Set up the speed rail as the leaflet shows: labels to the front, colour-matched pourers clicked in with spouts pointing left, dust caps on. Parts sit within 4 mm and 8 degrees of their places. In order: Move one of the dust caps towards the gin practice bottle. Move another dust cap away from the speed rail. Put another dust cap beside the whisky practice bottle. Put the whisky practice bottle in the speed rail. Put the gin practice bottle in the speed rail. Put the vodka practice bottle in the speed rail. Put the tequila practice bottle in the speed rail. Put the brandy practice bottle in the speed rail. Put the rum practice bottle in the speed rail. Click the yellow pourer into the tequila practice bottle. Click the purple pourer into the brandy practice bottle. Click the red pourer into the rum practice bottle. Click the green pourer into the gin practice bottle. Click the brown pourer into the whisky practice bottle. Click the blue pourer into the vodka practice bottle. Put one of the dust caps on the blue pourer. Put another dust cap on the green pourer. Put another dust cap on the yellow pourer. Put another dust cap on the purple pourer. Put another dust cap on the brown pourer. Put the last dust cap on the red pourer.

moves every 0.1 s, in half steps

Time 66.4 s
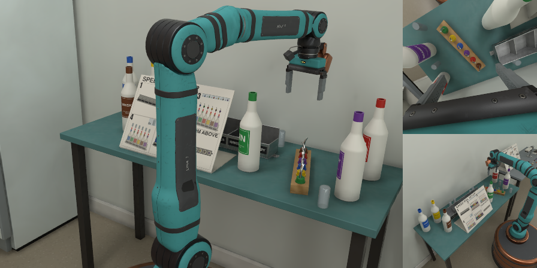C520 R587594609500600500429500570110

R499498499
E503493
E509479
E514467
E513468
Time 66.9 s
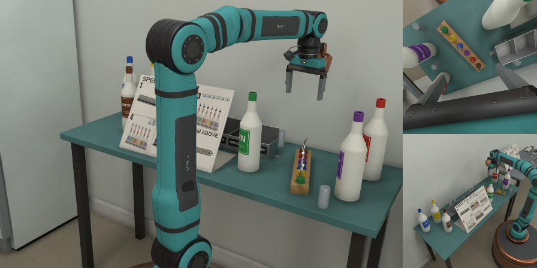C520 R587594609500600500429500570110

hold
hold
hold
hold
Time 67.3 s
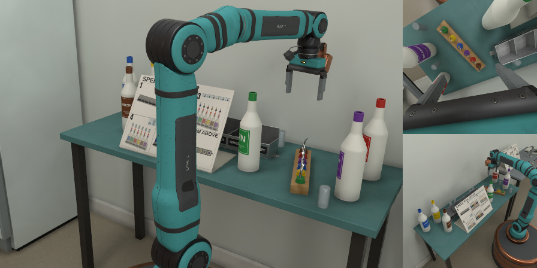C520 R587594609500600500429500570110

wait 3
B499505500
B497517500
B494532500
B491546500
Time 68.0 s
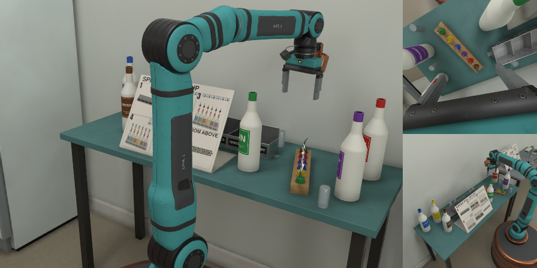C520 R583594612500600500429500570110

B489556501
B488562501
B488562501
B489558500
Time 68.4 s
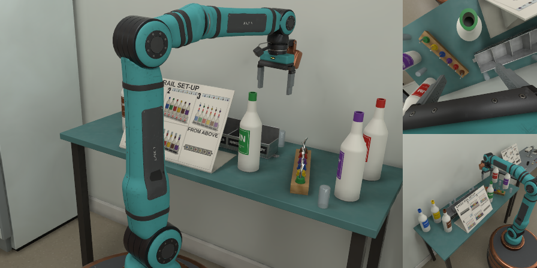C520 R565594624500600500429500570110

B491549500
B493536500
B496519501
hold
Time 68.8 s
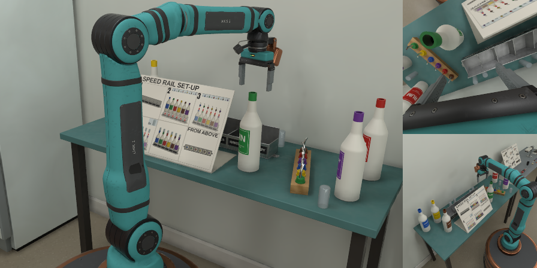C520 R549594634500600500428500570110

hold
hold
hold
hold
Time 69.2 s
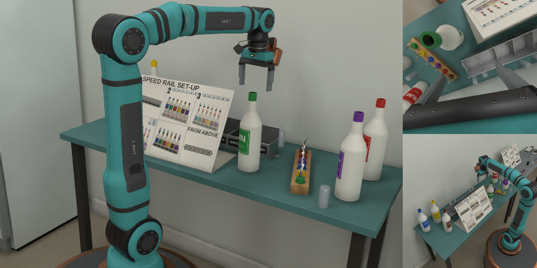C520 R549594634500600500428500570110

hold
R504512510501498499460
R511528526504496496460
R519552546509494492460
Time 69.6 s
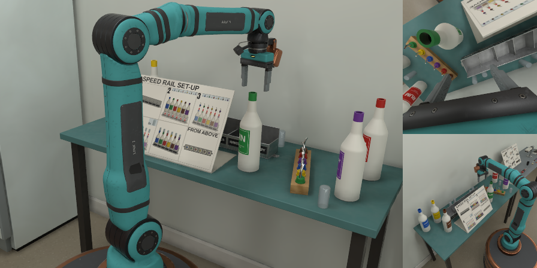C520 R550596636501600501428500569076

R526568559513492488470
R530582570517488484500
R532592576521486484500
R536596583522486483500
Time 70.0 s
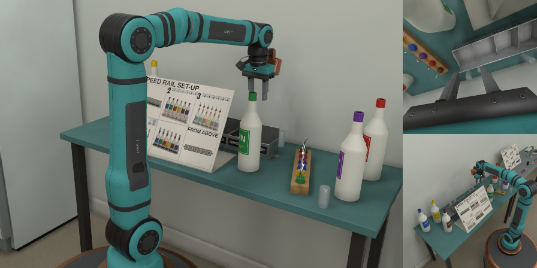C520 R554607645507599508424500565046

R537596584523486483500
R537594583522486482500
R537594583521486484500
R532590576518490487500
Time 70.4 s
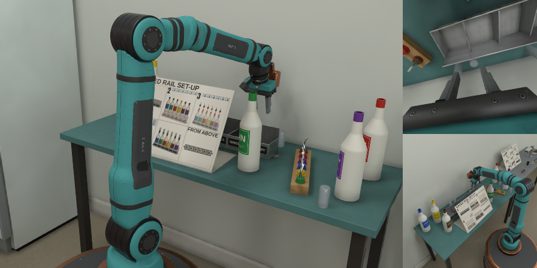C520 R562626661516596522419500558046

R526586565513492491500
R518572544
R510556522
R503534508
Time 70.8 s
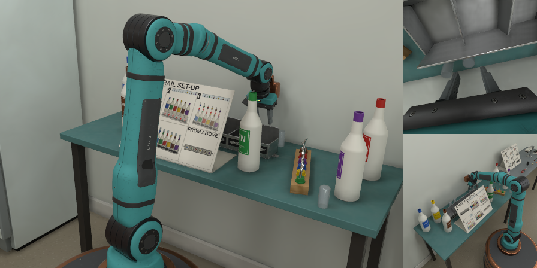C520 R565639670519594528417500555046

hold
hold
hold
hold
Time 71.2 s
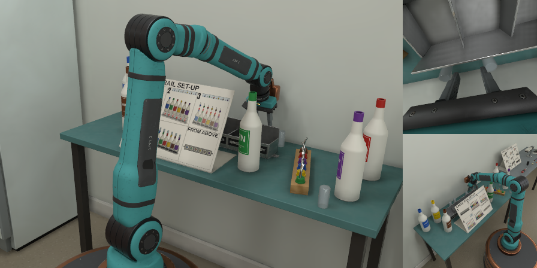C520 R565642671519594528417500555046

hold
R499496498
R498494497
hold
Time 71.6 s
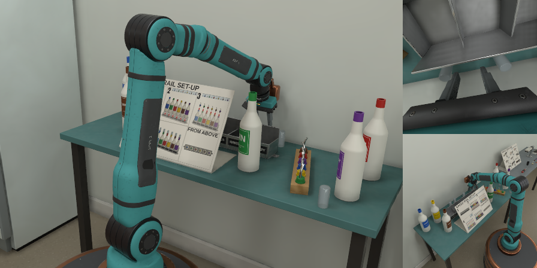C520 R565642671519594528417500555046

hold
hold
hold
R494480499501508502500
R487462499499516503500
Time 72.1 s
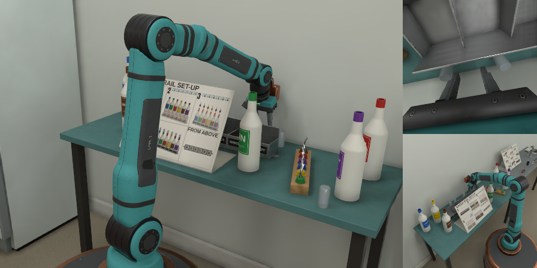C520 R565641671519594528417500556046

R474448498499528506500
R462448498496536508500
R449456499496542511500
R442462500496544511500
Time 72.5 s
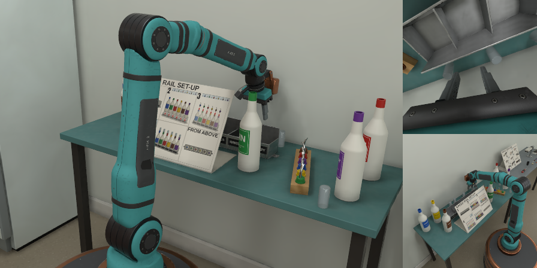C520 R561634670520595524427498568046

R435470500497544511500
R433476500498542511500
R432480501499542512500
R431480502499544512500
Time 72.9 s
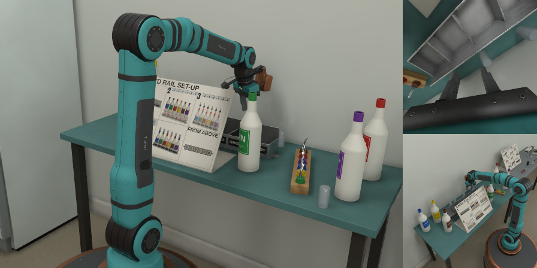C520 R549629671518597517450495587046

R432480502500544512500
R437478507501544512500
R459478511502544512500
R485474520503544511500
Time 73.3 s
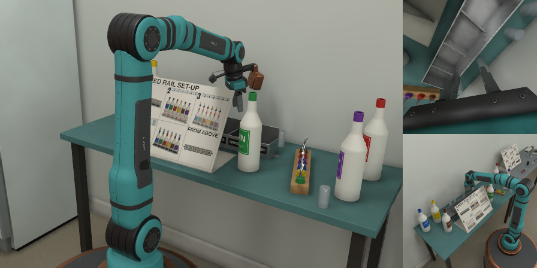C520 R538625672516598512475492597046

R513472530503544511500
R530468538504544511500
R538466541505544511500
R540466542506544510500
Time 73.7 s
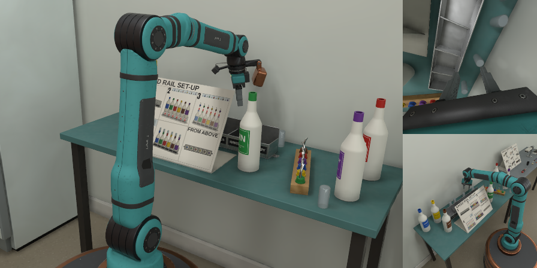C520 R542621678513599511502489599046

R541480541506544510500
R540500542507544509500
R532526535508544509500
R525544527508544506500
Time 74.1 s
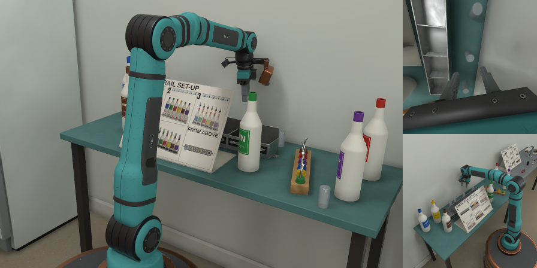C520 R549620686510599511529486595046

R515558516510544505500
R511564511508540505500
R505568506508530503500
R504570503504518503500
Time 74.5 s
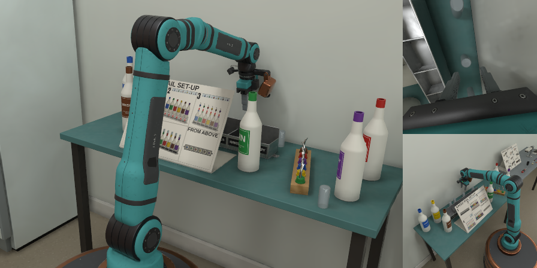C520 R551631688509599514552483584046

R501566502
R500558500
R500538500
hold
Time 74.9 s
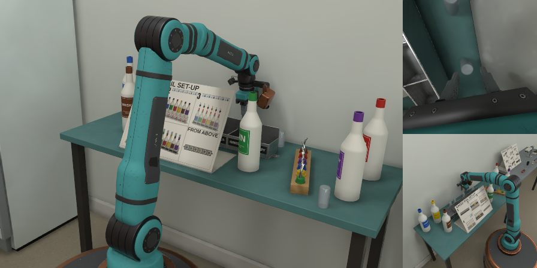C520 R551642689509599514554483582046

hold
hold
R499510498
R499524498
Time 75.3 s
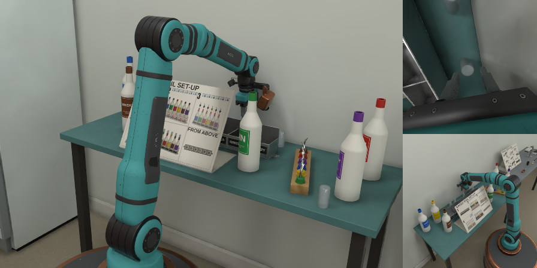C520 R551643689509599514554483582046

R499540498
R499544498
R499540498
R499532498
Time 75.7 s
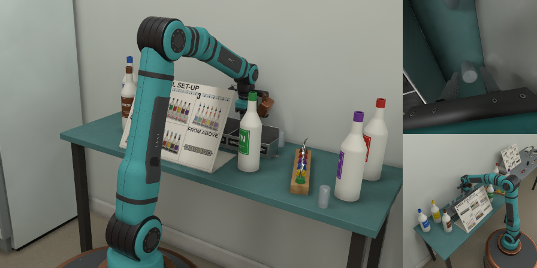C520 R551651689509599514554483582046

hold
hold
R499500498
R499498498500500500460
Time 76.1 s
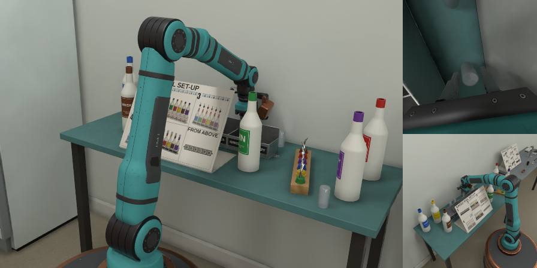C520 R551652689509599514554483582046

R499498498500500500460
R499498498500500500460
R499500498502500499490
R501494497502500499490
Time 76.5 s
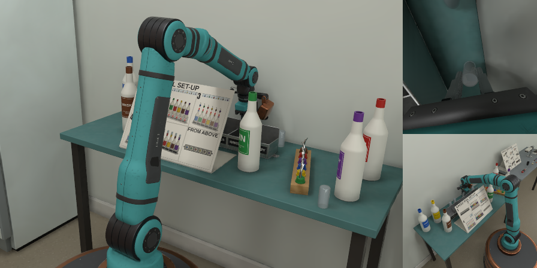C520 R551652689510598514554483582030

R501478497500500500490
R501454497
R503420491
R508396480
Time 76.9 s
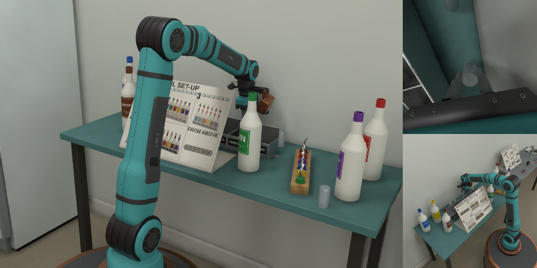C520 R551644688510599514554483582030

R516386456
R525392433498498501500
R538416408497496502500
R546438388495496503500
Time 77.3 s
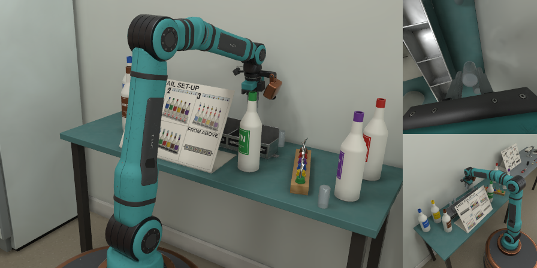C520 R556627677509599514553484583030

R548462376495496503500
R544474368495496503500
R538482365494494502500
R531486361492494503500
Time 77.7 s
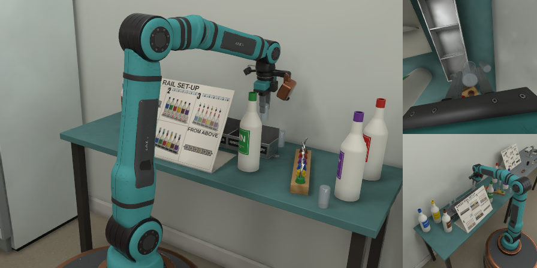C520 R564623654506599511551487585030

R521488358492494502500
R513488357492496502500
R501488358494496501500
R492488357492494502500
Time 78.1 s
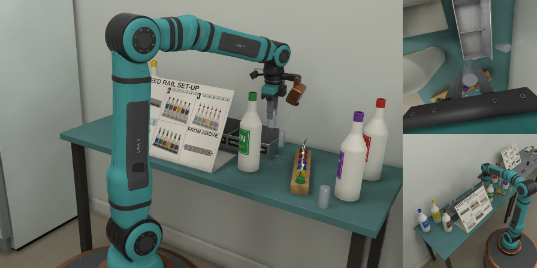C520 R566621630504600508549491587030

R482488359492494502500
R472488360492494502500
R462488362493496504500
R456492365493494504500
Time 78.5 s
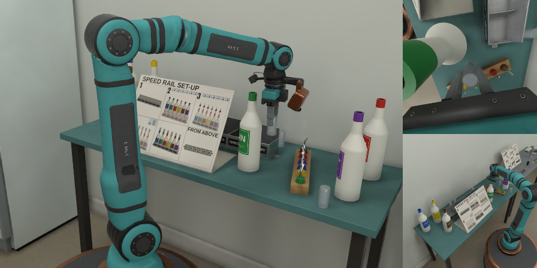C520 R561619606502600505546495589030

R452508374493494504500
R454528384
R458562402494496501500
R466590421
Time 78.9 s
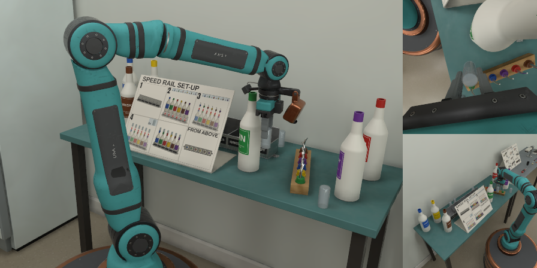C520 R554625587501600502543498590030

R476616447494498501500
R485622465496498502500
R491612480
R495590489
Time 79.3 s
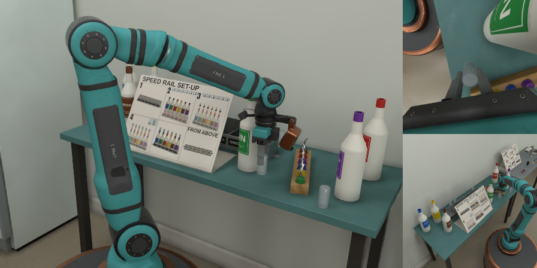C520 R552643581499600500543500591030

R496564495
R497540499499500498500
R498520501
R498508501
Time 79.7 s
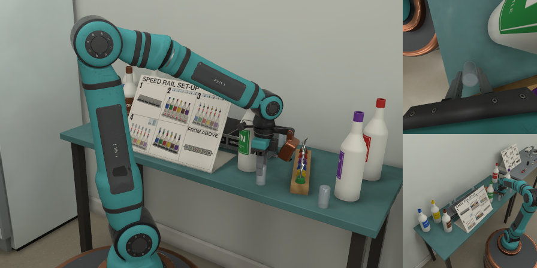C520 R552653581500600500542500591030

hold
hold
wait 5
R497500499500500500516
hold
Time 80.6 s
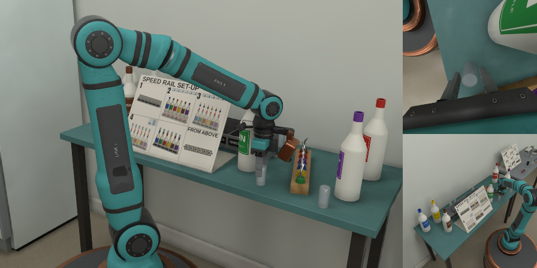C520 R551653581500600500542500591046

hold
hold
R500488500
R500468500
R498438501
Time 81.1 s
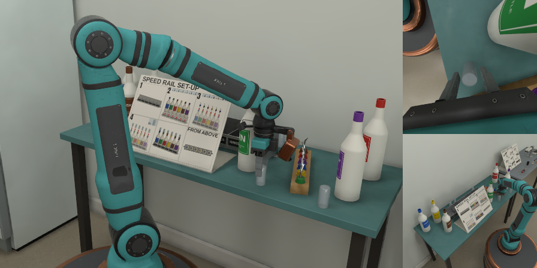C520 R552651581500600500542500591046

R499410503
R501386511
R503374521
R505372533502502499500
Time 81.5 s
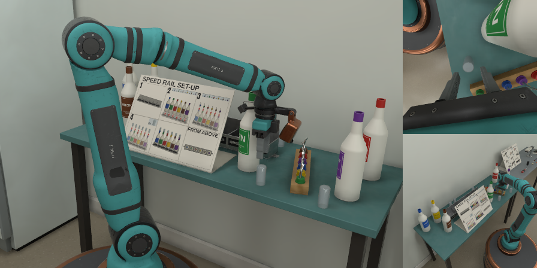C520 R552634583500600500542500591046

R509374547
R512384567
R517400587503502501500
R521424608503504501500
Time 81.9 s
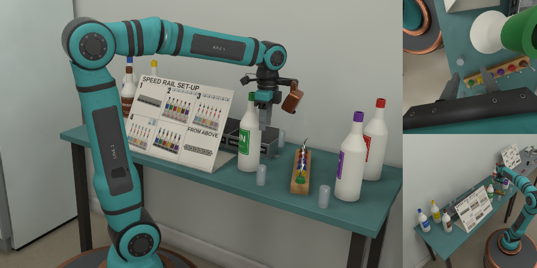C520 R553616591501600501543499590046

R524450619504504500500
R524472631504504498500
R522492634505504497500
R513504637
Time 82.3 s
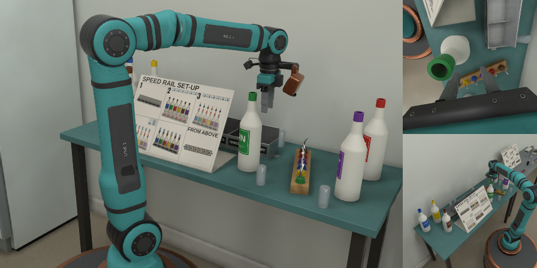C520 R558607614502600502546497589046

R502514636506504499500
R487518635504504500500
R473520634505506497500
R459520631
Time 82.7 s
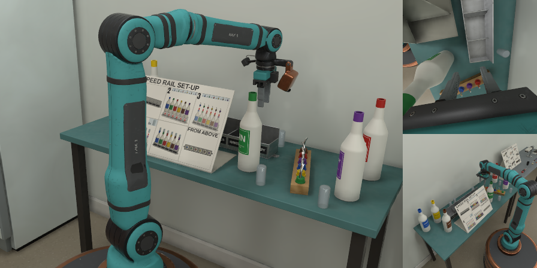C520 R557610637502600504548495588046

R448522626505504497500
R440522622506504499500
R434524619506506499500
R429522618
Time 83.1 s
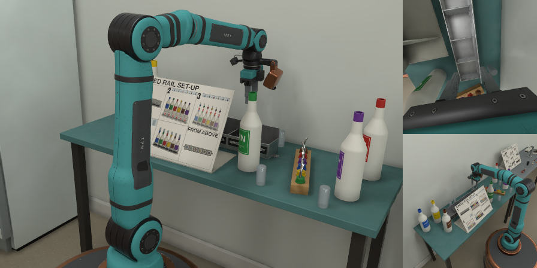C520 R548614659504600506550493586046

R426524616504504500500
R425524614504504500500
R425526612504506500500
R423526612503504498500
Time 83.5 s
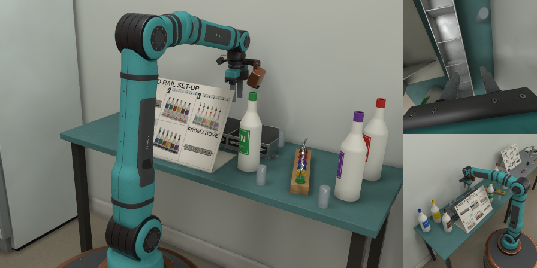C520 R537617676505600507552491585046

R423530611503504498500
R423532610
R422536608504502500500
R422544604503502501500
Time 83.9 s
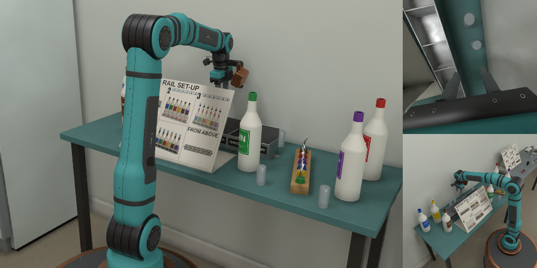C520 R523623697507599508554489584046

R422550600504502500500
R424560589503502501500
R431566578
R446566557
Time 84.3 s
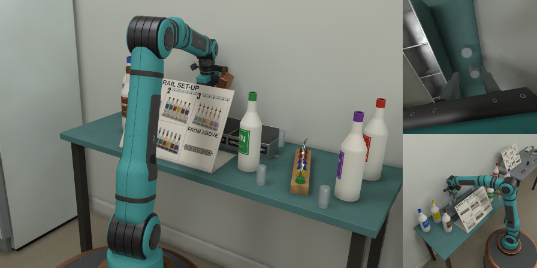C520 R510633714507599509555488583046

R465562535
R483544514
R495524503
hold
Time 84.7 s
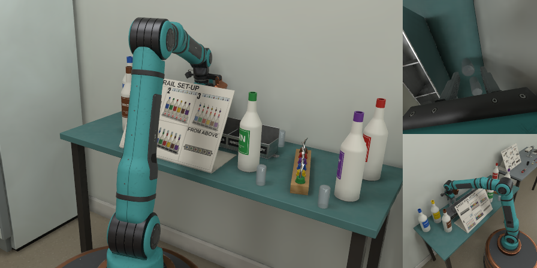C520 R505642719507599510555488583046

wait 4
R501496497
hold
hold
R501508494
R501522494
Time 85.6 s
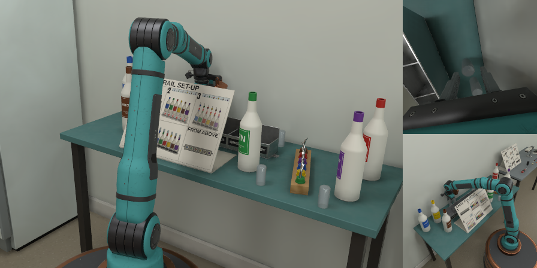C520 R505642719507599510555488583046

R501538494
R502544496
R502542496
R501530497
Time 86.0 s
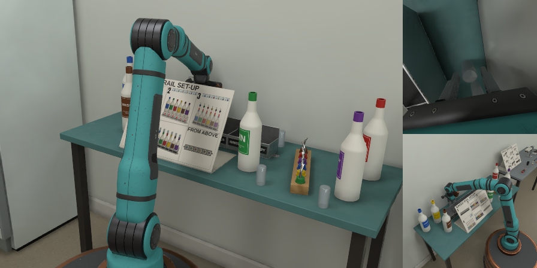C520 R506650718507599510555488583046

R499518498
R499506498
hold
R501496497500500500460
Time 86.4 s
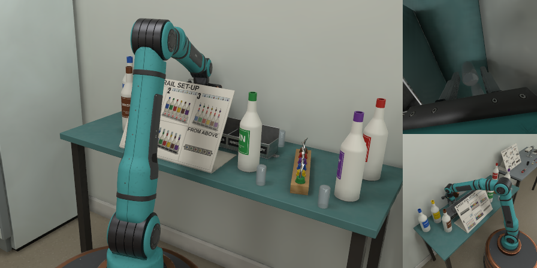C520 R505652718507599510555488583044

R501496497500500500460
R501496497500500500466
hold
R501494497
R499478498
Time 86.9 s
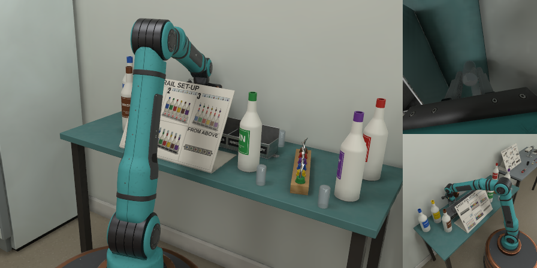C520 R506652718507599510555488583031

R496456498
R482426498
R466406496
R440396496
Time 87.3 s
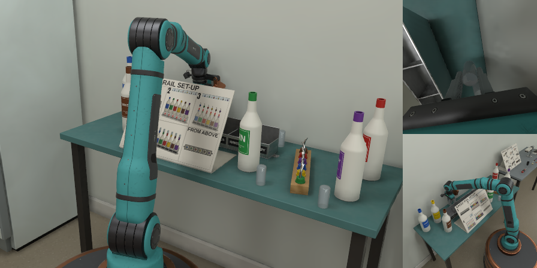C520 R502640718507599510555488583031

R418398496
R400410497
R389420495501496502500
R381430494499490503500
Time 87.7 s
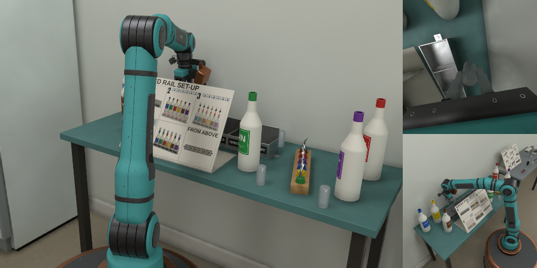C520 R485625718507599510554488583031

R378436496499486503500
R376442498497480502500
R373446502497474502500
R371450504497468502500
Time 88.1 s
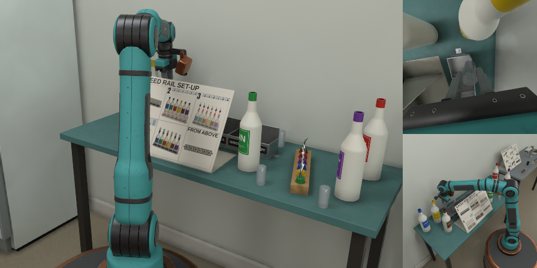C520 R466616718506599509545489588031

R369456507497464504500
R368460509495462504500
R367464511495462504500
R367466512494462502500
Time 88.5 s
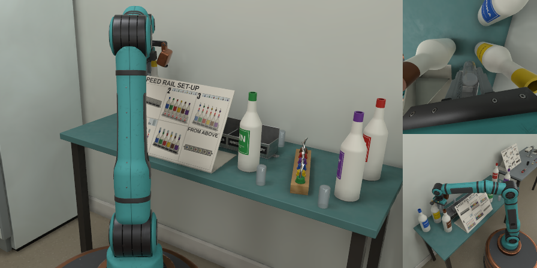C520 R441609720502600507523492597031

R366470510494460502500
R367476509495460503500
R372486508496460503500
R382514507496462502500
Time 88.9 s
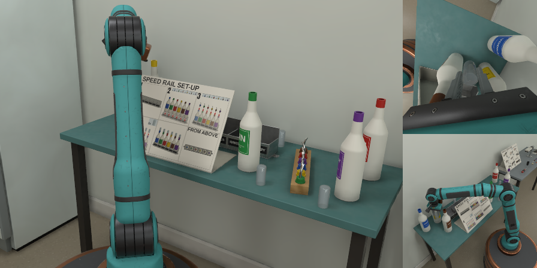C520 R418605722501600505499496600031

R396542506496462500500
R418578505496462502500
R435604504496464502500
R455620501496468501500
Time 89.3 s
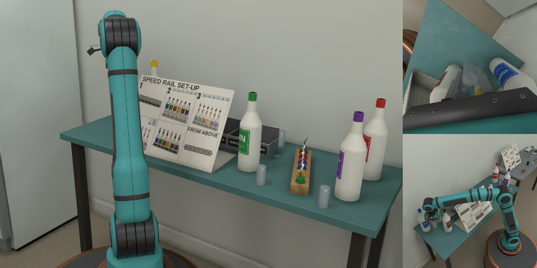C520 R404619723500600502477498597031

R467626499496474499500
R480628499498480499500
R486624498500486500500
R494608498500492500500
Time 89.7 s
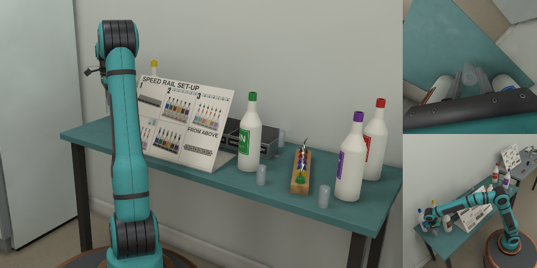C520 R400641723500600500466500594031

R497586497
R499558497500498500500
R499536497
R501518498
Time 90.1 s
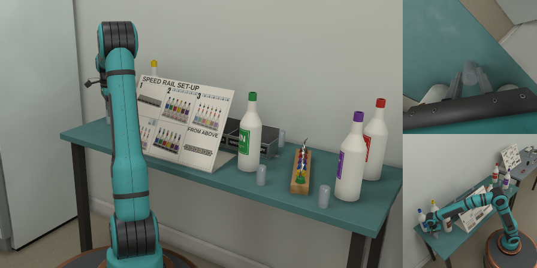C520 R400652723500600500464500593031

hold
hold
hold
R501500498500500500515
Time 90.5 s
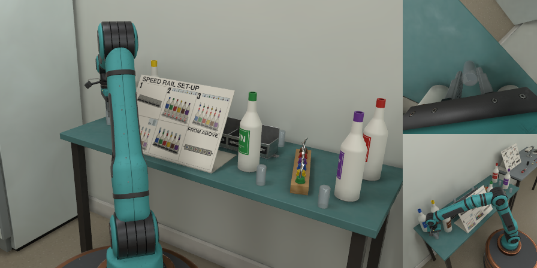C520 R400652723500600500464500593034

hold
hold
hold
R499484497
R499466497
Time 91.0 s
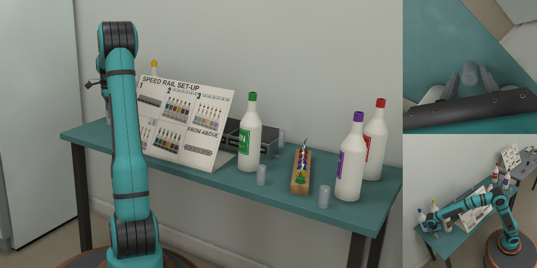C520 R400653723500600500464500593046

R501434498
R503406497
R508380497
R514366497
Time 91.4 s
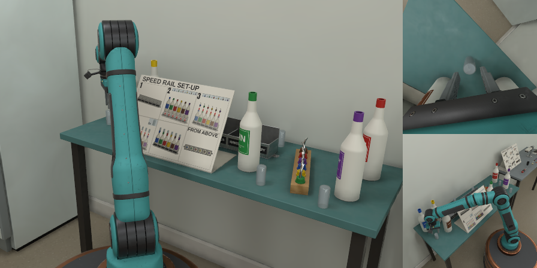C520 R401639723500600500464500593046

R522360498
R533364498
R546370496
R566380495
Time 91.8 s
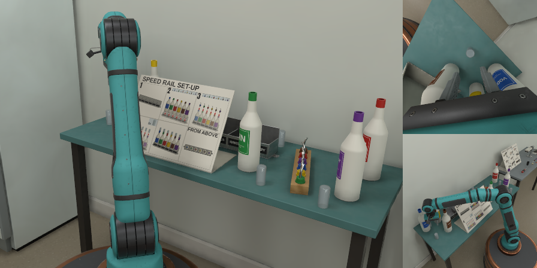C520 R405619723500600500464500593046

R588402493
R610432493
R625464492501502498500
R633488493501508498500
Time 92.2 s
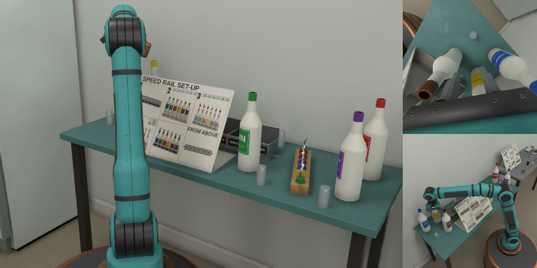C520 R420603722499600500464500593046

R636506492503514499500
R638518491504524501500
R637528487506532500500
R634534486508540500500
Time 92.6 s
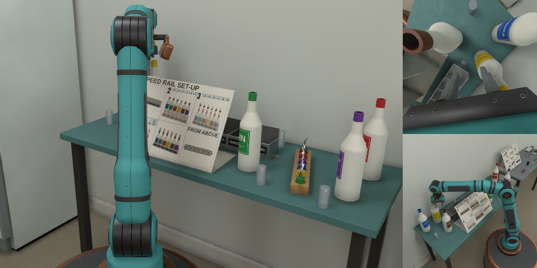C520 R446605721499600502476498597046

R631542485508544500500
R631544483508546499500
R633544481508546499500
R633540480510548496500
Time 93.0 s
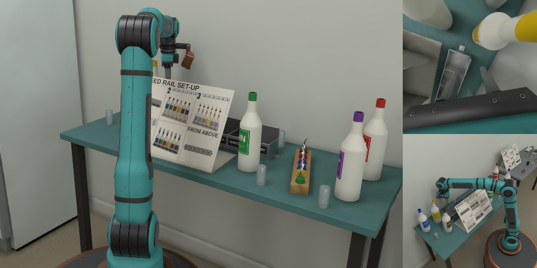C520 R469613719499600507502493600046

R635536477510548496500
R636530477510548495500
R638528475508546497500
R636528473507546496500
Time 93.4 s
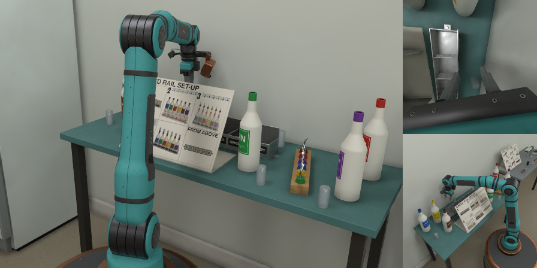C520 R492619715503599512530488595046

R634536472507542496500
R627548474507538495500
R611566479505528496500
R588584482503520496500
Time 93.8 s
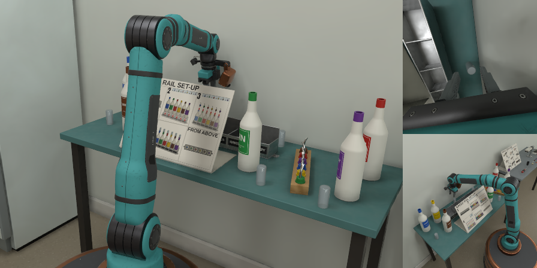C520 R515627711508599514550484585046

R557586487
R528576492501506497500
R509552496
hold
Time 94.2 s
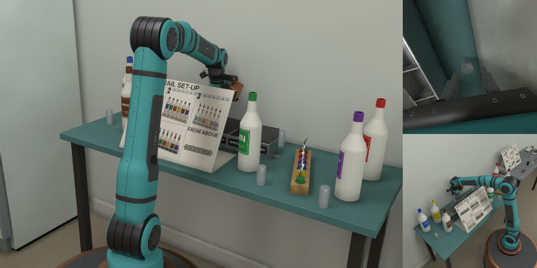C520 R522641710510599514555483582046

R501508497
hold
hold
hold
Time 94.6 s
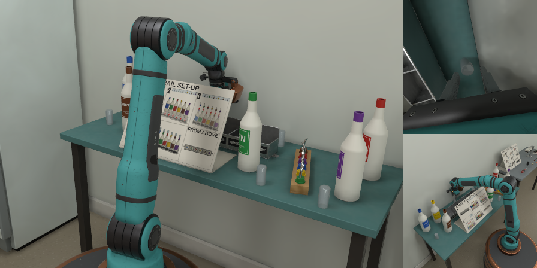C520 R522642710510599514555483582046

R499510498
R500524500
R500540500
R500546500
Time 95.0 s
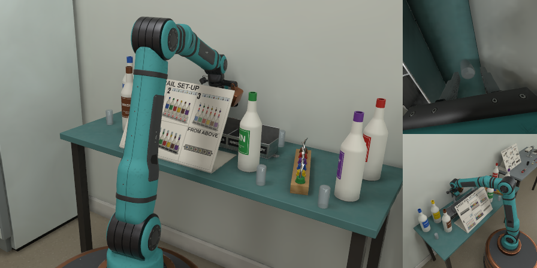C520 R522646710510599514555483582046

R501540497
R501532497
hold
R499506498
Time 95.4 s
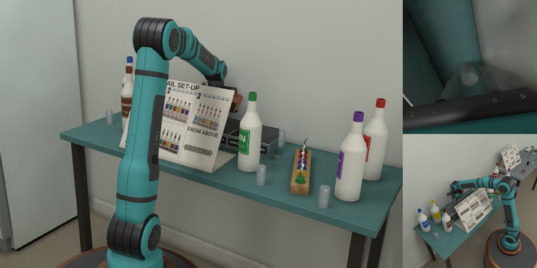C520 R522652710510599514555483582046

hold
R499498498501500502460
R501496497501500502460
R501496497500500500465
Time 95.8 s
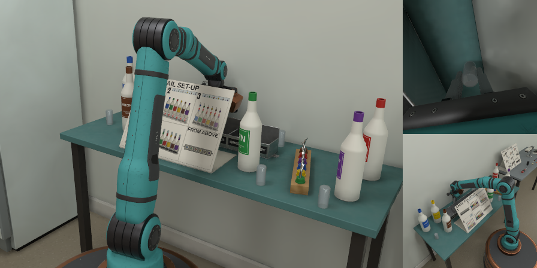C520 R522652710509599514555483582030

hold
R499494498
R501476497
R498452497
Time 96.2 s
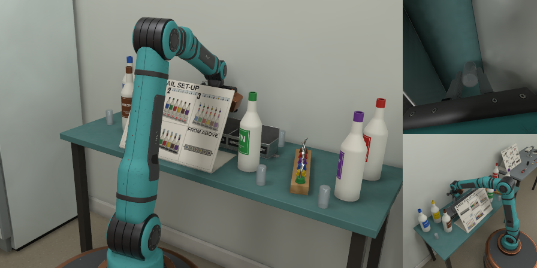C520 R522651710510599514555483582030

R492418496
R482394495
R467378491501498502500
R449374488
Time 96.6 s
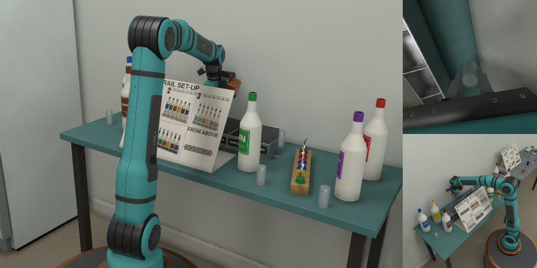C520 R518633709510599514554483582030

R425386485498496501500
R404400482
R388420478497496502500
R378432474498496504500
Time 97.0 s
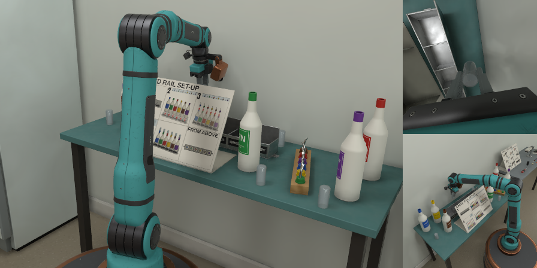C520 R502617707509599513553484583030

R371442473498494504500
R370444473498494504500
R370444472495494503500
R371444473496494505500
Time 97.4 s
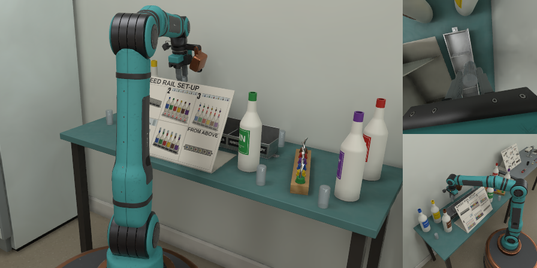C520 R480607702508599512550486585030

R371444474496494505500
R369444474496494505500
R370444473496494505500
R369444475496494505500
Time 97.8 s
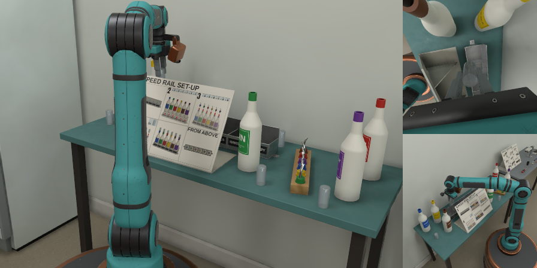C520 R458598698506599510548489587030

R369446474496494505500
R369446475495494503500
R369446474495494503500
R371446472496492505500
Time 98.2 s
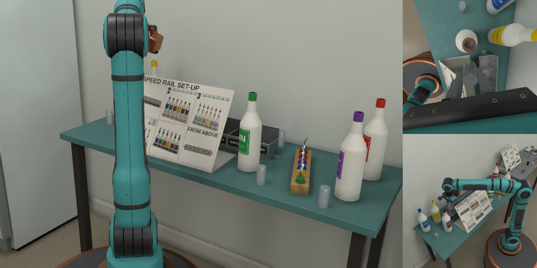C520 R438590695505600507545491589030

R374448472496492504500
R378458475496492504500
R392482478495494504500
R406514482495494504500
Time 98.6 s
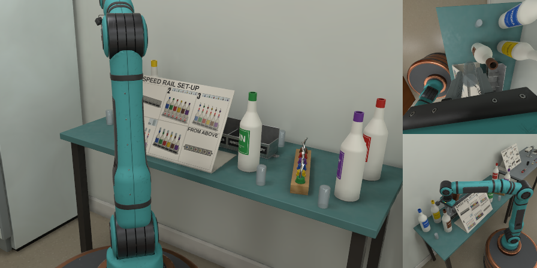C520 R415583690503600505541494591030

R423558485495494504500
R434592485495494502500
R450620489
R463630490496496502500
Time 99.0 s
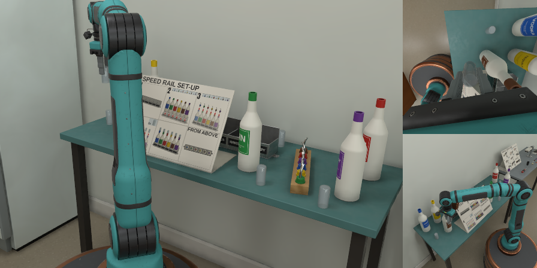C520 R404599688502600502538498592030

R473634492499496503500
R480636493499496503500
R487636494498496501500
R491638495
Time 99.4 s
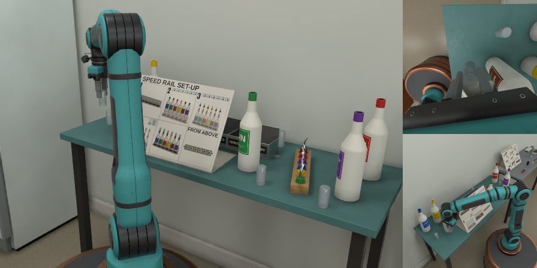C520 R401623688501600501536499593030

R494636496498498501500
R494630496
R497612497
R499590498
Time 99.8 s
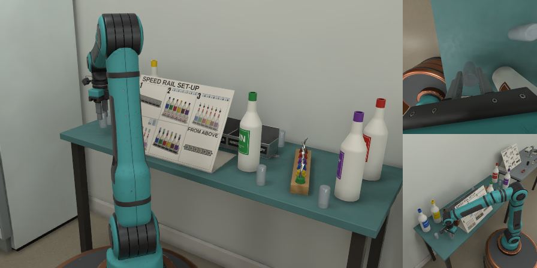C520 R400645687500600500535500594030

R501562497
R501542497
R499520498
hold
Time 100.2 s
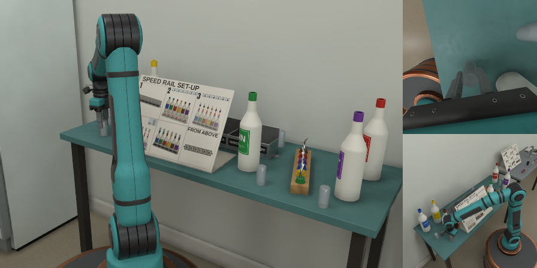C520 R400653687500600500535500594030

R499498498
hold
hold
R501498497500500500516
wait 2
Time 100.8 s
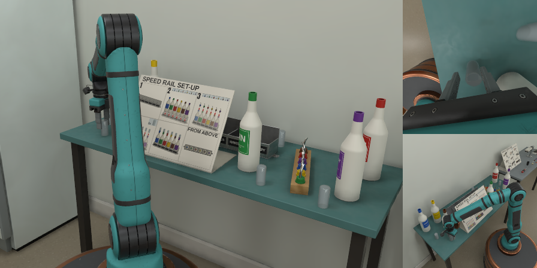C520 R400653687500600500535500594046

hold
R499486498
R499464498
R499434498500498500500
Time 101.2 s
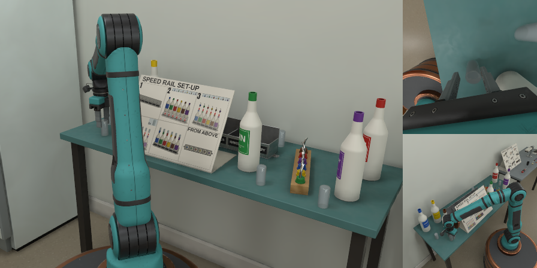C520 R400650687500600500535500594046

R501404497500494500500
R502380499500488500500
R504364499500482500500
R506358500500476500500
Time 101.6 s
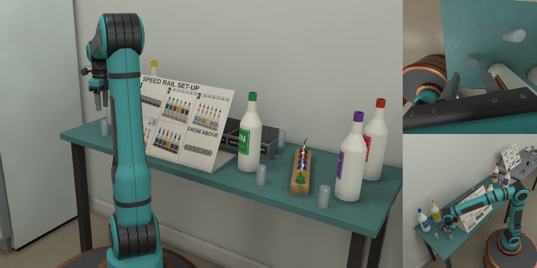C520 R401630687500600500528500596046

R509358503500470500500
R515364508500466500500
R526376515500464500500
R543390525500464500500
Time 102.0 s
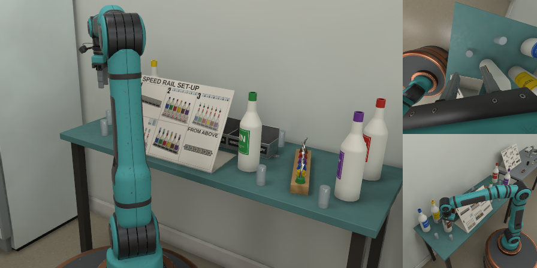C520 R403610689500600500512500599046

R563404539500464500500
R581410549500466500500
R588416555500468500500
R586426552500474500500
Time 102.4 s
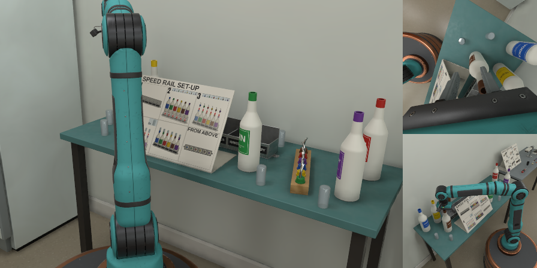C520 R417592698500600500489500599046

R574442545500482500500
R556466532502488498500
R536496518
R519514507
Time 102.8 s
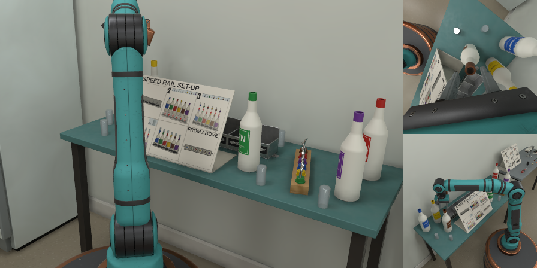C520 R426587704500600500481500598046

R508516501500500500500
hold
R500498498
hold
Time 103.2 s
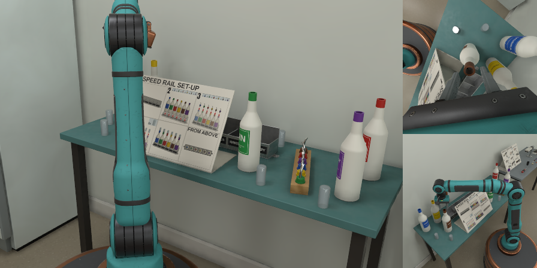C520 R427589704500600500482500598046

hold
R501512496
R501528496
R501546496
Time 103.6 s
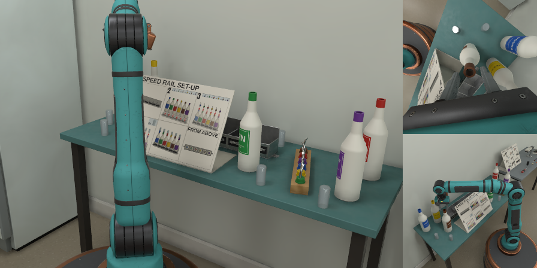C520 R427592704500600500482500598046

R500552498
R501548496
R500538498
R501520496
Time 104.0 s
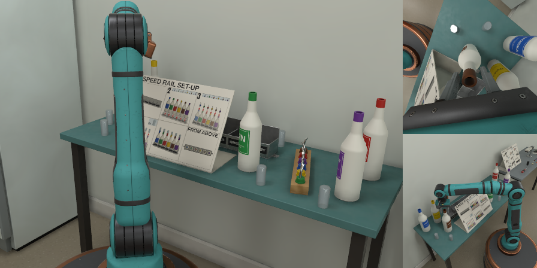C520 R427600704500600500482500598046

hold
hold
R498496498500500500460
R498498498500500500460
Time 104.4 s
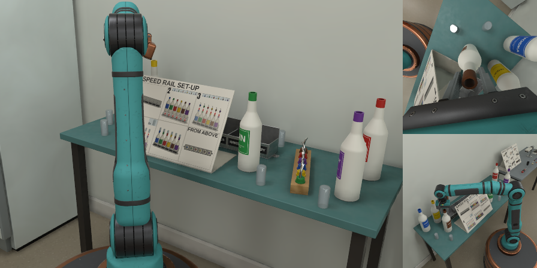C520 R427601704500600500482500598029

R498498498500500500462
hold
R500494498
R502478498
R506456499
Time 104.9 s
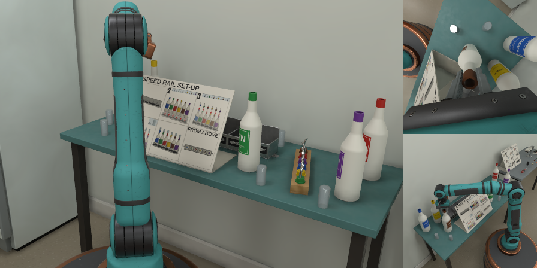C520 R427601704500600500482500598028

R520426500502502500500
R538402501
R564394506502504500500
R582396509502504500500
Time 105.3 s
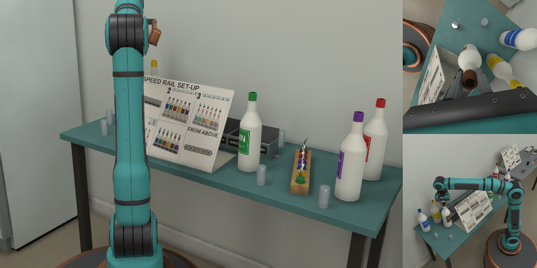C520 R433587705500600500483500598028

R600408509502506500500
R609420502502508500500
R615440488502510498500
R619460475500512498500
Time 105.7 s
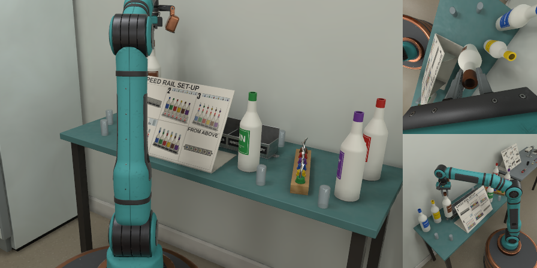C520 R453573705500600500488500599028

R620480459500512498500
R621490445500512500500
R620498437502512500500
R620498431502512500500
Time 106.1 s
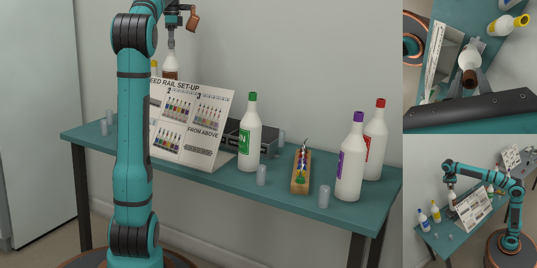C520 R474572697500600500495500600028

R618500431500514500500
R619502431500514500500
R619502430500514500500
R620500430500512498500
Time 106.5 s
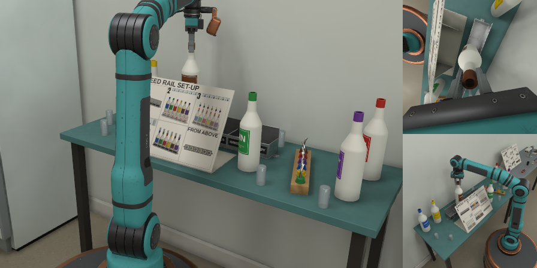C520 R492572687499600500502500600028

R618500429500512498500
R617500429500512498500
R618500429500512500500
R619500429500512500500
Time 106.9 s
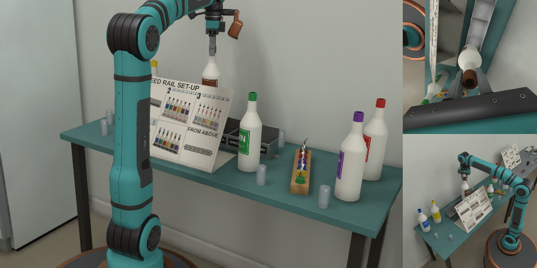C520 R512573675500600500510500600028

R620498430500510500500
R617496432500510500500
R607492438
R593492446500506498500
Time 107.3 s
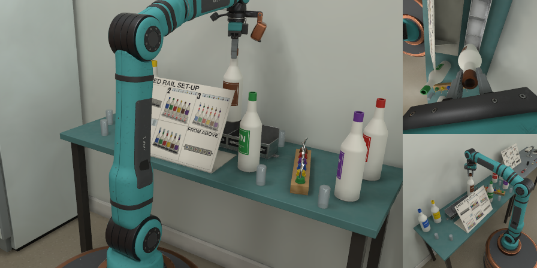C520 R534573663499600500515500599028

R574494458
R556496469
R531496481500502500500
R514496489
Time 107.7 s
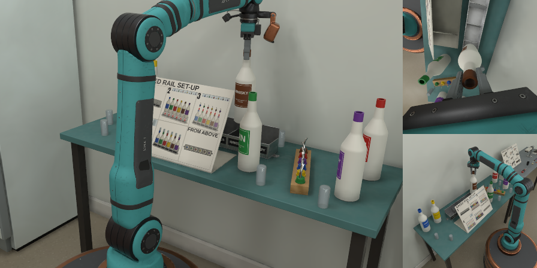C520 R544573658500600500517500599028

hold
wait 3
R498496500
R496496501
hold
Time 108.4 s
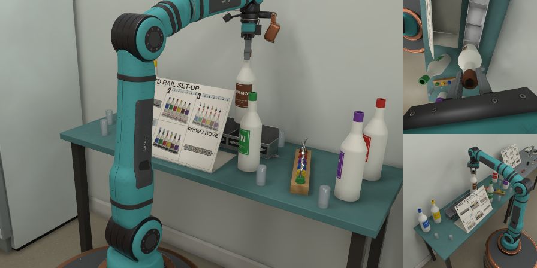C520 R544573658500600500517500598028

hold
hold
R500512498
R500530500
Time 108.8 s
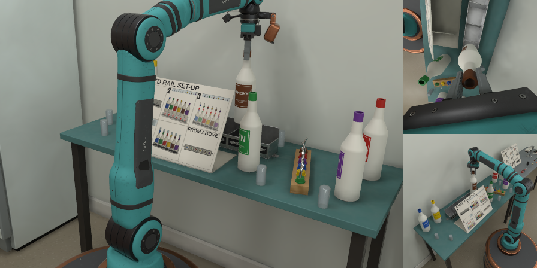C520 R543574658500600500517500598028

R500554500
R500566498
R498574498
R498576498
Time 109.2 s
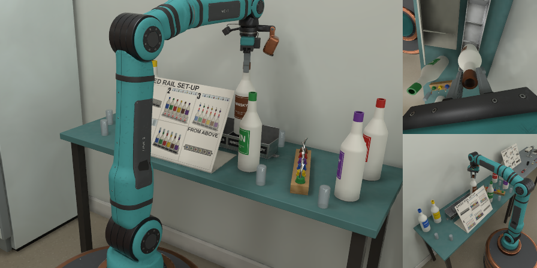C520 R544587658500600501517499598028

R498572498
R500566498
R499550496
R497534496
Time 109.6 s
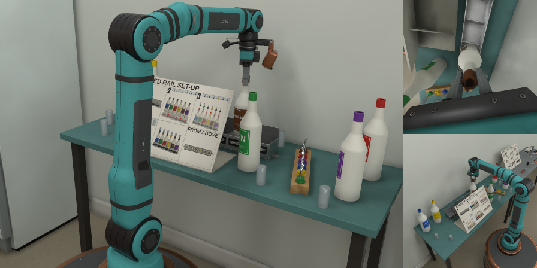C520 R544598658500600500517500598028

R498514498
R498502498
hold
hold
R500500498500500500518
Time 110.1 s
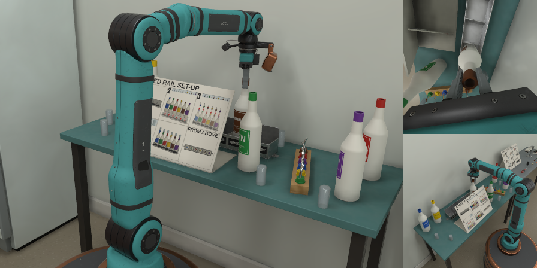C520 R543600658500600500517500598028

hold
hold
hold
R498494498
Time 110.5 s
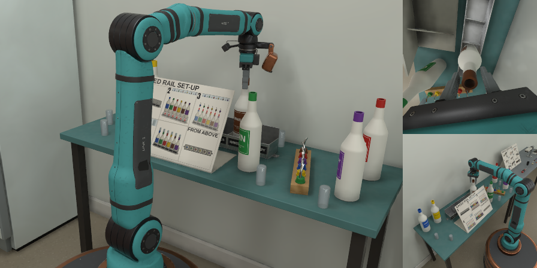C520 R544600658500600500517500598046

R498478498
R500454498500502500500
R501424492500510500500
R499406482500518500500
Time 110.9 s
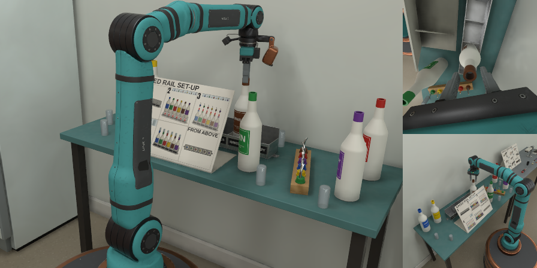C520 R544592658500600500520500598046

R499410464500530500500
R500430445500540500500
R501462419500546500500
R501488398500548500500
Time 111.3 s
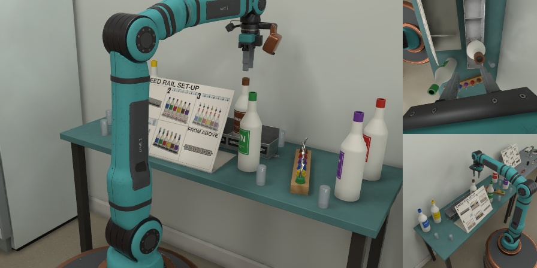C520 R544581648500600500542500591046

R501504384500548500500
R502508377500548500500
R501508375500548500500
R502508376500546500500
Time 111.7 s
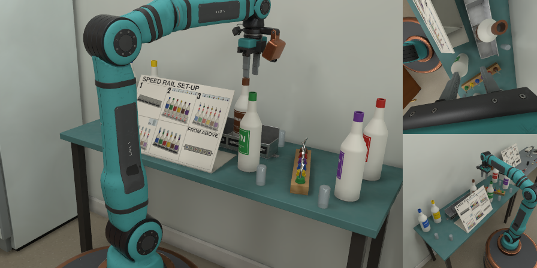C520 R544583627500600501567499575046

R501510385499542498500
R501516400497534500500
R500526429497522500500
R500534459
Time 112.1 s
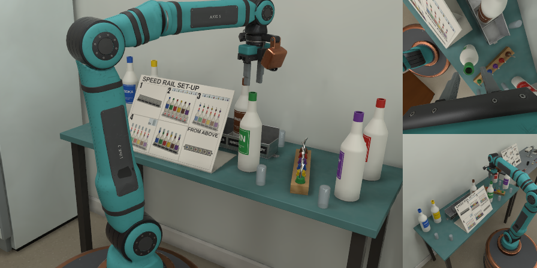C520 R544585612500600501579500561046

R501528483
hold
hold
hold
R497512500
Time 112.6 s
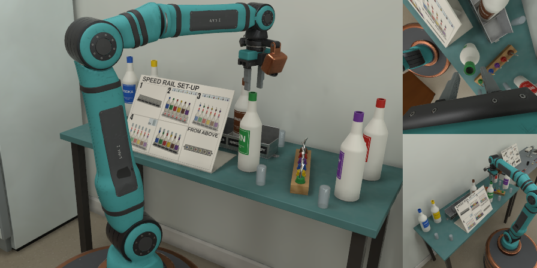C520 R545589610500600500580500560046

R497528500
R497548500
R498554499
R498550499
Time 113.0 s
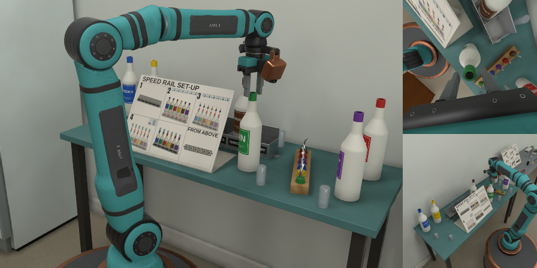C520 R545596610500600500580500560046

R498538499
R498520499
hold
hold
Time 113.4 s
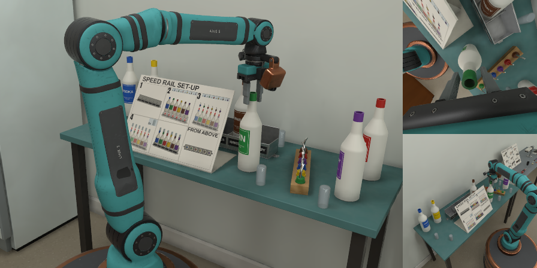C520 R545601610500600500580500560046

R498498499500500500460
R498498499500500500460
R498498499500500500462
hold
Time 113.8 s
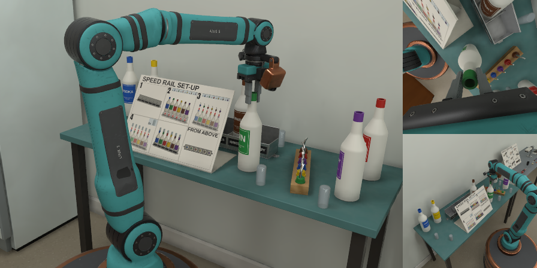C520 R545601610500600500580500560028

R498494499
R497478500
R500454503
R504422511
R515398524
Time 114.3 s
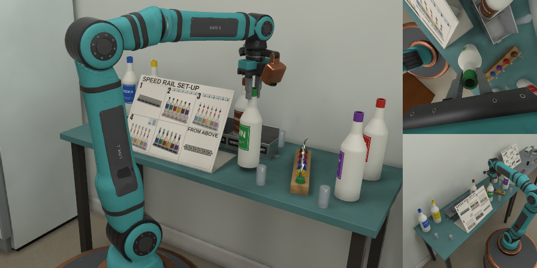C520 R545597611499600500580501560028

R529388545
R543392565
R555412587
R562432600
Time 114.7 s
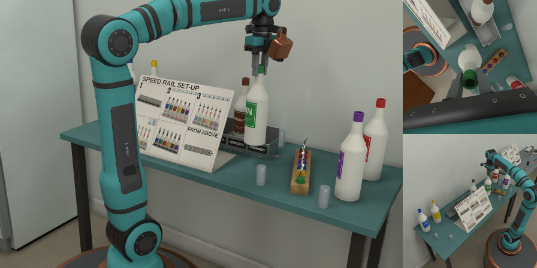C520 R551578621499600499580501560028

R566450608501500498500
R567462614
R562470617
R554474621
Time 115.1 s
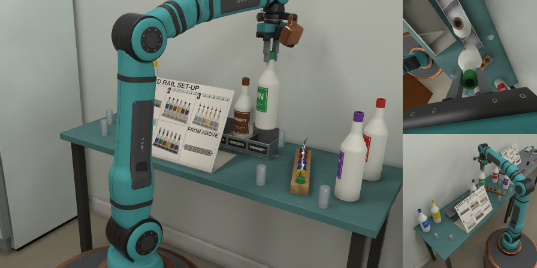C520 R563571640500600500580500560028

R536480625
R515484629501498498500
R485486626501496498500
R456486620500490500500
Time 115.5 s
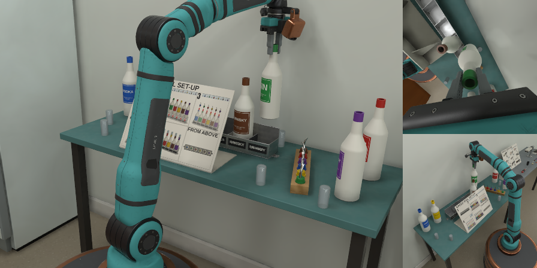C520 R568568662500600500579500561028

R425492604500484500500
R405500591502480501500
R391504581503474500500
R388504580501470501500
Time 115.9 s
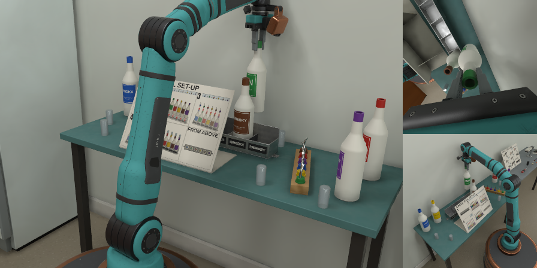C520 R553568680500600500572500569028

R392506582500466500500
R395510578500464500500
R393512560500464500500
R385512538500464500500
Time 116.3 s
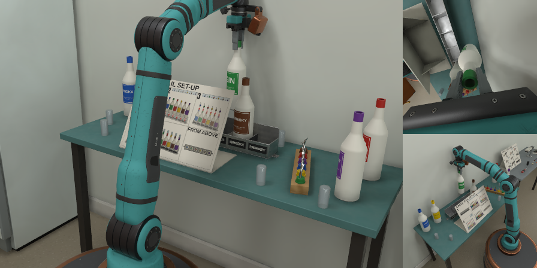C520 R535571694500600500556500583028

R376508517500466500500
R367502504500466500500
R363498495501466502500
R362496491501468502500
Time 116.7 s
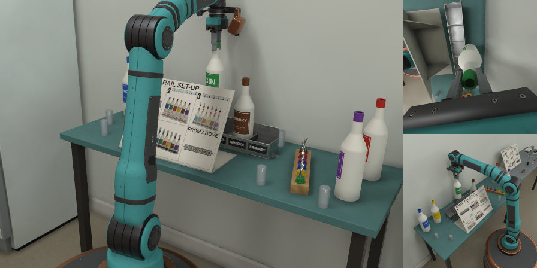C520 R513572696500600500539500592028

R374496488501472502500
R388494489500478500500
R413496490500484500500
R436500493500490500500
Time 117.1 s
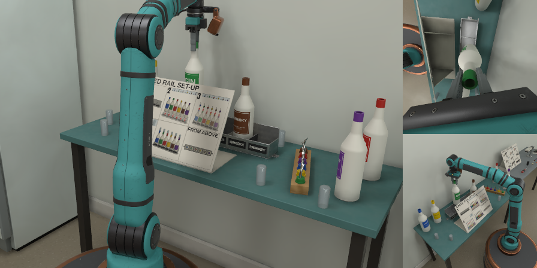C520 R493573695500600500525500597028

R463500493
hold
hold
R499494496
hold
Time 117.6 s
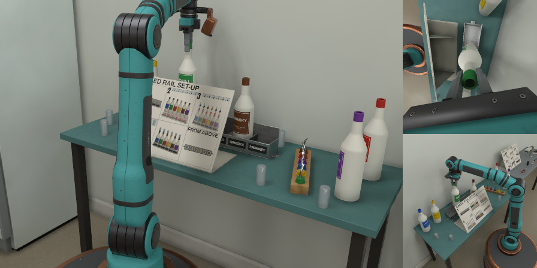C520 R488573695500600500523500597028

hold
hold
R501494496
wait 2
R501510496
R501528496
R501552496
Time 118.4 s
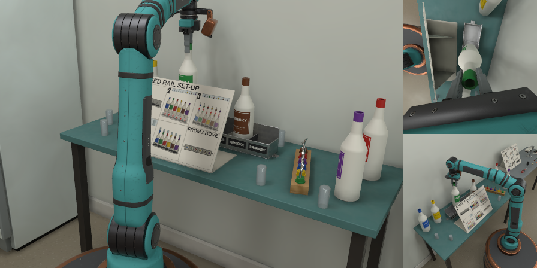C520 R489575695500600500523500597028

R499566496
R499574496
R499576496
R501572496
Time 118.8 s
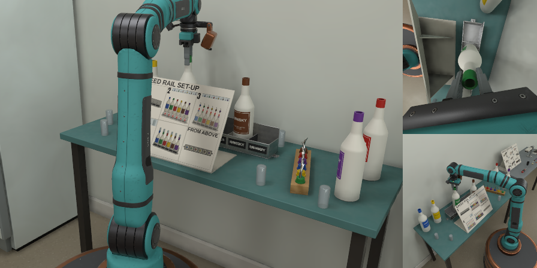C520 R488589695500600500523500597028

R501564496
R499548496
R499532496
R499516496
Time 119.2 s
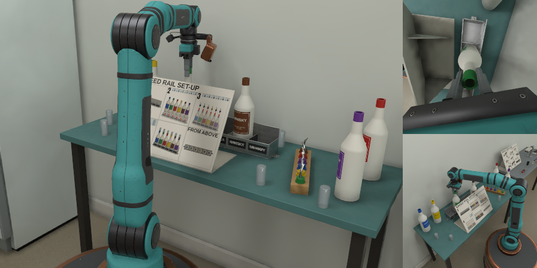C520 R488599694500600500523500597028

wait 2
R500496498
hold
R500498498500500500518
hold
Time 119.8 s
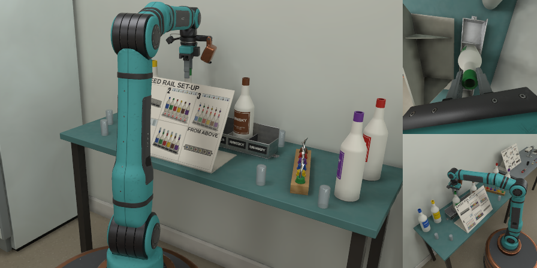C520 R488600694500600500523500597036

hold
hold
R500496498
R498482499
R492466502
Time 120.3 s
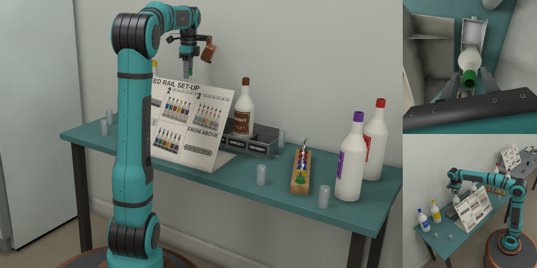C520 R488599695500600500523500597046

R472460511
R448466523
R418476538500496500500
R401480550500494500500
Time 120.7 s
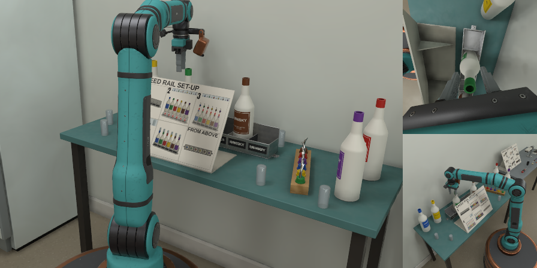C520 R479594699500600500522500598046

R390482558500490500500
R386482562500488502500
R387484564500486502500
R388486567502486502500
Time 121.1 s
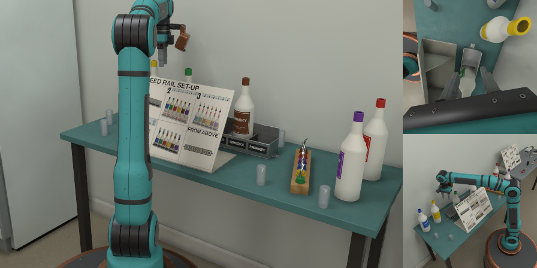C520 R459591710500600499515500599046

R392486570502486502500
R395484575500486502500
R403484584500486502500
R408484591500486500500
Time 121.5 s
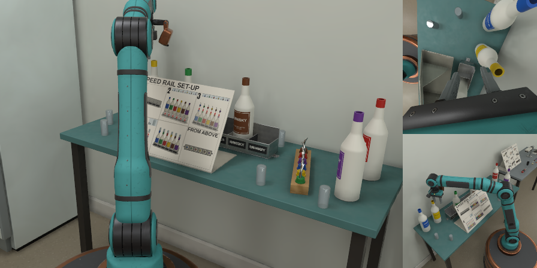C520 R442589724500600500507500600046

R415484599502486500500
R421482602502486502500
R430484606500488502500
R435486605500490502500
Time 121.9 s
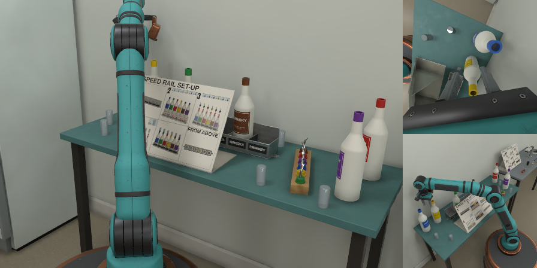C520 R428586742500600500499500600046

R443492596
R452496579502496500500
R470508553
R483518529
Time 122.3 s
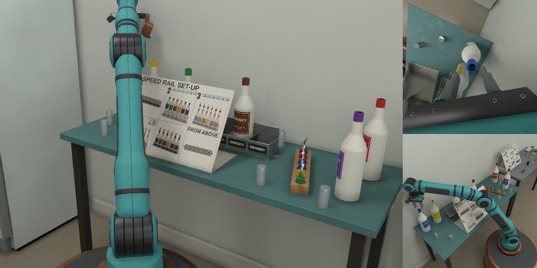C520 R420587756501600500496500600046

R496518510
hold
hold
hold
R500512496
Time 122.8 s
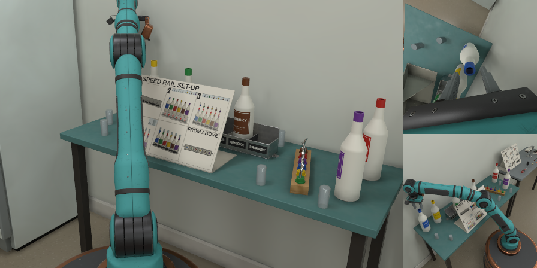C520 R420589757500600500496500600046

R502528498
R502546498
R502552498
R500548496
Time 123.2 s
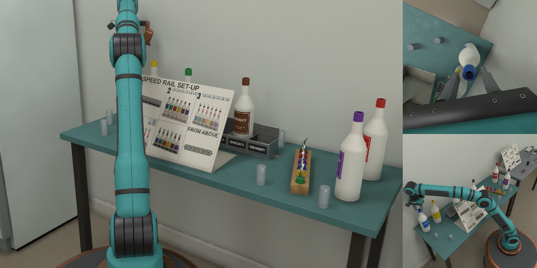C520 R420596757500600500496500600046

R500536496
R500518496
hold
hold
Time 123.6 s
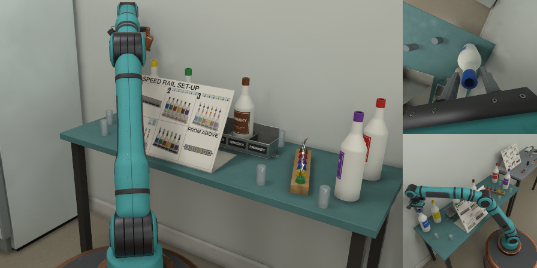C520 R420601757500600500496500600046

R500496498500500500460
R500498498500500500460
R500498498500500500460
R500498496500500500471
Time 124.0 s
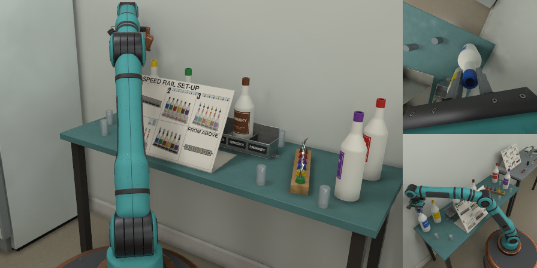C520 R420601757500600500496500600028

R500494496
R500478496
R500458494
R503428482
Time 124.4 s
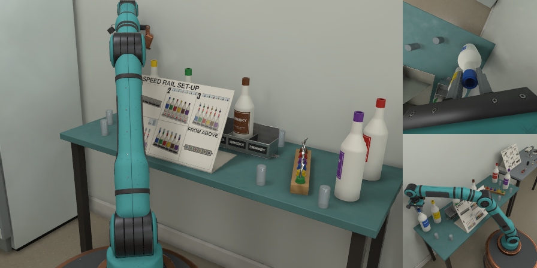C520 R420598757500600499496501600028

R507406466502502500500
R516398439502504500500
R523404417502508500500
R529420397502510502500
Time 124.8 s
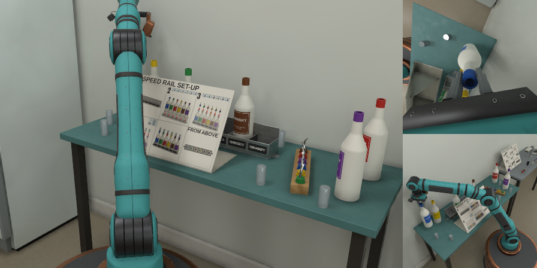C520 R423582747500600500499500600028

R530434386500510502500
R536448382500510500500
R540458383500512498500
R557472388500512500500
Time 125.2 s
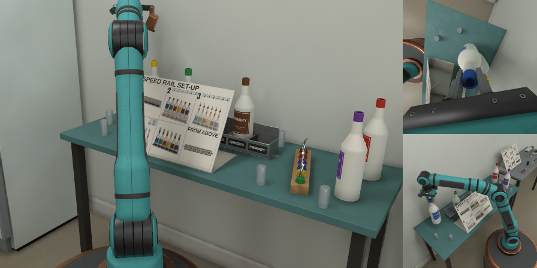C520 R429574727500600500506500600028

R573482398500514500500
R594490415500512500500
R607492432500512498500
R617490447500512500500
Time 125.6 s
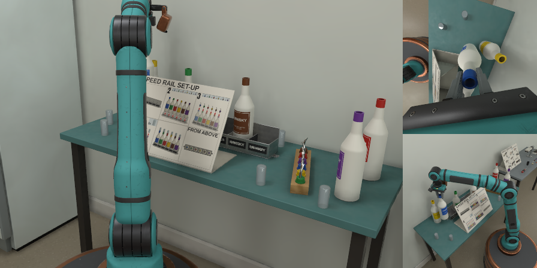C520 R445574713500600500513500599028

R622490459500512500500
R613488468500510500500
R599490476500508500500
R576494482500506500500
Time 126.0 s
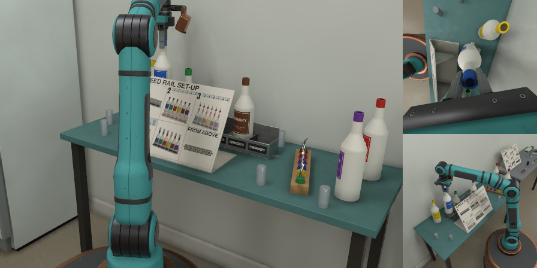C520 R464573708500600500519500598028

R559496487
R533498491
hold
hold
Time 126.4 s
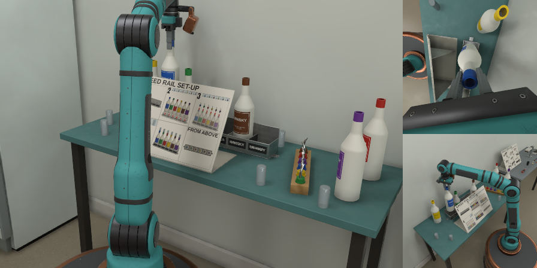C520 R470573707500600500520500598028

hold
R504504499
R506518499
R506542499
R502560498
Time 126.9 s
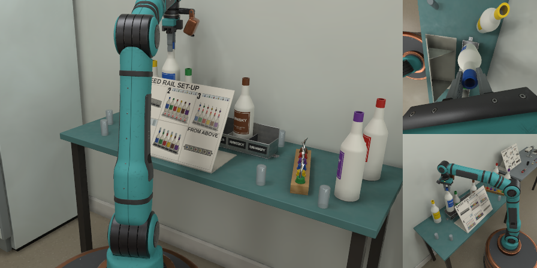C520 R471577707500600500520500598028

R500574498
R500580498
R499578496
R501572496
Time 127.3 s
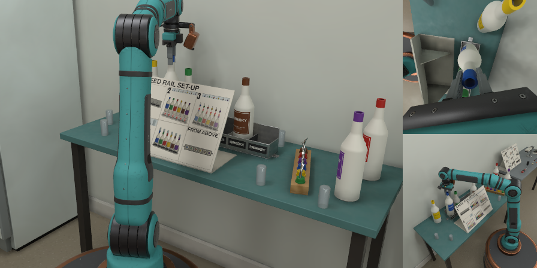C520 R471591707500600500520500598028

R501554496
R501538496
R499516496
R499504496
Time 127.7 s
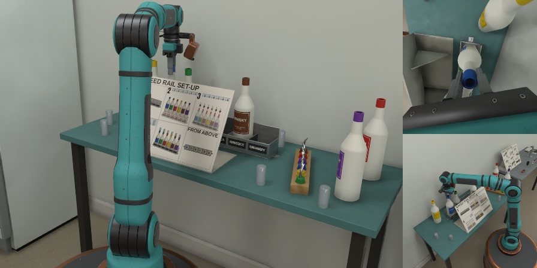C520 R471600707500600500520500598028

hold
hold
R500500498500500500518
hold
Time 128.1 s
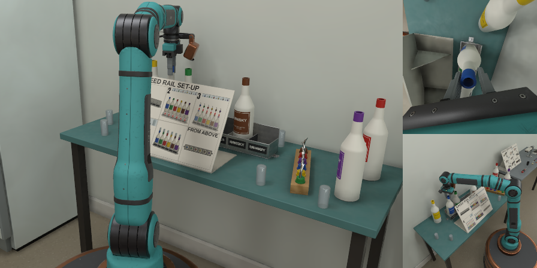C520 R471600707500600500520500598044

hold
hold
R499494496
R500478498
R500460498
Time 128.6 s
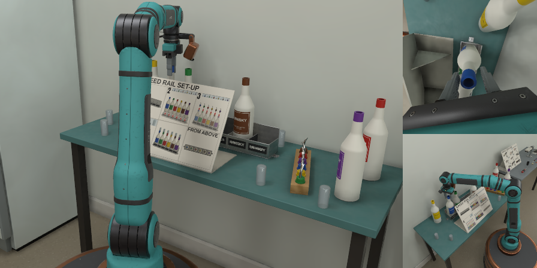C520 R471600707500600500520500598046

R495436505500502500500
R488424513500504500500
R474424534500508500500
R462438551500512500500
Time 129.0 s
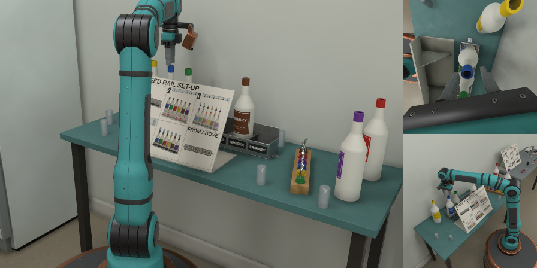C520 R469588710500600500522500598046

R447456574500514500500
R437472586500516500500
R431488596500516500500
R432502595500516500500
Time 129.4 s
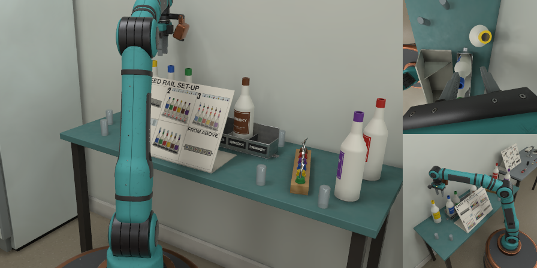C520 R459582724500600500531500595046

R442512586501512502500
R455518571503508501500
R472526545
R485530523
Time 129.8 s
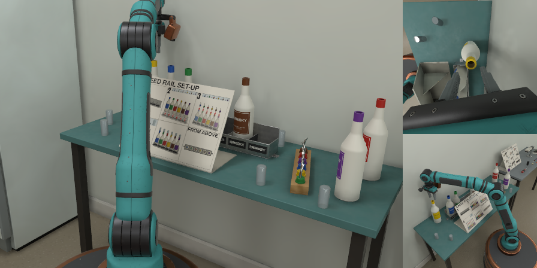C520 R451585737500600500536500593046

R493524505500502500500
hold
hold
hold
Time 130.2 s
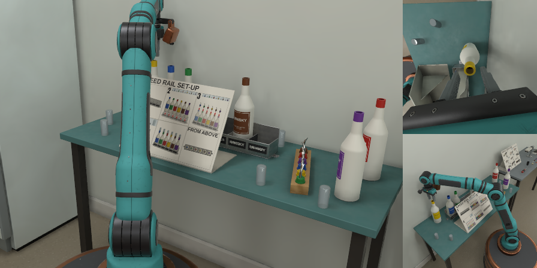C520 R450589738500600500537500593046

R501512497
R501528497
R501546497
R499554498
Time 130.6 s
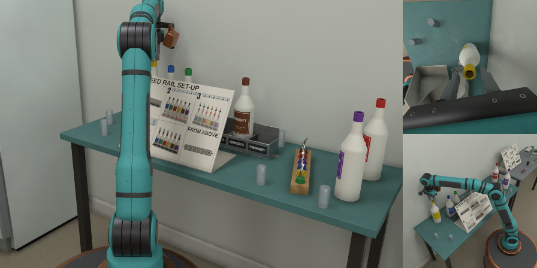C520 R450594738500600500537500593046

R499548498
R499538498
R500520496
hold
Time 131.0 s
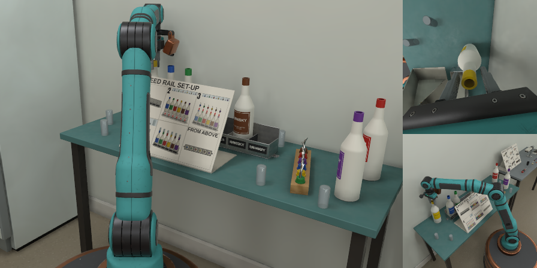C520 R450601738500600500537500593046

hold
R499496498500500500460
R499496498500500500460
R499496498500500500460
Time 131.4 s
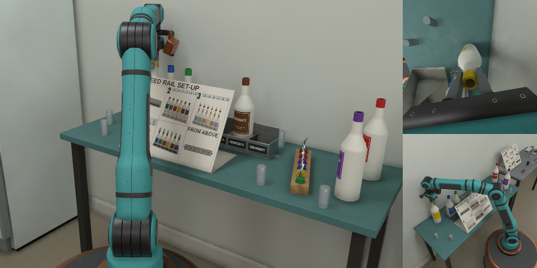C520 R450601738500600500537500593028

R501496497500500500471
R500494496
R501476497
R500450496
R503414497
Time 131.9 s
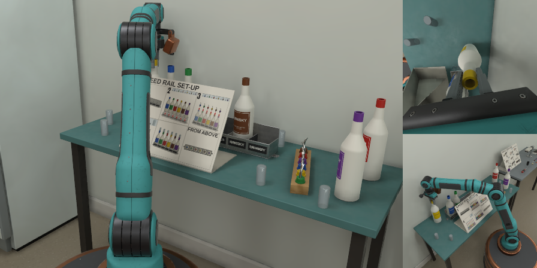C520 R450599738500600499537501593028

R507384495
R513376495
R524386490
R545418484
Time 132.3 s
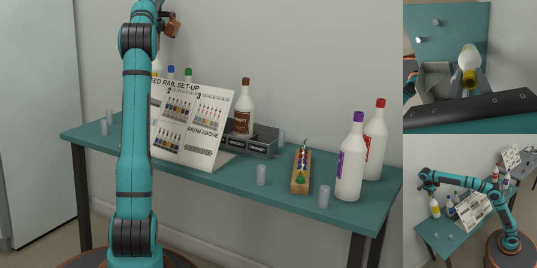C520 R451582738500600499537501593028

R570444476
R599464467
R617470459
R629472451
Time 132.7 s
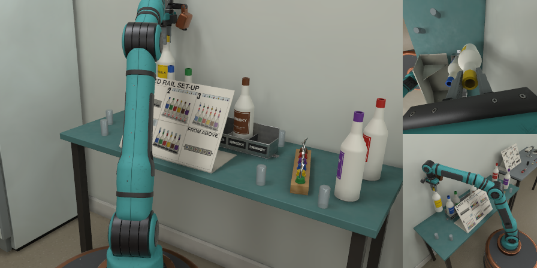C520 R466573733500600500537500593028

R631474445
R628480438
R625486431
R619492420
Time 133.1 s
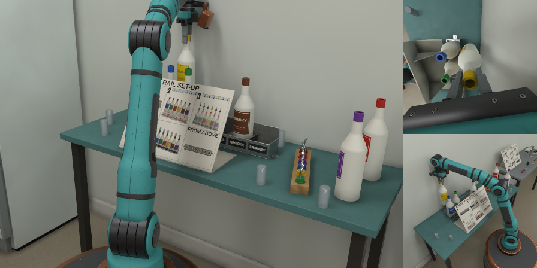C520 R489570724500600500537500593028

R613496410
R602498399500498500500
R592496390500494500500
R582492381500490500500
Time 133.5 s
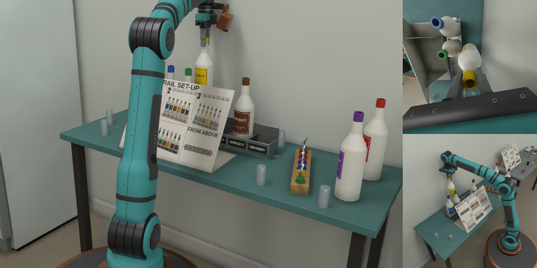C520 R507570708500600500536500593028

R574488375500488500500
R565484370500486500500
R556482368502484499500
R548488377501484497500
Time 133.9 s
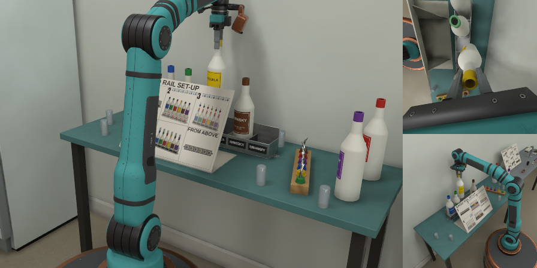C520 R519569687499600500529500596028

R541500392501486498500
R529516422500488500500
R518526448
R508522473498494500500
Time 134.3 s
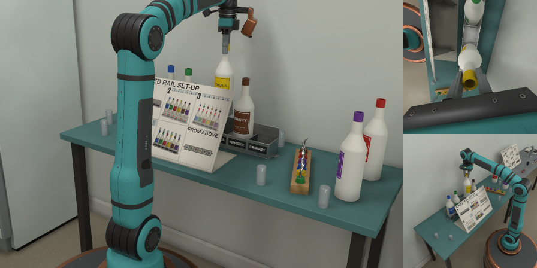C520 R525571671500600501521500598028

hold
hold
hold
hold
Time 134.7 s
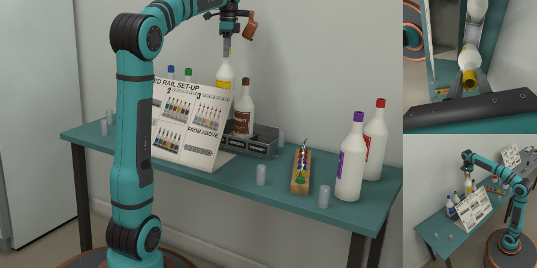C520 R525573670500600500520500598028

R500506500502502500500
R502522500
R502544500500502500500
R502562498
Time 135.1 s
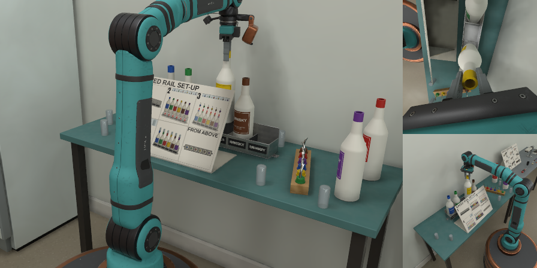C520 R526578671500600500521499598028

R500574498
R500580498
R499578496
R499572496
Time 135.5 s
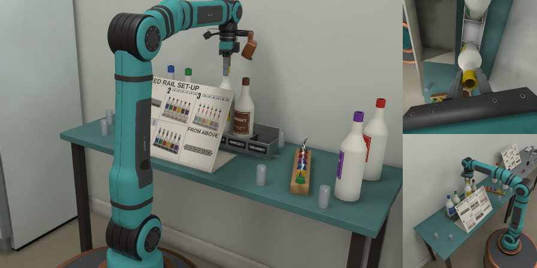C520 R526593671500600500521500598028

R497556497
R497538497
R500518498
hold
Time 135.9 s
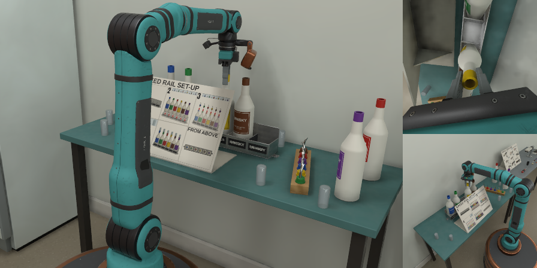C520 R526600670500600500521500598028

hold
hold
R500500498500500500518
hold
hold
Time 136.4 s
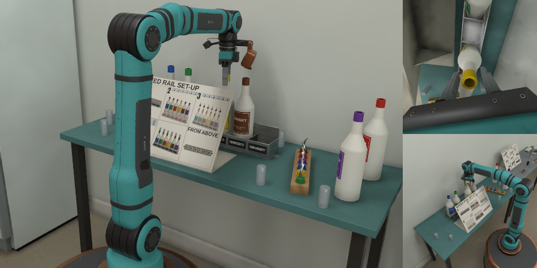C520 R526600670500600500521500598046

hold
R500494498
R499478496
R505460493
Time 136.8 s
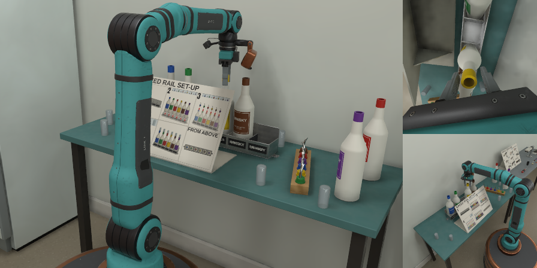C520 R526600670500600500521500598046

R521448481
R544446466
R570452446500502500500
R590460432
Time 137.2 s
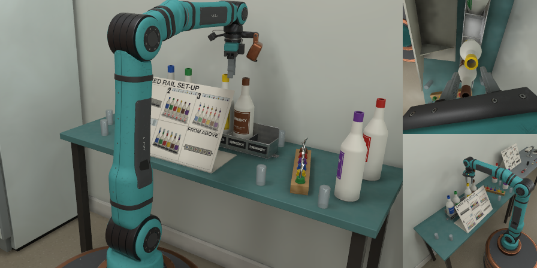C520 R532591666500600500521500598046

R604470422
R607476419500502500500
R606484417
R603486411500504498500
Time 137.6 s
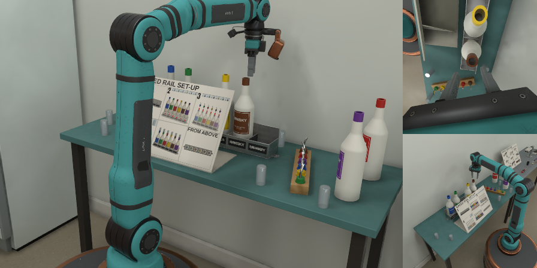C520 R550587653499600500522500597046

R599492405500504498500
R594494400500504498500
R585500393500504498500
R577502388498504499500
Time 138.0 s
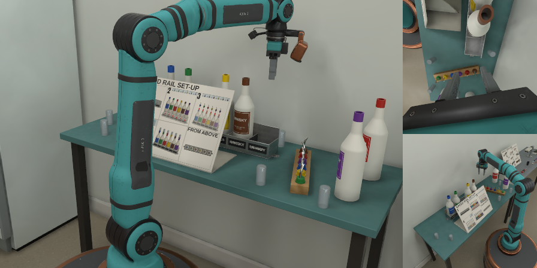C520 R565586639499600501524499597046

R571504383498504499500
R570502382498504499500
R570502382499504498500
R572500383499504498500
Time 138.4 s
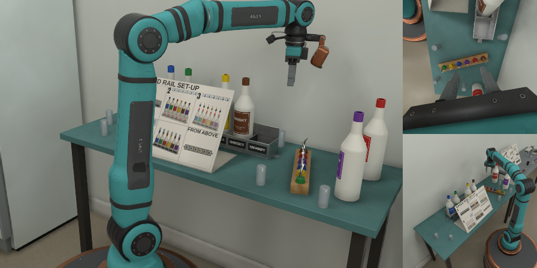C520 R578586619499600500527500596046

R573498384
R573496385498504499500
R575494386
R575494386498504499500
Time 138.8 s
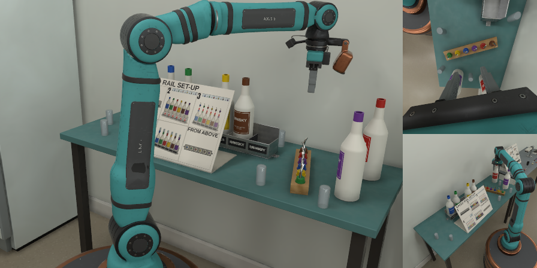C520 R591586599500600501529499596046

R576494387
R576496387500504500500
R576494388
R574496390
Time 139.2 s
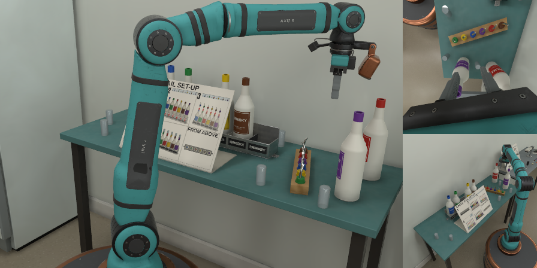C520 R606586578499600501531499595046

R566498400497502499500
R556504414
R537514441
R522522465
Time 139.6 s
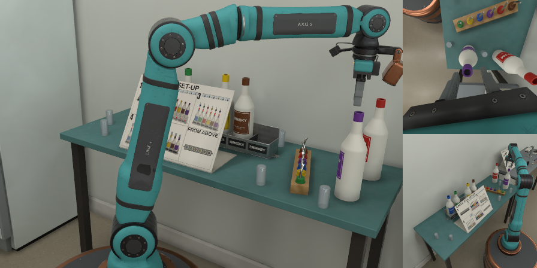C520 R616586562499600501532500595046

R506518487
R501508496
hold
hold
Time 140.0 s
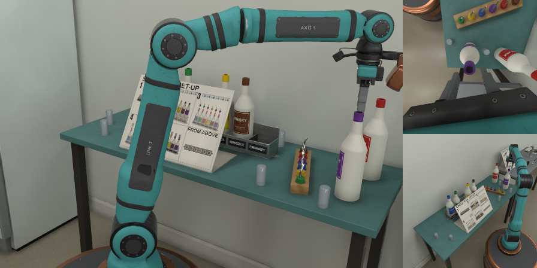C520 R618589560500600500532500595046

hold
R496496501
R495496504
R493496504
hold
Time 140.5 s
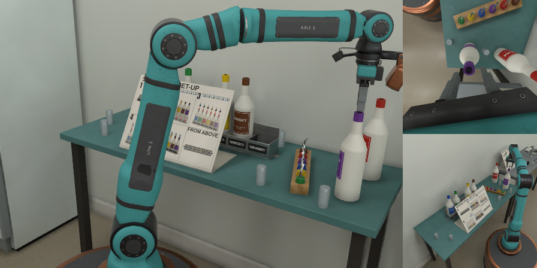C520 R617589561500600500532500595046

hold
hold
R497512499
R496528499
R496546499
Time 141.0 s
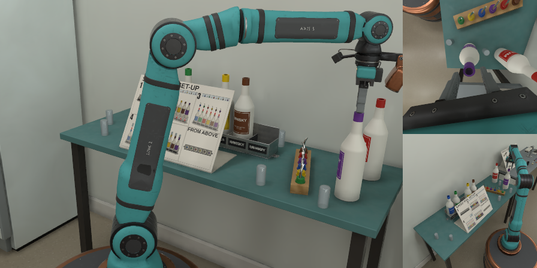C520 R617591561500600500532500595046

R496554501
R496548501
R498538501
R497520499
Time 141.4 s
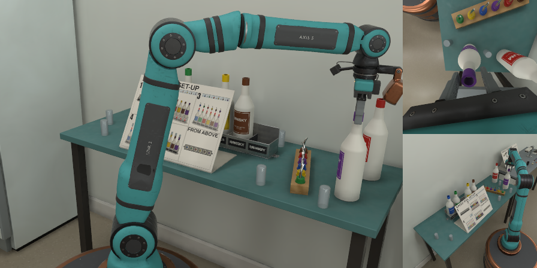C520 R617600561500600500532500595046

R497506499
hold
R496496501500500500460
R498498501500500500460
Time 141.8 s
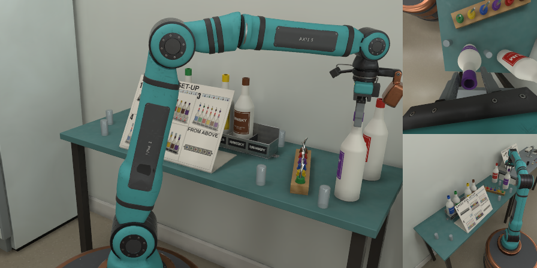C520 R617601561500600500532500595043

R498498501500500500460
R497498499500500500490
R497494499499500498490
R496478499499498498490
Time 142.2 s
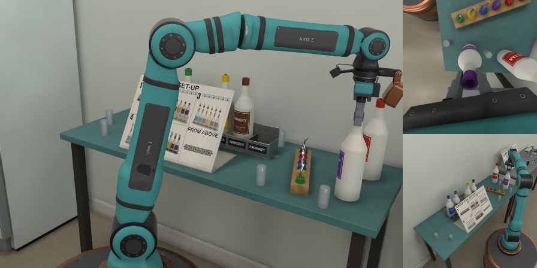C520 R617601561500600500532500595028

R496454501499496498500
R493420504500486500500
R492394509500476500500
R484386517500464500500
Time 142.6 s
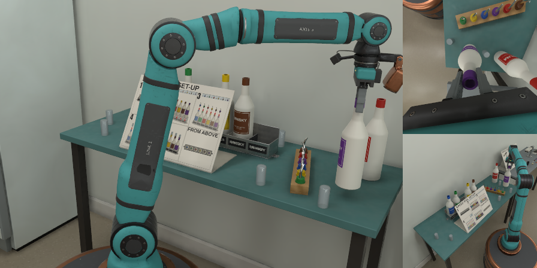C520 R617588562500600500523500597028

R475392529501458498500
R461414551502454498500
R449436571502454500500
R442460590500454500500
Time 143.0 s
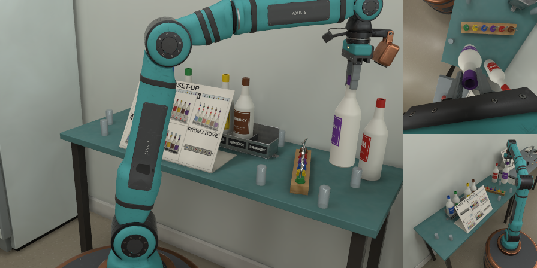C520 R610575571500600500496500600028

R435472600500454500500
R434480603500454498500
R432486605500454500500
R434492606500454500500
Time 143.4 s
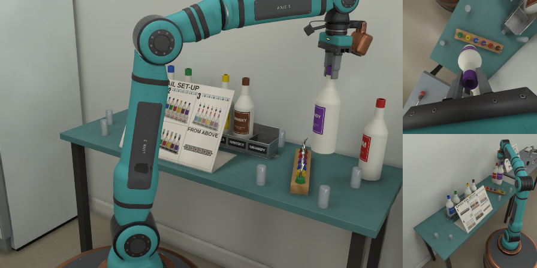C520 R599572588500600500469500595028

R433494608500454500500
R433494607501454498500
R432494606502454501500
R431494606502452501500
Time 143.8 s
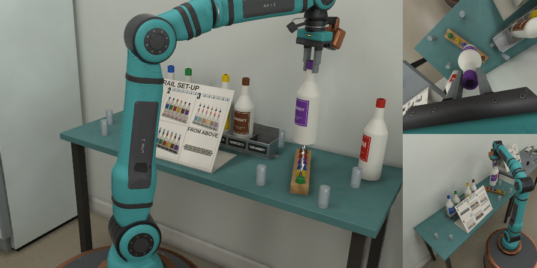C520 R588572607500600500443500582028

R433494606502452501500
R433496607501452498500
R433496606500454500500
R432496605500454500500
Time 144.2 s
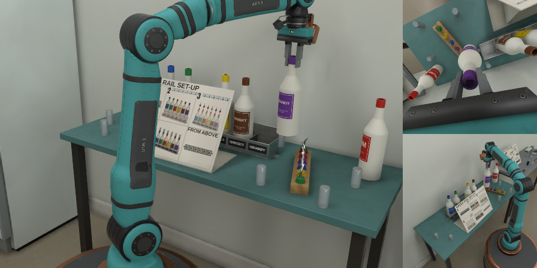C520 R577572625500600500422500563028

R432496604500454500500
R434496598502454499500
R437496586500456500500
R446500567500462500500
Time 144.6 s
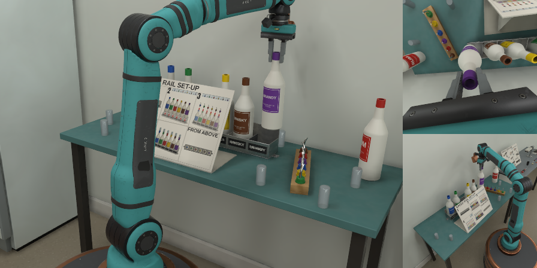C520 R566572641500600500408500540028

R458502546500470500500
R474502526
hold
hold
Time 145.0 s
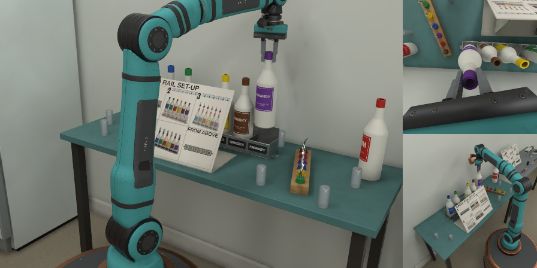C520 R562573646500600500405500530028

hold
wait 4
R499496496
hold
hold
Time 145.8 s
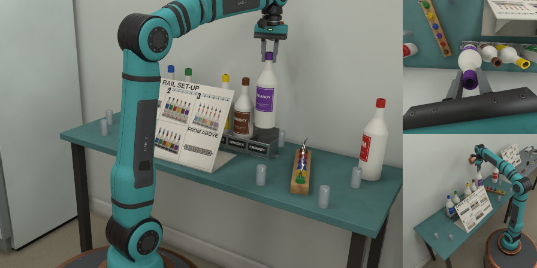C520 R562573646500600500405500530028

hold
hold
R497506497
R494520496
R494542494
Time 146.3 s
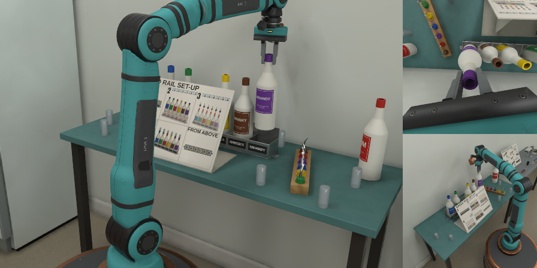C520 R562576646500600500405500530028

R496560495
R497574497
R497580499
R497578499
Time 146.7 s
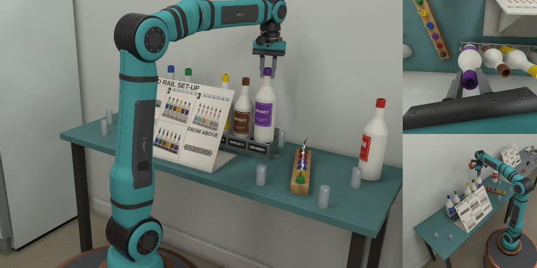C520 R561587645501600500405500530028

R497572499
R497556499
R497538499
R497518499
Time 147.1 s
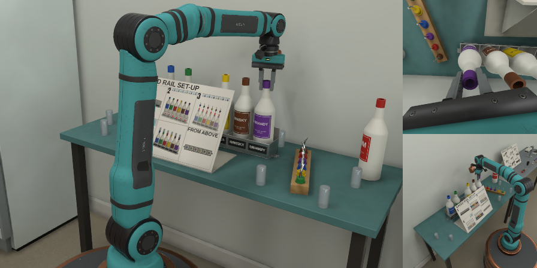C520 R561600645500600500405500530028

hold
hold
R499500498500500500518
hold
hold
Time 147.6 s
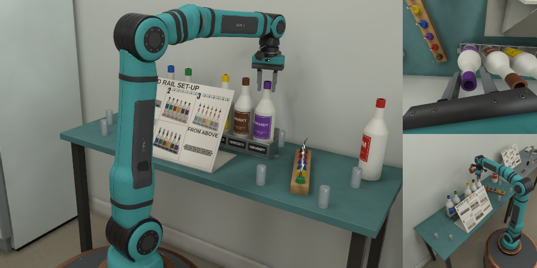C520 R561600645500600500405500530046

hold
R497496499
R497480499
R499460498
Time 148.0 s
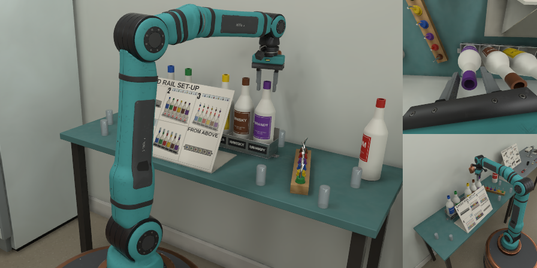C520 R561600645500600500405500530046

R508434493
R523420486
R546424473
R567438460
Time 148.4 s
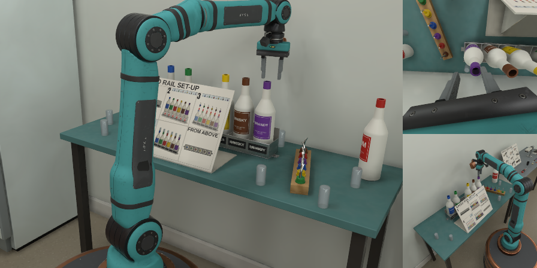C520 R565588643500600500405500530046

R591462448
R604480439
R612494435500502500500
R613498434
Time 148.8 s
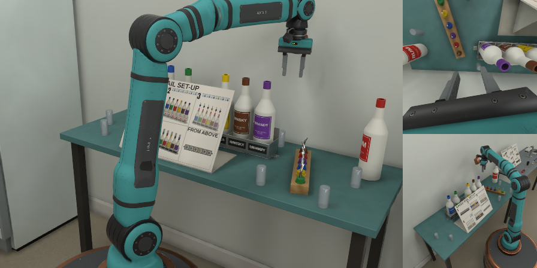C520 R584583633500600501405499531046

R611500435
R613500433
R613500433
R613500433
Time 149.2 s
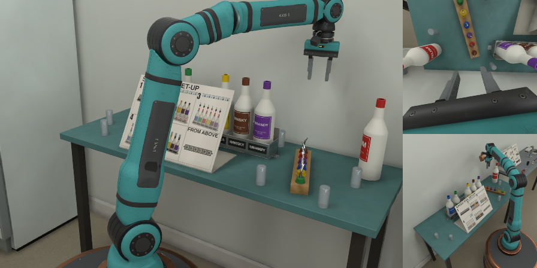C520 R604583621499600501405499531046

R612500436497502499500
R612500436
R611500436
R611500435
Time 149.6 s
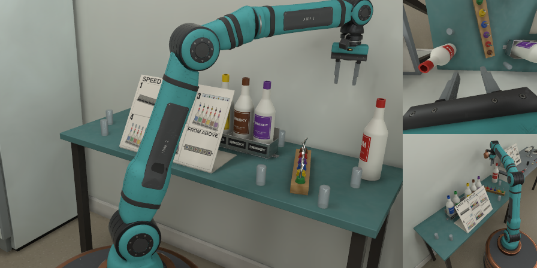C520 R624584610499600500405499532046

R611500435
R608500438
R597504444
R579510454
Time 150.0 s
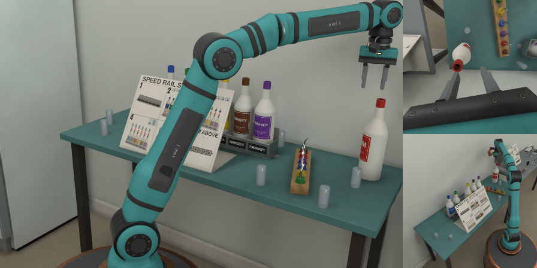C520 R642585600500600500405499532046

R551520470
R526528483
R508522493
hold
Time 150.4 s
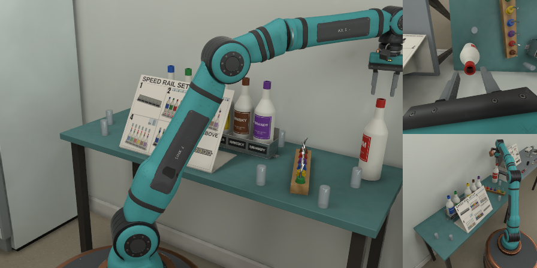C520 R648589597500600500405500532046

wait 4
R496496501
R495496504
hold
hold
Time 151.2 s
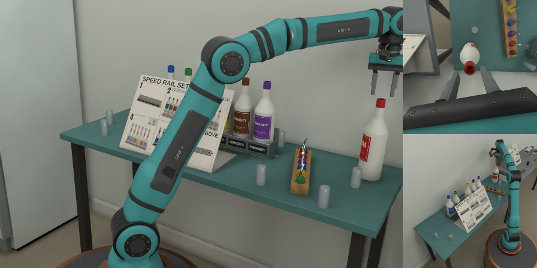C520 R648589597500600500405500532046

hold
hold
R497512499
R497528499
R497546497
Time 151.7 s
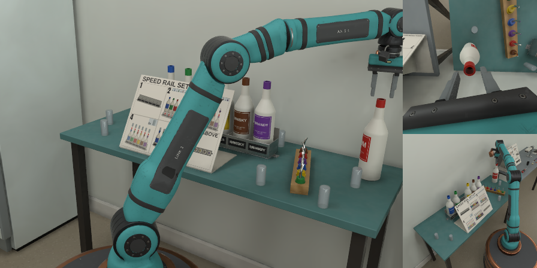C520 R648591597500600500405500532046

R497552499
R497548499
R498536501
R496518499
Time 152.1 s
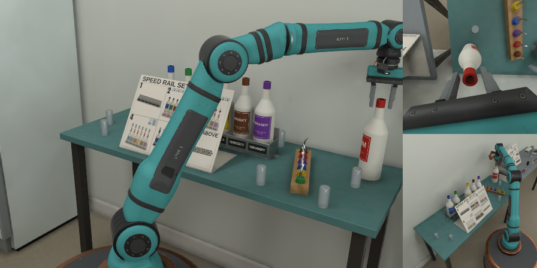C520 R648600597500600500405500532046

R496506499
hold
R498496501502502499460
R498496501500502500460
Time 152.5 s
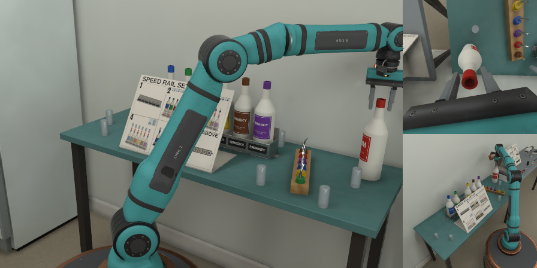C520 R648601597500600500405500532043

R498496501500500500460
R496496499500500500490
R496494499500500500490
R496476499500500500490
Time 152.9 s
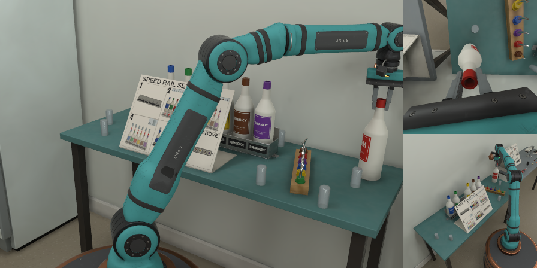C520 R648601597500600500406500533028

R494454502
R488420508500496500500
R478394516501490497500
R460382531501480497500
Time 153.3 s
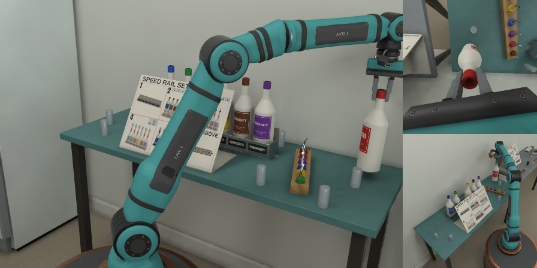C520 R646591598499600500405499531028

R443386544501472497500
R423406560499464498500
R410424571500458498500
R401444579500454498500
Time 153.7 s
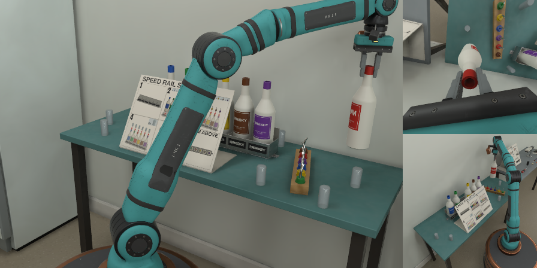C520 R635575607500600500401500512028

R395456583500454500500
R394470585500454500500
R394476585500454500500
R393482588500452500500
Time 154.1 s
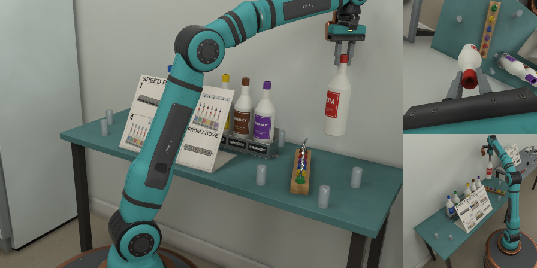C520 R620570620500600500401500487028

R394482590500452500500
R396484592500454500500
R399486594502454501500
R402486599502454501500
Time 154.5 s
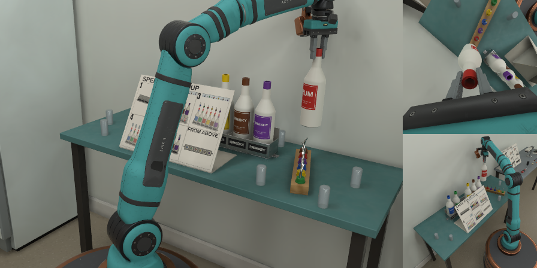C520 R600567637500600500410500457028

R406490604500454500500
R407494606500454500500
R409498605500454500500
R403498600500458500500
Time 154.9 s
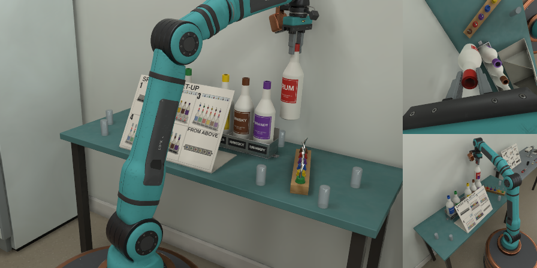C520 R584567655500600500425500434028

R401498594500466500500
R395500590500476500500
R392500586501486501500
R389500582
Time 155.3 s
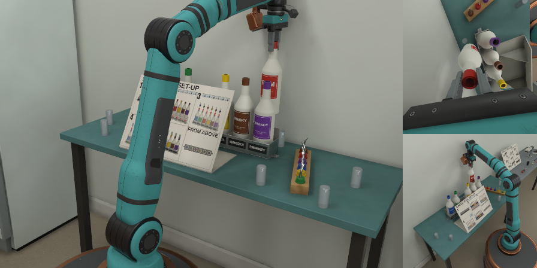C520 R569567669500600500437500422028

R387500580500498500500
R385502578
R384502576
R383504571
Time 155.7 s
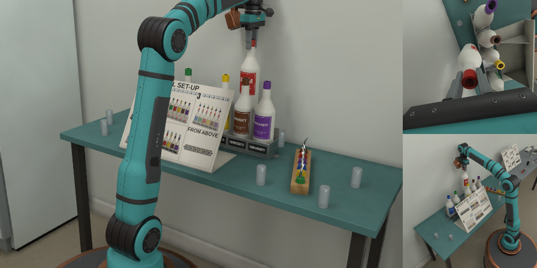C520 R547568685501600500438500421028

R382504567
R386506556
R391506539
R398508506
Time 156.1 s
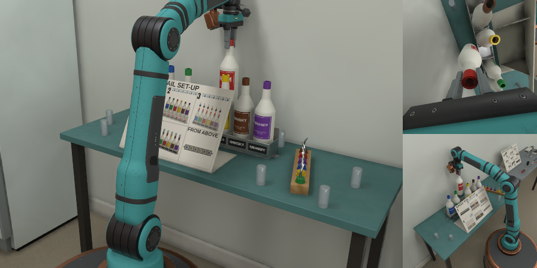C520 R528570695501600500438500421028

R402508472
R413506444
R424504432
R444504438
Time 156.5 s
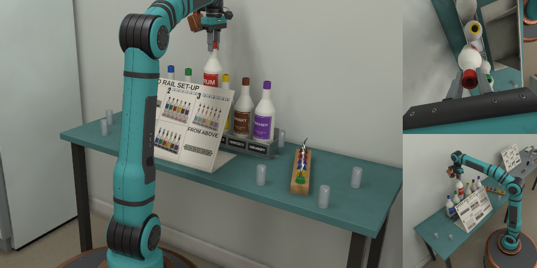C520 R512572689501600500438500421028

R459504451
R477500470
hold
hold
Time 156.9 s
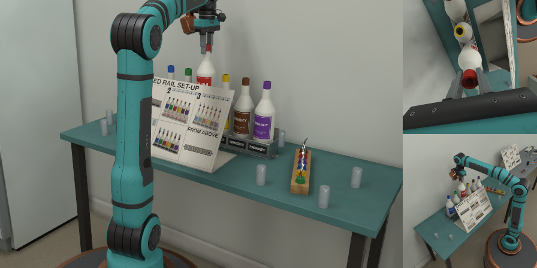C520 R506573683500600500438500421028

hold
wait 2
R501494494
R502496493
hold
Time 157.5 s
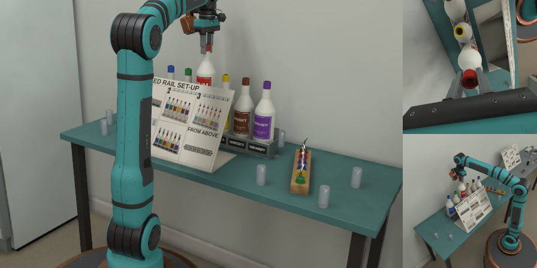C520 R506573683500600500438500421028

hold
hold
R500510497
R499528498
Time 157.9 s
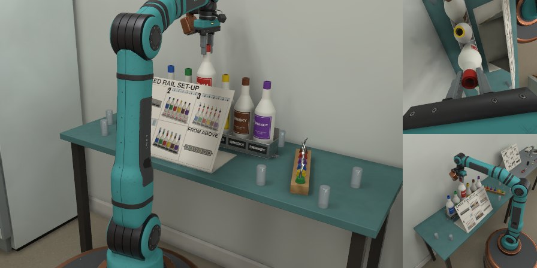C520 R507574682500600500438500421028

R499552498
R499566498
R499574496
R499576496
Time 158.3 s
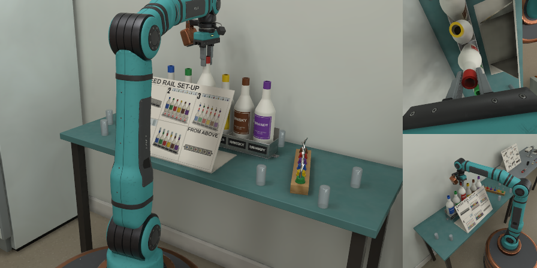C520 R507587683501600500438501421028

R499572496
R500566497
R500550497
R499534496
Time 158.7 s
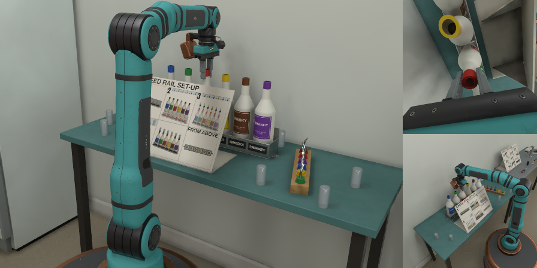C520 R507598683500600500438500421028

R499514496
hold
R500496497
hold
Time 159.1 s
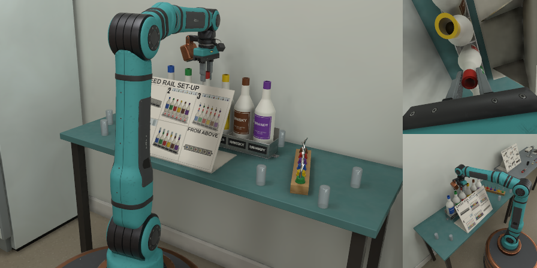C520 R507600682500600500438500421028

hold
R499498498500500500518
hold
hold
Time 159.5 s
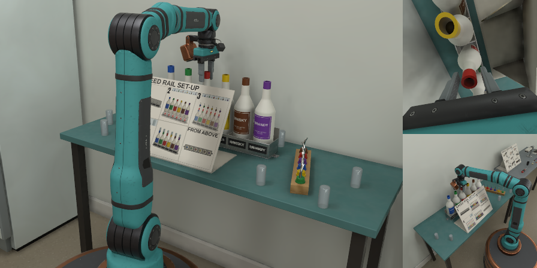C520 R506600683500600500438500421046

hold
R500488497
R500468497
R502440493500504500500
R505412491500512500500
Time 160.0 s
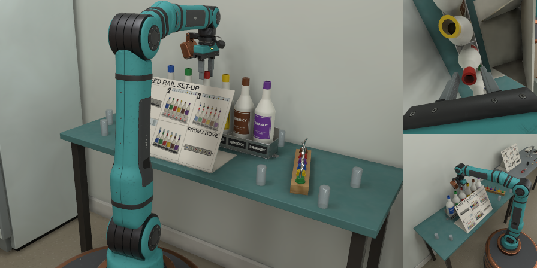C520 R507598683500600500438500421046

R514398479500524500500
R525398467500534500500
R539420447500542500500
R553450431500546500500
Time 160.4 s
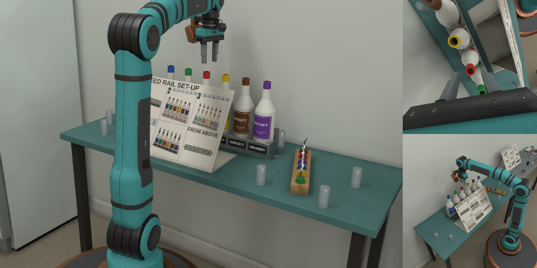C520 R510580678500600500425500433046

R565486416500548500500
R571514408500546500500
R572532406500546500500
R572540405500546500500
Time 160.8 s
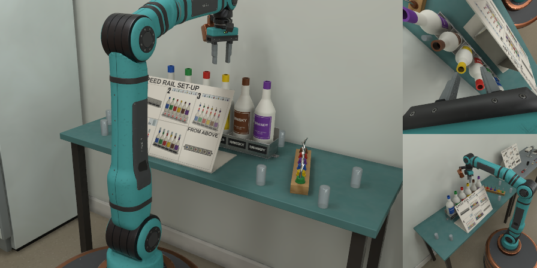C520 R522580663499600500410499457046

R572542406501548498500
R572542404499546497500
R572544405499546497500
R571544406498546500500
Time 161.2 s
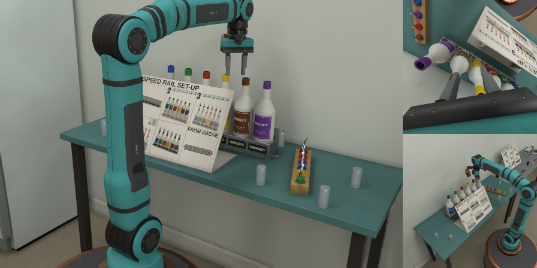C520 R533586649500600501402500480046

R572544407500548500500
R573544406500548498500
R572544405500546498500
R571544406498546498500
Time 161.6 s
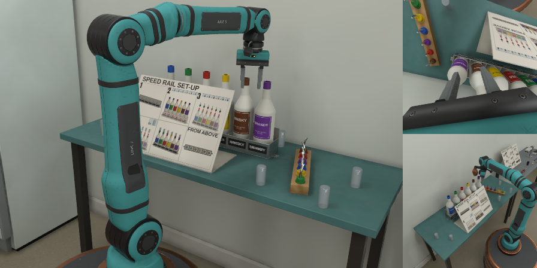C520 R547595632499600501401499512046

R571544407498546498500
R574544406498546498500
R572544406499546498500
R573544405499546498500
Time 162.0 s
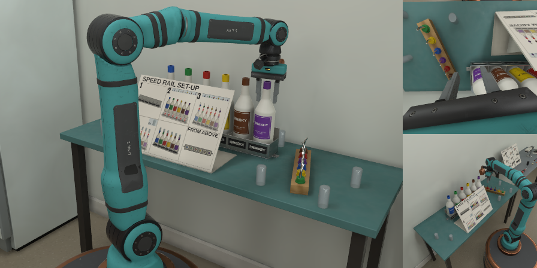C520 R559603616499600501408499539046

R571542407499546498500
R571544406497546499500
R573544407497546499500
R571546406499548498500
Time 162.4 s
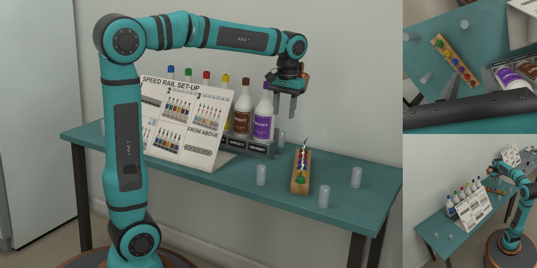C520 R572611600499600501422499563046

R568554412499548498500
R559568420499546499500
R550586437499542499500
R535598456498536499500
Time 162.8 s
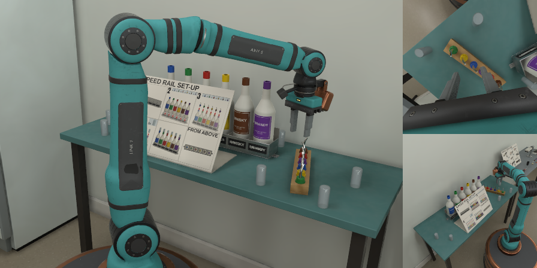C520 R583622586499600501443499582046

R518596474498526499500
R506580490498514499500
R500554496
R498526499
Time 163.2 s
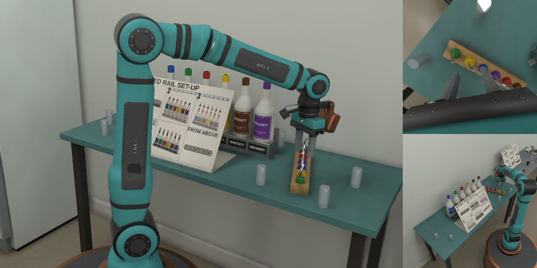C520 R585636582499600500453499588046

hold
hold
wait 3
R496498503
R495498504
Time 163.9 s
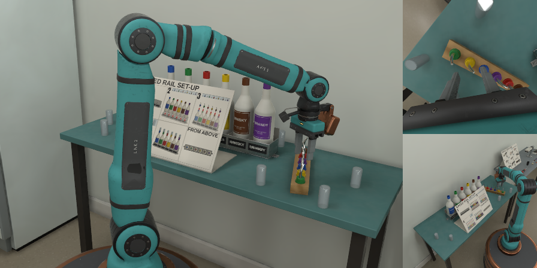C520 R585638582500600500453500588046

hold
hold
hold
R498516499
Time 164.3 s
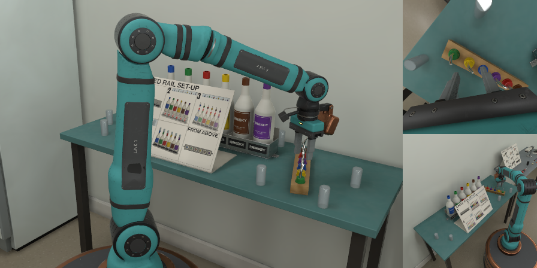C520 R585638583500600500453500588046

R498536499
R498560499
R498570499
R496564500
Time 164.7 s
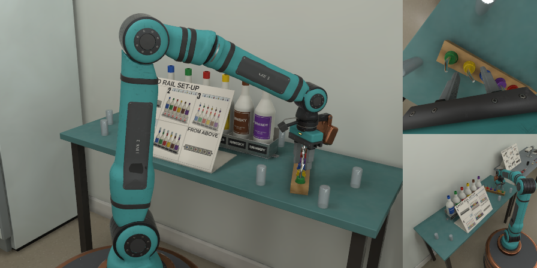C520 R585646583500600500453500588046

R496550500
R497526501
hold
hold
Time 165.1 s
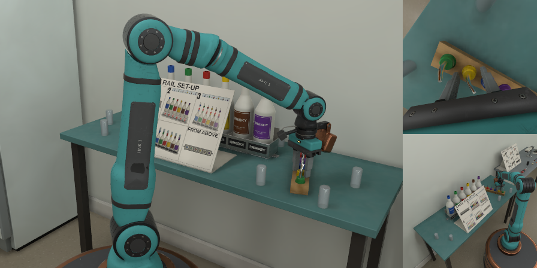C520 R585653583500600500453500588046

R498498499500500500460
R498498499500500500460
R498498499500500500466
hold
R497494501
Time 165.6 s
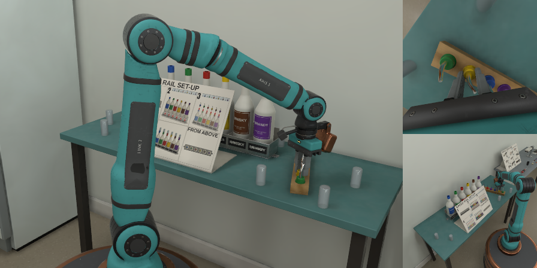C520 R585653583499600500453500588024

R497478501
R497454501
R493422505
R488398514
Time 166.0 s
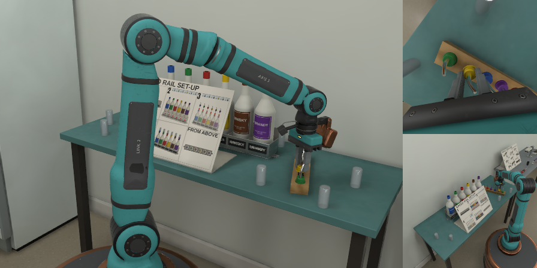C520 R585647583499600500453500588024

R476386532
R464386551
R450394568500496500500
R443402581500490500500
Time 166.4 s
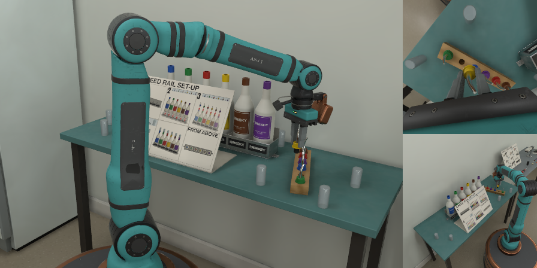C520 R580628590500600500452500588024

R438414589500482500500
R434420593502474501500
R432426597502466501500
R431426598502458501500
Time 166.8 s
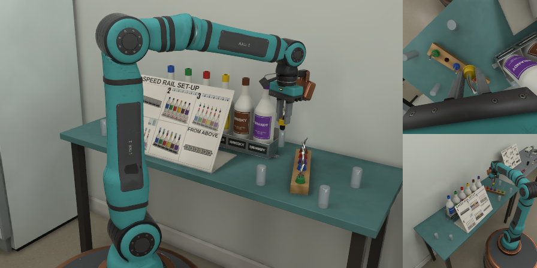C520 R571616604500600500443501582024

R431428598502454501500
R431430598502452501500
R431432600501454501500
R429434601501454501500
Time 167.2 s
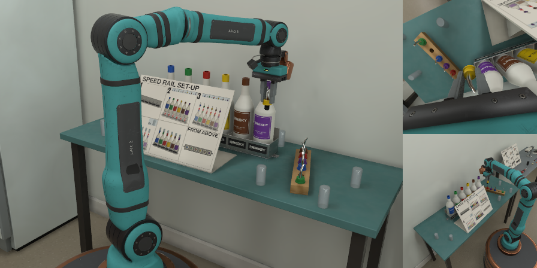C520 R558602623500600500421501561024

R429434601501454502500
R429434602501452502500
R429434601501452502500
R429436601501452502500
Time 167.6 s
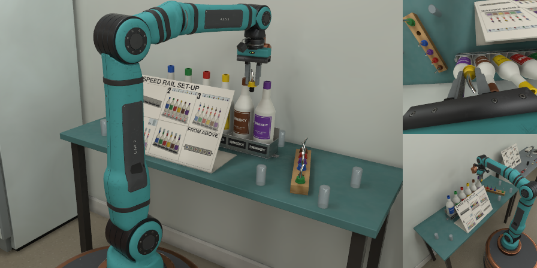C520 R547592638500600500409500541024

R431436601501452502500
R432436602502454499500
R434438599500456500500
R437444592500460502500
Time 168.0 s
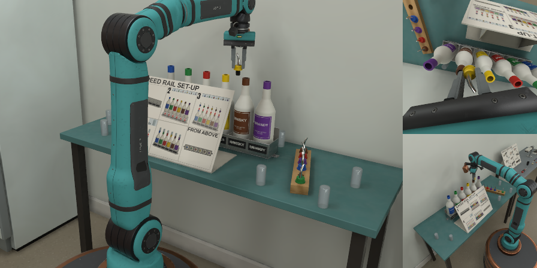C520 R534580658501600500401501511024

R446466578500468502500
R457492562502476502500
R472520540502486500500
R483534521
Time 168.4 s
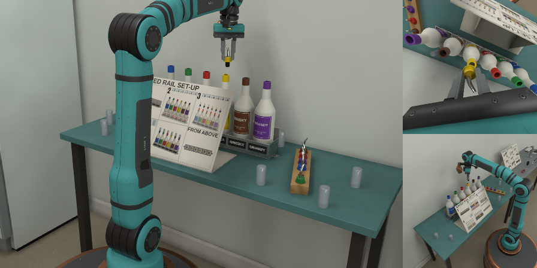C520 R526577670500600500400500494024

R496530506
hold
R500502498
hold
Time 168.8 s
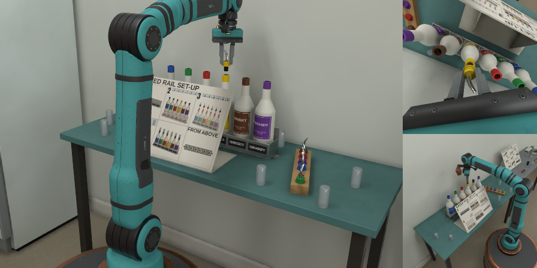C520 R525581671500600500400500493024

hold
hold
hold
R500498496
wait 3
R498512496
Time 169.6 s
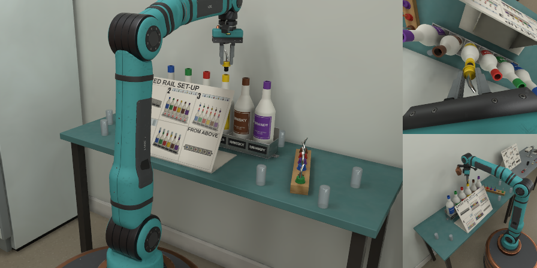C520 R525581671500600500400500493024

R498524496
R498534496
R500534498500498500500
R500534498
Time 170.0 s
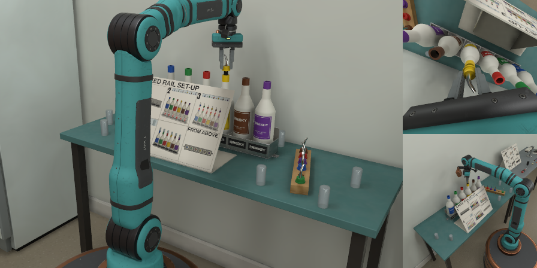C520 R525586670500600500400500493024

R500532498
R498530498
R498528498
R500526498
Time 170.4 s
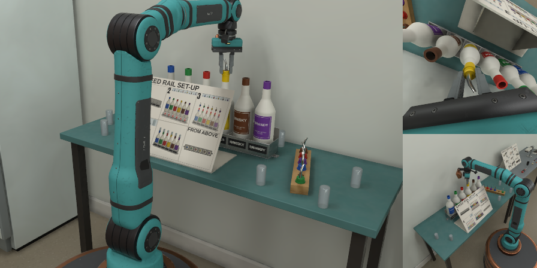C520 R525590670500600500400500493024

hold
R502514498
R500504498
R500494498
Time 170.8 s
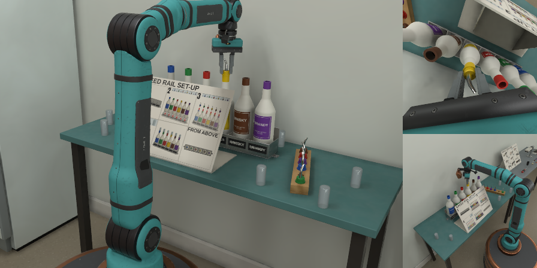C520 R525590671500600500400500492024

R498488496
R498486496
R498486496
hold
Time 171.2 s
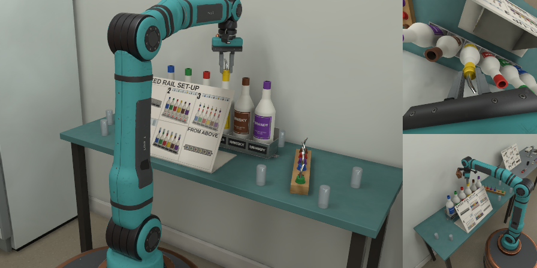C520 R525589670500600500400500493024

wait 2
R498494498
R496494500
R496500500
R498506500500500500522
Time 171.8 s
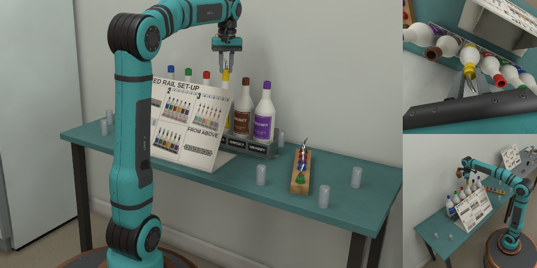C520 R525589671500600500400500493024

hold
hold
hold
R498496498
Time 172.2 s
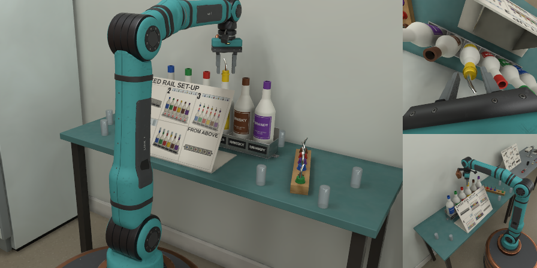C520 R525590671500600500400500493046

R498478496
R501460492
R508450477500504500500
R517458455500510500500
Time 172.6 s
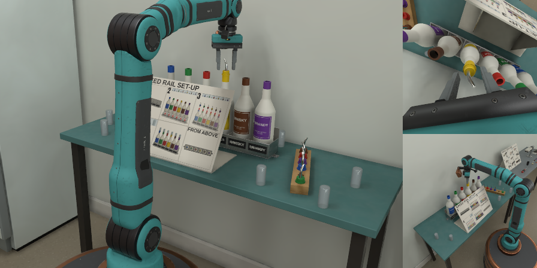C520 R525585670500600500400500493046

R531482424500518500500
R542508398500526500500
R549530383500536500500
R554544379500542500500
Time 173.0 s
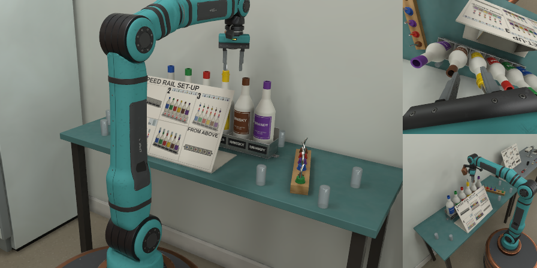C520 R532585655500600500400500507046

R562550383500546500500
R569552386500548500500
R580552392500550498500
R585552397499550498500
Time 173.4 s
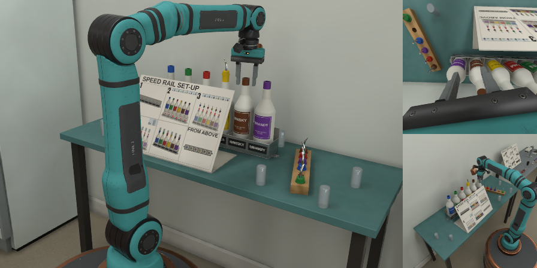C520 R543594636499600501406499534046

R593552406499550498500
R599554413497548499500
R606556424497548499500
R610560431499548498500
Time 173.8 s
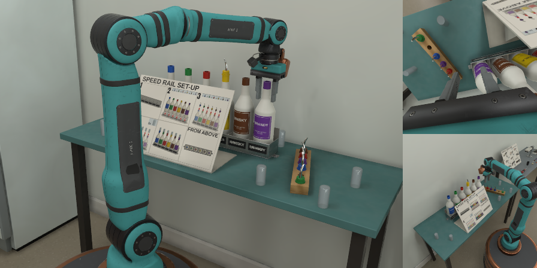C520 R560603620499600501420499560046

R616564441499550498500
R616566447499548498500
R611576455499544499500
R600588462498538499500
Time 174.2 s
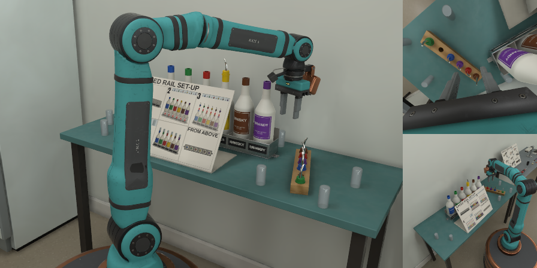C520 R580615611499600501440499580046

R579600471500530497500
R556606480499520497500
R532594489499510497500
R515572494
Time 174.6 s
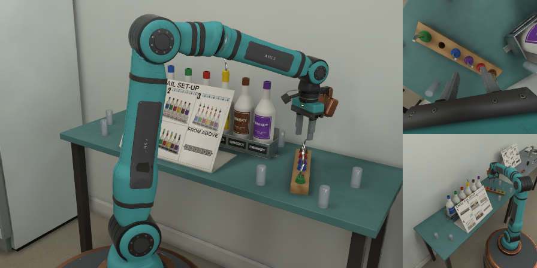C520 R591632607499600501453499588046

R503542499
hold
hold
hold
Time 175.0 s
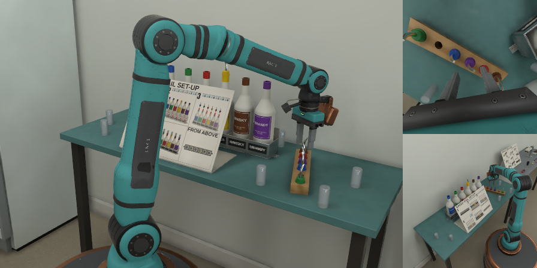C520 R592638607500600500453500588046

hold
hold
hold
R496496503
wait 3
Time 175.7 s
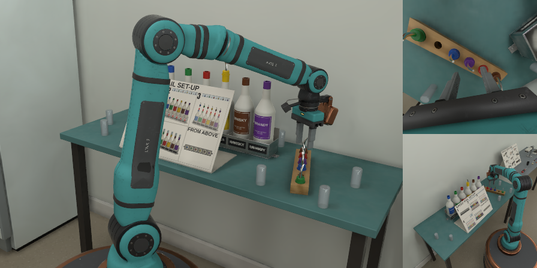C520 R592638607500600500453500588046

hold
R498516499
R498536499
R498562499
R497572501
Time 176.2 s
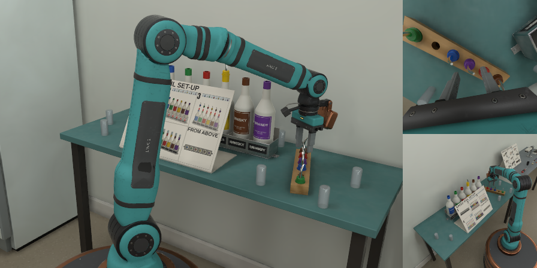C520 R592643607500600500453500588046

R497566501
R497550501
R498526499
hold
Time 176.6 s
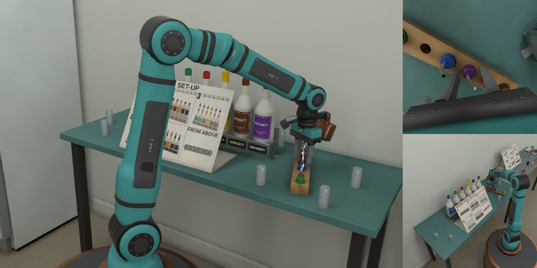C520 R592653607500600500453500588046

hold
R497498501500502500460
R497498501500502500460
R497498501500500500460
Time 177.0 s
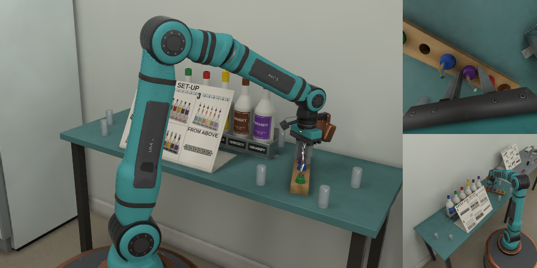C520 R592653607500600500453500588025

R498496499500500500474
R498494499
R498476499
R497454501
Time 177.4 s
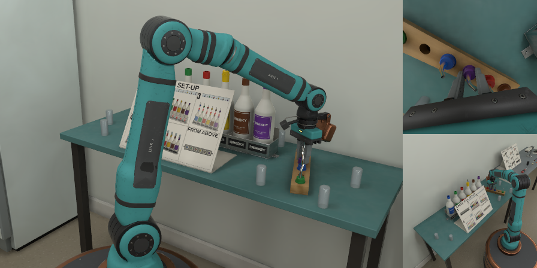C520 R592653607500600500453500588024

R497420501
R496394503500498500500
R494374503500494500500
R492364507500488500500
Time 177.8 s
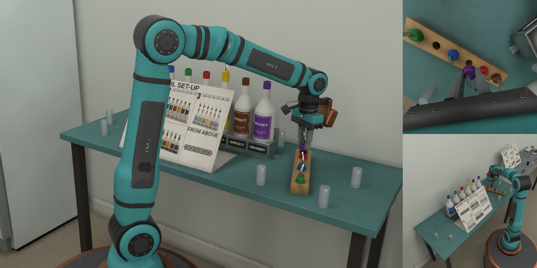C520 R591637607500600500452499588024

R486362513498482499500
R480364523500476500500
R468374537500472500500
R457386551500470500500
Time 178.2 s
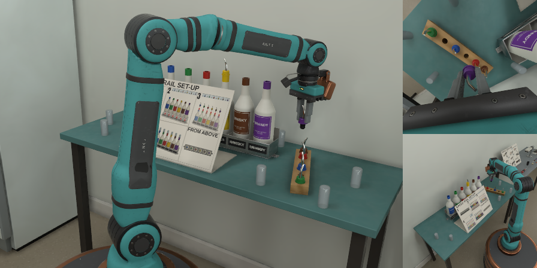C520 R589617610500600500443500582024

R444398568500468500500
R435408579500468500500
R431414585502466501500
R428418589501468501500
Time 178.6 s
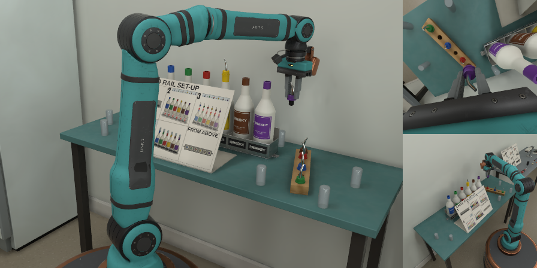C520 R579598623501600500427501568024

R430418590501470501500
R431420589500472500500
R440428582500478500500
R448442571501482502500
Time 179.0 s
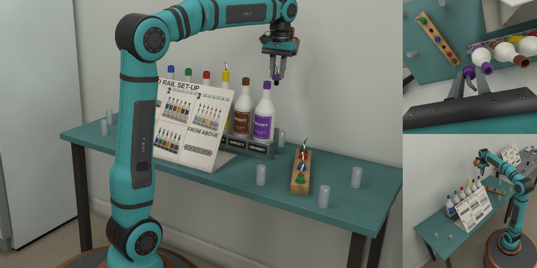C520 R567584638501600500416501555024

R462468551501490502500
R474492535
R487504517
hold
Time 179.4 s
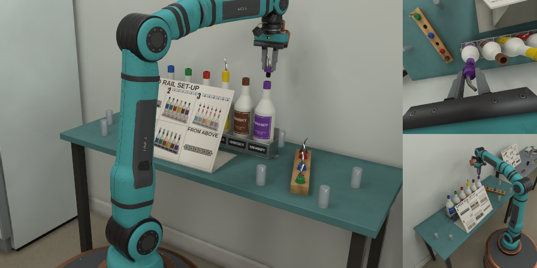C520 R562581646500600500414500551024

R497500499
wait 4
R499498498
hold
hold
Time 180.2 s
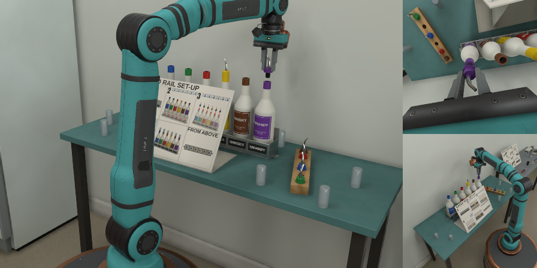C520 R562581646500600500414500551024

R499512498
R499526498
R499536498
R499536498
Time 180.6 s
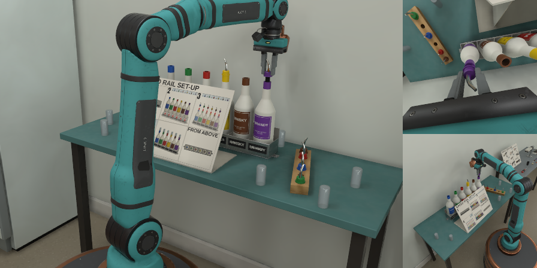C520 R562586646500600500414500551024

R499534498
R499532498
R499530498
R499528498
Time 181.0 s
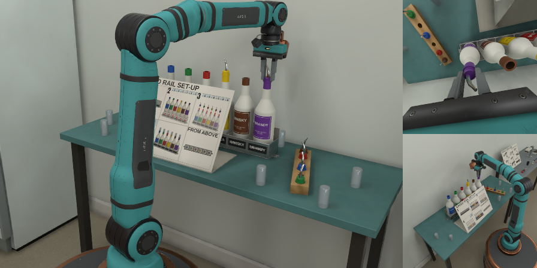C520 R562590646500600500414500551024

R499528498
R499526498
R499516498
R499504498
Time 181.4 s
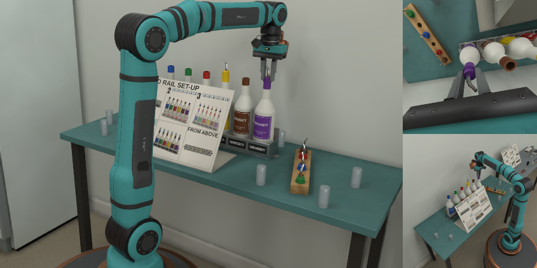C520 R562590646500600501414500551024

R499494498
R499488498
R499486498
hold
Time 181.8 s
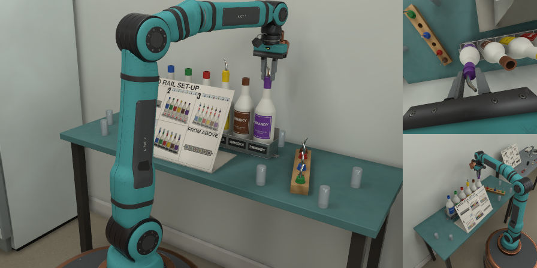C520 R562589646500600500414500551024

hold
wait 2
R497494499
R497494502
R497500502
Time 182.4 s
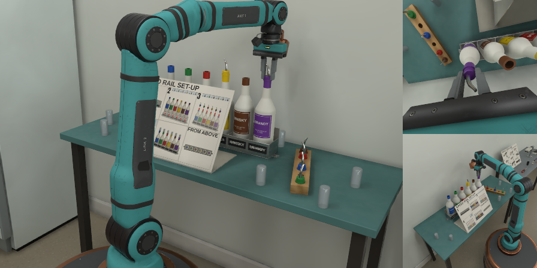C520 R562589646500600500414500551024

R498506501500500500522
R499506498
hold
hold
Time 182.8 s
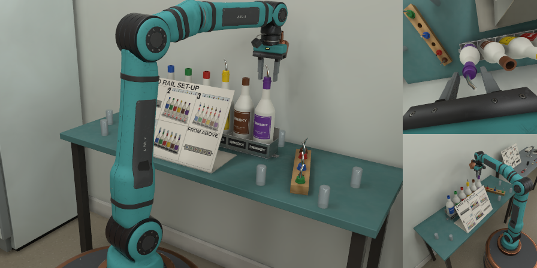C520 R562590646500600500414500551046

R497496499
R497480499
R499458498
R500430496
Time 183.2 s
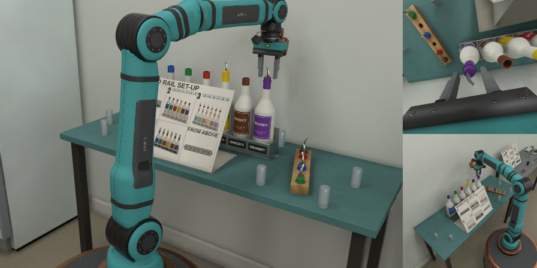C520 R562588646500600500414500551046

R499410491
R499408482
R500422472
R502456460
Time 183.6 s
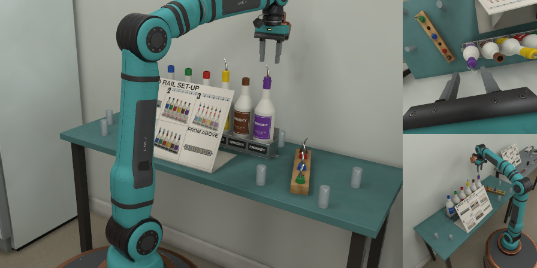C520 R562573644500600500414500551046

R502490448
R503532438
R507562429500504500500
R513586427500510500500
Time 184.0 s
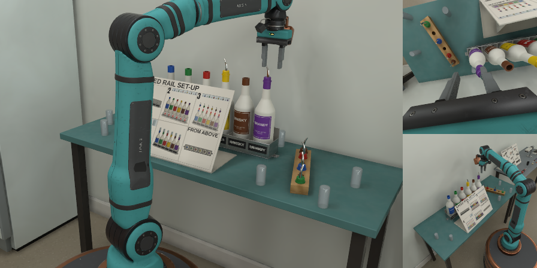C520 R563578633500600500415500552046

R521600427500518500500
R530606434499526498500
R539608443499534498500
R549608455499538498500
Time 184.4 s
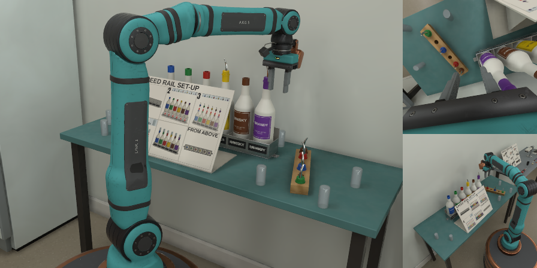C520 R569596622500600500424500565046

R559608465500538500500
R566606478500538500500
R571604485500538500500
R575602494500536497500
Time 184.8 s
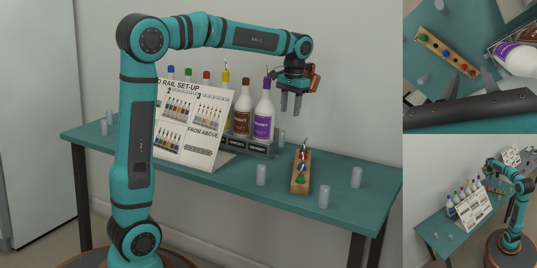C520 R579613618499600500439499579046

R577600499500532497500
R573596504499524497500
R562588506500516500500
R542574503500510500500
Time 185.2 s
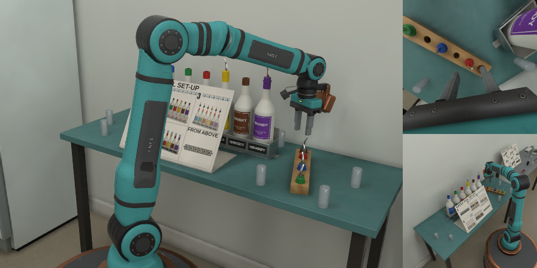C520 R593632619499600500453500588046

R521558503
R506532501
hold
hold
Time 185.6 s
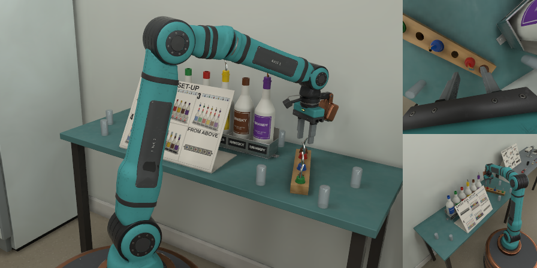C520 R595638619499600500454500589046

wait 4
R497496501
hold
hold
R496516500
R496536500
R495560502
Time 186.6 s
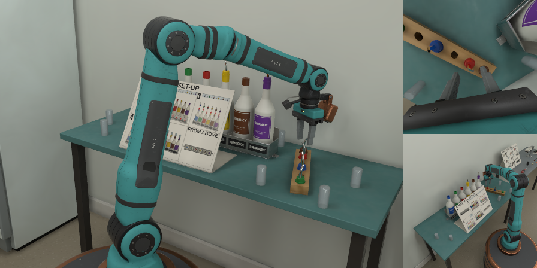C520 R595639619499600500454500589046

R497570501
R497566501
R498550499
R498528499
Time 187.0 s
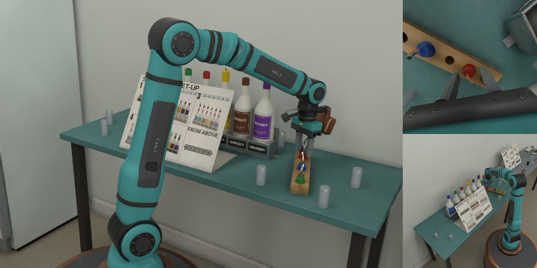C520 R595652619499600500454500589046

hold
hold
R497496501501500498460
R497496501501500498460
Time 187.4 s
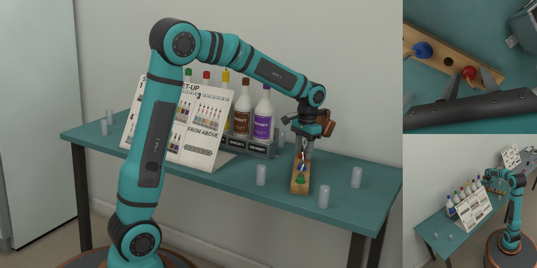C520 R595653619500600500454500589040

R497498501500500500460
hold
R498494499
R498476499
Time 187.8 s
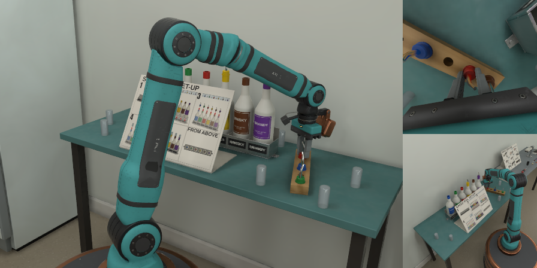C520 R595653619500600500454500589025

R498452499
R497418501
R496390500
R492370503500498500500
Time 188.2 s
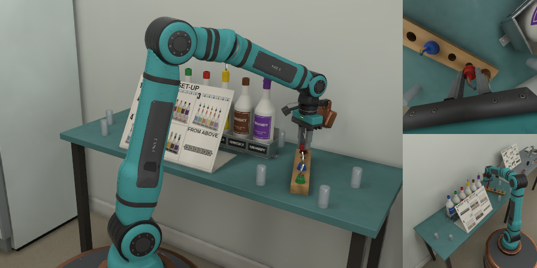C520 R595645619500600500454500589025

R487360503
R480358508
R470360509500498500500
R456366515500496500500
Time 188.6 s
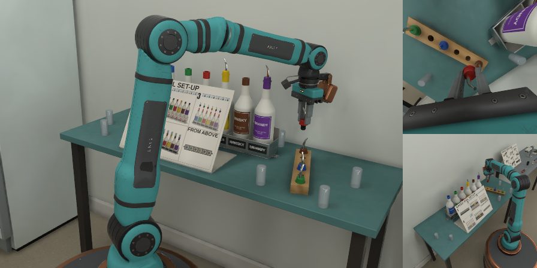C520 R593621620500600500453500588025

R438376519500494500500
R417394528500494500500
R398410535500494500500
R387422542500494500500
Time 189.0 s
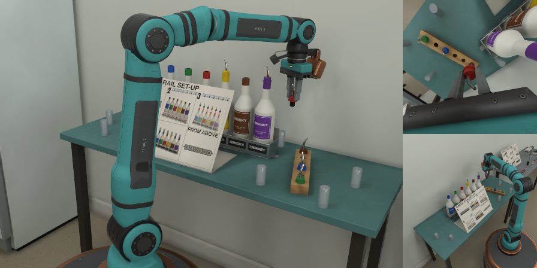C520 R582601624500600500451500587025

R382428545500494500500
R381432548500494500500
R380436552501494503500
R381440556501494503500
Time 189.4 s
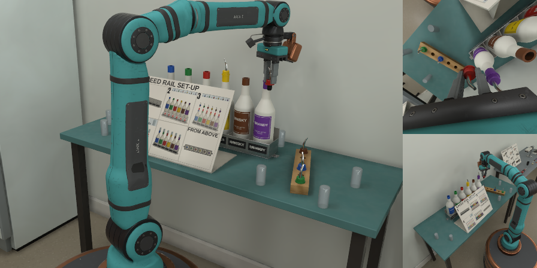C520 R559587633501600500447501585025

R382444561501494503500
R385448569500492500500
R389448576502492501500
R396448584502492501500
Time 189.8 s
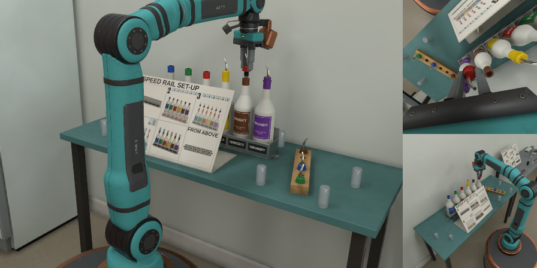C520 R540578644501600500443501582025

R403446588501494503500
R409444595500494503500
R413444600500494503500
R416450605502494501500
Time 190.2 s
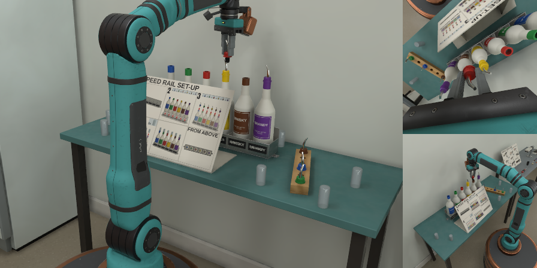C520 R524569660500600500440500580025

R419462605
R429488597502496501500
R438518584
R456556562
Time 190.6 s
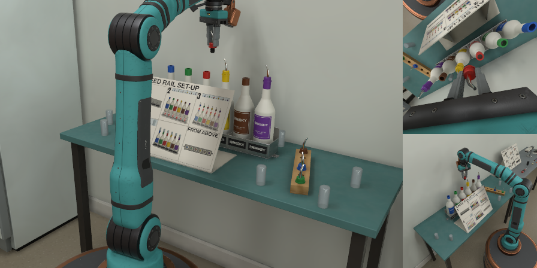C520 R511565677500600500438500579025

R468580544500498500500
R483582522
R493568509
R497540500
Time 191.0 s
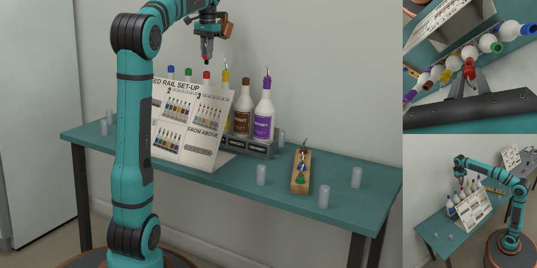C520 R507578683500600499437501578025

R501518498502500501500
R500502497
hold
hold
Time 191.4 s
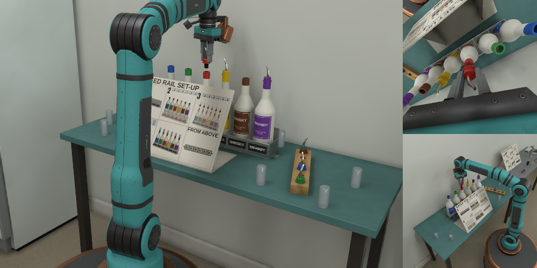C520 R507581683500600500437500578025

hold
hold
R501498496
R502498494
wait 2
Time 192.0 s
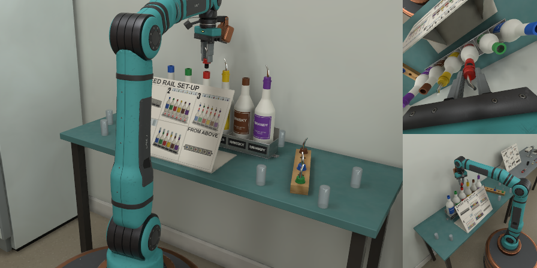C520 R507581682500600500437500578025

hold
R500512497
R500524497
R500534497
R501534496
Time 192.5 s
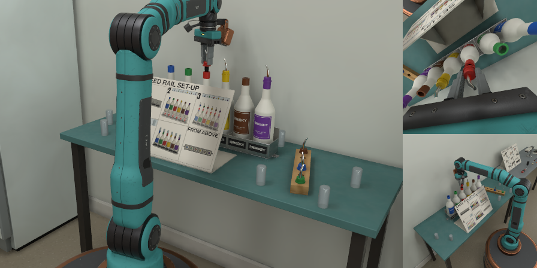C520 R507585682500600500437500578025

R500532497
R500532497
R500530497
R500528497
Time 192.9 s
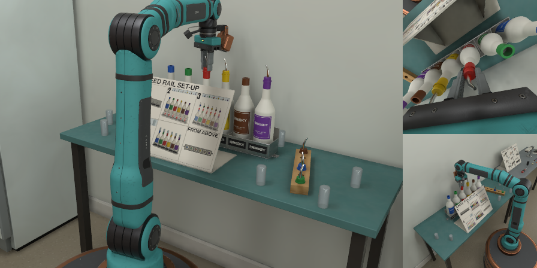C520 R507590682500600500437500578025

R500526497
R501524498
R501514498
R500504497
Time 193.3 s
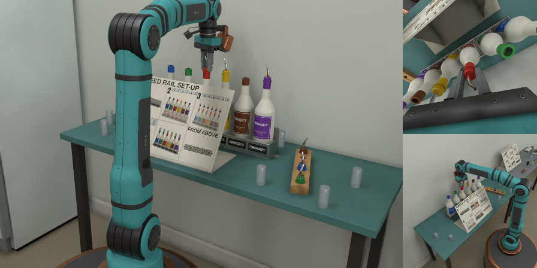C520 R507590682500600501437499578025

R500494497
R500488497
R500486497
R498486496
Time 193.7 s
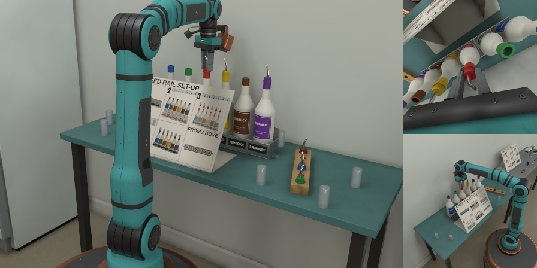C520 R507589682500600500437500578025

hold
hold
hold
R500494500
hold
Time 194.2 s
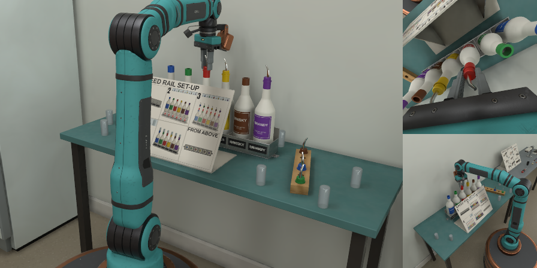C520 R507589682500600500437500578025

R502500501
R500504500500500500521
R501504498
R500500497
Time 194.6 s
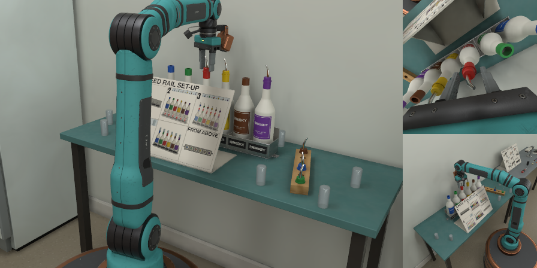C520 R507590683500600500437500578046

hold
R500496497
R500478497
R500456497
R501424496
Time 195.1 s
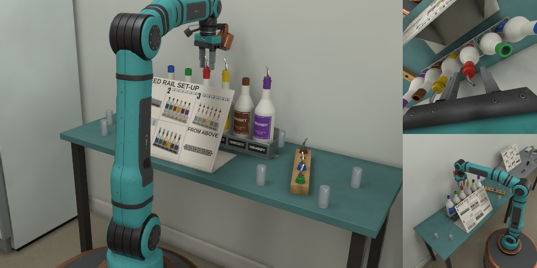C520 R507587683500600500437500578046

R502400491500504500500
R507382485500508500500
R514378476500512500500
R524396463500516500500
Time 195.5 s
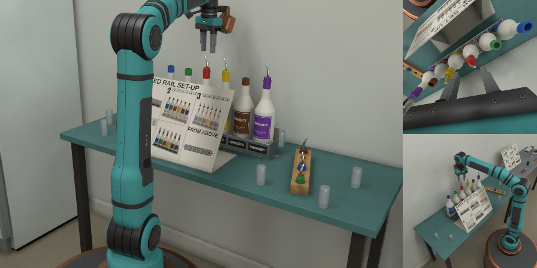C520 R508569681500600500440500580046

R531422451500520500500
R541464436500526500500
R548500424500530500500
R556532412500536500500
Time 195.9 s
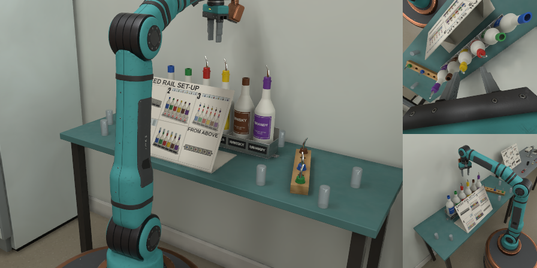C520 R515560672500600500452500588046

R562550404500538500500
R565560400498542499500
R565564399498544499500
R565564400499544497500
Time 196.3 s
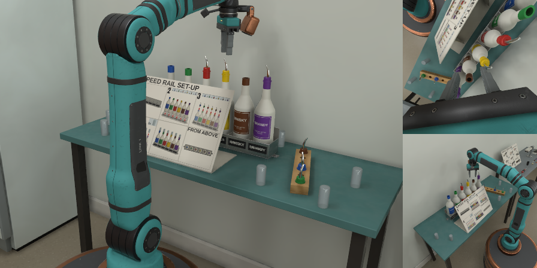C520 R526570655499600500475500597046

R565566401501544498500
R566564401500544498500
R567566402500546500500
R566566402498546500500
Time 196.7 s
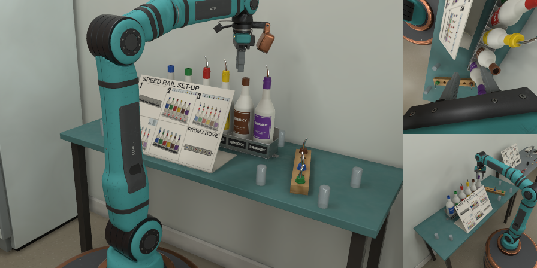C520 R536580641499600501498499600046

R567568403498546498500
R566568404498544498500
R566566403498544498500
R566566401500544498500
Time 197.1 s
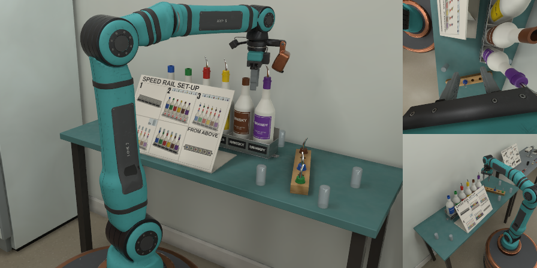C520 R549593622499600501528500596046

R565566402499546498500
R564566400499544498500
R565564401497544499500
R567564399497540499500
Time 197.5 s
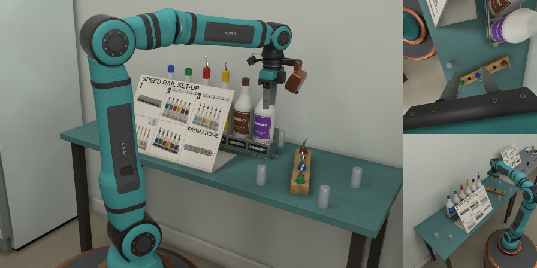C520 R560605605499600501552500585046

R565562399497536499500
R563562399499530498500
R562564398499526498500
R561568400499522498500
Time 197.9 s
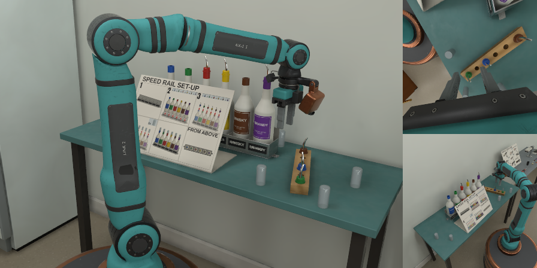C520 R570615590499600501567500574046

R559574404497518497500
R551578415497512497500
R541582431499508499500
R526574456499504499500
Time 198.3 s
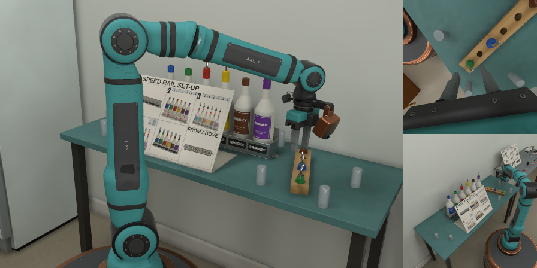C520 R580630573499600501574500567046

R514560478
R504536493
hold
hold
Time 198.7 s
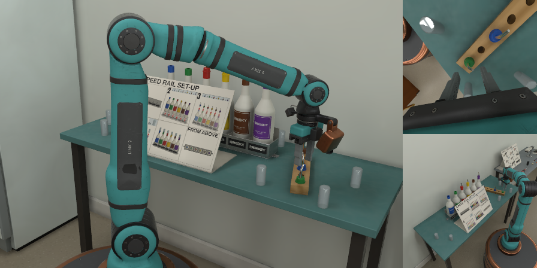C520 R582638570500600500575500566046

hold
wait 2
R496498502
R496498505
hold
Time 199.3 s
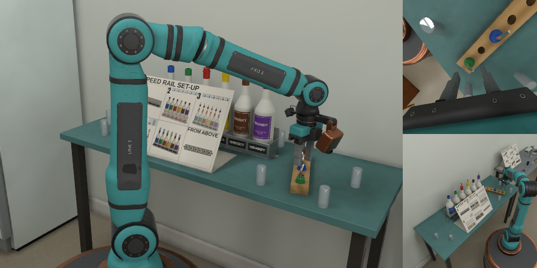C520 R582638571500600500575500566046

hold
hold
hold
R496516499
R496536499
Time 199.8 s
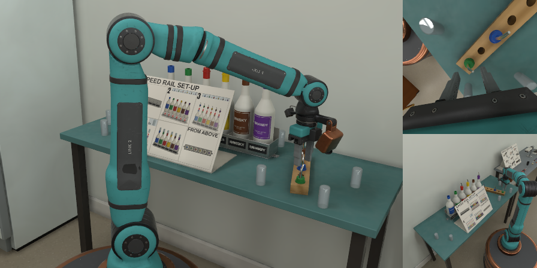C520 R582639571500600500575500566046

R496560499
R499570499
R499566499
R499550499
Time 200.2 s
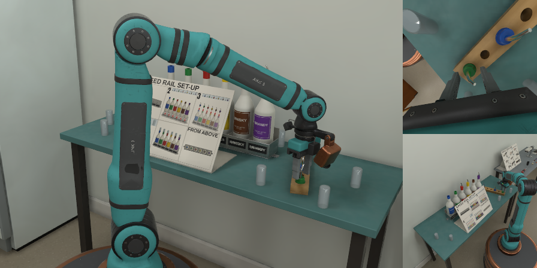C520 R582650571500600500575500566046

R497526500
hold
hold
R499498501500500500460
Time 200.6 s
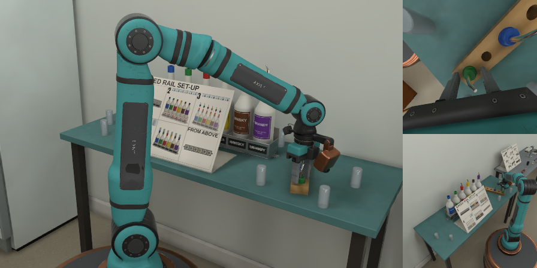C520 R582653571500600500575500566046

R499498501500500500460
R499498499500500500460
R499496499500500500475
R499494499
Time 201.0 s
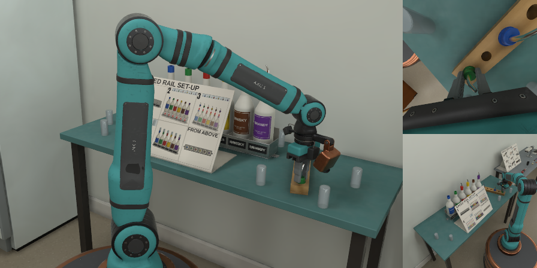C520 R582653571500600500575500566025

R497478500
R496456502
R489424506
R478404516500498500500
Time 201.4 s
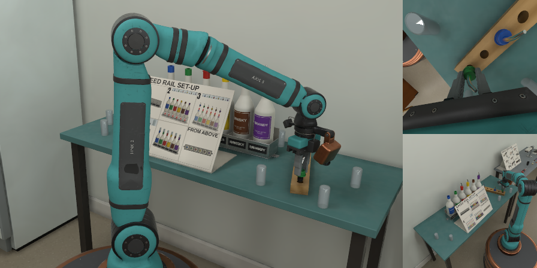C520 R581645571500600500575500566025

R458396530500494500500
R439398545500486500500
R421406558500478500500
R413414566500470500500
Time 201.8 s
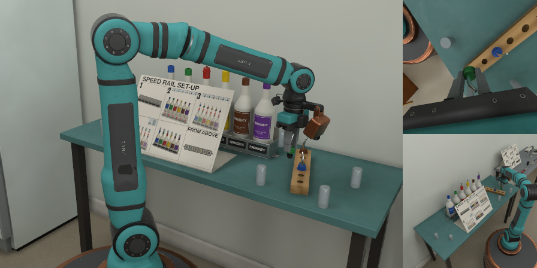C520 R571628579500600500569500573025

R406424570501462501500
R403430572501456501500
R401434572501454502500
R400436573501454502500
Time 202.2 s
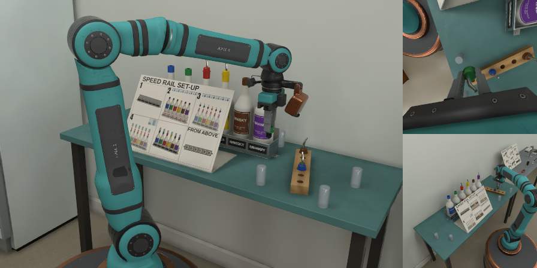C520 R557618590501600499551500586025

R400438574501454502500
R399440574501452502500
R399440574503452501500
R396442572503452501500
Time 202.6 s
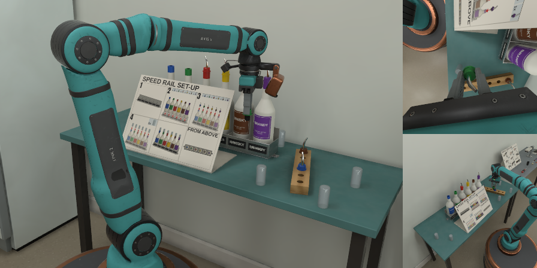C520 R538606604501600499522500597025

R395444573502452501500
R394448573500452502500
R394452575500454502500
R396454577500454502500
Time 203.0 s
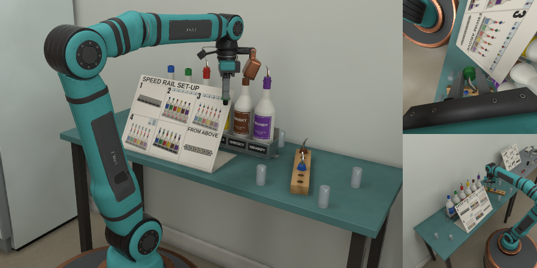C520 R522598615501600499498501600025

R400456584502454502500
R408458592502452502500
R421458603502452502500
R431460611501452502500
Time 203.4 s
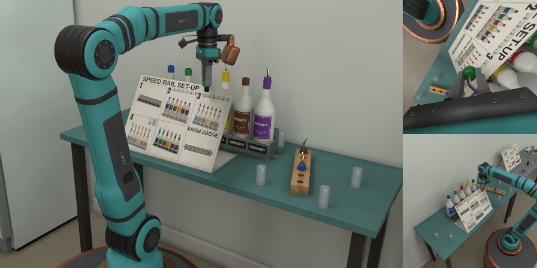C520 R505590633501600500467501594025

R442460618501454503500
R449462624501454503500
R460462627501454503500
R468464631502452501500
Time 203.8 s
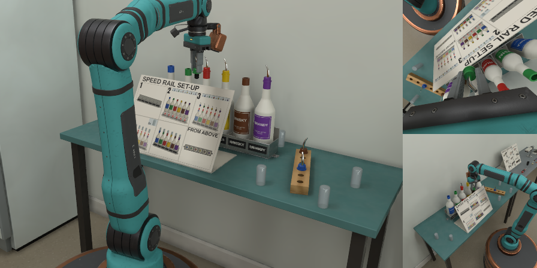C520 R497583654500600500442500582025

R471466632502452501500
R472468632500454500500
R474472632500456500500
R475476631501462501500
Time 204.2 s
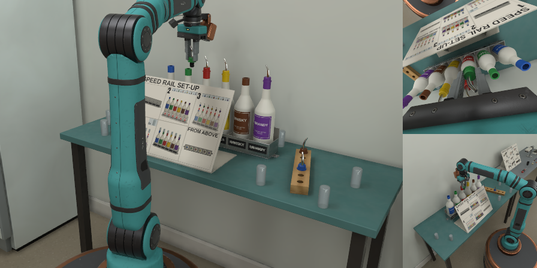C520 R492578676501600499422501563025

R477488620501468502500
R481500603501478502500
R486516571501486502500
R491526541
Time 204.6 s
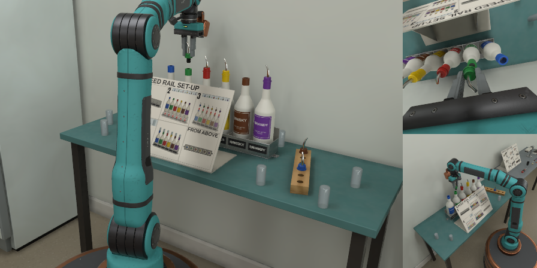C520 R489579693500600499415500552025

R496522517
hold
hold
R501498497
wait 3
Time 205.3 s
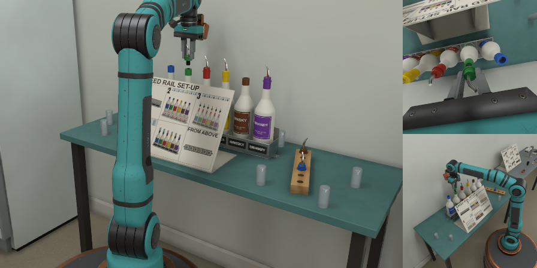C520 R488581695500600500415500552025

R501498495
hold
hold
R501496495
hold
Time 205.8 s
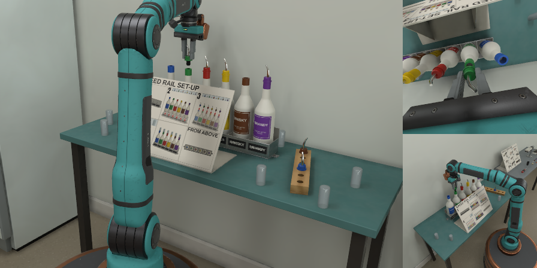C520 R489581694500600500415500552025

hold
R500512496
R500526496
R500536496
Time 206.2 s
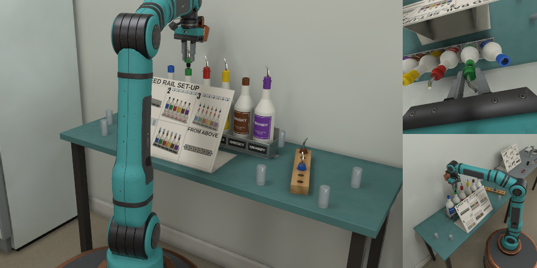C520 R489583694500600500415500552025

R500534496
R500532496
R501530497
R501530497
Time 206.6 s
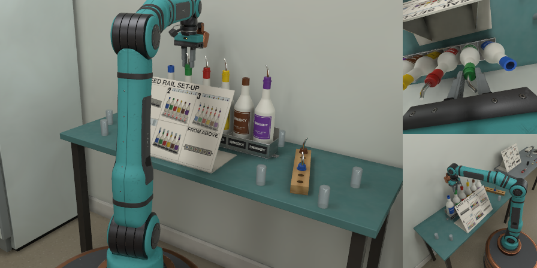C520 R489590694500600500415500552025

R501528497
R499526498
R499524498
R499514498
R501504497497500499500
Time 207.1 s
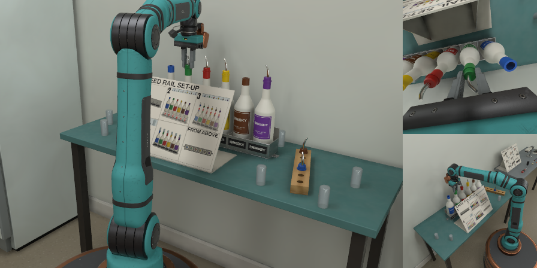C520 R489590694500600501415499552025

R501494497
R500486496
hold
hold
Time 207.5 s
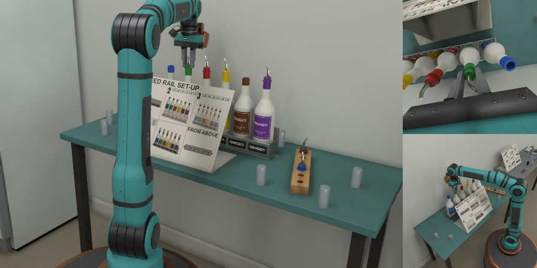C520 R489589694500600500415500552025

hold
hold
R498492501
R498494504
R498500504
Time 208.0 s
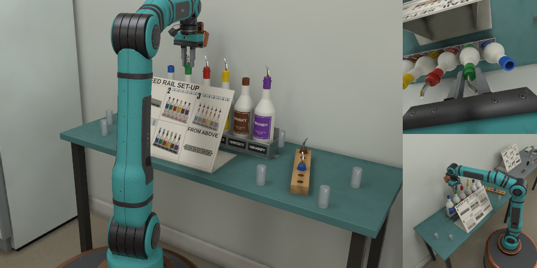C520 R489589694500600500415500552025

R498506501500500500521
hold
hold
hold
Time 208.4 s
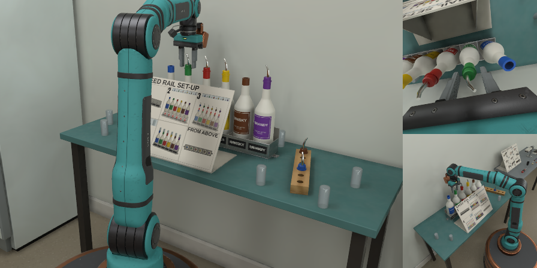C520 R488590695500600500415500552046

R501496497
R501478497
R501454497
R504420491502508499500
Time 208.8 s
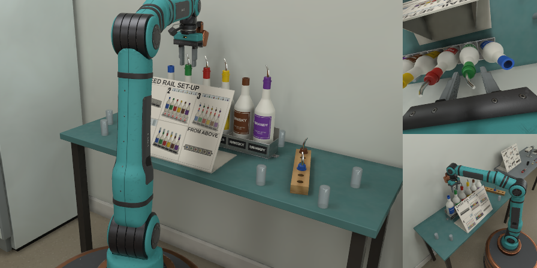C520 R488587695500600500415500552046

R507398481500518500500
R517394463500530500500
R528406445500540500500
R541436420500546500500
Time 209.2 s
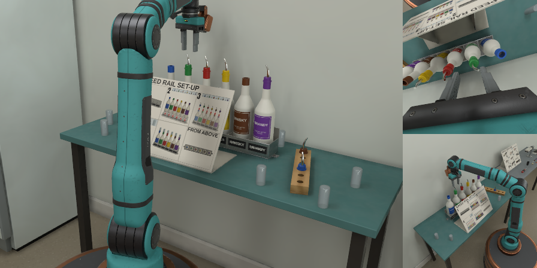C520 R491571691500600500423500564046

R552464400500548500500
R559494388500546500500
R563512382500546500500
R566522382500548500500
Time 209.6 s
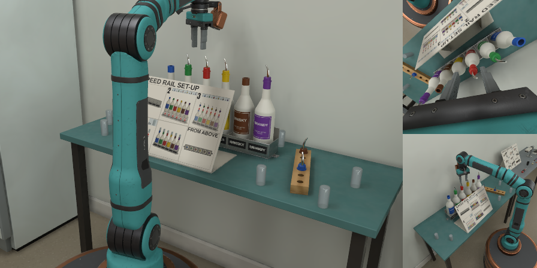C520 R499567675500600500441500581046

R568526382500548500500
R571530384498548499500
R574532387498546499500
R581534392499548497500
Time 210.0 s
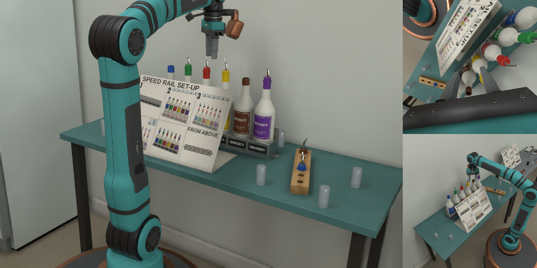C520 R512573653499600500470499595046

R585538397499548497500
R591540404499548498500
R597544414498546498500
R605546427500546498500
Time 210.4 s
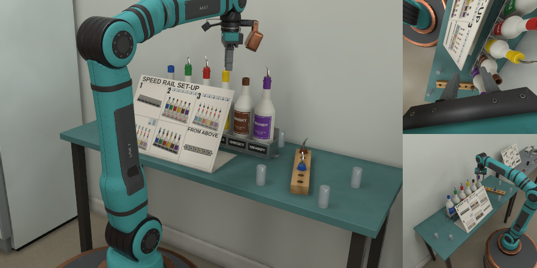C520 R527579637499600500498500600046

R611548436498548498500
R620548452500548498500
R625546464498548498500
R631544480500546498500
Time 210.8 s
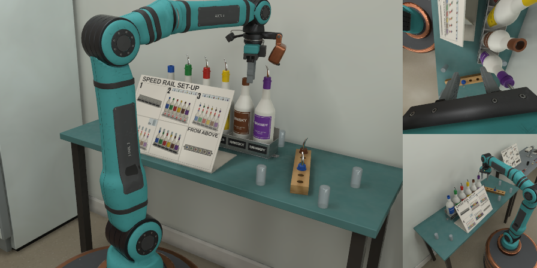C520 R544587628500600501523499597046

R632540490498548499500
R632538502499548498500
R631540511499548498500
R626550515499546498500
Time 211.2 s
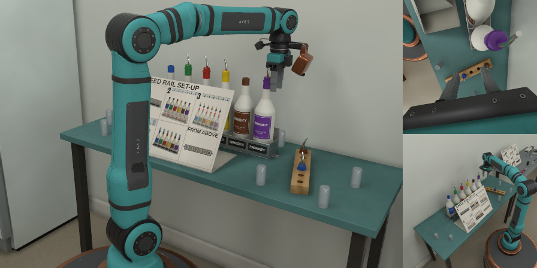C520 R567594627499600500550500587046

R620562515499546498500
R608580513500548500500
R596592511502548499500
R575608508501548499500
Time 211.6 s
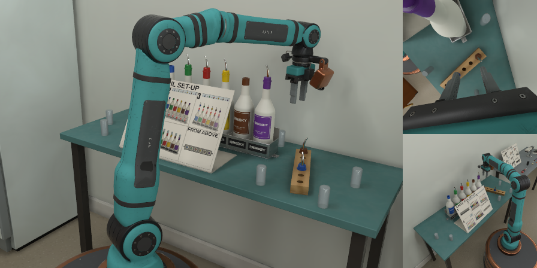C520 R589607630499600500575500567046

R556618507499546499500
R536620505498540499500
R521616504498534499500
R511596502501522498500
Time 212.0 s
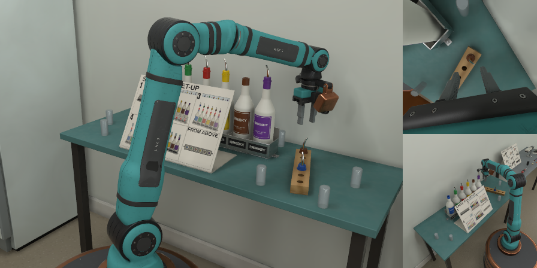C520 R598628631499600500589501546046

R503570499
R498538499
R498516499
hold
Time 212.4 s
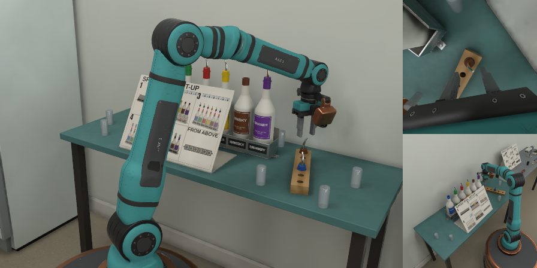C520 R598638631500600500591500541046

hold
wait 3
R497496503
hold
hold
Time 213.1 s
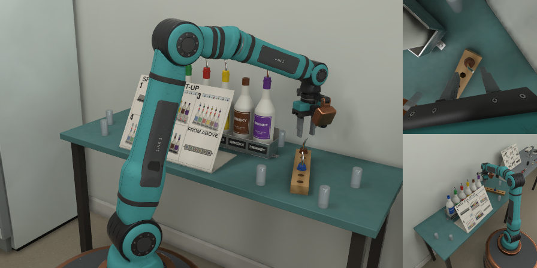C520 R598638631500600500591500542046

hold
R496516500
R495536502
R495562502
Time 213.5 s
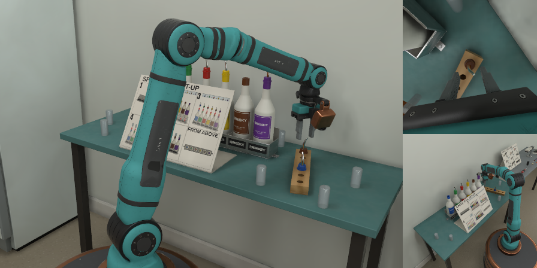C520 R598640631500600500591500542046

R497570501
R498564499
R498548499
R498526499
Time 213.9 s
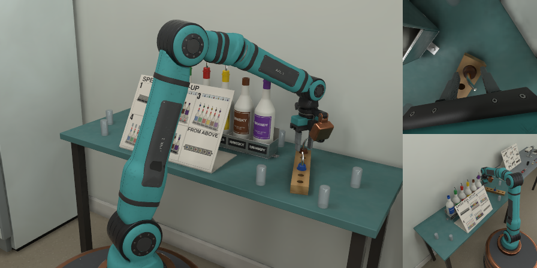C520 R598652631500600500591500542046

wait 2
R497498501500500500460
R497498501500500500460
R497498501500500500460
hold
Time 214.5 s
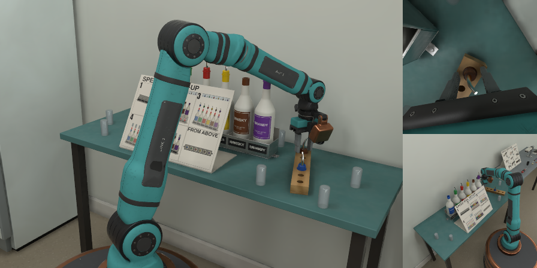C520 R598653631500600500591500542042

R498498499500500500460
R498498499500500500475
R498494499
R498478499
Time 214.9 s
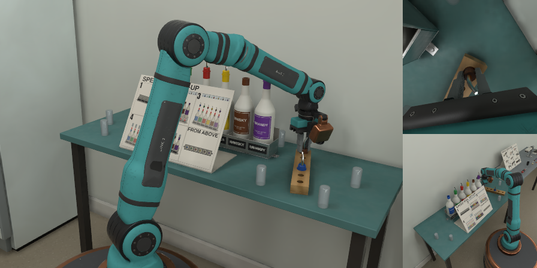C520 R598653631500600500591500542025

R498456499
R498432499
R498420499500496500500
R496416498500486500500
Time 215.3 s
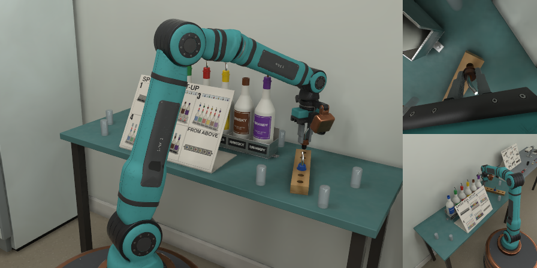C520 R598644631500600500591500542025

R496416498500474500500
R495420497500464500500
R493422496500458500500
R490422496500454500500
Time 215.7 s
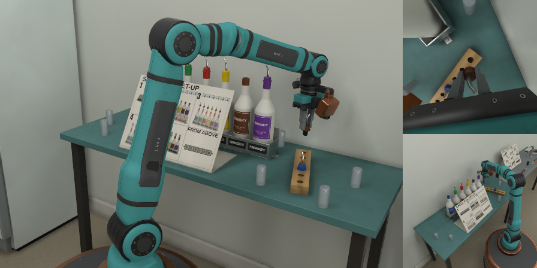C520 R597629631500600500579500561025

R489422495500454500500
R487422494500454500500
R484424491500454500500
R479424489500454500500
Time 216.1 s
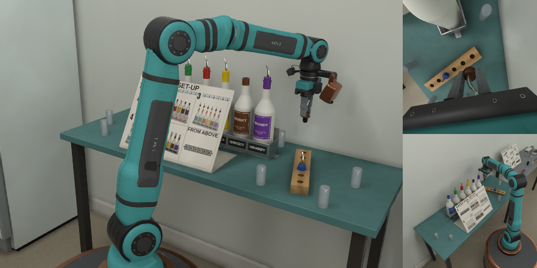C520 R595616630500600500560500580025

R476426486500454500500
R470428482500454500500
R464432479500454500500
R456442475500454500500
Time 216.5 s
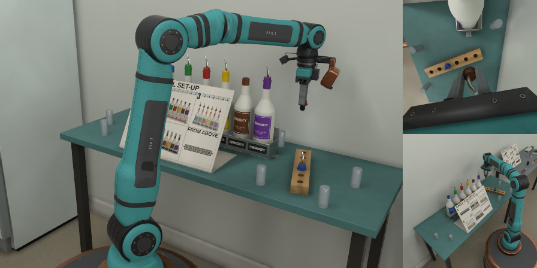C520 R590604627500600500535500594025

R449450471500454500500
R443458469500454500500
R438464467500454500500
R435468469500454500500
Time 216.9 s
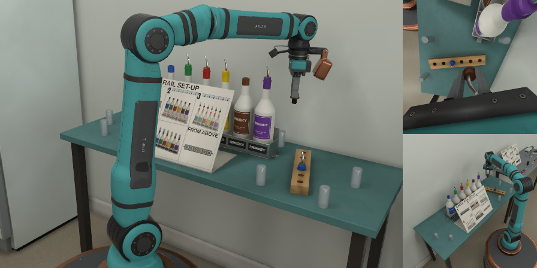C520 R582598622500600500511500599025

R433470474500454500500
R431470479500454500500
R428470484500454500500
R427472491500454500500
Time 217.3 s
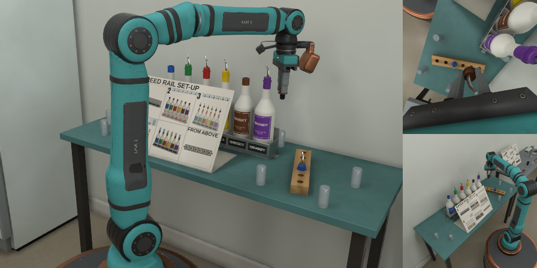C520 R571593618500600500484500599025

R425474500500454500500
R428476509500454500500
R429476520500454500500
R436476533500454500500
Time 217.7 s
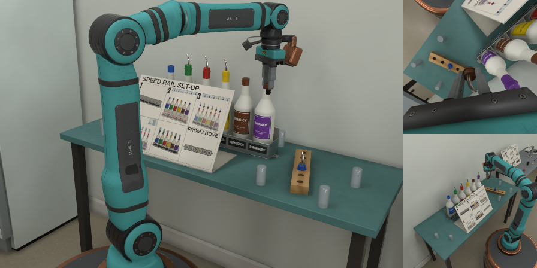C520 R557589620501600500454501589025

R444476544502454501500
R453476554502454501500
R460478560501454503500
R467478566499454502500
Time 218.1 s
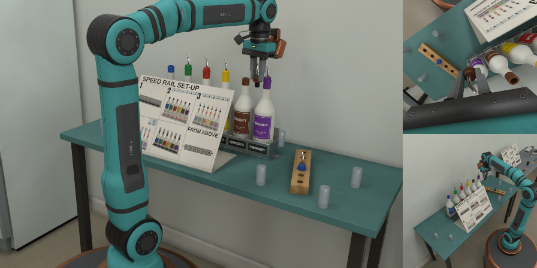C520 R549585629500600500431500572025

R474478568500454500500
R481478569501454501500
R484480571501454502500
R486482572501454502500
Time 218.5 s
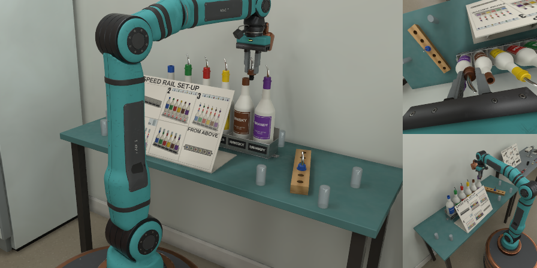C520 R546582641500600499414500551025

R488482574500454500500
R489484572502458499500
R488486571502462499500
R491498557503474501500
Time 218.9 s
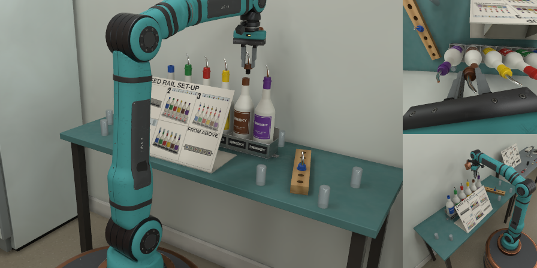C520 R544580653500600500405500530025

R492508542501484502500
hold
R498506509
R498498500
hold
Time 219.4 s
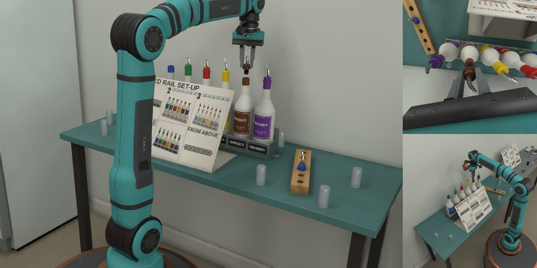C520 R543581658499600500403499523025

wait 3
R499498496
hold
hold
R499510494
R498522492
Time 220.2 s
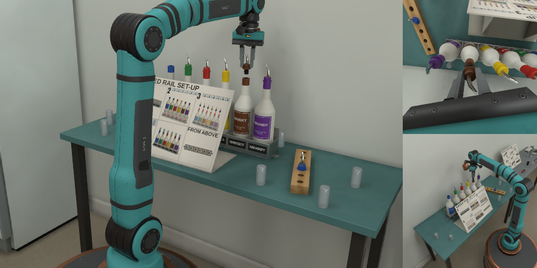C520 R543581658499600500403500523025

R498532492
R499534494
R499534496
R500536498
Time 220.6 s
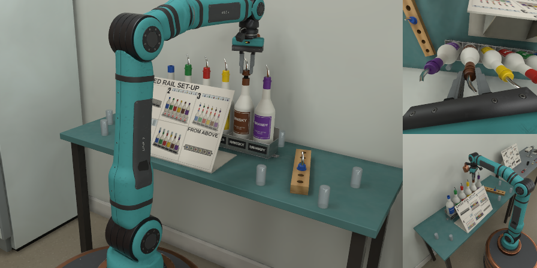C520 R543587657499600500403499523025

R500534498
R498532499
R500526498500500498500
hold
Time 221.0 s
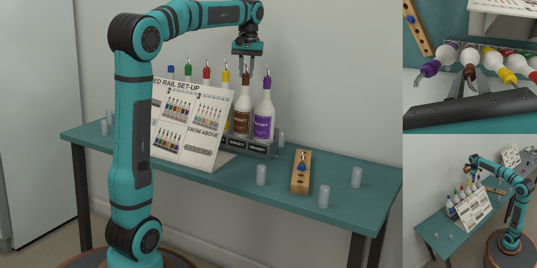C520 R543590657500600501403500523025

R500516498
R500504498
R500494498
R499488496
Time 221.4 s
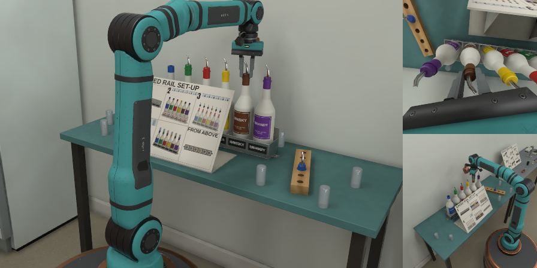C520 R544590658500600500403500523025

R497486497
hold
hold
hold
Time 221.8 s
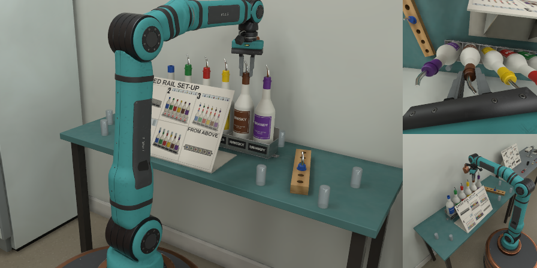C520 R543589657500600500403500523025

hold
R500494500
R500494502
R500500502
R500506502500500500521
hold
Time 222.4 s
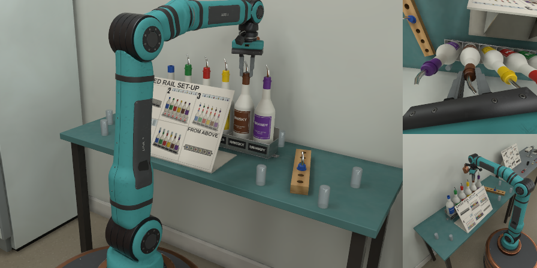C520 R544590658500600500403500523028

hold
R498500499
R498496499
R497480497
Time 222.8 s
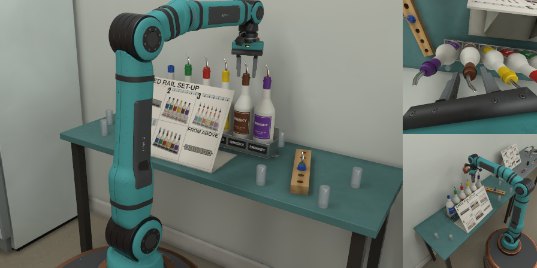C520 R544590658500600500403500523046

R498464492
R496456474
R491462453
R485478421500504500500
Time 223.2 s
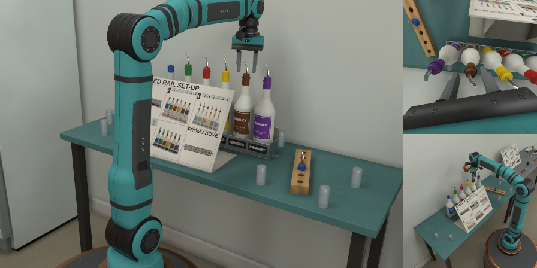C520 R543585656500600500403500523046

R482496397
R481516379500506500500
R480526375500508500500
R487534373500510500500
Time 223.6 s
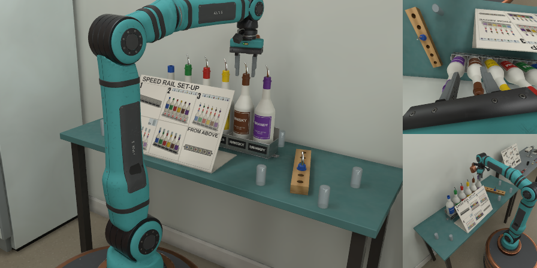C520 R540585639500600500403500526046

R496540374500512500500
R510546378500512500500
R524550382500512500500
R544554391498512501500
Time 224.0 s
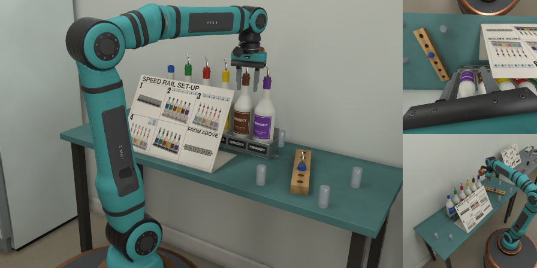C520 R541593615500600501406499533046

R560558398497512499500
R577560416497512499500
R591560432499512498500
R605558450499512498500
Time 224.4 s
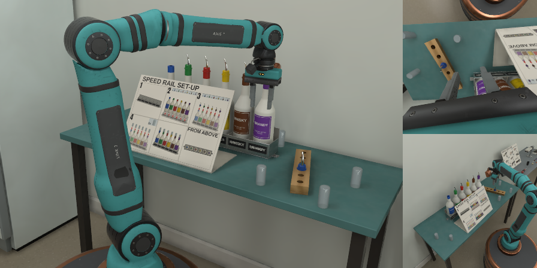C520 R553604600499600501408499540046

R613558464499512498500
R617556477497512499500
R618558487497510499500
R613568497499508498500
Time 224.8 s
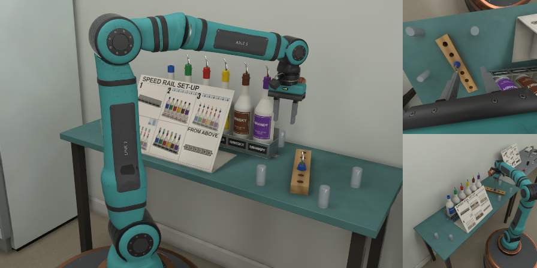C520 R572614595499600500411499546046

R601580499499506498500
R575592500
R550596500499504498500
R526584501
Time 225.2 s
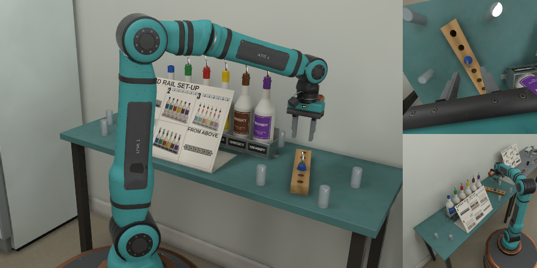C520 R587629594499600500413499549046

R510564501
R503536501
hold
hold
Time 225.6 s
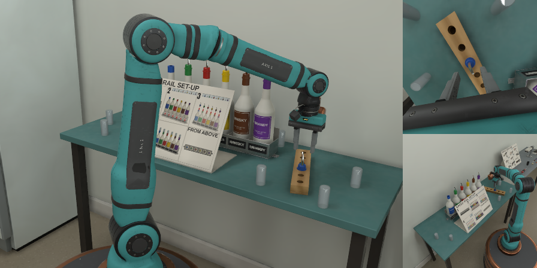C520 R588638594500600500413500550046

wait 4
R497498502
hold
hold
hold
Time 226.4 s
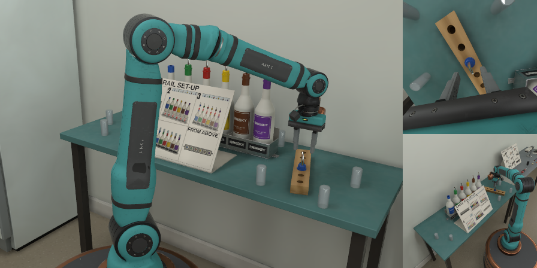C520 R588638595500600500413500550046

R498516501
R498536501
R498560501
R498568501
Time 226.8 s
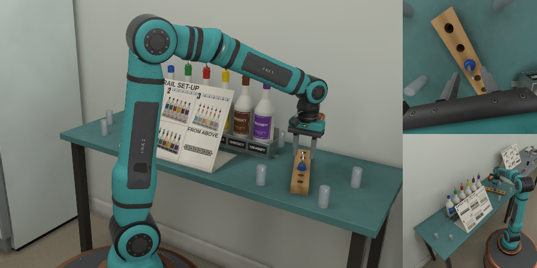C520 R589645595500600500413500550046

R496564500
R497550499
R497528499
hold
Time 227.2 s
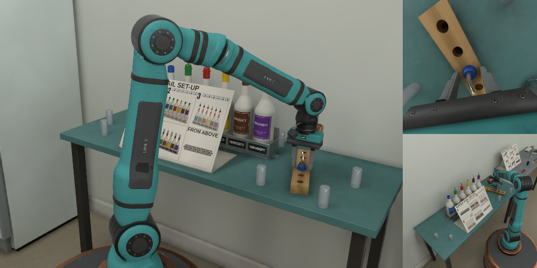C520 R588653595500600500413500550046

hold
R498496501502500499460
R498496501500500500460
R497498499500500500462
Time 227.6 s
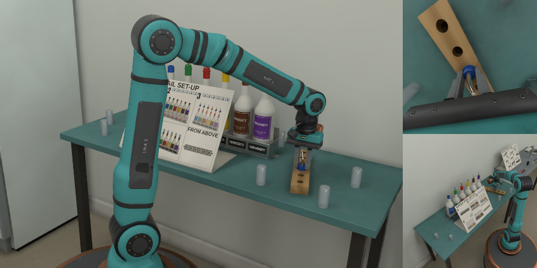C520 R588653595500600500413500550025

R497498499
R497494499
R498478501
R498454501
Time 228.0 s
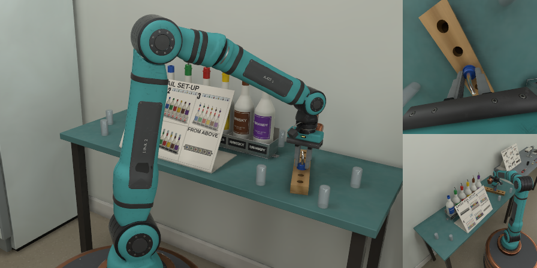C520 R588652595500600500413500550025

R490424503
R476400507
R453390515500498500500
R432388523500496500500
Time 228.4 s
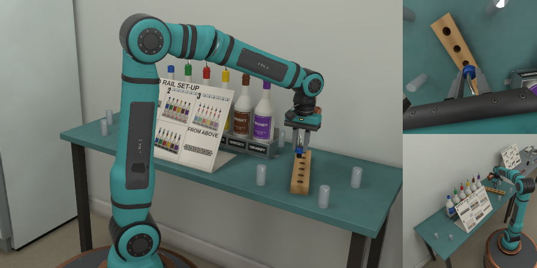C520 R584636597500600500413500549025

R413400529500494500500
R401408532500492500500
R394416535500488500500
R389422539501486502500
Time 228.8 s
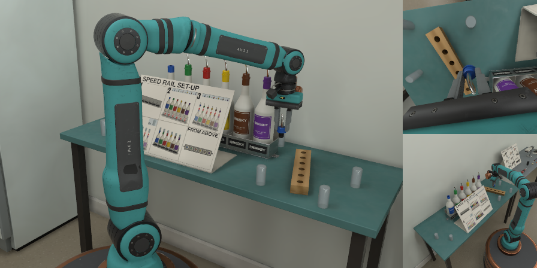C520 R570622601501600500411501546025

R386428540501484502500
R384434540501482502500
R382438540501480502500
R381442542501478502500
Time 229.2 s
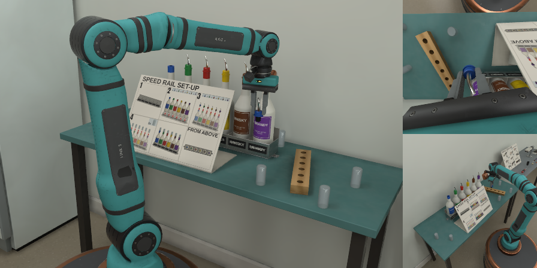C520 R548609609501600500406501534025

R381444546501476502500
R382448552501474502500
R384450557501474502500
R384452562501474502500
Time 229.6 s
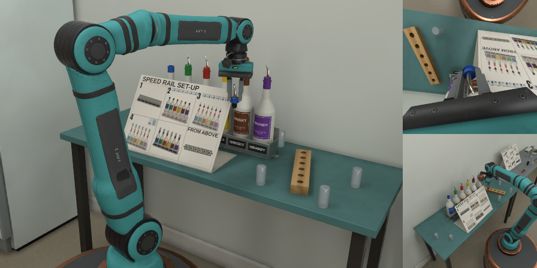C520 R530601617501600499402501522025

R386456566500476502500
R387458572502476502500
R392462578502476502500
R395462582502474502500
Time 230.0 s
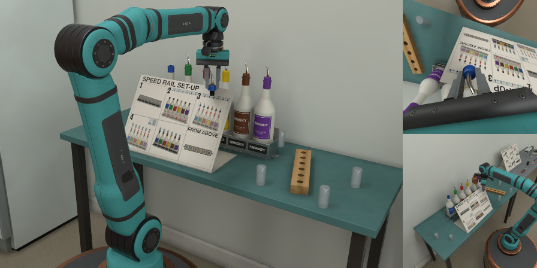C520 R509593631501600500400501506025

R398464588500474502500
R403464594500474502500
R412466602500474502500
R419464607502474502500
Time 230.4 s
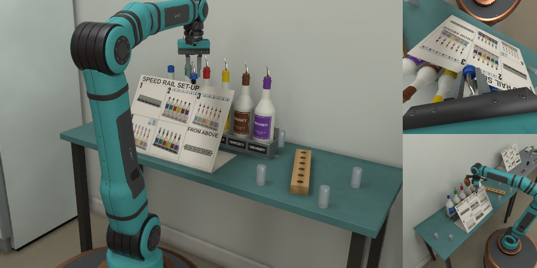C520 R493587647501600499401501490025

R428466615502476502500
R437464619502476502500
R446466623500478502500
R453468627500480502500
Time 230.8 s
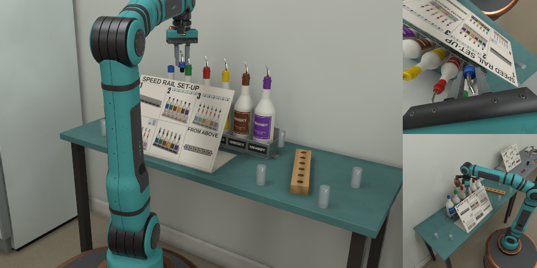C520 R482581667500600500403500476025

R458470630500482500500
R458474630502484501500
R459478630502486501500
R460484626502488501500
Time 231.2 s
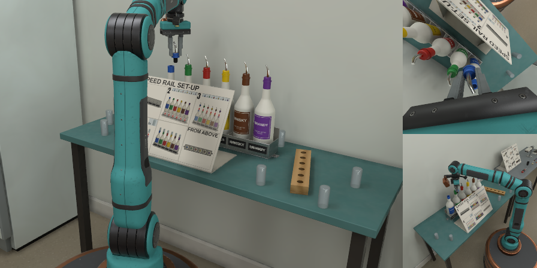C520 R475576689500600500406500467025

R465494617
R469506597500494500500
R479522567
R488530536
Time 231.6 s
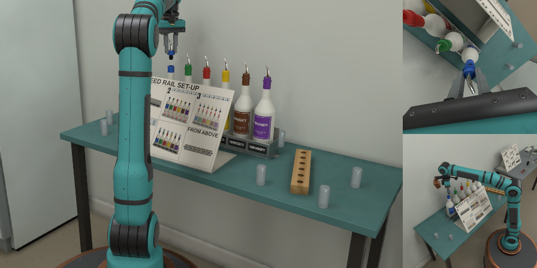C520 R470578706501600499407500464025

R495524513
R497512501502500501500
hold
hold
hold
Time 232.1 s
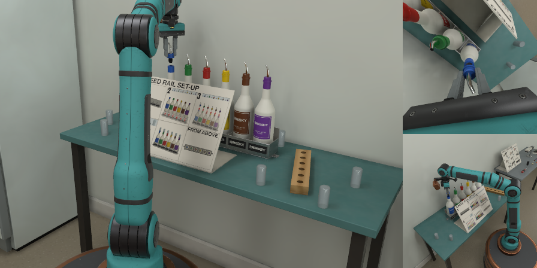C520 R470581707500600500407500464025

hold
hold
R501496496
R502496494
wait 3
R501512498
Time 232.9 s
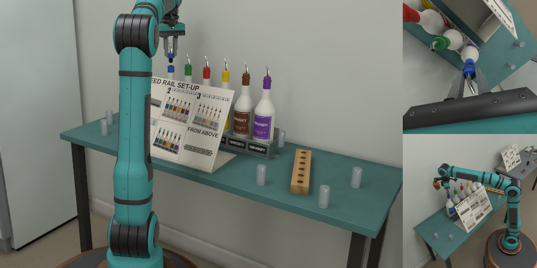C520 R470581707500600500407500464025

R501526498
R501536498
R501534498
R499532497
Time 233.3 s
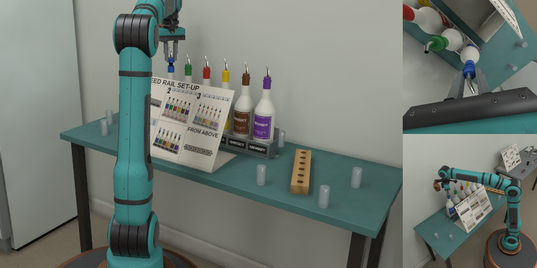C520 R470586707500600500407500464025

R499532497
R499532497
R501528496
R501526496
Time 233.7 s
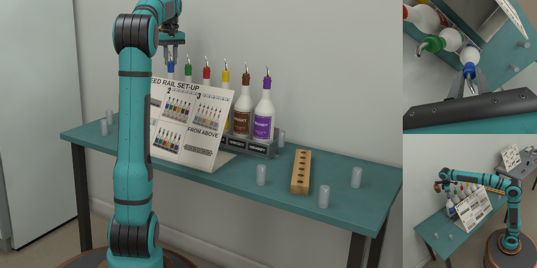C520 R470590707500600501407500464025

hold
R500516500
R501504498
R499494497
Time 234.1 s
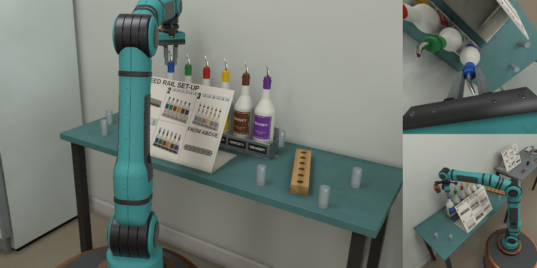C520 R470590707500600500407500464025

R500488496
R500486496
hold
hold
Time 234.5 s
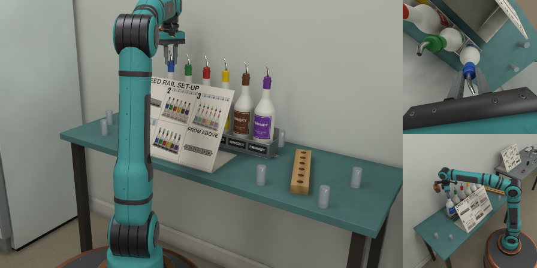C520 R470589707500600500407500464025

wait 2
R499492497
R499494497
R498500499
R499506497500500500521
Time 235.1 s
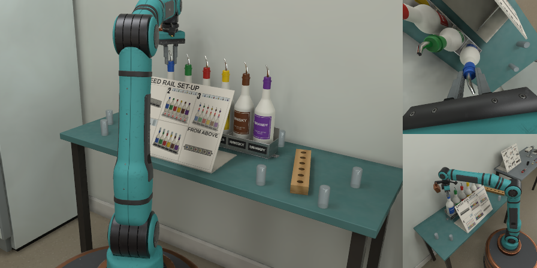C520 R470589707500600500407500464025

hold
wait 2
R501496498
R500484500
R497474503
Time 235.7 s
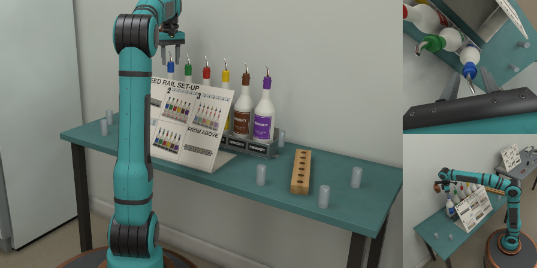C520 R470590707500600500407500464046

R485480516
R473500530
R458528552
R447548565
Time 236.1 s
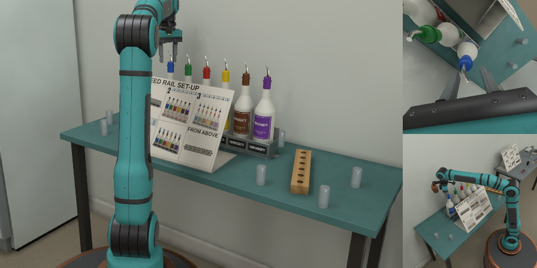C520 R467588711500600500407500464046

R434560571
R423570565502502501500
R412572550502504501500
R404574534
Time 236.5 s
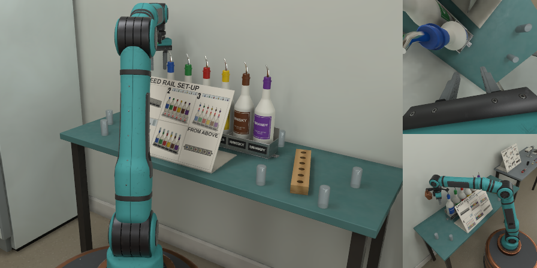C520 R454601724500600500406500465046

R396572514500506500500
R392570503
R390566492502506501500
R388564488501504503500
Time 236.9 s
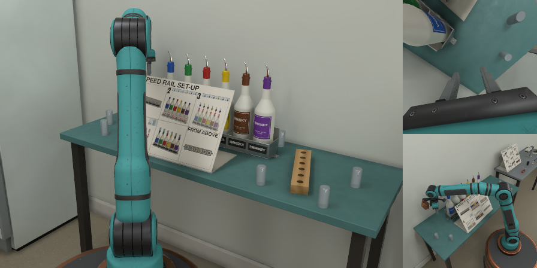C520 R436613726501600500405501468046

R388566487501506503500
R388566488
R388566489500504500500
R390566488
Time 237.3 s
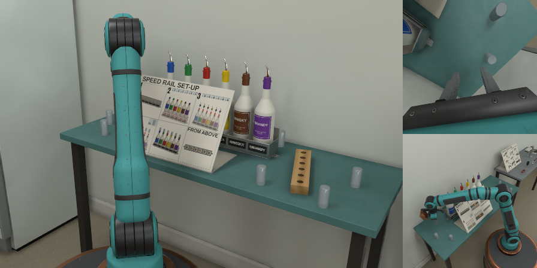C520 R416625724500600500405500470046

R401570488500502500500
R419570490501502502500
R448566492
R472554496
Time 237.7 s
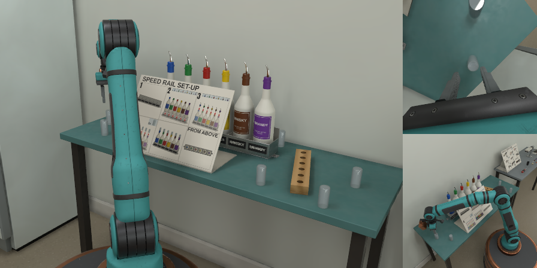C520 R401638723500600500404500471046

R490532497
R499512498
hold
hold
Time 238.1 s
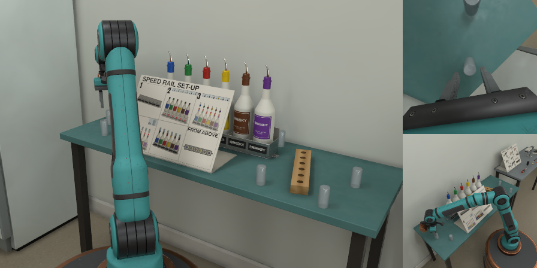C520 R400642723500600500404500471046

R501510498
R500524500
R500540500
R500544500
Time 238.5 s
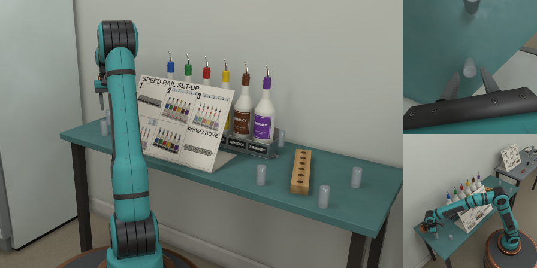C520 R400646723500600500404500471046

R501540498
R501530498
R501516498
R501506498
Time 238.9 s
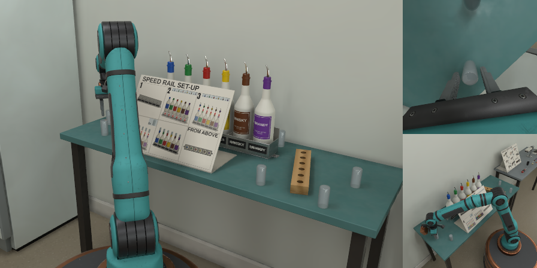C520 R400652723500600500404500471046

hold
R501498496500500500460
R501496498500500500460
R501496498500500500460
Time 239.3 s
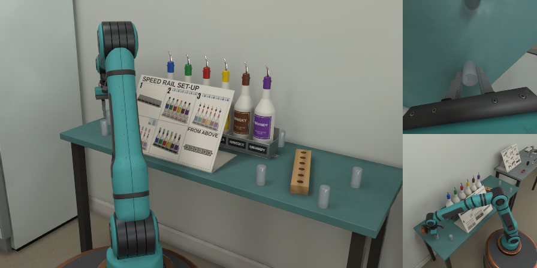C520 R400653723500600500404500471031

hold
R501494498
R501476496
R503454497
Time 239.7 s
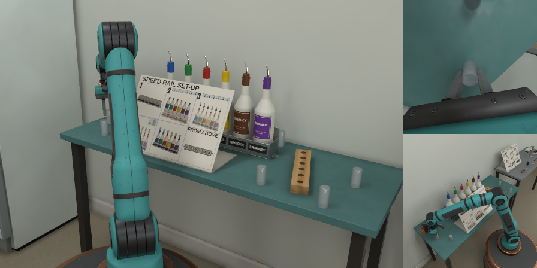C520 R400651723500600500404500471030

R514422494
R530400490
R550384486
R564380481
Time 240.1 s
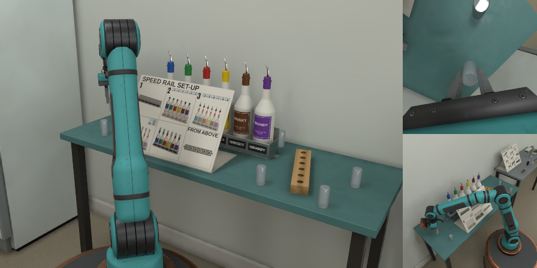C520 R405637722500600500404500471030

R575382480
R579384480
R583388479
R586390478
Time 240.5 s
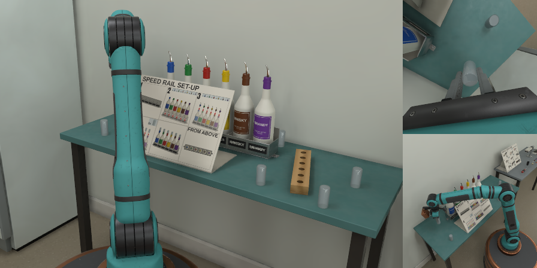C520 R420615719499600500404499471030

R587390476
R588390476
R588390476
R590394477
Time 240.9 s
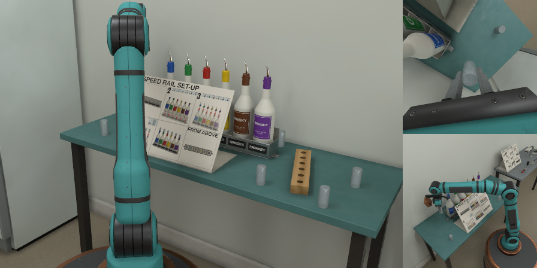C520 R435597715499600500404499471030

R590394477
R591394475
R590394477
R591394475
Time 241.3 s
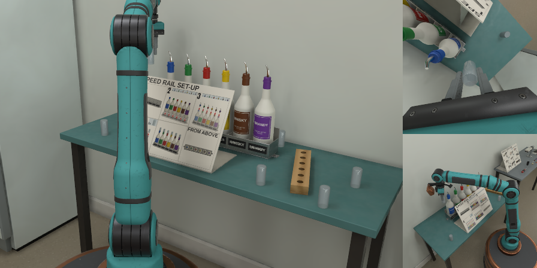C520 R451579711499600500404499471030

R590398477
R587404476
R578424477
R566446480
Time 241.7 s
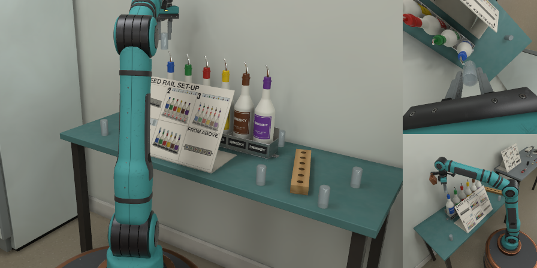C520 R464565708499600500404499471030

R548484485
R529510492
R512518495
R503510497
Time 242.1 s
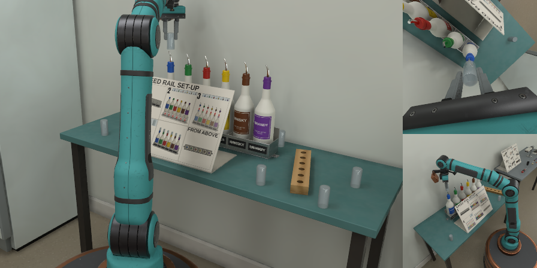C520 R470564707500600500404499472030

hold
hold
hold
R499512496
R500530494
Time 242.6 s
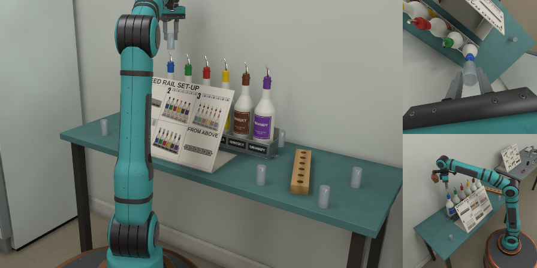C520 R470565707500600500404500471030

R500550494
R499560496
R499558498
R499550498
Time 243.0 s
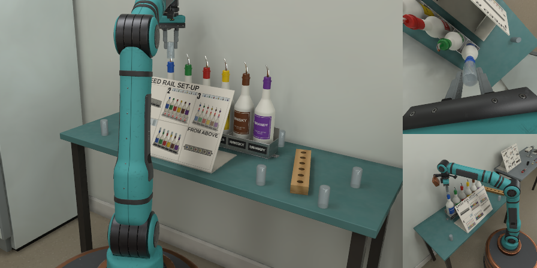C520 R470575707500600500404500471030

R501538498
R501528496
R501518496
hold
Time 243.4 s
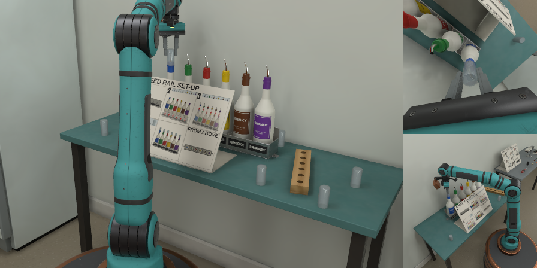C520 R470581707500600500404500471030

hold
hold
R499502498500500500516
hold
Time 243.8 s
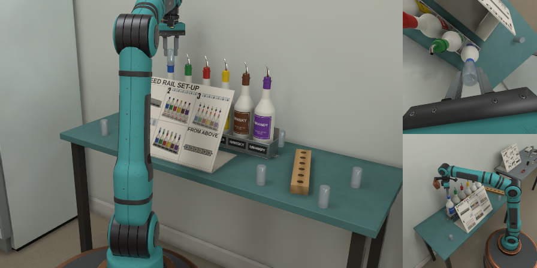C520 R470581707500600500404500471041

hold
hold
R501484496
R501464498
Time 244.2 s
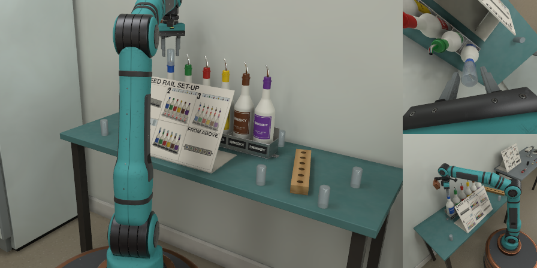C520 R470580707500600500404500471046

R495440496
R485424494
R468434488
R449462483
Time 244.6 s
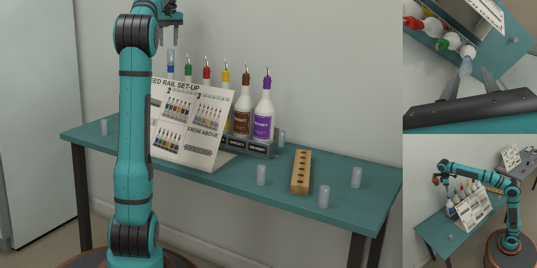C520 R467569706500600500404500471046

R427502478
R409538475
R398564472
R391576468500500500500
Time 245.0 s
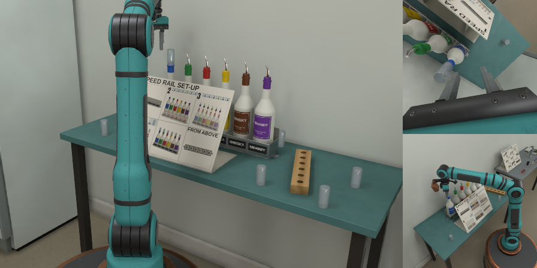C520 R451576702500600500404500471046

R389582467
R388582469
R390582469
R390582470
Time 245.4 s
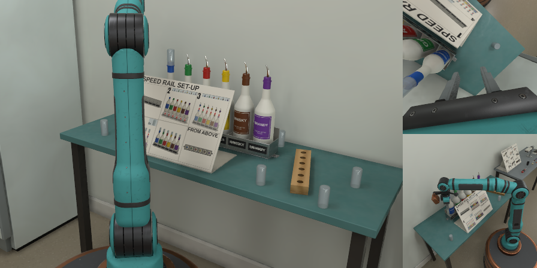C520 R435589698501600500404501472046

R388582469
R388582469
R392586470
R400592472
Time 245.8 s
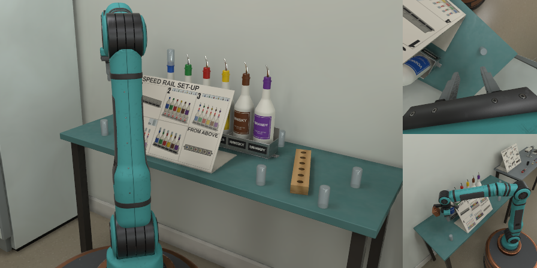C520 R413606692501600500404501471046

R416604475
R435618481
R456626487
R473626492
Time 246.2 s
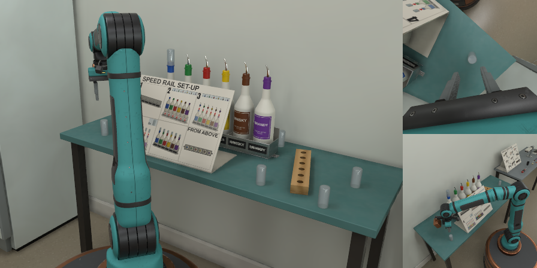C520 R402627689501600500404500472046

R485612494
R495588496
R499556496
R501526498
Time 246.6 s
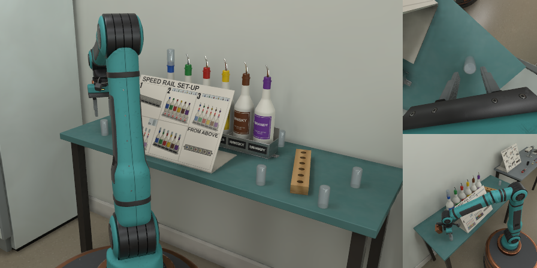C520 R401642689500600500404500472046

hold
hold
hold
R501510498
R501524498
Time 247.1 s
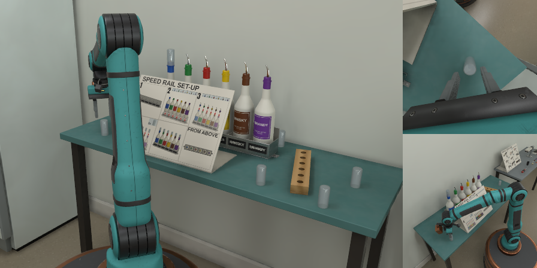C520 R401642689500600500404500472046

R501540498
R501544498
R501540498
R501530498
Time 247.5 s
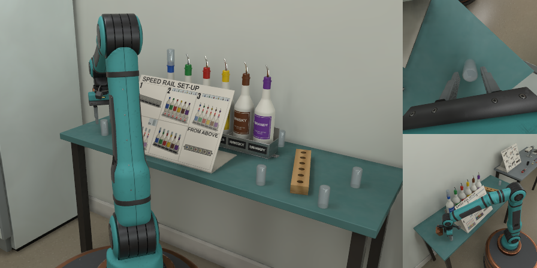C520 R401650689500600500404500472046

R501516498
hold
hold
R499498498500500500460
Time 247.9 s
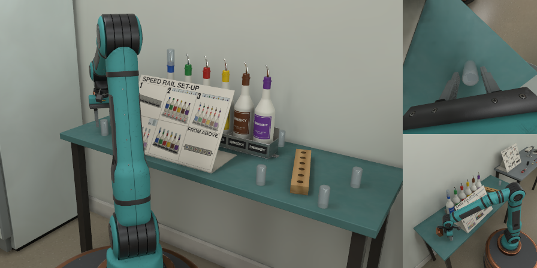C520 R401652689500600500404500472046

R499498498500500500460
R499498498500500500460
R501496498500500500469
R501494498
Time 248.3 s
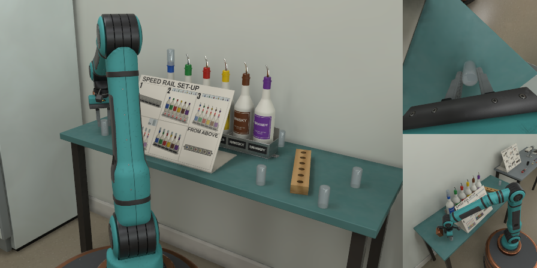C520 R401653689500600500404500472031

R501478498
R501456498
R501424498
R502398499
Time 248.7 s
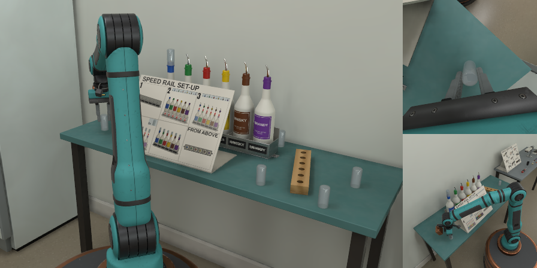C520 R401645689500600500404500472031

R505378497
R509368498
R513364498
R517366499
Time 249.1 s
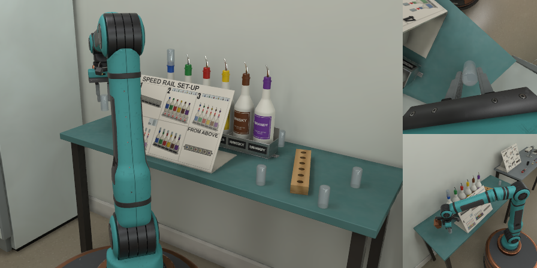C520 R403622689500600500404500472031

R525368499
R534370500
R550376500
R565388500
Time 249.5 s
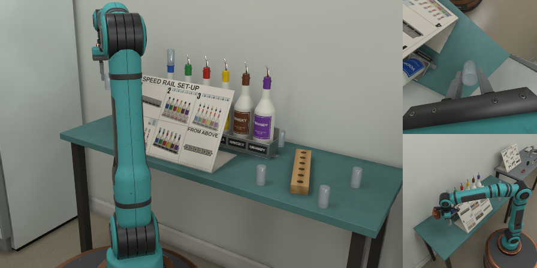C520 R409601690500600500404500471031

R587408503
R603426504
R615438505
R620442504
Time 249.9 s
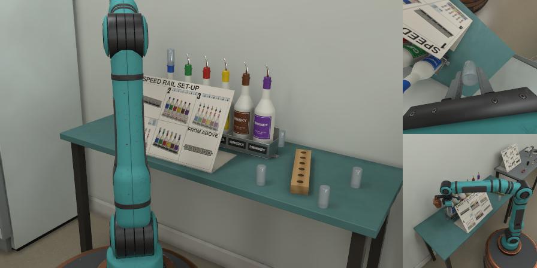C520 R427588691499600500404499472031

R624442505
R624444503
R624444505
R624446505
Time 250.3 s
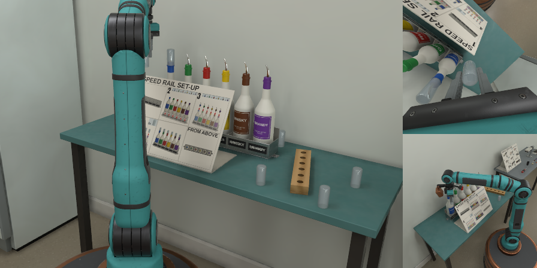C520 R445580692499600500404499472031

R624444505
R626446504
R626446504
R624450505
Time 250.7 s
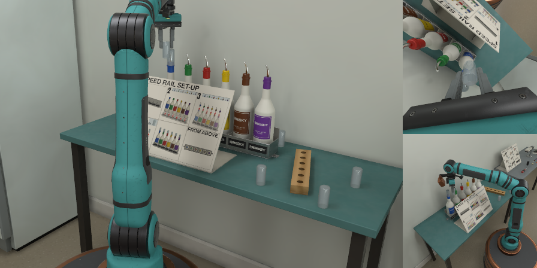C520 R469569693499600500404499472031

R615456505
R603462504
R579478502
R556492502
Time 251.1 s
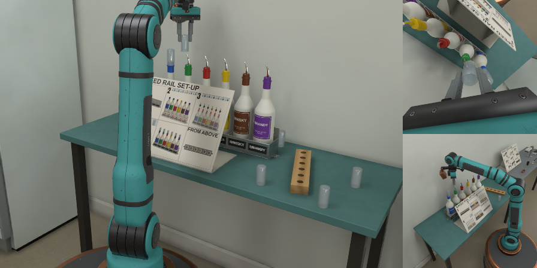C520 R486564694499600500404499472031

R529500500
hold
hold
hold
R499514496
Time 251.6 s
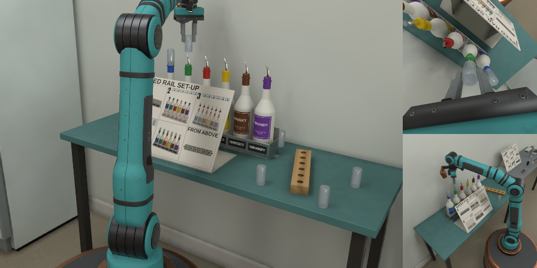C520 R489564695500600500404500472031

R499532496
R499552496
R499560498
R499558498
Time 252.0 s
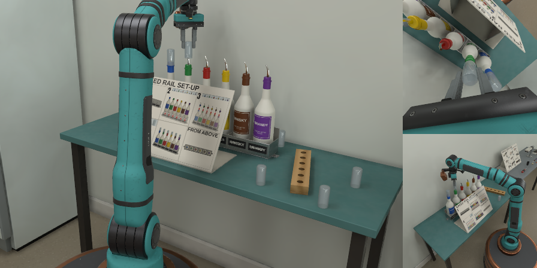C520 R489572695500600500404500472031

R501548498
R501538496
R501530496
hold
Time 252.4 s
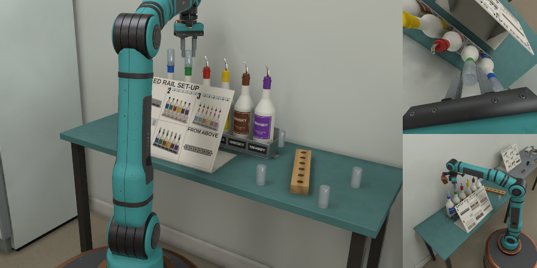C520 R489580694500600500404500472031

R499506498
hold
hold
R501502498500500500515
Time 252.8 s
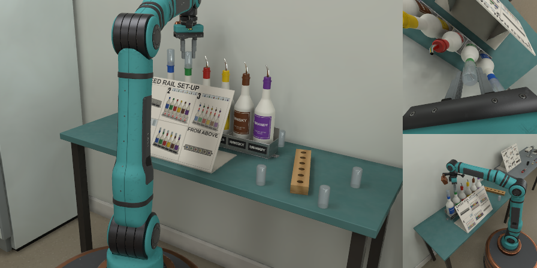C520 R489581694500600500404500472033

hold
hold
hold
R499488496
R500474492
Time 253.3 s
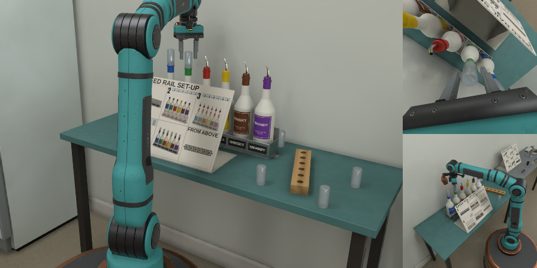C520 R489581695500600500404500472046

R504470478
R509478455
R516496425
R522510398
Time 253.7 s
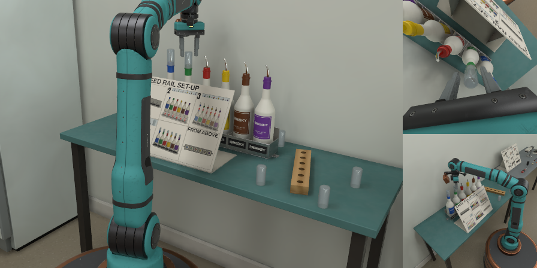C520 R490578689500600500404500471046

R527520381
R529524373
R532528372
R534530372
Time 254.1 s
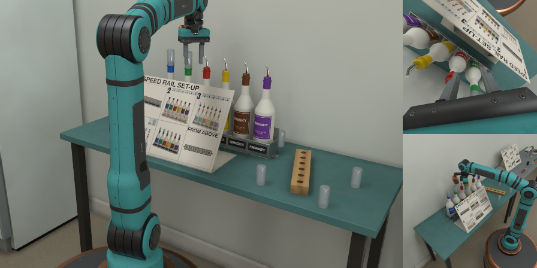C520 R495582668500600500404500472046

R539532374
R543532375
R549532377
R551532377
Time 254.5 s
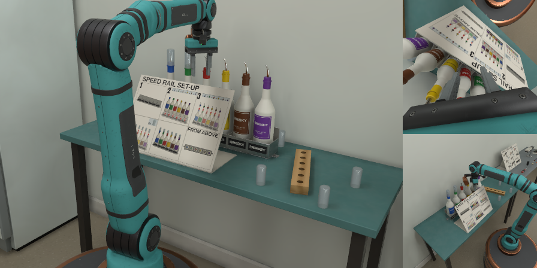C520 R502588647500600500404500472046

R554532380
R557532384
R561534385
R567534388
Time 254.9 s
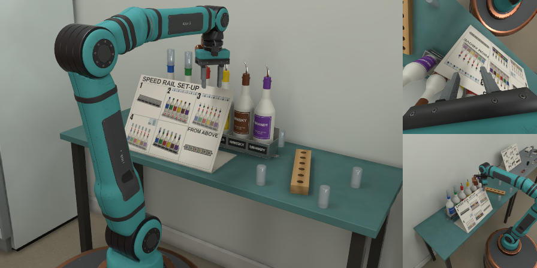C520 R510593629499600500404500472046

R570534389
R575534395
R581536397
R585536402
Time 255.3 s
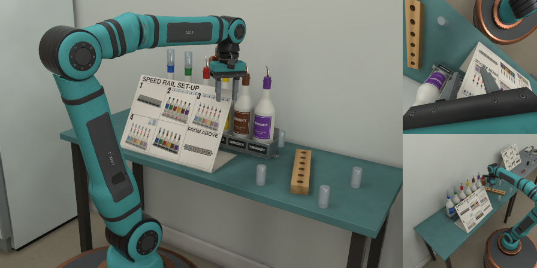C520 R523600611499600501404499472046

R589540405
R589546410
R586558415
R580572421
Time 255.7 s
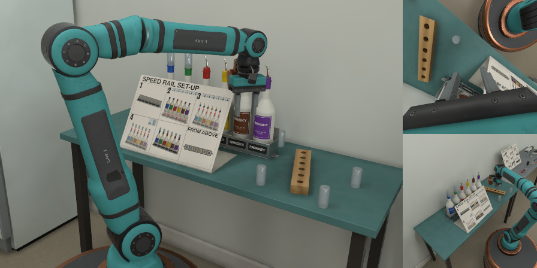C520 R539609593499600501404500472046

R570588433
R558602446
R543612461
R529614473
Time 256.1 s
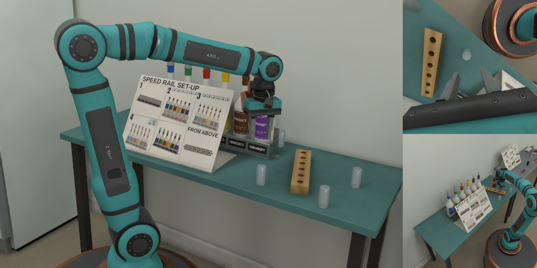C520 R550626583499600500404499472046

R515602484
R509582492
R501552498
R500526500
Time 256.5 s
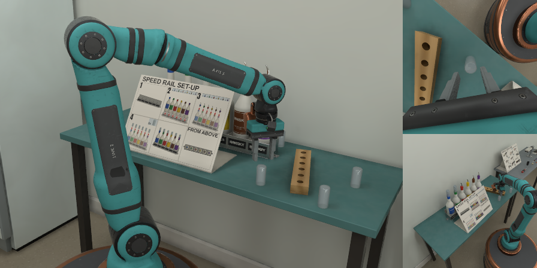C520 R552640581500600500404500472046

hold
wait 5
R498498501
hold
hold
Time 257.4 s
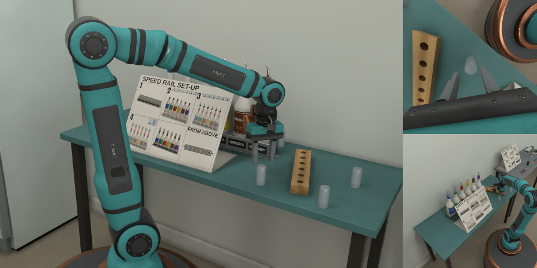C520 R552642581500600500404500472046

hold
R496510499
R496524499
R496540499
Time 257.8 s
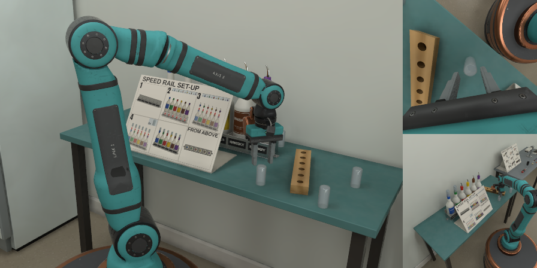C520 R552644581500600500404500472046

R496546499
R498542499
R496532499
R498516499
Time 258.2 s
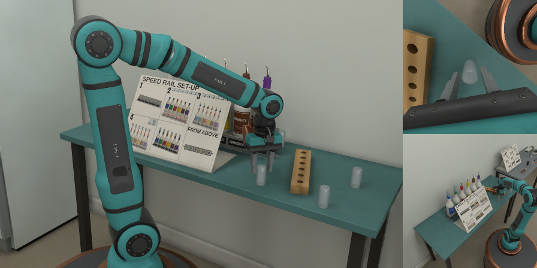C520 R552652581500600500404500472046

hold
hold
R499498498500500500460
R501498498500500500460
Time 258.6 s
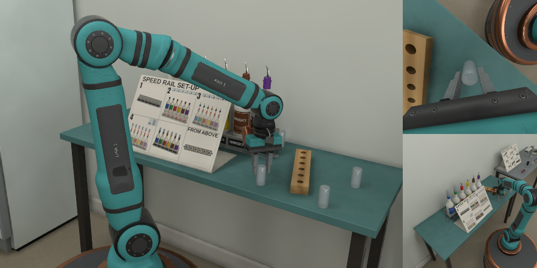C520 R552652581500600500404500472031

R500498500500500500465
hold
R498494499
R498478499
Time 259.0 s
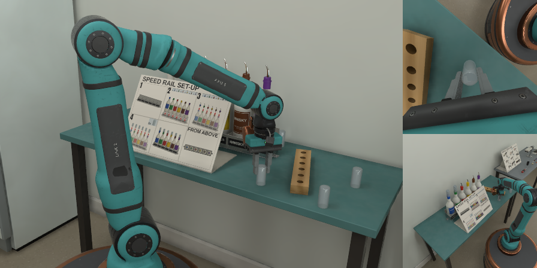C520 R552652581500600500404500472031

R498456499
R498426501
R497400503
R496380507
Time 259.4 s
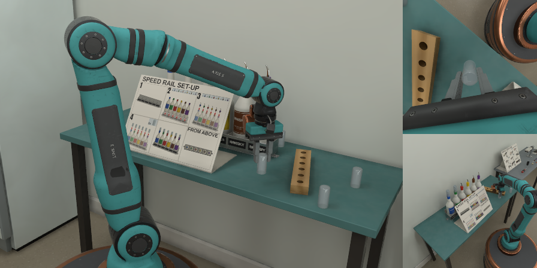C520 R552640582500600500404500472031

R495370511
R492366519
R490366526
R487370538
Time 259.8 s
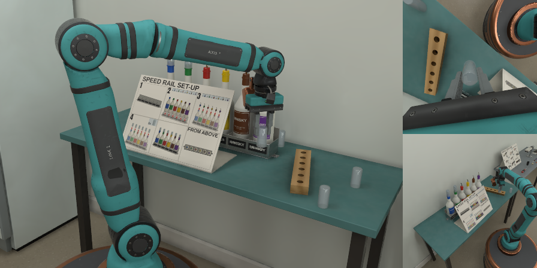C520 R551620584500600500404500472031

R485378550
R478390568
R473404586
R468418601
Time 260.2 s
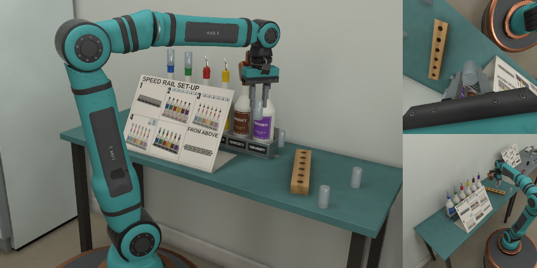C520 R547598597500600499404500472031

R466428609
R464434614
R464436614
R463438616
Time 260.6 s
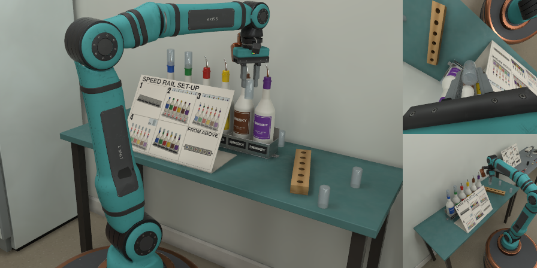C520 R541587616500600499404500472031

R465440617
R465442619
R465444619
R462444620
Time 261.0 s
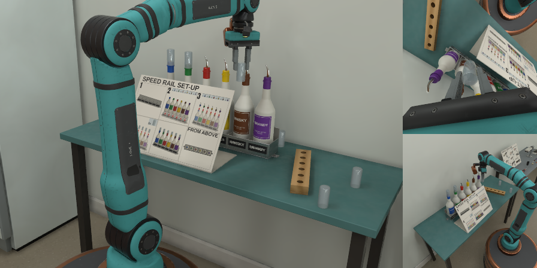C520 R536578634500600499404500471031

R462446620
R462446620
R463448618
R465452611
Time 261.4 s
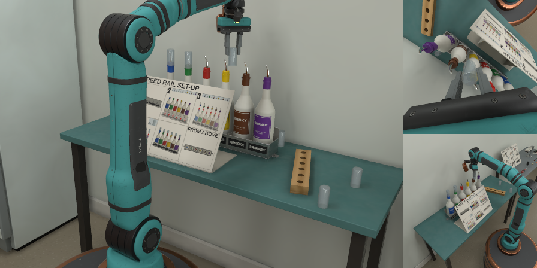C520 R529568657500600499404500472031

R469460597
R478476575
R485492550
R492502527
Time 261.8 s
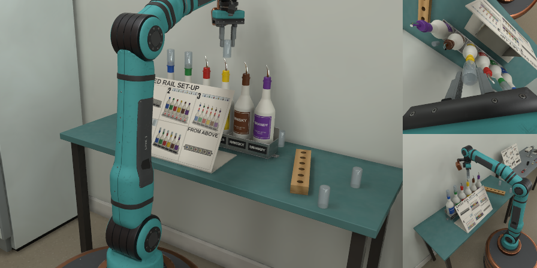C520 R525564670500600499404500472031

hold
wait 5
R499498496
hold
hold
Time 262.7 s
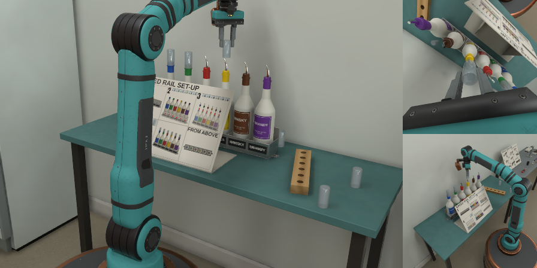C520 R525565670500600500404500472031

R499512498
R501530498
R501550498
R499560498
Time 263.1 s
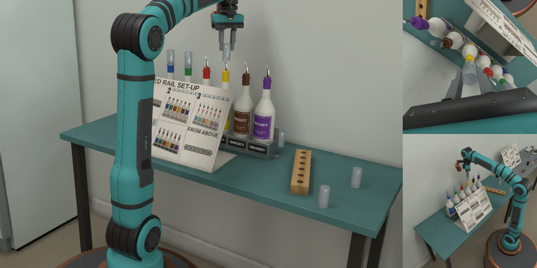C520 R525568670500600500404500472031

R499558498
R499548498
R499538498
R499528498
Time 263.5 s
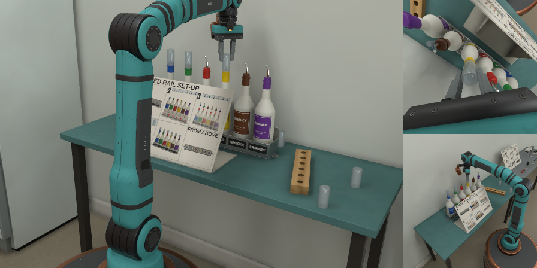C520 R525578670500600500404500472031

R499518498
hold
hold
R501502498500500500515
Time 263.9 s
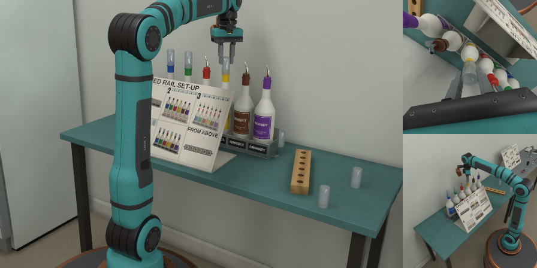C520 R525580670500600500404500472031

hold
hold
hold
R499494498
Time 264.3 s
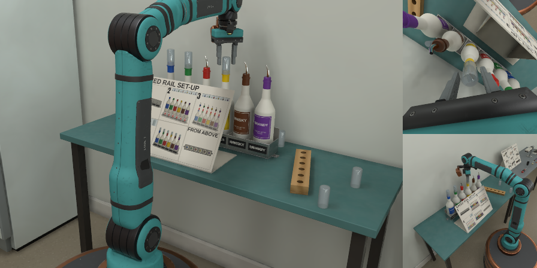C520 R525581670500600500404500472046

R499480496
R500466492
R506466473
R512478447
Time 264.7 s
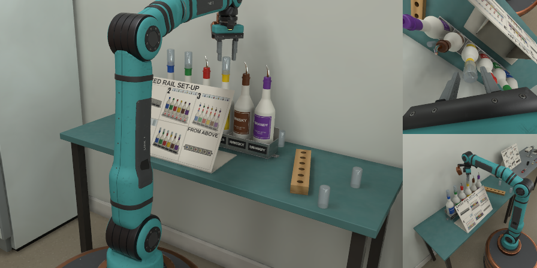C520 R526577668500600500404500471046

R519500416
R525516395
R529530381
R531538376
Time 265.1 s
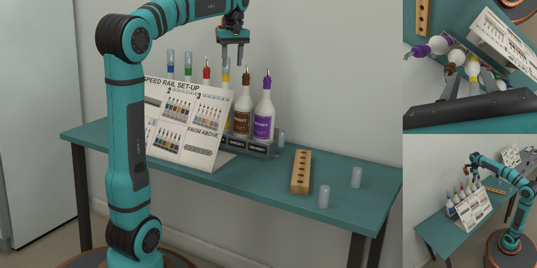C520 R529579653500600500404500472046

R531544376
R532546378
R537550382
R542554385
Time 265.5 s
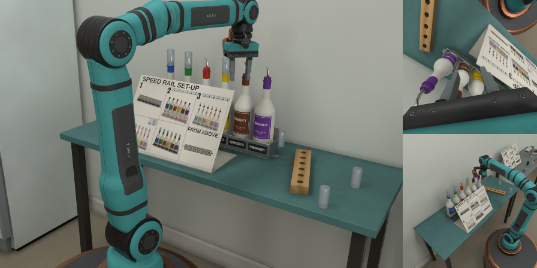C520 R536588630500600501404500472046

R549560390
R554564395
R564570404
R571576415
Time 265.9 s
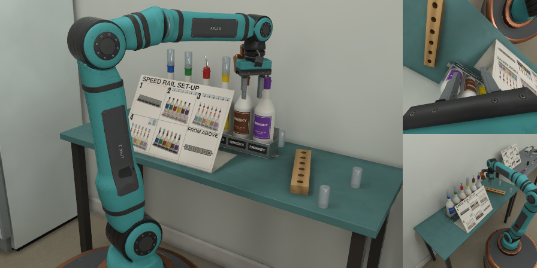C520 R546600613499600501404500472046

R582578428
R589578439
R599572446
R607566450
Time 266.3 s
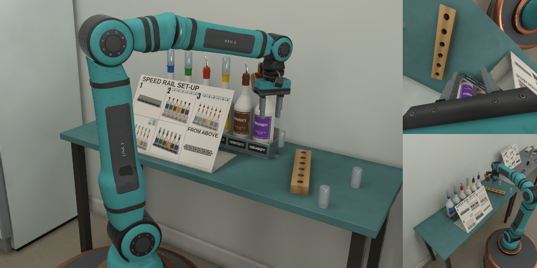C520 R561613602499600500404500472046

R612558452
R616552455
R619546456
R623542459
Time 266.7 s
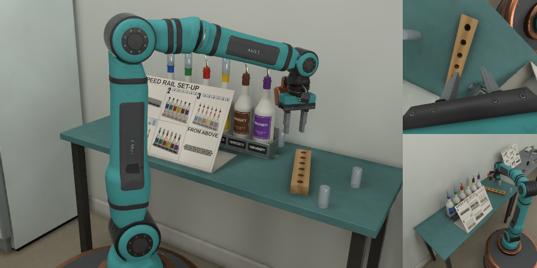C520 R581622594499600500404499472046

R625540460
R625538460
R625536460
R624534462
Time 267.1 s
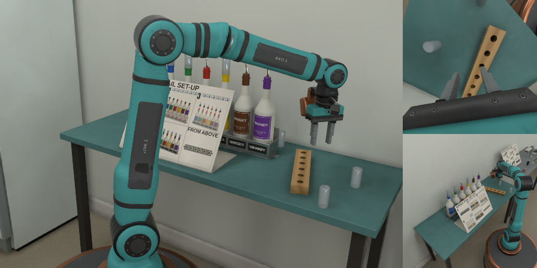C520 R602629587499600500404499472046

R623536463
R623538463
R612538466
R596538470
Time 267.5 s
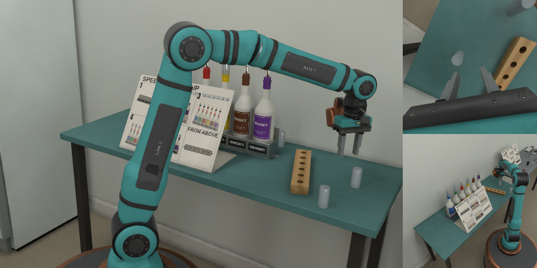C520 R623636581499600500404499472046

R564538479
R537536488
R514524496
R504510499
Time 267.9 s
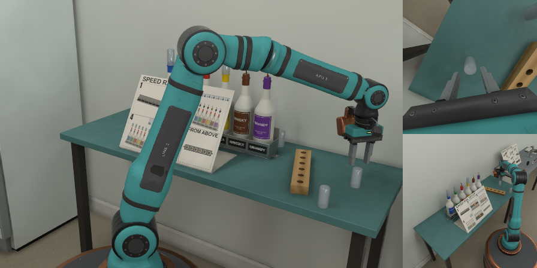C520 R630642579500600500404500472046

hold
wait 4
R496496501
R495496503
hold
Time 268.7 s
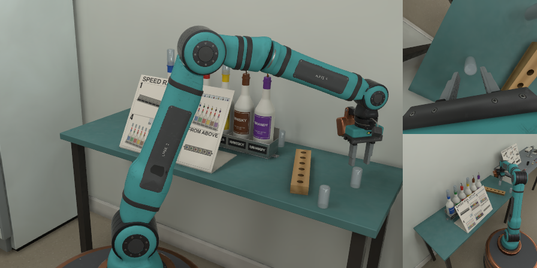C520 R630642579500600500404500472046

hold
hold
R498510499
R498524499
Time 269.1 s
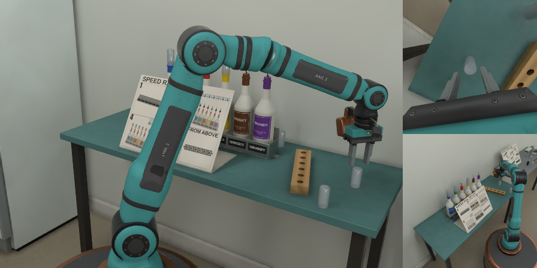C520 R630643579500600500404500472046

R498540499
R498544499
R498540499
R498530499
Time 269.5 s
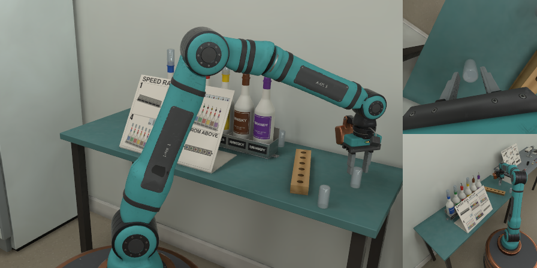C520 R630651579500600500404500472046

R498516501
R496506501
hold
R498496499500500500460
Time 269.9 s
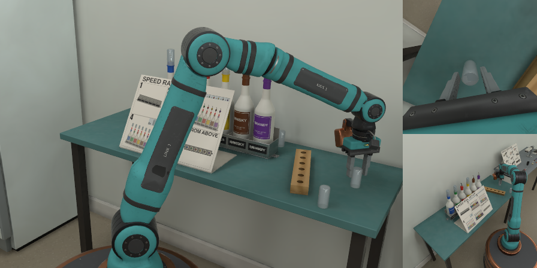C520 R630653579500600500404500472044

R498496499500500500460
R498496499500500500467
hold
R498494501
R493478504
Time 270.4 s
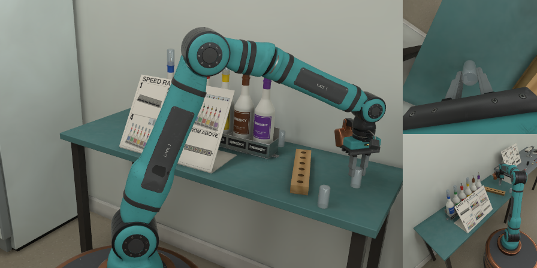C520 R630652579500600500404500472030

R486458513
R469432528
R452416544500502500500
R437404558
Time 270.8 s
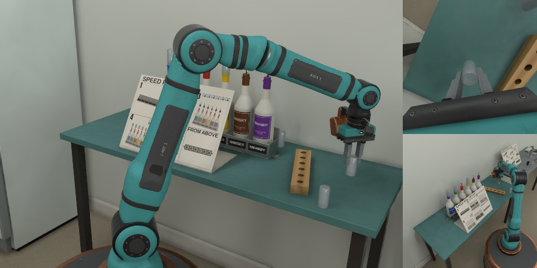C520 R625641584500600500404500472030

R431398565500504500500
R428398571500506500500
R426400570502508501500
R425400571502508501500
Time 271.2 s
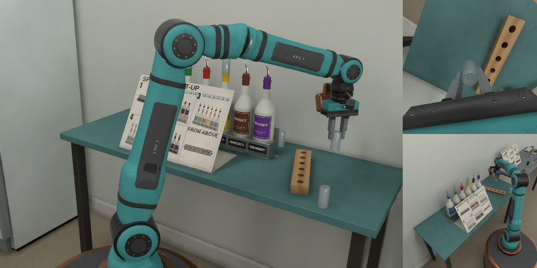C520 R614626595500600500403500475030

R426400572502508501500
R425400572500508500500
R426400571500510500500
R425400570500510500500
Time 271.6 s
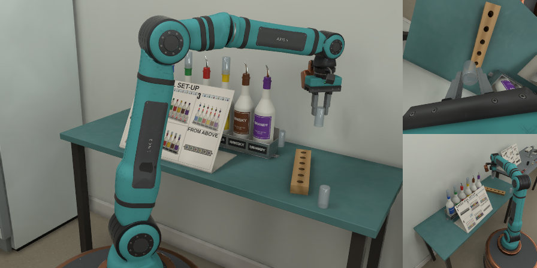C520 R602610607501600500402500480030

R424400570502510500500
R426400571502510502500
R425402572502510502500
R426400571500510502500
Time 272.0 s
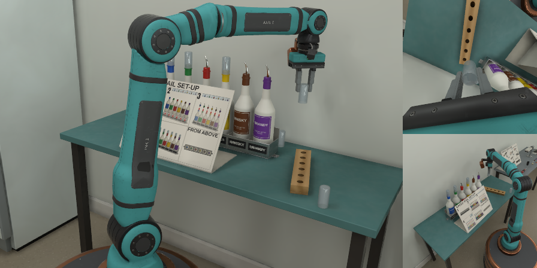C520 R588591621500600500401500487030

R425400570500510500500
R424400571500508500500
R426402570502508500500
R425404571502508500500
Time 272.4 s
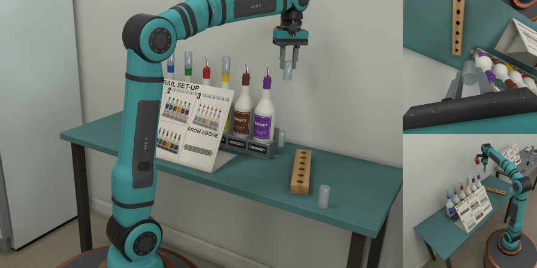C520 R575574633500600500400500492030

R428410570
R433426563500506500500
R442448554
R460482538
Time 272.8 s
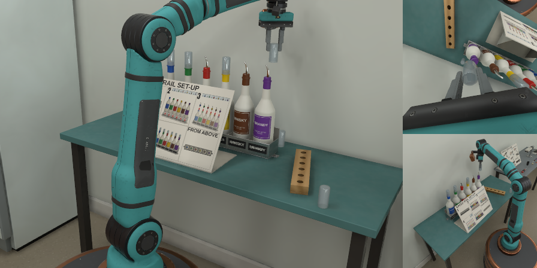C520 R564562644501600500400501495030

R473508523
R488516509
hold
hold
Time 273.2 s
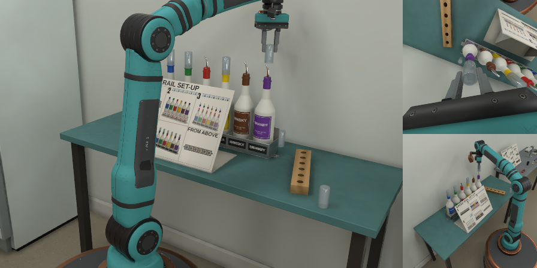C520 R562564646500600500400500495030

R498498498
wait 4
R500498498
hold
hold
R498498498
hold
hold
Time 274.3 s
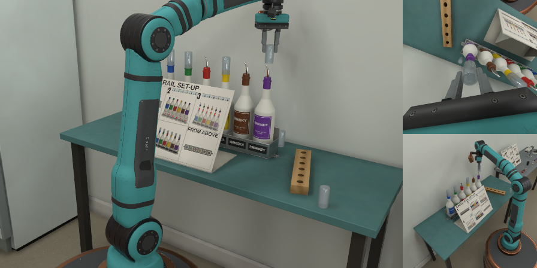C520 R562564646500600500400500495030

R496512498
R496530500
R496550500
R498562500
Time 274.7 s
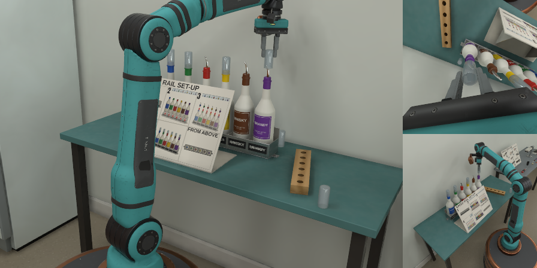C520 R562570646500600500400500495030

R498558500
R498550498
R498538498
R498530498
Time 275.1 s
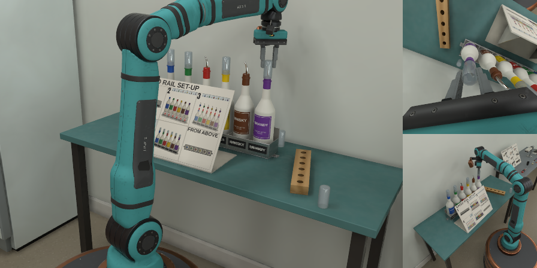C520 R562579646500600500400500495030

R498518498
hold
hold
R498502500500500500516
hold
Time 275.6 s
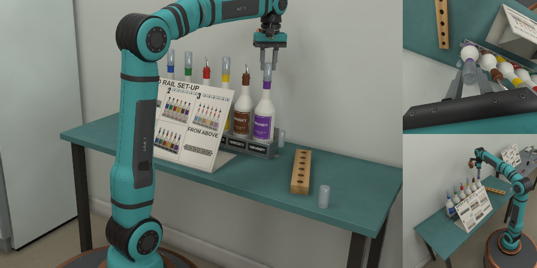C520 R562581646500600500400500495030

hold
hold
R498494498
R500478496
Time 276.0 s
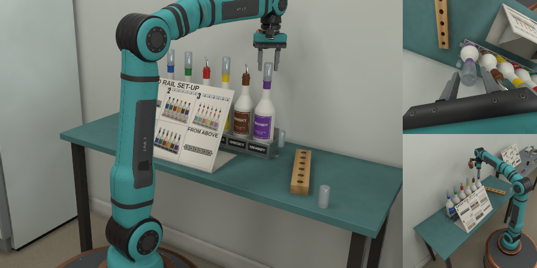C520 R561581646500600500400500495046

R502464490
R507464472
R515478449
R524504419500502500500
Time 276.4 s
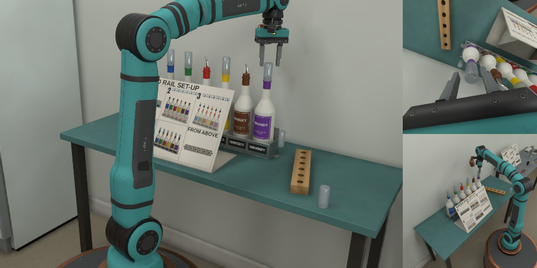C520 R563576642500600500400500495046

R531526395
R536544382500504500500
R537552377
R539558377500504500500
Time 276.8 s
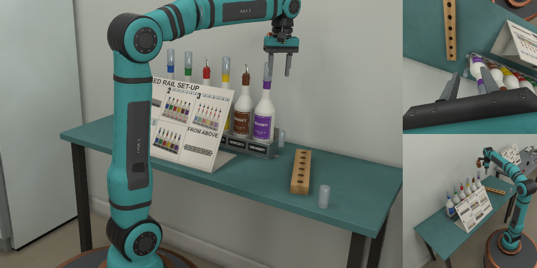C520 R569582624500600501400500497046

R538558377498504500500
R538560377
R537560377498504498500
R538562377500504498500
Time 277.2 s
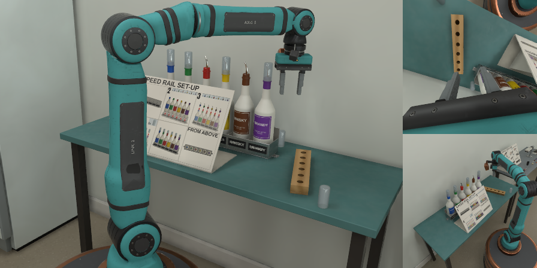C520 R576593603499600500400499499046

R538562376500506498500
R539562378498506500500
R538562378
R538564379498504500500
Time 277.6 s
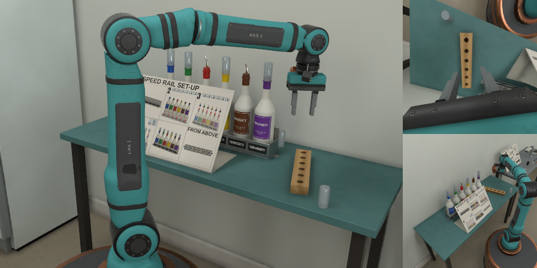C520 R582604582499600501400499502046

R538564379498504498500
R537566381498504498500
R536568383498504498500
R534580391
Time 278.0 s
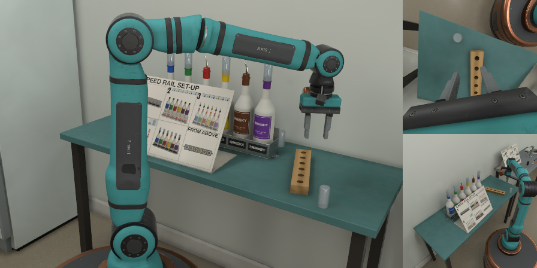C520 R589616562500600501400500504046

R530590401498504498500
R522602423
R515604443
R508592469
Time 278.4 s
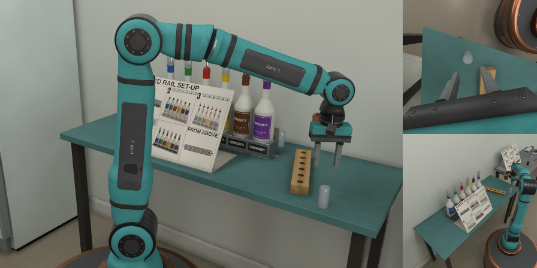C520 R594632547500600500400500506046

R503572486
R500540498500500500500
hold
R498502500
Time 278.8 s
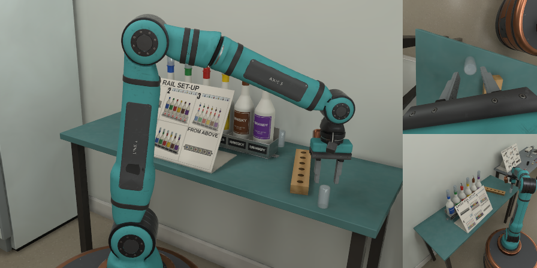C520 R594642545500600500400500506046

hold
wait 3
R498496502
hold
hold
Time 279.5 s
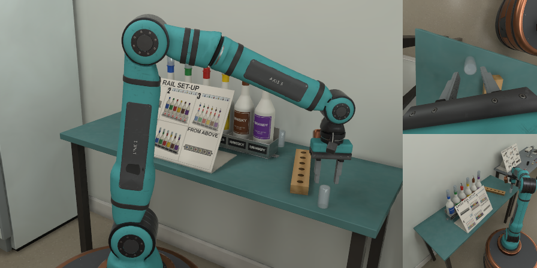C520 R595642545500600500400500506046

hold
R498510500
R496524500
R496540500
R496546500
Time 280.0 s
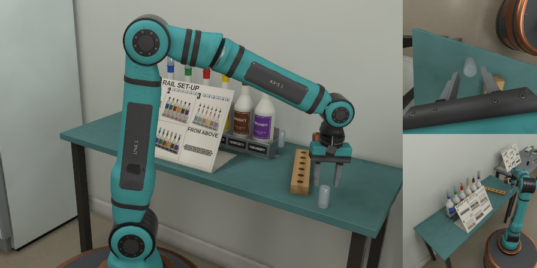C520 R594646545500600500400500506046

R498542500
R498530500
R498516500
hold
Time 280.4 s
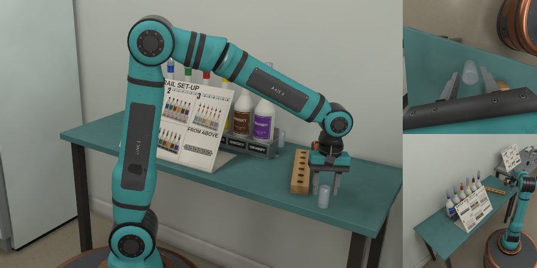C520 R594652546500600500400500506046

hold
R498496500500500500460
R498496500500500500460
R498496500500500500460
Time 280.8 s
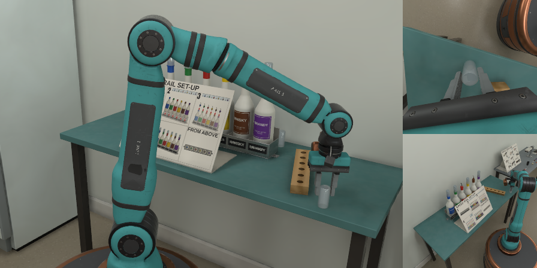C520 R594652546500600500400500506031

R498498500500500498490
R496494500500500498490
R494480504500500500490
R489460515500500500500
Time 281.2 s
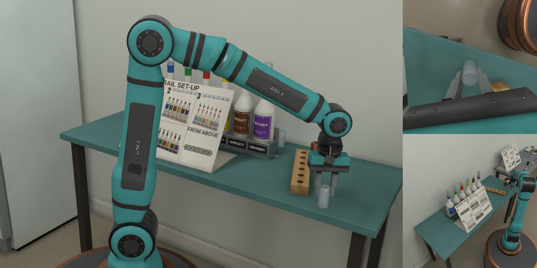C520 R594652546500600500400500506030

R478438535
R463424556
R454414575
R449410585
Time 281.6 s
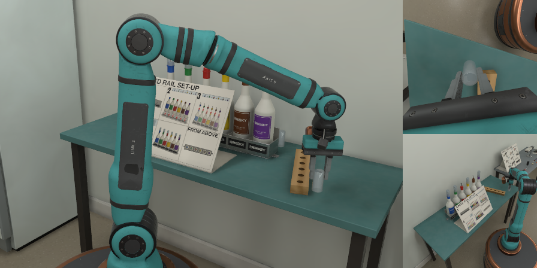C520 R590642552500600500400500506030

R448410591
R446410592
R444410592
R444410592
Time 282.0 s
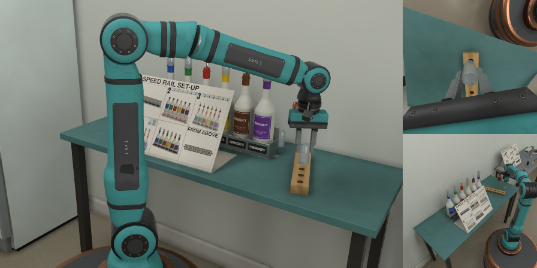C520 R582627567500600500400500506030

R444410592
R446410594
R446410594
R446410594
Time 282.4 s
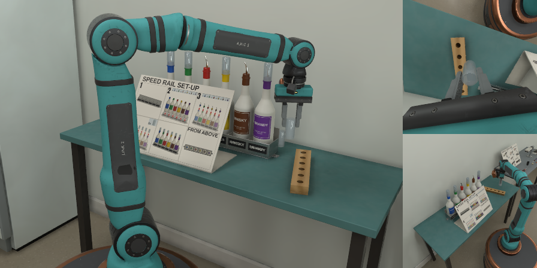C520 R571610585501600500400501506030

R444412594
R446412594
R446414596
R450416599
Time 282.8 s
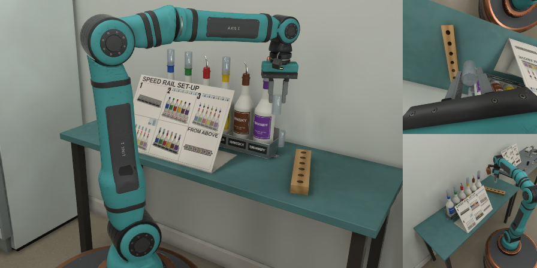C520 R562595601501600500400501506030

R452418603
R456420605
R458422607
R463424610
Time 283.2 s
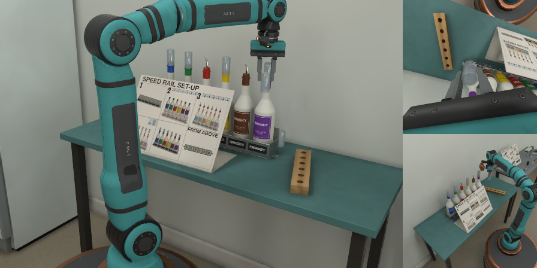C520 R555583617501600500400501506030

R465426612
R465428614
R465432614
R465436614
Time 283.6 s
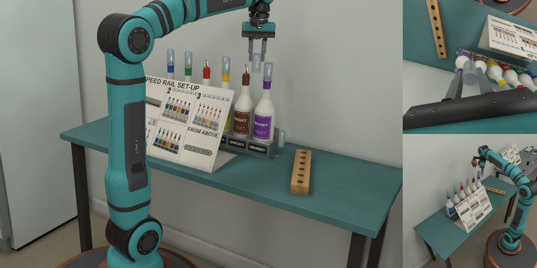C520 R549571636500600500400500506030

R468448606
R472464594
R480488567
R487508545
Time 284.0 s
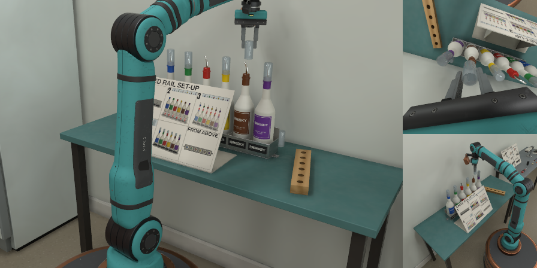C520 R544562655500600500400500506030

R493512520
hold
hold
hold
hold
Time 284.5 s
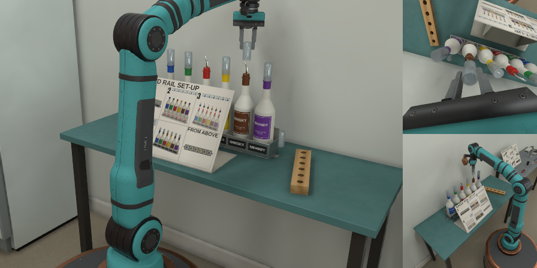C520 R543564658500600500400500506030

hold
R500500498
R500500496
hold
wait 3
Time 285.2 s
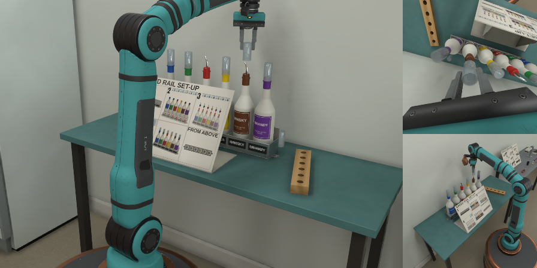C520 R543565658500600500400500506030

R500512498
R500530500
R500552500
R500562500
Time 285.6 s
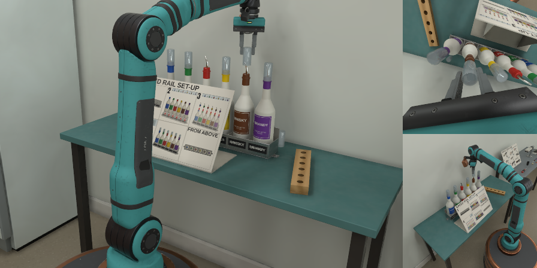C520 R544570658500600500400500506030

R500558498
R498548498
R498536498
R498528498
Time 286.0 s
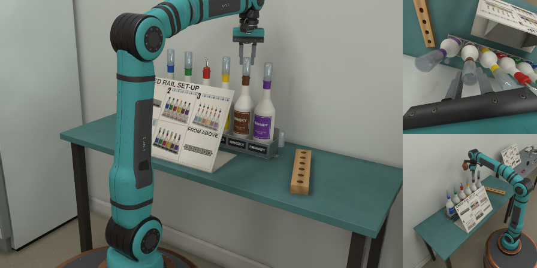C520 R543579658500600500400500506030

R500518498
hold
hold
R500502498500500500515
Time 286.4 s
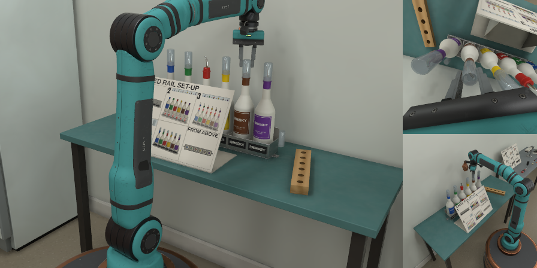C520 R543581658500600500400500506030

hold
hold
hold
R498494498
R498478498
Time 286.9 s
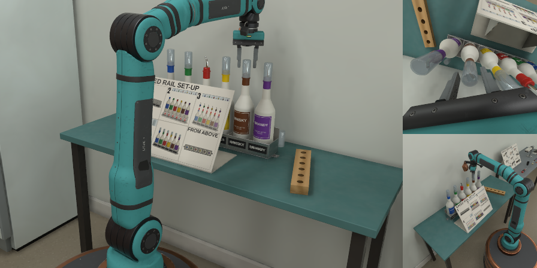C520 R544581658500600500400500506045

R498454498
R500424498
R504402500500498500500
R510398499504492500500
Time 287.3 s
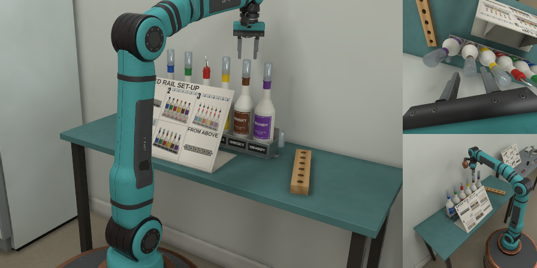C520 R544573658500600500400500506045

R518408501506486500500
R528442503512478497500
R542480505516470498500
R558522506518464498500
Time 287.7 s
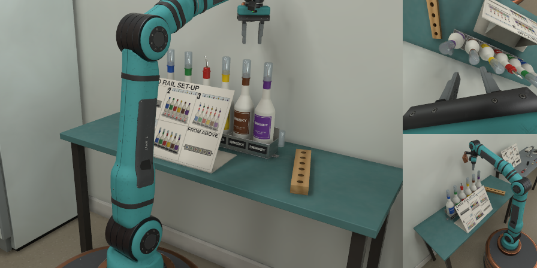C520 R548559659501600506400501495045

R572552506520460501500
R584574505520460502500
R591586504522460504500
R589592505522460503500
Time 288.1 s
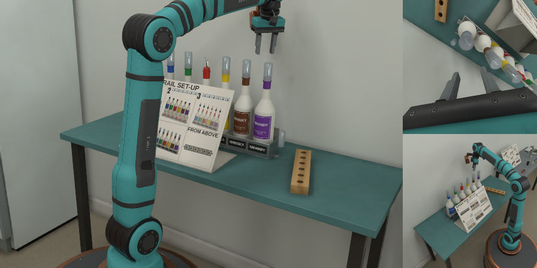C520 R562570660496598518404502471045

R586598507520460504500
R576602513519460505500
R567608521519460506500
R552616522519460507500
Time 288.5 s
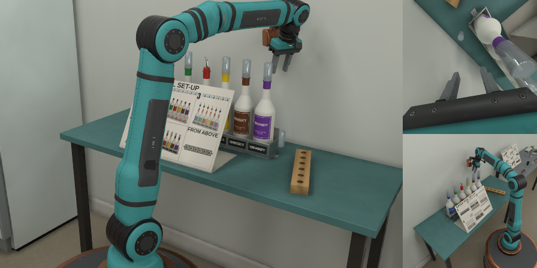C520 R576588663487595527414503449045

R535622519517462510500
R520626513515466510500
R513630510511472509500
R508632506509482505500
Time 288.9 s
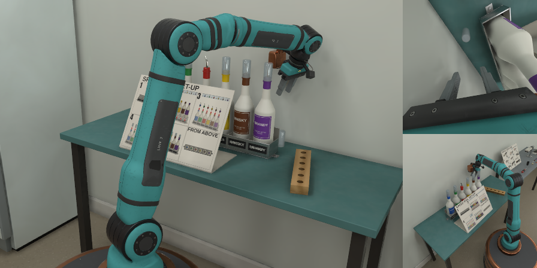C520 R581610666476591532427504432045

R506632503506490503500
R501626501
R500616500500498500500
R499594501
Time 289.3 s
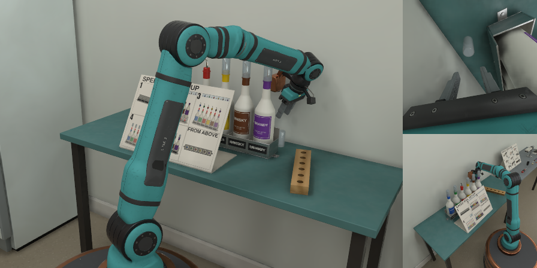C520 R582630666473590533430505429045

R499568499
R499538499
hold
hold
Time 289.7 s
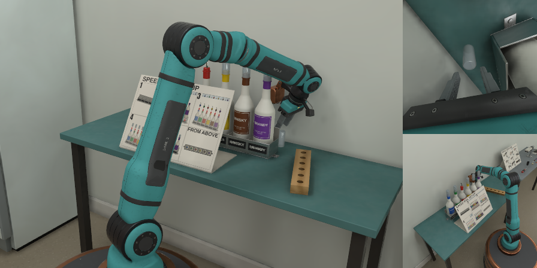C520 R582642666473590533430505429045

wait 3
R497496500
R496496501
hold
hold
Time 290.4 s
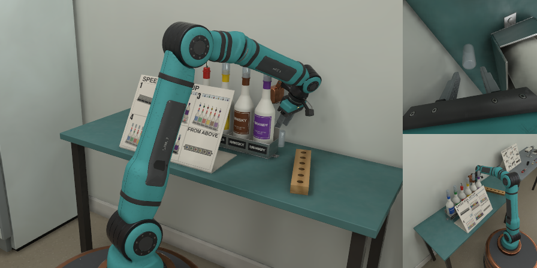C520 R582642666473590533430505429045

hold
R500510500
R500524500
R500540500
R499546499
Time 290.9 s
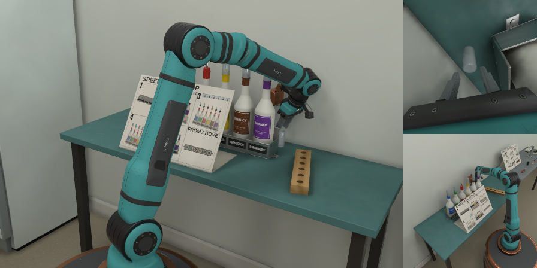C520 R582645666473590533430505429045

R497542500
R497532500
R499518501
R499506499
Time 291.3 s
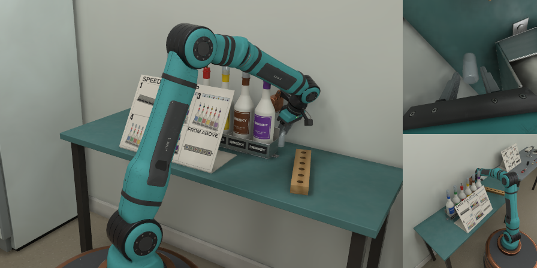C520 R582651667473590533430505429045

hold
R499496499500500500460
R497498500500500500460
R497498500500500500465
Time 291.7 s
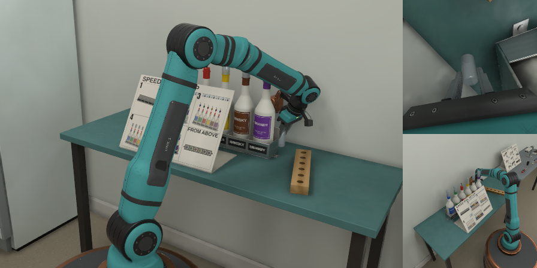C520 R582652666473590533430505429031

hold
R497496500
R497480500
R499456499
R499422499
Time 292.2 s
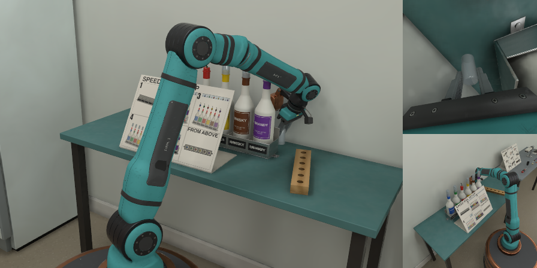C520 R582650666473590533430505429031

R499398499500502500500
R493378499
R492368497500504500500
R489364497500506500500
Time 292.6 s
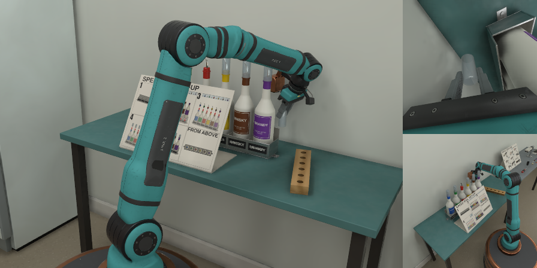C520 R581628666473590533429505430031

R487364496499506501500
R483364495499508501500
R480364495499508501500
R474366492499510501500
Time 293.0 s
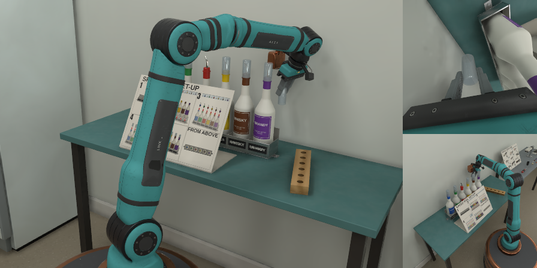C520 R579605665474591534425504434031

R470366492500510500500
R462370488499510502500
R456370487499510502500
R447374482499510502500
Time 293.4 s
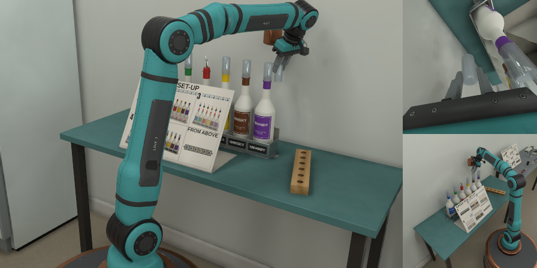C520 R574585664476591534422503438031

R438382479499510502500
R423392476502510501500
R410402470500510503500
R396420467500510503500
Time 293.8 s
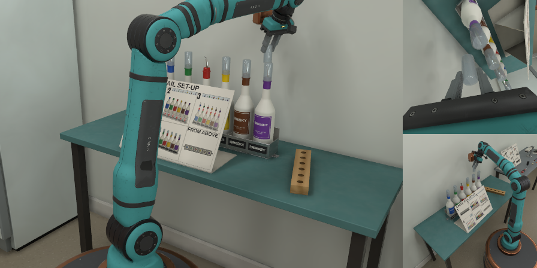C520 R560564659477591536418502443031

R388436465499510502500
R379450469499510502500
R376454474499508502500
R383460490499508502500
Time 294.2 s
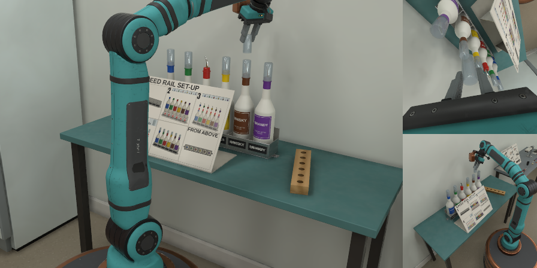C520 R539555654479591537414501448031

R393464510499508502500
R404472543
R413476570502506501500
R417482591502504501500
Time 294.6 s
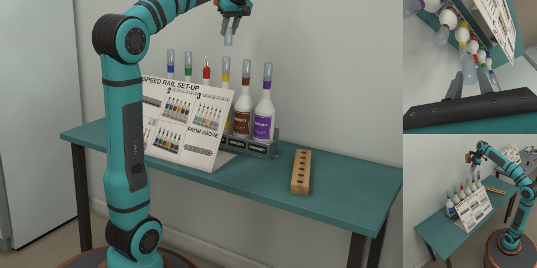C520 R523551662480591537412501452031

R418488601
R421502598
R429516589
R444542570502500501500
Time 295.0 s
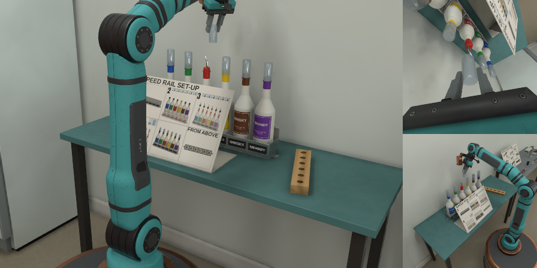C520 R510552678480591537412500452031

R460560549
R479566527
R490558510
R497536501
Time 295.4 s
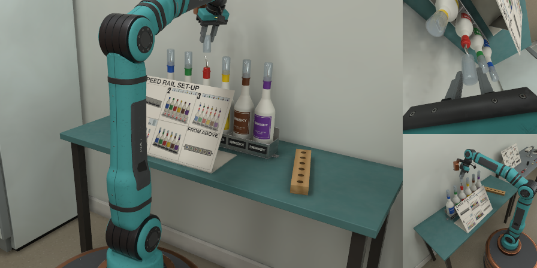C520 R506563684480591537412500452031

hold
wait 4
R499498497
R500498496
hold
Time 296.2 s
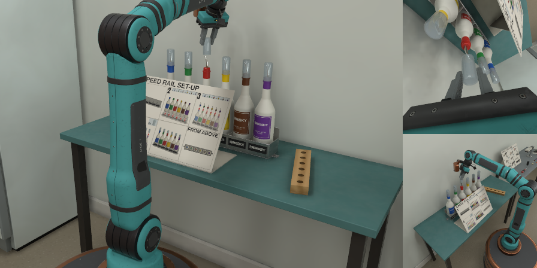C520 R506564684480591537412500452031

hold
hold
R501514498
R501532498
R501552498
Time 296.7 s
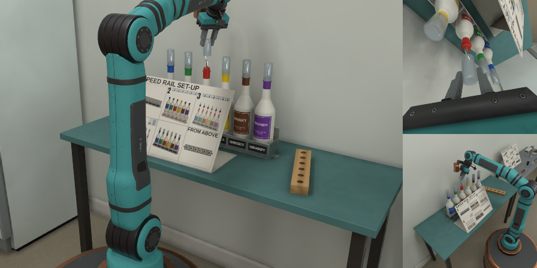C520 R506566684480591537412500453031

R499560497
R499556497
R497548496
R499538497
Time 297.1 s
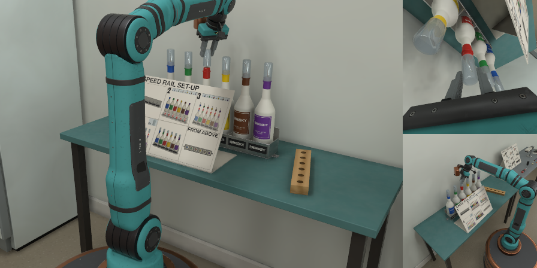C520 R506575684480591537412500452031

R499530497
R499518497
hold
hold
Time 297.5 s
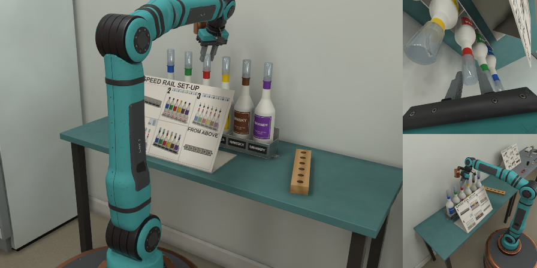C520 R506580683480590538412500453031

hold
R499502497500500500515
hold
hold
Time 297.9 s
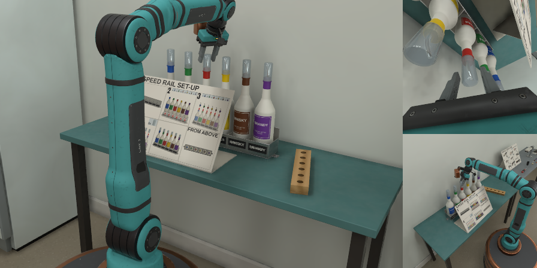C520 R506581683480590538412500453046

hold
R498488499
R498470499
R497448494498500499500
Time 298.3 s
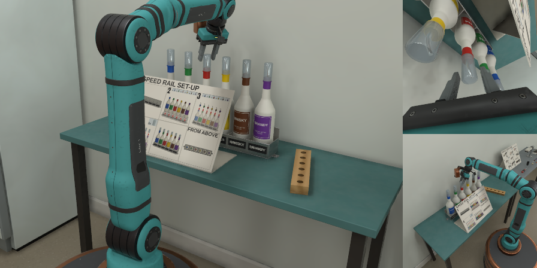C520 R506578684480590538412500453046

R494428486495500497500
R485424469486500492500
R475432450477500488500
R459446428470500484500
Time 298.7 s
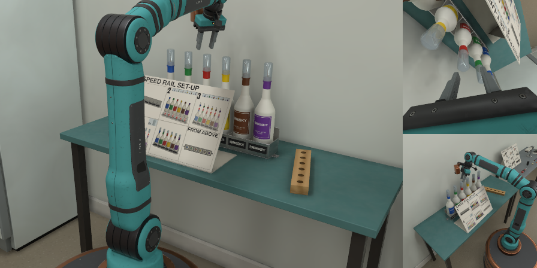C520 R504567678484594529412500453046

R449454409467500482500
R445458400465500481500
R447460401463500480500
R453466414468500483500
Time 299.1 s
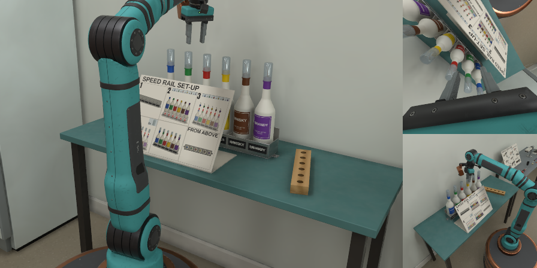C520 R494560662496599510412501453046

R465476431474500488500
R475484453483500493500
R486492475
hold
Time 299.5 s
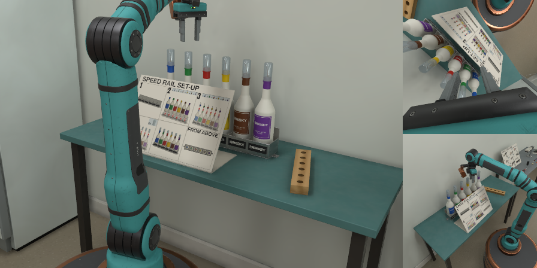C520 R491557654500600500412500453046

hold
hold
hold
hold
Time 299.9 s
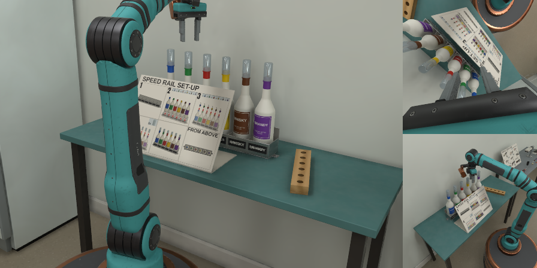C520 R490557654500600500412500453046

hold
hold
hold
hold
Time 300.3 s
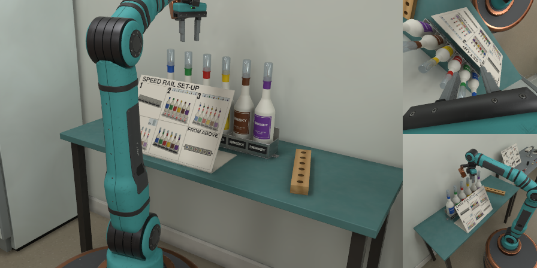C520 R490557654500600500412500453046

done
